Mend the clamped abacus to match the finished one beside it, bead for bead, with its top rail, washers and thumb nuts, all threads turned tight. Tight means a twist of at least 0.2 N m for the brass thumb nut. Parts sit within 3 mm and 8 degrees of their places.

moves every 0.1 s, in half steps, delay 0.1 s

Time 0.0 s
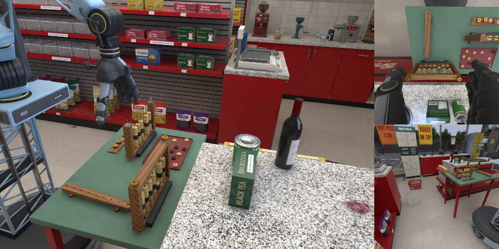C529 R441599455500600501530499595152t500408676i530590678m500590678r470590678e343478490

hold
Ri500503499r500503499
Ri500513494r500513494
Ri500520490r500520490
Ri500528483r500528483
Ri500522485r500522485
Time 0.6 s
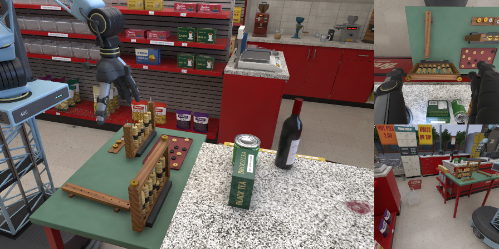C529 R441599455500600501530499595152t500408676i530605671m500590678r470605671e343478490

Ri500512491r500512491
Ri500506494r500506494
hold
Ri500503497r500503497
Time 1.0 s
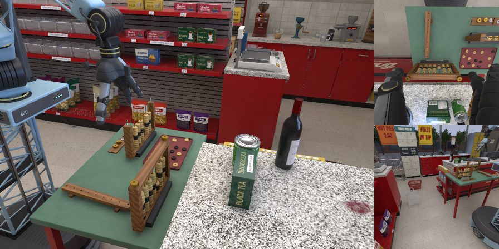C529 R441599455500600501530499595152t500407676i530621660m500590678r470621660e343478490

Ri500503497r500503497 B495500500
Ri500503497r500503497 B484500500
Ri500503497r500503497 B473500500
Ri500503497r500503497 B473500500
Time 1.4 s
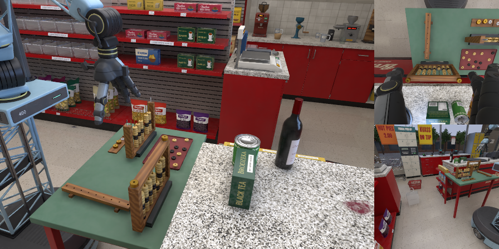C529 R435599457499600501530499595152t500407676i530619662m500590678r470619662e337478492

Ri500503497r500503497 B484500500
Ri500503497r500503497
Ri500503497r500503497
hold
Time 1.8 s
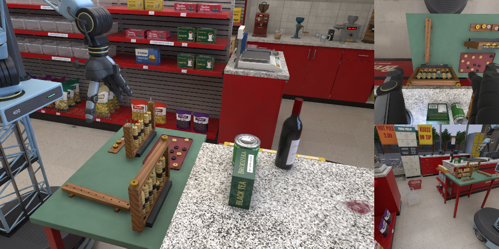C529 R432599458500600501530499595152t500407676i530616664m500590678r470616664e333478494

hold
hold
Ri500506495r500506495
hold
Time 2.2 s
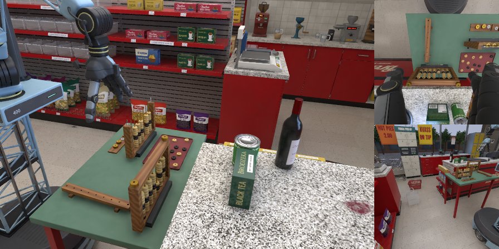C529 R431599458500600501530499595152t500407676i530616665m500590678r470616665e333478494

hold
Ri500505496r500505496
Ri500505496r500505496
R504504507t500503500i500506495m500498500r500506495
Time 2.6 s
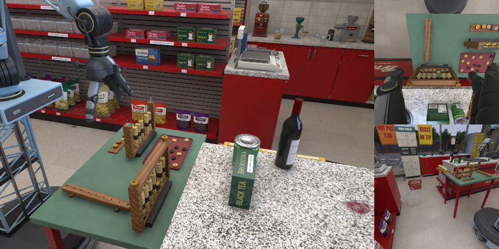C529 R431599458500600501530499595152t500407676i530620662m500590678r470620662e333478494

R515514521t500506500m500494500
R530528543t500509500m500491500
R545542564t500510500m500490500
R557552580t500510499m500490499
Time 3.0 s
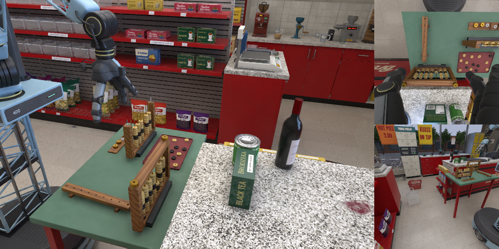C529 R436603465500600501530499595144t500415676i530624657m500582679r470624657e336479493

R562558588t500509499m500490499
R565560589t500507500m500489500
R564560590503500498500t500506500m500489500
R562560588t500506500m500489500
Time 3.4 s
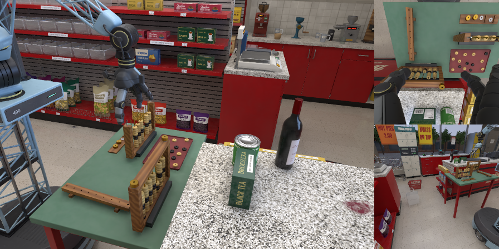C529 R449615483499600501530499595121t500425676i530624657m500569678r470624657e349485494

R564558587505500497500t500507500m500489500
R565558589505498497500t500508500m500489500
R564558587507498496500t500508500m500488500
R562560588506500494500t500509500m500488499
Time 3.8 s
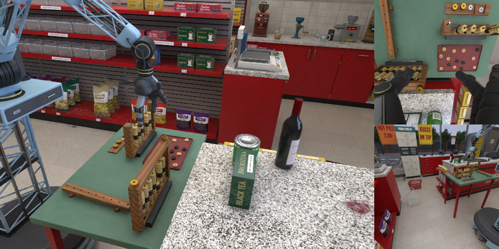C529 R464630505500600505530495595097t500434676i530624657m500554678r470624657e368495497

R564558587506500494500t500509500m500488494
R565558589505500497500t500509500m500489489
R565558589505500497500t500509500m500489485
R564560587505500497500t500509500m500490488
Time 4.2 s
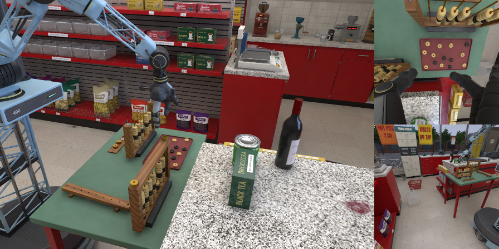C529 R476641521501600508530492595075t500442676i530624657m500540670r470624657e379504500

R564558587507500496500t500509498m500491493
R566558586507500496500t500510493m500497497
R566558586506500494500t500511488m500498499
R563556586504500495500t500511485m500498500
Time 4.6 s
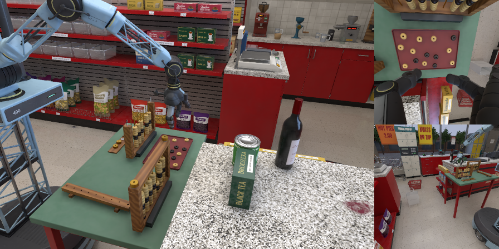C529 R492655543503599512530487594052t500456671i530624657m500531660r470624657e396522510

R561554582504500495500t500510487
R556548574t500510492m500498500
R543538556503500498500t500501503i500499501m500493498r500499501
R528522535t500494505i500500499m500499500r500500499
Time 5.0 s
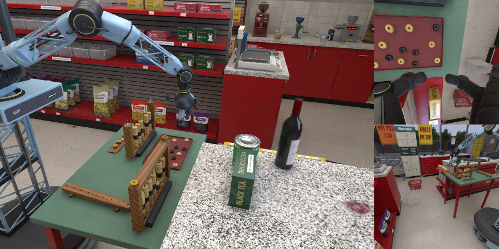C529 R502665558504599514530485594039t500467658i530624657m500529660r470624657e404533517

R514508512t500497500
R504500502t500502497
Rt500505496i500503497r500503497
Rm500501500
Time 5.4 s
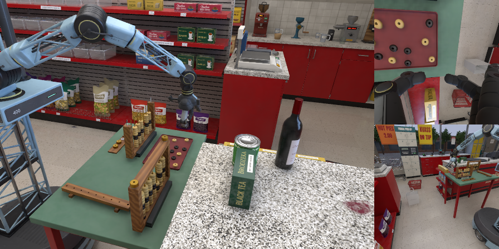C529 R505667561504599515530484594039t500465659i530620661m500528660r470620661e407538520

hold
Rt500503500
R500506500e499506503
R500520500e499520503
R500538500i500505496r500505496e500536500
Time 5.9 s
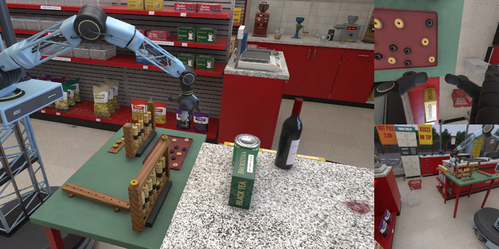C529 R505669561505599515530484594036t500469658i530620661m500528660r470620661e407540520

R499550498e502544499
R499550498e502546499
R500544500e500544500
R500542500e500542500
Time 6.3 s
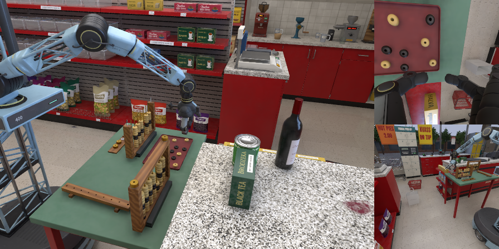C529 R505679561504599515530484594036t500469658i530625657m500528660r470625657e407550520

R500540500e500538500
R500536500e500536500
R500524500e496530500
Re495516499
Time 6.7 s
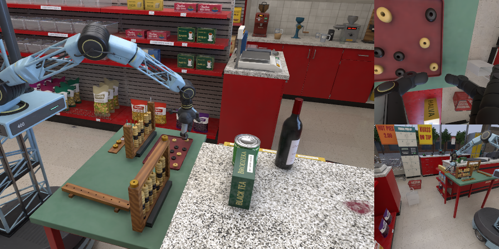C529 R505687561504599515530484594036t500469658i530625657m500528660r470625657e407558520

R499500498
hold
hold
hold
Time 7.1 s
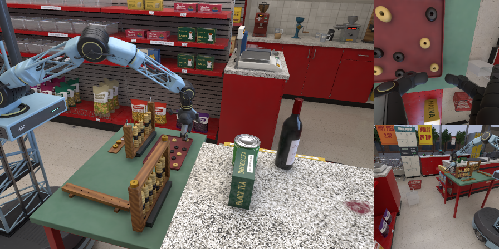C529 R505687560504599515530484594036t500469658i530625657m500528660r470625657e407558520

R497516502
R496530505
R494538506
R495534503
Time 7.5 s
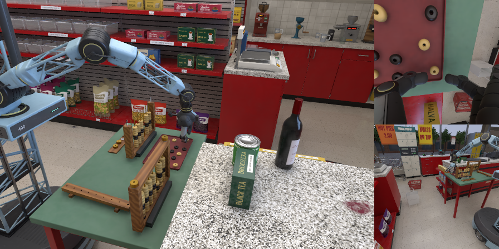C529 R504691561504599515530484594036t500469658i530625657m500528660r470625657e408560520

R496520500
R500506500
hold
hold
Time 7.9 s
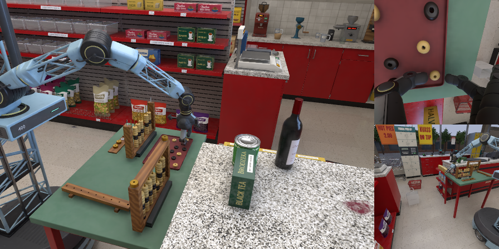C529 R504695561504599515530484594036t500469658i530625657m500528660r470625657e409562520

hold
R500502500
R500506500
R499506498
R499504498
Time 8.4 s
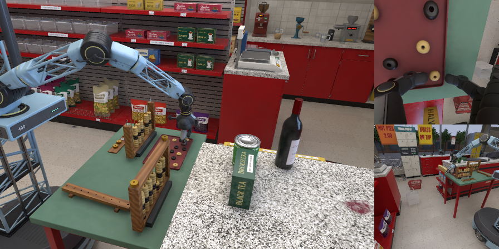C529 R504696561504599515530484594036t500469658i530625657m500528660r470625657e409562520

R500500500
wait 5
Rt500501500m500498500
Rt500504500m500495500
Rt500505500m500495500
Rm500499500
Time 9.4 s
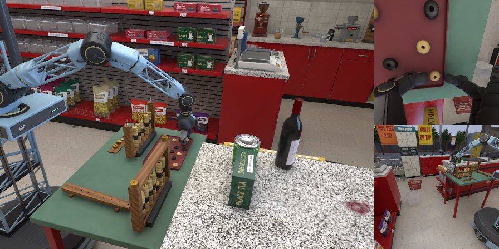C529 R504696561504599515530484594033t500470658i530625657m500527660r470625657e409562520

R499500498t500503500
Rt500503500
Rt500503500
Rt500503499
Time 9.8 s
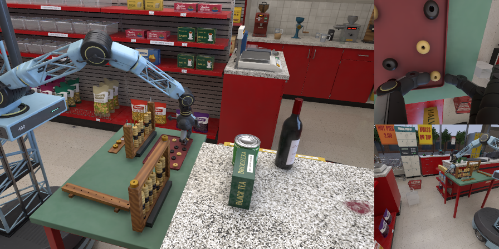C529 R504696561504599515530484594029t500475658i530625657m500527661r470625657e409562520

Rt500503499
Rt500503500
hold
Rt500502500
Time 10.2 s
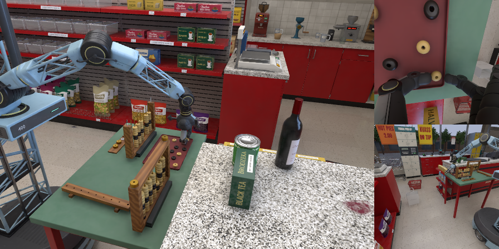C529 R504696561504599515530484594025t500478658i530625657m500527661r470625657e409562520

Rt500502500
Rt500502500
Rt500502500
Rt500502500
Rt500502500
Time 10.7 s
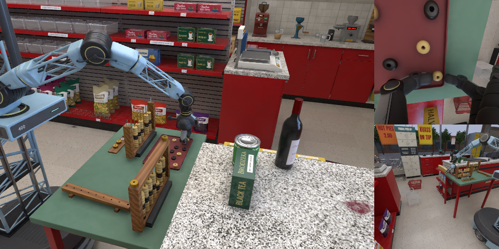C529 R504696561504599515530484594023t500480658i530625657m500527661r470625657e409562520

Rt500502500
Rt500502500
Rt500502500
Rt500502500
Rt500502500
Rt500502500
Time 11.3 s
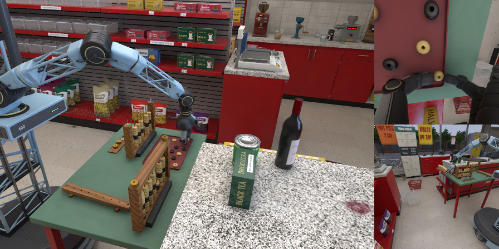C529 R504696561504599515530484594020t500483658i530625657m500527661r470625657e409562520

Rt500502500
Rt500498499m500498499
Rt500499499i500498502m500495498r500498502
Rt500501498i500494505m500492497r500494505
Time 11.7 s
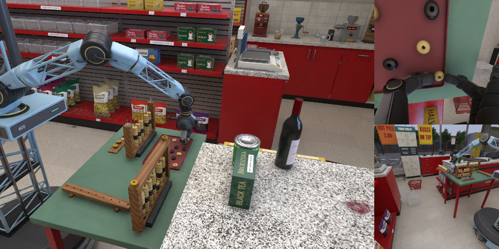C529 R504696561504599515530484594019t500484658i530625657m500527661r470625657e409562520

Rt500502498i500493506m500491496r500493506
Rt500503498i500492506r500492506
Ri500492506r500492506
Ri500492506r500492506
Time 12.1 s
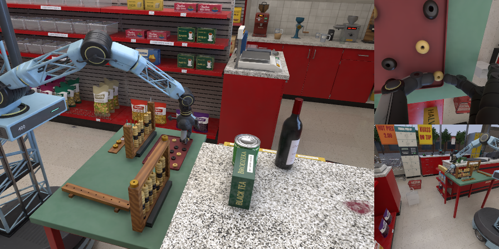C529 R504696561504599515530484594019t500483657i530618662m500525660r470618662e409562520

Ri500492505r500492505
Ri500492505r500492505
Ri500492505r500492505
Ri500492505r500492505
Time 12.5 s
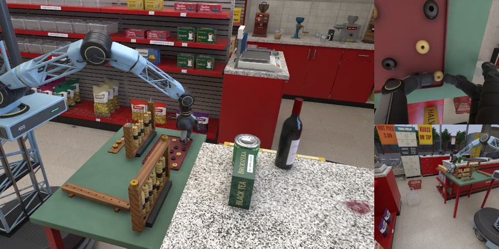C529 R504696561504599515530484594019t500483657i530607670m500525660r470607670e409562520

Ri500492505r500492505
Ri500494503r500494503
hold
hold
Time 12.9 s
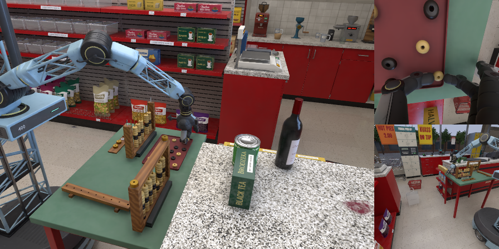C529 R504696561504599515530484594019t500483657i530599675m500525660r470599675e409562520

Ri500498501r500498501
Ri500497501r500497501
hold
hold
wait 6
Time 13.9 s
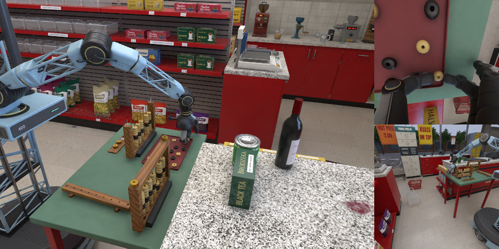C529 R504696561504599515530484594019t500483657i530595676m500525660r470595676e409562520

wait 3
R498498501499498498500
R498486501
R497470499m500493497
R492440498502504499500
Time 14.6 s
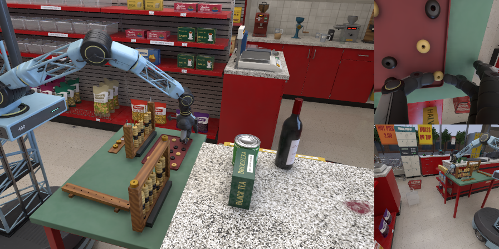C529 R503695562505599514529485594019t500483657i530595676m500525660r470595676e409561521

R478416499500510500500
R462400499500524500500t500504498
R453394500500536500500
R446394500501544502500m500492496
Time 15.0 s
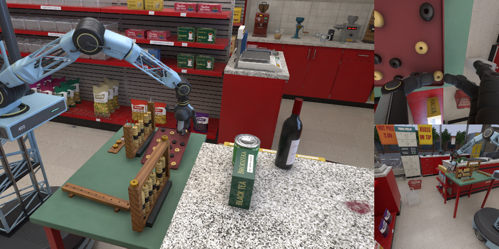C529 R499679561507599514537484592020t500482658i530595676m500525661r470595676e402548521

R441394498501546502500m500493497
R434400500501548502500t500496501i500508496m500502502r500508496
R427404499501548502500t500499502i500530481m500500503r500530481
R421408501501548502500t500501502m500498503
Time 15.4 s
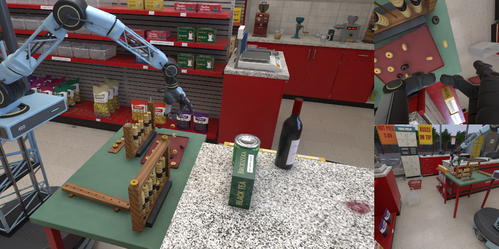C529 R487657561511599512565484574009t500486656i530596676m500518658r470596676e385526525

R416412499501548502500t500503501m500496501
R405422501499550503500t500504500m500495500
R393436501499550503500t500504500i500502498m500495500r500502498
R389464501499544503500m500495500
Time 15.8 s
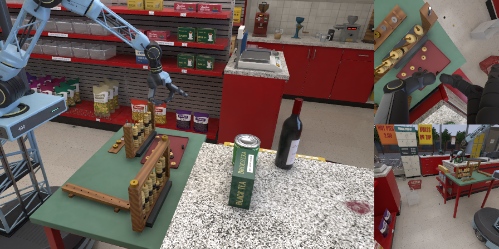C529 R469638561515599508587483546006t500487658i530624658m500516660r470624658e363508530

R391496500501538502500t500503500m500495500
R417524501499526503500t500503500m500495500
R450538502499514503500t500499500m500499500
R479534501t500501499i500501499m500496498r500501499
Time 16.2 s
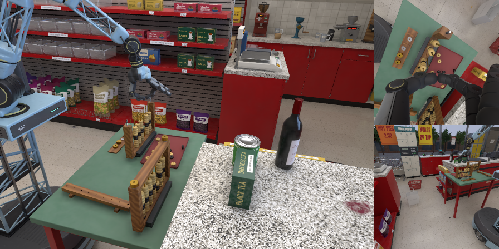C529 R446636561516599503597483518000t500490658i530622659m500510661r470622659e345498534

Rt500502499i500499501r500499501
Rt500503498i500498502m500495497r500498502
Rt500502499i500497503m500497498r500497503
hold
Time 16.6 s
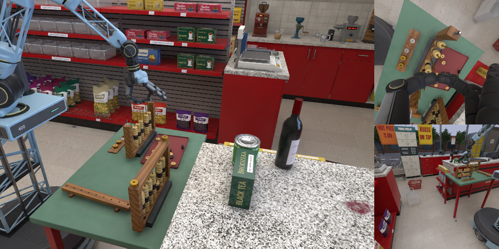C529 R445640561516599503597484517000t500490658i530621661m500510660r470621661e346499534

Ri500497502r500497502
Ri500499501m500497499r500499501
hold
Rt500501499m500498499
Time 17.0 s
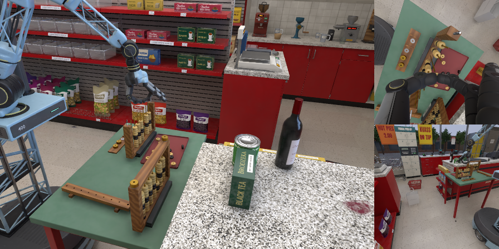C529 R445640561515599503597484518000t500490658i530615666m500510660r470615666e346499534

hold
hold
R502484508t500497500i500502499m500502499r500502499
R506462517t500488502i500505496m500511500r500505496
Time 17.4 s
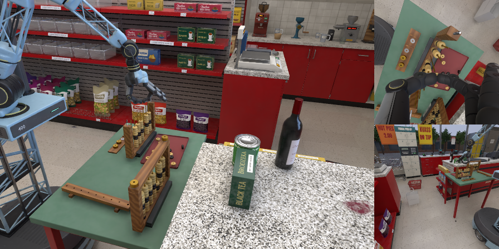C529 R445640561515599503597484518000t500490658i530617664m500510660r470617664e346499535

R519452547498502501500t500481500i500506494m500518500r500506494
R536456579498506501500t500482500i500507494m500517500r500507494
R548480604495512503500m500510500
R552500613494520506500
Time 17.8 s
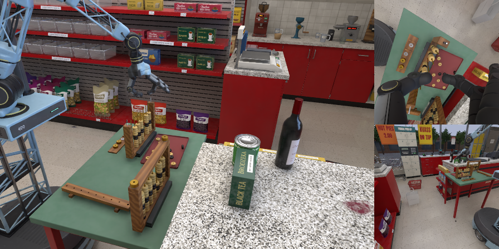C529 R449631570515599502598485516026t500475658i530622659m500524660r470622659e346499538

R552522613492524507500
R554534612492526507500t500499500
R550544607494526506500
R547550602494524506500
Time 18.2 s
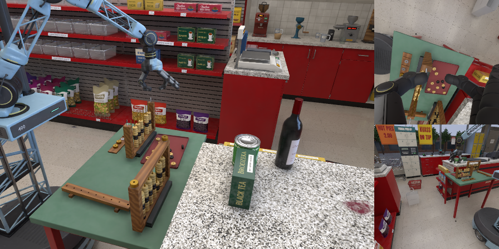C529 R460634594509599494600491500036t500469658i530625657m500528660r470625657e361510553

R546554596494522506500
R543556591495522508500
R542556585497522507500
R538558580498520504500
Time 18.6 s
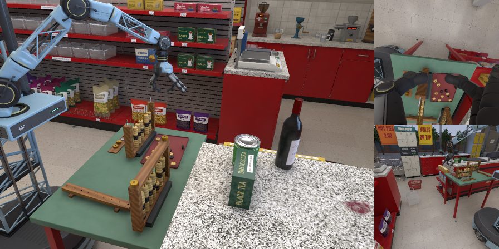C529 R469646615501599488598496482036t500469658i530625657m500528660r470625657e376529570

R535556574498516504500
R528546558499510503500
R518532538
R508514516
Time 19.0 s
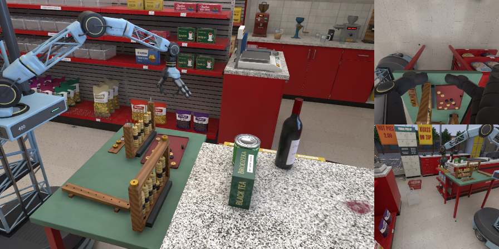C529 R477658632496599486595500470036t500469658i530625657m500528660r470625657e387551584

hold
hold
hold
hold
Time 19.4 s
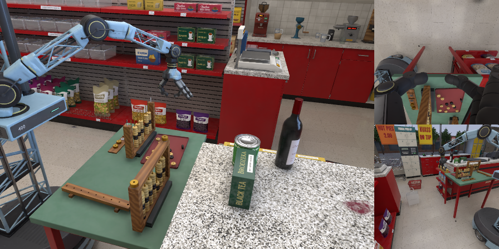C529 R477659633496599487595500470036t500469658i530625657m500528660r470625657e387552584

hold
R502498499
hold
hold
hold
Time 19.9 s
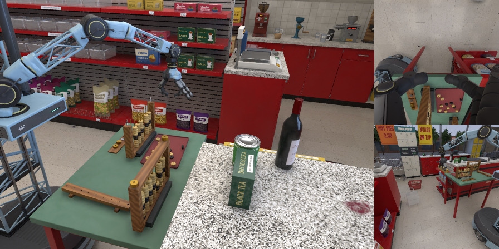C529 R478659633496599487596500470036t500469658i530625657m500528660r470625657e387552584

R480506510
R457516521500496500500
R430528535502484499500
R412536544506472499500
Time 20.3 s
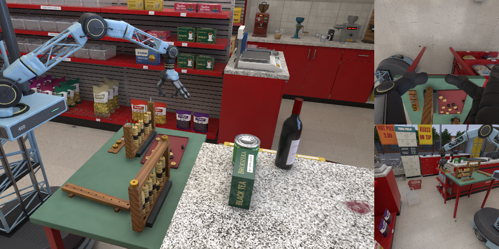C529 R469663637497599487597499475036t500469658i530625657m500528660r470625657e383548586

R401540548509464499500
R395540551509456499500
R394542552510452501500
R395542551510452501500
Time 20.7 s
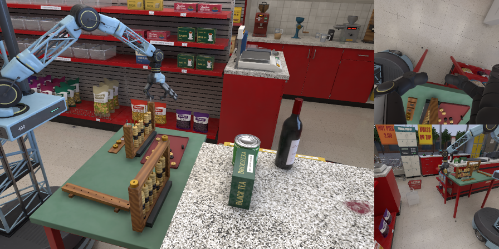C529 R448672648501600493600499506036t500469658i530625657m500528660r470625657e375539587

R395544551511454503500
R395542551509454504500
R397544550509454504500
R397544550510452505500
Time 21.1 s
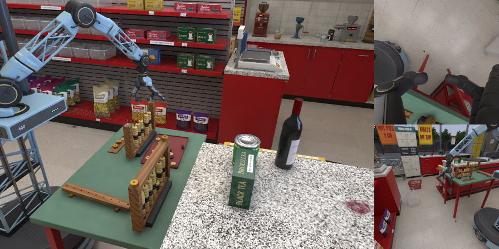C529 R428680658501600500593500536036t500469658i530625657m500528660r470625657e372536588

R395544551509452507500
R397542550509454507500
R396542553507454508500
R400542551507454508500
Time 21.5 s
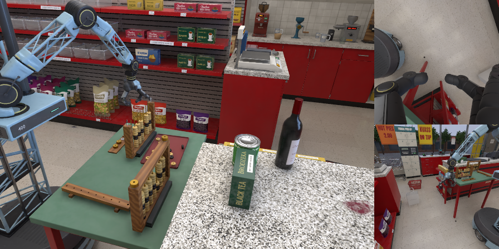C529 R403690670495600506572500569036t500469658i530625657m500528660r470625657e371539592

R402542550507462508500
R408538546504470507500
R428528539503482505500
R448520526502492503500
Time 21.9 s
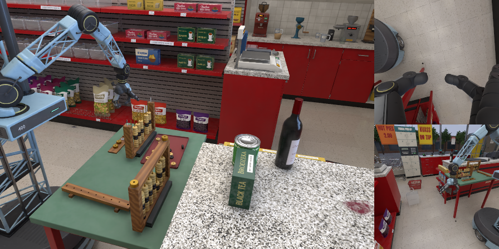C529 R384698680489599507554500584036t500469658i530625657m500528660r470625657e371544598

R475508513
hold
hold
hold
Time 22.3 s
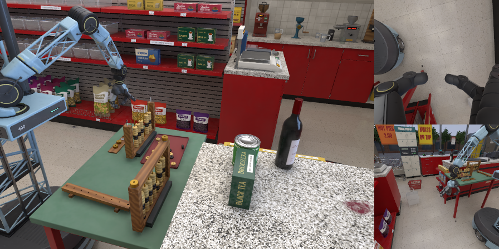C529 R380699682488599507553500585036t500469658i530625657m500528660r470625657e370545600

hold
R500504500
R500510500e500510500
R499518498e499518498
R499526498e499526498
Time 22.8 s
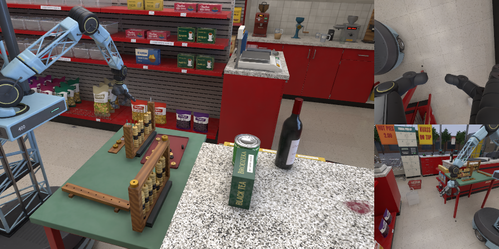C529 R380700682488599507554500584036t500469658i530625657m500528660r470625657e370546600

R500532500e499532498
R500538500e500540500
R500544500e500544500
R500550500e501548502
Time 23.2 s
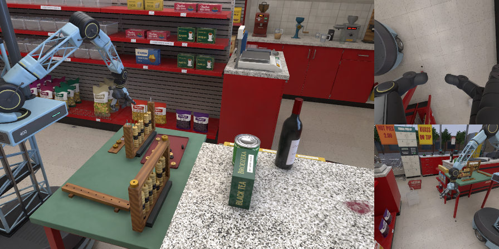C529 R380709682488599507554500584036t500469658i530625657m500528660r470625657e370556600

R500552500e502550503
R500548500e501546502
R500542500e500542500
R499540498e500540500
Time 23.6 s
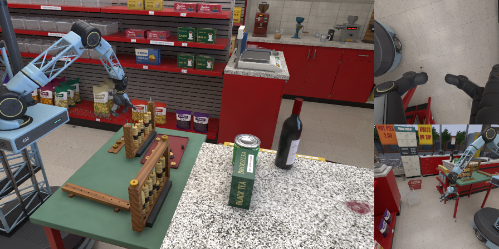C529 R380718682488599507554500584036t500469658i530625657m500528660r470625657e370564600

R499538498e499538498
R500540500e499540498
R500542500e500544500
R500544500e500544500
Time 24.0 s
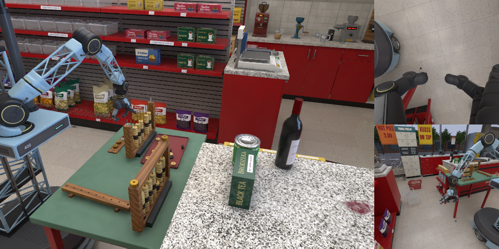C529 R380727681488599507554500584036t500469658i530625657m500528660r470625657e370572600

R500542500e500542500
R500540500e500540500
R500538500e499538498
R500542500e500542500
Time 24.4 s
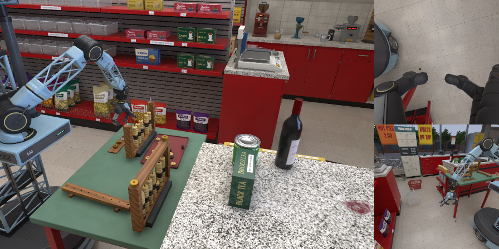C529 R380736682488599507554500584036t500469658i530625657m500528660r470625657e370582600

R500542500e500542500
R500540500e500540500
R499538498e499538498
R499538498e499538498
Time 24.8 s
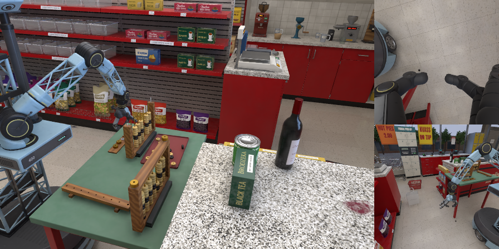C529 R380745682488599507554500584036t500469658i530625657m500528660r470625657e370591600

R500542500e500542500
R500540500e502542499
R500540500e499540498
R500542500e500542500
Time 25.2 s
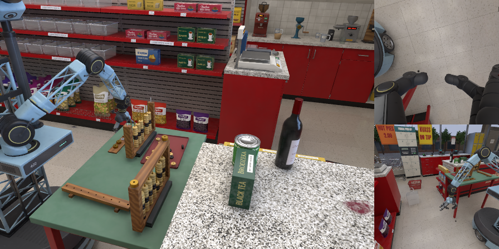C529 R380754682488599507554500584036t500469658i530625657m500528660r470625657e370599600

R500542500e500542500
R500540500e499540498
R500540500e499542498
R499544498e500544500
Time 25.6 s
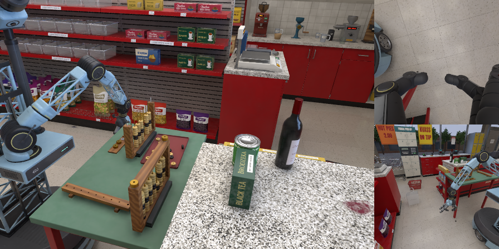C529 R380763682488599507554500584036t500469658i530625657m500528660r470625657e370608600

R499544498e500544500
R500542500e500542500
R500540500e500540500
R500540500e500540500
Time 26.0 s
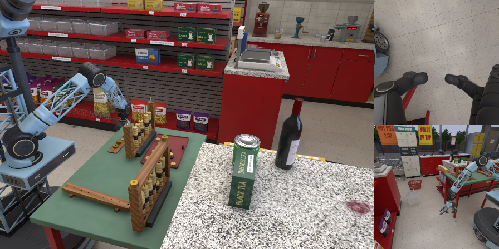C529 R380772682488599507554500584036t500469658i530625657m500528660r470625657e370618600

R500540500e500540500
R500538500e499538498
R500530500e497534495
R500522500e499526494
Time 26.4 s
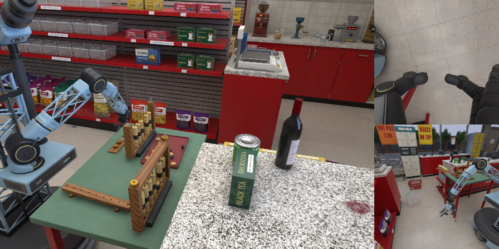C529 R380782682488599507554500584036t500469658i530625657m500528660r470625657e370628600

R500514500e500516496
hold
R499504498
hold
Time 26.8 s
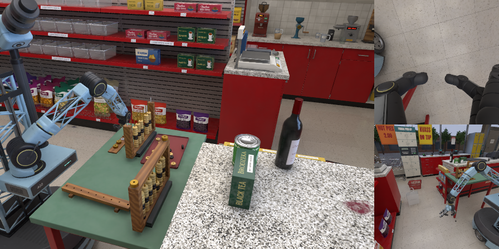C529 R380784682488599507554500584036t500469658i530625657m500528660r470625657e370630600

hold
R500500500
hold
R502510492499502498500
R505524478497504495500
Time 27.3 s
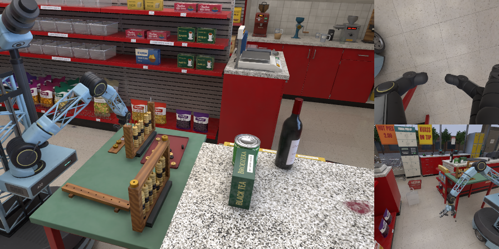C529 R380784681488599507554500584036t500469658i530625657m500528660r470625657e370630600

R508542463497508490500
R510558447496512489500
R512570439495514487500
R516574434492514486500
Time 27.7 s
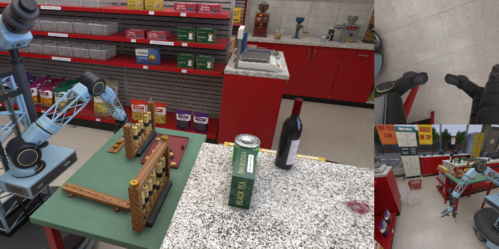C529 R383797671497600504560499580036t500469658i530625657m500528660r470625657e366632605

R514574433492514486500
R515574432492514484500
R515576432492514484500
R514574433492514484500
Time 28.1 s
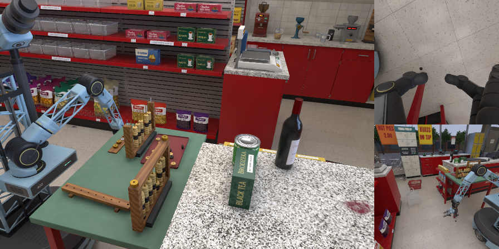C529 R387813656507600498568497573036t500469658i530625657m500528660r470625657e359638615

R515574435492514484500
R515574435492516484500
R515576432491516485500
R514578433491514485500
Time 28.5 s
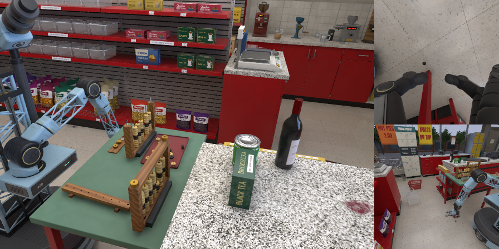C529 R390827643516598492575493566036t500469658i530625657m500528660r470625657e352646625

R513580436492514484500
R513582441492514484500
R513584443492514484500
R510588447493514485500
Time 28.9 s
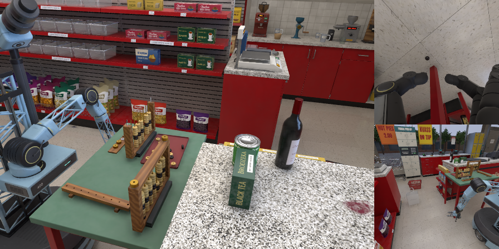C529 R394847628526595483581488557036t500469658i530625657m500528660r470625657e339670640

R511590452496510489500
R511592456496506493500
R510590462
R507588465
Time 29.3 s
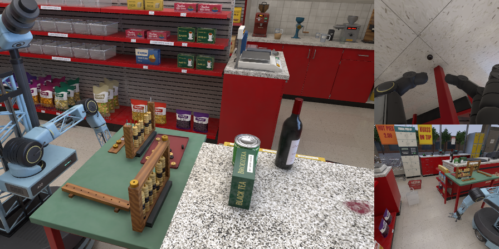C529 R396863619530593479584485553036t500469658i530625657m500528660r470625657e336687644

R507572473
R504552484
R502528492
R500512496
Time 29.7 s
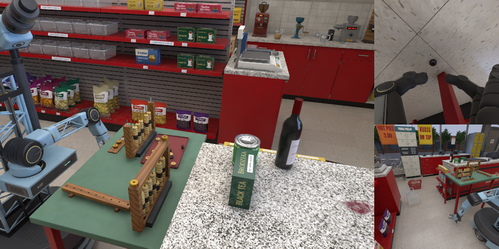C529 R397877614530593479584485553036t500469658i530625657m500528660r470625657e338703643

hold
hold
R502512496
R506528494
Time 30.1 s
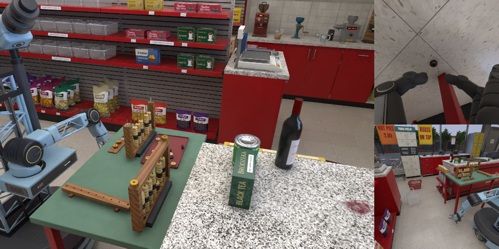C529 R398879614530593479583485553036t500469658i530625657m500528660r470625657e338706643

R509540492
R509540495
R505538497
R502532499
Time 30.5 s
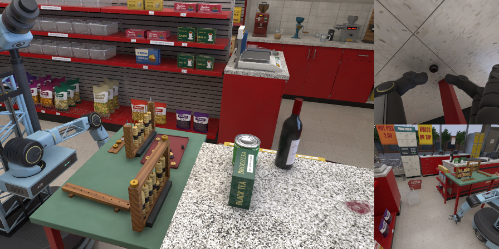C529 R399886613530593479584485553036t500469658i530625657m500528660r470625657e340712642

R500518500
hold
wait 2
R500500500
R500504500
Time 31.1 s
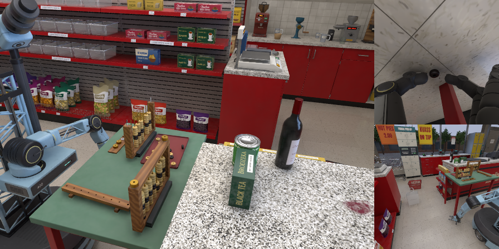C529 R399890613530593479584485553036t500469658i530625657m500528660r470625657e340716641

R500506500
R500506500
R500504500
R500504500
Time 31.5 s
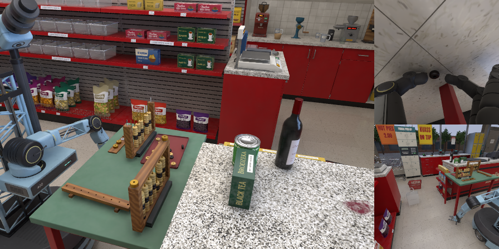C529 R399891613530593479583485553036t500469658i530625657m500528660r470625657e340717641

R500504500
R499504498
R500500500
Rt500500501
hold
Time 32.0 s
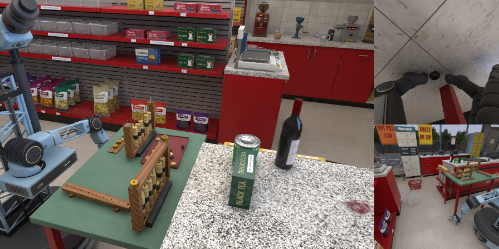C529 R399891613530593479584485553035t500469657i530625657m500528660r470625657e340718641

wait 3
Rt500503500m500497500
Rt500505500m500495500
hold
Rt500504500m500495500
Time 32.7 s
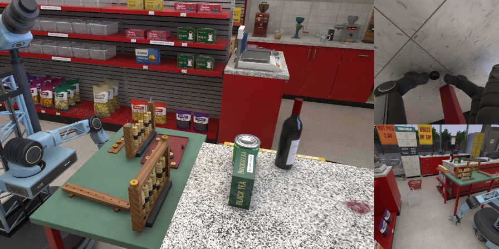C529 R399891613530593479584485553029t500472658i530625657m500525660r470625657e340718641

Rm500495500
R500498500t500503500m500495500
Rt500503500m500495500
Rt500504500m500495500
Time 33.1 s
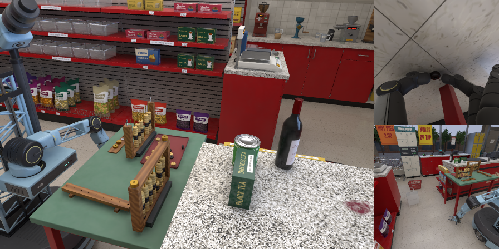C529 R399891613530593479583485553020t500476658i530625657m500519660r470625657e340718641

Rt500504500m500495500
Rt500504500m500495500
Rt500500499m500498499
Rt500501498i500497502m500495497r500497502
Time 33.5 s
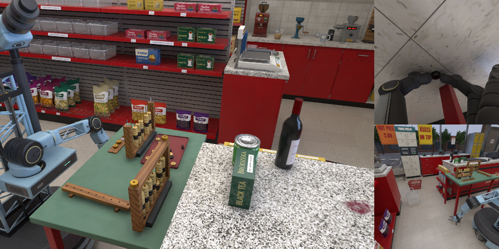C529 R399891613530593479583485553016t500478659i530625657m500517661r470625657e340718641

Rt500503497i500493506m500492495r500493506
Ri500492506r500492506
Rt500506498i500492506m500491496r500492506
Ri500492506r500492506
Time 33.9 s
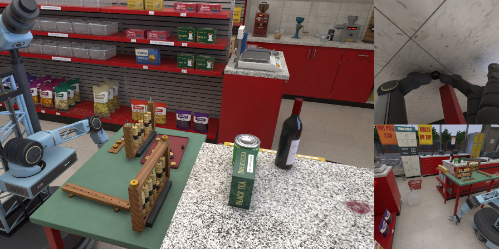C529 R399891613530593479583485553016t500477658i530616664m500516660r470616664e340718641

R500494500i500492505r500492505
R500482500t500505498i500492505r500492505
R500470500i500492505m500491495r500492505
R500464500i500492505r500492505
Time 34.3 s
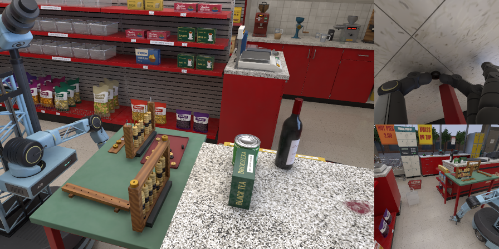C529 R399889613530593479583485553015t500478658i530608669m500516661r470608669e340716641

R500470500i500492505r500492505
R500484500i500491504r500491504
hold
hold
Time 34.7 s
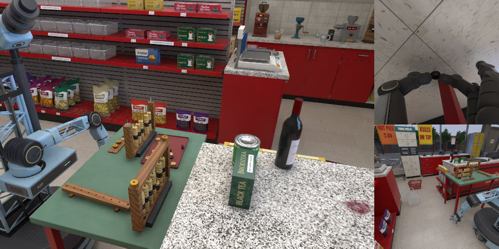C529 R399884613530593479583485553015t500478658i530598675m500516661r470598675e340711642

Ri500498501r500498501
hold
hold
R501500502
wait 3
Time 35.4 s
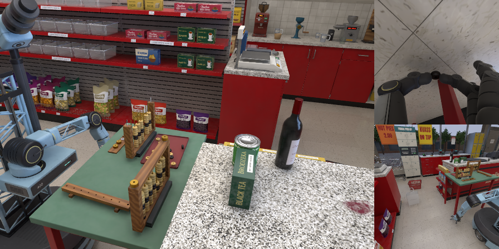C529 R399884613530593479583485553015t500478658i530595676m500516661r470595676e340711642

R494484506
R492464514
R489438525
R487422529
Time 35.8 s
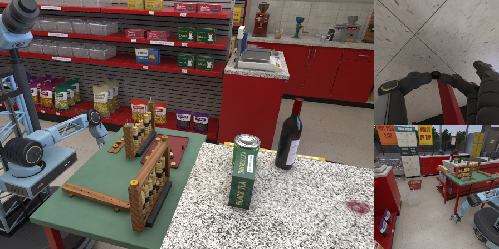C529 R398879615530593479583484553015t500478658i530595676m500516661r470595676e339707643

R484410535500502500500
R483408538500504500500
R487406540499506498500
R490408541497508499500
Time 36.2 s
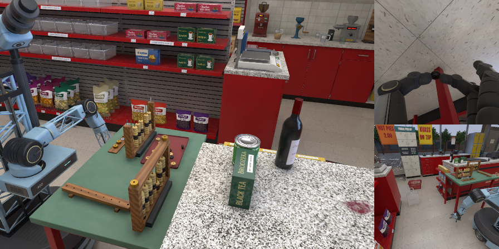C529 R395860623531593479584484552015t500478658i530595676m500516661r470595676e334689644

R490408546498510501500
R490408546498510501500
R493410546500510500500
R494410548500510500500
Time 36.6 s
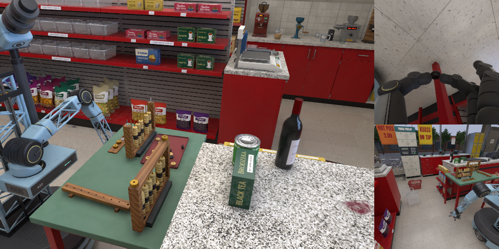C529 R393840632529593477587484546015t500478658i530595676m500516661r470595676e330670643

R494410548498510501500
R494410548498510501500e493428476
R494410548500508500500
R496408547500508500500
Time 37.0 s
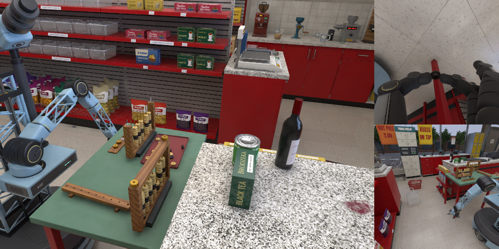C529 R391821642527593475591484539015t500478658i530595676m500516661r470595676e327654639

R493408546498510501500
R495410545498510501500
R495414545500510500500
R495422543500508500500
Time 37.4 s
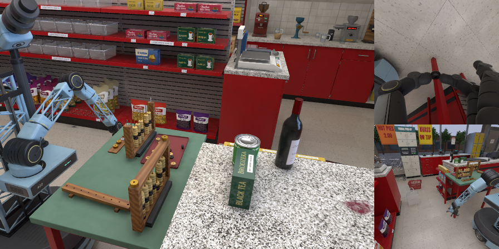C529 R390801653525593473593484534015t500478658i530595676m500516661r470595676e323640633

R495438531498506501500
R496458521498504501500
R497480511
hold
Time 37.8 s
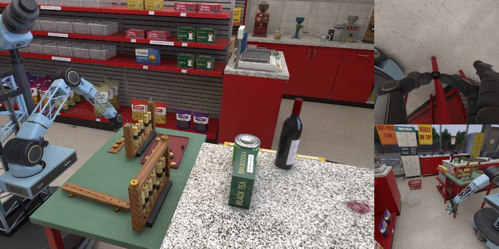C529 R389789659524593472594485530015t500478658i530595676m500516661r470595676e321633630

hold
hold
R500498500
R500492500e497494502
R500484500e497486502
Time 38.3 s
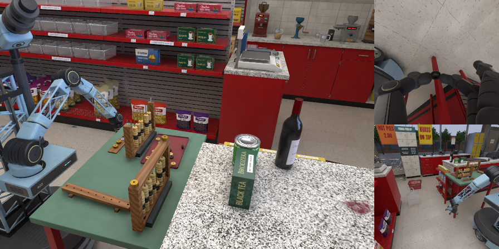C529 R389789659524593472594485530015t500478658i530595676m500516661r470595676e320632630

R500478500e498478501
R502472499e500470500
R500464500e500462500
R500456500e500456500
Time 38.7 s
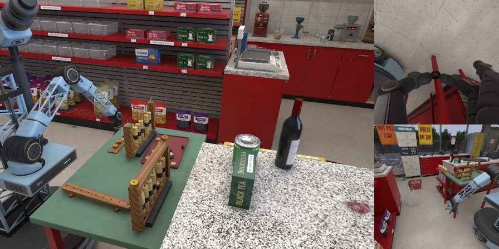C529 R389785659524593472594485530015t500478658i530595676m500516661r470595676e320628630

R500450500e499452498
R500444500e499448494
R499450498e500452496
R499456498e499456498
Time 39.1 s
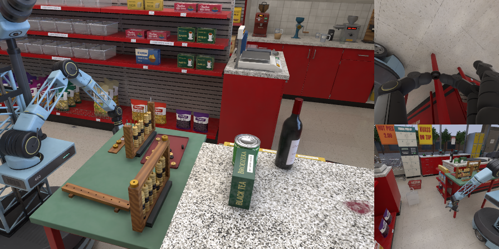C529 R389773659524593472594485530015t500478658i530595676m500516661r470595676e320615629

R500462500e501460502
R500458500e500458500
R500458500e500458500
R500456500e500458500
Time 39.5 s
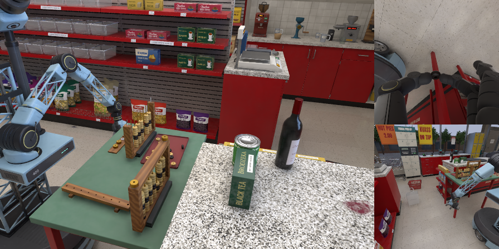C529 R389765659524593472594485530015t500478658i530595676m500516661r470595676e320609629

R500460500e500458500
R500458500e500458500
R500458500e498458501
R500454500e497456499
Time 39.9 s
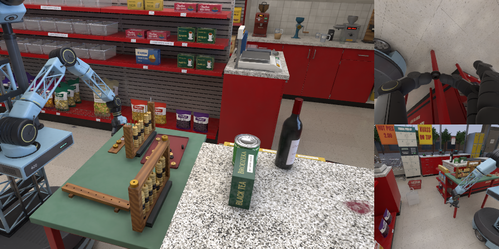C529 R389756659524593472594485530015t500478658i530595676m500516661r470595676e320600629

R500456500e499458498
R500462500t500505498m500490494e500462500
R499464498e501462502
R499460498e500458500
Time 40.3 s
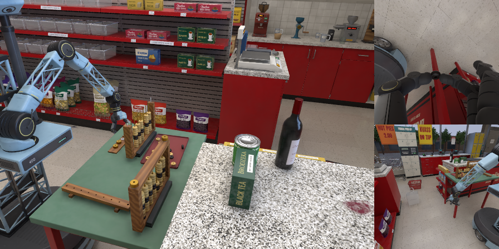C529 R389747659524593472594485530015t500477658i530595676m500516660r470595676e320591629

R500456500e500458500
R500458500e500458500
R500458500e500458500
R500458500e500458500
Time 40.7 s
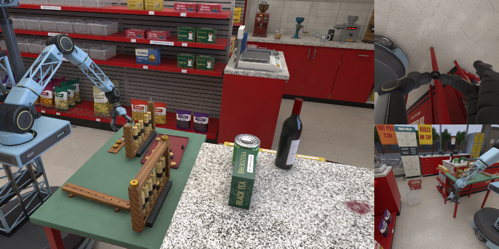C529 R389737659524593472594485530015t500477659i530595676m500516660r470595676e320580629

R500458500e500458500
R500456500e500456500
R500456500e500456500
R500454500e499456498
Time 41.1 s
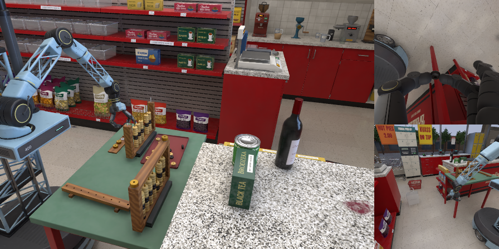C529 R389729659524593472594485530015t500477659i530595676m500515660r470595676e320573629

R499460498e500460500
R499460498e500460500
R502460499e500460500
R502458499e500460500
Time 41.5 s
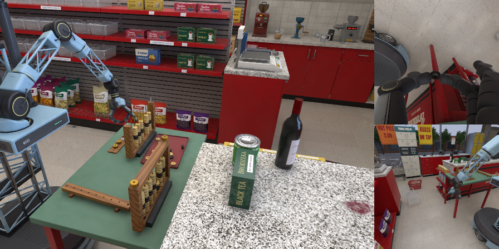C529 R389720659524593472594485530015t500477659i530595676m500515660r470595676e320564629

R500458500m500492496e500458500
R500460500e500458500
R500460500e500460500
R499464498e501462502
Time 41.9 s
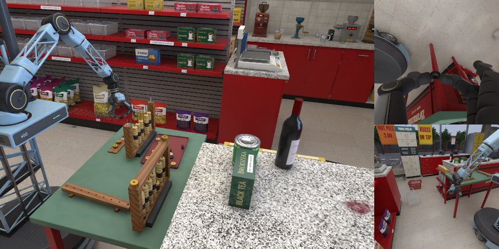C529 R389711659524593472594485530015t500477659i530595676m500516660r470595676e320555629

R500470500e500466504
R500478500e500474504
R500486500e500484500
R499492498e499492498
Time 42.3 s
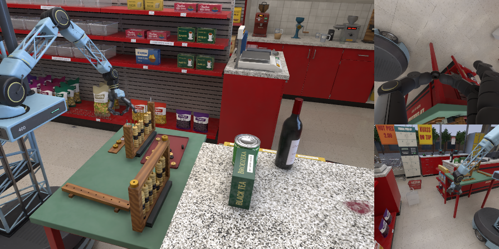C529 R389705659524593472594485530015t500477659i530595676m500516660r470595676e321548630

Re499496498
hold
hold
hold
Re510496494
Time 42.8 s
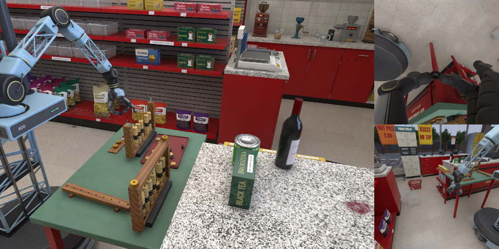C529 R389704659524593472594485530015t500477659i530595676m500516660r470595676e320548630

Re525492487
Re533490485
Re535490484
Re535492484
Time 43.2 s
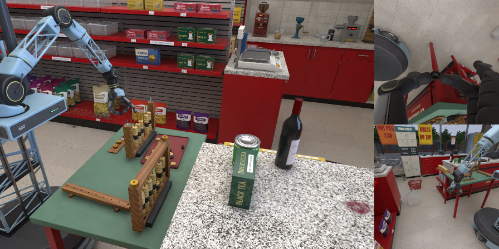C529 R389704659524593472594485530015t500477659i530595676m500516660r470595676e325546628

Re534492482
R500482493500502500500e529480475
R502460485500504500500e516466469
R505432474502506499500e502448461
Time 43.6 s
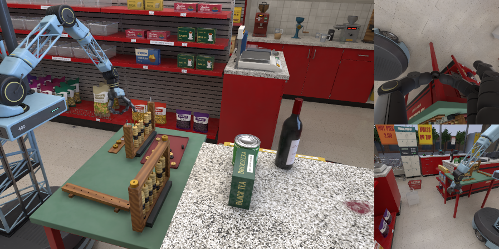C529 R389700658524593471595484529015t500477659i530595676m500516660r470595676e332542622

R504416465500508500500
R507402461500510500500
R508398458498510501500
R505398457498510501500
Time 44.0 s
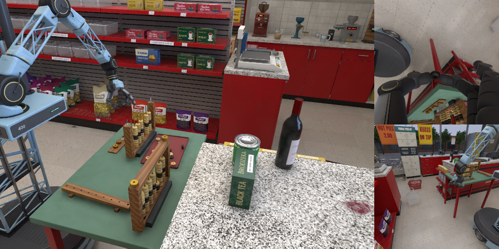C529 R390684651523593471596484523015t500477659i530595676m500516660r470595676e330531614

R506398459498510501500
R508400455498510501500
R510402450498510501500
R513406441498510501500
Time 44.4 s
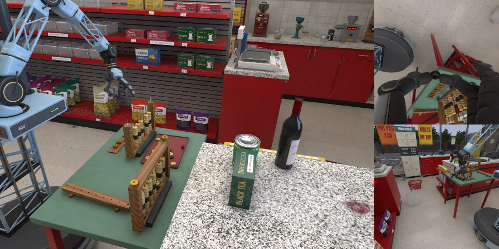C529 R392659640520593469597484516015t500477659i530595676m500516660r470595676e327514596

R516412437498510501500
R521420429498510501500
R523430421498510501500
R526438412498510501500
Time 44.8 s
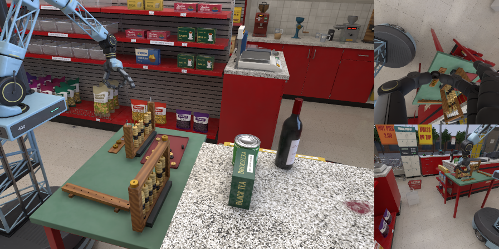C529 R396642625517593468598485509015t500477659i530595676m500516660r470595676e324504581

R528448406497510499500
R531460404499510498500
R532470402500510500500
R536478397498510501500t500506496m500493497
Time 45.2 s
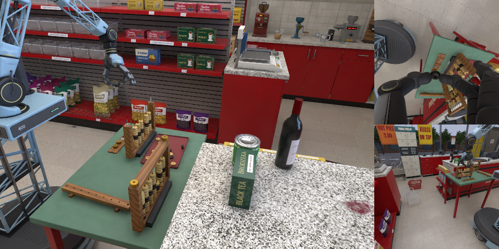C529 R402633605515593467599484502015t500477659i530595676m500516660r470595676e322497567

R536484397498510501500
R536490397498510501500
R536492397497510499500
R536492397499510498500
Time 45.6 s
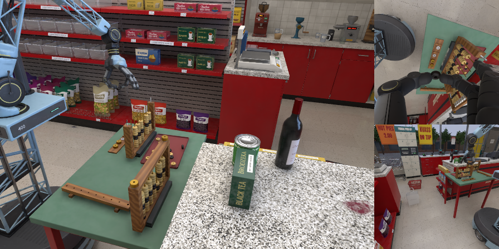C529 R410630583512593465599485494015t500478658i530595676m500516660r470595676e323495559

R536490397500510500500
R535490395500510500500
R536492397499510498500
R535492399497508499500
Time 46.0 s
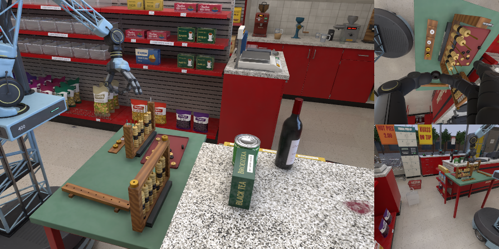C529 R417629564510593465598485488015t500478658i530595676m500516661r470595676e324494553

R536494397497508499500
R540504399e522504494
R543518402500502500500e532510502
R546534414e546516507
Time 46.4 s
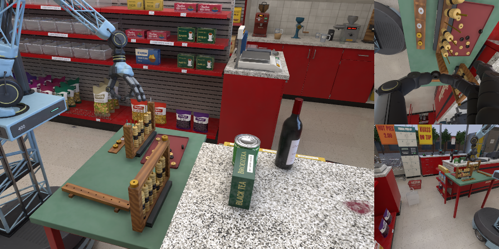C529 R425629542508593464597485483015t500478658i530595676m500516661r470595676e328494550

R546548426e557522510
R536544448499500498500e550520510
R524532467
R513516483
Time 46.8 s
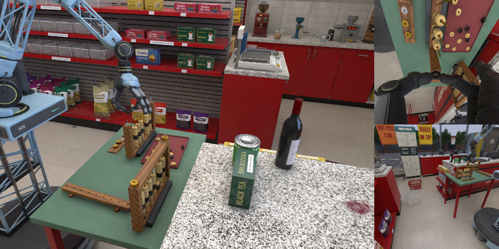C529 R434638528508593464597486483015t500478658i530595676m500516661r470595676e339498551

R506506494499500498500
hold
hold
R500508500
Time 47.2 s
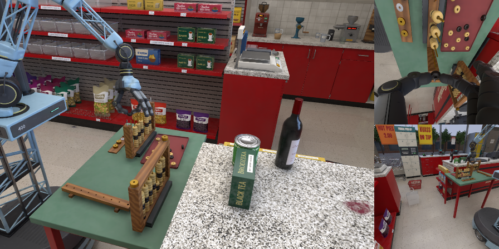C529 R435639526508593464597485483015t500478658i530595676m500516661r470595676e341499552

R503518498
R505522497
R505520497t500505497m500491495
R501520497
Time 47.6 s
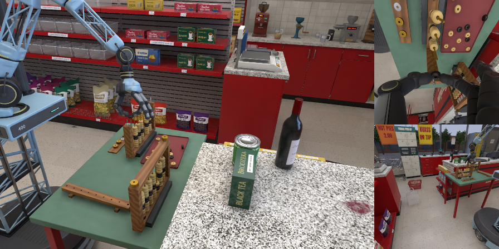C529 R436643526508593464597485483015t500478658i530595676m500516661r470595676e344500553

R499522498
R500532500502500499500
R500542500503498498500
R500556500508498498500
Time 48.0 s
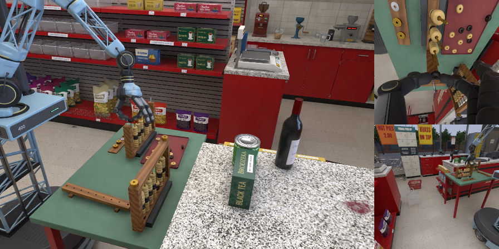C529 R436650525509593465597484483015t500478658i530595676m500516660r470595676e348503555

R499564498512498497500
R499568498513498499500
R499568498511498498500
R500560500
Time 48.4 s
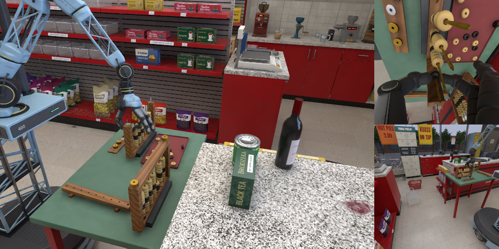C529 R436663525510595472597485483015t500478658i530595676m500516660r470595676e355506553

R500546500
R500524500502500499500
R500508500
hold
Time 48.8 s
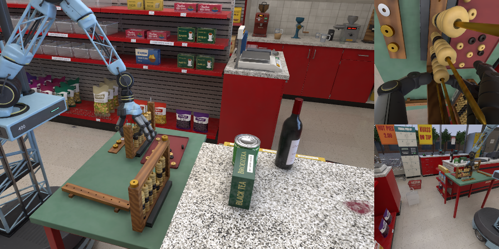C529 R436671525511596473597485483015t500477658i530595676m500516660r470595676e361510554

hold
R500500500t500503499m500495498
R500502500t500501500m500499500
R500504500t500499500m500501500
R500504500
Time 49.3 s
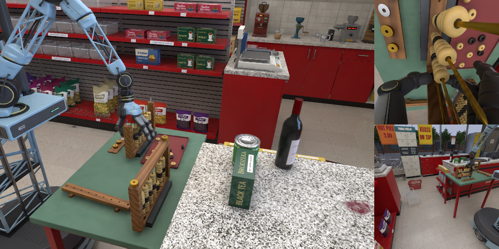C529 R436671525511596474597484483015t500477658i530595676m500516661r470595676e362510554

Rt500498500m500502500
R500498500t500496500i500512494m500506500r500512494
R500480500t500493500i500520489m500509500r500520489
R499454498t500492500i500520488m500510499r500520488
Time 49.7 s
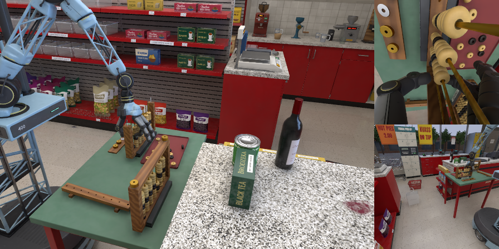C529 R436672526511596474597484483019t500476658i530597675m500518661r470597675e362511554

R499420498t500495500i500517488m500507500r500517488
R500396500i500512491m500504500r500512491
R503382501i500508493r500508493
R510386501500504500500i500504496r500504496
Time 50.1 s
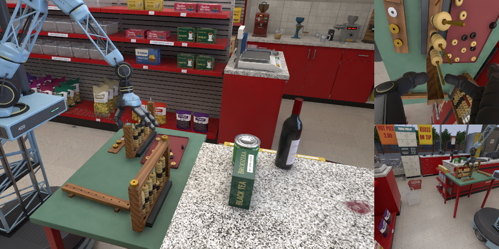C529 R436656526511596474597484483035t500469658i530620661m500528660r470620661e351503550

R543412502501522502500i500501499r500501499
R580448505503542501500i500505496r500505496
R595500511503554501500i500505496r500505496
R586540511503560498500
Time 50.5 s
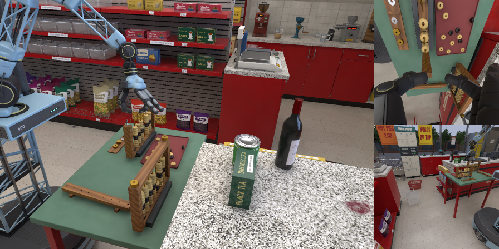C529 R445637526507596474593484468036t500469658i530622660m500528660r470622660e347501548

R566570509503562498500
R551586507504562495500
R534594505504562495500
R521596508503560493500
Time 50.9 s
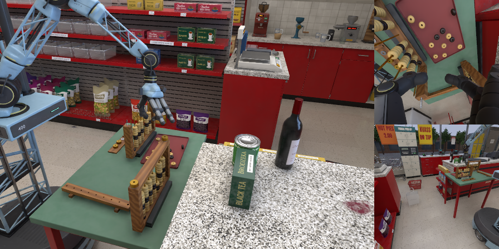C529 R459650528496597475570485430036t500469658i530623658m500528660r470623658e368515556

R511598507503560493500
R503598505503560493500
R498596504501556495500
R493594504501550495500e542560524
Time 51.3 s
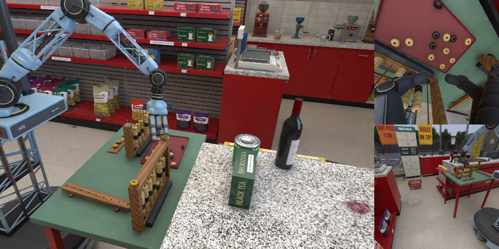C529 R462674530488597481525484405036t500469658i530623658m500528660r470623658e384533563

R491578505502534496500
R491556501501516497500
R495528499
hold
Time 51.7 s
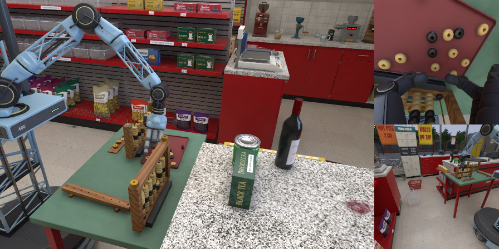C529 R461688531486598484504484401036t500469658i530623658m500528660r470623658e389540565

hold
hold
R502510496
R504522495
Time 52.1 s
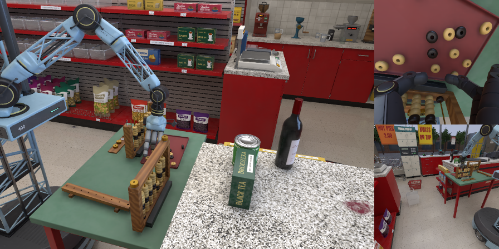C529 R461689531487598484504484401036t500469658i530623658m500528660r470623658e389541565

R505528492
R503526493
hold
hold
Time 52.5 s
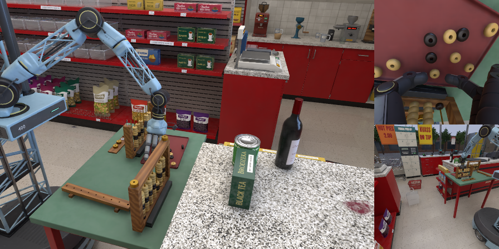C529 R461694530487598484505484401036t500469658i530623658m500528660r470623658e392544565

R500500500
hold
hold
hold
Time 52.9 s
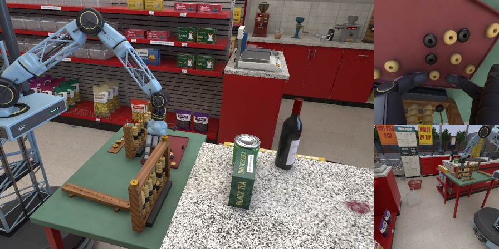C529 R462695530487598484505484401036t500469658i530623658m500528660r470623658e392545565

hold
R500504500
R500506500
R500506500
R499504498
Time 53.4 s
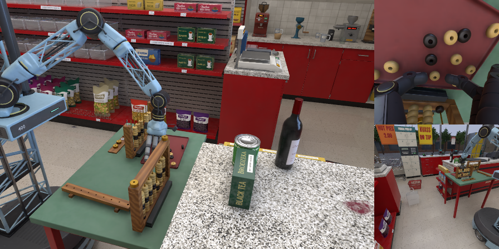C529 R462695530487598484505484401036t500469658i530623658m500528660r470623658e393545565

R500500500
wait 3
R499500498
Rt500501500
Rt500502500m500498500
Rt500505500m500495500
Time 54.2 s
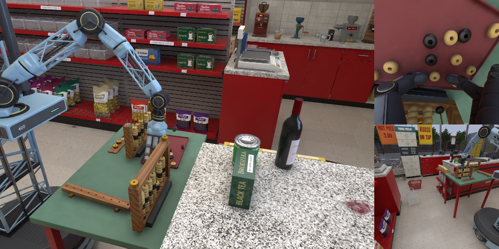C529 R462696529487598484505484401036t500469658i530623658m500528660r470623658e393545565

Rt500505500m500495500
Rm500495500
Rt500503500m500495500
Rt500503500m500495500
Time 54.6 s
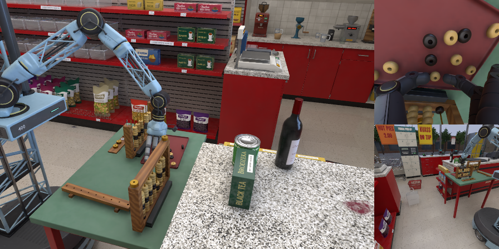C529 R462696529487598484505484401025t500474658i530623658m500522660r470623658e393545565

Rt500503500m500495500
Rt500504500m500495500
Rt500504500m500495500
Rt500500499m500499499
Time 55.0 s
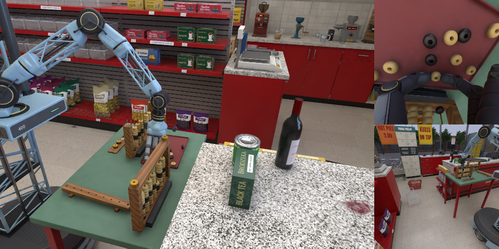C529 R462696529487598484505484401018t500477658i530623658m500518661r470623658e393545565

Rt500501498i500500499m500496497r500500499
Rt500503498i500497503m500493496r500497503
Rt500504498i500493506m500492496r500493506
Ri500492506r500492506
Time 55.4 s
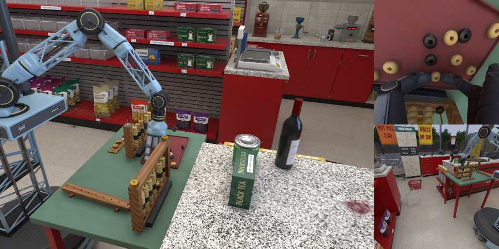C529 R462696529487598484505484401018t500476658i530620661m500517660r470620661e393545565

R500500500500502500500t500505498i500491507m500491496r500491507
R500488500i500493505r500493505
R500472500i500493504r500493504
R498444501i500496502r500496502
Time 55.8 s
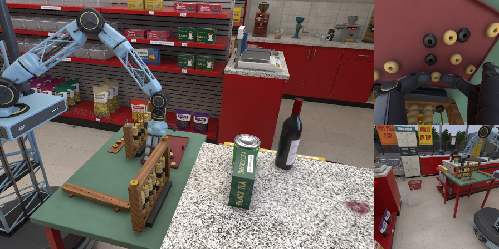C529 R462693530487598484504484401017t500476658i530609669m500517660r470609669e392544565

R497422502i500495503r500495503
R495400508500494500500i500493504r500493504
R495388515500486500500
R490384522500472500500
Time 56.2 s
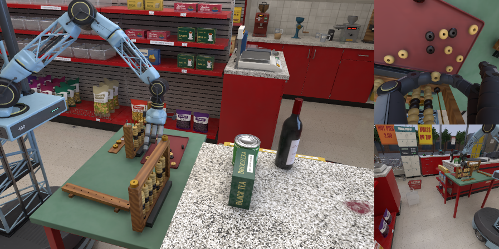C529 R461676531488598484507484401017t500476658i530603673m500517660r470603673e385535564

R486386527499456503500i500496502r500496502
R480390537499448503500
R478394548498446501500
R470404562498446501500i500498501r500498501
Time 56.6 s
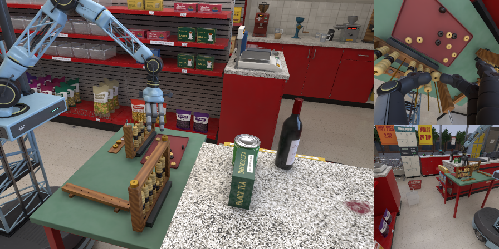C529 R458652538494598481538484409017t500476658i530599675m500517660r470599675e370519562

R463418571499446503500
R459450579499450503500
R455486581500458500500
R464516561500474500500
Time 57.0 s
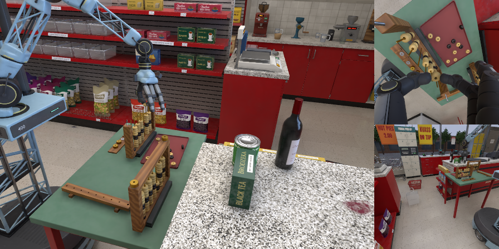C529 R450638553501598479570484430017t500476658i530598675m500517660r470598675e353507560

R478532534501488502500
R495526510501496502500
hold
hold
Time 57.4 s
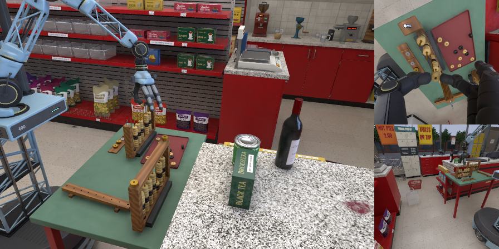C529 R446643560503598479576484437017t500476658i530597676m500517660r470597676e350507562

R497508502
R498516504
R498520504
R498522501
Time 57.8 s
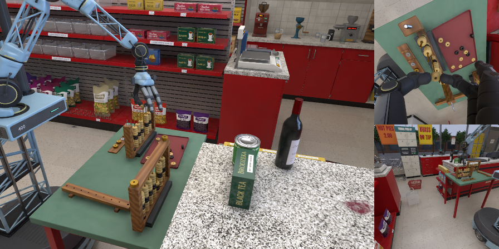C529 R446645560503598479576484436017t500476658i530597676m500517660r470597676e351507563

R499538498
R500556500
R500572500
R500578500
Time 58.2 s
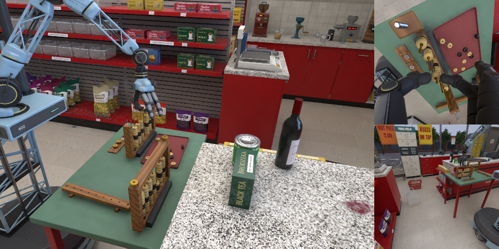C529 R445654560503598479576485436017t500476658i530597676m500517660r470597676e355510565

R500574500
R500560500
R500534500
hold
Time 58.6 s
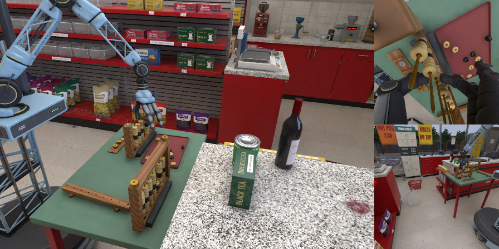C529 R445669560502598479576485436017t500476658i530597676m500517660r470597676e363517570

hold
hold
R500502500t500504498i500499500m500493496r500499500
Rt500501500m500498499
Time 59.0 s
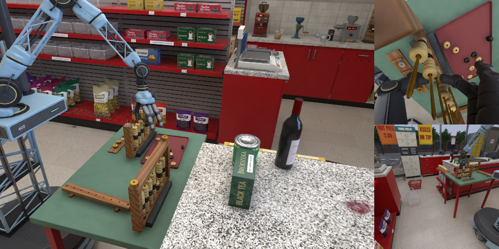C529 R446669560503598479576484436017t500476658i530597676m500517660r470597676e363517569

R500502500t500499500i500501500m500501500r500501500
R500502500i500501500r500501500
R500504500t500498500m500501500
R499500498t500497500i500511494m500505500r500511494
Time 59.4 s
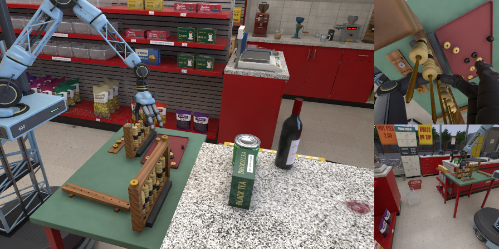C529 R446670560503598479576484436019t500476658i530598676m500518660r470598676e364518570

R499480498t500494500i500519488m500509500r500519488
R499452498t500493500i500519487m500510500r500519487
R500420500t500495500i500516488r500516488
R501398497t500498500i500510492r500510492
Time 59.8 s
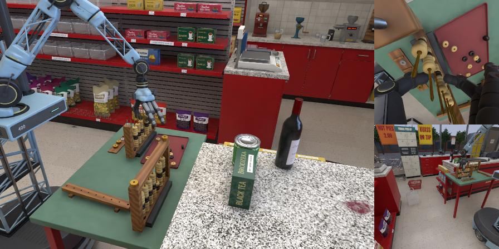C529 R445663560503598480576484436033t500470658i530615665m500526661r470615665e361515568

R505386492i500507494r500507494
R515392482e460468475
R542432454
R565480430
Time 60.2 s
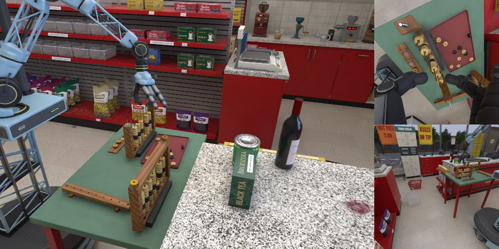C529 R448640558504598480576484437036t500469658i530624658m500529661r470624658e351507562

R574532421
R567566429502504499500
R556590441504510495500
R547604451507514491500
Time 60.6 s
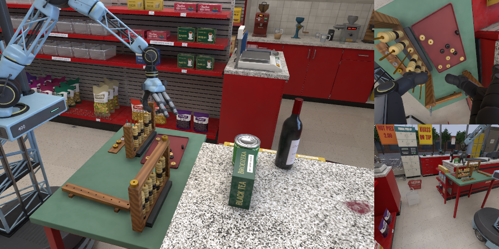C529 R463648542502598481574485435036t500469658i530624657m500529661r470624657e363513559

R538612458508516490500
R532614467507516489500
R524614474507516489500
R516608484505514490500
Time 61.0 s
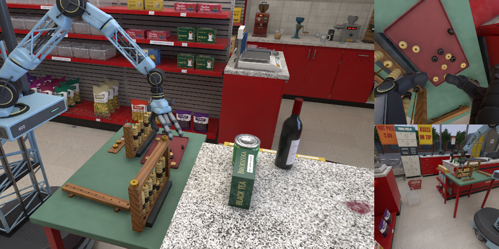C529 R471672534506599485565485426036t500469658i530624657m500529661r470624657e378525556

R508586490505510492500
R502562496
R500532500502502496500
hold
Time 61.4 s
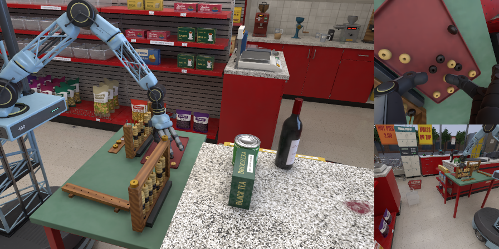C529 R472689532509599487560485421036t500469658i530624657m500529661r470624657e388535555

hold
hold
R499512498t500503500m500498500
R497522499t500506500m500494500
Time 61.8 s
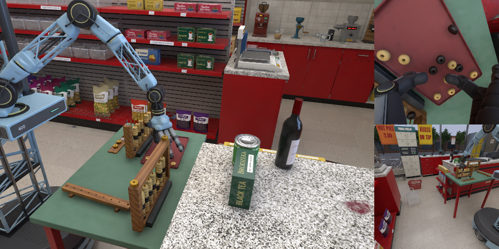C529 R472689532510599488560484421036t500469658i530624657m500529661r470624657e388535554

R498528501
R498528501m500494500
R500522500t500503500m500494500
R502512499m500494500
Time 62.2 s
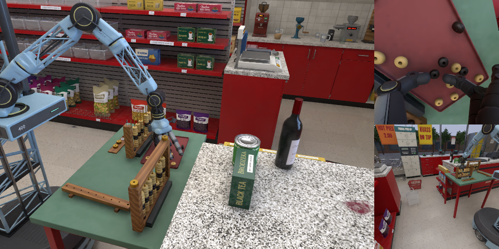C529 R472695532509599488560485421025t500474658i530624657m500522661r470624657e391538554

R500504500t500503500m500494500
Rt500504500m500494500
Rt500504500m500494500
Rt500500499m500498498
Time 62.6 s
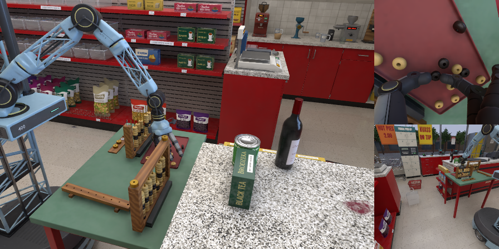C529 R472696532510599488560484421017t500477659i530624657m500517661r470624657e391539554

Rt500502498i500497503m500495496r500497503
R500500500t500503497i500493506m500493495r500493506
R500486500i500493506r500493506
R500468500t500505498i500492506m500491496r500492506
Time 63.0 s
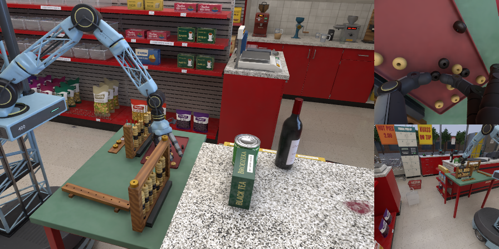C529 R472695532509599488560485421016t500477658i530620661m500516660r470620661e391539554

R497440502500498500500i500492506r500492506
R494416506500496500500i500492506r500492506
R489396509500492500500i500492505r500492505
R483386515498490501500i500492505r500492505
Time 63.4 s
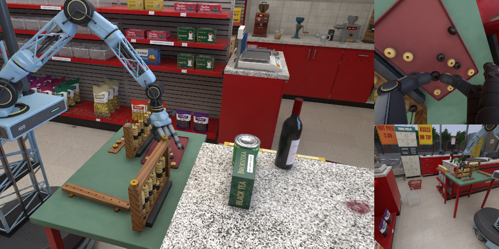C529 R471678534510599488562484423016t500477658i530610668m500516661r470610668e382528554

R477384523498490501500i500492505r500492505
R470388532499488503500i500492505r500492505
R463392539501488502500
R457398545501488502500
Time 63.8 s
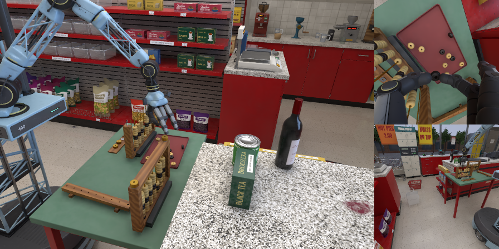C529 R465654540511599489568484429016t500477658i530601674m500516661r470601674e366513553

R447408555499490503500
R440422564498490501500
R433456571500490500500
R433488571501490502500
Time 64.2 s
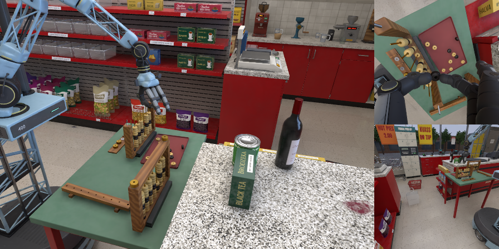C529 R455639551513599489573483434016t500477658i530600675m500516661r470600675e352505553

R453518549
R477532528
R492526510
hold
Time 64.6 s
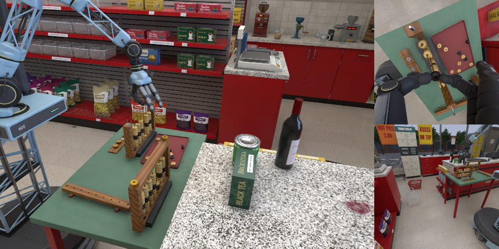C529 R446642560512599490575484436016t500477658i530599675m500516661r470599675e346502555

hold
hold
R499506498
R499512498
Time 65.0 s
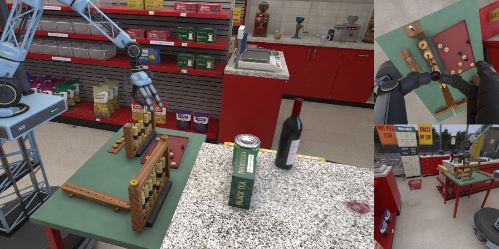C529 R446643560512599490575485436016t500477658i530599675m500516661r470599675e346502556

R499518498
R499522498
R499536498
R500554500
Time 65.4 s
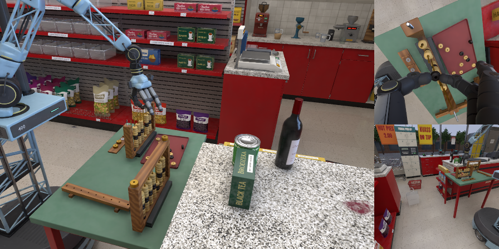C529 R445648560512599490575485436016t500477658i530599675m500516661r470599675e349504557

R501570502
R501576502
R500570500
R499558498t500505498i500499500m500490495r500499500
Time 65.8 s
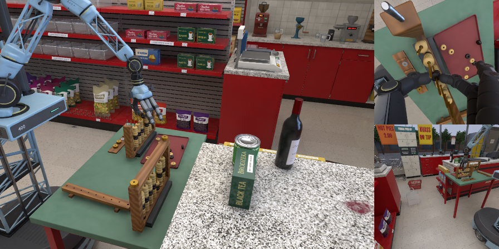C529 R445662560512599490575485436015t500477658i530599675m500516661r470599675e356509560

R497534499
hold
R500498500i500498501r500498501
hold
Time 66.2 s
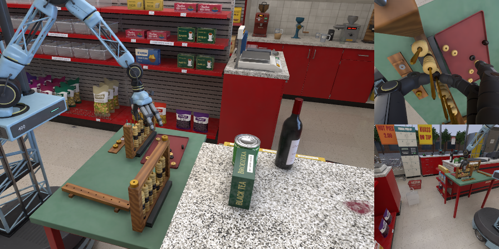C529 R445668560512599490575485436015t500477658i530598675m500516661r470598675e361512561

hold
hold
R500500500t500503499m500495498
R500502500t500500499i500501500m500499500r500501500
R500504500t500499500m500501500
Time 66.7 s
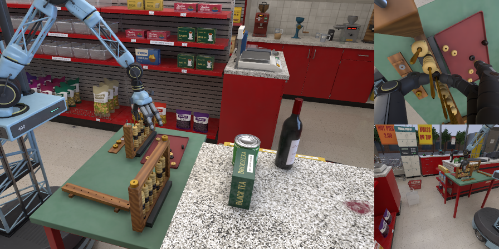C529 R445668560512599490575485436015t500477658i530596676m500516661r470596676e360512561

R500504500
Rt500498500i500501499m500502499r500501499
R500498500t500496500i500512493m500507499r500512493
R500478500t500493500i500519488m500510500r500519488
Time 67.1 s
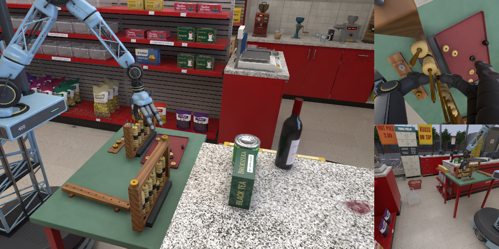C529 R445669560512599490575485436018t500476658i530598675m500517660r470598675e361513562

R500450500t500492501i500520487m500511500r500520487e468478498
R497414499t500495500i500513490m500507500r500513490
R498392497t500498500i500510492r500510492
R501382483498504501500
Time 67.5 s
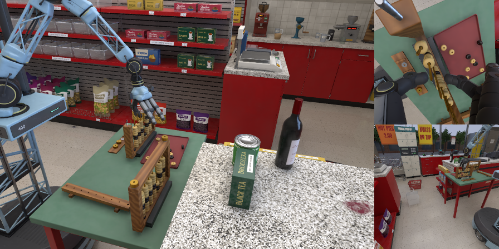C529 R445656560512599490575484436036t500469658i530619662m500528660r470619662e351506559

R506390464498512501500
R515426435498532504500i500501498r500501498
R521468406497552507500
R524514399497562507500i500501499r500501499
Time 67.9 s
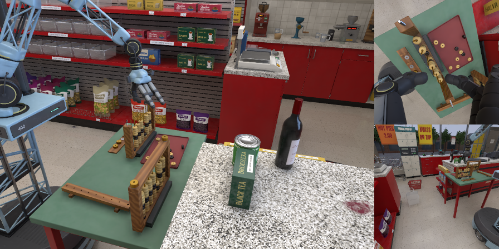C529 R446637552511599488568484428036t500469658i530624658m500528660r470624658e345501554

R521544403496566505500i500503497r500503497
R517566415497566507500i500503497r500503497
R518578426497564507500i500505496r500505496
R515588435499562505500i500503497r500503497
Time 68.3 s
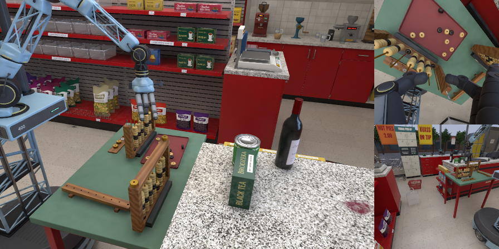C529 R451644532499599484528485405036t500469658i530621661m500528660r470621661e358509556

R513592443499562505500
R511596452499564505500i500504496r500504496
R510602459500564504500i500503497r500503497
R506604468502560503500
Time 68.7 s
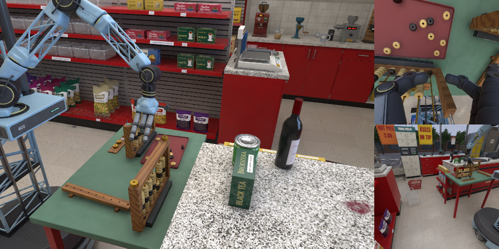C529 R454664520487598487482484403036t500469658i530620661m500528660r470620661e376524559

R505602474502550503500
R502584485501532502500i500503497r500503497
R502560492502516499500
R499530498i500503497r500503497
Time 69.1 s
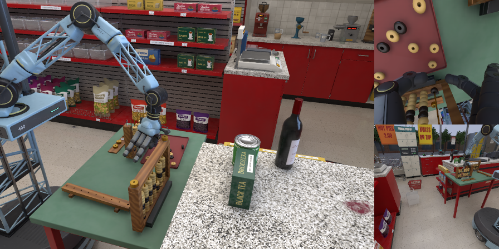C529 R455685515479598494449484416036t500469658i530619662m500528660r470619662e391539557

Ri500503497r500503497
Ri500503497r500503497
R500498500500500500500
Ri500505496r500505496
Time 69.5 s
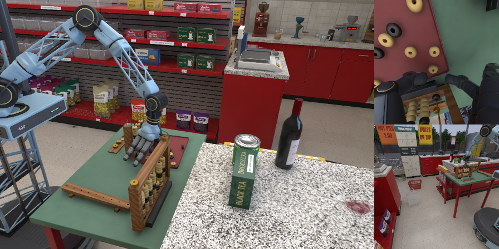C529 R455689515480598495447485417036t500469658i530616664m500528660r470616664e393541556

hold
R500502500t500502500i500509492m500498500r500509492
R500510500t500505500m500495500
R500520500t500505500i500504496m500495500r500504496
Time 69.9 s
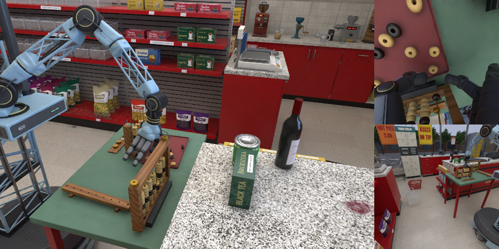C529 R455689514480598495446485417036t500469658i530620661m500528660r470620661e393542556

R502526499t500504500m500495500
R502528499t500503500m500495500
R500522500t500503500m500495500
R498514501t500503500m500495500
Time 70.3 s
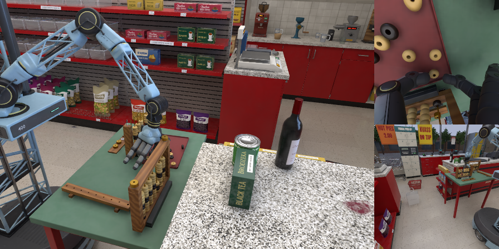C529 R455694514480598495446485417025t500474658i530620661m500522660r470620661e395545556

Rt500504500m500495500
Rt500504500m500495500
Rt500504500m500495500
Rt500500499m500498499
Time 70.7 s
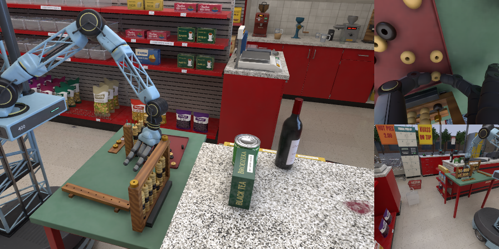C529 R455696515480598495447485417016t500477659i530620661m500517661r470620661e396546556

Rt500502498i500502498m500495497r500502498
R500498500i500499501r500499501
R500486500t500504498i500498502m500494497r500498502
R500470500500498500500i500497502r500497502
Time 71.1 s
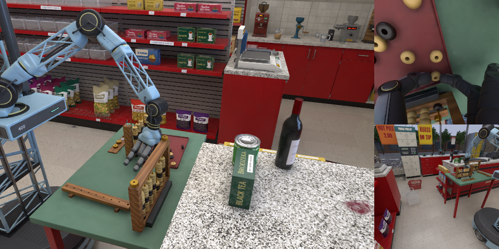C529 R455695515480598495447485417016t500477658i530618663m500516660r470618663e396546556

R500446500500490500500t500505498i500496503m500493497r500496503
R500424500500478500500i500495504m500492497r500495504e464456510
R500414500500460500500t500506498i500492505m500491496r500492505e456448508
R500416500498448501500e453444500
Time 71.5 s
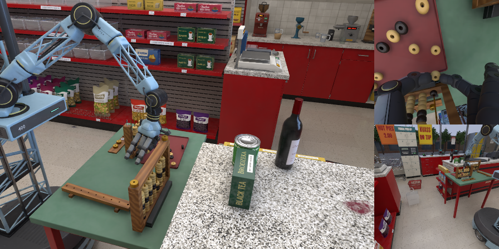C529 R455680514482598492461485409015t500477658i530613667m500516661r470613667e388536557

R501418502498442501500
R499418503498442501500t500506497i500492504r500492504
R497418502498442501500i500492505r500492505
R497418502501442502500i500492505r500492505
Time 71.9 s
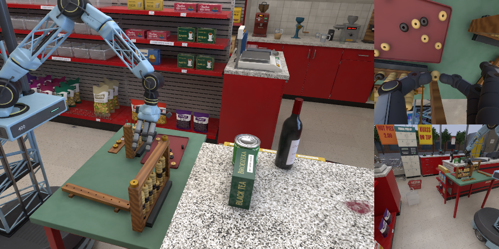C529 R455663515487598484503484401015t500478659i530603672m500516661r470603672e377523555

R495418503501440502500i500493503r500493503
R489420504498442501500i500497501r500497501
R483422510498442501500i500498501r500498501
R474426515500442500500i500498501r500498501
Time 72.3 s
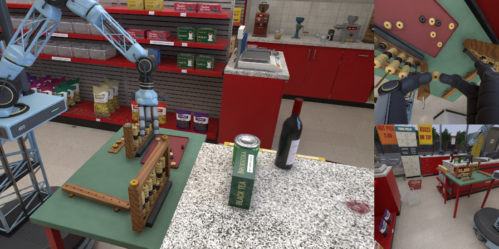C529 R454647515494598480540484410015t500478659i530597675m500516661r470597675e367514552

R460440522500442500500
R445456529498442501500
R436484536498446501500
R436512536501454502500
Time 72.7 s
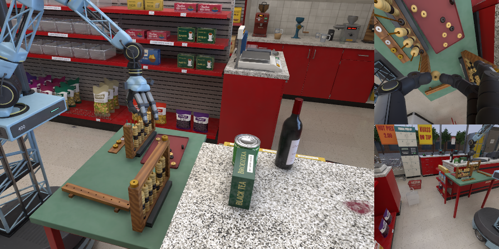C529 R442636522504598479578483439015t500478659i530595676m500516661r470595676e346500545

R454532525501472502500
R477538512501488502500
R494526506
R498510501
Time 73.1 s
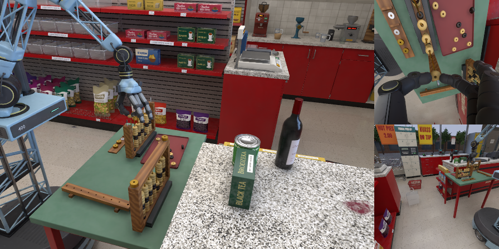C529 R436642525506598480586484451015t500478659i530595676m500516661r470595676e343499544

R499500498500500500500
hold
R500500500501500502500
R501504497511500507500
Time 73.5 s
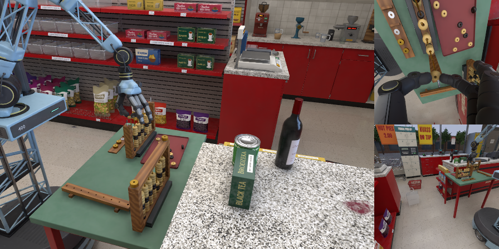C529 R436643525506598480586485451015t500478659i530595676m500516661r470595676e344499545

R502510496519502512500
R503516493515502510500
R501522497
R498538501
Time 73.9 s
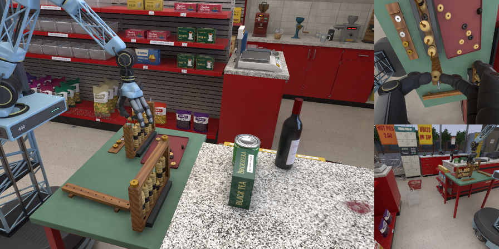C529 R436645525500599489586495449015t500478659i530595676m500516661r470595676e348500541

R499556498
R499572498
R500578500
R500574500
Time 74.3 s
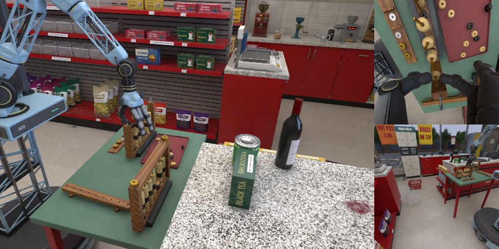C529 R436658525500599490586495449015t500478659i530595676m500516661r470595676e355504542

R499562498
R499534498
hold
hold
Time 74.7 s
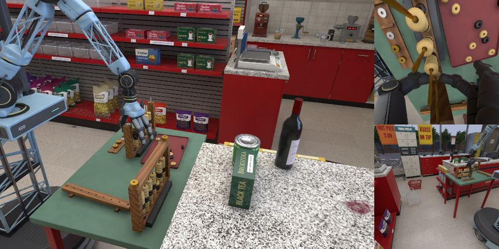C529 R436668525500599490586495449015t500478659i530595676m500516661r470595676e363509544

hold
R500502500t500504498m500493497
Rt500501499m500498499
R500504500t500499500m500501500
hold
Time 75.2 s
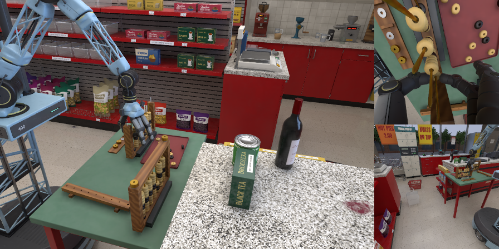C529 R436669525500599490586495449015t500478659i530595676m500516661r470595676e363510544

R500504500t500498500m500502500
R500500500t500497500i500511494m500505500r500511494
R499480498t500494500i500518490m500508500r500518490
R499454498t500492500i500520488m500510499r500520488
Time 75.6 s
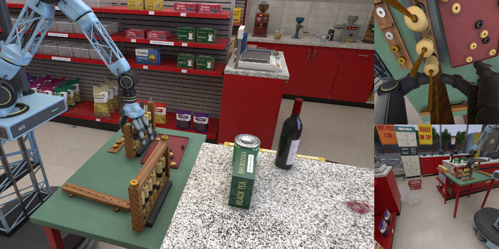C529 R436669525500599490586495449019t500476658i530597676m500518661r470597675e364510544

R497422499i500518488r500518488
R500400500t500497500i500513490r500513490
R508388498m500502500
R523396496i500503497r500503497
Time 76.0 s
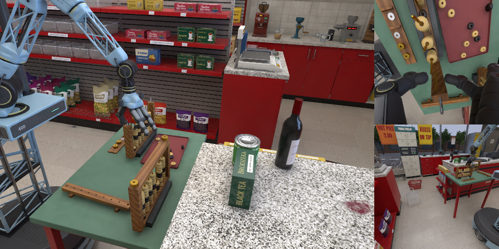C529 R436654525500599490586494449035t500469658i530621661m500527660r470621661e354503542

R558438491i500504496r500504496e507504503
R590488483500500500500
R600540484501500497500
R590572483500502493500i500503497r500503497
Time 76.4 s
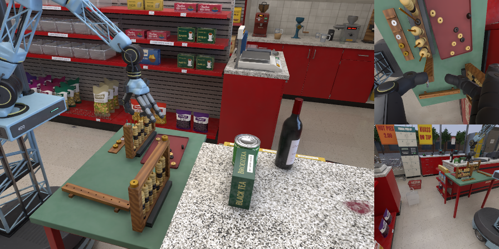C529 R447640523501599490586494449035t500469658i530621661m500528660r470621661e353503541

R573590486501502490500
R564602490501502490500
R555610490500502488500i500503497r500503497
R546612491502502487500
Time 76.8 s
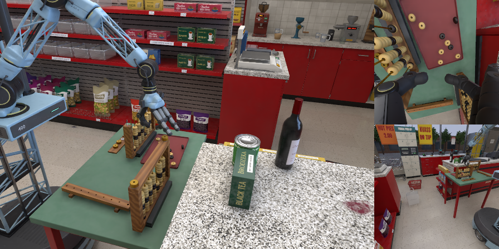C529 R466661520505599490585490448035t500469658i530619662m500528660r470619662e376519542

R534610494503500489500i500503497r500503497
R523604496501500490500i500503497r500503497
R515584498i500503497r500506494
R505560501501500495500i500503497
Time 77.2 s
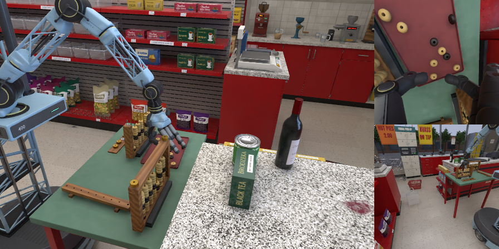C529 R472681519511599491584486447035t500469658i530617663m500528660r470618663e386528541

R502532499i500504496
hold
Ri500506495
hold
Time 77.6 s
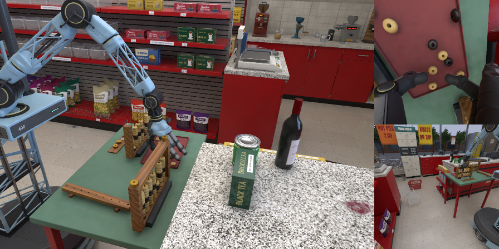C529 R473689519513599492583484447035t500469658i530615665m500528660r470619662e390532540

R498502501t500502499i500509492m500498500
R498510501t500505499m500495500
R498520501
R498528501t500504500m500495500
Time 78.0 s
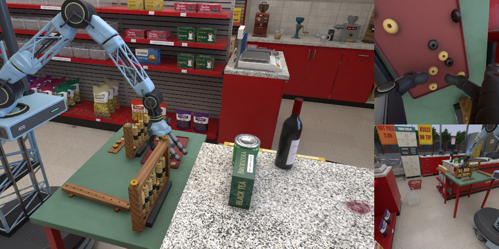C529 R473690519513599492583484447030t500472658i530620661m500525660r470619662e390533540

R498528501t500503500m500495500
R500522500m500495500
R500512500t500503500m500495500
R500506500t500504500m500495500
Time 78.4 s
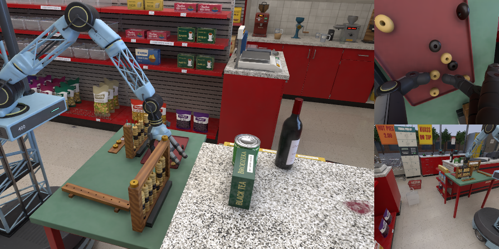C529 R473695519513599492583484447021t500475658i530620661m500520660r470619662e393536540

Rt500504500m500495500
Rt500504500m500495500
Rt500500499i500504496m500498499
Rt500502498i500502498m500495497r500503497
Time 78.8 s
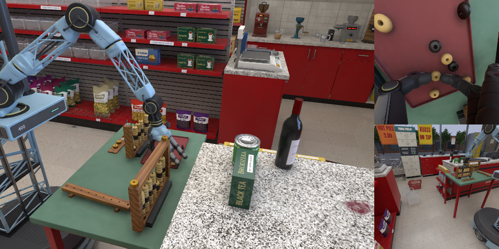C529 R473696519513599492583484447016t500477659i530620661m500517661r470619662e393536540

R500498500t500504497i500497502m500492495r500499501
R500486500i500494505m500493496r500495504
R498468501t500505498i500494505m500491496r500494504
R496442500i500496503r500494504
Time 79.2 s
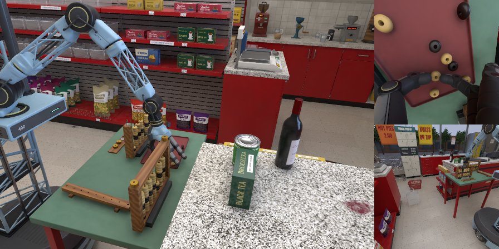C529 R473695519513599492583484447016t500477658i530614666m500516660r470616664e392536540

R493416500i500497502r500494504
R487396501i500497502r500492505
R479386503
R468384505i500498501r500494503
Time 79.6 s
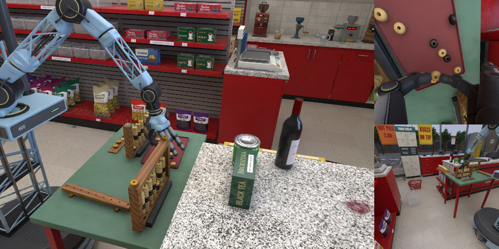C529 R471678519514599492583484447016t500477658i530609669m500516660r470608670e383525540

R459386506499498503500i500498501r500496502
R452388506499496503500i500497502r500496502
R442394509i500496502r500495502
R428406513500498500500
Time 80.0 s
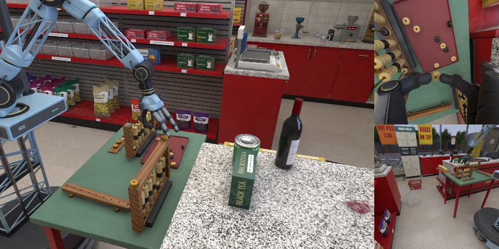C529 R462651521514599492584484449016t500477658i530607671m500516660r470601674e361507539

R415422514i500498501r500496502
R404456515499498503500i500497502r500497501
R407490516499496503500
R433522512
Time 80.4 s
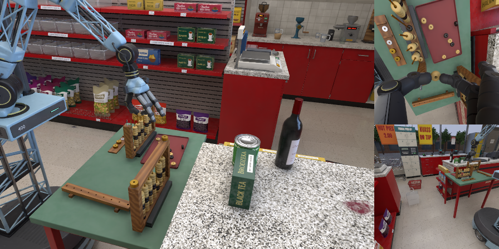C529 R446638523515599492585483450016t500477658i530603673m500516660r470596676e344498538

R462534507i500499500
R487526501
R497510499
Ri500498501m500491495
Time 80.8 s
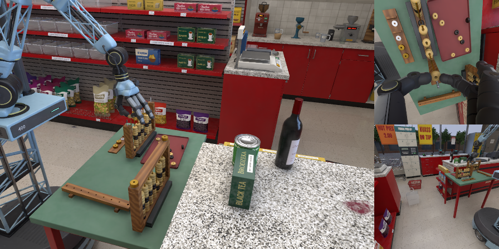C529 R436643525514599492585484451016t500477658i530600674m500516660r470595676e340497538

hold
hold
R500506500
R500512500
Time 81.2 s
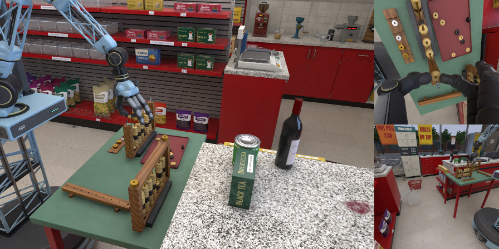C529 R436643525514599492585484451016t500477658i530599675m500516660r470595676e340497538

R500518500
R500522500
R500532500
R500546500e533516513
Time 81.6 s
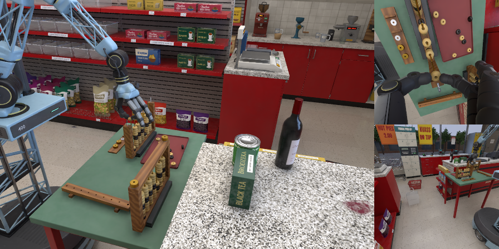C529 R436646525514599492585484450016t500477658i530598675m500516660r470595676e343498538

R500560500e542520515
R500566500
R500562500
R498550501
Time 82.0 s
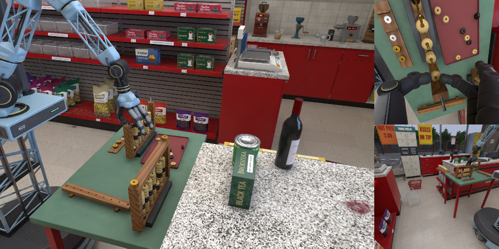C529 R436658525513599492585484451015t500477658i530598675m500516660r470595676e351502541

R498528501
R499508498
hold
hold
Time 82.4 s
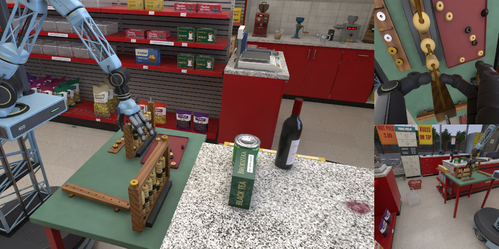C529 R436665525514599492585484450015t500477658i530598675m500516660r470595676e356505541

R500500500t500504499i500499500m500493496
R500502500t500501500m500498499
R500504500t500499500i500501500m500501500
R500504500i500501500
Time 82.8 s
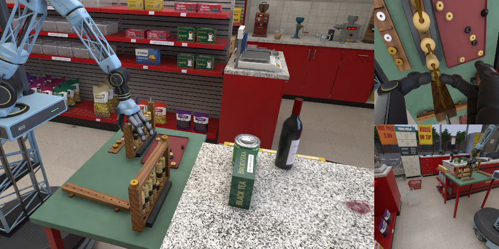C529 R436665525514599492585484450016t500477658i530597675m500516661r470595676e356505541

R500502500t500498500i500505497m500503500r500505497
R500498500t500495500i500514492m500507500r500517491
R500480500t500492500i500520487m500510500r500520488
R500454500t500492500i500518487m500510500r500517490
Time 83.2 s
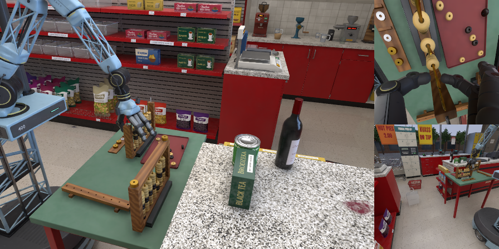C529 R436665525514599492585484450023t500474658i530608670m500520660r470605671e357505541

R500420500t500495500i500511491r500513491
R503398498t500499500i500509492r500509493
R521396497r500507494
R546410496501498502500i500505496
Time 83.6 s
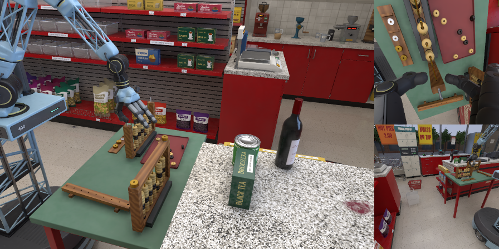C529 R437648525514599492585484451036t500469658i530619662m500528660r470621660e346499540

R581458495501496502500
R602510495498492501500i500505496r500502499
R606556497498488501500
R595578499500488500500
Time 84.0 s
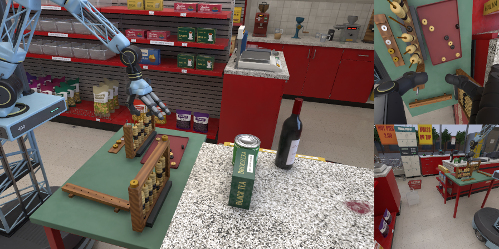C529 R454642524513599492588485454036t500469658i530624658m500529660r470625657e350501539

R581592498501488497500
R573600501501488497500
R566606500501488497500
R560610499501488497500
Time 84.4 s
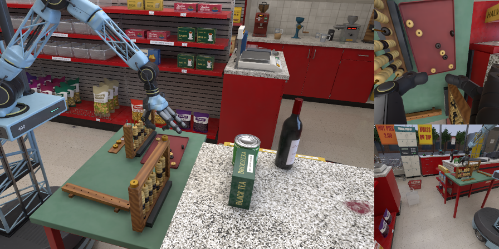C529 R473664524514599494592485463036t500469658i530623658m500529660r470625657e377519539

R550610502501488497500
R543602502501490497500
R532582502
R521558499
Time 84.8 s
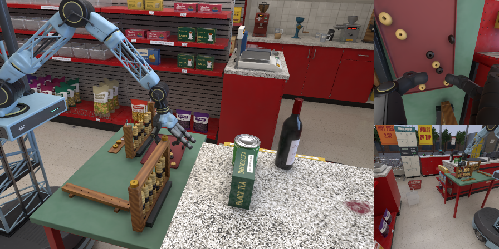C529 R482685525514599495594485469036t500469658i530623658m500529660r470625657e391534537

R510530501
hold
hold
hold
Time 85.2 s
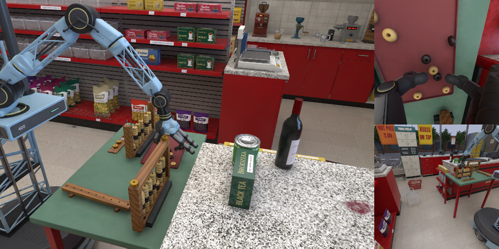C529 R484689525515599495594484469036t500469658i530623658m500529660r470625657e393536537

R500512500t500502500m500498500
R500522500t500505500m500495500
R500530500m500495500
R500526500t500504500m500495500
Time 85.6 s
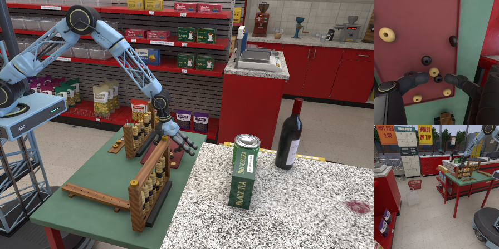C529 R484693525515599495594484469029t500473658i530623658m500525660r470625657e395539537

R499520498t500503500m500495500
R499514498m500495500
Rt500503500m500495500
Rt500504500m500495500
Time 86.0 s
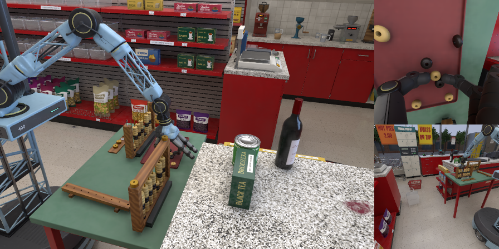C529 R484696525515599495594484469022t500475658i530623658m500520660r470625657e396540537

Rt500504500m500495500
Rt500504500m500495500
Rt500500499i500501499m500498499
R500498500t500502498i500499501m500495497r500497503
R500486500i500496503r500494505
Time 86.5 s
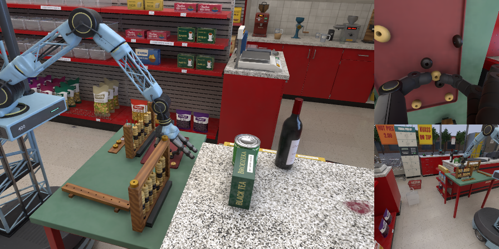C529 R484696525515599495594484469016t500477659i530623659m500517661r470625657e396540537

R497466499t500504498i500495504m500494497r500493506
R492434498i500494505m500493497r500493506e468460510
R485408498t500505498i500492506r500492506e452442510
R472390500i500492506m500492496r500492506e438428505
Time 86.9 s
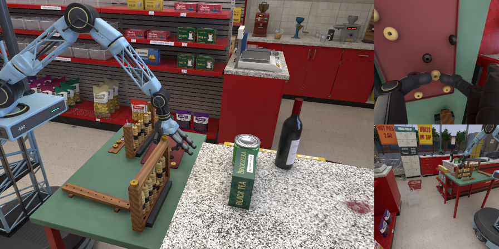C529 R483686524515599496594484469015t500477658i530617663m500516660r470617663e393536537

R458384497e427422502
R450382498499502503500t500506497i500493504m500491496r500493505e418422500
R441386498e413424499
R431392497499502503500i500494504
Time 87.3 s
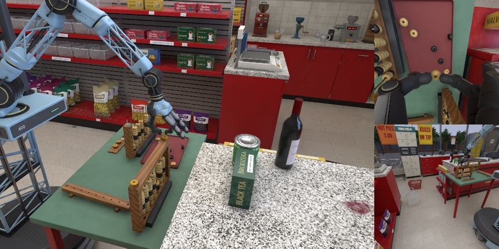C529 R474661524515599495594484469015t500478658i530608670m500516660r470609670e377519538

R422398498501504502500i500493504r500499500
R409410501
R399426502499502503500i500497501r500499500
R391458505499502503500i500497501r500495502
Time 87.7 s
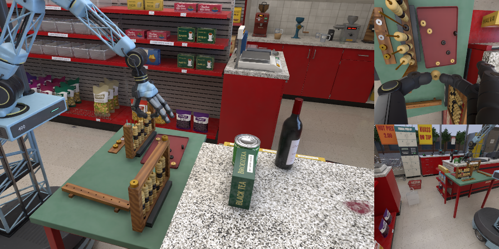C529 R456641524516599495593484467015t500478658i530600674m500516661r470606671e356504536

R393492508i500497501r500494503
R424524506i500496502r500494503
R458536504i500496502r500494503
R485528502
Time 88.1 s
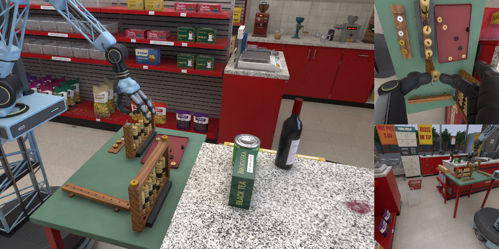C529 R437640525515599495593484466015t500478658i530597675m500516661r470600674e339496535

R496510500r500496502
hold
hold
R501506497502500508500
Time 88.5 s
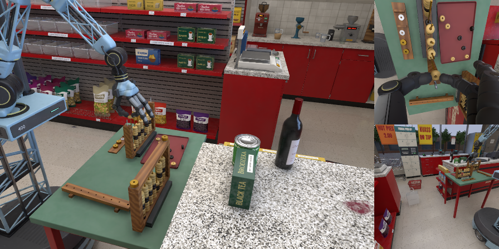C529 R436642525515599495593485466015t500478658i530595676m500516661r470596676e340496535

R501512497504500514500
R503518498502500511500
R500520500
R497528499
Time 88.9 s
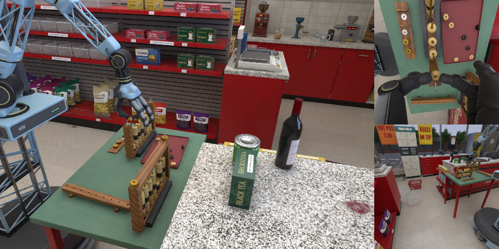C529 R436646525508600496594491466015t500478658i530595676m500516661r470595676e345498535

R499540498
R500554500
R500558500
R500552500
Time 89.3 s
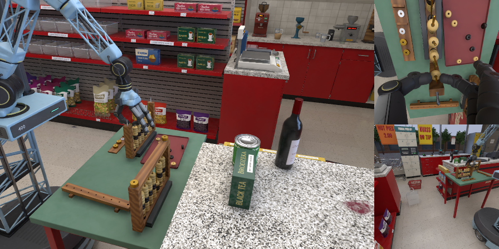C529 R436656525508600496594492466015t500478658i530595676m500516661r470595676e352502536

R500542500
R500524500
hold
hold
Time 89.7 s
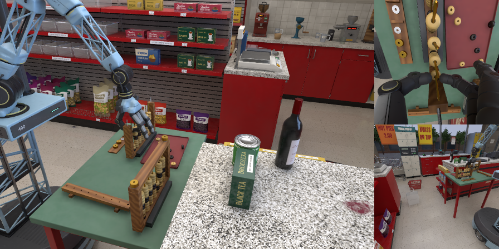C529 R436662525508600496594491466015t500478658i530595676m500516661r470595676e356504536

hold
R499502498t500504498m500493496
Rt500501499m500498499
R500502500t500499500m500501500
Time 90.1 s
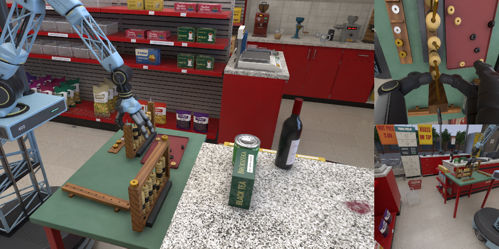C529 R436662525508600496594491466015t500478658i530595676m500516661r470595676e356504536

R500504500
R500504500t500498500m500502500
R500500500t500497500i500511494m500505500r500511494
R500480500t500494500i500517491m500508500r500517491
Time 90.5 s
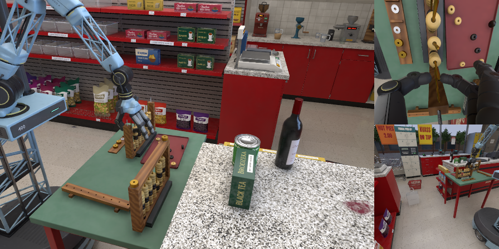C529 R436663525508600496594491466019t500476658i530597676m500518661r470597675e357505536

R500454500t500492500i500523486m500510499r500523486
R497422499i500516489r500516489
R503404501t500497500i500510492r500509492
R528404504i500505496m500502500r500505496
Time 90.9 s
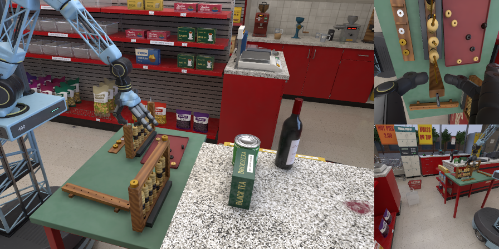C529 R436651525508600496594491466034t500469658i530618663m500527660r470618663e350501536

R558422507i500507494
R587470513i500508493
R601518516499500498500i500505496r500505496e580542524
R599560517498498497500r500504496
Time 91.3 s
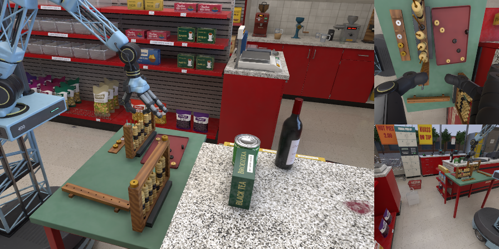C529 R450639527508600496594491466035t500469658i530623658m500528660r470621661e348500536

R586582518
R572594515500498496500
R566602512500498493500
R558606512500496493500
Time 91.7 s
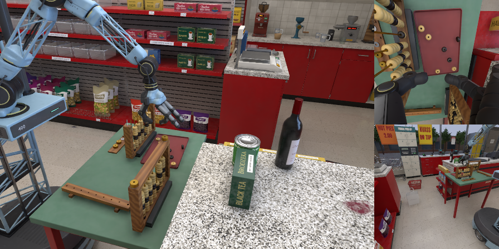C529 R469659531510599495594489468035t500469658i530624657m500528660r470624657e373516541

R552608513500496493500
R547608512499498494500
R538602510499498494500
R528580509
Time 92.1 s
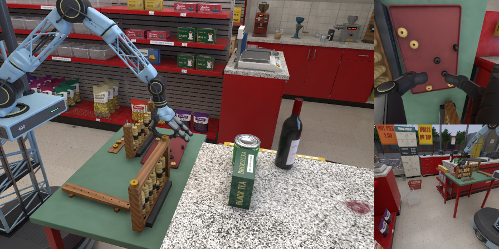C529 R478679533513599495594486469035t500469658i530624657m500528660r470624657e384527542

R518556503
R508530502
hold
hold
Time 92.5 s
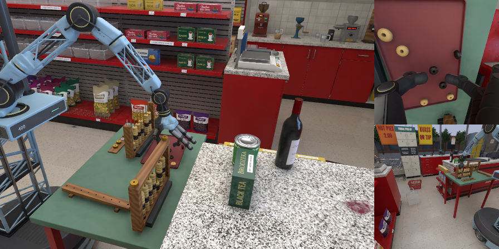C529 R482689534514599495594485470035t500469658i530624657m500528660r470624657e392536543

hold
R501512497t500502499m500498500
R502522499t500506499m500495500
R500528500t500505500
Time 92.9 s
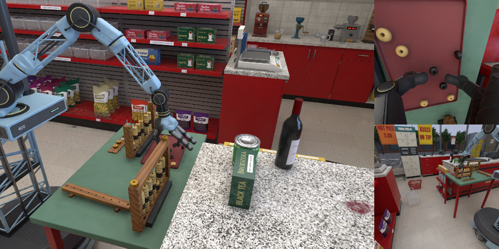C529 R481690534515599495594485470034t500470658i530624657m500527660r470624657e392536543

R498526501t500504500m500495500
R498520501t500503500m500495500
R500512500t500503500m500495500
R500506500t500503500m500495500
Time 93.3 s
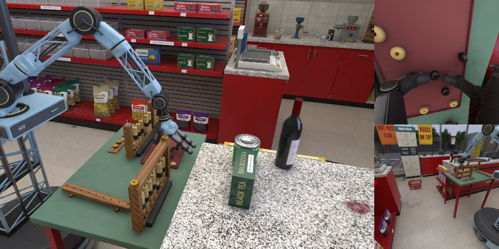C529 R481695534514599495594485470023t500475658i530624657m500521660r470624657e395539543

Rt500504500m500495500
Rt500504500m500495500
Rt500501500m500499500
Rt500500498i500499501m500497498r500499501
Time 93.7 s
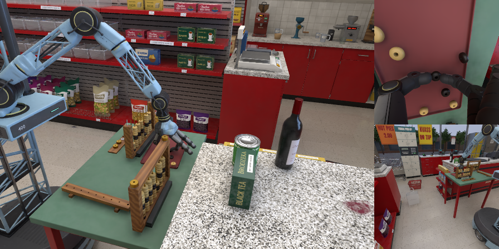C529 R481696534515599495594485470016t500477659i530624657m500517661r470624657e395540543

R500498500t500502498i500496504m500494497r500495505
R500484500t500504497i500493506m500492496r500493506
R499466498i500491507r500493506
R492436498t500505498i500490507m500492497r500492506
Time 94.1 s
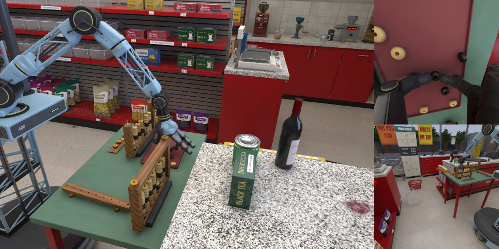C529 R481694534515599495594485470016t500477658i530618663m500516660r470619662e394539543

R485408498i500493505r500492506
R474388495r500492506
R463382492i500501499m500492496r500492505
R452384489500502500500r500492505
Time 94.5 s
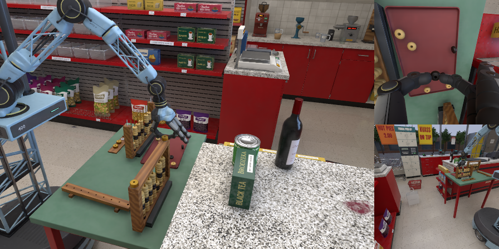C529 R476671533515599495594484470015t500477658i530605672m500516660r470609669e381523542

R444386489
R434390488501504502500r500494503
R425396484
R413408483499504503500i500505497r500496502
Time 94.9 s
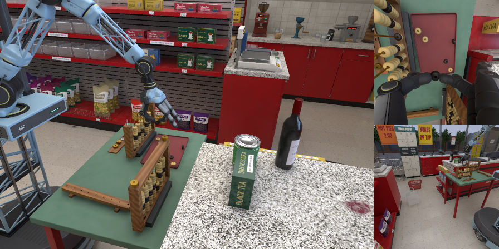C529 R465650531516599495593484468015t500477658i530603673m500516660r470602673e366511540

R403426482r500495502
R394460479499502503500
R396494478499502503500
R425524484r500497501
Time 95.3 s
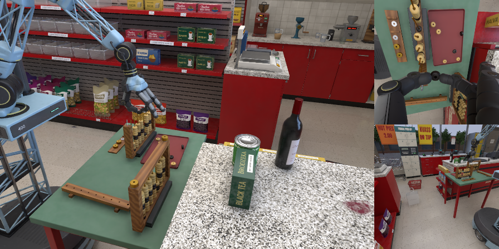C529 R444637527516599495593483467015t500477658i530607671m500516660r470597675e344498536

R460536491
R486528497
hold
hold
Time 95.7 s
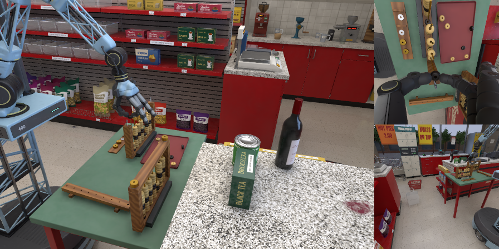C529 R436642525515599495593484466015t500477658i530608671m500516660r470594676e340496535

hold
R502508499501500506500
R502512499503500512500
R502518499503500510500e527512507
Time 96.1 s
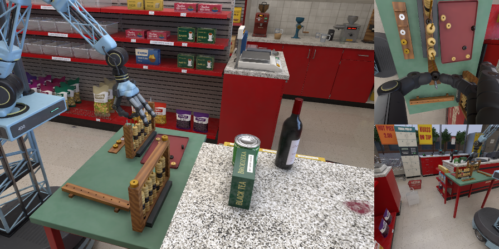C529 R436643525512599495593487466015t500477658i530608671m500516660r470594676e341497535

R500522500
R498538501
R502554499
R501562497
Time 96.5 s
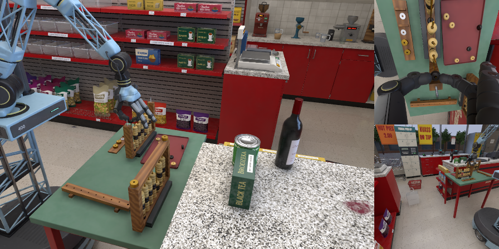C529 R436650525509600496594491466015t500477658i530608670m500516660r470594676e347499536

R500554500
R500532500
R499512498
R497500499
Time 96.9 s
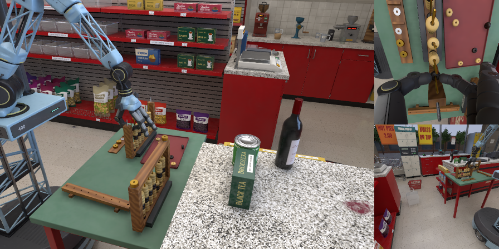C529 R436659525509600496594490466015t500477658i530608670m500516660r470594676e354503537

hold
Rt500504498m500494496
R500502500t500501500m500498499
Rt500499500m500501500
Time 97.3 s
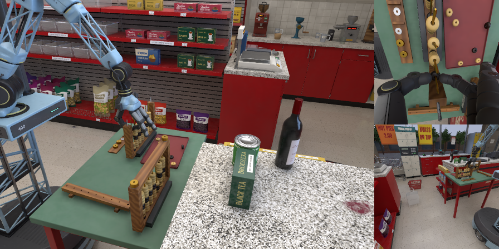C529 R436659525509600496594490466015t500477658i530608670m500516660r470594676e354503537

R500504500
Rt500498500m500502500
R499504498t500497500i500506496m500505500r500511494
R500500500t500494500i500511491m500508500r500520489
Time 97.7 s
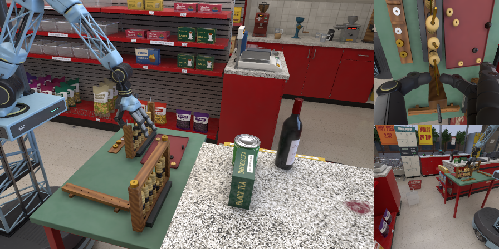C529 R436660525509600496594490466018t500476658i530608670m500517660r470595676e355503537

R500480500t500492500m500511500
R500454500t500494500i500506495r500515491
R497426499t500497500i500506495r500512491
R506408499i500513489r500509492
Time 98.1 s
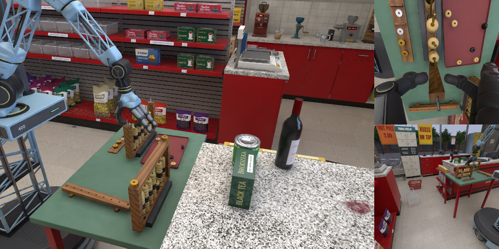C529 R436654525509600496594490466035t500469658i530613667m500527660r470617664e352502537

R537416496r500505495
R572442492r500503497
R596492489i500505496r500503497
R600536489499498498500i500504496r500503497
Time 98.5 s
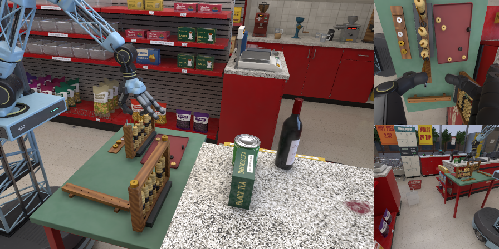C529 R446639524509600496594490466037t500469658i530622659m500529660r470619662e346499535

R593568488i500502498r500503497
R584584489500498496500r500503497
R574592488499498494500
R567598490499498494500r500505496
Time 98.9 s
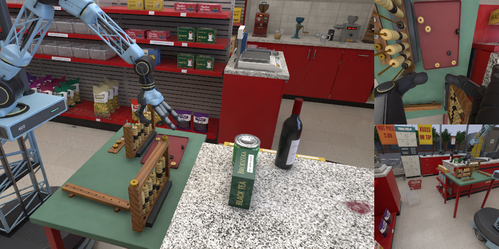C529 R465653522510599496594489468037t500469658i530625657m500529660r470616664e366510536

R562602491499498494500
R558604491499498494500
R552602490499498494500r500505496
R545594494r500505496
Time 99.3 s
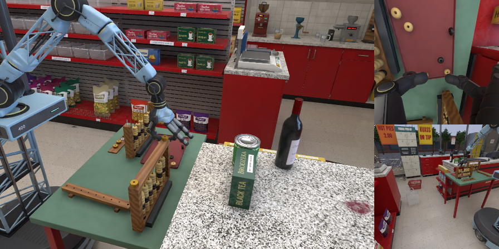C529 R478674520513599495594487469037t500469658i530625657m500529660r470621661e383525536

R533576497500498496500
R521554497
R510526497
hold
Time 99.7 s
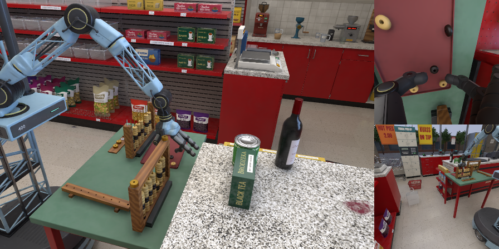C529 R485688519514599495594485470037t500469658i530625657m500529660r470624657e394536535

R500500500
hold
R500502500t500502500m500498500
R500512500t500505500m500495500
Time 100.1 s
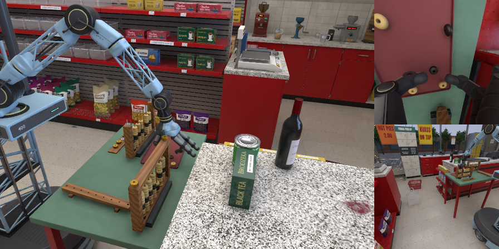C529 R485689519515599495594484470037t500469658i530625657m500529660r470625657e394537534

R500522500t500505500m500495500
R500528500t500504500m500495500
R500526500t500503500m500495500
R500520500t500503500m500495500
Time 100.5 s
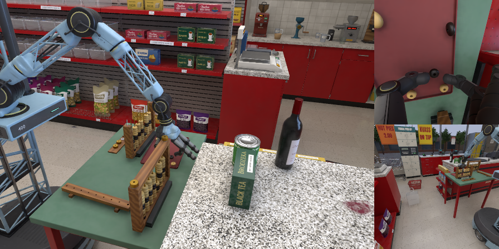C529 R485693519515599495594484470027t500473658i530625657m500523660r470625657e396539534

R500512500t500503500m500495500
R500504500t500504500m500495500
Rt500504500m500495500
R500500500t500504499m500495500
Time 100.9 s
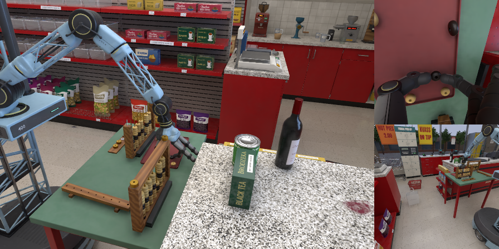C529 R485696519515599495594484470017t500477659i530625657m500517661r470625657e397541534

Rt500500499m500498499
Rt500502498i500496503m500495497r500496503
R500498500t500503497i500493506m500492495r500493506
R500484500i500493506r500493506e494492506
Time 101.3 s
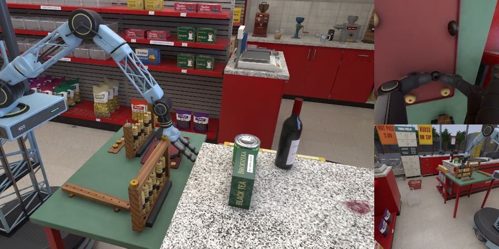C529 R485696519515599495594484470016t500477658i530621660m500516660r470621660e397541534

R498464501t500505498i500492506m500491496r500492506e484478508
R489434502i500492506r500492506e468458505
R478408502i500492506r500492506e451438504
R466390502i500492505r500492505e435424504
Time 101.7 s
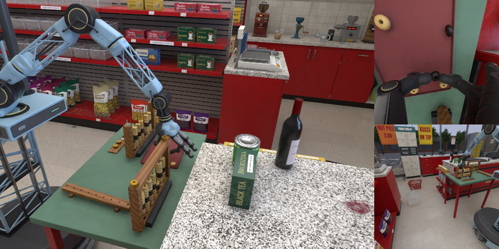C529 R483683519515599495594484470016t500477658i530612667m500516661r470612667e390533535

R455382503i500492505m500491495r500492505e424420506
R446382507i500492505r500492505e417420506
R438386509i500492505r500492505e410422505
R428392508501502502500e405426506
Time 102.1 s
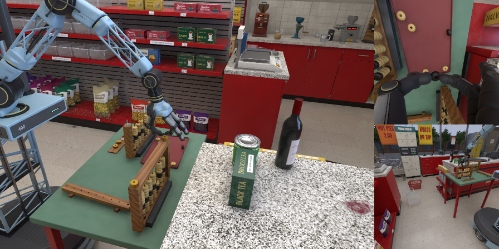C529 R472658520516599495594483470016t500477658i530603673m500516661r470603673e372515536

R422398510
R408408511499504503500
R399426514499504503500
R390460515499504503500
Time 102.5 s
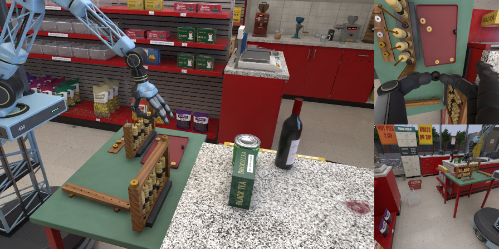C529 R453638523516599495593483468016t500477658i530599675m500516661r470599675e350501536

R394494514501504502500
R423524511
R459538506
R485530502
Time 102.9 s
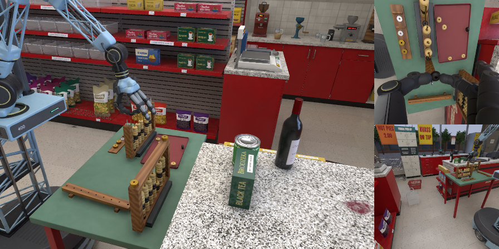C529 R437641525516599495593483466016t500477658i530599675m500516661r470599675e339496536

hold
hold
R500500500
hold
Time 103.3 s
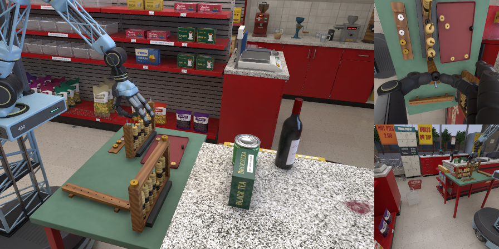C529 R436642525515599495593484466016t500477658i530599675m500516661r470599675e339496536

hold
R501506502
R502514503
R501520502
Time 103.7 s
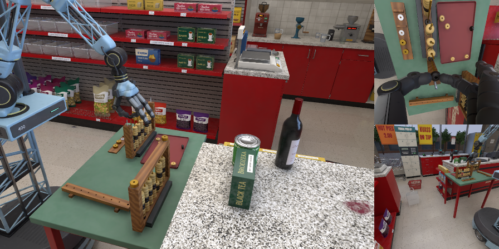C529 R436644525515599495593484466016t500477658i530599675m500516661r470599675e341497536

R500522500
R500530500
R500540500
R500546500
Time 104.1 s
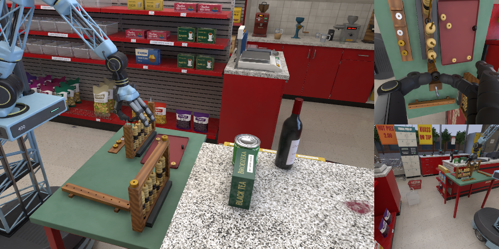C529 R436650525515599495593484466016t500477658i530599675m500516661r470599675e345499537

R500542500
R497526499
hold
R498500501500500500500
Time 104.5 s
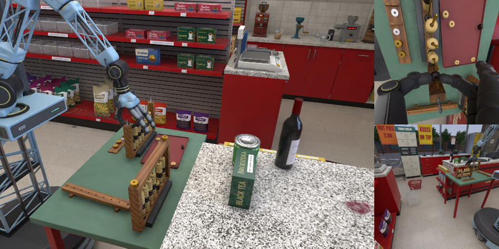C529 R436656525515599495593484466016t500477658i530599675m500516661r470599675e349501537

hold
hold
hold
R500500500t500502499m500495497
R500502500t500499500m500499500
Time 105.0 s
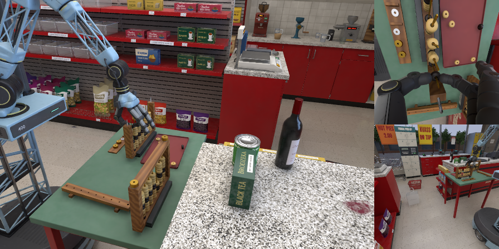C529 R436656525515599495593484466016t500477658i530599675m500516661r470599675e350501537

R500504500m500501500
R500504500t500499500
R500504500t500497500i500511494m500506500r500510494
R499500498t500494500i500515491m500509500r500518489
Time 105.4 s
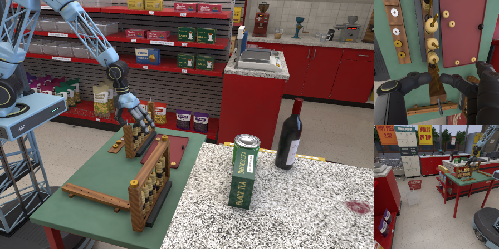C529 R436657525515599495593484466017t500476658i530599675m500517661r470599675e350501537

R499478498t500491501i500513491m500511500r500519487
R500452500t500493500i500507494
R507422500t500497500i500505496r500510492
R521410499i500515488
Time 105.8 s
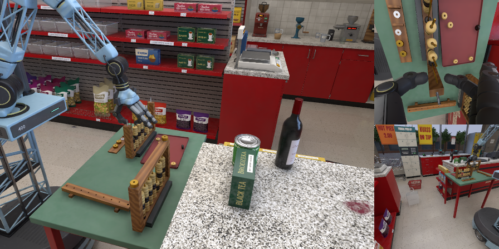C529 R436651526515599495593484466035t500469658i530611668m500527661r470618662e347499537

R558434496498502501500r500505496
R593476491497504502500i500511491
R603530480491508505500
R587564466487512505500
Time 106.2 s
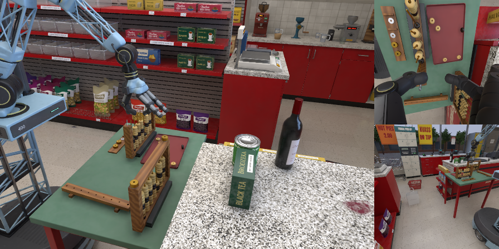C529 R451640524514599493592485465036t500469658i530624658m500528661r470624658e346499537

R564588459484516505500
R549602457483518506500
R535612461483518506500
R526616461483516506500
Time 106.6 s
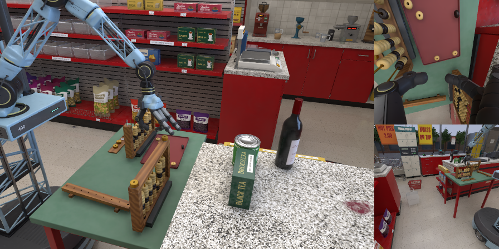C529 R463659516506598481588485455036t500469658i530625657m500528661r470624658e369514544

R514614466484516508500r500501499
R509610472485514507500
R504590484490510503500
R500562493
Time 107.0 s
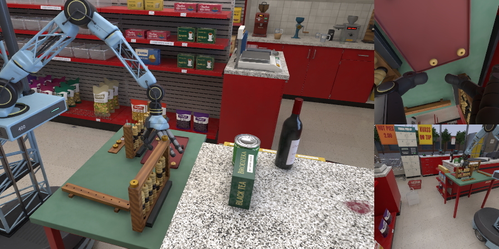C529 R466683509498595470584485447036t500469658i530625657m500528661r470623658e387532552

R500532496r500502498
R499512498499500498500
hold
hold
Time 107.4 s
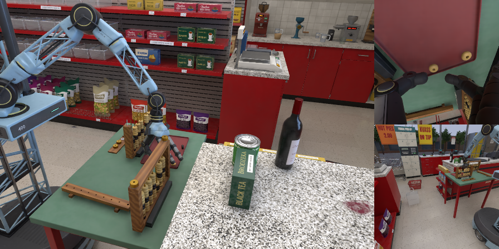C529 R466689508498595469583484447036t500469658i530625657m500528661r470623659e392539554

R500510500t500502500m500498500r500502498
R500522500t500505500m500494500
R500528500t500505500m500494499
R500526500t500504500m500494499
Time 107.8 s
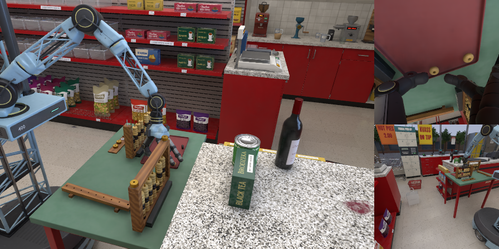C529 R466692508498595469583484447031t500471658i530625657m500525661r470622659e392540554

R500520500t500503500m500494500
R500514500t500503500m500495500
Rt500503500m500495500
Rt500504500m500495500
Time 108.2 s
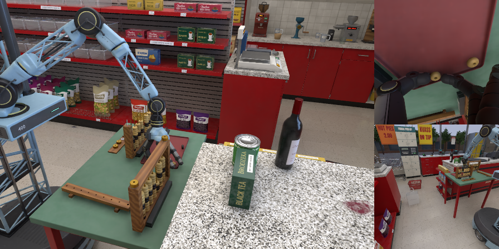C529 R466696508498595469583484447020t500475658i530625657m500518660r470622660e394543555

Rt500504500m500495500
Rt500500499m500499499
Rt500501498i500498501m500496497r500501499
R500500500t500503497i500494505m500493495r500497503
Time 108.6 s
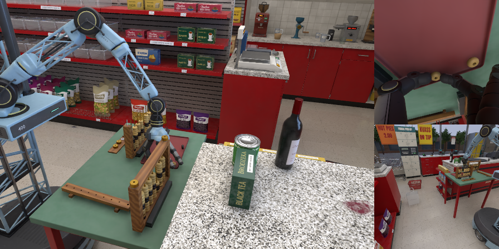C529 R466696508498595469583484447018t500476658i530625657m500517661r470622660e394543554

R500486500t500502499i500493506m500495497r500494505
R500468500t500501500i500492506m500497498r500494504
R498442504i500492506r500496503
R496418509i500493505r500497502
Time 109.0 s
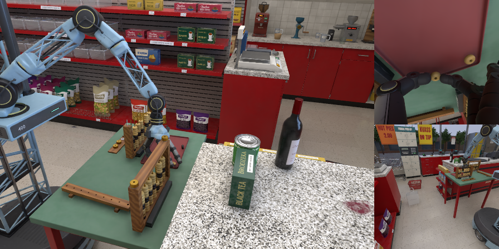C529 R466689509498595469583484447017t500476658i530615665m500516660r470615665e391539554

R495398519500498500500t500503499i500492505m500496499r500494504
R490388527r500495503
R485386533499498503500t500504499i500494503m500496499r500495503
R478386537i500494504m500495498r500494504
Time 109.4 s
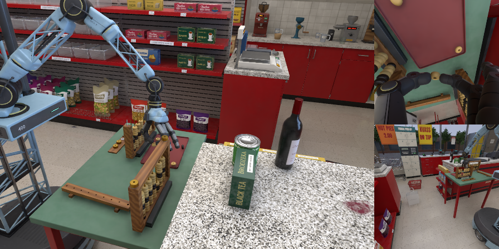C529 R465669513499595469584484448017t500476658i530608669m500516660r470610668e382528555

R470390539498498501500t500504498i500493504m500494497r500492505
R458396539500498500500t500504498i500493504m500493496r500492505
R441406538501498502500t500505498i500493503m500492496r500494503
R425420534i500495503r500496502
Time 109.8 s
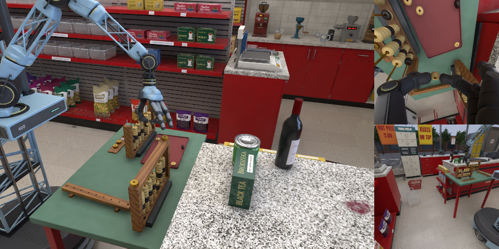C529 R457646521500595469585484449016t500477658i530600674m500516660r470602673e366514556

R409454524499498503500t500506497i500496502m500491496r500496502
R407488512r500496502
R432518503
R465532500
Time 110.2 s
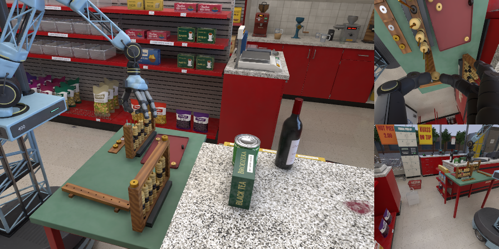C529 R439638525500595469585484450016t500477658i530595676m500516660r470597675e348503553

R488528500t500505498i500499500m500492497r500498500
Rt500504499i500501500m500495498r500499500
R497500499t500503499i500506497r500505497
Ri500508496r500508496
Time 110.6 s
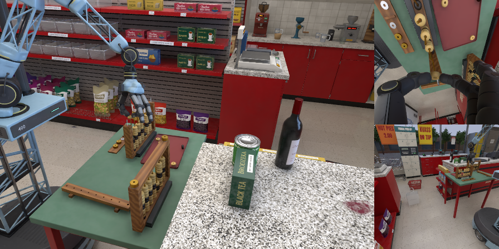C529 R436642525499595469585484450016t500477659i530596676m500516661r470595676e348503554

R500500500499500503500t500503498i500508496r500509496
R502502499497500511500i500507496r500507497
R503506501496500521500
R504510500496500528500
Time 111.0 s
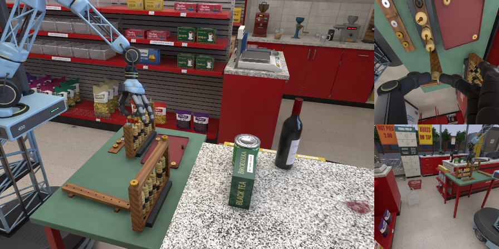C529 R436643525494594467586488450016t500477659i530605671m500516661r470605671e349504554

R503510498495500526500i500502499r500501499
R502514499498500515500
R498518501500500507500i500500501
R499524498i500499500
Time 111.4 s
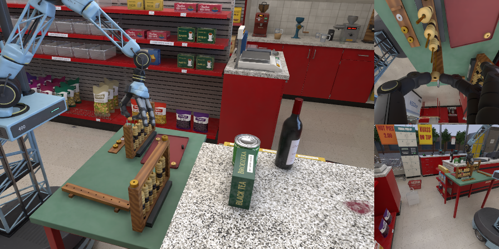C529 R436646525480592465587501451016t500477658i530607670m500516660r470606670e360510557

R502530499i500499500m500496498
R500534500i500500499
R500530500
R499518498
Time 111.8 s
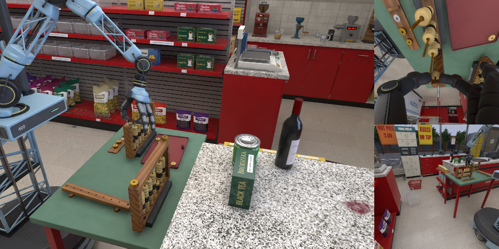C529 R437653525479591465587501450015t500477658i530606670m500515660r470607670e363513559

hold
hold
hold
R500500500t500502499m500497498
R500502500t500501500m500499500
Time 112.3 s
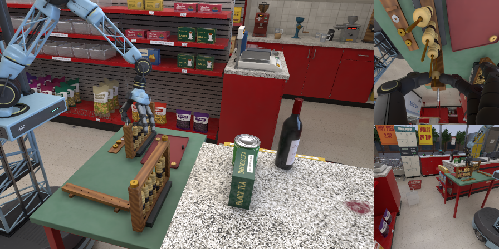C529 R436653525479592465587501450015t500477658i530607670m500515660r470607670e364514559

R500504500t500499500m500501500
hold
R500502500t500498500m500502500
R500500500t500496500i500508495m500506500r500508495
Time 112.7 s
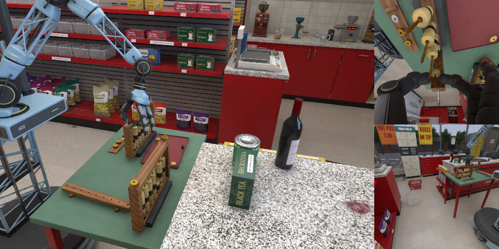C529 R437654525479592465587501451016t500476658i530607670m500516660r470607670e364514559

R500480500t500494500i500511493m500509500r500513491
R501454502500502500500t500492500i500511492m500511499r500514490
R510426508501504497500t500494500i500510493m500508500r500510492
R525416518501512497500t500498500i500508494r500506495
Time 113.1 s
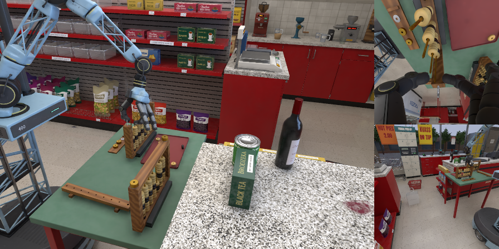C529 R437650525479592465587501450029t500471658i530616664m500524660r470618663e362512558

R548438537501530495500
R571474553504548491500i500502498r500502498
R577518559504556488500
R567550553503560486500r500501499e563560535
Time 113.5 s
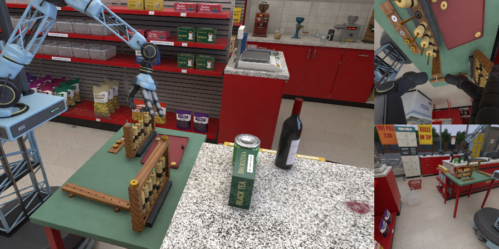C529 R446637533478593471575497434036t500469658i530624658m500528660r470624658e362512559

R556570546502560485500i500503497e559562537
R550582540501560486500
R541590534498560485500
R535596528498560485500
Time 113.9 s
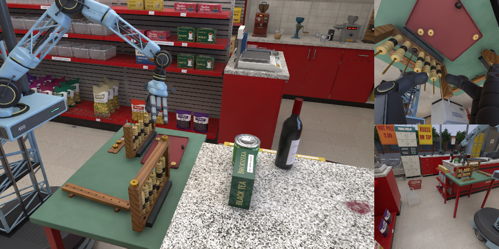C529 R460652545476596483534492406036t500469658i530622659m500528660r470625657e378529568

R530598526497560483500
R524602521495560484500
R518602517495556487500
R513598513494548490500
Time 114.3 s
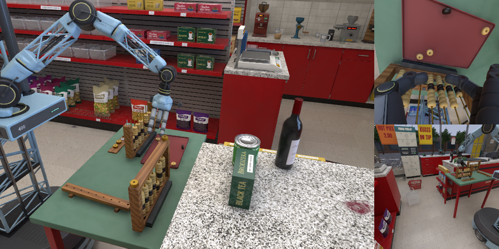C529 R465670549480597488495487401036t500469658i530622659m500528660r470625657e384538572

R510580508495530491500
R505558504497514495500
R500530500
hold
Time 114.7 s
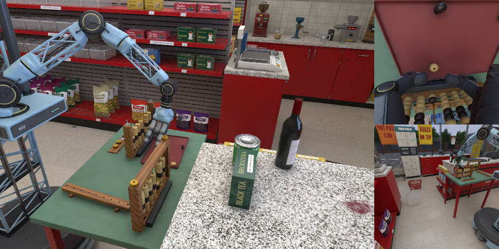C529 R468688552482598489470484406036t500469658i530622659m500528660r470625657e390549577

hold
hold
R501510497t500502500i500502498m500498500
R500520496t500505500m500495500
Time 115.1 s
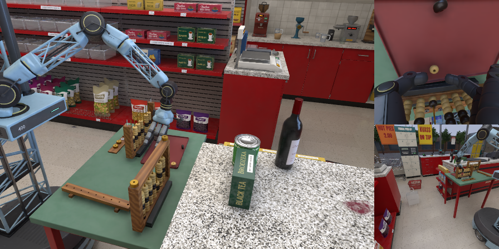C529 R467689551482598489470484406036t500469658i530622659m500528660r470625657e390550577

R500528496m500495500
R501528497t500504500i500503497m500495500
R500522500t500503500m500495500
R500512500t500503500m500495500
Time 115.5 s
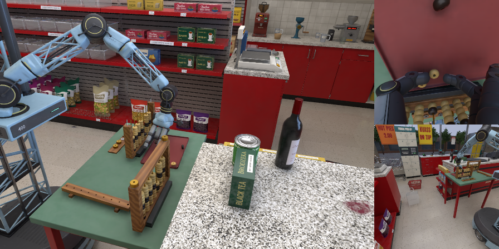C529 R467694551482598489470484406027t500473658i530621660m500524660r470625657e392553577

Rt500503500m500495500
Rt500504500m500495500
Rt500504500m500495500
Rt500504500m500495500
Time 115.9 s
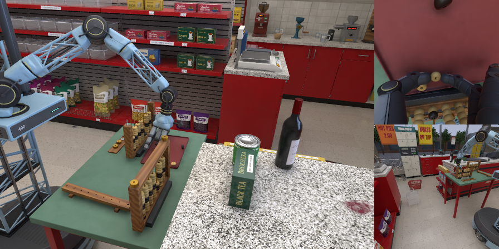C529 R467696551482598489470484406018t500476659i530621660m500518660r470625657e392554577

Rt500500499m500498499
Rt500502498i500501499m500495497r500496504
R500488500t500502497i500498501r500493506
R499470498t500504498i500497503m500493497r500493506
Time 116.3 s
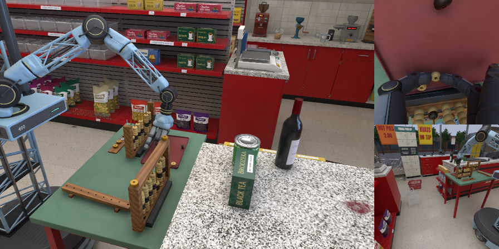C529 R467695551482598489470484406016t500477658i530620661m500516661r470623658e392554577

R497440499500492500500t500505498i500497503m500493497r500493506
R496418498500482500500i500497502m500492496r500492506
R492400495500466500500t500506498i500495504m500491496r500492506e456436496
R486394492500450500500t500506497i500495503
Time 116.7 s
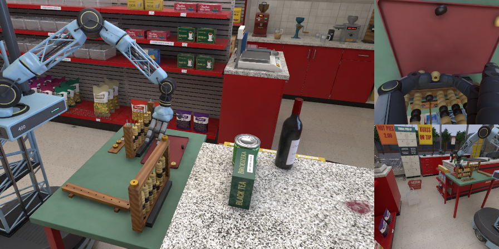C529 R467682550484598488479485403015t500478658i530613667m500516660r470614666e388546576

R479390489499442503500i500497502r500494504
R476390484499440503500
R470396478498440501500i500495503m500491495r500496503
R463400473498440501500i500496503r500496502
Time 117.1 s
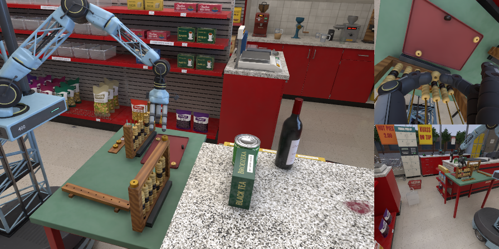C529 R462656547491598482527485405015t500478658i530608670m500516661r470607671e371524570

R453406465498440501500
R445414456498442501500i500498501r500500499
R433432447498442501500i500502499r500497501
R425454440499442503500r500495503
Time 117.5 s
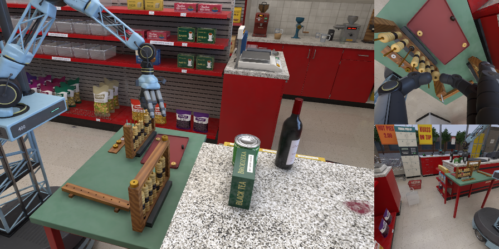C529 R453639539499598479561484422015t500478658i530604672m500516661r470604672e358511562

R424488436499448503500i500499500r500493504
R431518439498458501500i500499500
R453538461500474500500
R477540481i500496502r500499500
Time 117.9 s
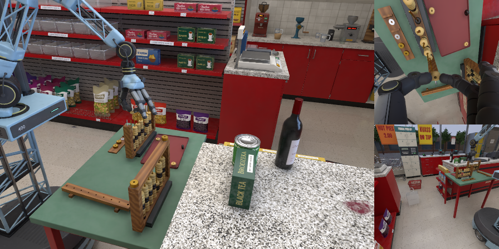C529 R438638526507598480584484449015t500478658i530605672m500516661r470598675e342499549

R493526492499498503500
Ri500494503r500499500
Ri500496502r500498501
hold
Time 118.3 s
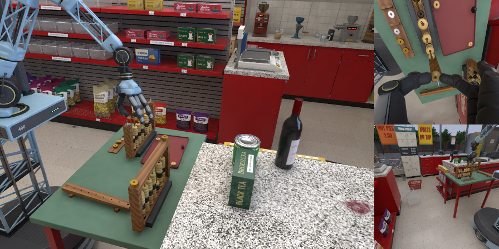C529 R436643525506598480586485451015t500478658i530600674m500516661r470597676e343500548

R503502501i500496501
R502504499509500507500
R502510499515500514500i500497501
R502516499512500512500
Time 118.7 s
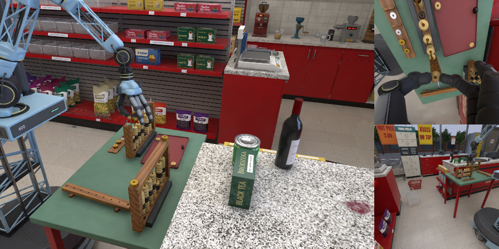C529 R436643525503599484586489450015t500478658i530596675m500516661r470595676e345500547

R503520501
R499526503501500502500
R499532498
R499522498
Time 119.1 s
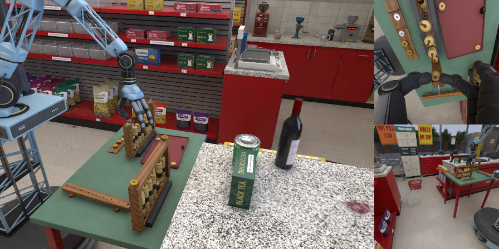C529 R436648525499599487587495450015t500478658i530595676m500516661r470595677e350502546

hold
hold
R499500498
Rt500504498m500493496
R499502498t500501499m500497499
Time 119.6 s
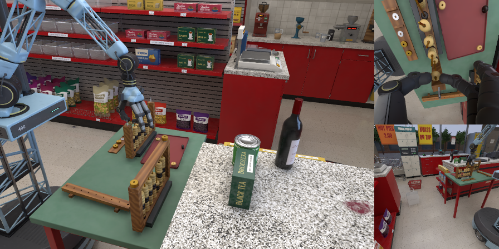C529 R436650525499599487586495450015t500478658i530595676m500516661r470595677e352503546

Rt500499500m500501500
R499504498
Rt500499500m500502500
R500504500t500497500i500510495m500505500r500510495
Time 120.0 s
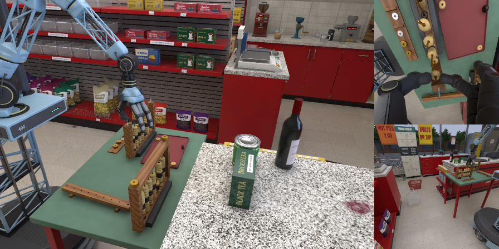C529 R436651525499599487586495450016t500477658i530595676m500516661r470595677e352503546

R501500502t500496500i500519489m500506500r500517491
R500480500t500498500i500520488r500521487
R503456501i500518488r500518487
R521436499502502499500t500501499i500512492r500513490
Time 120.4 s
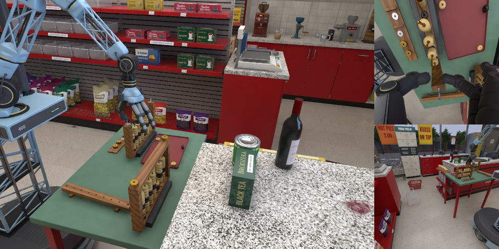C529 R436650525499599487586495450024t500474658i530611667m500522661r470610669e352503546

R548434499501506497500i500508494m500500499r500509493
R581458495501512497500t500501500i500504496e533518513
R602492490500518496500
R609528483501520495500i500502498r500501499
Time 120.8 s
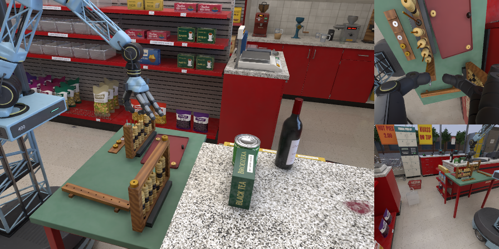C529 R446637525500599488584493446024t500475658i530623659m500522660r470623658e351503546

R601552474502520492500i500505496r500502498
R590570467502520492500
R580580466499522491500i500503497
R569590463499522491500r500503497
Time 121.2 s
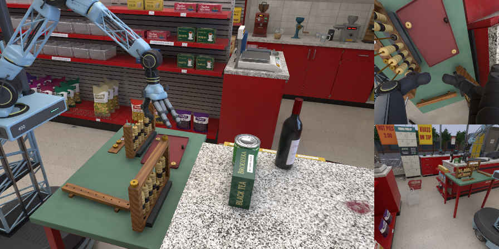C529 R467647520502599489575491434024t500475658i530624657m500522660r470623659e370515548

R560594459501522490500
R550600458501520490500
R544602457499520491500
R536600460499518491500
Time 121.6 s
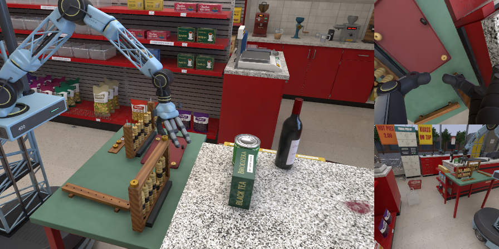C529 R481666512505599488563488423024t500475658i530625657m500522660r470623659e386530546

R528594462499516491500
R516576469499510494500
R508554479
R503528489
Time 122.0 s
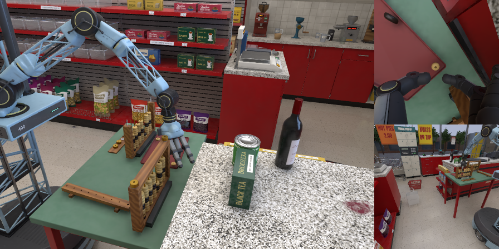C529 R487685505507599487553485417024t500475658i530625657m500522660r470622659e397543544

hold
hold
hold
R501508502500494500500
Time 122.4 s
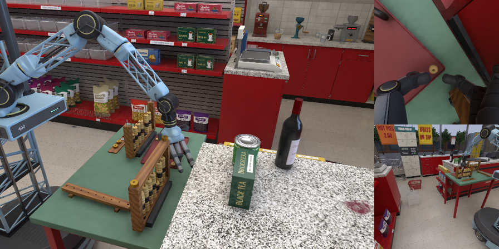C529 R488689503508599487553485417024t500475658i530625657m500522660r470622659e399545543

R503516505500490500500
R503520505
R500520504
R499518503
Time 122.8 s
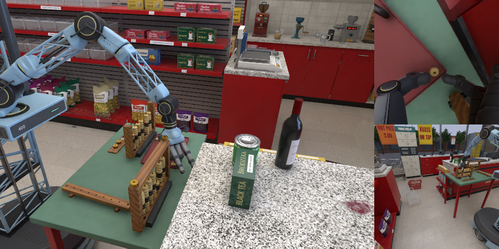C529 R488692504509599487557485419024t500475658i530625657m500522660r470622659e400546542

R500516500
R500512500
R500510500
hold
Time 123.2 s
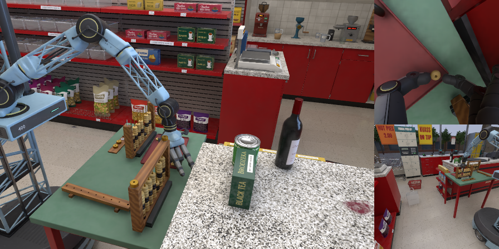C529 R488695504509599487557485419024t500475658i530625657m500522660r470622659e401548542

hold
hold
Rt500504500m500497500r500502498
Rt500505500m500495500
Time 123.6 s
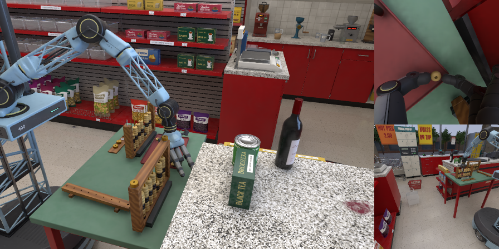C529 R488696504509599487557485419024t500475658i530625657m500522660r470622659e401549542

hold
Rt500504500m500495500
Rt500499500m500499500
Rt500500499i500498502m500496498r500502498
Rt500502497i500493506m500494496r500498501
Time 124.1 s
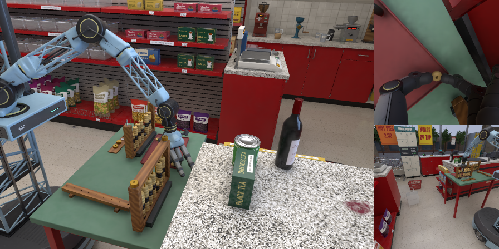C529 R488696504509599487557484419016t500479658i530625657m500519661r470621660e401549542

Rt500504497m500493496r500494505
Ri500492506r500493506
Rt500505498i500492506m500492497r500494504
Ri500492506r500495504
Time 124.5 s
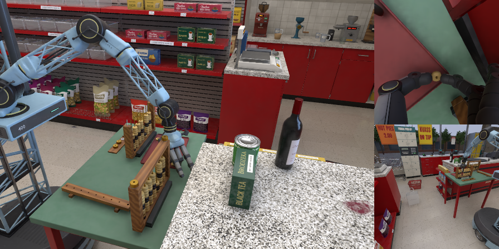C529 R488696504509599487557485419016t500479657i530617663m500518660r470614666e401549542

Ri500492505r500495503
R500494500i500492505r500494504
R500480500i500492505m500492496
R495456503500498500500i500492505r500495503e482472509
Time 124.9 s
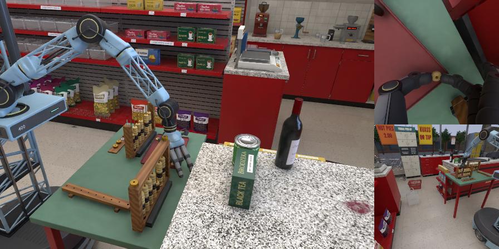C529 R488696504509599487557485419016t500479658i530608669m500518660r470608670e401549542

R485432507500496500500i500492505r500498501e468452512
R475410513500492500500e452434510
R464398517500486500500i500497501r500498501
R455392522500482500500
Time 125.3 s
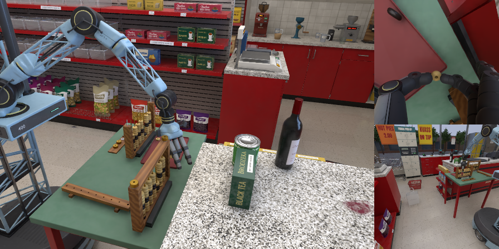C529 R485682506510599487559484421015t500479658i530599675m500518660r470604673e394539544

R448394526501482502500
R443398525499482503500i500497501r500498501
R439402527499480503500
R431406532501480502500
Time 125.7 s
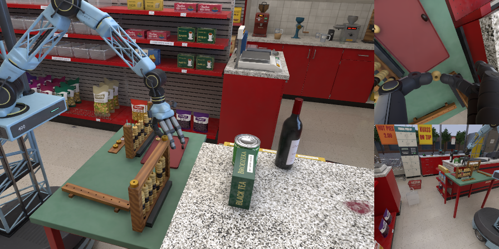C529 R475660511512599489569484430015t500479658i530597675m500518660r470602674e378521544

R424412532501480502500r500498501
R415424533499480503500
R407438535499482503500
R402466535499484503500
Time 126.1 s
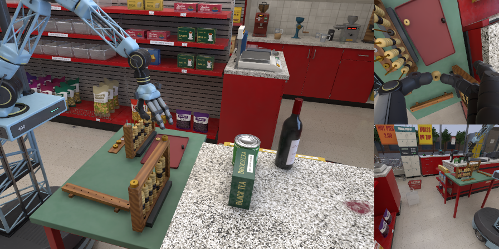C529 R459641518513599491579484441015t500479658i530595676m500518660r470600674e357505542

R400496532501486502500
R418522523501488502500
R450536514
R478532506
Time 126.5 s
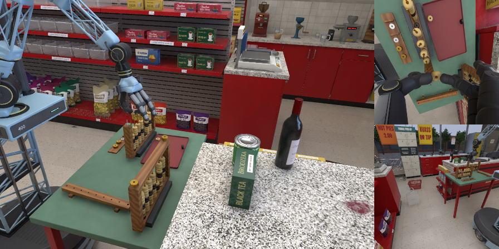C529 R438639525515599492585483450015t500479658i530595676m500518660r470600675e339496540

hold
R497502499
hold
hold
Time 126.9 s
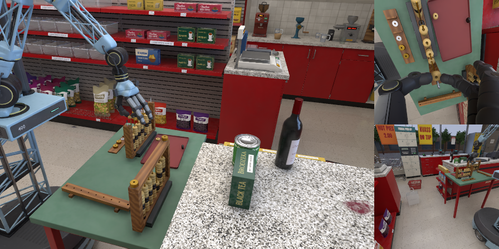C529 R436642525514599492585484450015t500479658i530595676m500518660r470600675e340497540

R500506500501500506500
R498510501504500511500
R500516500505500509500
R500518500
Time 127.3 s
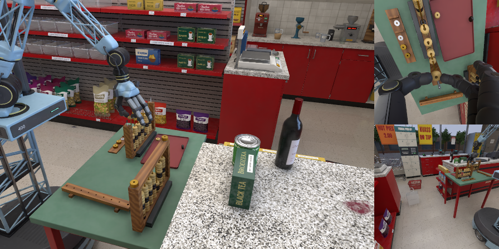C529 R436644525510599494586488450015t500479658i530595676m500518660r470600675e343498540

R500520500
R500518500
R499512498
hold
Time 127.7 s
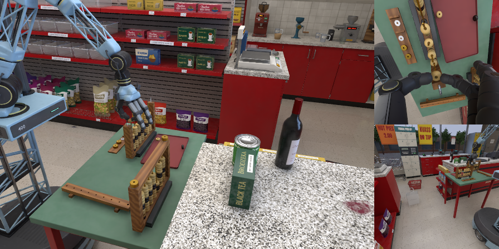C529 R436648525508600495586490450015t500479658i530595676m500518660r470600675e346499540

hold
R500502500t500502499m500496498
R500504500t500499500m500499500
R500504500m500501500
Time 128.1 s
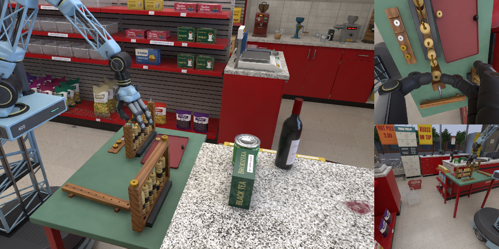C529 R436649525509600495586490450016t500479658i530595676m500518660r470600675e347500540

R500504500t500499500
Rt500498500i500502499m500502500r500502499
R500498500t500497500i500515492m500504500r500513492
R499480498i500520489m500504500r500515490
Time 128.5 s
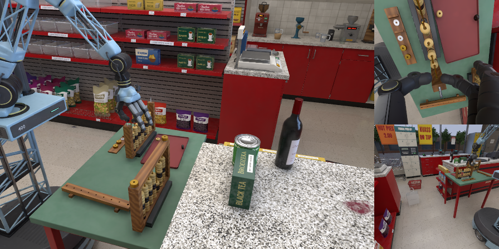C529 R436649525508600495586490450018t500478658i530596676m500519660r470600674e347500540

R503456501500498500500i500520488r500515490
R522436513502488499500i500516489r500514490
R544430527505474497500i500510491r500511492
R559450537507458496500i500507494r500507494e505502492
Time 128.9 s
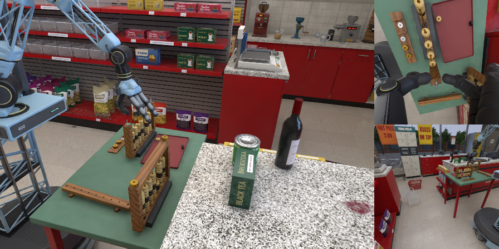C529 R440637528510599497590490458023t500476657i530621661m500522660r470621660e342497538

R562478542510446497500i500504496
R562508545511442496500r500502498
R557526545512440497500r500504497
R550540545512440497500i500503497
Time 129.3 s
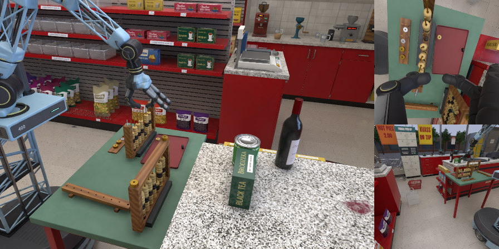C529 R453637538511599509599489498024t500475658i530621660m500522660r470623659e351501536

R545550543513442499500i500503497r500502498
R535560539514442501500
R529568536514440501500
R523572535513442502500i500503497
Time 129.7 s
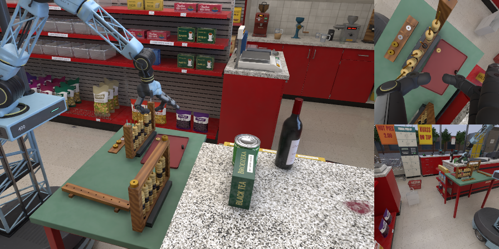C529 R460647546504598520593488535024t500475658i530620661m500522660r470625657e362507532

R520574533512442504500
R514576531513442506500i500503497
R510578529511442507500i500503497
R507578526510442508500i500506494e575576490
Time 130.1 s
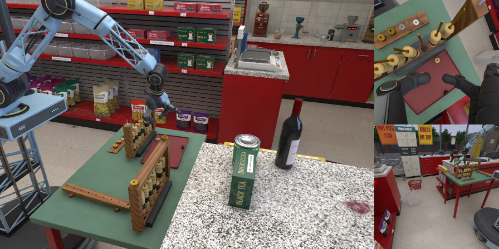C529 R464662553490595528570487570024t500475658i530618663m500522660r470625657e379520525

R504578526510442508500e572580496
R501582525508446509500e567582502
R497584523505452509500e561582508
R497572518503468505500e543564509
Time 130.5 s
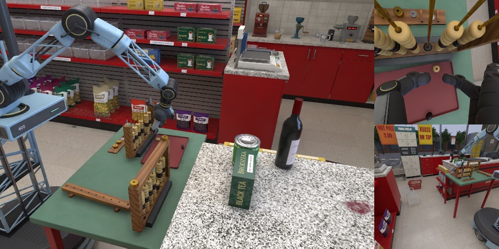C529 R464679559472592526537485592024t500475658i530619662m500522660r470625657e395537524

R497552514501486502500
R497526507500496500500
hold
hold
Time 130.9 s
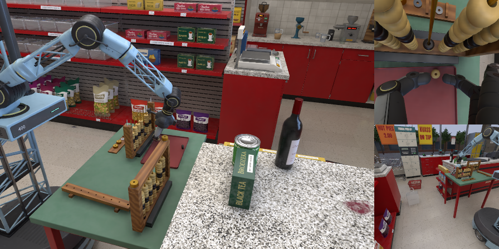C529 R463689561467592524526485595024t500475658i530619662m500522660r470625657e401548526

hold
hold
hold
R498508501500502500500
R498516504500504500500
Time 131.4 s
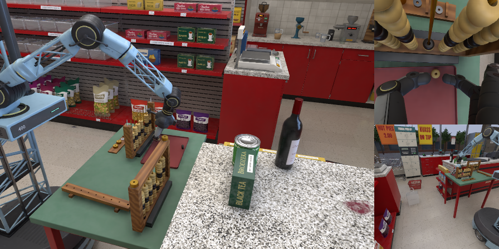C529 R463689561468592524527485595024t500475658i530619662m500522660r470625657e401547526

R499520503
R499518503
R500518500
R500516500
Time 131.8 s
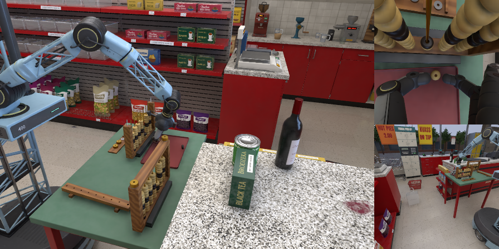C529 R463694562468592524528485595024t500475658i530619662m500522660r470625657e403550526

R500514500
R500510500
hold
hold
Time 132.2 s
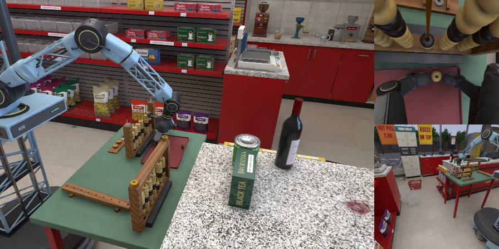C529 R463695562468592524528485595023t500476657i530619662m500522660r470625657e404551526

R501500502t500503501m500496500
R501498502t500504501m500495500
Rm500495500
Rt500504500m500495500
Rt500499500m500499499
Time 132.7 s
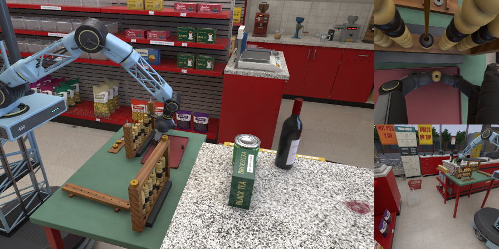C529 R463695562468592524528485595017t500479658i530619662m500518660r470625657e403551526

R500498500t500500499i500504496m500496498r500498502
R500488500t500501498i500501499m500495497r500493506
R501470497t500503499i500499501m500494498
R502444492502506499500t500504499i500498502r500492506
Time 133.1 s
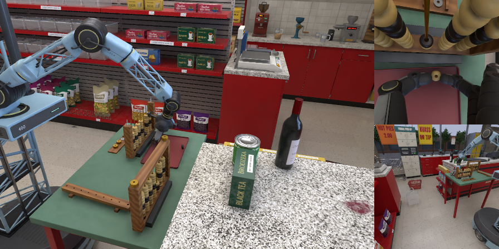C529 R463693562468592524528485595016t500478658i530617663m500517660r470621660e403551526

R503424486500516500500i500496503r500492506
R503404475500532500500t500503499m500497499r500492506
R502394464500546500500i500498501r500492505e444422480
R497390455503556501500m500496498r500495503e433416477
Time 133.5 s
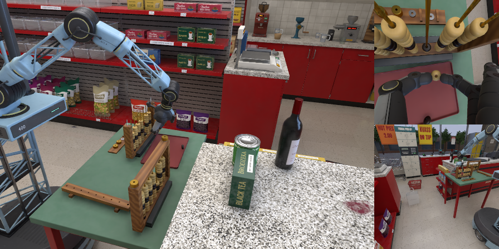C529 R464673557475592530548485586015t500479658i530613667m500517661r470610668e393535522

R491392454503558501500t500503498i500498501m500495497r500496502
R482396450501558502500i500494504m500494497r500494503
R473400444500558500500t500504498i500492505r500492504
R461406442500558500500i500492505m500493496r500492505
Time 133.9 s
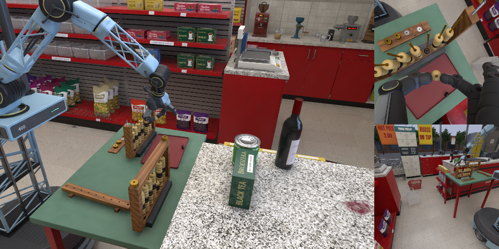C529 R461651546490592539580484558015t500478658i530608670m500517660r470603672e375517518

R449416438501558502500t500505497i500493504m500492496r500493504
R433432435501556502500i500494503r500495503
R420452434500556500500t500506497i500495503
R416484441500548500500i500495502r500497501
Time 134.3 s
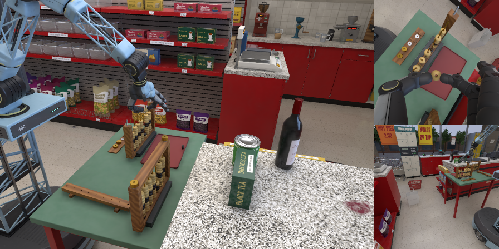C529 R451637534505592540596484524015t500479658i530601674m500517660r470597676e358505517

R419514451501538502500
R447534466499522503500
R473536486498508501500i500497501
R492526498
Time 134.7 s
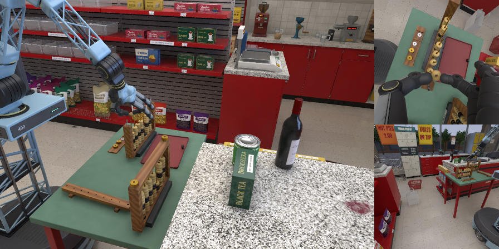C529 R437640525515591538599484500015t500479658i530597675m500517660r470594676e343498516

Rt500504498m500494497
Rt500503498i500503499m500496498r500504498
Ri500507497r500508496
Ri500509496r500509495
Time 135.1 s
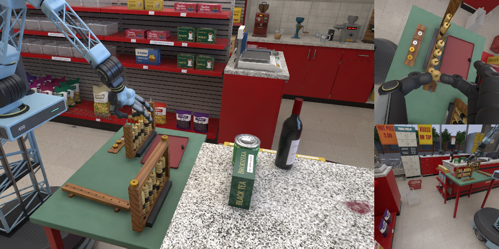C529 R436642525515592537599484500015t500479658i530597675m500517660r470596676e344498515

R500504500494500506500i500507496r500508496
R500510500487500510500t500503499i500505497r500506497
R504516502489500509500i500503498m500495498
R501520502495500503500
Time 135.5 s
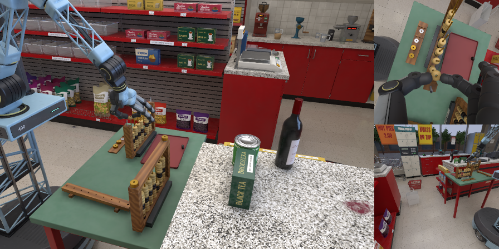C529 R436644525510594532599489501015t500479658i530605671m500517660r470606671e345499517

R499526498m500496498
R499528498i500501499
R500520500
hold
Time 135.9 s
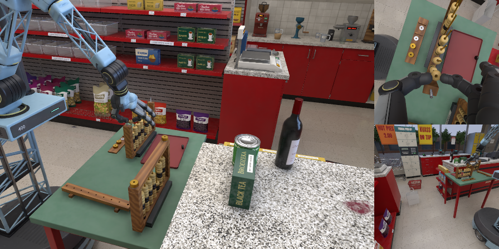C529 R436650525510594531599490501015t500479658i530606670m500517660r470606670e350501517

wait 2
R500500500
Rt500501499m500498499
R500502500t500499500m500499500
R500504500m500501500
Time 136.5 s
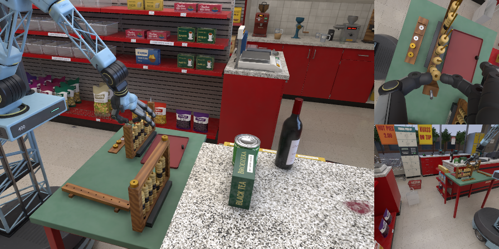C529 R436649525510594531599489501015t500479658i530606670m500517660r470606670e349501517

Rt500499500
R500502500t500498500i500503498m500504500r500503498
R500504500t500495500i500510493m500506500r500510493
R500492500t500492500i500514491m500509500r500514490
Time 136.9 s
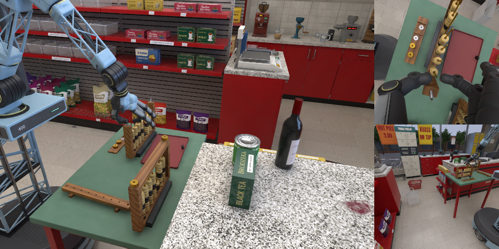C529 R436650525510594531599489501021t500476658i530609668m500520661r470609668e350501517

R500468500t500492500i500513491m500508500r500513491
R513444502t500495500i500508494r500509493
R536432506497496499500i500503497r500505496
R569448514495490499500i500505496e518506522
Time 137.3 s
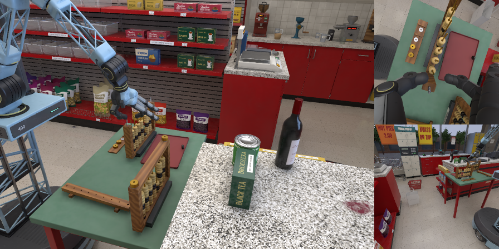C529 R438642525510595531599489501035t500470658i530620661m500528661r470622659e347499518

R597480521490484499500
R609518523487478498500i500504496
R608548521486476497500i500501499
R598564520487478494500
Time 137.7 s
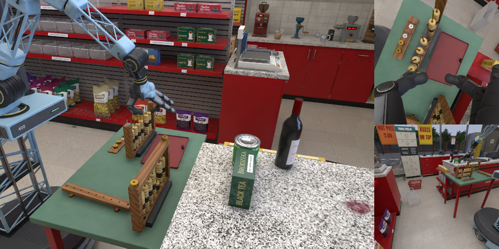C529 R458640529507597525598489515036t500469658i530624657m500528661r470624657e357504522

R591574520486478492500r500500499
R586582518486476492500
R581588519488476491500r500501499
R576594517488478491500
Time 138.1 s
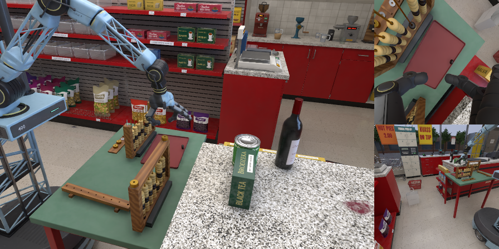C529 R478656533507598517594488533036t500469658i530625657m500528661r470624657e376518525

R572596515487478489500
R567596514488478488500
R559594513491480489500
R548580511493486492500e546564519
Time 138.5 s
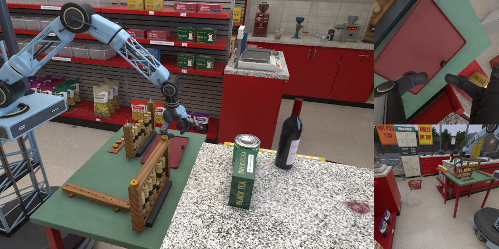C529 R494679537511599510585486550036t500469658i530625657m500528661r470625657e395538530

R535562507497494495500e534550514
R521538504
R509516499
hold
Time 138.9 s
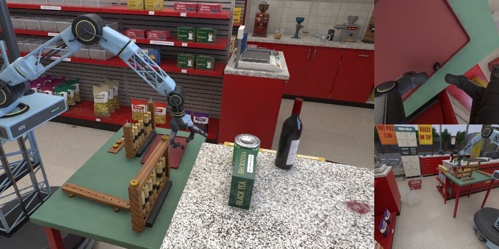C529 R499688538512599509584485553036t500469658i530625657m500528661r470625657e400546532

R498500501499500498500
hold
hold
R496510500
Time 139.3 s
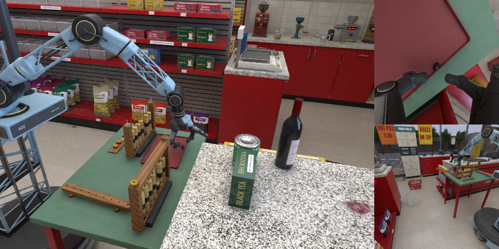C529 R499688538513599508584485553036t500469658i530625657m500528661r470625657e400546532

R493520500
R494524501
R496522500
R496516500
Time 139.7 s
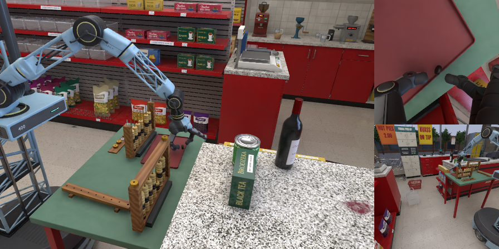C529 R498692538513599508584485553036t500469658i530625657m500528661r470625657e401547532

R493508500
R490502499
R489500497
R489500497
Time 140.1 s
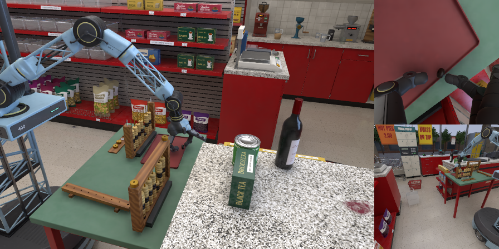C529 R496694538513599508584485553036t500469658i530625657m500528661r470625657e401547532

R490498499
R490498499
R489500497
R489500497
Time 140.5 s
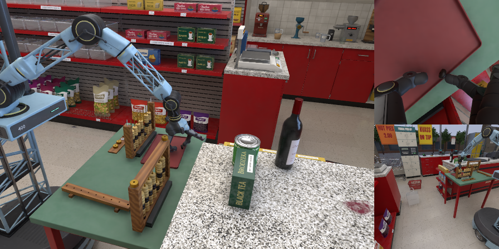C529 R494694538513599508584484553036t500469658i530625657m500528661r470625657e400546531

R493498500500498500500
R498492501500492500500
R501486502500484500500
R504480507500474500500
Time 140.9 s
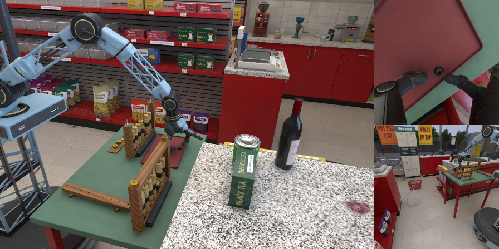C529 R493692538513599509580484558036t500469658i530625657m500528661r470625657e399544530

R507480515500466500500
R509484515500464500500
R507492512501466502500
R504496507500478500500
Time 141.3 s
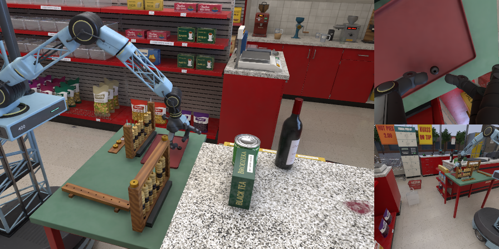C529 R495689541511599511565484574036t500469658i530625657m500528661r470625657e399544527

R501498502500492500500
hold
hold
R497512499t500502500m500498500
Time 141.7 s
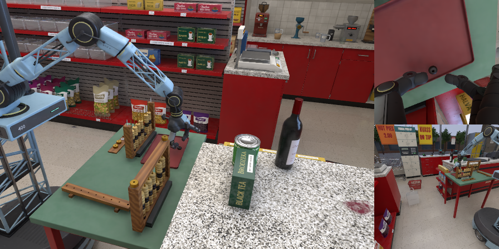C529 R495689541510599512560485578036t500469658i530625657m500528661r470625657e400545525

R496522500t500505500m500494500
R497528499t500505500
R497528499t500504500m500494500
R498522501t500503500m500494500
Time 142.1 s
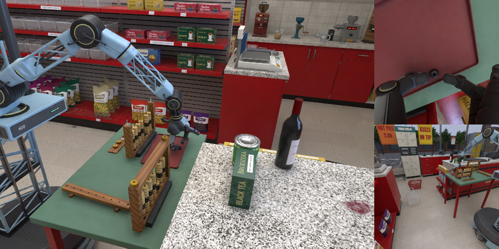C529 R494693541509599512560485578027t500473658i530625657m500523661r470625657e401547525

R500512500t500503500m500494500
Rt500503500m500494500
Rt500504499m500494499
R500500500t500504499m500494499
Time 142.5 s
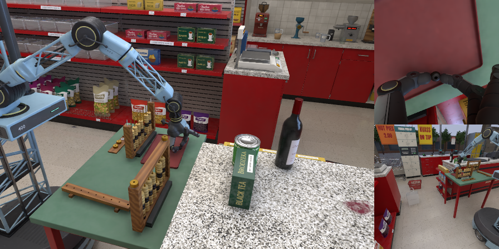C529 R494696541510599512560484578018t500476658i530625657m500517661r470625657e402549525

Rt500500499m500498499
Rt500502498i500497503m500496497r500497503
R500500500t500503498i500493506m500494496r500493506
R500488500i500493506r500493506
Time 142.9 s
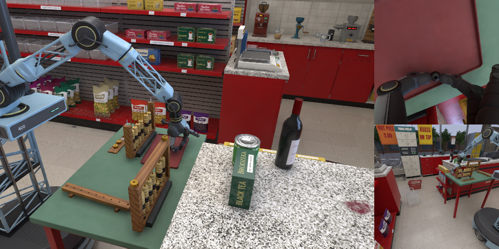C529 R494695541510599512560484578016t500476658i530623658m500516660r470624658e402549525

R498470501t500505498i500492506m500492496r500492506
R494444501i500492506m500491496r500492506
R489422504500502500500i500492506r500492506
R477404509500514500500i500492505r500492505
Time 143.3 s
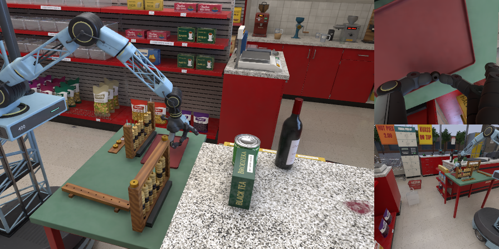C529 R494687542510599512560484578016t500476658i530614666m500515660r470614666e400545525

R464394514500526500500i500492505r500492505e439422534
R454392521501534502500i500493504r500492505
R449396524501540502500i500493504r500492505
R444400524501542502500
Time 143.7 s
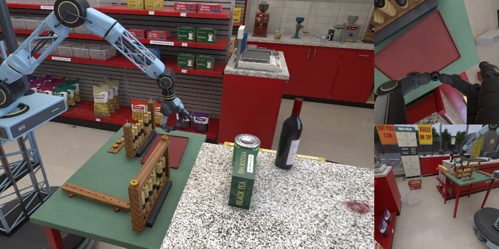C529 R484663546513599510577484561015t500476658i530604672m500515660r470603673e383524532

R437404526500542500500i500495503
R429410529498542501500
R422418533499542503500
R414430535501540502500
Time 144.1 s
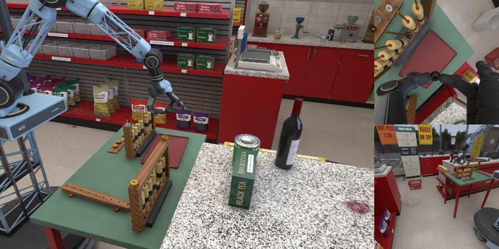C529 R472645551515599506591484538015t500476658i530599675m500515660r470600675e368512538

R408448537501534502500
R405478536499522503500
R413508534499510503500
R439530523
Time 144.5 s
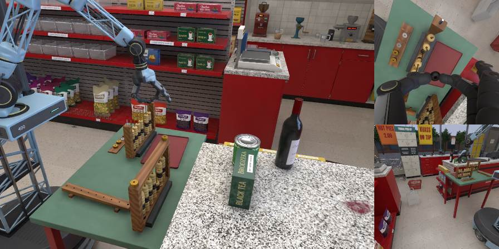C529 R450637559516599503597484517015t500476658i530599675m500515660r470600675e346500544

R467534511
R488526503
R497510502
hold
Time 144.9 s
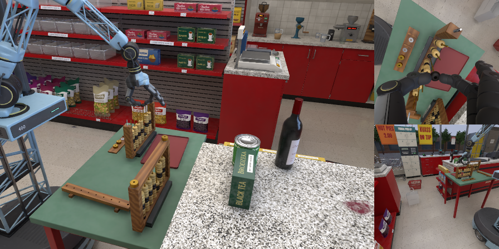C529 R446642560516599503597484517015t500476658i530599675m500515660r470600675e346500544

hold
R499506503
R498512504
R498518501
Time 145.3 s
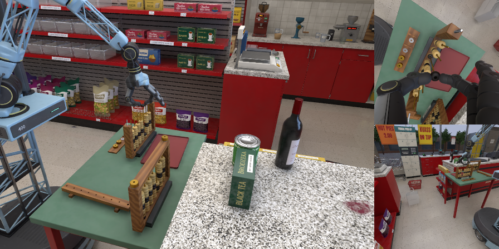C529 R446643561515599503597484517015t500476658i530599675m500515660r470600675e346500544

R500522500
R500534500
R500546500e526516517
R500562500e535520519
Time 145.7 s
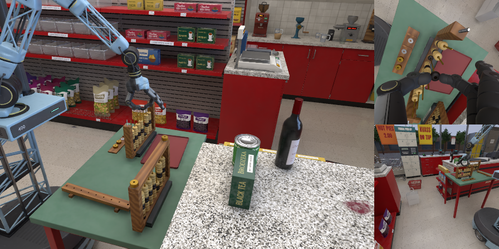C529 R445651561515599503597485518015t500476658i530599675m500515660r470600675e351503547

R501568502
R500564500
R500550500
R500528500
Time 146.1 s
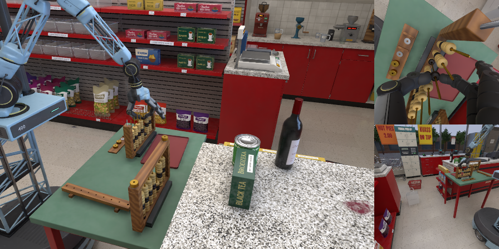C529 R446663561515599503597485517015t500476658i530599675m500515660r470600675e358507549

hold
hold
hold
R500502500t500504499m500493497
Rt500501500m500498499
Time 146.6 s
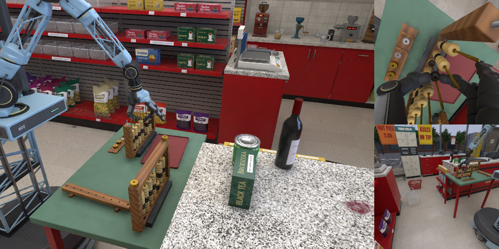C529 R446665561515599503597485517015t500476658i530599675m500515660r470600675e360508549

R500502500t500499500m500501500
R500504500
Rt500498500m500502500
R499498498t500497500i500510494m500506500r500509494
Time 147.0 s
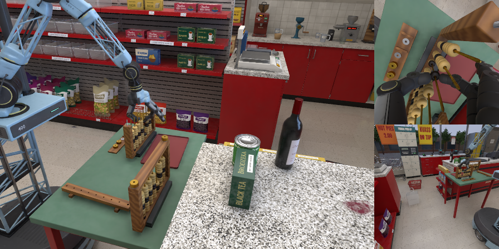C529 R446666561515599503597484517016t500476658i530599675m500515660r470600675e360509549

R499476498t500494500i500515491m500509500r500514491
R499448498t500492500i500515490m500511500r500519487
R500414500t500494500i500513490r500516489
R497390499t500497500i500511491r500511491
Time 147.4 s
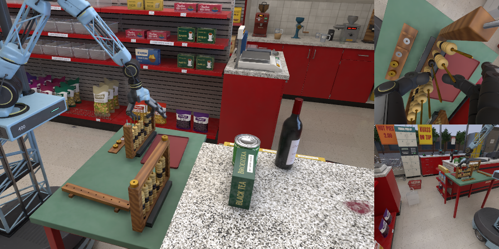C529 R446661561515599503597484517029t500471658i530611668m500523660r470612667e357506548

R485384490t500500499i500510492r500506495
R473394479t500501500
R467424473r500502498
R468456475
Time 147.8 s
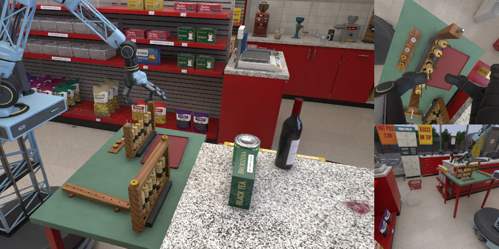C529 R443638559516599503597484517036t500469657i530623658m500528661r470624658e341498543

R481482484i500501499
hold
hold
hold
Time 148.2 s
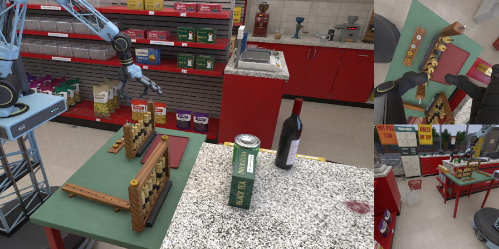C529 R439631555516599503597484518036t500469658i530624657m500528661r470624657e335495540

hold
B496500500
B490500500
B482500500
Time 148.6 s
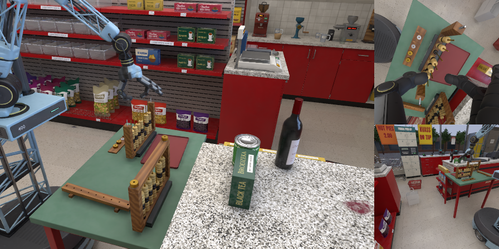C529 R438632555515599503597485518036t500469658i530625657m500528661r470624657e334495540

B475500500
B468500499
B461500499
B455500499
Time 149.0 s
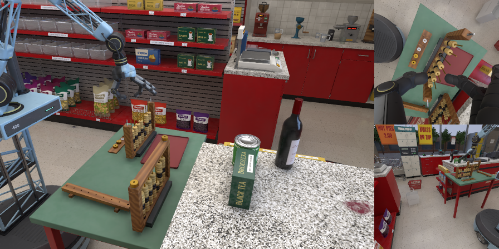C529 R427632559515599503597485517036t500469658i530625657m500528661r470624657e321495544

B449500500
B444500499
B439500499
B435500499
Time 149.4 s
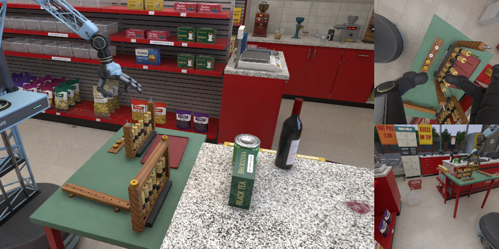C529 R409632564515599503597485517036t500469658i530625657m500528661r470624657e305495549

B432500499
B430500499
B428500499
B427500499
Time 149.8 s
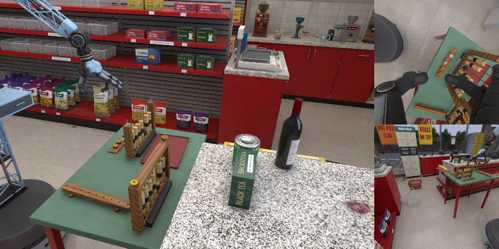C529 R378632574515599503597485517036t500469658i530625657m500528661r470624657e270495560

B426500499
B427500499
B428500499
B430500499
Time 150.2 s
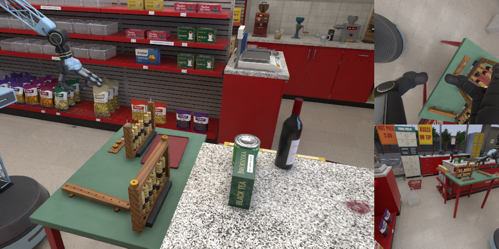C529 R351632582515599503597484517036t500469658i530625657m500528661r470624657e248495567

B433500499
B437500499
B442500499
B447500499
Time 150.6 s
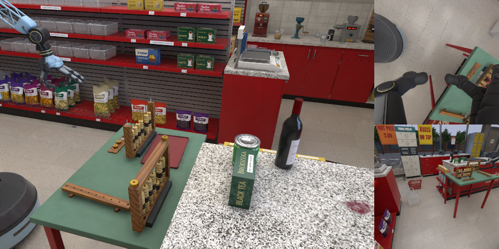C529 R321632591515599503597484516036t500469658i530625657m500528661r470624657e214495578

B452500499
B457500499
B464500499
B471500500
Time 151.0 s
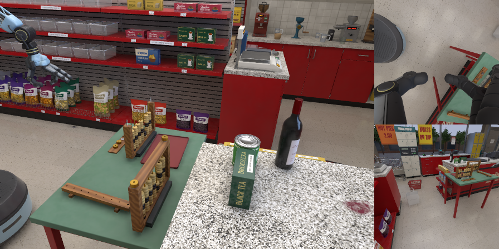C529 R304632597515599503597484516036t500469658i530625657m500528661r470624657e200495583

B478500500
B485500500
B493500500
hold
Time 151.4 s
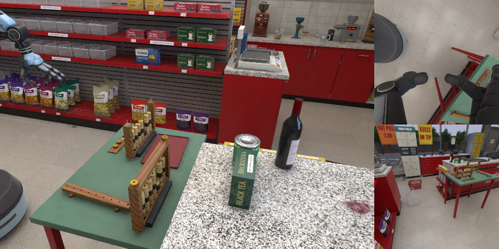C529 R295631600516599503597484516036t500469658i530625657m500528661r470624657e191495586

hold
hold
hold
hold
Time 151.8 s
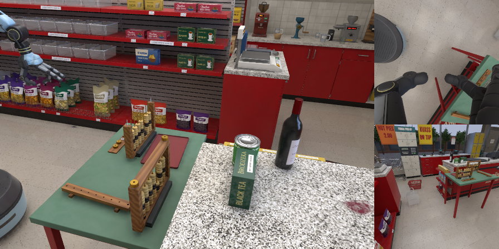C529 R294632600515599503597484516036t500469658i530625657m500528661r470624657e190495586

R500500500500488500500
R499500498503476501500
R501500497503468501500
R501500497504464502500
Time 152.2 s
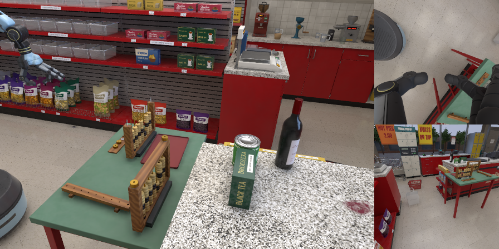C529 R294632600515599505596484524036t500469658i530625657m500528661r470624657e191495585

R500500500504458502500
R501500497504454502500
R501500497505452504500
R502500499505450504500
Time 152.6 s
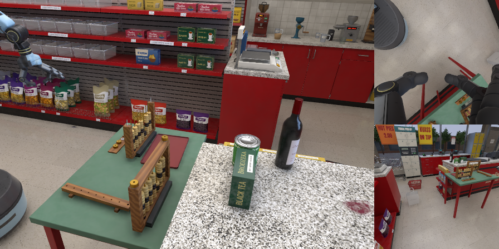C529 R294632600510599512582485556036t500469658i530625657m500528661r470624657e194496580

R502500499505448504500
R502500499505446504500
R502500499503446505500
R503500501503446505500
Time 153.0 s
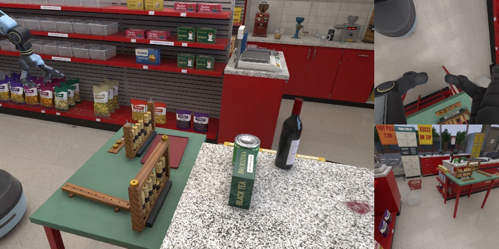C529 R294632600503598517559485580036t500469658i530625657m500528661r470624657e198497578

R502500499503446505500
R502502499501448506500
R503500501501450506500
R501500502501454506500
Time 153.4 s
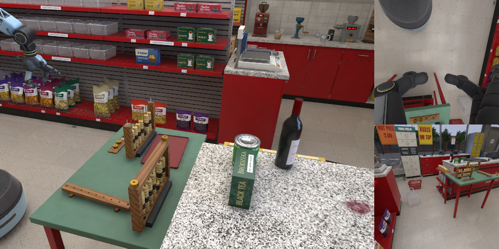C529 R295632600490598518519484597036t500469658i530625657m500528661r470624657e205500575

R502500499499458505500
R503500501499460505500
R503500501499466503500e517510506
R500500500499472503500
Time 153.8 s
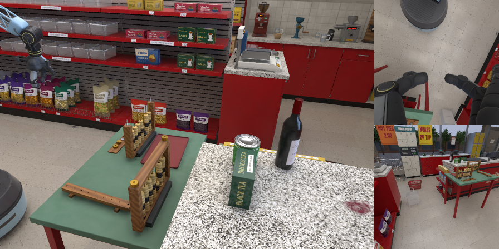C529 R295632600482597513488484598036t500469658i530625657m500528661r470624657e210503575

R498500501499484503500
hold
hold
hold
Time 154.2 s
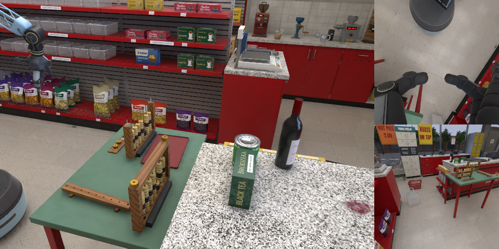C529 R295632600479597511479484596036t500469658i530625657m500528661r470624657e211504575

hold
B504500500
B510500500
B518500500
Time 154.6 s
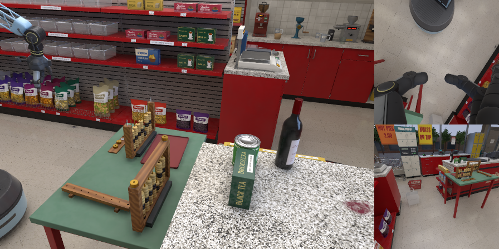C529 R295632600479597511479484596036t500469658i530625657m500528661r470624657e212504575

B525500500
B532500501
B538500501
B545500501
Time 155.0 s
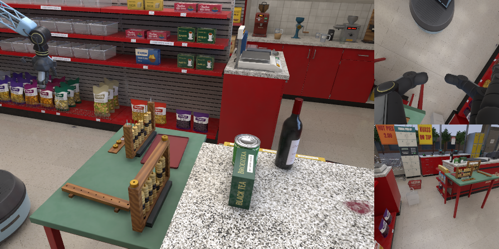C529 R307632596480597511479484596036t500469658i530625657m500528661r470624657e225503570

B551500501
B556500501
B560500501
B565500501
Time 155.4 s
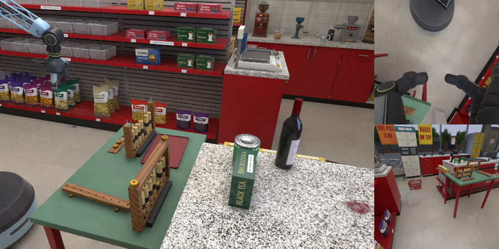C529 R325632590479597511479484596036t500469658i530625657m500528661r470624657e241503565

B568500501
B571500501
B572500501
B573500502
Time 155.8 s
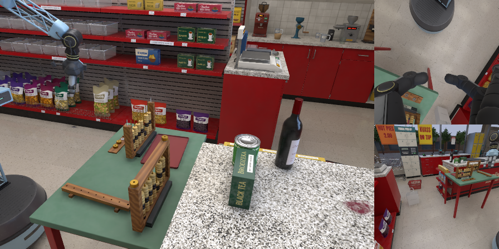C529 R352632582479597511478484596036t500469658i530625657m500528661r470624657e269504556

B574500502
B574500501
B572500501
B570500501
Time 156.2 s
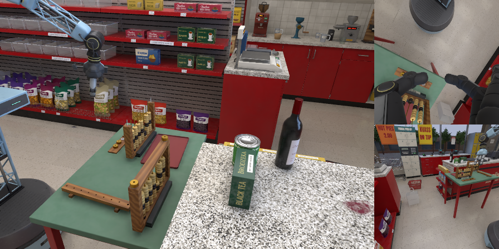C529 R382632573479597511478484596036t500469658i530625657m500528661r470624657e299503547

B567500501
B564500501
B559500501
B555500501
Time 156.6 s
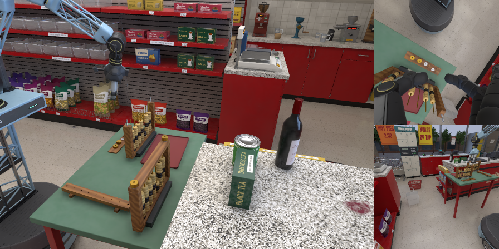C529 R412632563479597511478484596036t500469658i530625657m500528661r470624657e332504537

B549500501
B544500501
B537500501
B530500500
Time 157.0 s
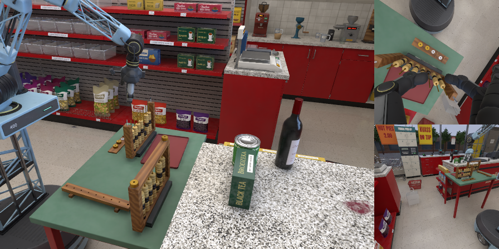C529 R430632558479597511478484596036t500469658i530625657m500528661r470624657e347504532

B523500500
B516500500
B509500500
hold
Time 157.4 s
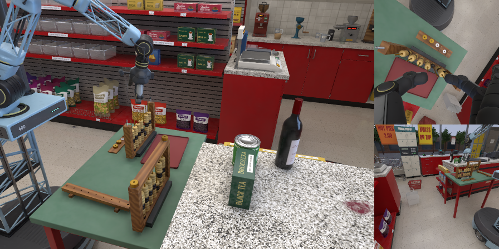C529 R440632555479597511477484596036t500469658i530625657m500528661r470624657e357504529

hold
hold
hold
R522490498501502495500
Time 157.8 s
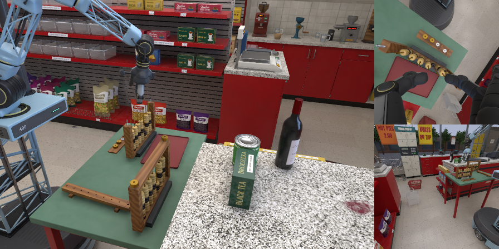C529 R440632555479597511477484596036t500469658i530625657m500528661r470624657e357503529

R546480498503504489500
R563472497503506486500
R572470496503508486500
R581466495503508482500
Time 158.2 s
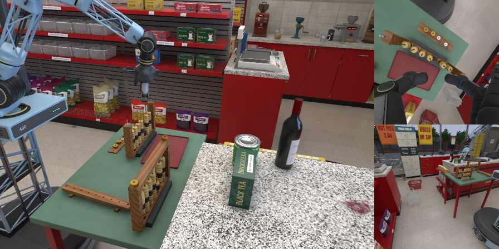C529 R451627555487598513479484597036t500469658i530625657m500528661r470624657e359505528

R586464495504508479500
R591460497504508479500
R597460495503508477500
R602458495503510477500
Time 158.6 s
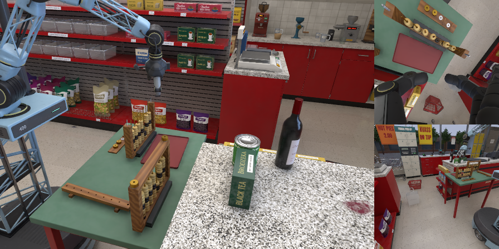C529 R470619554501599516483484597036t500469658i530625657m500528661r470624657e364507527

R603456497503510475500
R605456495503510475500e525518506
R605458495503510475500e528520509
R604458498503510475500
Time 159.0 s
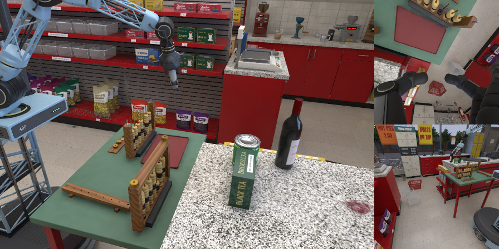C529 R490611553516597518487484598036t500469658i530625657m500528661r470624657e368510527

R600458496502510476500
R595460494502508476500
R591464497502508476500
R585466498501508478500
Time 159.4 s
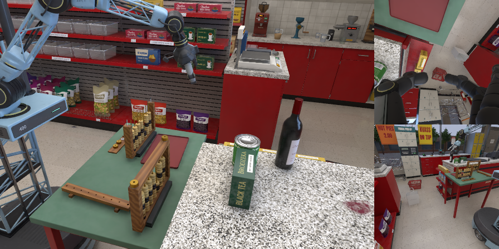C529 R512603553533593518492484598036t500469658i530625657m500528661r470624657e376516528

R578468498500508481500
R567472499501506483500
R555478498501506486500
R532488499501504490500
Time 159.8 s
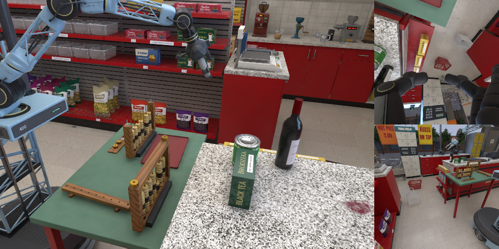C529 R530595552546587516495484599036t500469658i530625657m500528661r470624657e384523530

hold
hold
hold
R487500524499508498500
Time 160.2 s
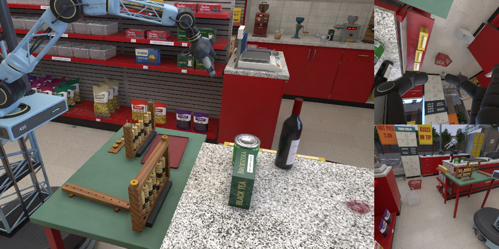C529 R533594552549586516496484599036t500469658i530625657m500528661r470624657e384524530

R472502550499516498500
R458502570499522498500
R457506572500524500500
R455506576501526502500
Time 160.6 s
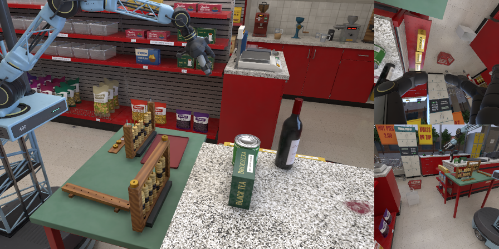C529 R528595561551585511506484599036t500469658i530625657m500528661r470624657e379519537

R451506581499528503500
R446504584498530501500
R444508585500530500500e464490564
R440508587501530502500e468492552
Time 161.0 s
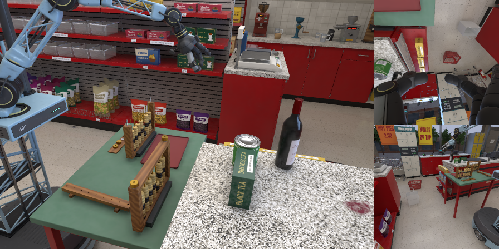C529 R518596577552586500526484595036t500469658i530625657m500528661r470624657e370516552

R439508588499532503500e470498555
R434510591499534503500
R428512594501536502500
R423512593501538502500
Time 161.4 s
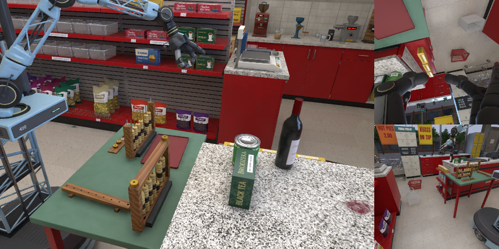C529 R504598596550586488548484586036t500469658i530625657m500528661r470624657e363515564

R419512595501540502500
R415514595501540502500
R412516595501540502500
R408516592499542503500
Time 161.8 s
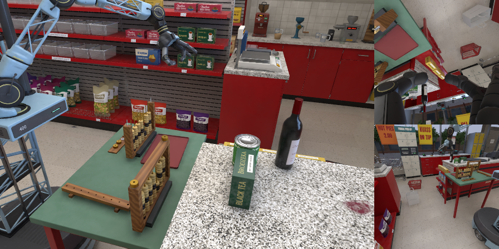C529 R485601618543587474573483566036t500469658i530625657m500528661r470624657e354518583

R406516592499542503500
R402518589501542502500
R397518585504544502500
R395520582502544503500
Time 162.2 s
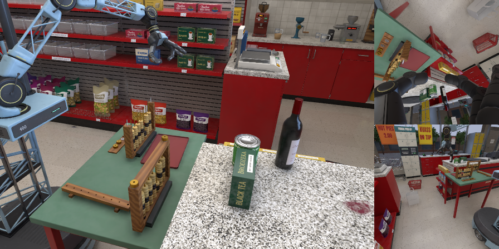C529 R466604635534587464588484544036t500469658i530625657m500528661r470624657e349522594

R396522579501544502500e472534559
R391522575501542502500e470532555
R389520571502542503500e472530547
R389522567502542503500
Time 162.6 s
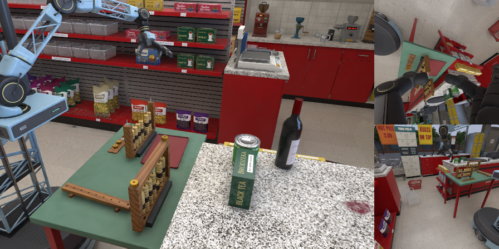C529 R443608651521587456598483514036t500469658i530625657m500528661r470624657e343528605

R389522564502542503500
R387522561501542502500
R389522555503542501500
R388524551504540502500
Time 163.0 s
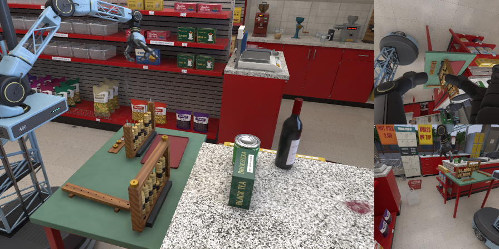C529 R416613666505588453596483479036t500469658i530625657m500528661r470624657e334533615

R390522545504538502500
R392522542502538503500
R393522539502536503500
R395522535504534502500
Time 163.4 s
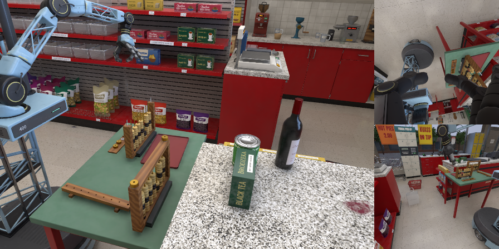C529 R392618676492589454587483453036t500469658i530625657m500528661r470624657e327534618

R397520531503534501500e457492507
R403518528503532501500
R409520527501530502500
R415518521501528502500
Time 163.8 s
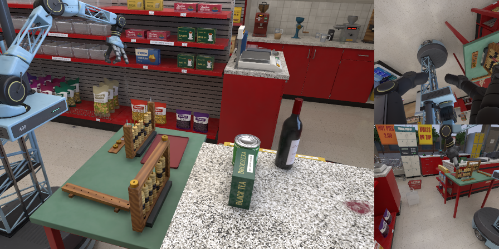C529 R373622682483589458575483435036t500469658i530625657m500528661r470624657e320532619

R418516519503526501500e483482487
R423514516503522501500e488480484
R433512512503520501500e492482486
R454508509501514502500e497488490
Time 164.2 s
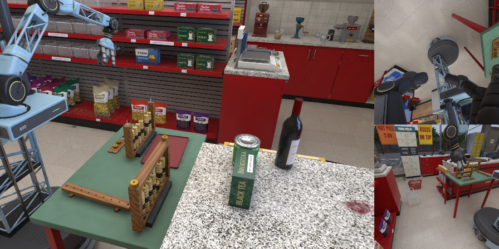C529 R355626686476589462561484422036t500469658i530625657m500528661r470624657e315529617

R480502502e501494495
hold
hold
R525492483502494499500
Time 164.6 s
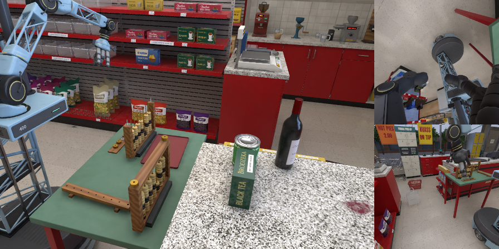C529 R348627687473589464556484419036t500469658i530625657m500528661r470624657e314527616

R549486466502486499500
R566480451502482499500
R567480448501480497500
R568478443502478496500
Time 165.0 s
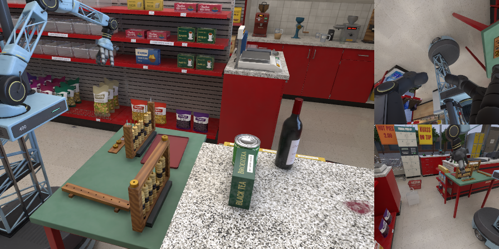C529 R357624681477590463563485423036t500469658i530625657m500528661r470624657e317525612

R572478438502476496500
R576476433502476496500
R576476429502474496500
R576474424504472495500
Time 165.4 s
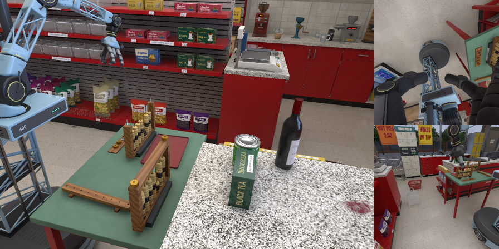C529 R373620669485591462574485435036t500469658i530625657m500528661r470624657e320519605

R577472419504470495500
R574472414504470495500e499462444
R574474409504470495500
R570474407504468495500
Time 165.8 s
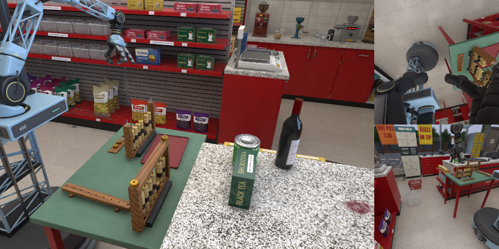C529 R390615652495593463586485452036t500469658i530625657m500528661r470624657e322511594

R571474401504466495500
R565474398507466496500
R561472396507466496500
R558472391505466497500
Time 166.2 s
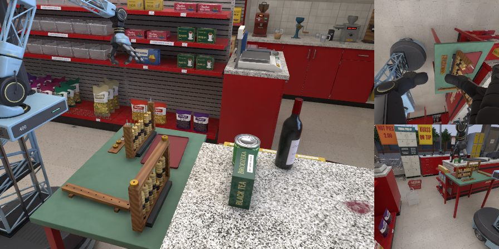C529 R405609631506594467595485474036t500469658i530625657m500528661r470624657e323502578

R553476386506464499500
R548476382506464499500
R543476381506464499500
R537476380506464499500
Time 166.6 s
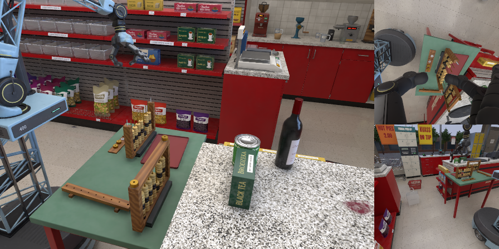C529 R419603604515596476599485502036t500469658i530625657m500528661r470624657e319493555

R532478378505464501500
R525478375505464501500
R521480375505464501500
R514482372505464501500
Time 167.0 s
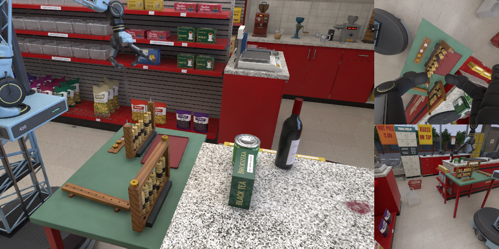C529 R425599582519597485596485525036t500469658i530625657m500528661r470624657e315490542

R509482371505464501500
R503484372505466501500
R498486373505466504500
R494486373503466505500
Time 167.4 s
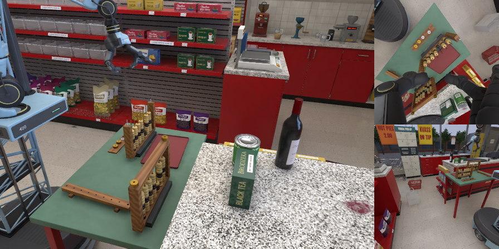C529 R427595551521598497584484551036t500469658i530625657m500528661r470624657e306488527

R490488375503468505500
R482488378503468505500
R481490379503468505500
R477490381502470503500
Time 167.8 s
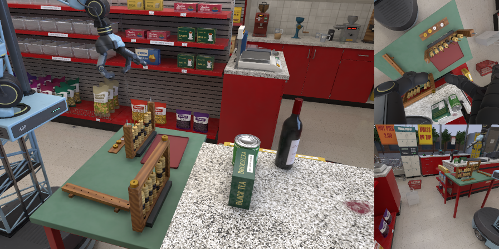C529 R425593528518598504572484568036t500469658i530625657m500528661r470624657e302488523

R475492384502470503500
R471494389503472505500
R470494392501474506500
R469494397500474504500
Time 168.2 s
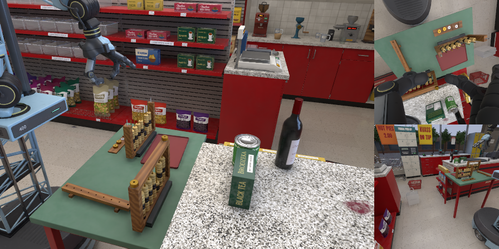C529 R420591503514598511555483582036t500469658i530625657m500528661r470624657e302488521

R467494403500476504500
R469496409500478504500
R470498415499480505500
R468498424499482505500e536504509
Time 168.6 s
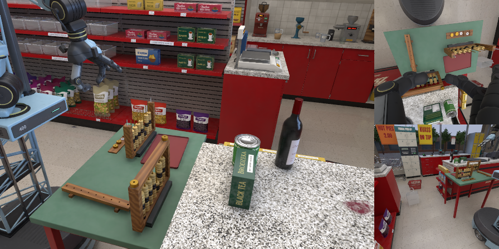C529 R412590480508599515538483591036t500469658i530625657m500528661r470624657e308488521

R471496433500484504500
R483496456
R494500483498496501500
hold
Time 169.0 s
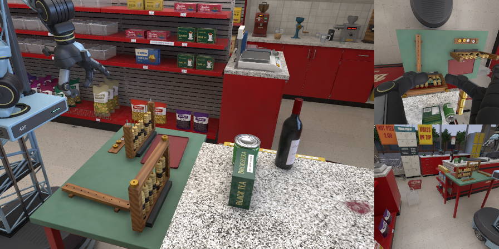C529 R408589469505599516530483594036t500469658i530625657m500528661r470624657e313489522

hold
hold
hold
B500500502
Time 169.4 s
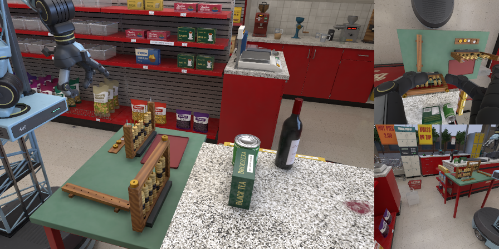C529 R407589469505599515530484594036t500469658i530625657m500528661r470624657e313489522

B500500506
B500500512
B500500518
B500500525
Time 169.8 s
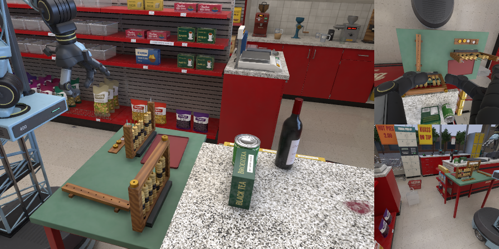C529 R408589471505599515528484595036t500469658i530625657m500528661r470624657e313489523

B500500531
B500500537
R501500502 B500500542
B500500547
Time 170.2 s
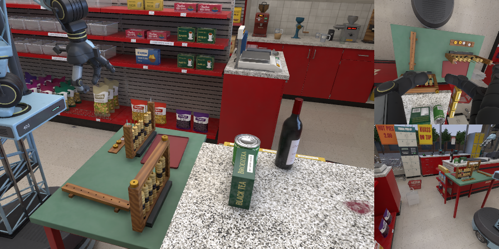C529 R413589482503599515520484597036t500469658i530625657m500528661r470624657e313489526

B500500552
B500500557
B500500562
B500500566
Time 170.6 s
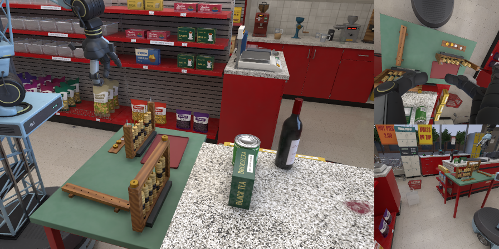C529 R419589503501599516505484599036t500469658i530625657m500528661r470624657e314489531

B500500569
R498500501 B500500572
B500500575
B500500578
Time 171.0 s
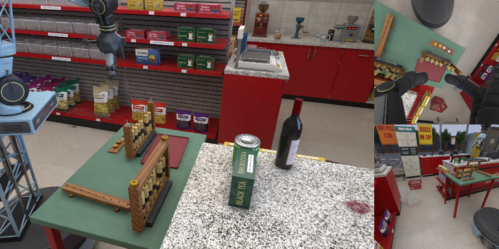C529 R422589532498599515485484598036t500469658i530625657m500528661r470624657e313489537

R501498502 B500500580
B500500581
R500500500 B500500582
B500500582
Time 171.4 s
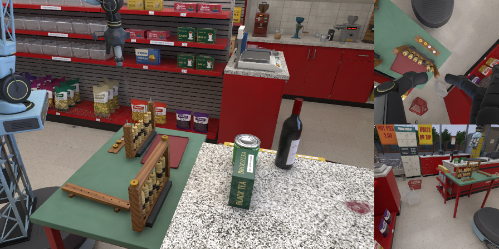C529 R416589569494599514459484590036t500469658i530625657m500528661r470624657e309489546

B500500582
B500500581
B500500580
B500500578
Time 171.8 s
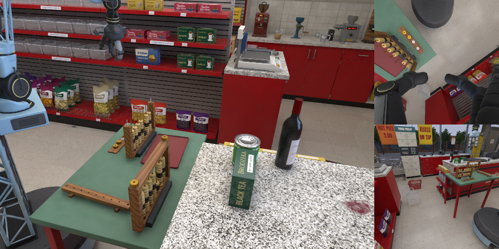C529 R405589596491599513441485579036t500469658i530625657m500528661r470624657e306489551

B500500576
B500500574
B500500571
B500500567
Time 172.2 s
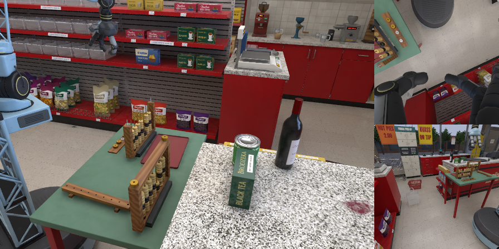C529 R387589623488599510425485564036t500469658i530625657m500528661r470624657e300489556

B500500563
B500500559
B500500555
B500500550
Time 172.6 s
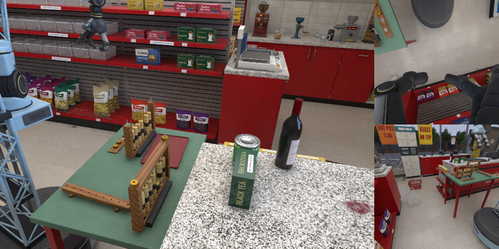C529 R367589641487599508414485548036t500469658i530625657m500528661r470624657e295489559

R502500499 B500500545
B500500539
B500500533
B500500527
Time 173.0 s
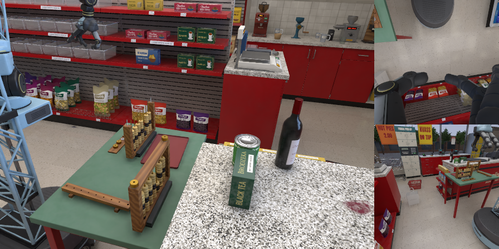C529 R350589652486599506408485535036t500469658i530625657m500528661r470624657e290489561

R502500499 B500500521
B500500515
R502500499 B500500508
B501500503
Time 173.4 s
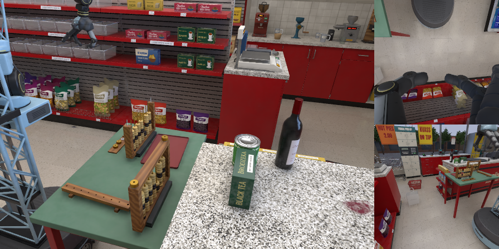C529 R343589656485599505406485530036t500469658i530625657m500528661r470624657e289489561

B506500500
B513500500
R501500502 B521500500
B529500500
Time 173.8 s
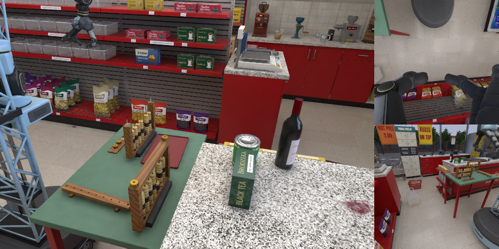C529 R343589658485599505406484530036t500469658i530625657m500528661r470624657e290489564

B536500500
B543500500
B550500500
B555500500
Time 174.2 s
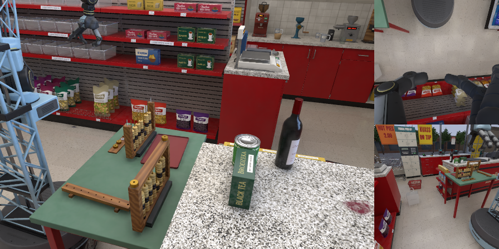C529 R348589675485599505406484529036t500469658i530625657m500528661r470624657e296489583

B560500501
B564500501
B568500501
B571500501
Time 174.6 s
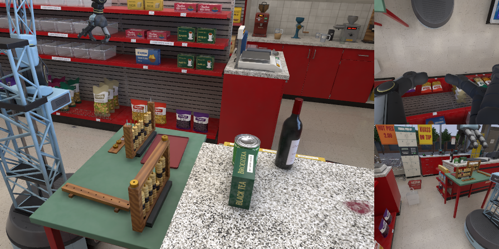C529 R356589700485599505406484529036t500469658i530625657m500528661r470624657e304489608

B572500501
B573500501
B573500501
B572500501
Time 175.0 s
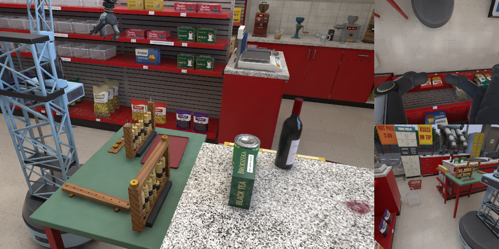C529 R365589730485599505406484529036t500469658i530625657m500528661r470624657e313489638

B570500500
B567500500
B564500501
B559500501
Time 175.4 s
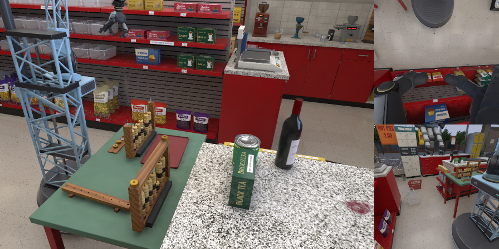C529 R373589755485599505406484529036t500469658i530625657m500528661r470624657e320489660

B554500501
B548500500
B542500500
B536500500
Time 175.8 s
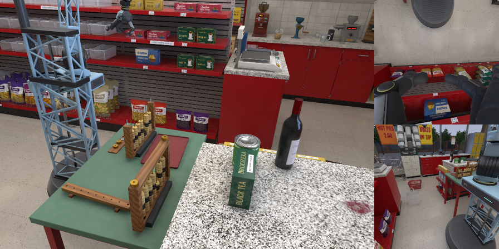C529 R379589777485599505406484529036t500469658i530625657m500528661r470624657e326489682

B528500500
B520500500
B512500500
B506500500
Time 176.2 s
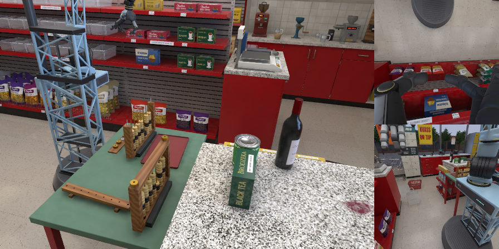C529 R383589790485599505406484529036t500469658i530625657m500528661r470624657e330489695

B503500497
B506500491
B511500484
B515499478
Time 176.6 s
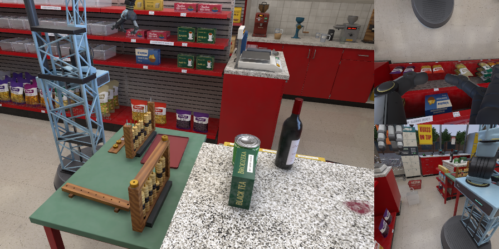C529 R385589791485599505406485530036t500469658i530625657m500528661r470624657e331489696

B519499472
R502500499 B524499466
B528499461
R503502501 B532499456
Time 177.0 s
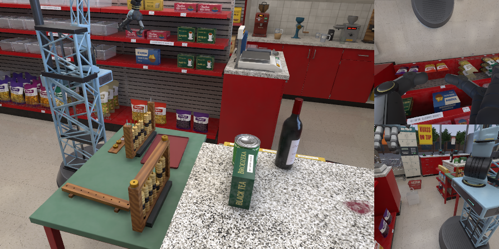C529 R398589793486599506409485537036t500469658i530625657m500528661r470624657e336489703

B535498451
B539498445
R503500501 B542497441
B545497437
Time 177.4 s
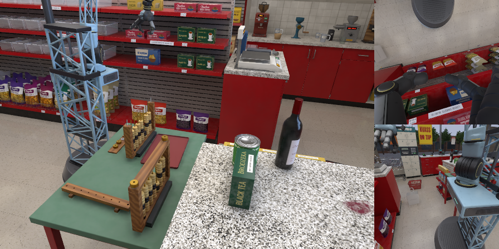C529 R421589794487599508415484550036t500469658i530625657m500528661r470624657e347489715

R502500499500502500500 B547497434
B550497431
B552496426
B554496423
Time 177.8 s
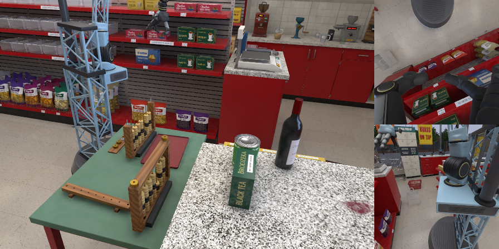C529 R453589791489599511427485567036t500469658i530625657m500528661r470624657e365489727

B555496423
B556496422
B557495419
B558495419
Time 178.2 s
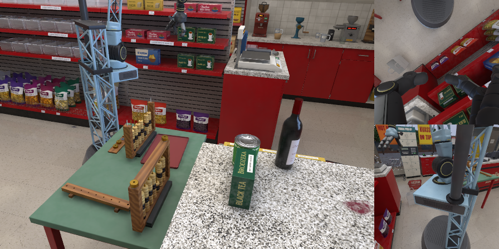C529 R493589777492599513447485584036t500469658i530625657m500528661r470624657e394489739

B558495420
B557495421
B556495421
B555495423
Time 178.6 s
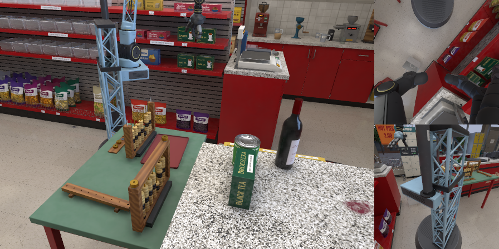C529 R522589758495599515466485593036t500469658i530625657m500528661r470624657e414489742

B554495425
B553496427
B551496431
B548496433
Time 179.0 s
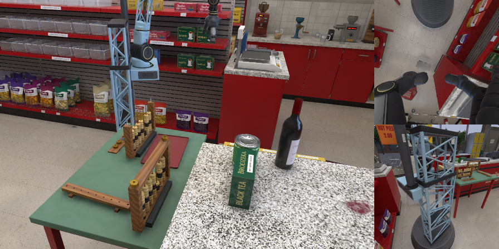C529 R547589731499599515489484598036t500469658i530625657m500528661r470624657e439489741

B546496437
B543497443
B540497448
B536498452
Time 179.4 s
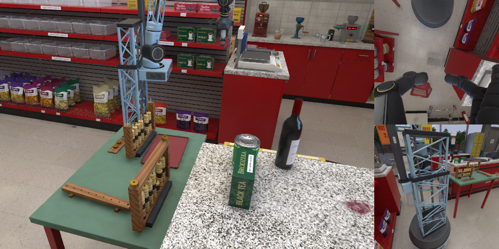C529 R564589703502599516509484598036t500469658i530625657m500528661r470624657e459489735

B533498458
B529498463
B525499469
B521499476
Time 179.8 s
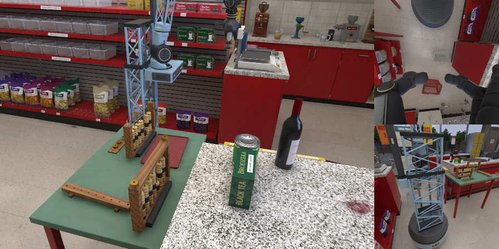C529 R572589681504599515523484596036t500469658i530625657m500528661r470624657e473489728

R499498503 B517499480
B513499484
R499500503500498500500 B508499490
R499500503 B504499495
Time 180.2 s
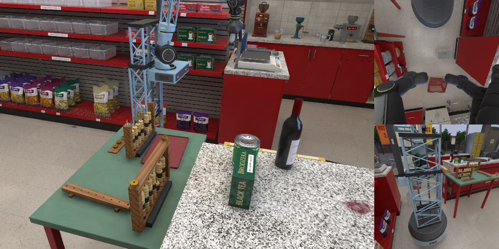C529 R576589670505599515530484594036t500469658i530625657m500528661r470624657e480489724

hold
hold
hold
B500500502
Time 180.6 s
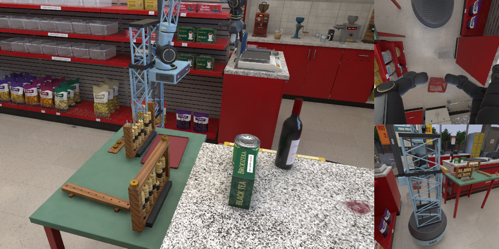C529 R576589670505599515529484594036t500469658i530625657m500528661r470624657e482489723

B500500510
B500500523
R501500502 B500500537
B500500549
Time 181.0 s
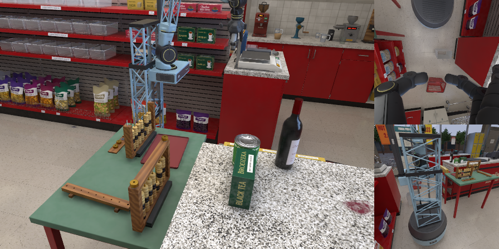C529 R578589674504599515526484595036t500469658i530625657m500528661r470624657e482489724

R502500503 B500500559
B500500565
B501500569
B501500569
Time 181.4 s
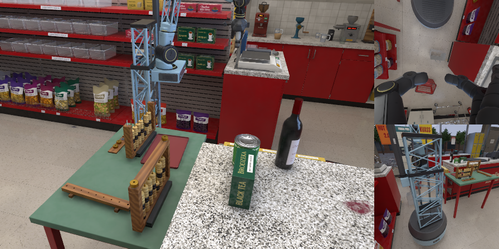C529 R587589700501599516508484598036t500469658i530625657m500528661r470624657e482489731

B501500566
B500500560
B500500550
R499500498 B501500538
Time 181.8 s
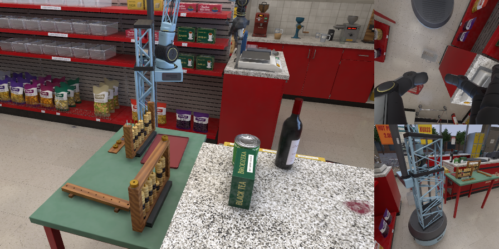C529 R590589723499599515491485598036t500469658i530625657m500528661r470624657e482489736

B501500524
R501500497 B501500511
B507500502
B517500499
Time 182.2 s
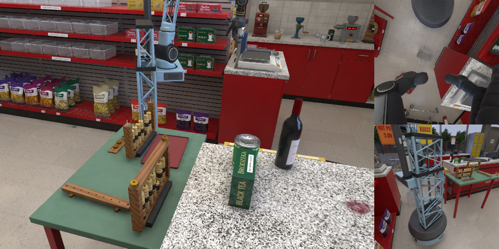C529 R590589734498599515483485597036t500469658i530625657m500528661r470624657e482489738

R503502498 B530500502
B541500506
R503500501 B550501507
B557501507
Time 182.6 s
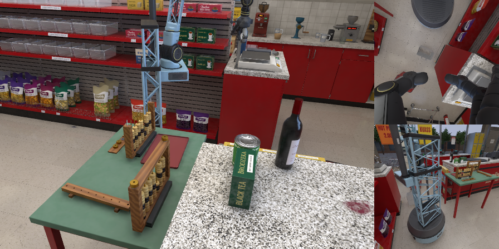C529 R601589734498599516484484597036t500469658i530625657m500528661r470624657e493489740

B563501505
B566501503
B566501503
B564501503
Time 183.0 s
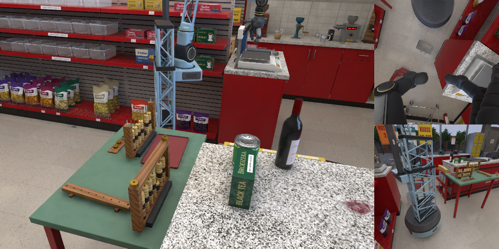C529 R627589740498599515483484597036t500469658i530625657m500528661r470624657e518489744

B559501502
B552501501
B543501500
B533501499
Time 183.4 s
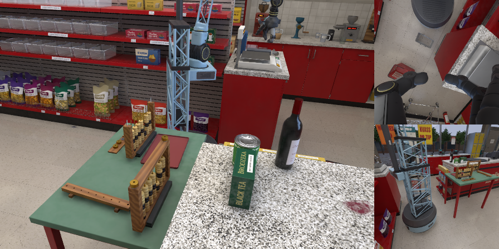C529 R652589745497599515483484597036t500469658i530625657m500528661r470624657e543489749

B521501499
B509501498
hold
hold
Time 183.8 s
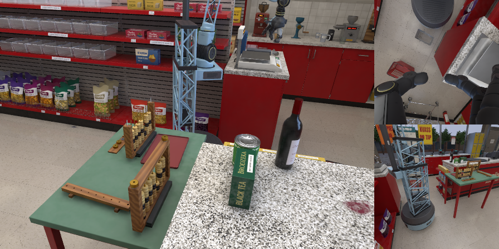C529 R662589747497599515482484597036t500469658i530625657m500528661r470624657e553489751

hold
hold
hold
B500500500
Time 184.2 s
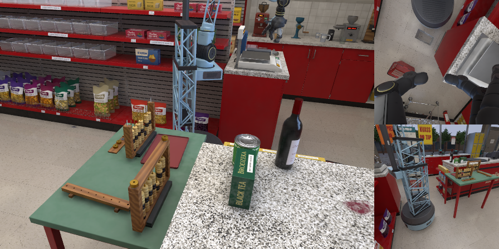C529 R662589747498599515483484597036t500469658i530625657m500528661r470624657e553489751

hold
R500500500500502500500
R501502502500504500500
R503502501500504500500
R504502502498506501500
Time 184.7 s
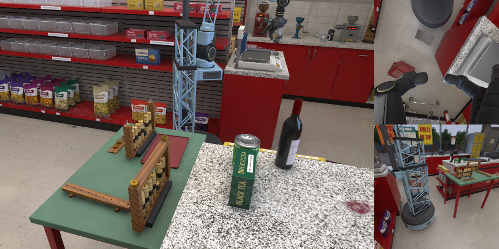C529 R662589747498599515484484597036t500469658i530625657m500528661r470624657e553489751

R504502502498508501500
R504504502499510503500
R505506501499512503500
R508506502498512501500
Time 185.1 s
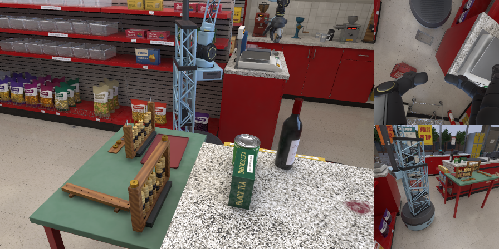C529 R663590747497599515490485598036t500469658i530625657m500528661r470624657e554489752

R507506503498514501500
R507506503499516503500
R509508504499518503500e509502504
R509510504499520503500
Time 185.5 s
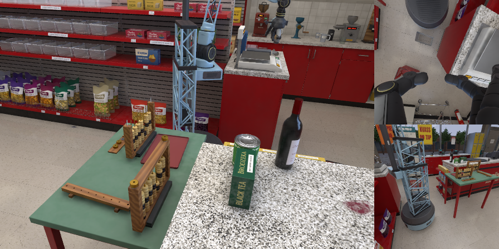C529 R664591748497599514501486599036t500469658i530625657m500528661r470624657e556489754

R509510504499522503500
R510510505499522503500
R511512507498524501500
R512512504498524501500e512502504
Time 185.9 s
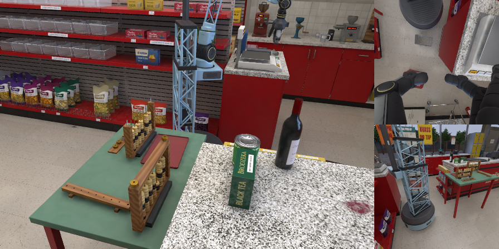C529 R667593749497599514517487598036t500469658i530625657m500528661r470624657e559490756

R512514504498526504500e516504504
R515516505498528504500e519504508
R513516506499530503500e518504510
R513516506499530503500e518504510
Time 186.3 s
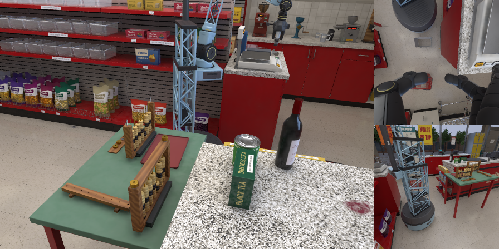C529 R669597750498599512536489593036t500469658i530625657m500528661r470624657e562491758

R515518505499532505500e521506511
R516520504499534505500e522508510
R516522504498534504500e522508510
R516522504498536504500e522506510
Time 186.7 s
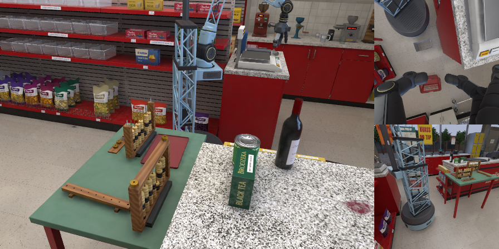C529 R672601751497599512557492581036t500469658i530625657m500528661r470624657e567492760

R517524506500536504500e524506509
R517526506500538504500e524508509
R516528504499538505500e526510508
R516528504499540505500e525510506
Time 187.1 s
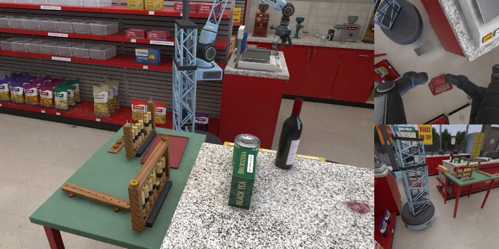C529 R676606752497599512578495563036t500469658i530625657m500528661r470624657e572494762

R516528504499540505500e525510506
R516530504499540505500e526510505
R516532504499542505500e528510504
R518534503499544505500e529510506
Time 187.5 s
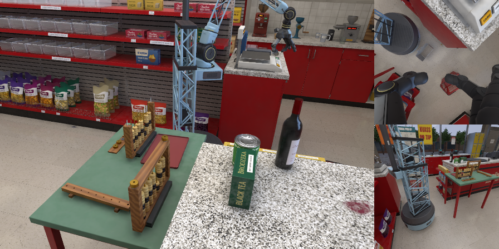C529 R680612753495599512593500537036t500469658i530625657m500528661r470624657e578496764

R518534503499544505500e530512503
R515536502499544505500e531512500
R515536502500544507500e531514500
R515536502500544507500e531514500
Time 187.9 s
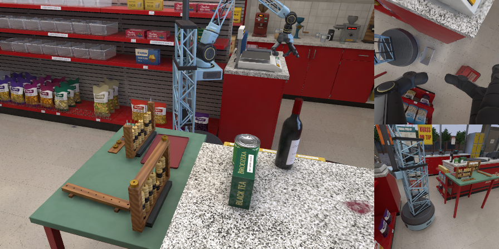C529 R683620754494599512600505504036t500469658i530625657m500528661r470624657e585499765

R517538501500546507500e532514499
R514540501500546507500e531514498
R514542501500546507500e530516496
R514542501500548507500e532516495
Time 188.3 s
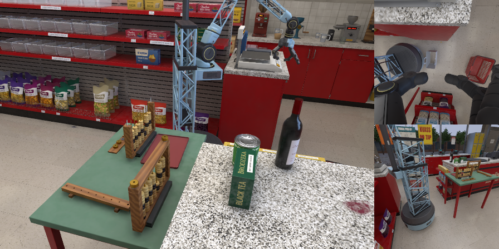C529 R687628754493599513595511471036t500469658i530625657m500528661r470624657e593502765

R514540501500548507500e532516495
R514540501500546507500e531516493
R512542500501546509500e532518490
R512542500501548509500e531518489
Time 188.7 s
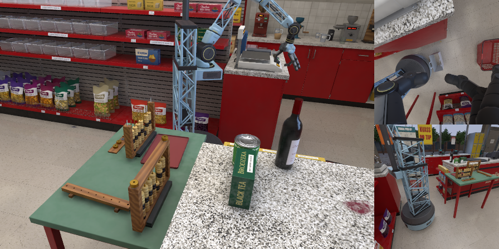C529 R690637755491598516578516439036t500469658i530625657m500528661r470624657e600506764

R512544500499548510500e532518488
R510542501499548510500e531518489
R509542499501548509500e529518487
R509542499501546509500e528520485
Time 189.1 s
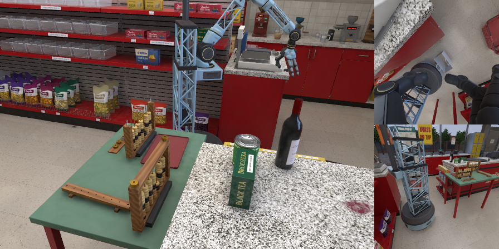C529 R692648755490598519546521414036t500469658i530625657m500528661r470624657e609511761

R509542499499546510500e530520484
R509542499500546512500e530520484
R507542500500546512500e529520482
R504542500500546512500e528520481
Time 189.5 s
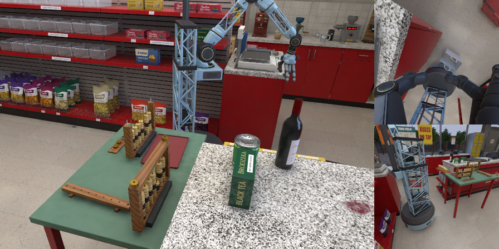C529 R694657755488597522512524404036t500469658i530625657m500528661r470624657e615516758

R504540500500544512500e526520482
R506538499502544511500e525520480
R507538500502544511500e524520481
R505538501500542512500e523520479
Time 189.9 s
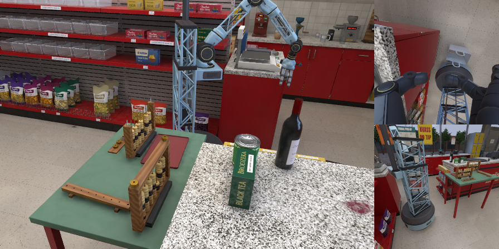C529 R695665755488596526477523405036t500469658i530625657m500528661r470624657e621521754

R503536501500540512500e523520479
R504534500500540512500e522520478
R504534500500540512500e522520478
R503534501501540513500e520520479
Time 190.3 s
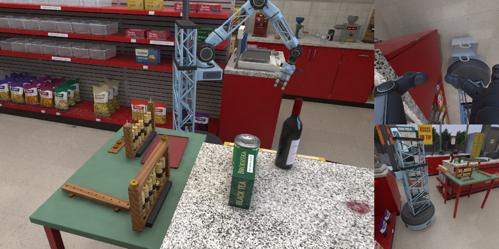C529 R696672755487595530451520415036t500469658i530625657m500528661r470624657e625524750

R501532502501538513500e520520479
R503530501502536511500e517518478
R503528501502534511500e515516479
R500528500500534512500e515518479
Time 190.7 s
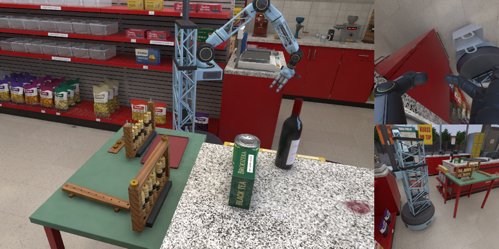C529 R697679756487593534427514433036t500469658i530625657m500528661r470624657e629528746

R501526502500534512500e515518479
R501526502502532511500e515518479
R503524501502530511500e514518480
R503522501502528511500e512516481
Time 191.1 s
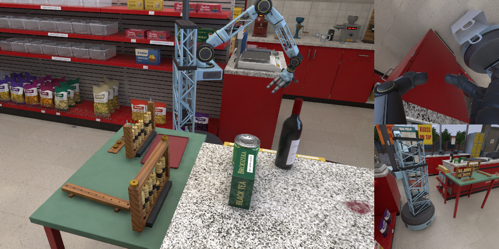C529 R697686756488592538410506456036t500469658i530625657m500528661r470624657e633533741

R501520502502526511500e512516481
R500520500502526511500e510514482
R501520502502524511500e509514483
R501516502501522509500e509512483
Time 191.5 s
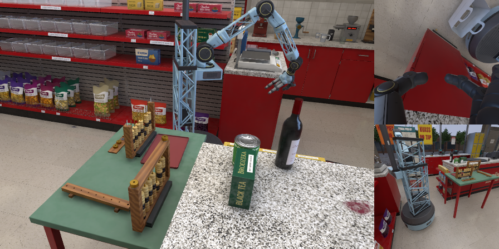C529 R697690756488591541404499472036t500469658i530625657m500528661r470624657e635535738

R501514502501522509500e508510486
R501514502501520509500e506510487
R501514502502518508500e506512487
R500512500501516506500e504510488
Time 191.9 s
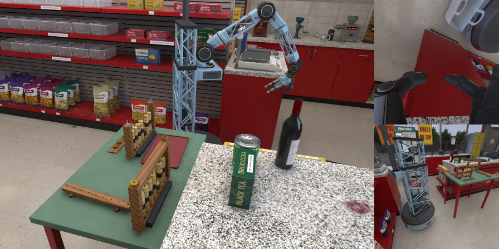C529 R698693757488589543401491490036t500469658i530625657m500528661r470624657e637539734

R500510500501514506500e504506488
R500508500500512504500e504506491
R500508500500512504500e504506491
R500508500500510504500e503506493
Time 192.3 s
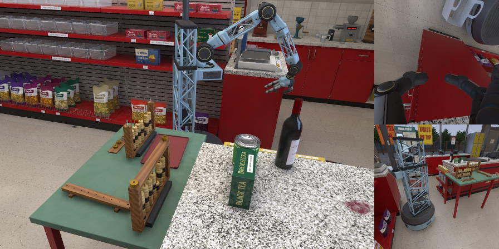C529 R698695757489589545401488499036t500469658i530625657m500528661r470624657e638540733

R500506500500508504500e503506493
hold
R500502500501504502500
hold
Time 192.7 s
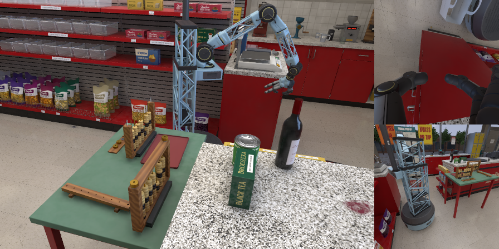C529 R698697757489588546401485505036t500469658i530625657m500528661r470624657e638541731

hold
hold
hold
R500502500
R498508501e500506500
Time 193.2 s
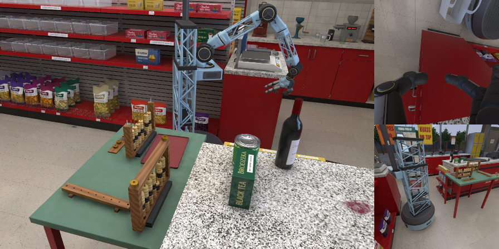C529 R698697757489588546401484506036t500469658i530625657m500528661r470624657e638541731

R498514501e500514500
R500520500e498522501
R500526500e498528501
R500534500e500534500
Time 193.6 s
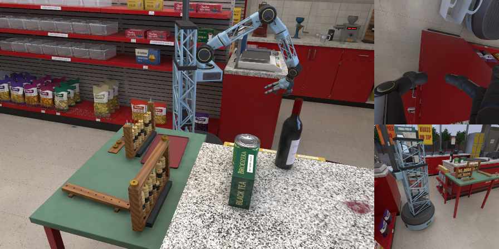C529 R698700757489588546401484506036t500469658i530625657m500528661r470624657e638544731

R500540500e502538499
R500546500e503544498
R500548500e503546498
R500544500e502544499
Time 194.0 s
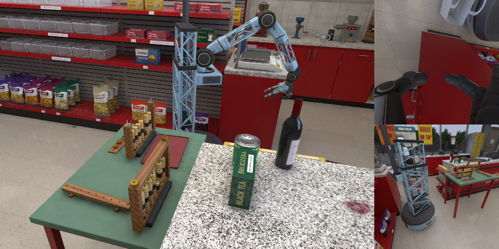C529 R698708757489588546401484506036t500469658i530625657m500528661r470624657e639552731

R500542500e500542500
R500544500e500542500
R500544500e500542500
R500542500e500542500
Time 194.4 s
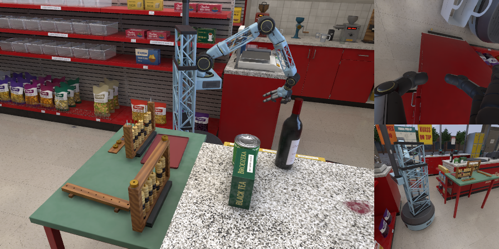C529 R698719757489588546401484506036t500469658i530625657m500528661r470624657e639564731

R500538500e498538501
R500538500e498538501
R500538500e498538501
R500542500e500542500
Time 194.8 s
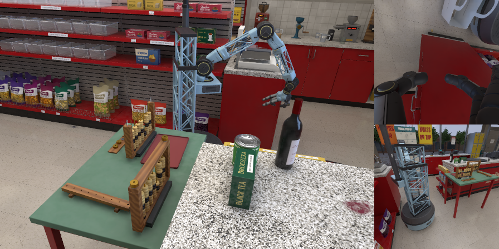C529 R698727757489588546401484506036t500469658i530625657m500528661r470624657e639570731

R500542500e500542500
R500540500e498540501
R500542500e500542500
R498542501e500542500
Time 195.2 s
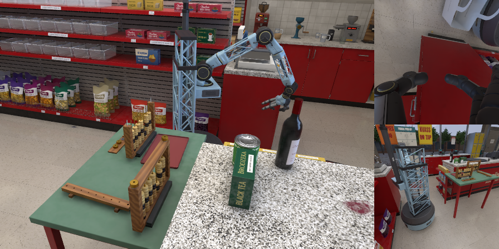C529 R698736757489588546401484506036t500469658i530625657m500528661r470624657e639579731

R500540500e499540498
R500538500e497540499
R500544500e500542500
R500544500e500542500
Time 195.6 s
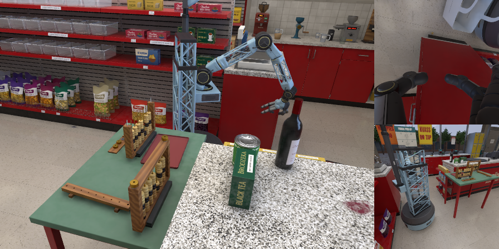C529 R698744757489588546401484506036t500469658i530625657m500528661r470624657e639588731

R500540500e500540500
R500538500e498540501
R500544500e500542500
R500544500e500542500
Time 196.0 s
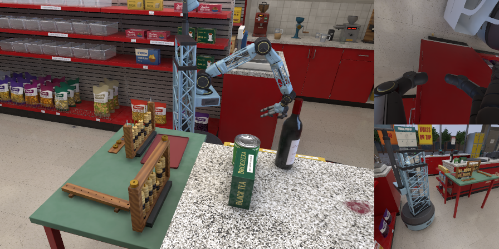C529 R698755757489588546401484506036t500469658i530625657m500528661r470624657e639600731

R500540500e500540500
R500538500e498538501
R500540500e500540500
R500540500e500540500
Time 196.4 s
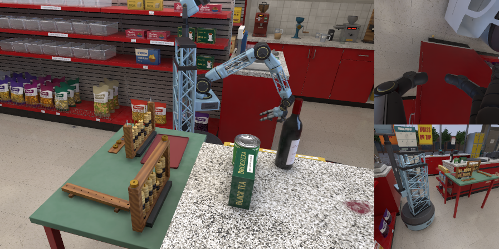C529 R698764757489588546401484506036t500469658i530625657m500528661r470624657e639608731

R500538500e498538501
R500540500e498540501
R500544500e500542500
R500542500e500542500
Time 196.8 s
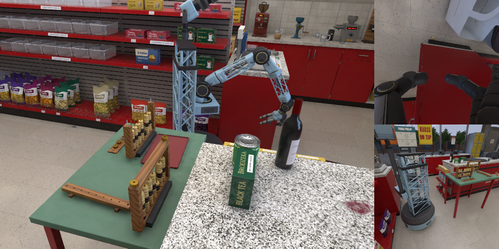C529 R698771757489588546401484506036t500469658i530625657m500528661r470624657e639615731

R500540500e497540499
R500542500e499542498
R500542500e500542500
R500542500e500542500
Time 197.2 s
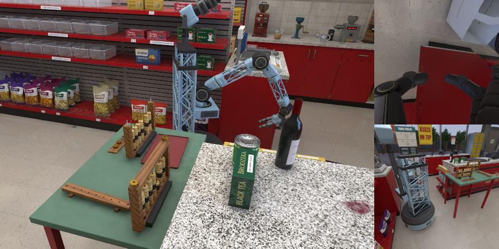C529 R698780757489588546401484506036t500469658i530625657m500528661r470624657e639624731

R498542501e500542500
R499542498e500540500
R500538500e500538500
R500534500e498536501
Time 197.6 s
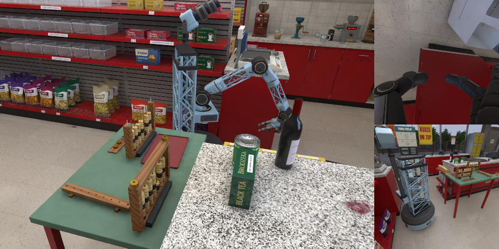C529 R698789757489588546401484506036t500469658i530625657m500528661r470624657e639633731

R500530500e494532501
R500522500e494526501
R500514500e497518502
R500508500e500508500
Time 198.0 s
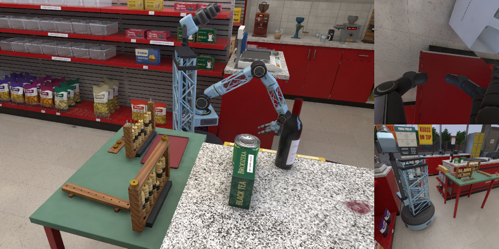C529 R698796757489588546401484506036t500469658i530625657m500528661r470624657e638640731

hold
hold
hold
R510516520t500502500m500498500
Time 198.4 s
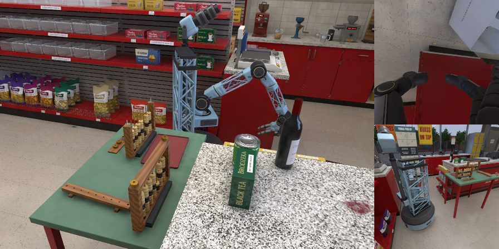C529 R698797757489588546401484506036t500469658i530625657m500528661r470624657e638641731

R518530541t500501500m500498499
R520544553t500503499i500497503m500495498r500497503
R521548550t500502500i500501500m500499500r500501500
R519558547t500501499i500499501m500497499r500499501
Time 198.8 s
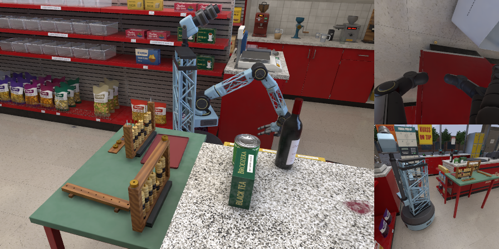C529 R701803765488588546401484506031t500471658i530624658m500525659r470624658e644648736

R515562540t500500501i500501499m500501501r500501499
R506570534t500501500r500501499
R499578526501504497500r500504496
R489586521502506499500
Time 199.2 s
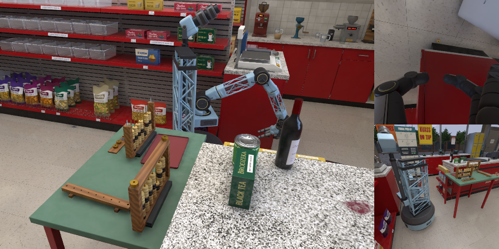C529 R704815773488588546401484506030t500471658i530623659m500525660r470622660e649657739

R484592519502506499500e526566482
R481594519502504499500
R481594519503502498500r500503497
R481592519503502498500
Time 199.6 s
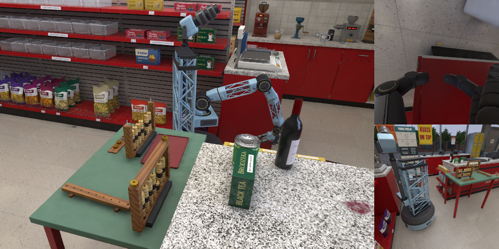C529 R701835777490587548402484509030t500472658i530623659m500525660r470622660e654671737

R480592517504502500500r500503497
R480588517504502500500
R481586519
R481582519r500503497
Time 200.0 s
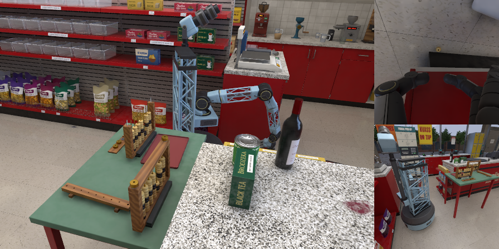C529 R696857782490586551402483509030t500472658i530623659m500525660r470621660e660692733

R481578519501500497500
R482572520
R484566519r500503497e504562491
R483560518
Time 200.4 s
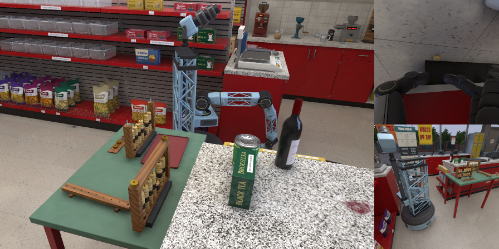C529 R692873786491585551402484509030t500472658i530623659m500525660r470620661e661706733

R486550515r500503497
R490530511r500503497
Rr500506494
R502500499
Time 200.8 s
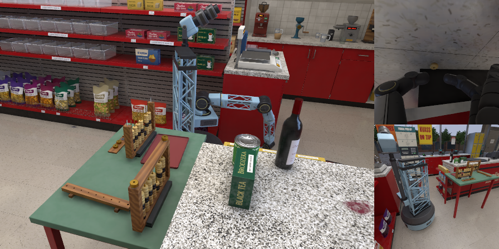C529 R689882789491586551402484509030t500472658i530623659m500525660r470618663e661713733

Rr500507494
hold
R500508504r500503497
R500518512r500503497
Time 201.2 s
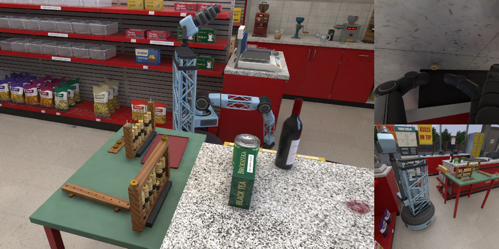C529 R690882789492586551402485509030t500472658i530623659m500525660r470622660e661713733

R499526514
R499526514r500505496
R500524512
R500520507
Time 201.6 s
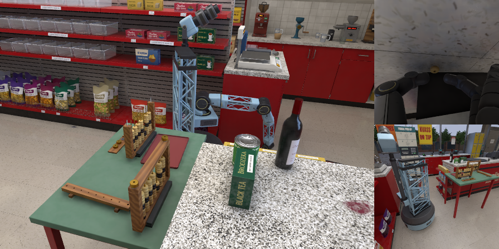C529 R690886791491586551402484509030t500472658i530623659m500525660r470622660e661718735

R502514503r500501499
R501508502
R500504500
hold
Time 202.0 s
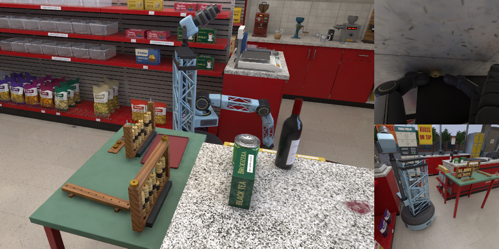C529 R690890793491586551402485509030t500472658i530623659m500525660r470625657e661721736

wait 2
R500502500
R500504500
R498504501
R500504500
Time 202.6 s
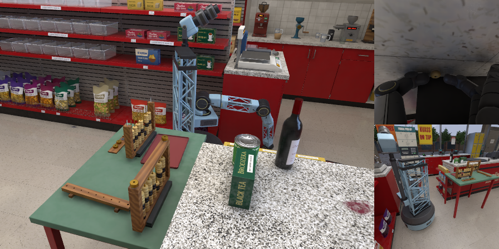C529 R690890792492586551402485510030t500472658i530623659m500525660r470625657e661722736

R500504500
R500504500
R500500500
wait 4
Rt500499501
Rt500502501m500497500
R499500498t500505501m500495500
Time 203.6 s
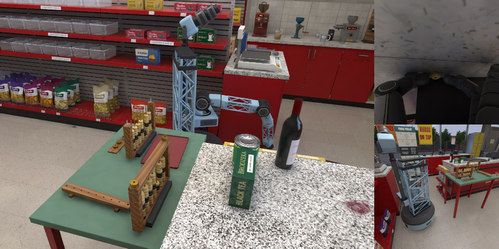C529 R690891792492586551402485510030t500472657i530623659m500525660r470625657e661722736

R499502498501500502500t500505500m500495500
Rt500504500m500495500
Rt500503500m500495500
Rt500503500m500495500
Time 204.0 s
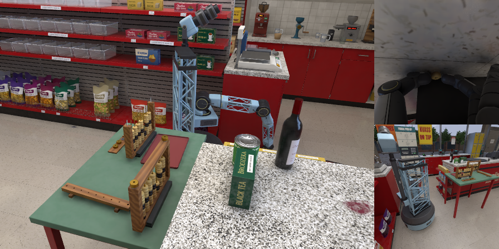C529 R690891792491585551402484509020t500477658i530623659m500520660r470625657e661722736

Rt500503500m500495500
Rt500499499m500499499
R498500501t500501499i500501499m500496498r500498502
R498498501t500503498i500497502m500493496r500494505
R502490499i500493506m500495497r500493506
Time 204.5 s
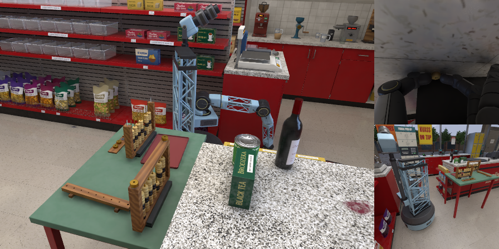C529 R690891792491585551402484509017t500477658i530623659m500517660r470625657e661722736

R501480495t500502499i500493506m500497499r500493506
R499474491i500497502r500492506
R501470486r500494504
R502468485t500503499m500496499r500497502
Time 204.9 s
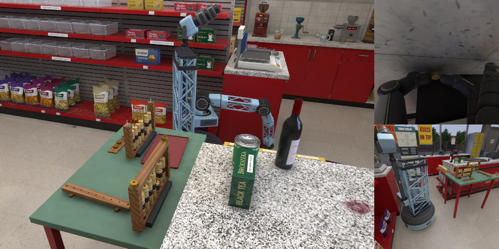C529 R689887791491585551402484509016t500477658i530614666m500517660r470615665e661717735

R501470486i500498502m500496498r500497502
R501478490i500496502r500495503
R501488495
R499498498i500499500
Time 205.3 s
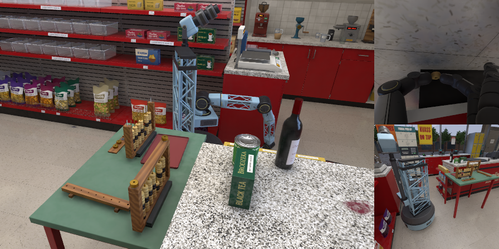C529 R690881788491585551402484510016t500477658i530611668m500517660r470610669e661712733

Ri500498501
hold
R503490498
R508468490
R516446484
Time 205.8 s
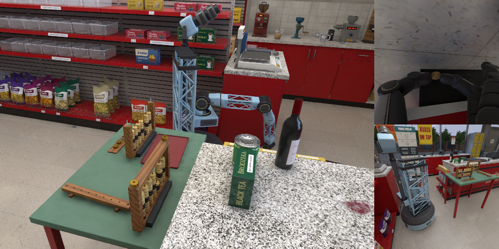C529 R690880788491585551402484509016t500477658i530608669m500517660r470608670e661712733

R518432480
R518424480
R520418479
R522412478i500498501m500495498r500499501
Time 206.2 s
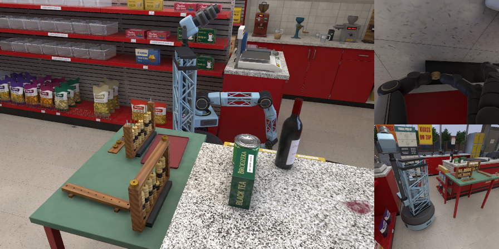C529 R694867784491585551402484510016t500477658i530608669m500517660r470608670e660699732

R522408478t500504498i500496502m500494497r500497502e486422499
R521404480i500494504m500493497r500494503e482420497
R520400479t500505498i500493504m500493496r500494503
R523398479i500493504m500492496r500493503
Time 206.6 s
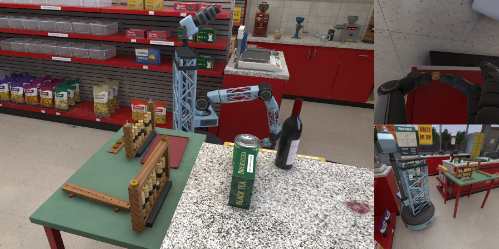C529 R699845779491585551402484510016t500477658i530604672m500517660r470603672e656678732

R522398478i500494503r500494503
R520400479i500495502r500494503
R517400478
R510404478
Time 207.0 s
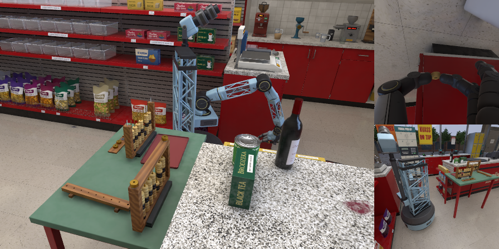C529 R703825775491585551402484510016t500477658i530597675m500517660r470597675e652665733

R503410475
R500416472e466438490
R496422470
R494428466
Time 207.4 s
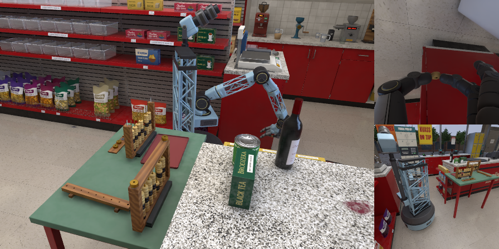C529 R704806769491585551402484509016t500477658i530595676m500517660r470595676e645650733

R492436467
R493450474
R496474486
Ri500499501m500493496r500499500
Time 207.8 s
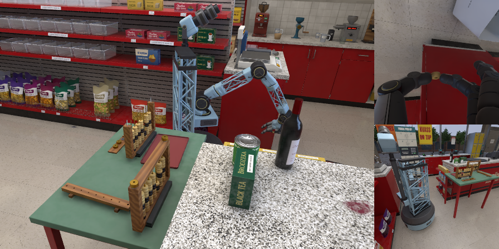C529 R703792763491585551402484509016t500477658i530595676m500517660r470595676e638640731

Rt500503498m500495497
Ri500504498m500496498r500505498
Ri500508496r500508496
R500496500t500503499i500509495r500509496
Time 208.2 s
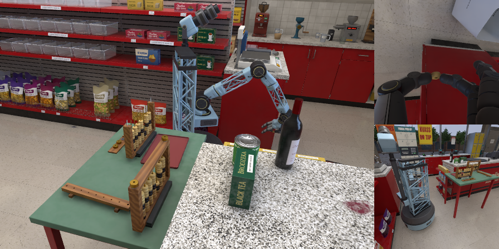C529 R702791762491585551402484509016t500477658i530595676m500517660r470595676e638640731

R500488500i500507496r500507496e499488498
R500480500e499480498
R500476500i500503498r500503498e500474500
R500472500e500470500
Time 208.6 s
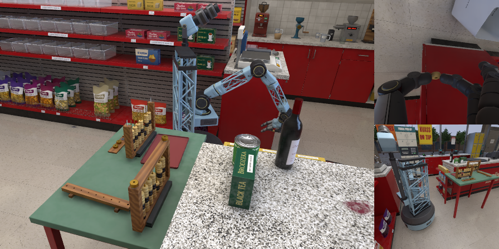C529 R703788762491585551402484509016t500477658i530605671m500517660r470605671e638636731

R500464500e500462500
R500456500e498456501
R500450500e496452500
R500448500e496452500
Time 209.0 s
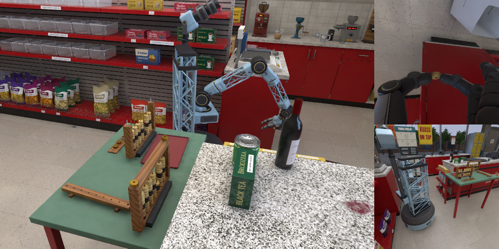C529 R702780762491585551402484509016t500477658i530606670m500517660r470606670e637628731

R500452500e498454501
R500456500e498456501
R500462500e500460500
R500462500e500460500
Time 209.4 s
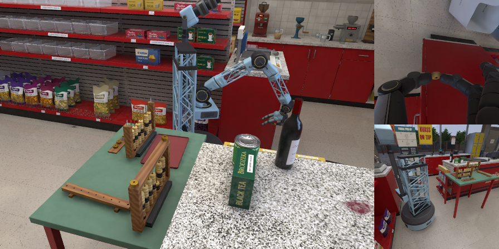C529 R702770762491585551402484509016t500477658i530606670m500517660r470606670e637618731

R500460500e500458500
R500456500e500456500
R500456500e500456500
R500456500e500456500
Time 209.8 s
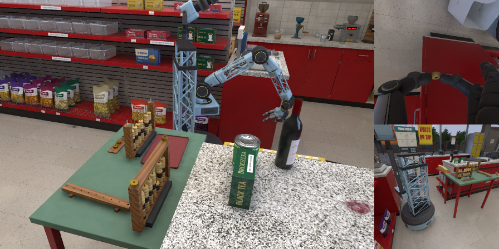C529 R702762762491585551402484509016t500477658i530606670m500517660r470606670e637611731

R500458500e500458500
R500460500e500458500
R500458500e500458500
R500458500e500456500
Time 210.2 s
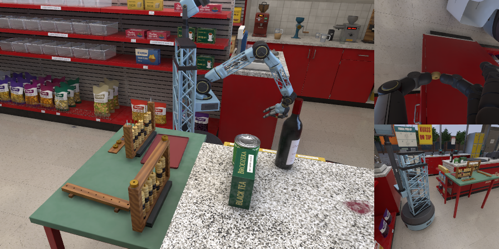C529 R702753762491585551402484509016t500477658i530606670m500517660r470606670e637602731

R500456500e500454500
R500454500e498454501
R500454500e497456499
R500462500e500460500
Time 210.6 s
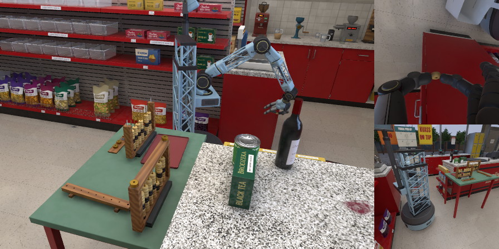C529 R702743762491585551402484509016t500477658i530606670m500517660r470606670e637593731

R500460500e500458500
R500458500e500456500
R500454500e500454500
R500454500e500454500
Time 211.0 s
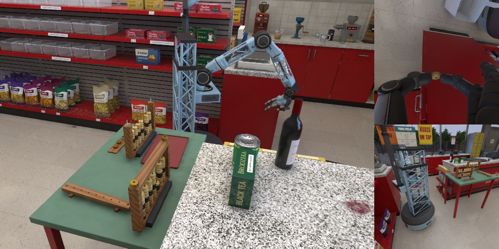C529 R702733762491585551402484509016t500477658i530606670m500517660r470606670e637581731

R500452500e498454501
R500456500e500456500
R500458500e500456500
R500458500e500456500
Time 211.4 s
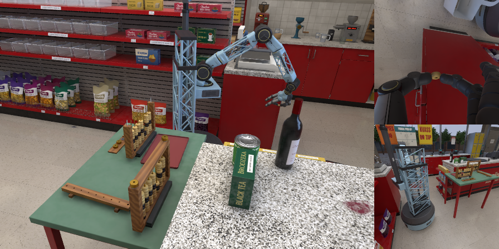C529 R702724762491585551402484509016t500477658i530606670m500517660r470606670e637572731

R500456500e499456498
R500458500e499456498
R500456500e498456501
R500458500e498458501
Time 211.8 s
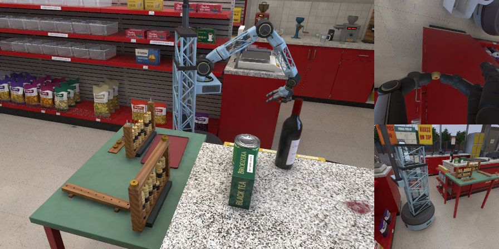C529 R703716762491585551402484509016t500477658i530606670m500517660r470606670e637565731

R500460500e500460500
R500460500e500458500
R500458500e500456500
R500458500e500456500
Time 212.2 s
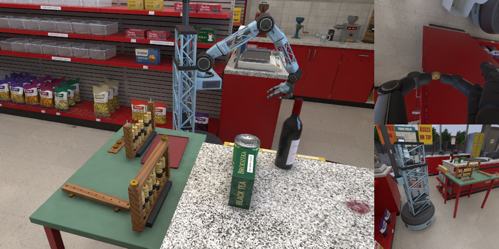C529 R703707762491585551402484509016t500477658i530606670m500517660r470606670e637556731

R500456500e500456500
R500458500e500456500
R500462500e502458499
R500468500e503464498
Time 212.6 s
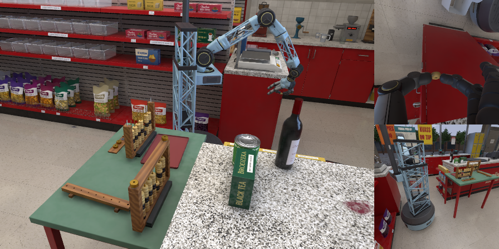C529 R703698762491585551402484509016t500477658i530606670m500517660r470606670e637547731

R500474500e502470499
R497482499e500480500
R498488501e500488500
R500494500e499494498
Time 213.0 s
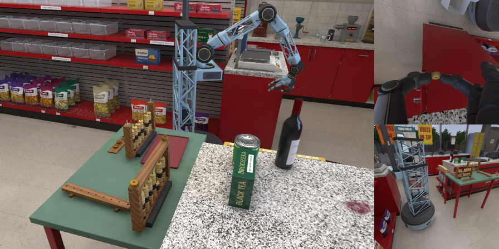C529 R702692762491585551402484509016t500477658i530606670m500517660r470606670e638540731

hold
hold
hold
R495476491500486500500
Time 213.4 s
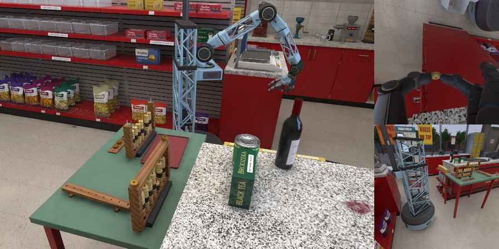C529 R702692762491585551402484509016t500477658i530606670m500517660r470606670e638540731

R490452483500470500500
R488438477499462498500m500495498r500501500
R487436475498458501500t500503498i500499501r500499501
R487434475498456501500t500504498i500496503m500494497r500496503
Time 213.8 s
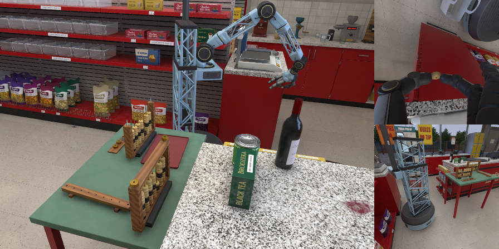C529 R700682758481586548402485488016t500478658i530606670m500517661r470607670e636537731

R486432476499452503500i500495503m500493497r500493504
R486428476501450502500t500505497i500492504m500492496r500494503
R486428476500446500500i500493504r500495502
R487432478498444501500i500494503m500491495r500495502
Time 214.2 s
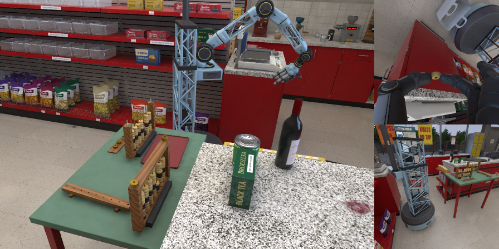C529 R696666752464586537414485451016t500478658i530599674m500517661r470600674e632532733

R486436480499442503500r500496502e492490510
R488440484499442503500r500497502e493492509
R490446487499440503500
R490450492498438501500
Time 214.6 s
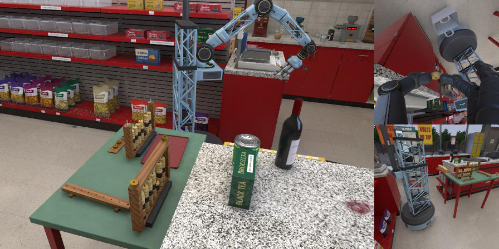C529 R694654748453586521438485423016t500478658i530596676m500517661r470596676e630530735

R491452496498436501500
R490452495498436501500
R490454495498436501500
R491454496499436503500
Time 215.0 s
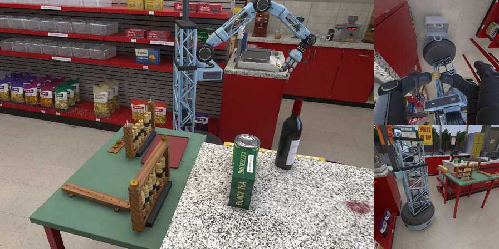C529 R692644746449586497479485403016t500478658i530596676m500517661r470595676e627527740

R488454496498434501500e470470516
R488456496498434501500
R488456496498436501500
R489458497498436501500
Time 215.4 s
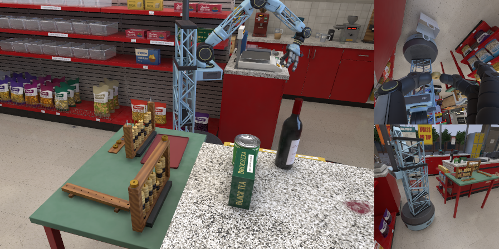C529 R689633744457586471532485407016t500478658i530596676m500517661r470595676e619518745

R489462497498436501500
R489464497500436500500
R489466497500438500500
R489468497500440500500
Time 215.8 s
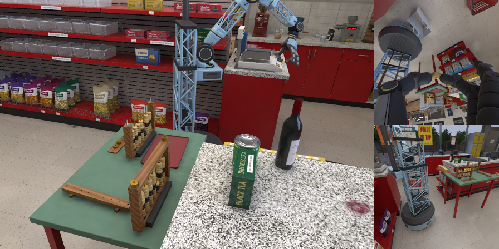C529 R688627743473586456568485428016t500478658i530596676m500517661r470595676e610511747

R489472497497442499500e439460495
R491476496497442499500
R491478496500444500500
R491480496500446500500
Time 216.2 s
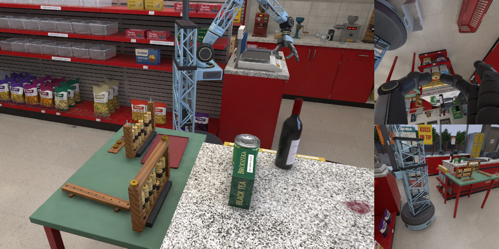C529 R686621742494585448592484464016t500478658i530596676m500517661r470595676e597503746

R492482498500448500500
R493486500500450500500
R493490497500452500500
R493492497500454500500
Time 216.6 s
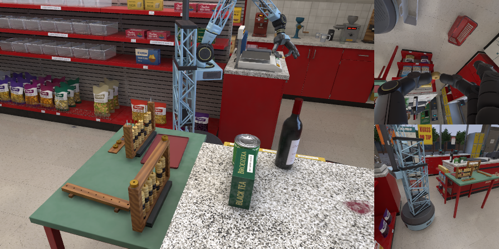C529 R685618742514585450599485501016t500478658i530596676m500517661r470595676e584497746

R495494499500458500500
R497496499500462500500
R497498499500466500500
R498498497502480499500
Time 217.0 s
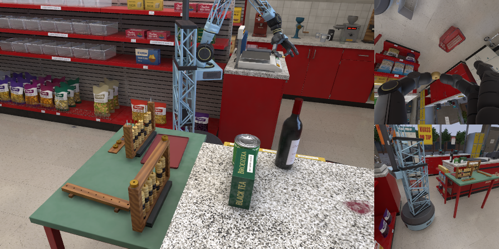C529 R684617741530585457593485534016t500478658i530596676m500517661r470595676e571492745

hold
R500500500500500500500t500505498i500499501m500492496r500499500
Rt500503498i500501500m500495497r500501499
R500500500500500500500t500503499i500505498m500496498r500505497
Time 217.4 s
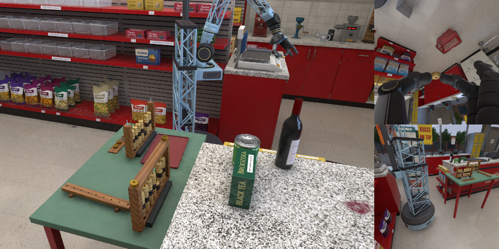C529 R684617741531585458592484537016t500478658i530595676m500517661r470595677e570492744

Ri500508496r500509496 B496500500
Ri500508496r500509496 B490500500
Ri500506496r500507496 B482500500
B474500500
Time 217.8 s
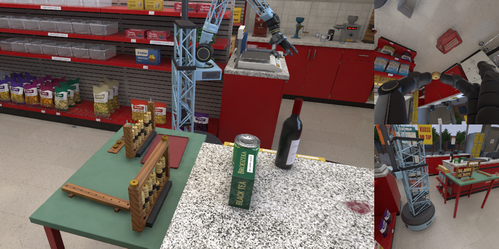C529 R682617741531585458592484537016t500478658i530603672m500517661r470604672e568492744

B466500500
Ri500502499r500502499 B460500500
B454500499
B448500499
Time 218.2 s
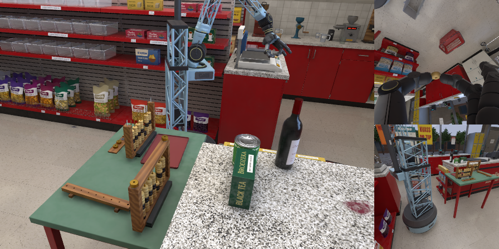C529 R667617738531585458592484537016t500478658i530606670m500517661r470607670e555492742

B443500499
B438500500
B434500500
B431500500
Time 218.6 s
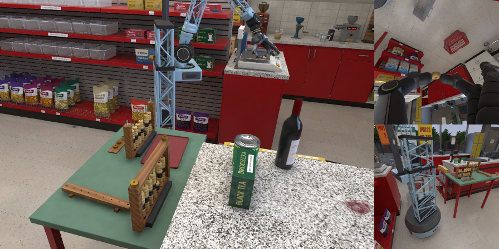C529 R639617733531585458592484536016t500478658i530607670m500517661r470607670e524492736

B429500499
B427500499
B427500499
B427500500
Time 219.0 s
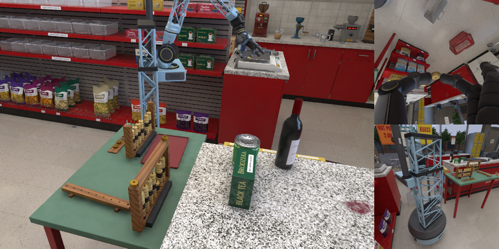C529 R608617727531585458592484536016t500478658i530607670m500517661r470607670e494492731

B428500500
B429500499
B432500499
B436500500
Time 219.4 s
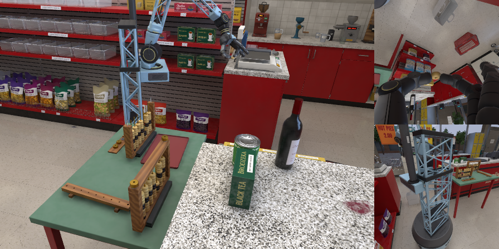C529 R582617723531585458592484536016t500478658i530607670m500517661r470607670e471492727

B441500500
B445500499
B450500499
B456500500
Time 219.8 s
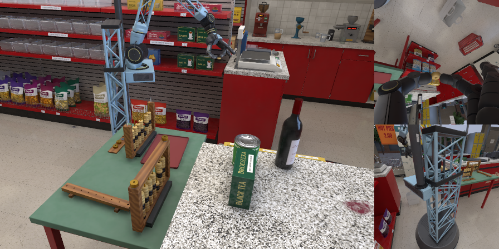C529 R555617718531585458592484536016t500478658i530607670m500517661r470607670e441492722

B463500500
B470500500
B478500500
B485500500
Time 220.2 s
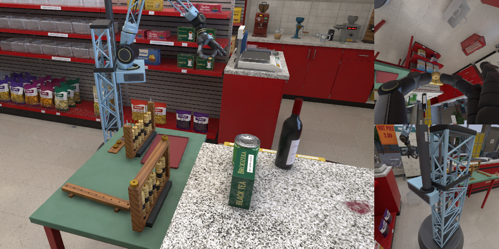C529 R542617716531585458592484536016t500478658i530607670m500517661r470607670e430492720

B493500500
B497500503
B495500509
B491500518
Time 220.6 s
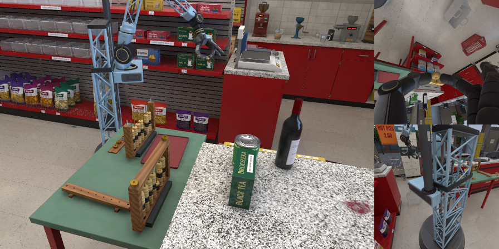C529 R540617716531586459592484537016t500478658i530607670m500517661r470607670e425492719

B486500527
R499498503 B482499535
B478499543
B474499549
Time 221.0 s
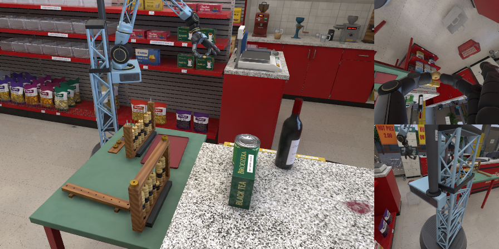C529 R531617732535586462587484546016t500478658i530607670m500517661r470607670e417492723

R498500501 B470499555
R498500501 B467498562
B464498568
B462498571
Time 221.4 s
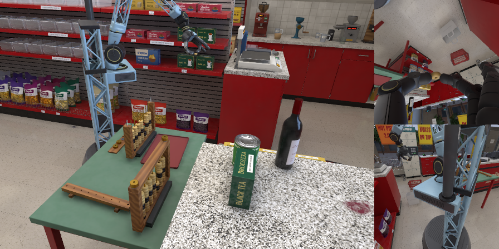C529 R516617753541586468579484559016t500478658i530607670m500517661r470607670e407492726

B461497574
R500500500500498500500 B459497577
B458497577
B458497578
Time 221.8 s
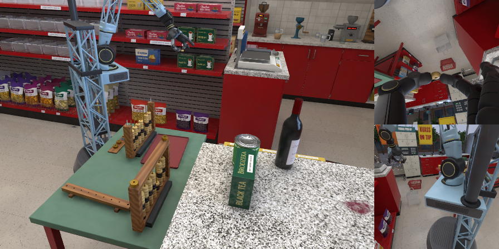C529 R484617781548585479562485577016t500478658i530607670m500517661r470607670e383492727

B459497579
B459497577
B460497574
B462497571
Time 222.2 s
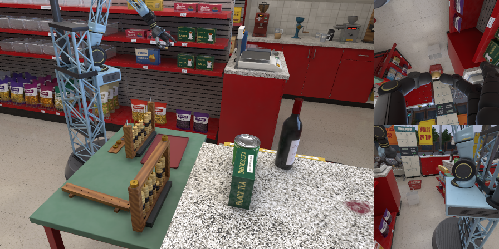C529 R454617797551585489545485588016t500478658i530607670m500517661r470607670e369492725

B464497566
B467498561
B470498555
R502500499 B473498550
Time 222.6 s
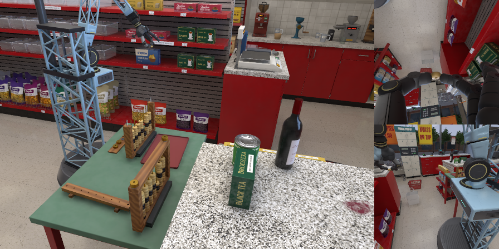C529 R423617806552585499527484595016t500478658i530607670m500517661r470607670e352492719

B477498543
R502498499 B481499534
R504500500 B485499526
Rr500499500 B490499520
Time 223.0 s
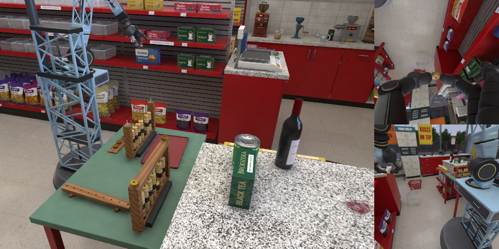C529 R402617809552585506514484598016t500478658i530607670m500517661r470607670e341492712

B495499512
R503502501500502500500 B497499505
B494499502
B487499501
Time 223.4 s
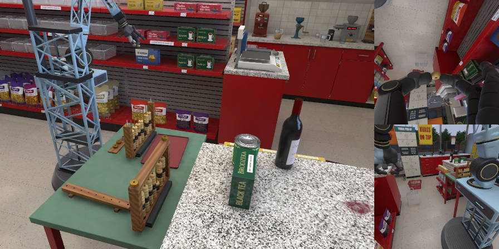C529 R399617809552585507513484598016t500478658i530607670m500517661r470606670e340492711

B479499499
B471499496
B464500494
B458500494
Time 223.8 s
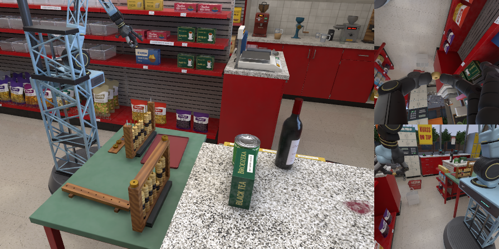C529 R394617800552585507512485598016t500478658i530607670m500517661r470606670e337492703

B452500495
B446500495
B441500495
B437501495
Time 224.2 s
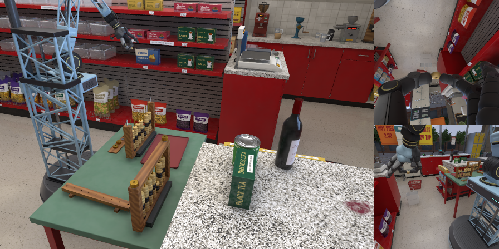C529 R388617780552585507512485598016t500478658i530607670m500517661r470606670e331492684

B433501495
B430501496
B428501498
B427501498
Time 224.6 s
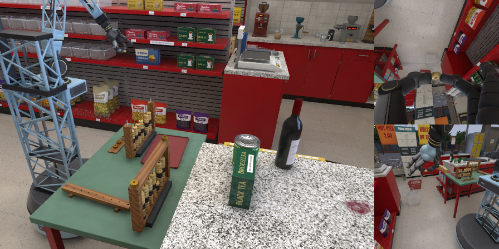C529 R379617752552585507513484598016t500478658i530607670m500517661r470606670e322492658

B427501498
B428501499
B429501500
B430501500
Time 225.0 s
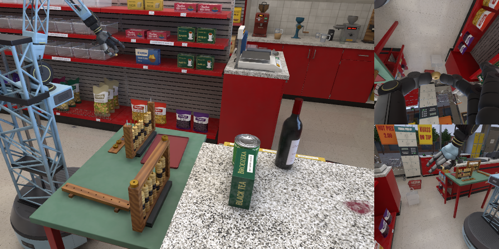C529 R370617722552585506514484598016t500478658i530607670m500517661r470606670e312492628

B433501500
B437500501
B441500502
B446500500
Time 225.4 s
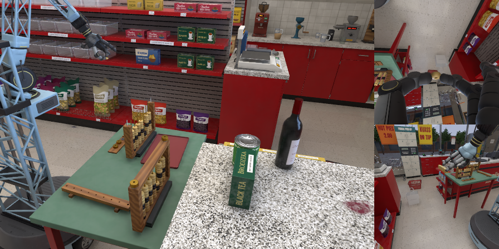C529 R360617695552585506514484598016t500478658i530607670m500517661r470606670e302492601

B452500499
B458500500
B465500500
B472500500
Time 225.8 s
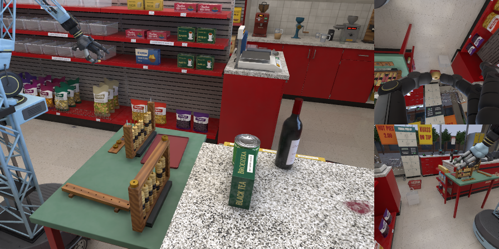C529 R353617675552585506514484598016t500478658i530607670m500517661r470606670e293492578

B479500500
B486500500
hold
B499500497
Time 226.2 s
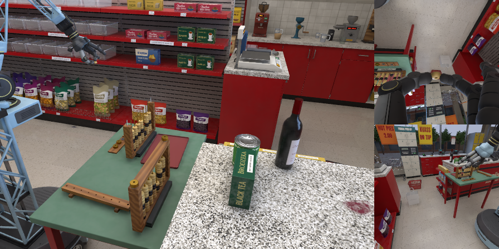C529 R351617669552585506514484598016t500478658i530607670m500517661r470606670e291492572

B501500492
B500500486
B500500480
B500500473
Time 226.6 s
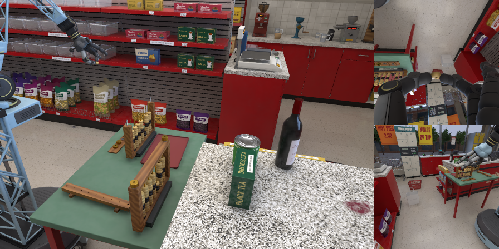C529 R355617667552585505517484597016t500478658i530607670m500517661r470606670e292492571

R502500499 B500500467
B500500462
B500500456
B500500451
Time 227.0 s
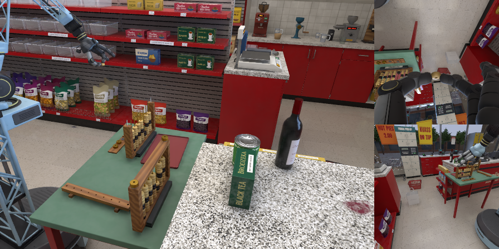C529 R371617655552585498528484595016t500478658i530607670m500517661r470606670e297492568

R502500499 B500500446
B500500442
B500500437
B500500433
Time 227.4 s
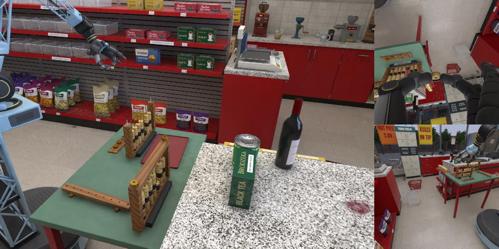C529 R389617639551585491542484589016t500478658i530607670m500517661r470606670e302492564

B500500430
R502500499 B500500427
B500500424
B500500422
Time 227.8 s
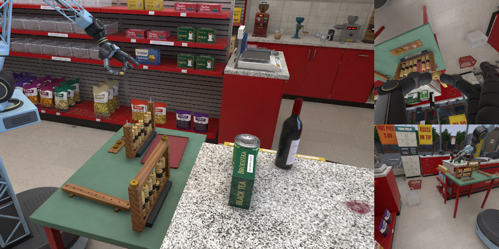C529 R409617611548585480560484579016t500478658i530607670m500517661r470606670e309492556

B500500421
B500500419
B500500418
B500500417
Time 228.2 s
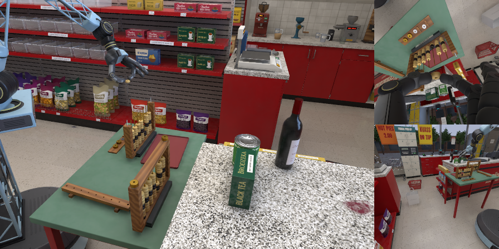C529 R425617575542585469577484562016t500478658i530607670m500517661r470606670e314492546

B500500418
B500500419
B500500420
B500500421
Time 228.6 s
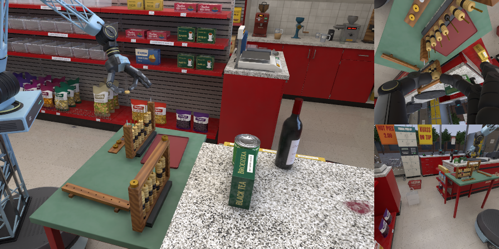C529 R431617531532585459591484539016t500478658i530607670m500517661r470606670e317492532

B500500423
B500500426
B500500429
B500500432
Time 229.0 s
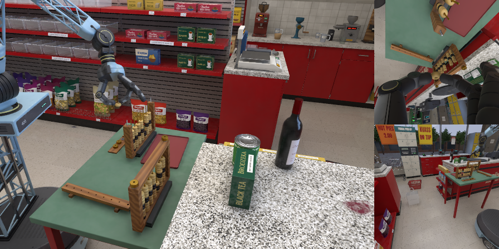C529 R429617499524585454597484521016t500478658i530607670m500517661r470606670e317492524

B500500436
B500500440
B500500445
B500500449
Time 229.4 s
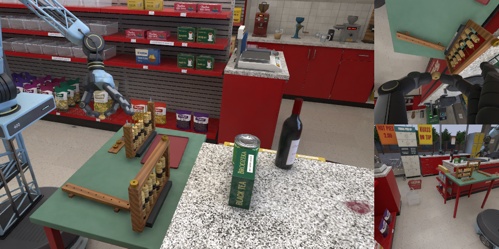C529 R420617470515585450599484502016t500478658i530607670m500517661r470606670e315492515

B500500454
R499498503 B500500460
B499500466
B499500472
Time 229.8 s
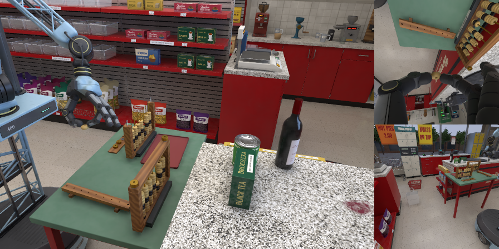C529 R411617451508585449598484489016t500478658i530607670m500517661r470606670e312492508

R500500500 B500500477
B501500483
R504500502 B500500490
R501500502
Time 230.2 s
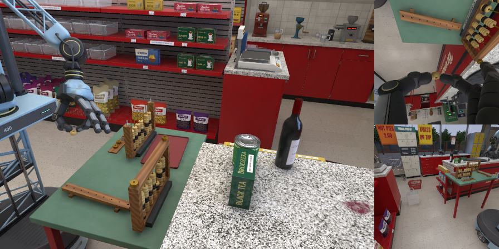C529 R406617442505585448597484483016t500478658i530607670m500517661r470606670e311492505

hold
hold
R500500500
hold
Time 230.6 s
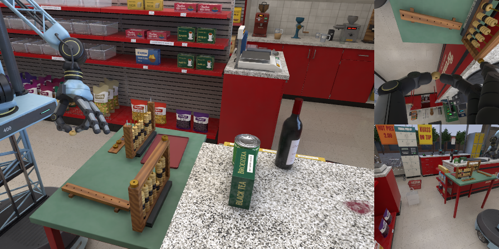C529 R406617442505585448597484483016t500478658i530607670m500517661r470606670e310492505

hold
hold
R507498524
R518494550
R530490580
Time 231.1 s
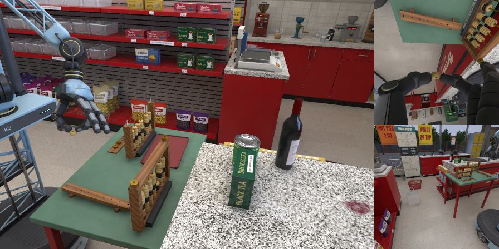C529 R406617444505585448597484483016t500478658i530607670m500517661r470606670e311492506

R536492602
R540494616
R542496620t500503498m500495498
R543498621t500504498i500497502m500494497r500498502
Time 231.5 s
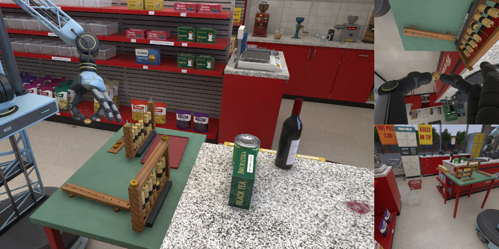C529 R413615464505585448597484483016t500478658i530607670m500517661r470606670e313492509

R542500620i500494503r500495503
R543502621t500505497i500493504m500493496r500492504
R543504619i500493503m500492496e551516507
R543508621i500494503m500491496r500494503e556520508
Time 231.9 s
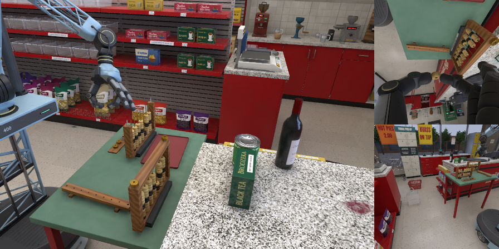C529 R422615490504585448597484483016t500478658i530602673m500517661r470602673e321494513

R542510620r500496502e561522512
R542512620502500499500i500497502m500492496r500496502
R542516620t500504498m500493497
R541522618m500492496
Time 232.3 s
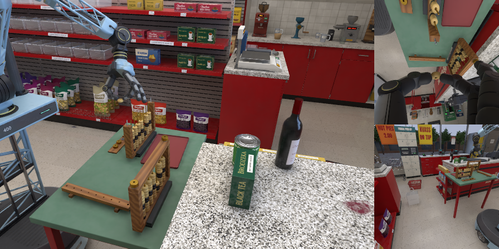C529 R432617520504585448597484483016t500478658i530596676m500517661r470596676e338501517

R541528618t500505497
R540534616m500491495e577546535
R537542613
R533556602
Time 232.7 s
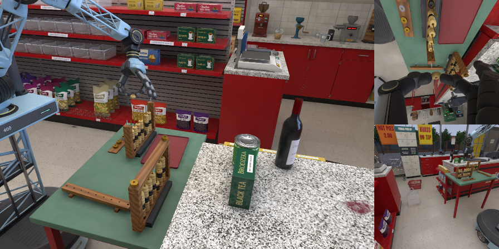C529 R440623545504585448597485482016t500478658i530595676m500517661r470595676e355510525

R528566586
R519564554
R507554524m500492496
R501530506m500491495
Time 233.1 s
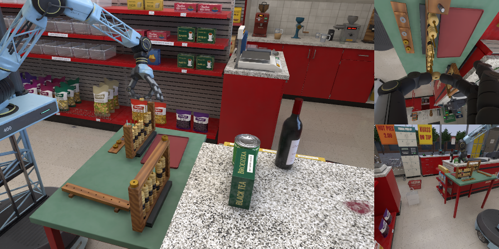C529 R445637561504585448597485483016t500478658i530595676m500517661r470595676e366519533

Rt500504498m500492496
Rt500503498i500501499m500495497r500501500
Rt500502499i500505497r500506497
Ri500508496r500508496
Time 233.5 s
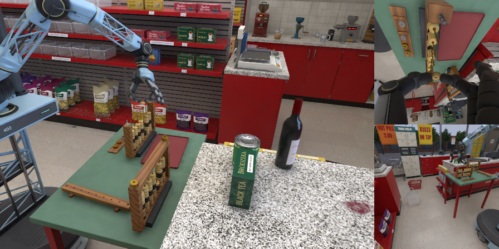C529 R445639561504585448597484483016t500478658i530595676m500517661r470596676e366520533

Ri500509495m500496498r500508496
R499504498i500507496r500507497
R498514501
R499520503e511510496
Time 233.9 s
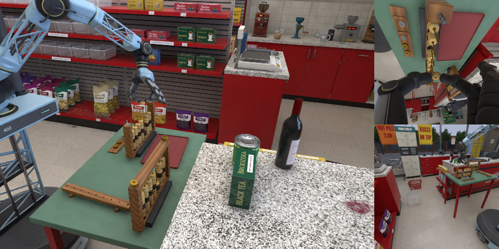C529 R445639561505585448597484483016t500477658i530604672m500517660r470604672e366520533

R499520503i500502499r500501499
R499514498r500502498
hold
Rr500501499
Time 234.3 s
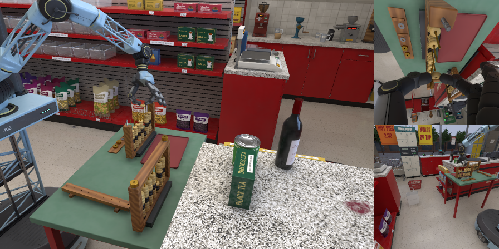C529 R445643561505585448597484483016t500477658i530607670m500517660r470607670e368522533

hold
hold
R500502500
R500504500
R500510500
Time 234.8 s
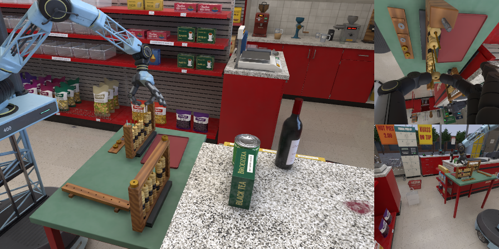C529 R445644561505585448597484483016t500477658i530607670m500517660r470608669e368522533

R500518500
R500530500
R500540500
R500552500t500503499m500496499
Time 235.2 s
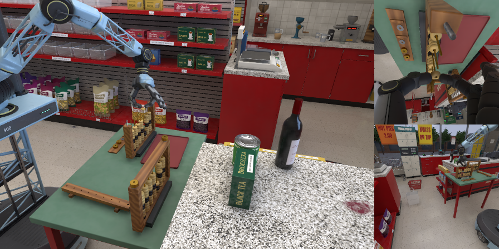C529 R445648561504585448597484483013t500478658i530607670m500514659r470608669e370523533

R500560500t500503499i500499501m500497499r500499501
R500554500t500501500i500518487m500500501r500517487
R498530501t500504500m500498501
R500506500t500505501m500497502
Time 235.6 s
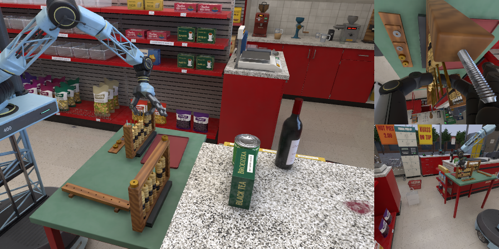C529 R445660561504585448597485483008t500481657i530616664m500512659r470615665e375529535

Rm500496501
Rt500505500m500496500
Rt500504500
Rt500498505i500497502m500503504r500498502
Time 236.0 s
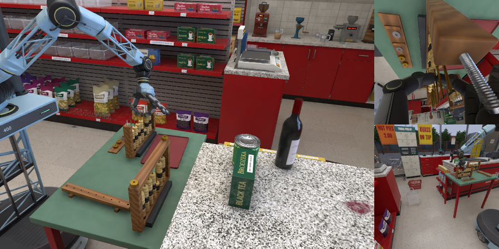C529 R445660561504585448597484483000t500486658i530625657m500508660r470624657e375529535

Rt500479517i500491507m500523517r500489509
Rt500451522i500479515m500550523r500482513
Rt500431514i500479514m500564516r500473517
Rt500443504i500479512m500557502r500475514
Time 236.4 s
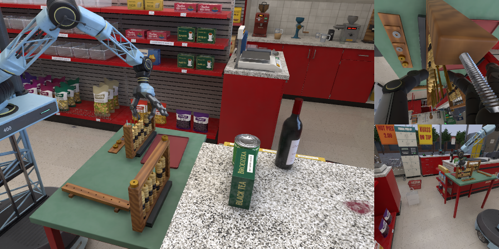C529 R445660561505585448597484483059t500459678i530611667m500541682r470612667e375529535

Ri500483508
Rm500519495
Rt500494498m500509497
Rt500494498i500497501m500503498
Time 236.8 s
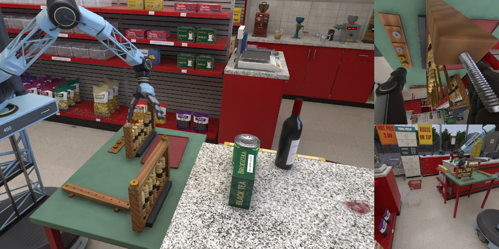C529 R445660561505585448597484483151t500413678i530592677m500588679r470591678e375529535

R500482500t500498498i500495500m500497499r500495500
R500458500t500504498i500492500m500493499r500492500
R499426498t500508499i500490500m500491500r500490500
R499400498t500510500i500490500m500490500r500490500
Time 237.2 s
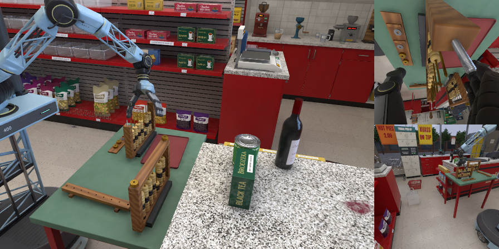C529 R445654561505585448597484483147t500414676i530584678m500584678r470584678e373527535

R495388480t500510500i500490500m500490500r500490500e451450476
R489394451t500508500i500489500m500489500r500490500e443448464
R483420414t500506500i500489500m500489500r500489500e438448455
R476446393t500506500i500489500m500489500r500489500e438452451
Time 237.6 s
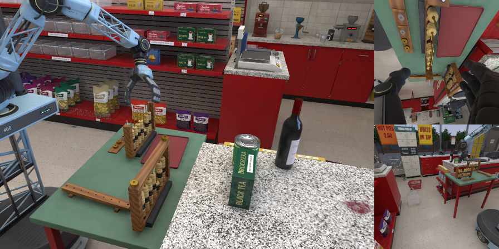C529 R444632554505586449597484483123t500424676i530571678m500571678r470571678e362516530

R469476383t500507500i500489500m500489500r500489500e442458451
R466500378501496502500t500508499i500489500m500488500r500489500
R465520379505482501500t500508499i500488500m500488500r500489500e431458471
R464530382511466503500t500509499i500488500m500488500r500489500e417454489
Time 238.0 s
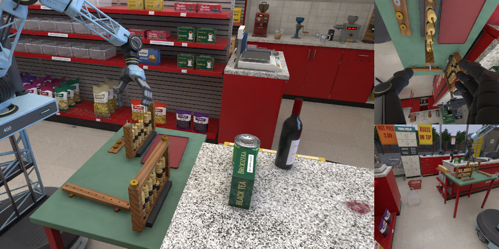C529 R437629526507587450598485488099t500433676i530556678m500555678r470556678e345504518

R464534393515456505500t500509500i500488500m500489500r500488500e422460486
R468536405516456507500t500510500i500488500m500488500r500488500
R475536412516458507500t500511500i500490500m500495500r500489500
R476536421514460508500t500511500i500495500m500495500r500495500
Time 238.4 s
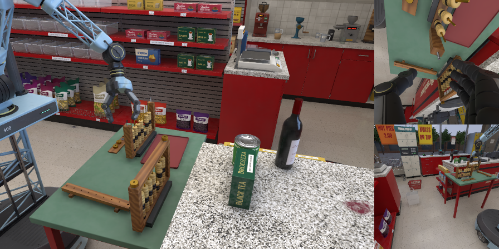C529 R431636507516591463598489515078t500442676i530543678m500543678r470544678e334499515

R477536430511462507500t500510500i500497500m500496500r500496500
R478540432511464507500t500510500i500498500
R480540432512466509500t500501500i500499500m500499500r500499500
R480540432511466510500t500503500i500497500m500497500r500497500
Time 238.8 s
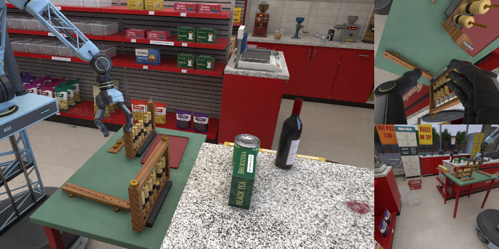C529 R427644493520595476591491541063t500453676i530539678m500539678r470540678e329498505

R481540437509464511500t500502500i500499500m500499500r500499500
R480544435509464511500t500505500
R479546431509462511500t500505500
R478550429507460512500t500501500m500499500r500499500e502540398
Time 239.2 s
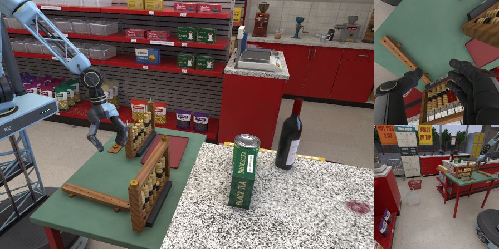C529 R422655477516598490575494565059t500456676i530538678m500538678r470538678e330503485

R477558423508456516500t500504499i500498499m500498499r500498499
R474570410507448519500t500502500i500501500m500501500r500500499
R472576407507448519500t500502500i500501500m500501500r500501500e515568393
R473576412503456517500e517566413
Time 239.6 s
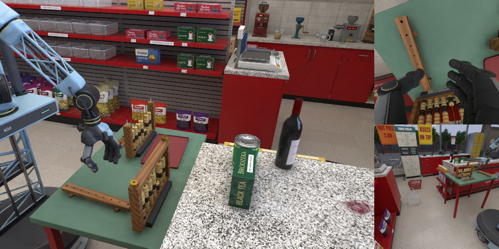C529 R417667461507600498552498586056t500459676i530538678m500538678r470537678e331513466

R478564429500468512500
R482550448500484507500
R489528469499494503500
R496510489
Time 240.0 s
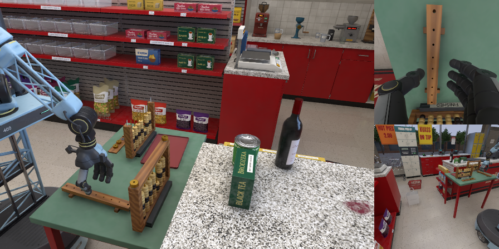C529 R413679448500600501534499594056t500459676i530538678m500538678r470539678e333525451

hold
hold
R502514499t500502500i500498500m500498500r500498500
R503530498t500505500i500495500m500495500r500495500
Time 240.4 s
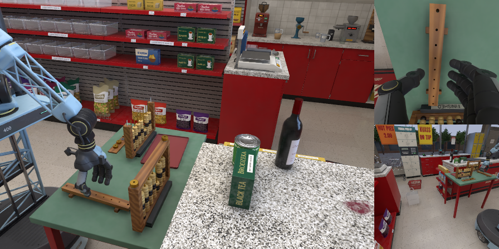C529 R413681447500600500534500594056t500459676i530538678m500538678r470538678e334526449

R504540500r500495500
R503538498t500505500i500495500m500495500r500495500
R502532499t500505500i500495500m500495500r500495500
R502526499t500505500i500495500m500495500r500495500
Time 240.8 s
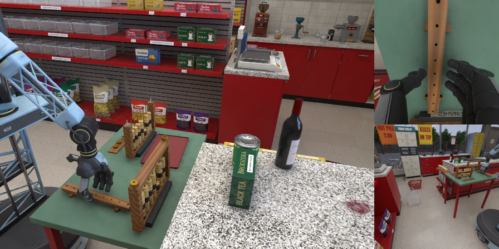C529 R413688447500600500534500594046t500464676i530533678m500533678r470533678e338530448

R502514499t500505500i500495500m500495500r500495500
R500504500t500499500i500495500m500495500r500495500
Ri500495500m500495500r500495500
Ri500496500m500495500r500495500
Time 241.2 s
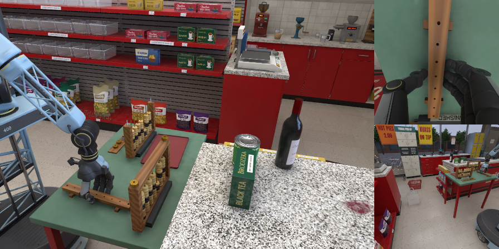C529 R414691446500600500534500594037t500467676i530527678m500527678r470527678e340532447

Ri500495500m500495500r500495500
Ri500496500m500495500r500495500
Ri500496500m500495500r500495500
R500496500i500495500m500495500r500495500
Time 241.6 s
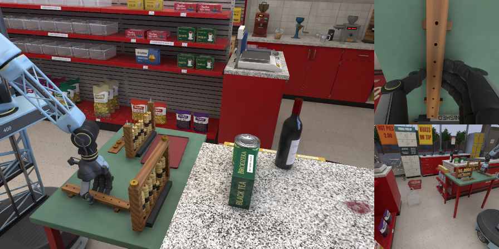C529 R414691446500600500534500594034t500464676i530522678m500521678r470521678e340532447

R500480500500502500500i500495500m500501500r500500499
R501458502t500504499i500499499m500498499r500498499
R500430504500506500500t500512497i500497498m500495498r500495498
R501412509500510500500t500519495i500494497m500490497r500490497
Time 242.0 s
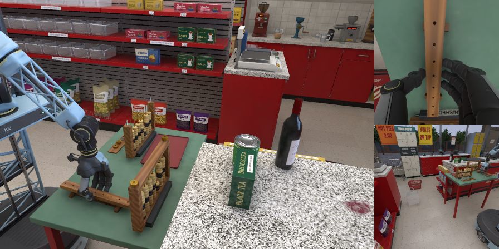C529 R414683447500600500536500593033t500464676i530520678m500520678r470521678e336527450

R502400520500520500500t500521494i500491497m500490497r500489497
R505398527500530500500m500489496
R509402539500534500500
R509408550500536500500t500519494r500489496e474452558
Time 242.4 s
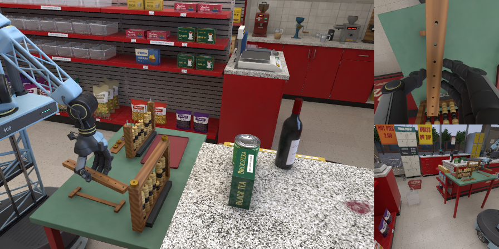C529 R415661452500600500553500585030t500466676i530520678m500520678r470520678e329514461

R512416563500538500500e480456561
R514424571500538500500
R516436581503536501500
R517444586503536501500
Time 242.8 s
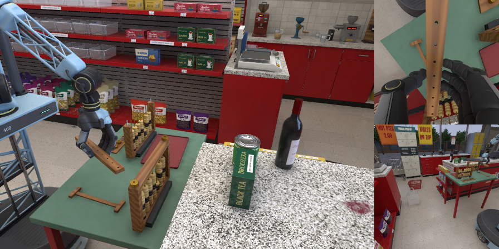C529 R417646465500600499572500569030t500466676i530520678m500520678r470520678e325507472

R519452589500538500500
R520460595500538500500
R520468600502538499500
R519474598502536499500
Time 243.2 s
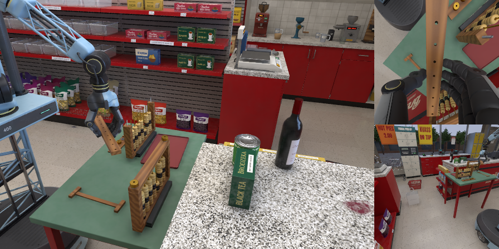C529 R421637485500600499589500546030t500466676i530520678m500520678r470520678e325501485

R519480601502536499500
R521486602503538501500
R521490602501538502500
R522492603500536500500
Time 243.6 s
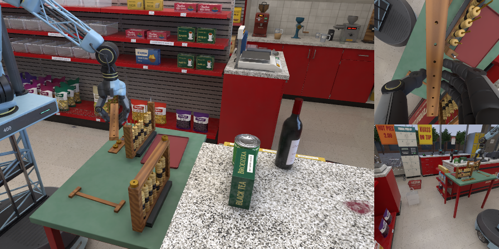C529 R425633507500600500598500520030t500466676i530520678m500520678r470520678e328499496

R521496604502536499500
R520500603502538499500e527506530
R521504602502536499500
R524506602502534499500
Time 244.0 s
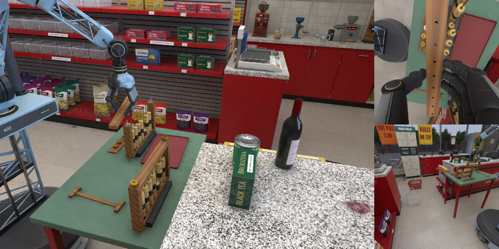C529 R429633529500600500600500492030t500466676i530520678m500520678r470520678e334500504

R522508599502526499500
R521510590502518499500
R514512571500510500500
R510510548
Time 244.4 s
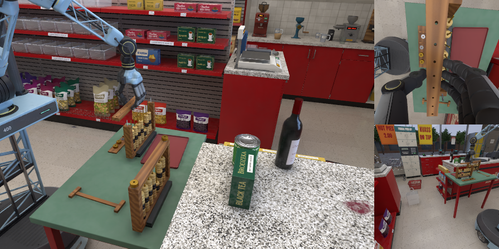C529 R434635549499600500597501475030t500466676i530520678m500520678r470520678e342503511

R504506523
R501502506501500497500
hold
hold
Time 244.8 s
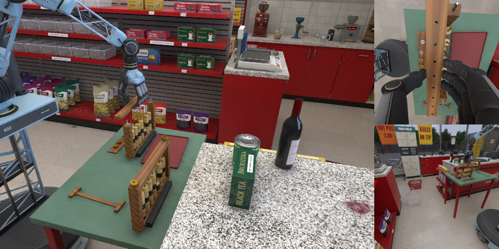C529 R435636553500600500597500474030t500466676i530520678m500520678r470520678e345505514

R500498500501516502500
R502498499501532502500
R503498498500538500500
R503500498500538500500
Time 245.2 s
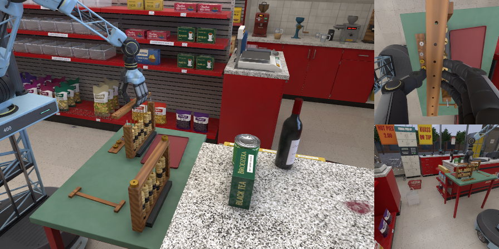C529 R435636553499600500590500457030t500466676i530520678m500520678r470520678e345504516

R502500499500538500500
R502500499500538500500
R502498499498538501500
R503498498498538501500
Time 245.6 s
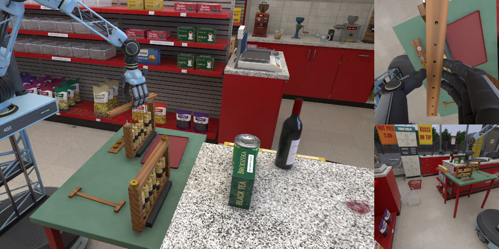C529 R436636553499600500576501436030t500466676i530520678m500520678r470520678e345504518

R504500500500538500500
R503498501500538500500e502502503
R502498499500538500500
R503500498500538500500
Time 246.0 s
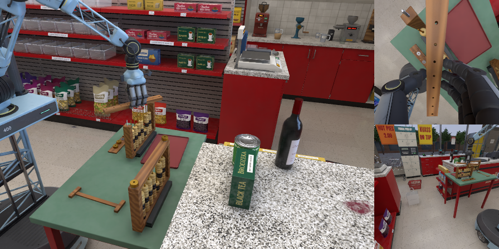C529 R437636553498600499552500415030t500466676i530520678m500520678r470520678e345504520

R502500499500536500500
R502498499498536501500
R503498498501538502500
R503500498501538502500
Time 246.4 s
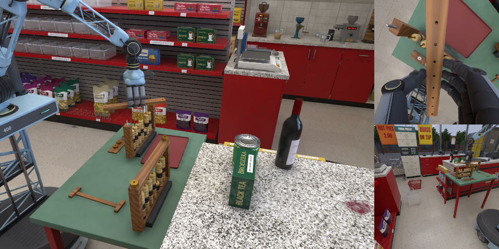C529 R437636553497600499530500405030t500466676i530520678m500520678r470520678e346504522

R502500499500538500500
R502498499498538501500
R502498499498538501500
R503500498500538500500
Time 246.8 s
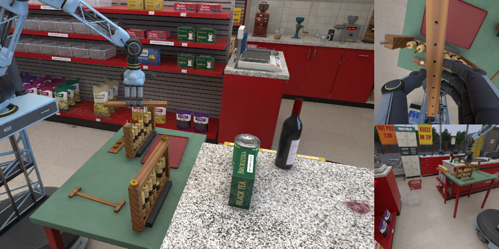C529 R438636553496600500502500400030t500466676i530520678m500520678r470520678e346505524

R502500499500538500500
R502498499500538500500
R503500501500536500500
R503500498500538500500
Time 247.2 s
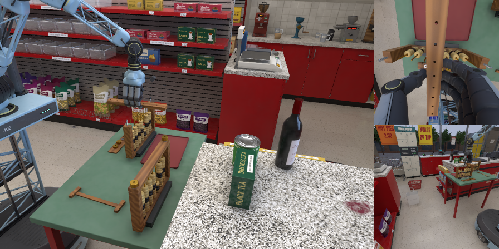C529 R438637553496600501473500404030t500466676i530520678m500520678r470520678e346505527

R502500499499538503500
R502498499499538503500
R503498498500538500500
R503498498500538500500
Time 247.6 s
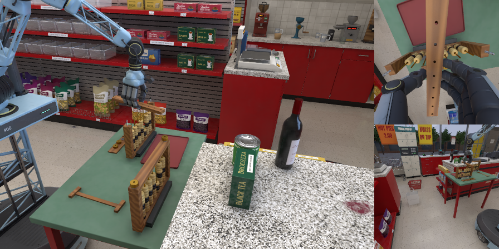C529 R439637552495600501447499415030t500466676i530520678m500520678r470520678e346505529

R502500499500536500500
R503500498500538500500
R502498499500538500500
R502498499498538501500
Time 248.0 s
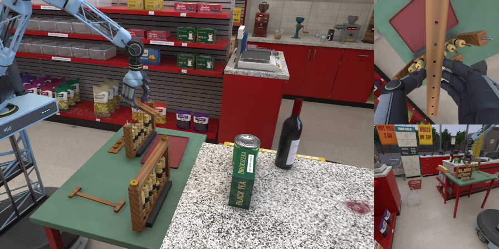C529 R440637552496600503425499433030t500466676i530520678m500520678r470520678e346505531

R503500501498538501500
R504500500500538500500e502502503
R503500498500536500500
R502500496500536500500
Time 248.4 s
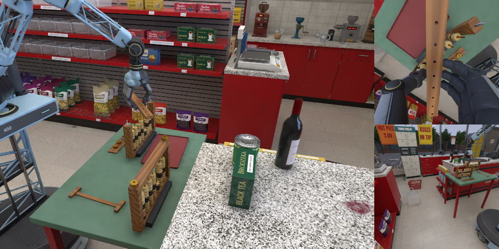C529 R440637552496600503408498460030t500466676i530520678m500520678r470520678e346505533

R500500500500530500500e497500525
R500498500501524502500
R500498500500522500500e497502534
R502500496498522501500e495504550
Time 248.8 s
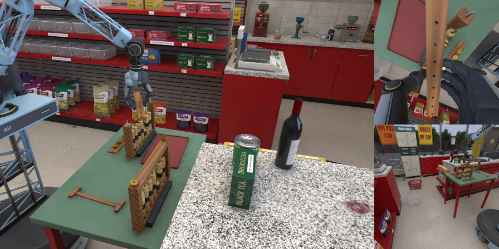C529 R441637552496600504402497480030t500466676i530520678m500520678r470520678e346505538

R498500501498520501500e493506562
R500500500500520500500e492510565
R501498497500522500500e494512567
R502498499498524501500e496516570
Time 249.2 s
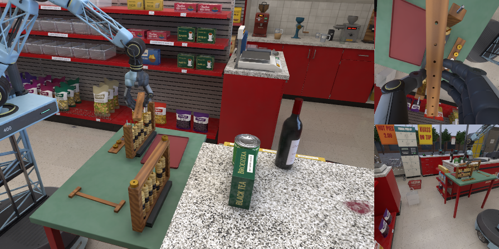C529 R441637552496600504400497493030t500466676i530520678m500520678r470520678e345507548

R503500501498524501500e496520575
R502500499500524500500e496526579
R499500498500526500500e497534588
R500500500498528501500e499546599
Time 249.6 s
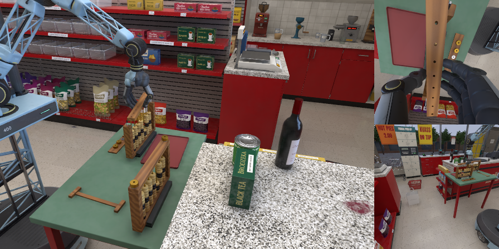C529 R441637551496600505401496511030t500466676i530520678m500520678r470520678e344511564

R503500501498526501500e501546588
Re502528550
R500498496
R498498497500500500500
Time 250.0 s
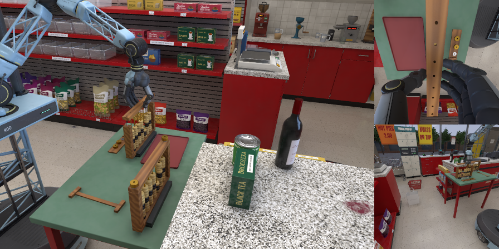C529 R442637552497600505403496525030t500466676i530520678m500520678r470520678e344519580

hold
hold
R499502498e502508511
R499504498e502514520
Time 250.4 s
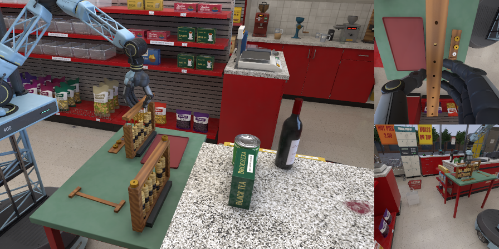C529 R442637552497600505403496526030t500466676i530520678m500520678r470520678e343519580

R500508500e503516521
R500508500e504516519
R500510500e505516520
R500512500e505518520
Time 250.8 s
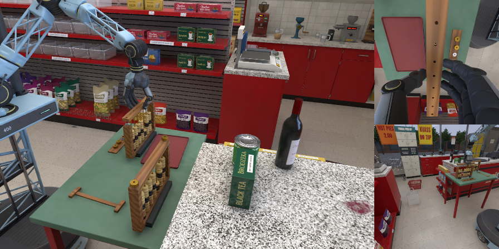C529 R442639552497600505403496526030t500466676i530520678m500520678r470520678e344522584

R500512500e505518520
R499510498e506516517
R500510500
R500510500
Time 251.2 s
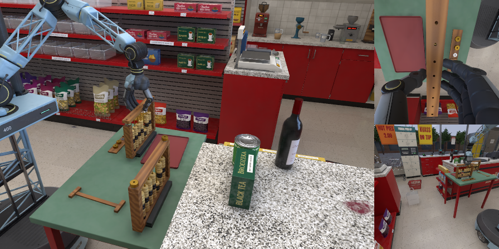C529 R441641552497600505403496525030t500466676i530520678m500520678r470520678e345525588

R500510500
R500510500
R500510500
R500510500
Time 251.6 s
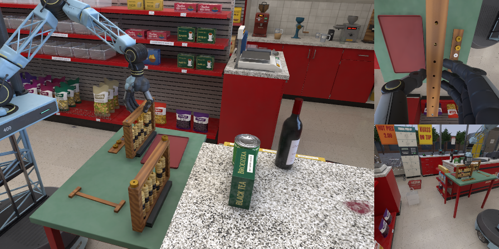C529 R442644552497600505403496525030t500466676i530520678m500520678r470520678e346527589

R500512500
R499510498
R499504498
R500500500
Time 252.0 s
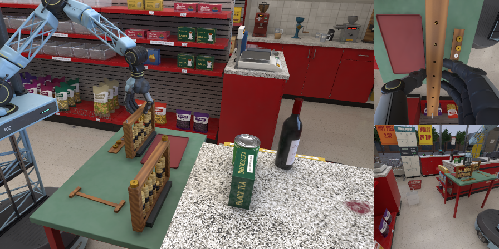C529 R442646552497600505403496525030t500466676i530520677m500520678r470520678e347527589

hold
R500500500
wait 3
Rt500516495i500495499m500491497r500495498
Rt500505502i500512505m500505503r500509504
Rt500479507i500551506m500533507r500546506
Rt500452504i500584492m500549505r500581494
Rt500445499i500586477m500558498r500584481
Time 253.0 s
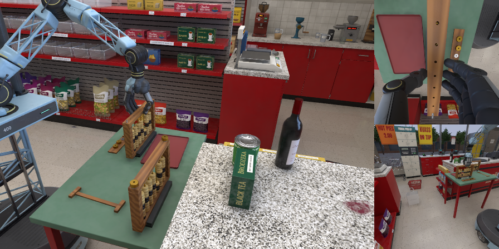C529 R442646552497600505403496525055t500459680i530549685m500537684r470545685e347527589

Rt500458494i500548481m500539494r500561474
Rt500479495i500527482m500525494
Rt500491496i500513489r500514489
Rt500494497i500510492r500507494
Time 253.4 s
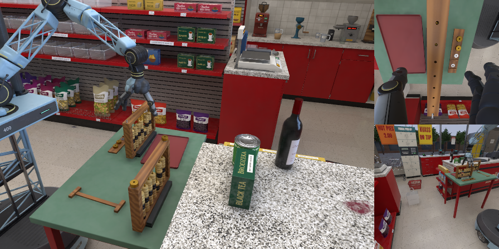C529 R442646552497600505403496525149t500412678i530615665m500584680r470618662e347527589

R499492498t500499498m500499499r500504497
R499470498t500503499m500494499
R494448501500494500500t500508500m500491500
R480434505500476500500t500510500m500490500
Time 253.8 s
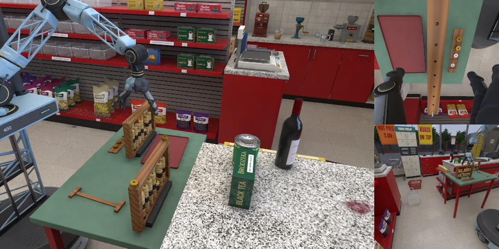C529 R442643552497600505403496526152t500410676i530625657m500586678r470625657e346526589

R468436510500456500500t500511500m500490500
R461454509500444500500t500509500m500489500
R462474511498438501500t500507500m500489500
R467486511498436501500t500506500m500489500
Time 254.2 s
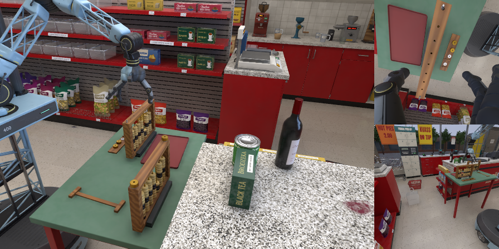C529 R436631553496600504400496498128t500422676i530625657m500573678r470625657e337516583

R468490510500436500500t500506499m500489499
R469494507500436500500t500507499m500489499e471474475
R470496509500436500500t500508500m500489500
R469498511498436501500t500509500m500489501
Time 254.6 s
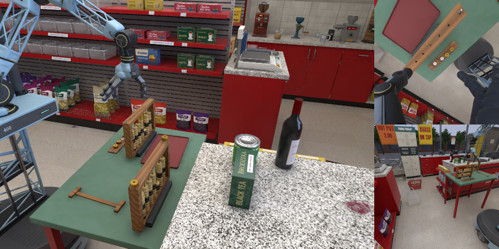C529 R429628555496600501413497451107t500430676i530625657m500560678r470625657e330509577

R468500510500436500500t500509500m500489499
R468502510500436500500t500509500m500488493
R470504509500438500500t500509500m500488488
R470506509500438500500t500509500m500489485
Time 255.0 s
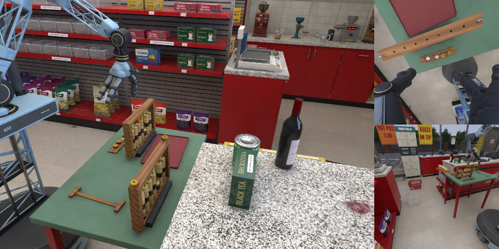C529 R422628557496600499446497416084t500439676i530625657m500546676r470625657e324504570

R470508509500436500500t500509500m500490489
R470510509500436500500t500509497m500490493
R472512508500436500500t500510492m500490497
R472514508500436500500t500511487m500494499
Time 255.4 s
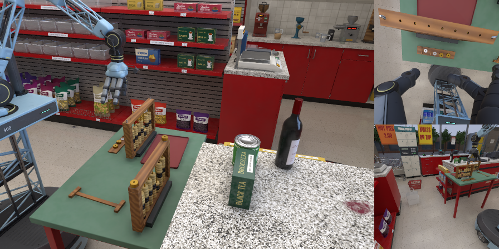C529 R416630559497600497490497401060t500449676i530625657m500532661r470625657e319499563

R472514508502438499500t500511484m500495500e485488479
R475518508502438499500t500510488m500496500
R476520507500436500500t500509493
R478522506500436500500t500507498
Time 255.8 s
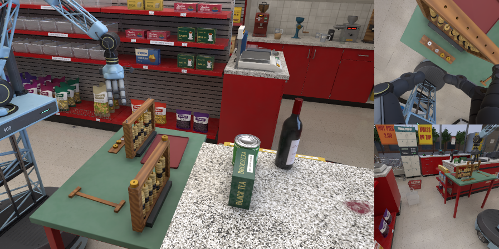C529 R410633561499600497537498407038t500464660i530625657m500524660r470625657e316497558

R478522506500436500500t500506500
R480524505500436500500t500506501
R483526506500436500500t500502501m500499500
R486528504500436500500t500504499i500497503m500494497r500497503
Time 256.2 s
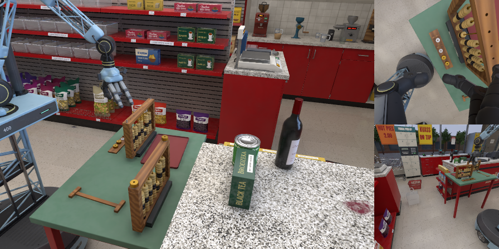C529 R405638562500600497576497435028t500471657i530625657m500523660r470625657e316496554

R486528504501438502500t500501500i500500501m500500501r500499500
R488528503501438502500t500501500m500499500
R492530502502436499500t500502501i500501499m500503502r500501499
R492530502502436499500m500502500r500505496
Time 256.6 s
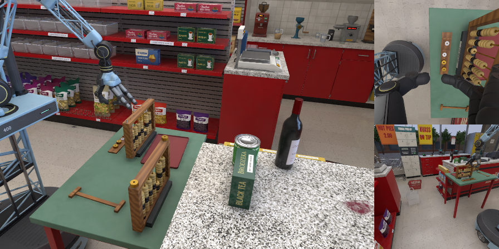C529 R402645563501600498599498483024t500473658i530624658m500521660r470620661e319496551

R494530501500436500500r500505496e519506500
R498530501500436500500i500503497m500501500
R498532501500436500500
R499532498500436500500
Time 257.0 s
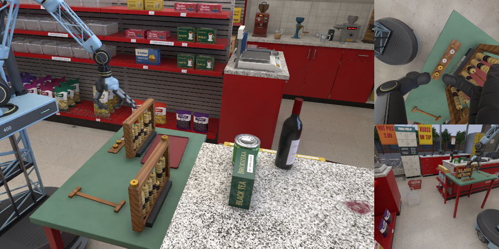C529 R402651564502600499597498525024t500475658i530622659m500522660r470624657e322497551

R502532499500436500500
R503530501499436503500
R504530500499436503500
R505530497500436500500
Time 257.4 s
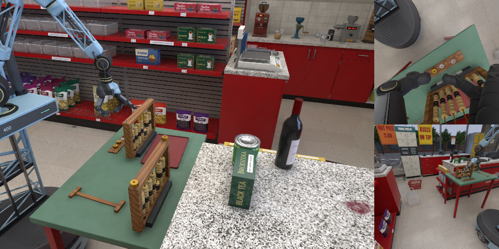C529 R402658564501600500574499567024t500475658i530622659m500522660r470623658e329499549

R505532497500436500500
R508530498500436500500
R509530499500436500500
R508530498500436500500e533516489
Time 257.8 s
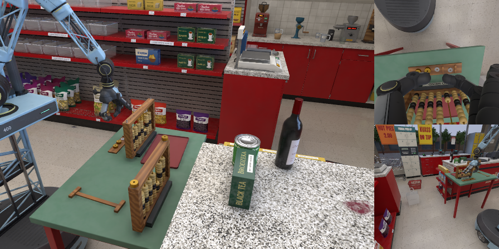C529 R403666563501600500529499596024t500475658i530622659m500522660r470623658e338502545

R510530497500436500500
R510530497500436500500
R511530496500438500500
R512528497500438500500
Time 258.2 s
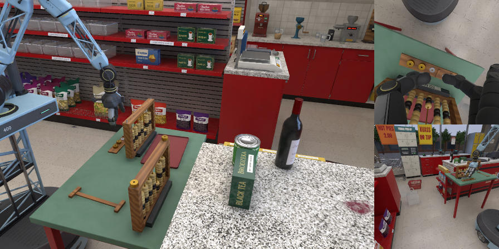C529 R405672563500600501481499598024t500475658i530622659m500522660r470623658e346506541

R512528497500436500500
R514530496499436498500
R516534495499438498500
R520540495498440501500
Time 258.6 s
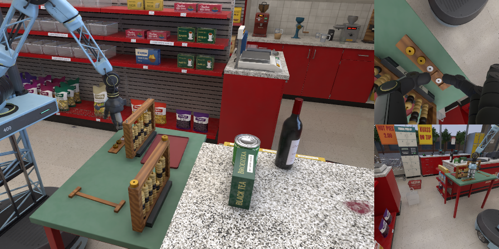C529 R408678562500600501443500582024t500475658i530622659m500522660r470623658e352509538

R524544493498446501500e547534488
R526546493500460500500e544534495
R520538495500478500500e536530497
R514522496501492497500
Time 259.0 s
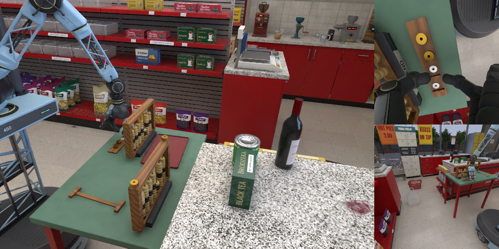C529 R412687561499600500416499554024t500475658i530622659m500522660r470623658e362516535

R503506498501498497500
R497498499
hold
hold
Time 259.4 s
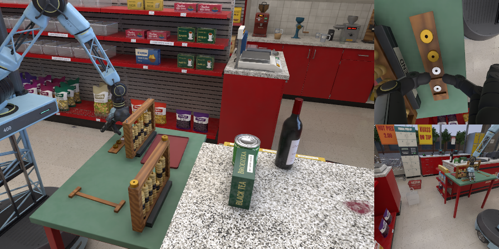C529 R414690560500600500413500550024t500475658i530622659m500522660r470623658e364519535

R496504498
R493508497
R493510497
R496510498
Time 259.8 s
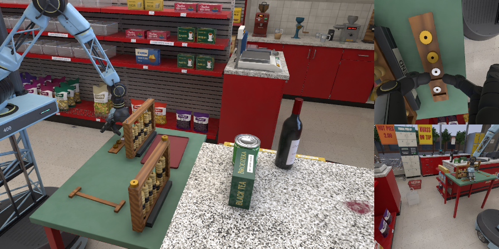C529 R413691560500600500413500550024t500475658i530622659m500522660r470623658e365519535

R497510499
R498510501
R500510500
R500510500
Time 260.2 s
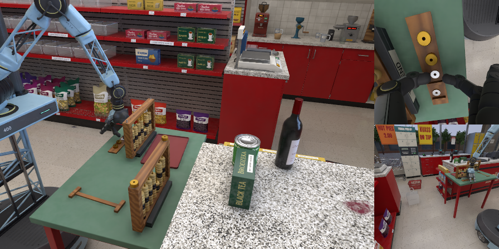C529 R413693560500600500414500550024t500475658i530622659m500522660r470623658e366520536

R500510500
R500508500
R500508500
R500506500
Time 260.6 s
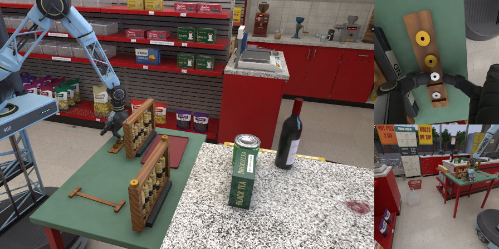C529 R413695560500600500414500550024t500475658i530622659m500522660r470623658e367521536

R500500500
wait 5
Ri500502498
Rt500504500m500496500
Rt500505500m500495500
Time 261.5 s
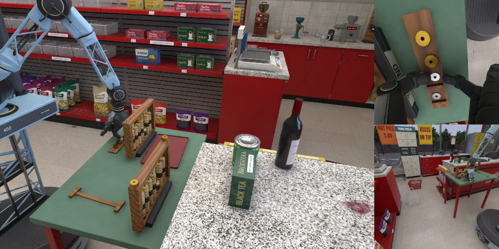C529 R413696560500600500414500550024t500475658i530622659m500522660r470623658e368522536

hold
Rt500504500m500495500
Rt500503500m500495500
Rt500499500m500499500
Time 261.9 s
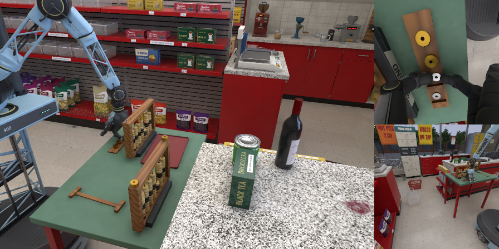C529 R413695560500600500414500550014t500480658i530621660m500517660r470623658e368522536

Rt500500499i500502498m500498499r500500499
Rt500501498i500498501m500496497r500497503
R500492500t500502498i500495504r500493505
R500480500t500503499i500495504m500496499r500494505
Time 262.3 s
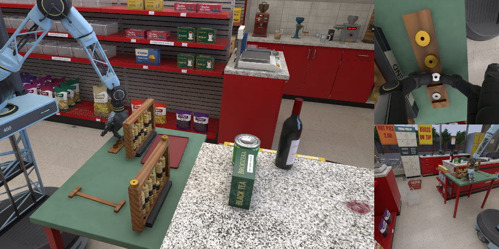C529 R413695560500600500414500550013t500479658i530616664m500516659r470619662e367521536

R499456498i500497502r500493505
R499430498i500498501r500492506
R500404496500502500500m500495498r500494504
R501386490500504500500t500504499i500502499r500495503
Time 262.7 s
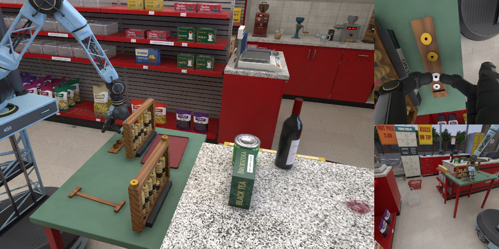C529 R413684560501600500414500550013t500480658i530608670m500516660r470611668e362516533

R502378485499504503500
R504376476499504503500t500504498i500504497r500496502e413446475
R508378467500504500500r500495502
R512380458500506500500
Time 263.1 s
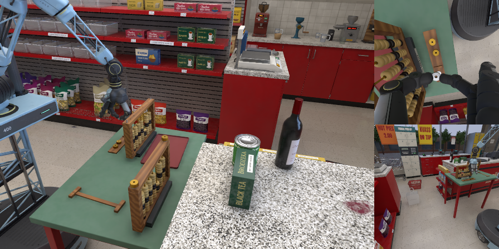C529 R414655555501600500415501553013t500480658i530607671m500516660r470605671e339501526

R521390441r500495503
R530404426499504503500
R541424413499506503500
R552444401
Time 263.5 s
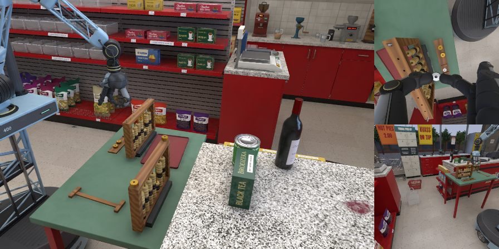C529 R419636543500600500417500555013t500480658i530606671m500516660r470601674e329497522

R561478400500504500500
R566510404
R553532429498502501500
R533544457
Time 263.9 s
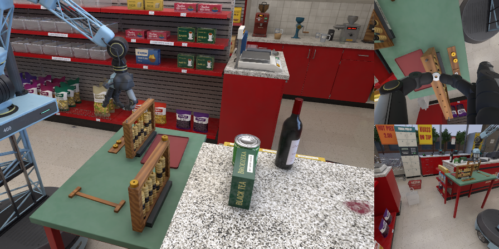C529 R432633523500600501418499557013t500480658i530606672m500516660r470600674e333499515

R513534483
R504516495
hold
hold
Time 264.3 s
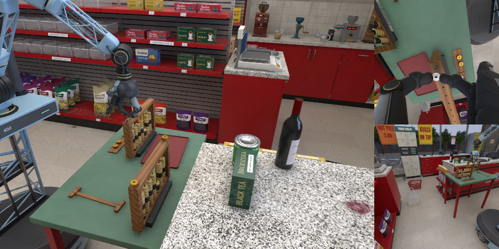C529 R435639519499600500418499558013t500480658i530606672m500516660r470600674e340502512

hold
R498502497
R495504491
R494504490
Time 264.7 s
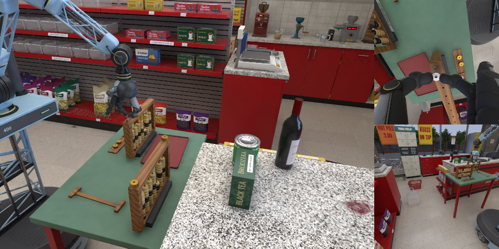C529 R434639519500600500418500558013t500480658i530606672m500516660r470600674e340502512

R495504491
R495504491
R497504490
R497506495
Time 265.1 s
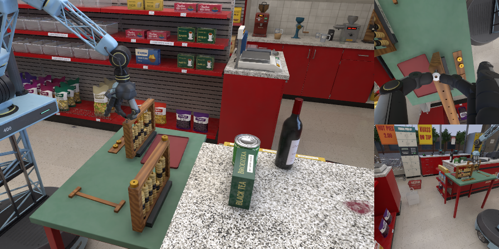C529 R433640517500600500418500558013t500480658i530606672m500516660r470600674e339502511

R499510498
R499510498
R499506498
R500504500
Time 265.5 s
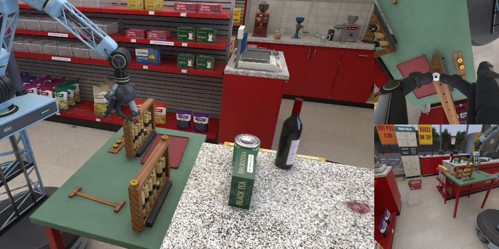C529 R433642516500600500418500558013t500480658i530606672m500516660r470600674e340502511

R500504500
R500508500
R500510500
R500510500e506500506
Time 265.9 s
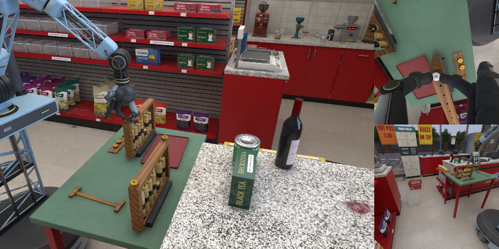C529 R433643516500600500418500558013t500480658i530606672m500516660r470600674e341503511

R500508500
R498504501
hold
R499500498
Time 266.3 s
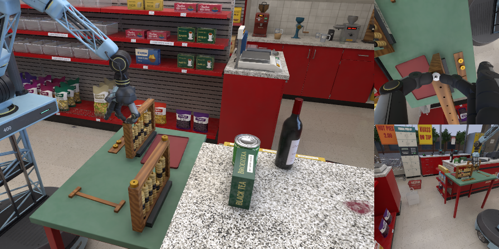C529 R433644516500600500418500558013t500480658i530606672m500516660r470600674e342503511

hold
Rt500502498i500503498m500496498
Rt500501500i500501499m500499500
R500492500t500499500i500501500m500501500
R500472500
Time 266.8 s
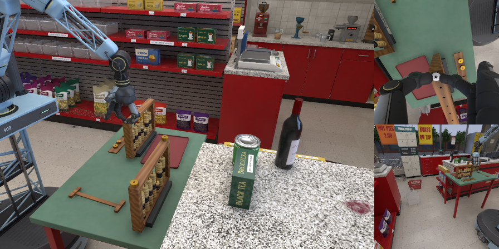C529 R433644516500600500418500558013t500480658i530604673m500516660r470600674e342503511

R494450506t500498500m500502500
R478438530t500496500i500509494m500504500r500510494
R461442559t500496500i500513490m500506500r500516490
R447474586500498500500r500516489
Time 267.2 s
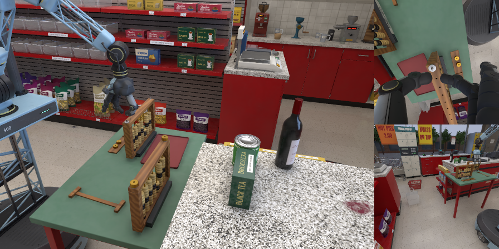C529 R429633522500600500418500558019t500477658i530613667m500520660r470608670e332498515

R440512599500494500500r500515489
R447544602500490500500i500505496r500510492
R458562600501488502500i500506495r500507494
R469576591501486502500
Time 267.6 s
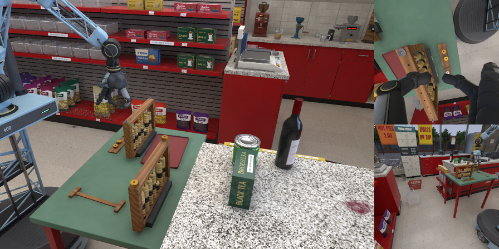C529 R417640543500600499415501553024t500475658i530615665m500523660r470622659e330497521

R477588586503486501500r500502498
R486596578502486499500i500505496
R495600573500486500500e575542539
R504606565500486500500i500505496e581550542
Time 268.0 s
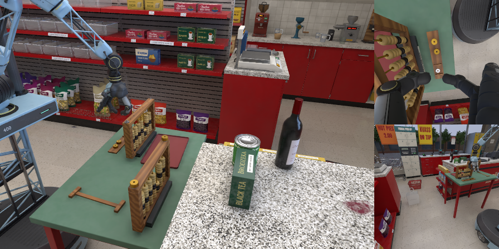C529 R414657558500600499411500545024t500475658i530616665m500523660r470624657e340501525

R510608559502486499500i500505496e586558542
R517608548502488499500i500505496e585562540
R521600539502490499500i500505495e577562538
R520578525i500504496
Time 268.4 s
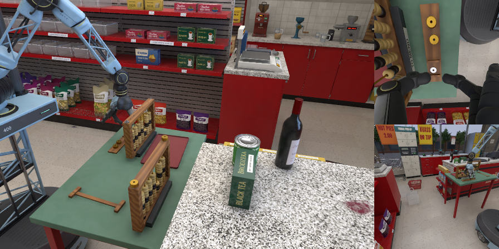C529 R416680570499600499407500536024t500475658i530621660m500523660r470624657e358513535

R516552516i500504496
R508526505i500503497
hold
hold
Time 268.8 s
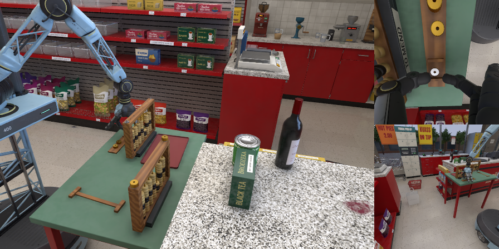C529 R419690574500600500406500535024t500475658i530620661m500523660r470624657e367522539

Ri500503497
Ri500503497
Ri500503497
R502502499i500507494
R502506499
R502508499
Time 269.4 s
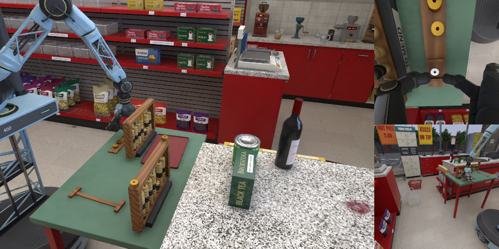C529 R419690573500600500406500535024t500475658i530618663m500523660r470624657e367522539

R500508500i500503497
R500510500
R500510500
R500510500
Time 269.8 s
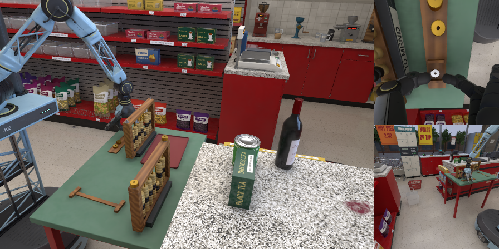C529 R419692573500600500406500535024t500475658i530624657m500523660r470624657e369524540

R500510500
R500510500
R499510498
R499510498
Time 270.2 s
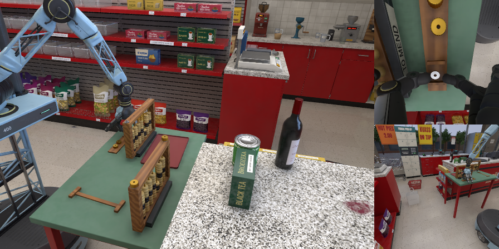C529 R419694573500600500406500535024t500475658i530625657m500523660r470624657e370525540

R499508498
R500504500
R500500500
hold
hold
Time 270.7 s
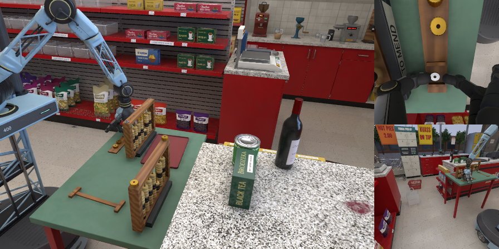C529 R419696573500600500406500535024t500475658i530625657m500523660r470624657e371525541

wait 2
Rt500500499
Rt500503500m500497500
Rt500505500m500495500
hold
Rt500504500m500495500
Rt500503500m500495500
Rt500503500m500495500
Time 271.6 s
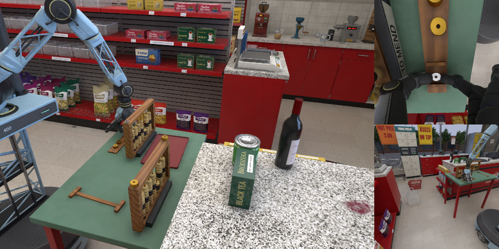C529 R419696573500600500406500535015t500480658i530625657m500518660r470624657e371525541

Rt500500499i500499501m500499499
Rt500501498i500494505m500496497r500496504
R500496500i500493506r500493506
R500484500t500503498i500492506m500495498r500493506
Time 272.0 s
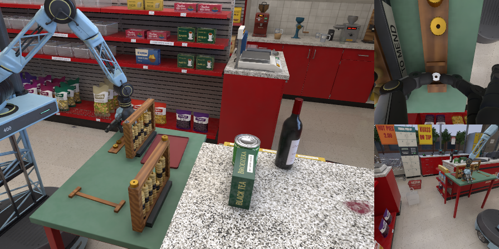C529 R419695573500600500406500535013t500480658i530622659m500516659r470623658e371525541

R499464498i500492506r500492506
R498442501i500492506r500492506
R497418507i500492505r500492506
R493398511i500492505r500492505
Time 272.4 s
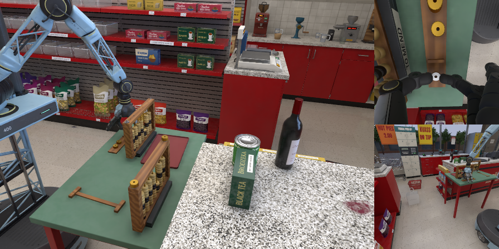C529 R419688573500600500406500535013t500480658i530613666m500516660r470614665e367521538

R494388517i500492505r500492505
R501384521i500492504e433450489
R513386525i500494503r500494503
R524388528
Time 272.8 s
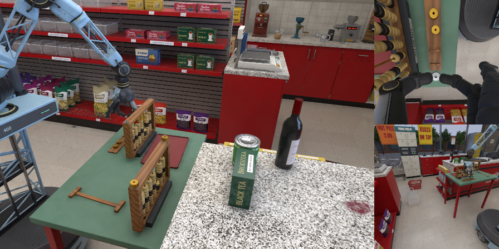C529 R418665577500600500406500535013t500480658i530604672m500516660r470605671e353509535

R541394529
R558402530i500499501r500498501
R574416530
R590434530
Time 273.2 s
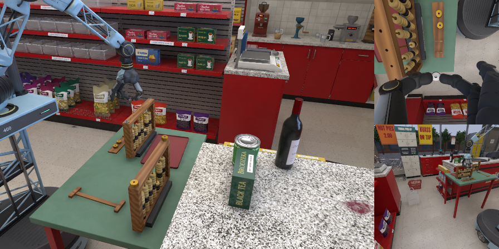C529 R426642583500600500406500535013t500480658i530601673m500516660r470601673e346505533

R601462528
R603492524
R585518517
R552534509
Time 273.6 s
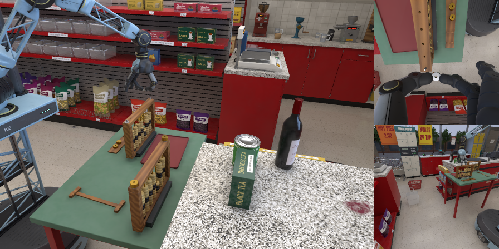C529 R446633589499600500406499534013t500480658i530600674m500516660r470600674e356512536

R521532504
R507518500
R502504499
hold
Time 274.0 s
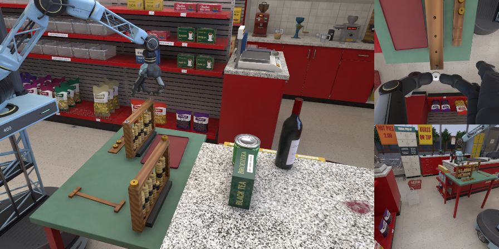C529 R453639590499600500406499535013t500480658i530600674m500516660r470600674e363518537

hold
R499500498
R497502495e494496506
R496504493
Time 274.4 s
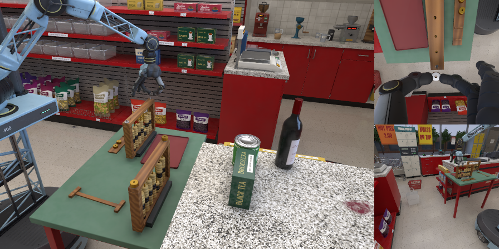C529 R453639590500600500406500535013t500480658i530600674m500516660r470600674e363518537

R496504493
R497504490
R497502490
R496504493
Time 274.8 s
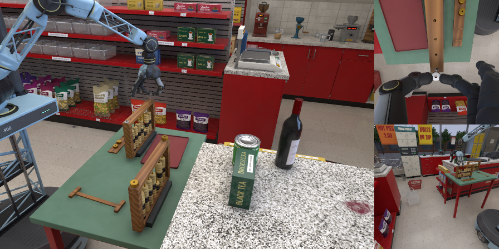C529 R452640588500600500406500535013t500480658i530600674m500516660r470600674e362517537

R496506493
R497506495
R498506497
R499508498
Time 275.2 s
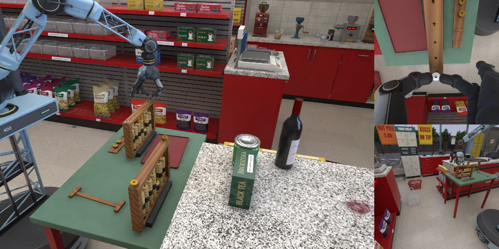C529 R451641587500600500406500535013t500480658i530600674m500516660r470600674e362517537

R499508498
R500506500
R500504500
R500506500
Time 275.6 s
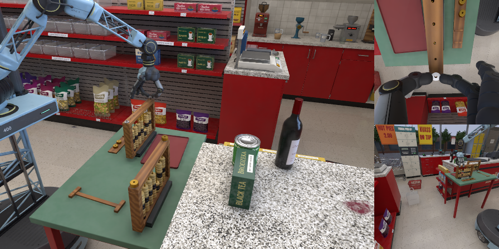C529 R451642587500600500406500535013t500480658i530600674m500516660r470600674e362517537

R499508498
R499508498
R500508500
R500508500
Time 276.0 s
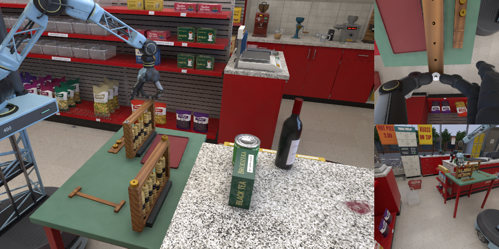C529 R451644587500600500406500535013t500480658i530600674m500516660r470600674e363518537

hold
hold
hold
Rt500501502i500501499m500499501r500501499
Rt500487512i500508496m500515513r500508496
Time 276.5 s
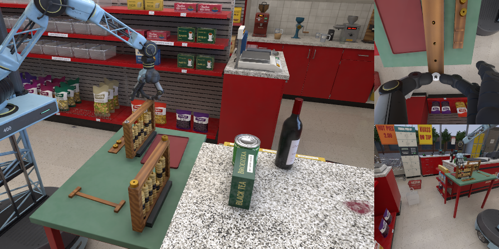C529 R451645587500600500406500535013t500480658i530600674m500516660r470600674e363518537

Rt500461522i500516490m500544522r500515491
Rt500439519i500519487m500562519r500516490
Rt500440510i500516489m500567511r500516489
Rt500461499i500511491m500558508r500512490
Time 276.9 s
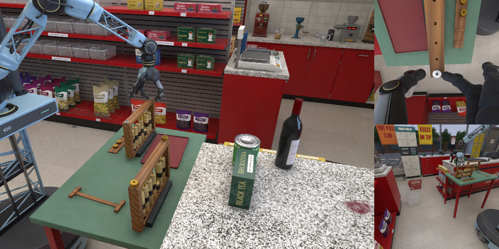C529 R452642586501600501406501535050t500450678i530613666m500524673r470613666e363517536

Rt500481496i500506495m500537495
Rt500489497m500513496
Rt500494498
R500488500t500500499m500499499
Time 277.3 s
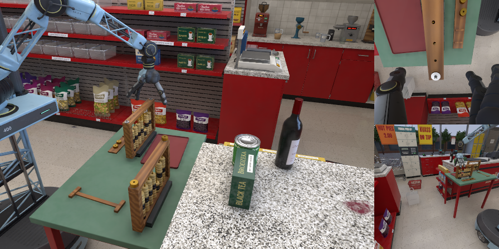C529 R451645587500600500406500535152t500411677i530624657m500587679r470624657e363518537

R500464500t500506499m500494499
R485440498t500509499m500490499
R458428492t500510499m500490499
R427440483t500510500m500490500
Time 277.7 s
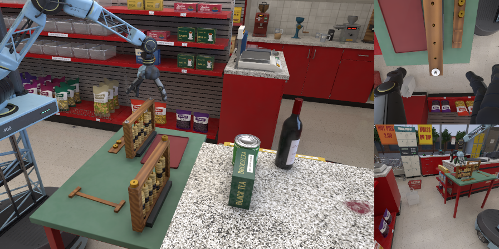C529 R450638587500600500406500535144t500415676i530624657m500582678r470624657e360515536

R400466474t500508500m500490500
R389500466t500507500m500489500
R390526461t500506499m500489500
R397544452t500507499m500489500
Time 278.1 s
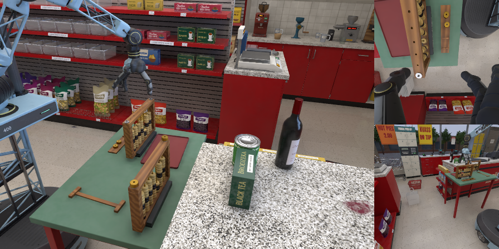C529 R428631581501600500406501535119t500426676i530624657m500568678r470624657e339501531

R405558447t500507499m500489500
R418568442t500508500m500488500
R431578436t500508500m500488500
R447586431t500509500m500488500
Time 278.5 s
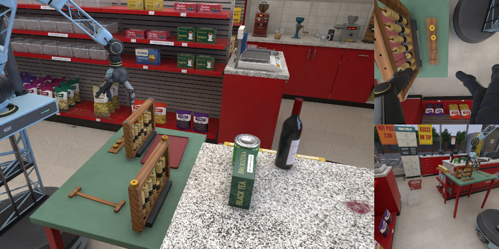C529 R409644569501600500406501535097t500433676i530624657m500554678r470624657e332498527

R462592429t500509500m500488500e530514491
R480596428t500510500m500488500
R496596428t500510500m500488500
R511594428t500509500m500488500
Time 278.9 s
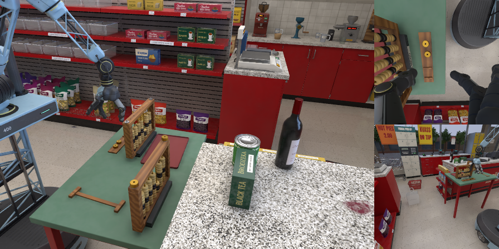C529 R403662556500600500406500535077t500442676i530624657m500542678r470624657e338501525

R521590434t500509500m500495500
R525578445t500510500m500495500
R523558461t500512500m500496500
R514534477t500512500
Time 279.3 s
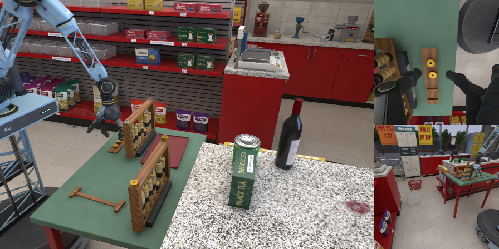C529 R407683541499600500406499535054t500454676i530624657m500532678r470624657e357512519

R507512491t500512500
Rt500501500m500498500
Rt500503499i500497503m500493498r500498502
Rt500502500i500501500m500500501r500500501
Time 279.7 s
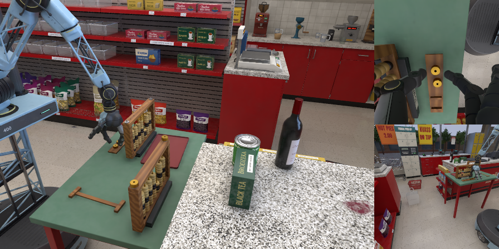C529 R408686539500600500406500535041t500464676i530624657m500528678r470624657e358513519

R500502500t500505500m500500501
R501506502m500502501
R501508502t500505500
R501510502t500501500m500497499
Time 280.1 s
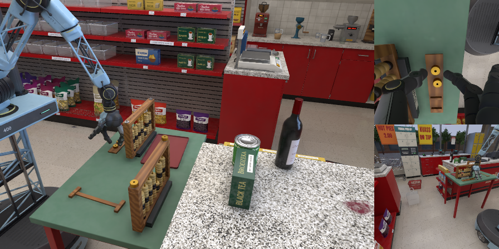C529 R408686539500600500406500535037t500467676i530624658m500527678r470625657e359513520

R500510500t500504499i500498502m500493498r500497503
R500510500t500502500i500501499m500501500r500500499
R500510500i500502498r500501499
R500510500m500504501
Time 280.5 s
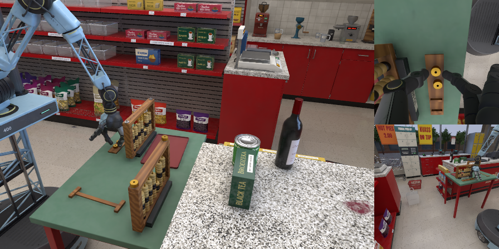C529 R409688539500600500406500535030t500470675i530622659m500523677r470623659e360515520

R500508500
R500506500
R500504500
hold
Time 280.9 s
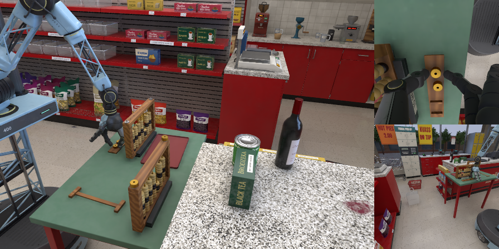C529 R409690539500600500406500535033t500471676i530623659m500527678r470625657e362516520

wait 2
Rt500503500i500502498m500497500
Rt500505500m500495500
hold
Rt500505500m500495500
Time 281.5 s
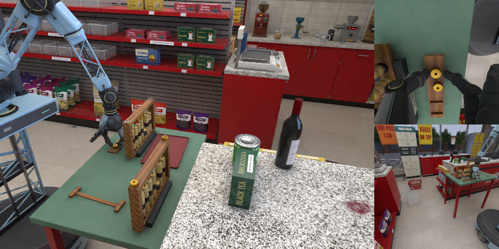C529 R409690539500600500406500535029t500473676i530622659m500525678r470625657e362516521

Rt500505500m500495500
Rt500501500m500499500
Rt500503499i500502498m500495498r500498502
Rt500505498i500498501m500490496r500494505
Rt500507497i500494505m500488495r500493506
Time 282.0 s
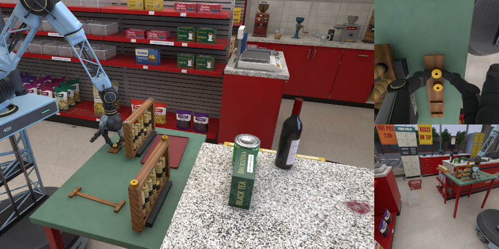C529 R409690539500600500406500535023t500476676i530621660m500522678r470624657e362516521

Ri500492506m500489496r500493506
R500492500t500508497i500494505m500488496r500492506
R500482500t500508498i500495503r500492506
R500460500i500498501r500492506e468476498
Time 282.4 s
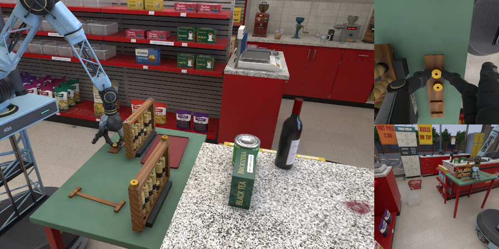C529 R409689539500600500406500535021t500476675i530610669m500521678r470614666e361515520

R501434502i500498501r500492505e450462495
R503410510i500494503r500493504
R510392517
R519384531i500494503r500495503
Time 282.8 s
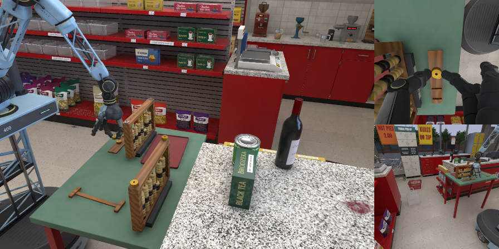C529 R409674541500600500406500535021t500476676i530605671m500521678r470605671e352508519

R525384541i500494503r500494503
R534392552i500494503r500494503
R542398561
R548406569i500495502r500496502
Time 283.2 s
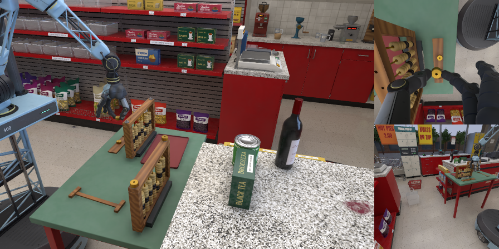C529 R415650550500600500406500535021t500476676i530598675m500521678r470599674e338500520

R554414575e500500528
R562426580
R568436585
R575450586
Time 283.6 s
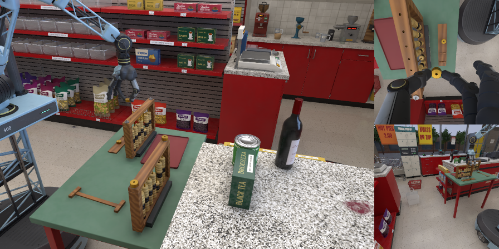C529 R427632566500600500406500535021t500476676i530595676m500521678r470596676e337500525

R582464586
R586486581
R586512574
R572532554
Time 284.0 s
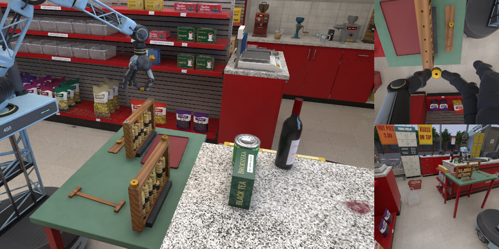C529 R446627586499600500406499535021t500476676i530595676m500521678r470596676e355511533

R546542530
R522534513
R505516501
hold
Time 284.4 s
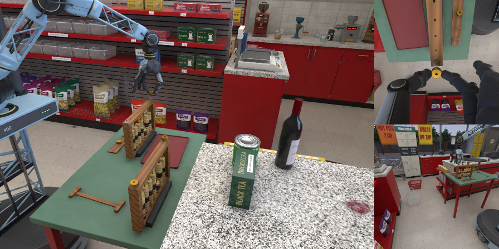C529 R453634591499600500406499535021t500476676i530595676m500521678r470596676e362517536

R499500498
hold
R499502498
R498502492
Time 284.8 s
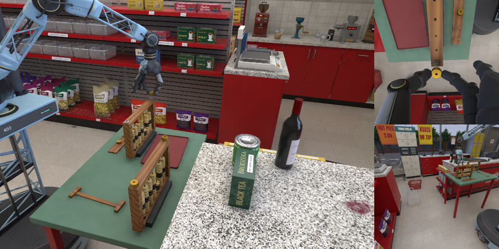C529 R453634590500600500406500535021t500476676i530595676m500521678r470596676e362517536

R496502489
R496502489
R495504491
R495504491
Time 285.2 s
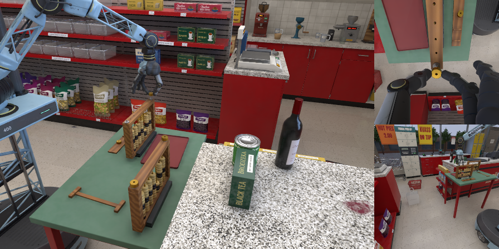C529 R452635588500600500406500535021t500476676i530595676m500521678r470596676e361516535

R497506490
R499508494
R499508498
R500506500
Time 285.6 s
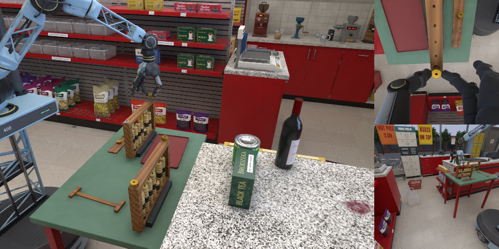C529 R452636587500600500406500535021t500476676i530595676m500521678r470596676e361516535

R499504498
R499504498
R500506500
R500506500
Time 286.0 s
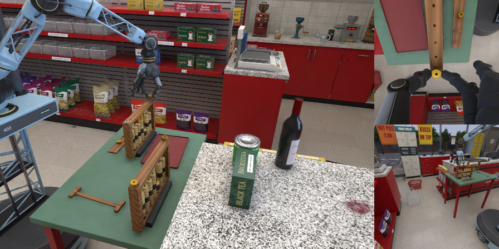C529 R452637587500600500406500535021t500476676i530595676m500521678r470596676e362516535

R500506500
R498506501t500508497m500489497r500499500
R498504501
R500498500
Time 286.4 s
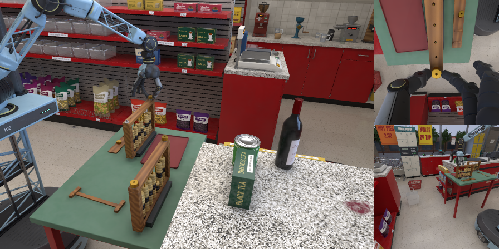C529 R452639587500600500406500535021t500476676i530595676m500521678r470595676e362516535

hold
hold
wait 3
R498500501500516500500
R497500499500530500500
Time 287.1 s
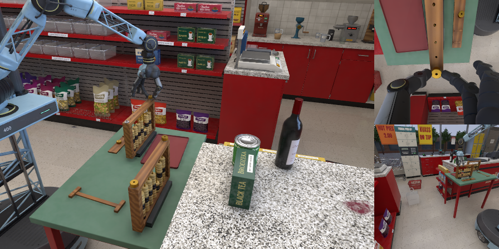C529 R452638587500600500406500535021t500476676i530595676m500521678r470595676e362517535

R497500499500536500500
R499500498500542500500
R499500498500562500500
R499500498500582500500
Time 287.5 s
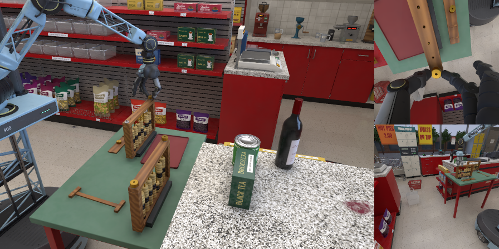C529 R452638587500600500418500557021t500476676i530595676m500520678r470595676e361516537

R499500498502592499500
R499500498502596499500
R497498499500596500500
R499500498500594500500
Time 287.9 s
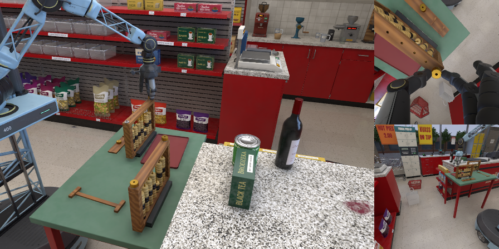C529 R452638587500600500470500595021t500476676i530595676m500521678r470595676e359515542

R499500498500594500500e485498537
R497498499500594500500
R497500499500594500500
R499500498502594499500
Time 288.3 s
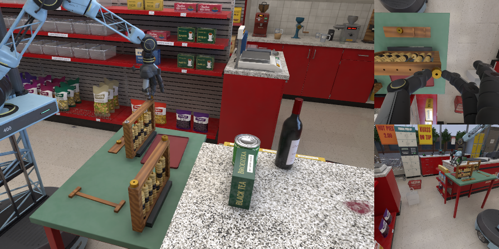C529 R452639587500600500546500589021t500477675i530595676m500521678r470595676e355515551

R497498499502594499500
R497498499500594500500
R497500499500594500500
R497500499500596500500e488504538
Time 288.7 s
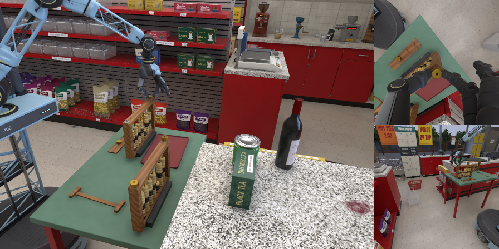C529 R452638587500600500589500546021t500477675i530595676m500522678r470595676e353515556

R497498499500596500500
R500498500500594500500
R499498498502594499500
R499498498502594499500
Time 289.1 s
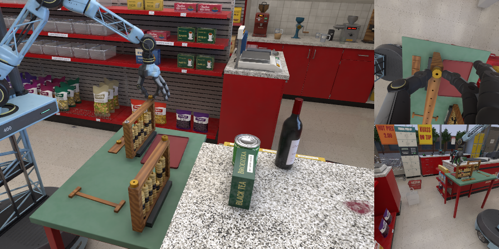C529 R452639587500600500597500477021t500477675i530595676m500522678r470595676e351516563

R499500498500594500500
R499500498500594500500e489510539
R497498499500594500500
R497498499500594500500
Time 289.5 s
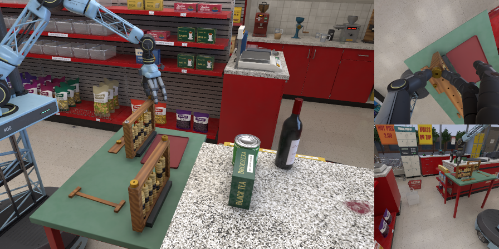C529 R452639587500600500559500420021t500477675i530595676m500521678r470595676e349517570

R499500498500594500500
R499498498502594499500
R499498498502594499500
R497498499500594500500e490518541
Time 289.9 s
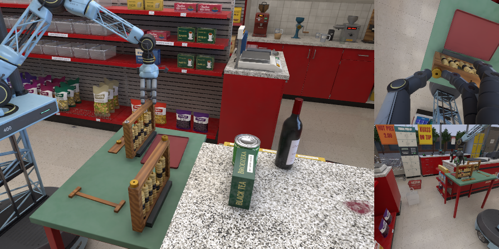C529 R452639587500600500485500401021t500477675i530595676m500521678r470595676e346520579

R497500499500594500500
R497500499500594500500
R499498498500576500500
R499498498500540500500
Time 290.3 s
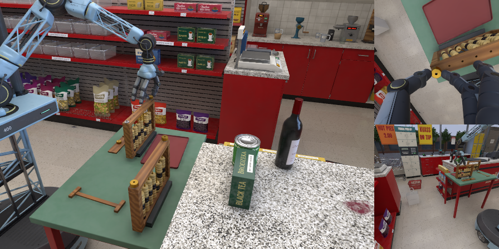C529 R452639587500600500425500434021t500476676i530595676m500520678r470595676e345524587

hold
R499498498
hold
R493500492500494500500t500504499m500494498
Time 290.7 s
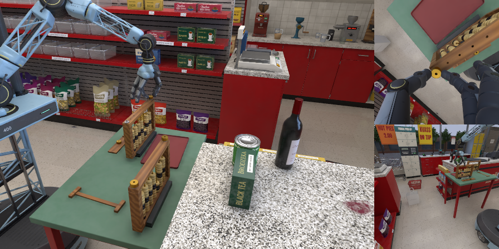C529 R452639587500600500419500442021t500476676i530595676m500520678r470595676e344524587

R482504478500484500500t500501500m500499500
R480506463498476501500t500501500m500501500
R492506451499472503500t500503499m500504501
R500508446499472503500
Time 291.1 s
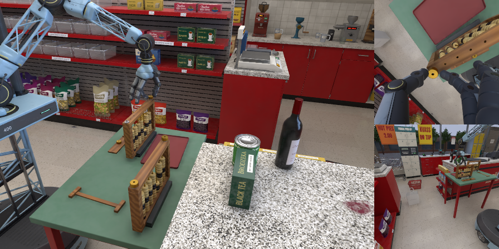C529 R450638584501600500425501434030t500466678i530595676m500519678r470595676e343522585

R495508449499472503500t500512497m500503500
R482502466498470501500t500510497m500505500e498488485
R479500485498470501500t500507497
R478500502498470501500t500502499i500509496m500504500r500508496
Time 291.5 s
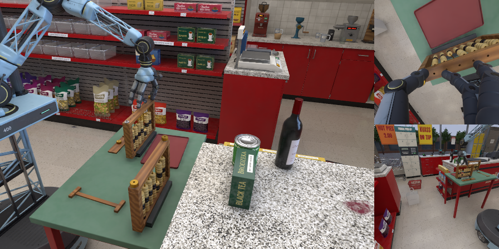C529 R449639574500600500442500418029t500471676i530595676m500524678r470595676e344519579

R478500513500470500500i500514493r500513493
R480500526500472500500t500498501
R486502534498472501500r500507496
R493502539498472501500t500494502
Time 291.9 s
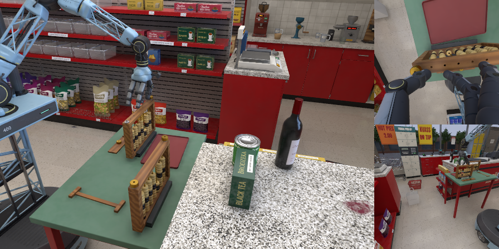C529 R445639576500600500458500409027t500476674i530606671m500526678r470606671e342516577

R499502538500472500500t500492503
R509502527500472500500t500490503
R522500513500472500500t500495501i500501499r500502499
R532498499500472500500t500500499i500509494r500509494
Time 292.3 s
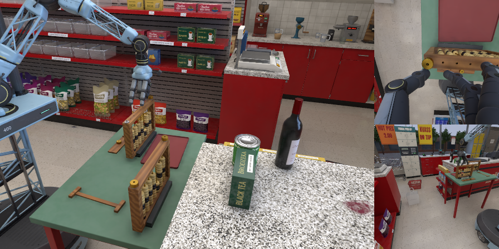C529 R445640584500600500478500402032t500471676i530608669m500527678r470608669e342516578

R539500488500472500500t500502499i500512491r500512491
R543500479500472500500i500511492r500510492
R547500474500474500500t500506499
R544500469500474500500t500510499
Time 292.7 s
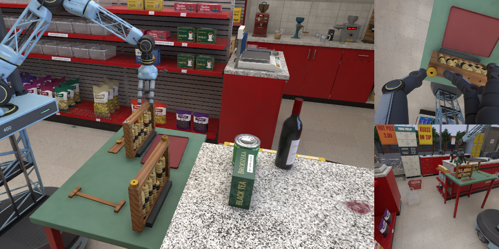C529 R452639584500600500500500400040t500464677i530618662m500527678r470618662e348519576

R534502463500474500500t500514498
R516500460499474498500t500516497
R495500468500472500500t500515497
R482498485502472499500t500505499r500501500
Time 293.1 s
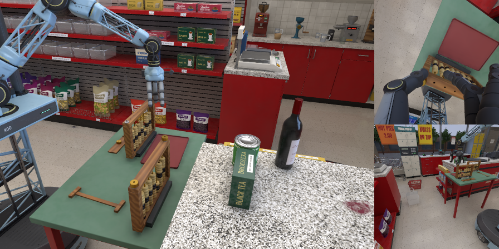C529 R459640577500600500519500402032t500471676i530621660m500527678r470621660e354521571

R474500495500472500500t500498501i500502498r500502498
R469500502500472500500t500495501r500502498
R465500512500472500500t500494501i500503498r500502498
R467502520500472500500t500493501
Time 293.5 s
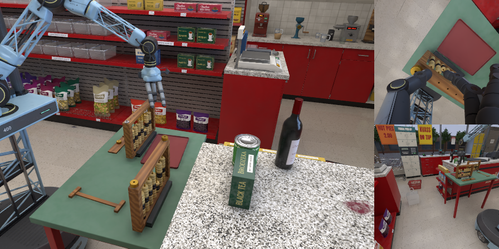C529 R454639575500600500539500408026t500477675i530622659m500527678r470622659e351517567

R473502525498472501500t500492502
R488500526498472501500t500491502e491498508
R506500525500474500500t500497501i500501499
R522500524500474500500t500501500i500502498
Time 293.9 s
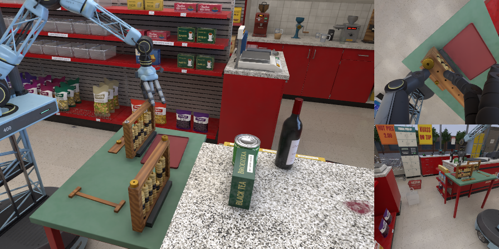C529 R449640580500600500557500418033t500470676i530623659m500527678r470624657e348515567

R536500521500472500500
R544500518500472500500
R549500515500474500500i500503497
R548502511499474498500t500510498
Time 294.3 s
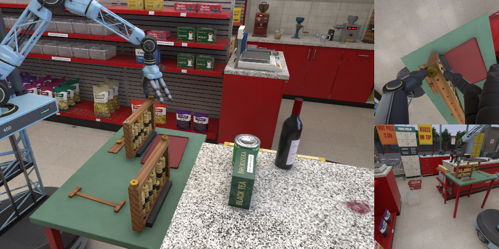C529 R455639585499600500573500432040t500464678i530622659m500527678r470624657e352519568

R543500498499474498500t500512497
R533500485502474499500t500513497
R519500477502472499500t500511497
R502500476500472500500t500505499
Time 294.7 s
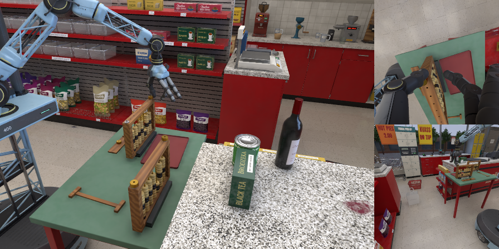C529 R464640585500600500586500450030t500473675i530622659m500527678r470624657e360523565

R486498476499472498500t500499501
R476500479500472500500t500496501r500501500
R466500483500472500500t500493502
R463502489500472500500t500491502
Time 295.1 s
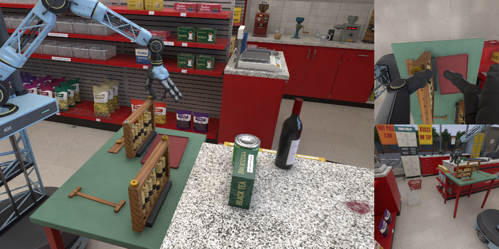C529 R462639581500600500594500466025t500478674i530622659m500527678r470624657e358521562

R463502497500472500500t500489503
R472502508500474500500t500489502
R483500522498474501500t500495501
R496500533498472501500t500501500
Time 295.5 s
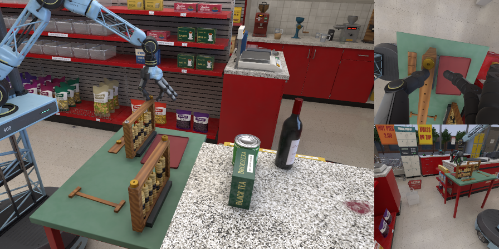C529 R455640580500600500599500487034t500470676i530622659m500527678r470625657e354516559

R509500539500472500500
R516500542500474500500t500503499
R519500547500474500500t500506499
R523500547500472500500t500511498
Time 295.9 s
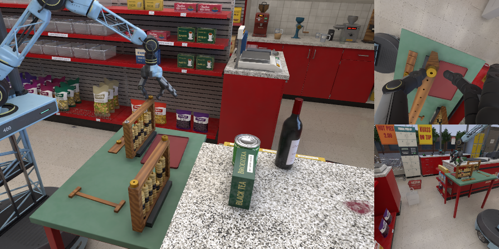C529 R456640588500600500600500510042t500461678i530622659m500527678r470625657e357519561

R528500532500472500500t500514497
R527500514502474499500t500514497e519518508
R527500498502474499500t500511497e515512498
R519500484499472498500
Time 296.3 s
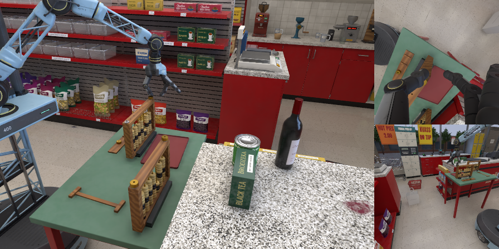C529 R460640595499600500596501527031t500472676i530622659m500527678r470625657e360522563

R511500472500472500500t500498501
R499498468500472500500t500495502
R490500464500474500500t500492502
R481502465500474500500t500490503
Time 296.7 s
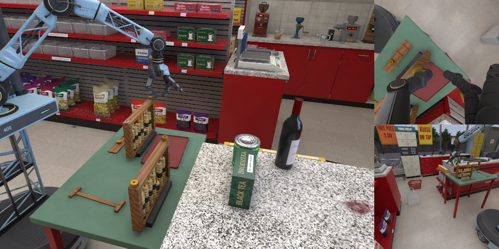C529 R463640591500600500588500547024t500479674i530622659m500527678r470625657e362522559

R477502469500472500500t500488503
R472502484500472500500t500487503
R472500503500472500500t500490502
R474500518500472500500t500499500
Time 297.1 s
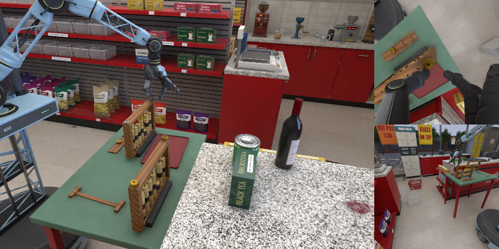C529 R459640585500600500577500564033t500470676i530622659m500527678r470625657e359518554

R477498532500474500500t500503499
R478500541498474501500t500505499
R477500547500472500500
R482500548500472500500t500510498
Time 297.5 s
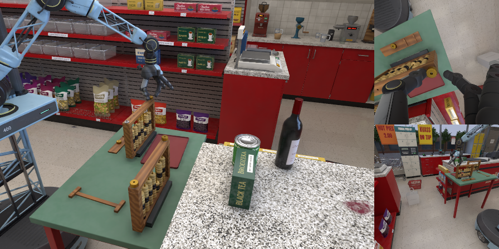C529 R453640591500600499560501580041t500462677i530622659m500527678r470625657e357516554

R494500544500474500500t500513498
R508502533500472500500t500514497
R519500519500472500500t500511497
R523500503500472500500t500505499
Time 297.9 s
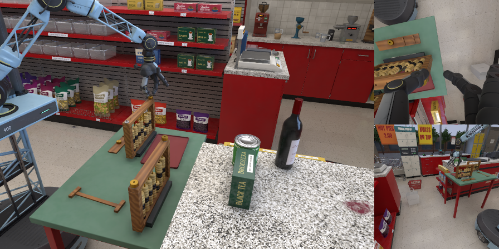C529 R451640599500600499545500589032t500471676i530622659m500527678r470625657e357517555

R524500490500472500500t500498501
R523500479500472500500t500496501
R520500467500474500500t500493502
R514502461500474500500t500492502
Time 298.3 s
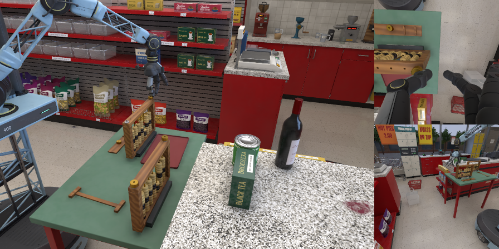C529 R456640598500600499525500597025t500478674i530622659m500527678r470625657e361520554

R507502461500472500500t500489503
R494504466501472502500t500487503
R479502480501474502500t500489503
R475500489500478500500t500495501
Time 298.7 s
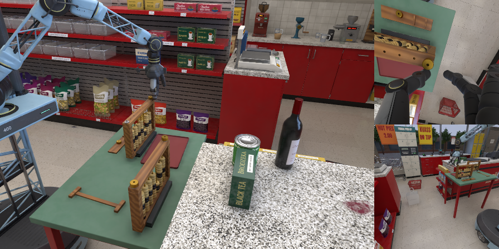C529 R457640590500600500502500600034t500470676i530622659m500527678r470625657e362518547

Rt500501500
R496498498t500504499
Rt500505499
Rt500505499
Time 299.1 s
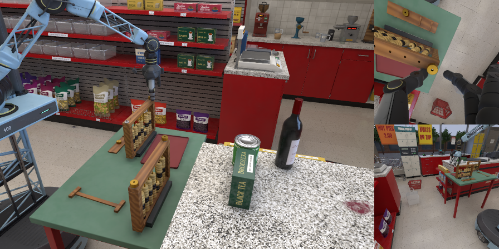C529 R455640590500600500495500600035t500468677i530622659m500527678r470625657e361517546

hold
R498500501500498500500t500505498
R483500506500490500500t500505498
R463498513500480500500t500506498
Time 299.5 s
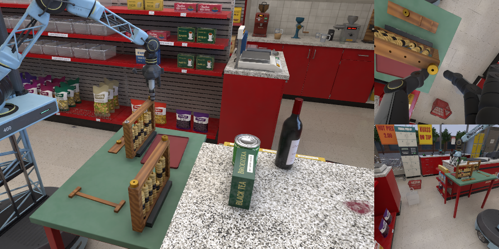C529 R454640589500600500492500600035t500469676i530622659m500527678r470625657e360517546

R450498518500474500500
R448500522500472500500t500509498
R457500526500472500500t500512497e479486503
R469500530501470502500t500514497e487492505
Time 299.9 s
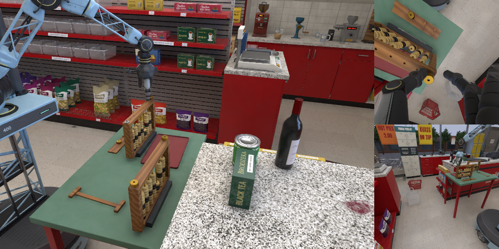C529 R445640591500600500475500597038t500466677i530622659m500527678r470625657e356513544

R488498531501470502500t500513497
R506500522500472500500t500504499
R520500514500472500500t500497501
R527500507500472500500t500494502
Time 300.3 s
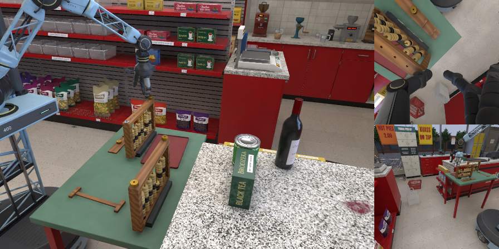C529 R444640597500600500455500589026t500477674i530622659m500527678r470625657e356513546

R531502498500472500500
R535500488500472500500t500494502
R533502480500472500500t500492502
R528504476500474500500t500490503
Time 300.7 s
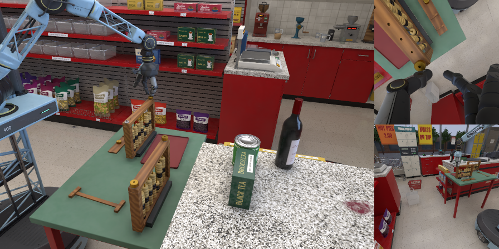C529 R451640597500600500435500576026t500478674i530622659m500527678r470625657e362518543

R510502470500474500500t500489503
R491500470500472500500t500492502
R474498472500472500500t500499500
R463498473500474500500t500503499
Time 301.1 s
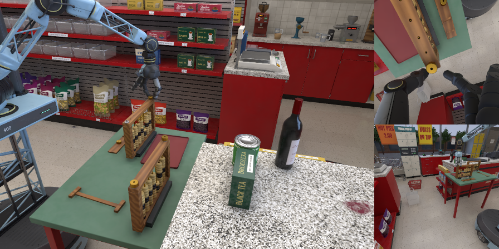C529 R451640591500600500423500563036t500467677i530622659m500527678r470625657e363517540

R457500475500474500500t500506498
R453500477500472500500t500510498
R454500486499472503500t500513497
R460500499499474503500t500514497
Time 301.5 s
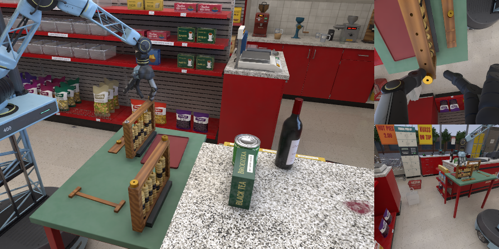C529 R444640585501600500411501546040t500464677i530622659m500527678r470625657e357513534

R472500512498474501500t500512497
R486500520500472500500
R502500522500472500500t500499501
R514500524500472500500t500496501
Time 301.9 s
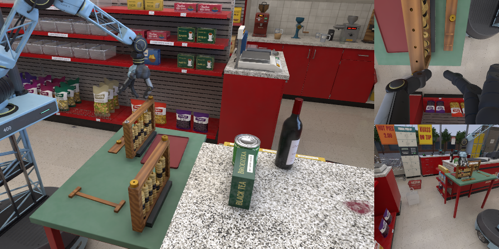C529 R439640588500600500404500527027t500476674i530622659m500527678r470625657e355511533

R522500524500472500500
R531502521500472500500t500493502
R535502512500472500500t500492502
R536502502500474500500t500490503
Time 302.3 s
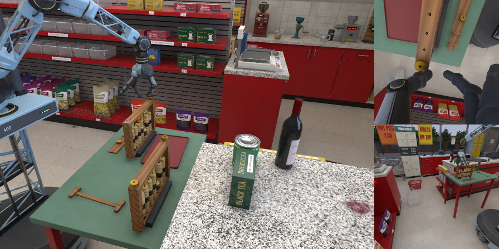C529 R444640593500600500400500504028t500476675i530622659m500527678r470625657e361515533

R536502478500474500500t500491502
R537500457500474500500t500496501
R527498463500482500500t500501500
R509500483
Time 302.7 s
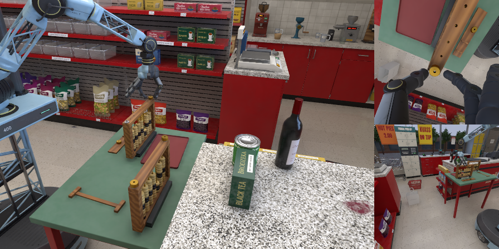C529 R451640587500600500401500487035t500468677i530622659m500527678r470625657e365518530

hold
hold
Rt500503500i500502498m500498500
R500500500t500506500m500495500
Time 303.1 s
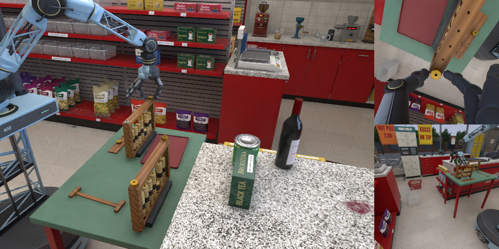C529 R451640587500600500401500486033t500470676i530622659m500526678r470625657e365519528

Rt500506500m500494500
Rt500506500i500503497m500494500
Rt500501500m500494500
Rt500506498m500493498r500499501
Rt500516493i500500499m500478490r500495504
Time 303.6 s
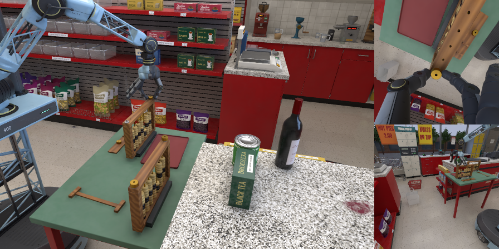C529 R451640587500600500401500486023t500474677i530621660m500521679r470625657e365519528

Rt500527488i500497503m500464481r500493506
R500500500500502500500t500530486i500494505m500460477r500493506
R500498500500512500500i500494505m500460478r500492506e495498510
R500498500500522500500i500493505r500492506
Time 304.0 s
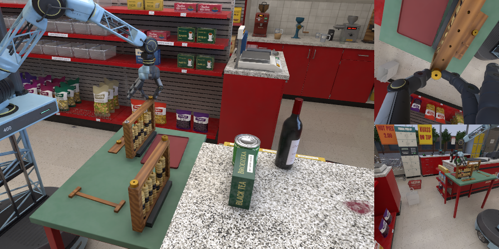C529 R452640587500600500401500488020t500476676i530616664m500519678r470618663e365519528

R500498500500524500500i500494504r500492506
R500498500502520499500i500495503r500492505
R500498500502520499500i500495503r500492505
R500498500500520500500i500494503r500493504
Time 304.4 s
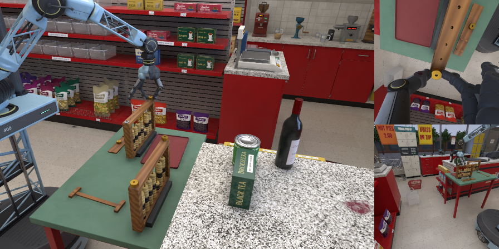C529 R452640587500600500400500503020t500477675i530608670m500520678r470608670e364518530

R500498500500520500500i500494503r500493504
R500498500499520498500i500494503r500494503
R500498500499520498500i500494503r500495502
R500498500500518500500i500494503r500496502
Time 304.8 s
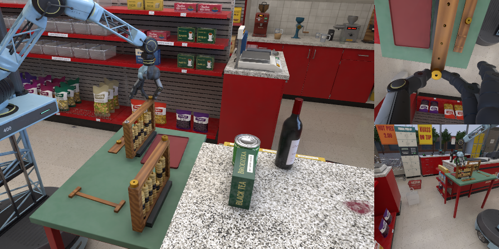C529 R452640587500600500402500518020t500477675i530601673m500520678r470600674e364518532

R500500500500494500500i500495502r500496502
hold
hold
hold
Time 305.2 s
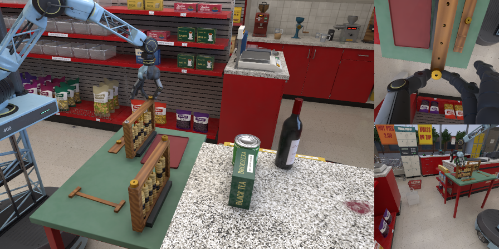C529 R452640587500600500401500516019t500477675i530595676m500520678r470596676e364518532

hold
R500498500502512499500
R500498500502524499500
R500498500500528500500
R500498500500524500500
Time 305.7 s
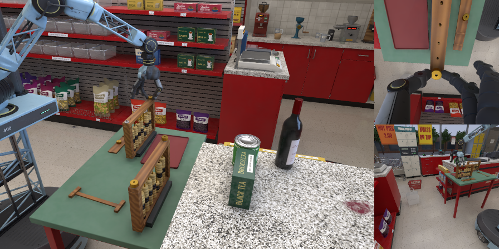C529 R452640587500600500404500527020t500477675i530595676m500520678r470596676e364518532

R500498500500516500500
hold
hold
hold
hold
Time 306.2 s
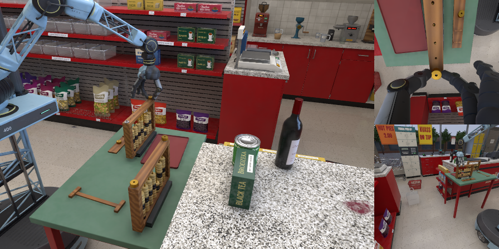C529 R452640587499600500406499535020t500477675i530595676m500520678r470596676e363518534

hold
R500496500
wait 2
R500496500501514497500
R500496500501526497500
R499496498500540500500
R499498498500548500500
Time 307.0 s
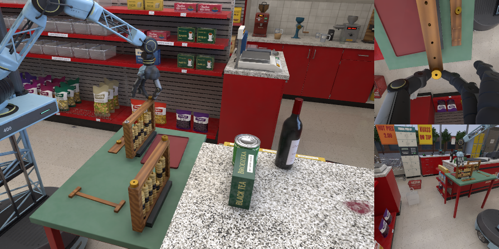C529 R452640587500600500414500551019t500477675i530595676m500519678r470596676e362517535

R499496498500536500500
R499498498500518500500
hold
hold
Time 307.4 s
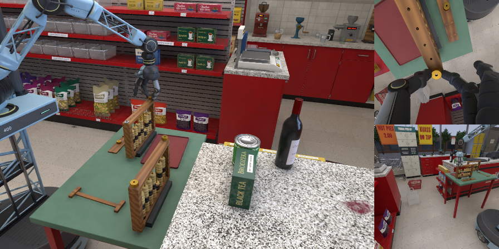C529 R452640587499600500423499564019t500477675i530595676m500520678r470596676e362517536

hold
R499498498499512498500
R499498498499524498500
R500498500500532500500
R500498500500534500500
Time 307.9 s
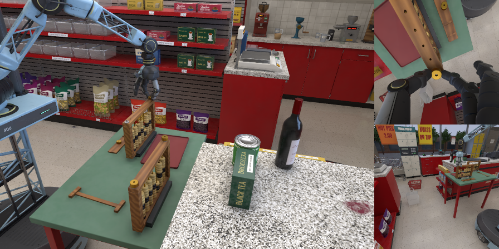C529 R452640587500600500430500572019t500477675i530595676m500520678r470596676e361516538

R499498498500524500500
hold
hold
R500496500t500521492i500499500m500468485r500499500
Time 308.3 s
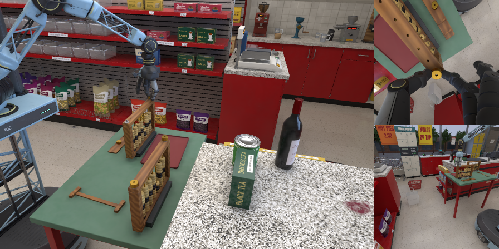C529 R452640587499600500440500580019t500477675i530595676m500520678r470596676e361516539

R500494500t500507498i500499500m500488496
Rt500499500i500501500m500500501r500501500
R500490500i500501500m500501500r500501500
R500472500t500499499
R493452497m500500499
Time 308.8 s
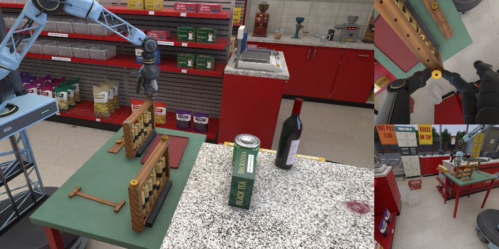C529 R452639587500600500441500580024t500475676i530596676m500522679r470596676e361516539

R471438483t500497500i500502499m500502499r500502499
R444440466t500494501i500515492m500507500r500515492
R422468444i500519489r500521487
R412506431500498500500i500519488r500520487e423452474
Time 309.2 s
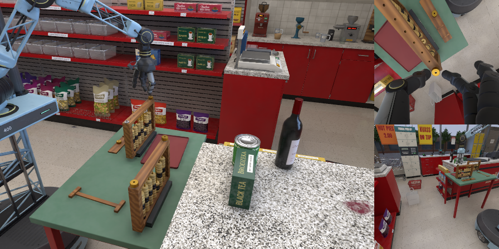C529 R446628583500600500441500581027t500474675i530599674m500524678r470600675e352509536

R415540428500490500500t500498500i500515489r500515489
R420560434499482503500i500511492r500509492
R431576436499478503500i500507494r500505495
R441588440499478503500r500504496
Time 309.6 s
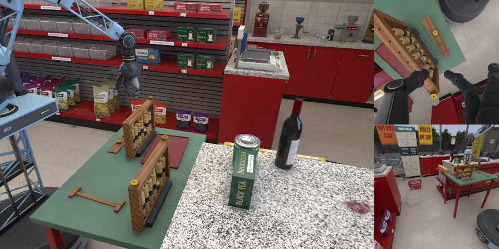C529 R426636567500600500434500575035t500470676i530622659m500528678r470620661e338501528

R446594446500478500500i500502498r500505496
R454600451500478500500
R460606456500478500500r500505496
R468610463498478501500r500502498
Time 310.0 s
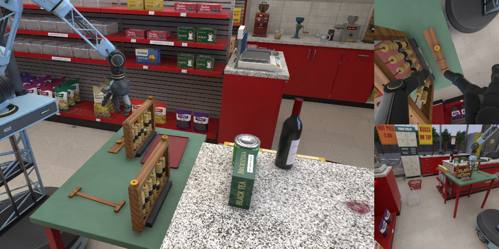C529 R415657556500600500422500563035t500470676i530624657m500528678r470623658e344504524

R475608471498480501500
R482602478500482500500r500501499e566542505
R490582487500488500500
R495558496r500503497
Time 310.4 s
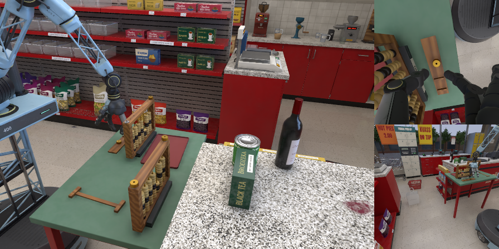C529 R411680550500600500414500551035t500470676i530624657m500528678r470623659e357512524

R497528499
R499508498
hold
hold
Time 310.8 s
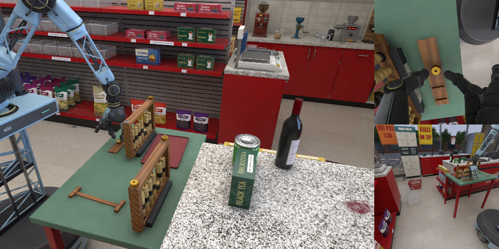C529 R410685550500600500414500550035t500470676i530624657m500528678r470623659e360514525

Rm500499500r500502498
R500502500t500503499i500499501m500495498r500501499
R501506502t500501500i500501500m500499500r500502498
R501510502r500504496
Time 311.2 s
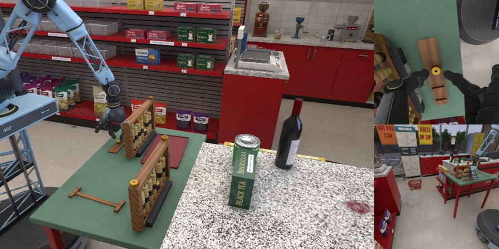C529 R410686550500600500414500551031t500471675i530625657m500526677r470621660e360515526

R499510503
R499510503
R500510500
R500510500r500503497
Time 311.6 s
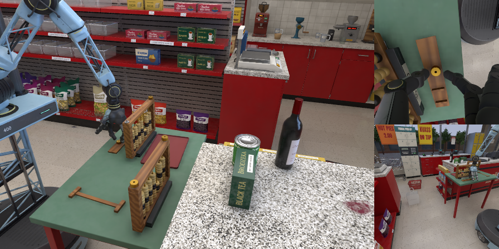C529 R410688550500600500414500551033t500471676i530624658m500527678r470622660e362516526

R500510500
R500508500
R500506500
Rr500503497
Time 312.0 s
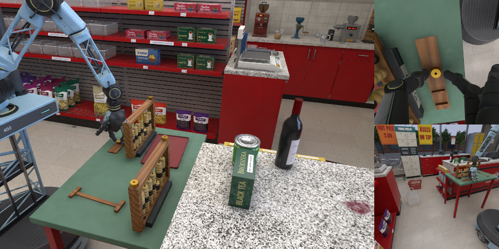C529 R411690550500600500414500551033t500471676i530624658m500527678r470621661e363517527

hold
hold
Rt500503500i500501499m500496500r500505496
Rt500505500m500495500
Rm500495500
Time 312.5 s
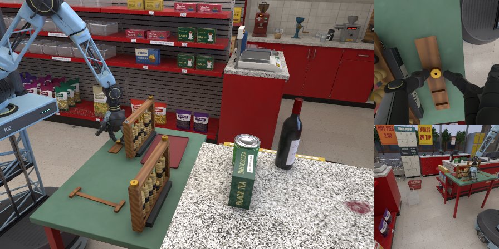C529 R410690550500600500414500551029t500472676i530623658m500524678r470623659e363517527

Rt500505500m500495500
Rt500505500m500495500
Rt500501500m500497499
Rt500504498i500499500m500493497r500498502
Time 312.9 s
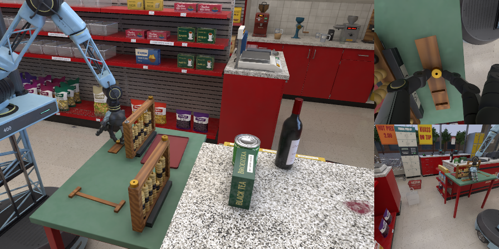C529 R410690550500600500414500551023t500475676i530623658m500522679r470625657e363517527

Rt500506497i500495504m500488495r500493506
R500492500t500507497i500492507
R500480500t500508497i500493506m500488496r500492507
R499458498t500508498i500494504r500492506
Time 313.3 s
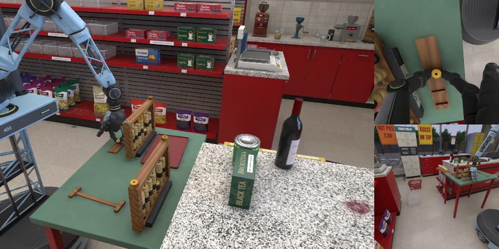C529 R411689550500600500414500551022t500476675i530615665m500521678r470619662e363517527

R501430497i500495504r500492506
R503404493r500492506
R507384489r500492505
R514376480i500499500r500495503e413448480
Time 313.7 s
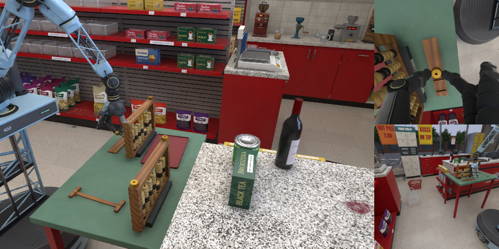C529 R411673549500600500414500551021t500476676i530608670m500521678r470610669e353509523

R520376474500504500500
R526378466500506500500i500497501r500497501
R534384456501506502500i500495503r500496502
R543392444501506502500i500493504m500489497r500496502
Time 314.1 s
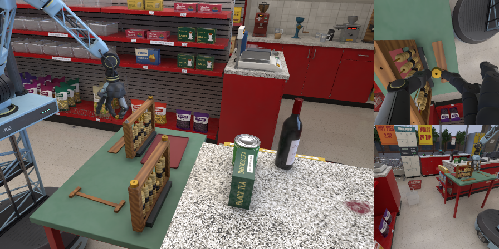C529 R417643542500600500415500553021t500476676i530605671m500521678r470603673e332498518

R555406432500506500500i500493504r500495503
R566432423498506501500
R571466416498506501500
R565502426
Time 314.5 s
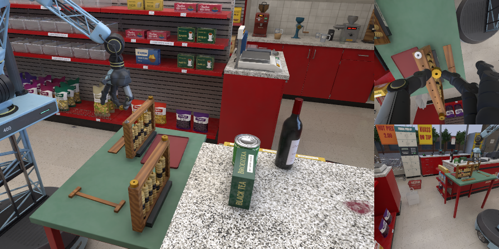C529 R427629529500600500417500556021t500476676i530599675m500521678r470599675e329497515

R542528449500504500500
R521530476
R508518493
hold
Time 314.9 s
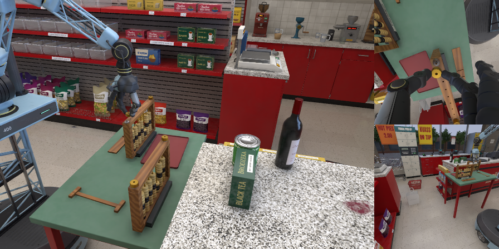C529 R436633520499600500419499558021t500476676i530599675m500521678r470598676e338501510

hold
hold
hold
R499500498
R497502495
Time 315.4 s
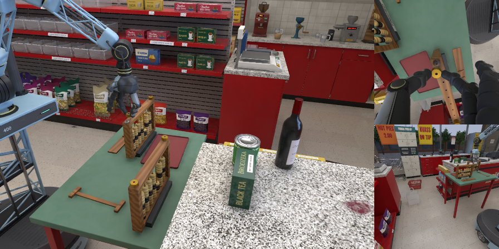C529 R435633520500600500418500558021t500476676i530599675m500521678r470598676e338501510

R495504491
R495504491
R495504491
R495504491
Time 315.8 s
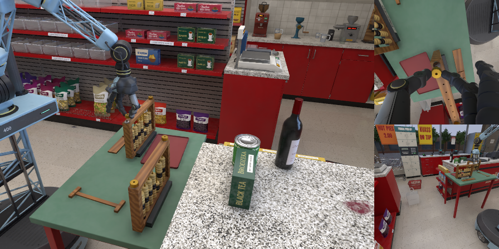C529 R434634518500600500419500558021t500476676i530599675m500521678r470598676e338501509

R493506492
R495508496
R498510497
R499508498
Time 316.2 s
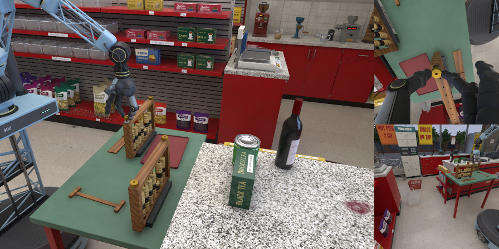C529 R434636517500600500418500558021t500476676i530599675m500521678r470598676e337501509

R499506498
R500504500
R500504500
R500504500
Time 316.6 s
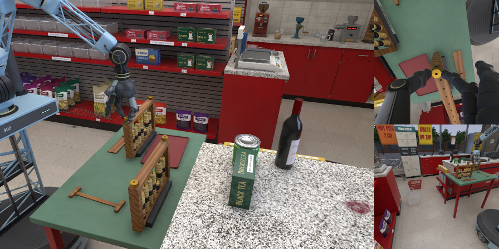C529 R434637517500600500418500558021t500476676i530599675m500521678r470598676e338502508

R498506501
R500506500
R500498500
hold
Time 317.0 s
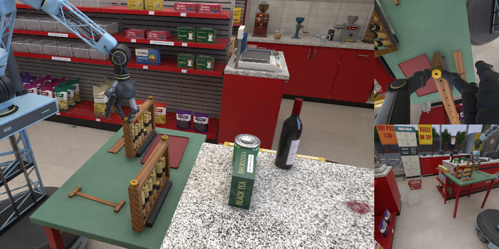C529 R433638516500600500419500558021t500476676i530599675m500521678r470598676e339502508

hold
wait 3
R500500500500514500500
R500500500500530500500
R499500498500538500500
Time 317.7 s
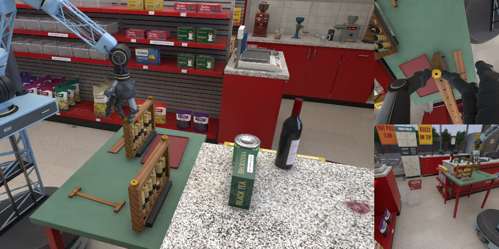C529 R433638516500600500423500564021t500476676i530599675m500521678r470598676e339502509

R497500499500542500500
R497500499500560500500
R499500498502580499500
R499500498502592499500
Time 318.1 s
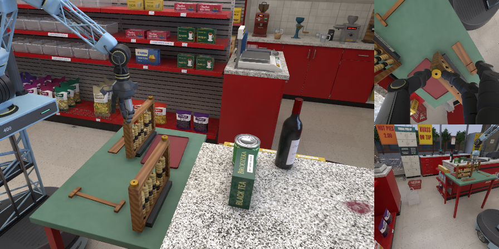C529 R433638516500600500453500588021t500476676i530599675m500521678r470598676e339501511

R497498499500594500500
R497500499500592500500
R497500499500590500500
R499498498500588500500
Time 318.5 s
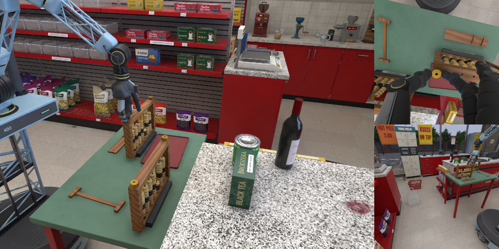C529 R433638516500600500520500598021t500477676i530599675m500521678r470598676e339501516

R499500498500588500500
R497500499502590499500
R497498499502590499500e501500529
R498498501500588500500
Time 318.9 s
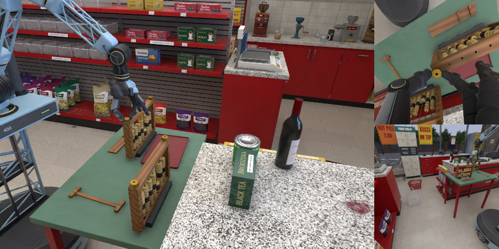C529 R433638516500600500576500565021t500477676i530599675m500522679r470598676e339501521

R498500501500588500500
R499500498500590500500t500506498i500499500m500487495r500500499
R499498498500592500500
R498500501502594499500
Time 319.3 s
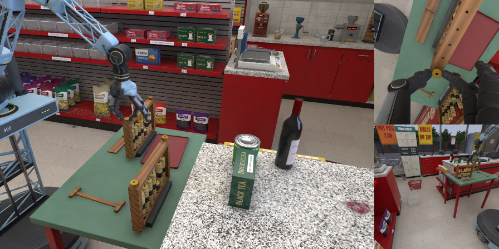C529 R433638516500600500600500504021t500477676i530598675m500522679r470597675e339501526

R497500499502594499500i500497501r500497501
R499498498500592500500
R500498500500592500500
R497498499500592500500
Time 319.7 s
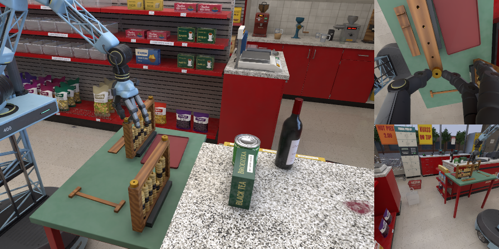C529 R433638516500600500579500439021t500477676i530595676m500521678r470595676e340501531

R497500499500592500500
R497500499500592500500e502506534
R497498499500592500500
R498498501500594500500
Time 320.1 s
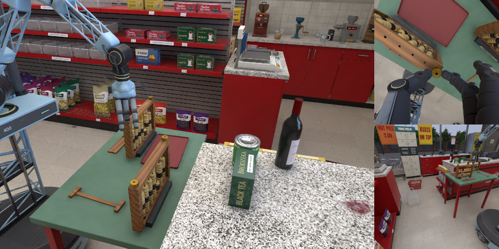C529 R433638516500600500514500401021t500477676i530595676m500521678r470595676e340503539

R498500501500594500500
R498500501500592500500
R497500499500592500500
R499500498500592500500
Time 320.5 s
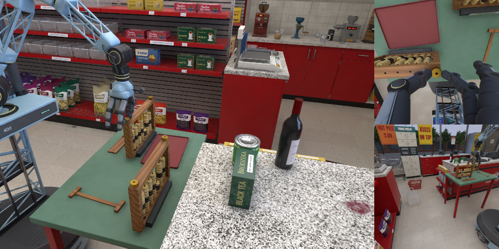C529 R433638516500600500455500411021t500477676i530595676m500521678r470595676e341504544

R497500499500592500500
R498500501500594500500e505512544
R498498501500592500500
R500500500500560500500
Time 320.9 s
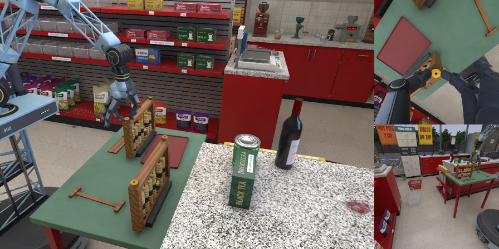C529 R433638516500600500408500460021t500476676i530595676m500520678r470595676e342506551

R499500498500524500500
hold
hold
R482502490498486501500t500506498m500492497
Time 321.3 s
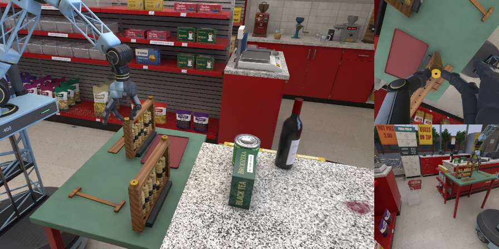C529 R433638516500600500402500479021t500476676i530595676m500520678r470595676e343507555

R469504479498476501500t500502499m500497499
R468506463500472500500t500502500m500502501
R476508452499472503500t500506499m500506502
R477508453499472503500t500511498m500505501
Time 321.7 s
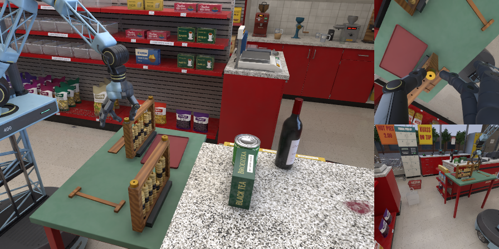C529 R430638512502600500407502463032t500462678i530595676m500518677r470595676e340505551

R474504469499470503500t500511497m500504500
R472500489499470503500t500506498m500504500
R476500503499470503500i500502499m500504500r500502499
R483500518500470500500i500515492m500504500r500515492
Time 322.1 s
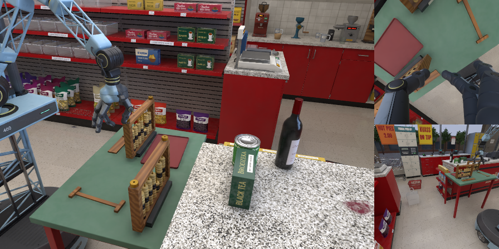C529 R425639506500600500417500445028t500472676i530595676m500523678r470595676e339503546

R489500528500472500500t500499500i500516491r500516491
R497500534500472500500i500514492r500514492
R507502538500470500500t500496501r500507496
R512502535500470500500
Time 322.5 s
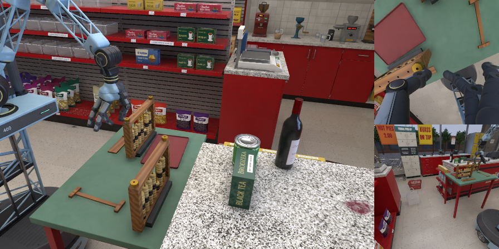C529 R423639511500600500430500429026t500477674i530611668m500526678r470610668e336501545

R518500529500472500500t500492502
R526500512500472500500t500493501i500501499
R529500494500472500500t500498500i500505496r500504497
R531500477500472500500t500501500i500509494r500508494
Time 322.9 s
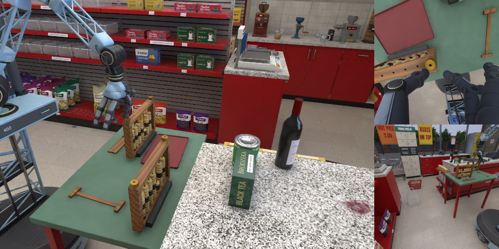C529 R427639516500600500447500415033t500469676i530612666m500526678r470613666e337502545

R532500467500472500500i500509493r500509493
R532500460500474500500t500504499
R532500455500474500500t500509498
R521502453499474498500t500513498
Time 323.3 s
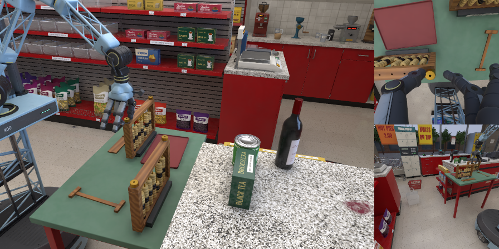C529 R434639511500600501466500406042t500461677i530621660m500526678r470621660e342504542

R506502456497474499500t500516497
R488500468498474501500t500516497
R480498486500472500500t500509498
R475500501500472500500t500499500i500501499r500502499
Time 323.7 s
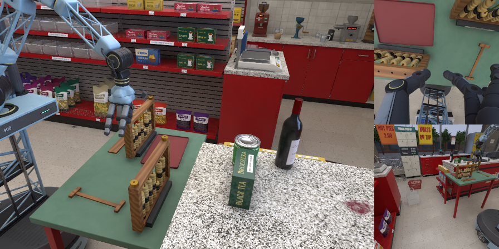C529 R435639503500600500487500401027t500476675i530622659m500526678r470622659e344504537

R473500509500472500500t500496501i500502499r500502498
R472500519500472500500t500495501i500502498
R475500529500472500500t500494501i500501499r500501499
R483502534500472500500t500493502r500503497
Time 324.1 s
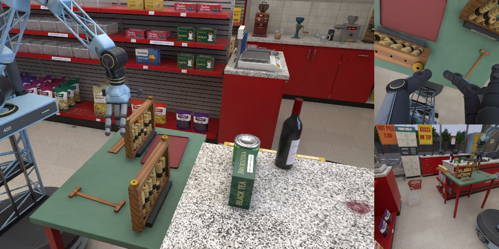C529 R429639507500600500508500400027t500476675i530624658m500526678r470620661e339502535

R492500530500472500500t500492502r500503497
R507500524500472500500r500505496
R524500516500474500500t500499500r500503497
R537502508501474502500t500501499
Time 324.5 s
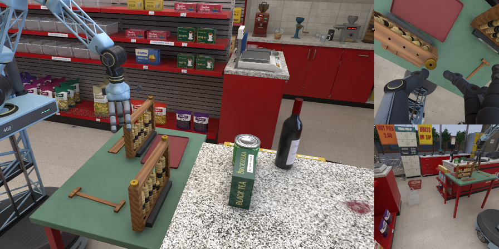C529 R429639512501600500526500404034t500469676i530624657m500526678r470621660e338501535

R545500501501472502500t500502499i500501500r500504496
R551498500499472498500t500504499
R552500494499474498500t500509499r500505496
R544500488499474498500t500513498r500505496
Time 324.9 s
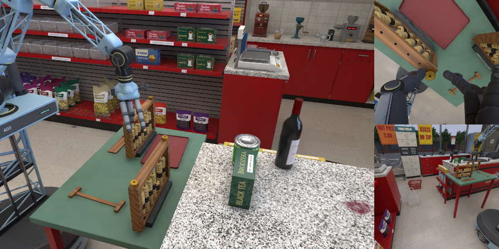C529 R438639514500600500546500411041t500462677i530625657m500526678r470621661e344504535

R533500478499474498500t500514498r500504496
R516500472500472500500t500514497r500501499
R498500473500472500500r500502498
R483500480500472500500t500502499
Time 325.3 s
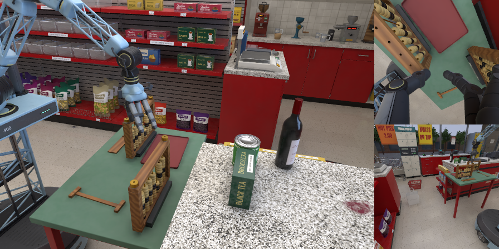C529 R444639509499600500563501422028t500475675i530625657m500526678r470622659e349507532

R473498486499472498500t500497501
R466498495500472500500t500495501
R463500501500474500500t500493502
R464502510500474500500t500491502
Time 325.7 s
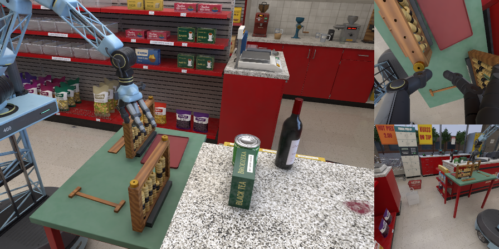C529 R437639507500600500579500439026t500477674i530625657m500526678r470623659e344504528

R472502515500472500500t500490502e479488503
R487500522500472500500t500492502
R504500530498472501500t500499500
R518500534498474501500t500502500
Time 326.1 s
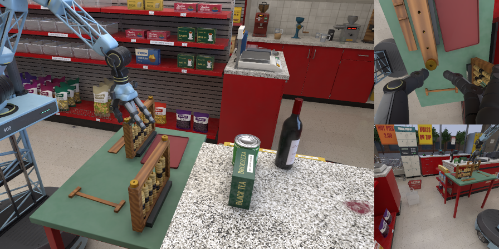C529 R434639511500600500590500456034t500468676i530625657m500526678r470623659e341502529

R528500535500474500500
R535500535502472499500t500504499
R539500535500472500500t500508498
R540502525500474500500t500512498
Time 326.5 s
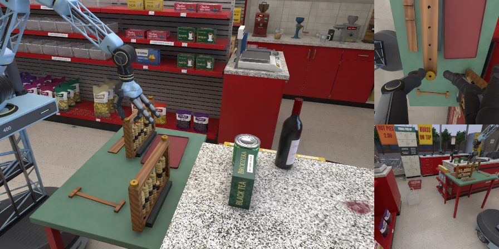C529 R439639518500600500596500474041t500462677i530625657m500526678r470623659e343503529

R537500511500474500500t500514497
R527500491500472500500t500512498
R516500481499472498500t500508498
R503500475501472497500t500502500
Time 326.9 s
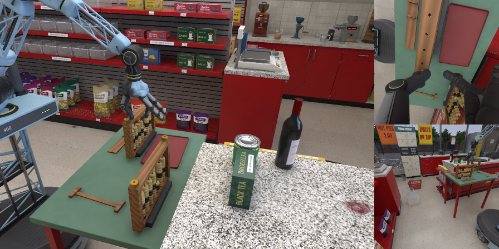C529 R446639519499600499600500496027t500476675i530625657m500526678r470623659e349506528

R491498470502472499500t500497501
R481498469500474500500t500494501
R473502474500474500500t500492502
R470502481500472500500t500490502
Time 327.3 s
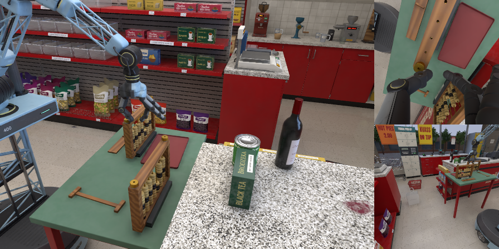C529 R444639514500600500599500514024t500479674i530625657m500526678r470623659e347506525

R468502489500472500500t500488503
R474502507500472500500t500489503
R478500522498474501500t500496501
R488500535498474501500t500501500
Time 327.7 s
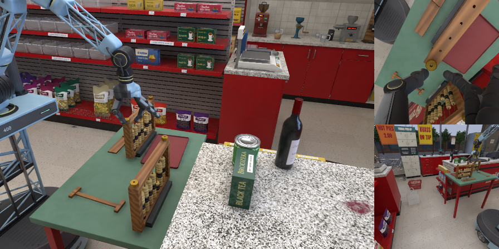C529 R438639513501600500594499534035t500468677i530625657m500526678r470623659e343503522

R495500545501472502500t500503499
R497500549501472502500t500505499
R500500551500472500500t500508498
R510500548499472498500t500512498
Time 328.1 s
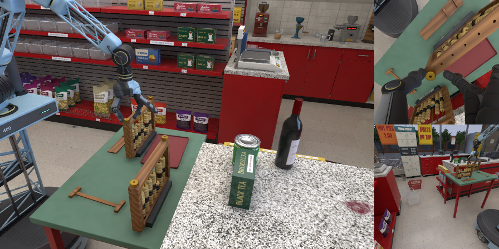C529 R436639521499600500585501553040t500463677i530625657m500526678r470623658e342502523

R517500536502474499500t500513497
R524500516502474499500t500512497
R523498500500472500500t500506498
R519500484500472500500t500499500
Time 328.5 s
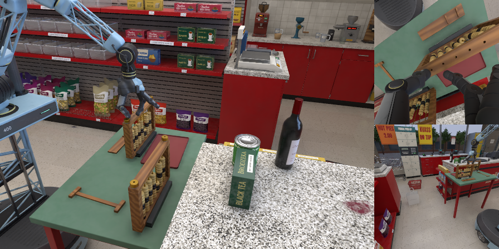C529 R439639528500600500572500569028t500475675i530625657m500526678r470623658e343503524

R515500475500472500500t500496501
R508500467500472500500t500495502
R501500460500474500500t500493502
R494502459500474500500t500491503
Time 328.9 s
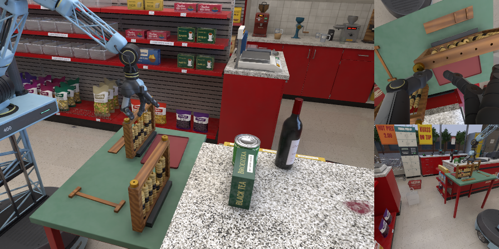C529 R442639522500600500554500584024t500479673i530625657m500526678r470623658e346504520

R487502466500472500500t500488503
R476502484500472500500t500488503
R471500499500476500500t500494501
R479500503500484500500t500501500
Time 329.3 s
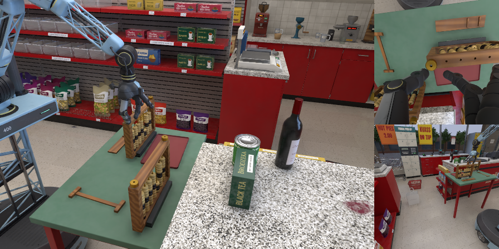C529 R438639518500600500537500593035t500468676i530625657m500526678r470623658e343503516

R491500501
Rt500504499
Rt500504499
R498500504500500500500t500504499
R485500514500490500500t500504499
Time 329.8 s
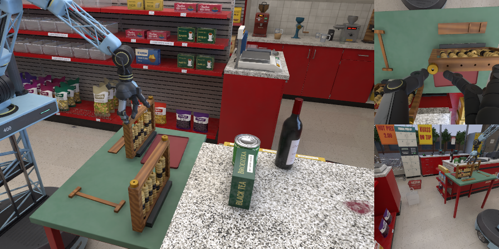C529 R437639518500600500534500594034t500469676i530625657m500526678r470623658e342503516

R472498526500478500500t500505499
R462498534500472500500
R462502537500472500500t500510498
R473502540500472500500t500513497
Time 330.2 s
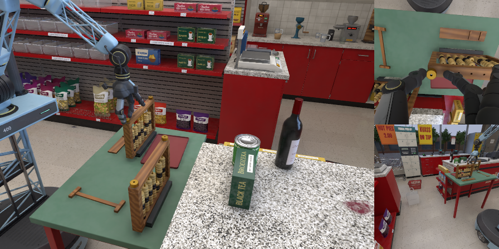C529 R432639520500600500521500598039t500464677i530625657m500526678r470623658e338501517

R486500539501472502500t500514497
R503500528501472502500t500512497
R515500517500472500500t500503499
R524500504500472500500t500497501
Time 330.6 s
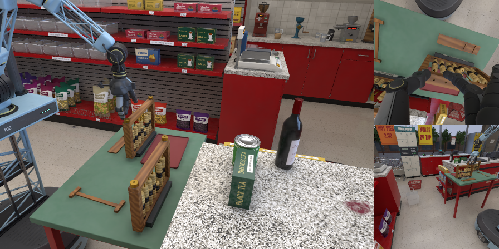C529 R428639528500600500501500600027t500476675i530625657m500526678r470623658e336500518

R527500495500472500500t500495501e521512497
R530500484500472500500t500495501
R527500475500472500500t500494502
R524502469500472500500t500492502
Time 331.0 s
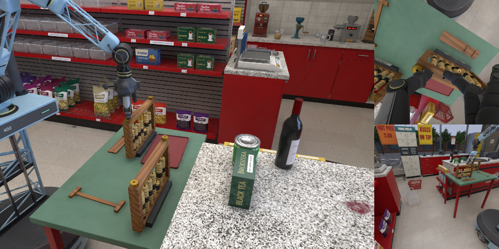C529 R434639528500600500480500598025t500477674i530625657m500526678r470623658e340502517

R514502468500472500500t500490503
R494502471500474500500t500489503
R478500476500474500500t500492502
R465500484500472500500t500499500
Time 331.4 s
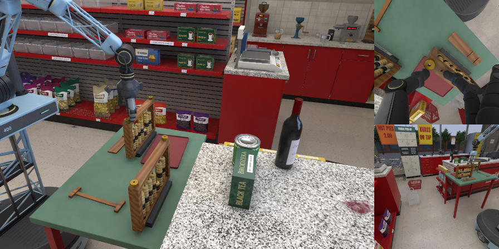C529 R437639522500600500461500592033t500470676i530625657m500526678r470623658e342503512

R455500492500472500500
R450500495500474500500t500505499
R448500494498474501500t500509498
R453500503499472503500t500513498
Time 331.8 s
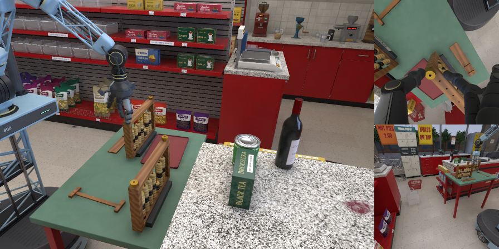C529 R428639518501600500441500580042t500461678i530625657m500526678r470623658e334499510

R464500514501472502500t500514497
R482500520500472500500t500512498
R496500524500472500500
R512500521500472500500t500499500
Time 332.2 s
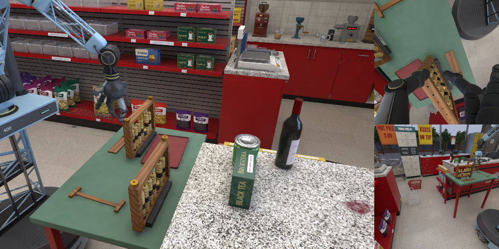C529 R421639521500600500427500568029t500473675i530625657m500526678r470623658e331498511

R525500518501474502500t500496501
R531500512501474502500
R537500503500472500500t500494501
R537502496500472500500t500492502
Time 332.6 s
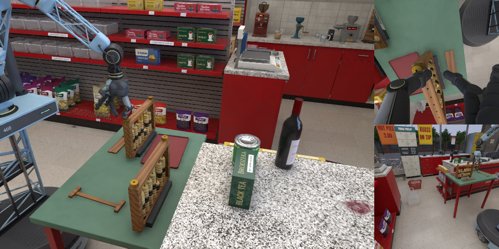C529 R425639525500600500415500552026t500477674i530625657m500526678r470623658e334499509

R532502488500472500500t500490503
R524502462500474500500t500490502
R518500445499476498500t500494501
R508500458500484500500t500497500
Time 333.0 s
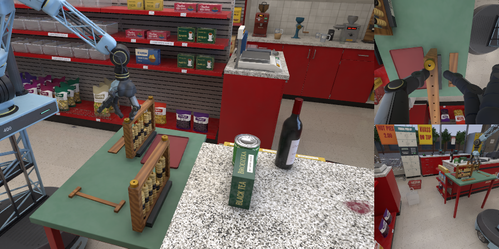C529 R432639522500600500406500533033t500470676i530625657m500526678r470623658e339502506

R502500485500494500500t500502500
Rt500503499
Rt500504499
Rm500499500r500501499
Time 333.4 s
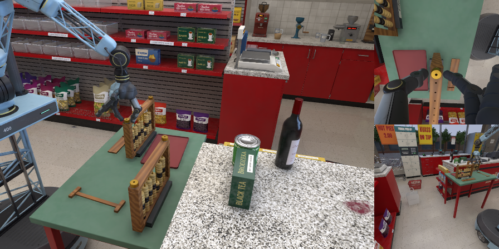C529 R433639516500600500403500526034t500469676i530625657m500526678r470623658e339503503

Rt500505500m500496500
hold
Rt500504500m500496500r500502498
Rt500504500m500496500
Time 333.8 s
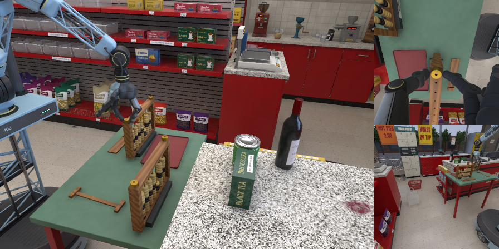C529 R433639516500600500403500526027t500473676i530625657m500523678r470623659e339503503

Rt500499500m500496500
Rt500504499i500499501m500493498r500502498
Rt500515495i500496504m500478491r500499501
Rt500526489i500493506m500464481r500495504
Rt500528488i500491507m500461479r500492506
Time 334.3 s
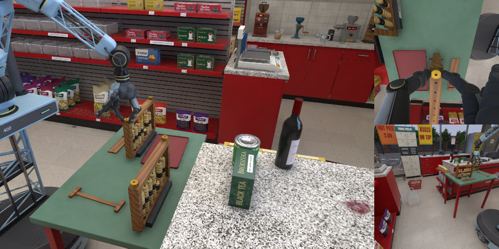C529 R433639516500600500403500526021t500475676i530623659m500520677r470621661e339503503

R500498500500502500500t500528488i500490508m500461479r500491507
R498498501500512500500i500493505r500492506
R498500501500522500500i500497502r500492505
R498500501500524500500i500498501
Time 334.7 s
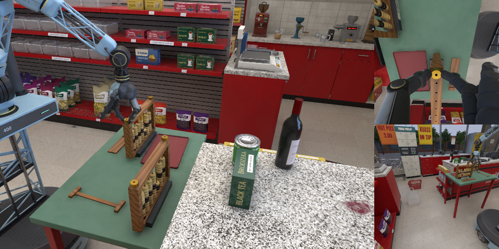C529 R433640516500600500405500532020t500477675i530610669m500520677r470611668e339503503

R498500501500522500500i500497502r500495503
R498500501500520500500i500496502r500493504
R500500500500518500500i500496503r500493504
R500500500500518500500
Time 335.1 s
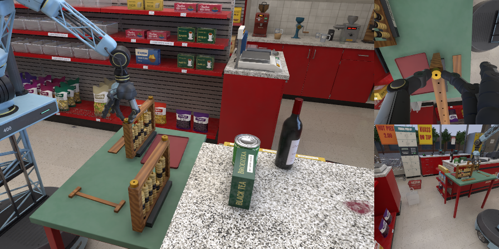C529 R433640516500600500412500547020t500477675i530606672m500520677r470602673e339503505

R498500501500520500500i500497501m500460479r500497501
R498500501499520498500i500502498r500498501
R500500500499520498500r500497501
R500498500502520499500
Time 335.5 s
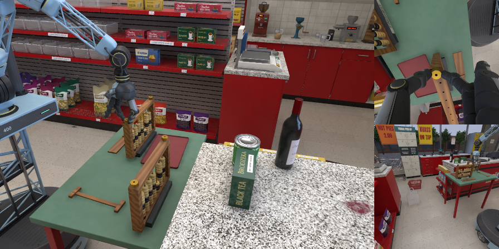C529 R433640516500600500419500559020t500477675i530601675m500520677r470598675e339502506

R500500500502520499500
R500500500500494500500r500498501
hold
hold
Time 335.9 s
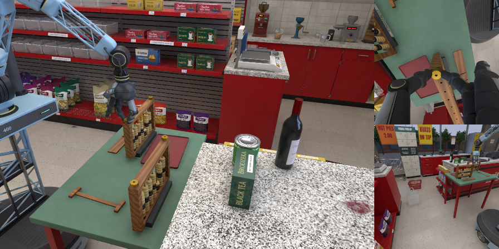C529 R433640516500600500420500560019t500477675i530601674m500520677r470595676e339503506

hold
hold
R501500502499512498500
R501500502500522500500
R501498502500526500500
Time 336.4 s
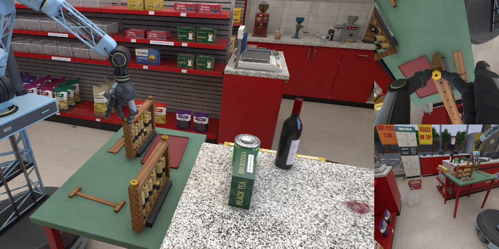C529 R433640516500600500422500563019t500477675i530601674m500520677r470595676e339502506

R500500500500526500500
R500500500499516498500
hold
hold
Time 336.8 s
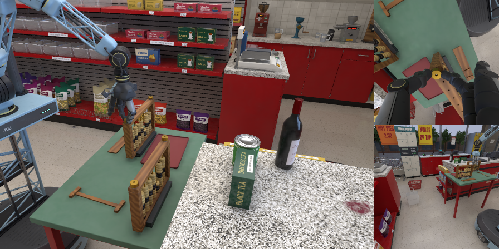C529 R433640516500600500433500574019t500477675i530601674m500520677r470595676e339502508

hold
R500498500500502500500
R500498500500508500500
R500500500500518500500
R500500500500532500500
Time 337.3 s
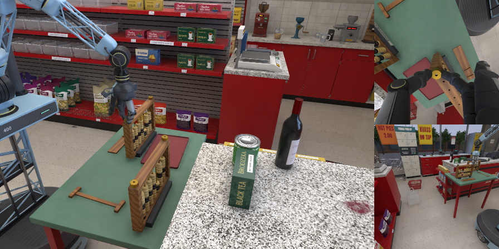C529 R433640516500600500436500577019t500477675i530601674m500520677r470595676e339502508

R500498500502546499500
R500498500501550497500
R499500498499542498500
R500498500500526500500
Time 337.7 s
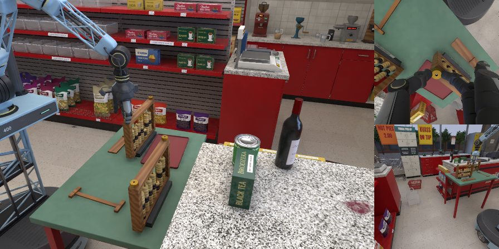C529 R433640516500600500462500593019t500477675i530601674m500520677r470595676e339502510

R500498500500512500500
hold
hold
R499498498t500520492i500505497m500469486
R499496498t500507498i500502499m500489497
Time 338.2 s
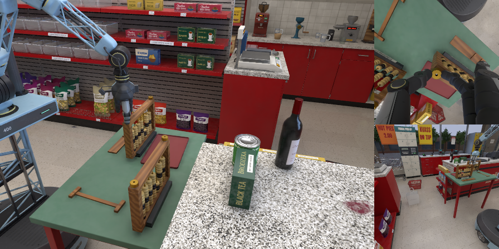C529 R433640516500600500469500595019t500477675i530601674m500520677r470595676e339502511

Rt500499500i500500501m500499500
R500492500i500499500m500500499
R500478500t500499499m500500499
R500462500m500500499
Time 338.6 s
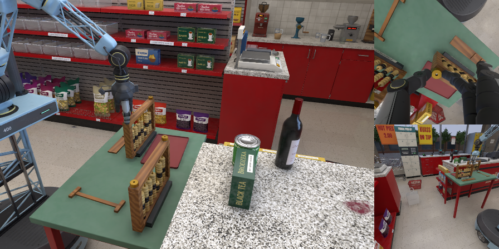C529 R433639516500600500470500595023t500476676i530601675m500522678r470595676e339502511

R496438500t500496500i500508496m500503500r500508496
R491420501t500492501i500515490m500508501r500517491
R482414501t500489501i500516489m500511501r500523486
R478420502t500488501i500513490m500512501r500519487
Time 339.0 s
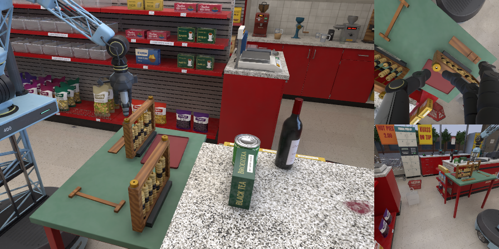C529 R432627516501600500470500595028t500473675i530607671m500524678r470602673e332498512

R480438502t500487500i500511492m500512500
R487458501t500487500i500507494m500512500r500508493
R493480500t500489500i500505496m500511500
Rm500507500
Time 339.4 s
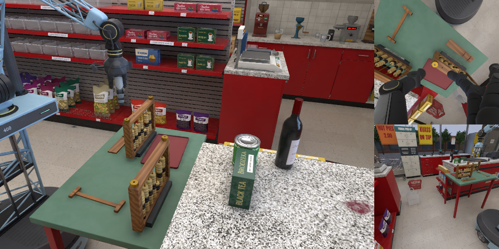C529 R428613517501600500470500595056t500459676i530622659m500538678r470621660e323494514

Ri500501499
Rr500501499
hold
hold
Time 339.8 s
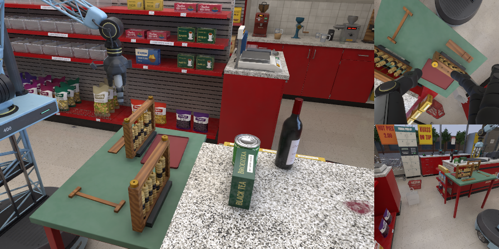C529 R428612517500600500470500595069t500453676i530624658m500545678r470624657e322494514

hold
hold
hold
hold
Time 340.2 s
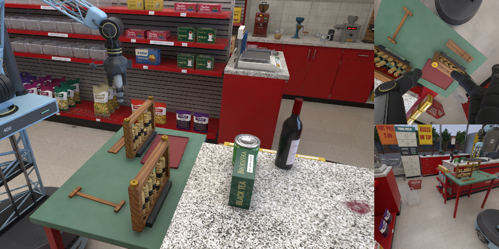C529 R428612517500600500470500595069t500453676i530624657m500545678r470625657e322494514

hold
hold
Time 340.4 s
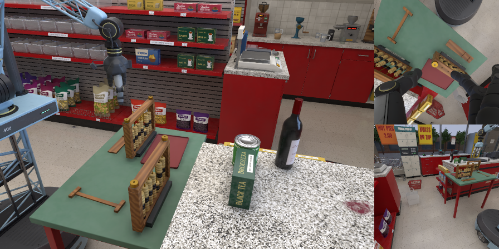C529 R428612517500600500470500595069t500453676i530624657m500545678r470625657e322494514

hold
hold
hold
R500500500
done
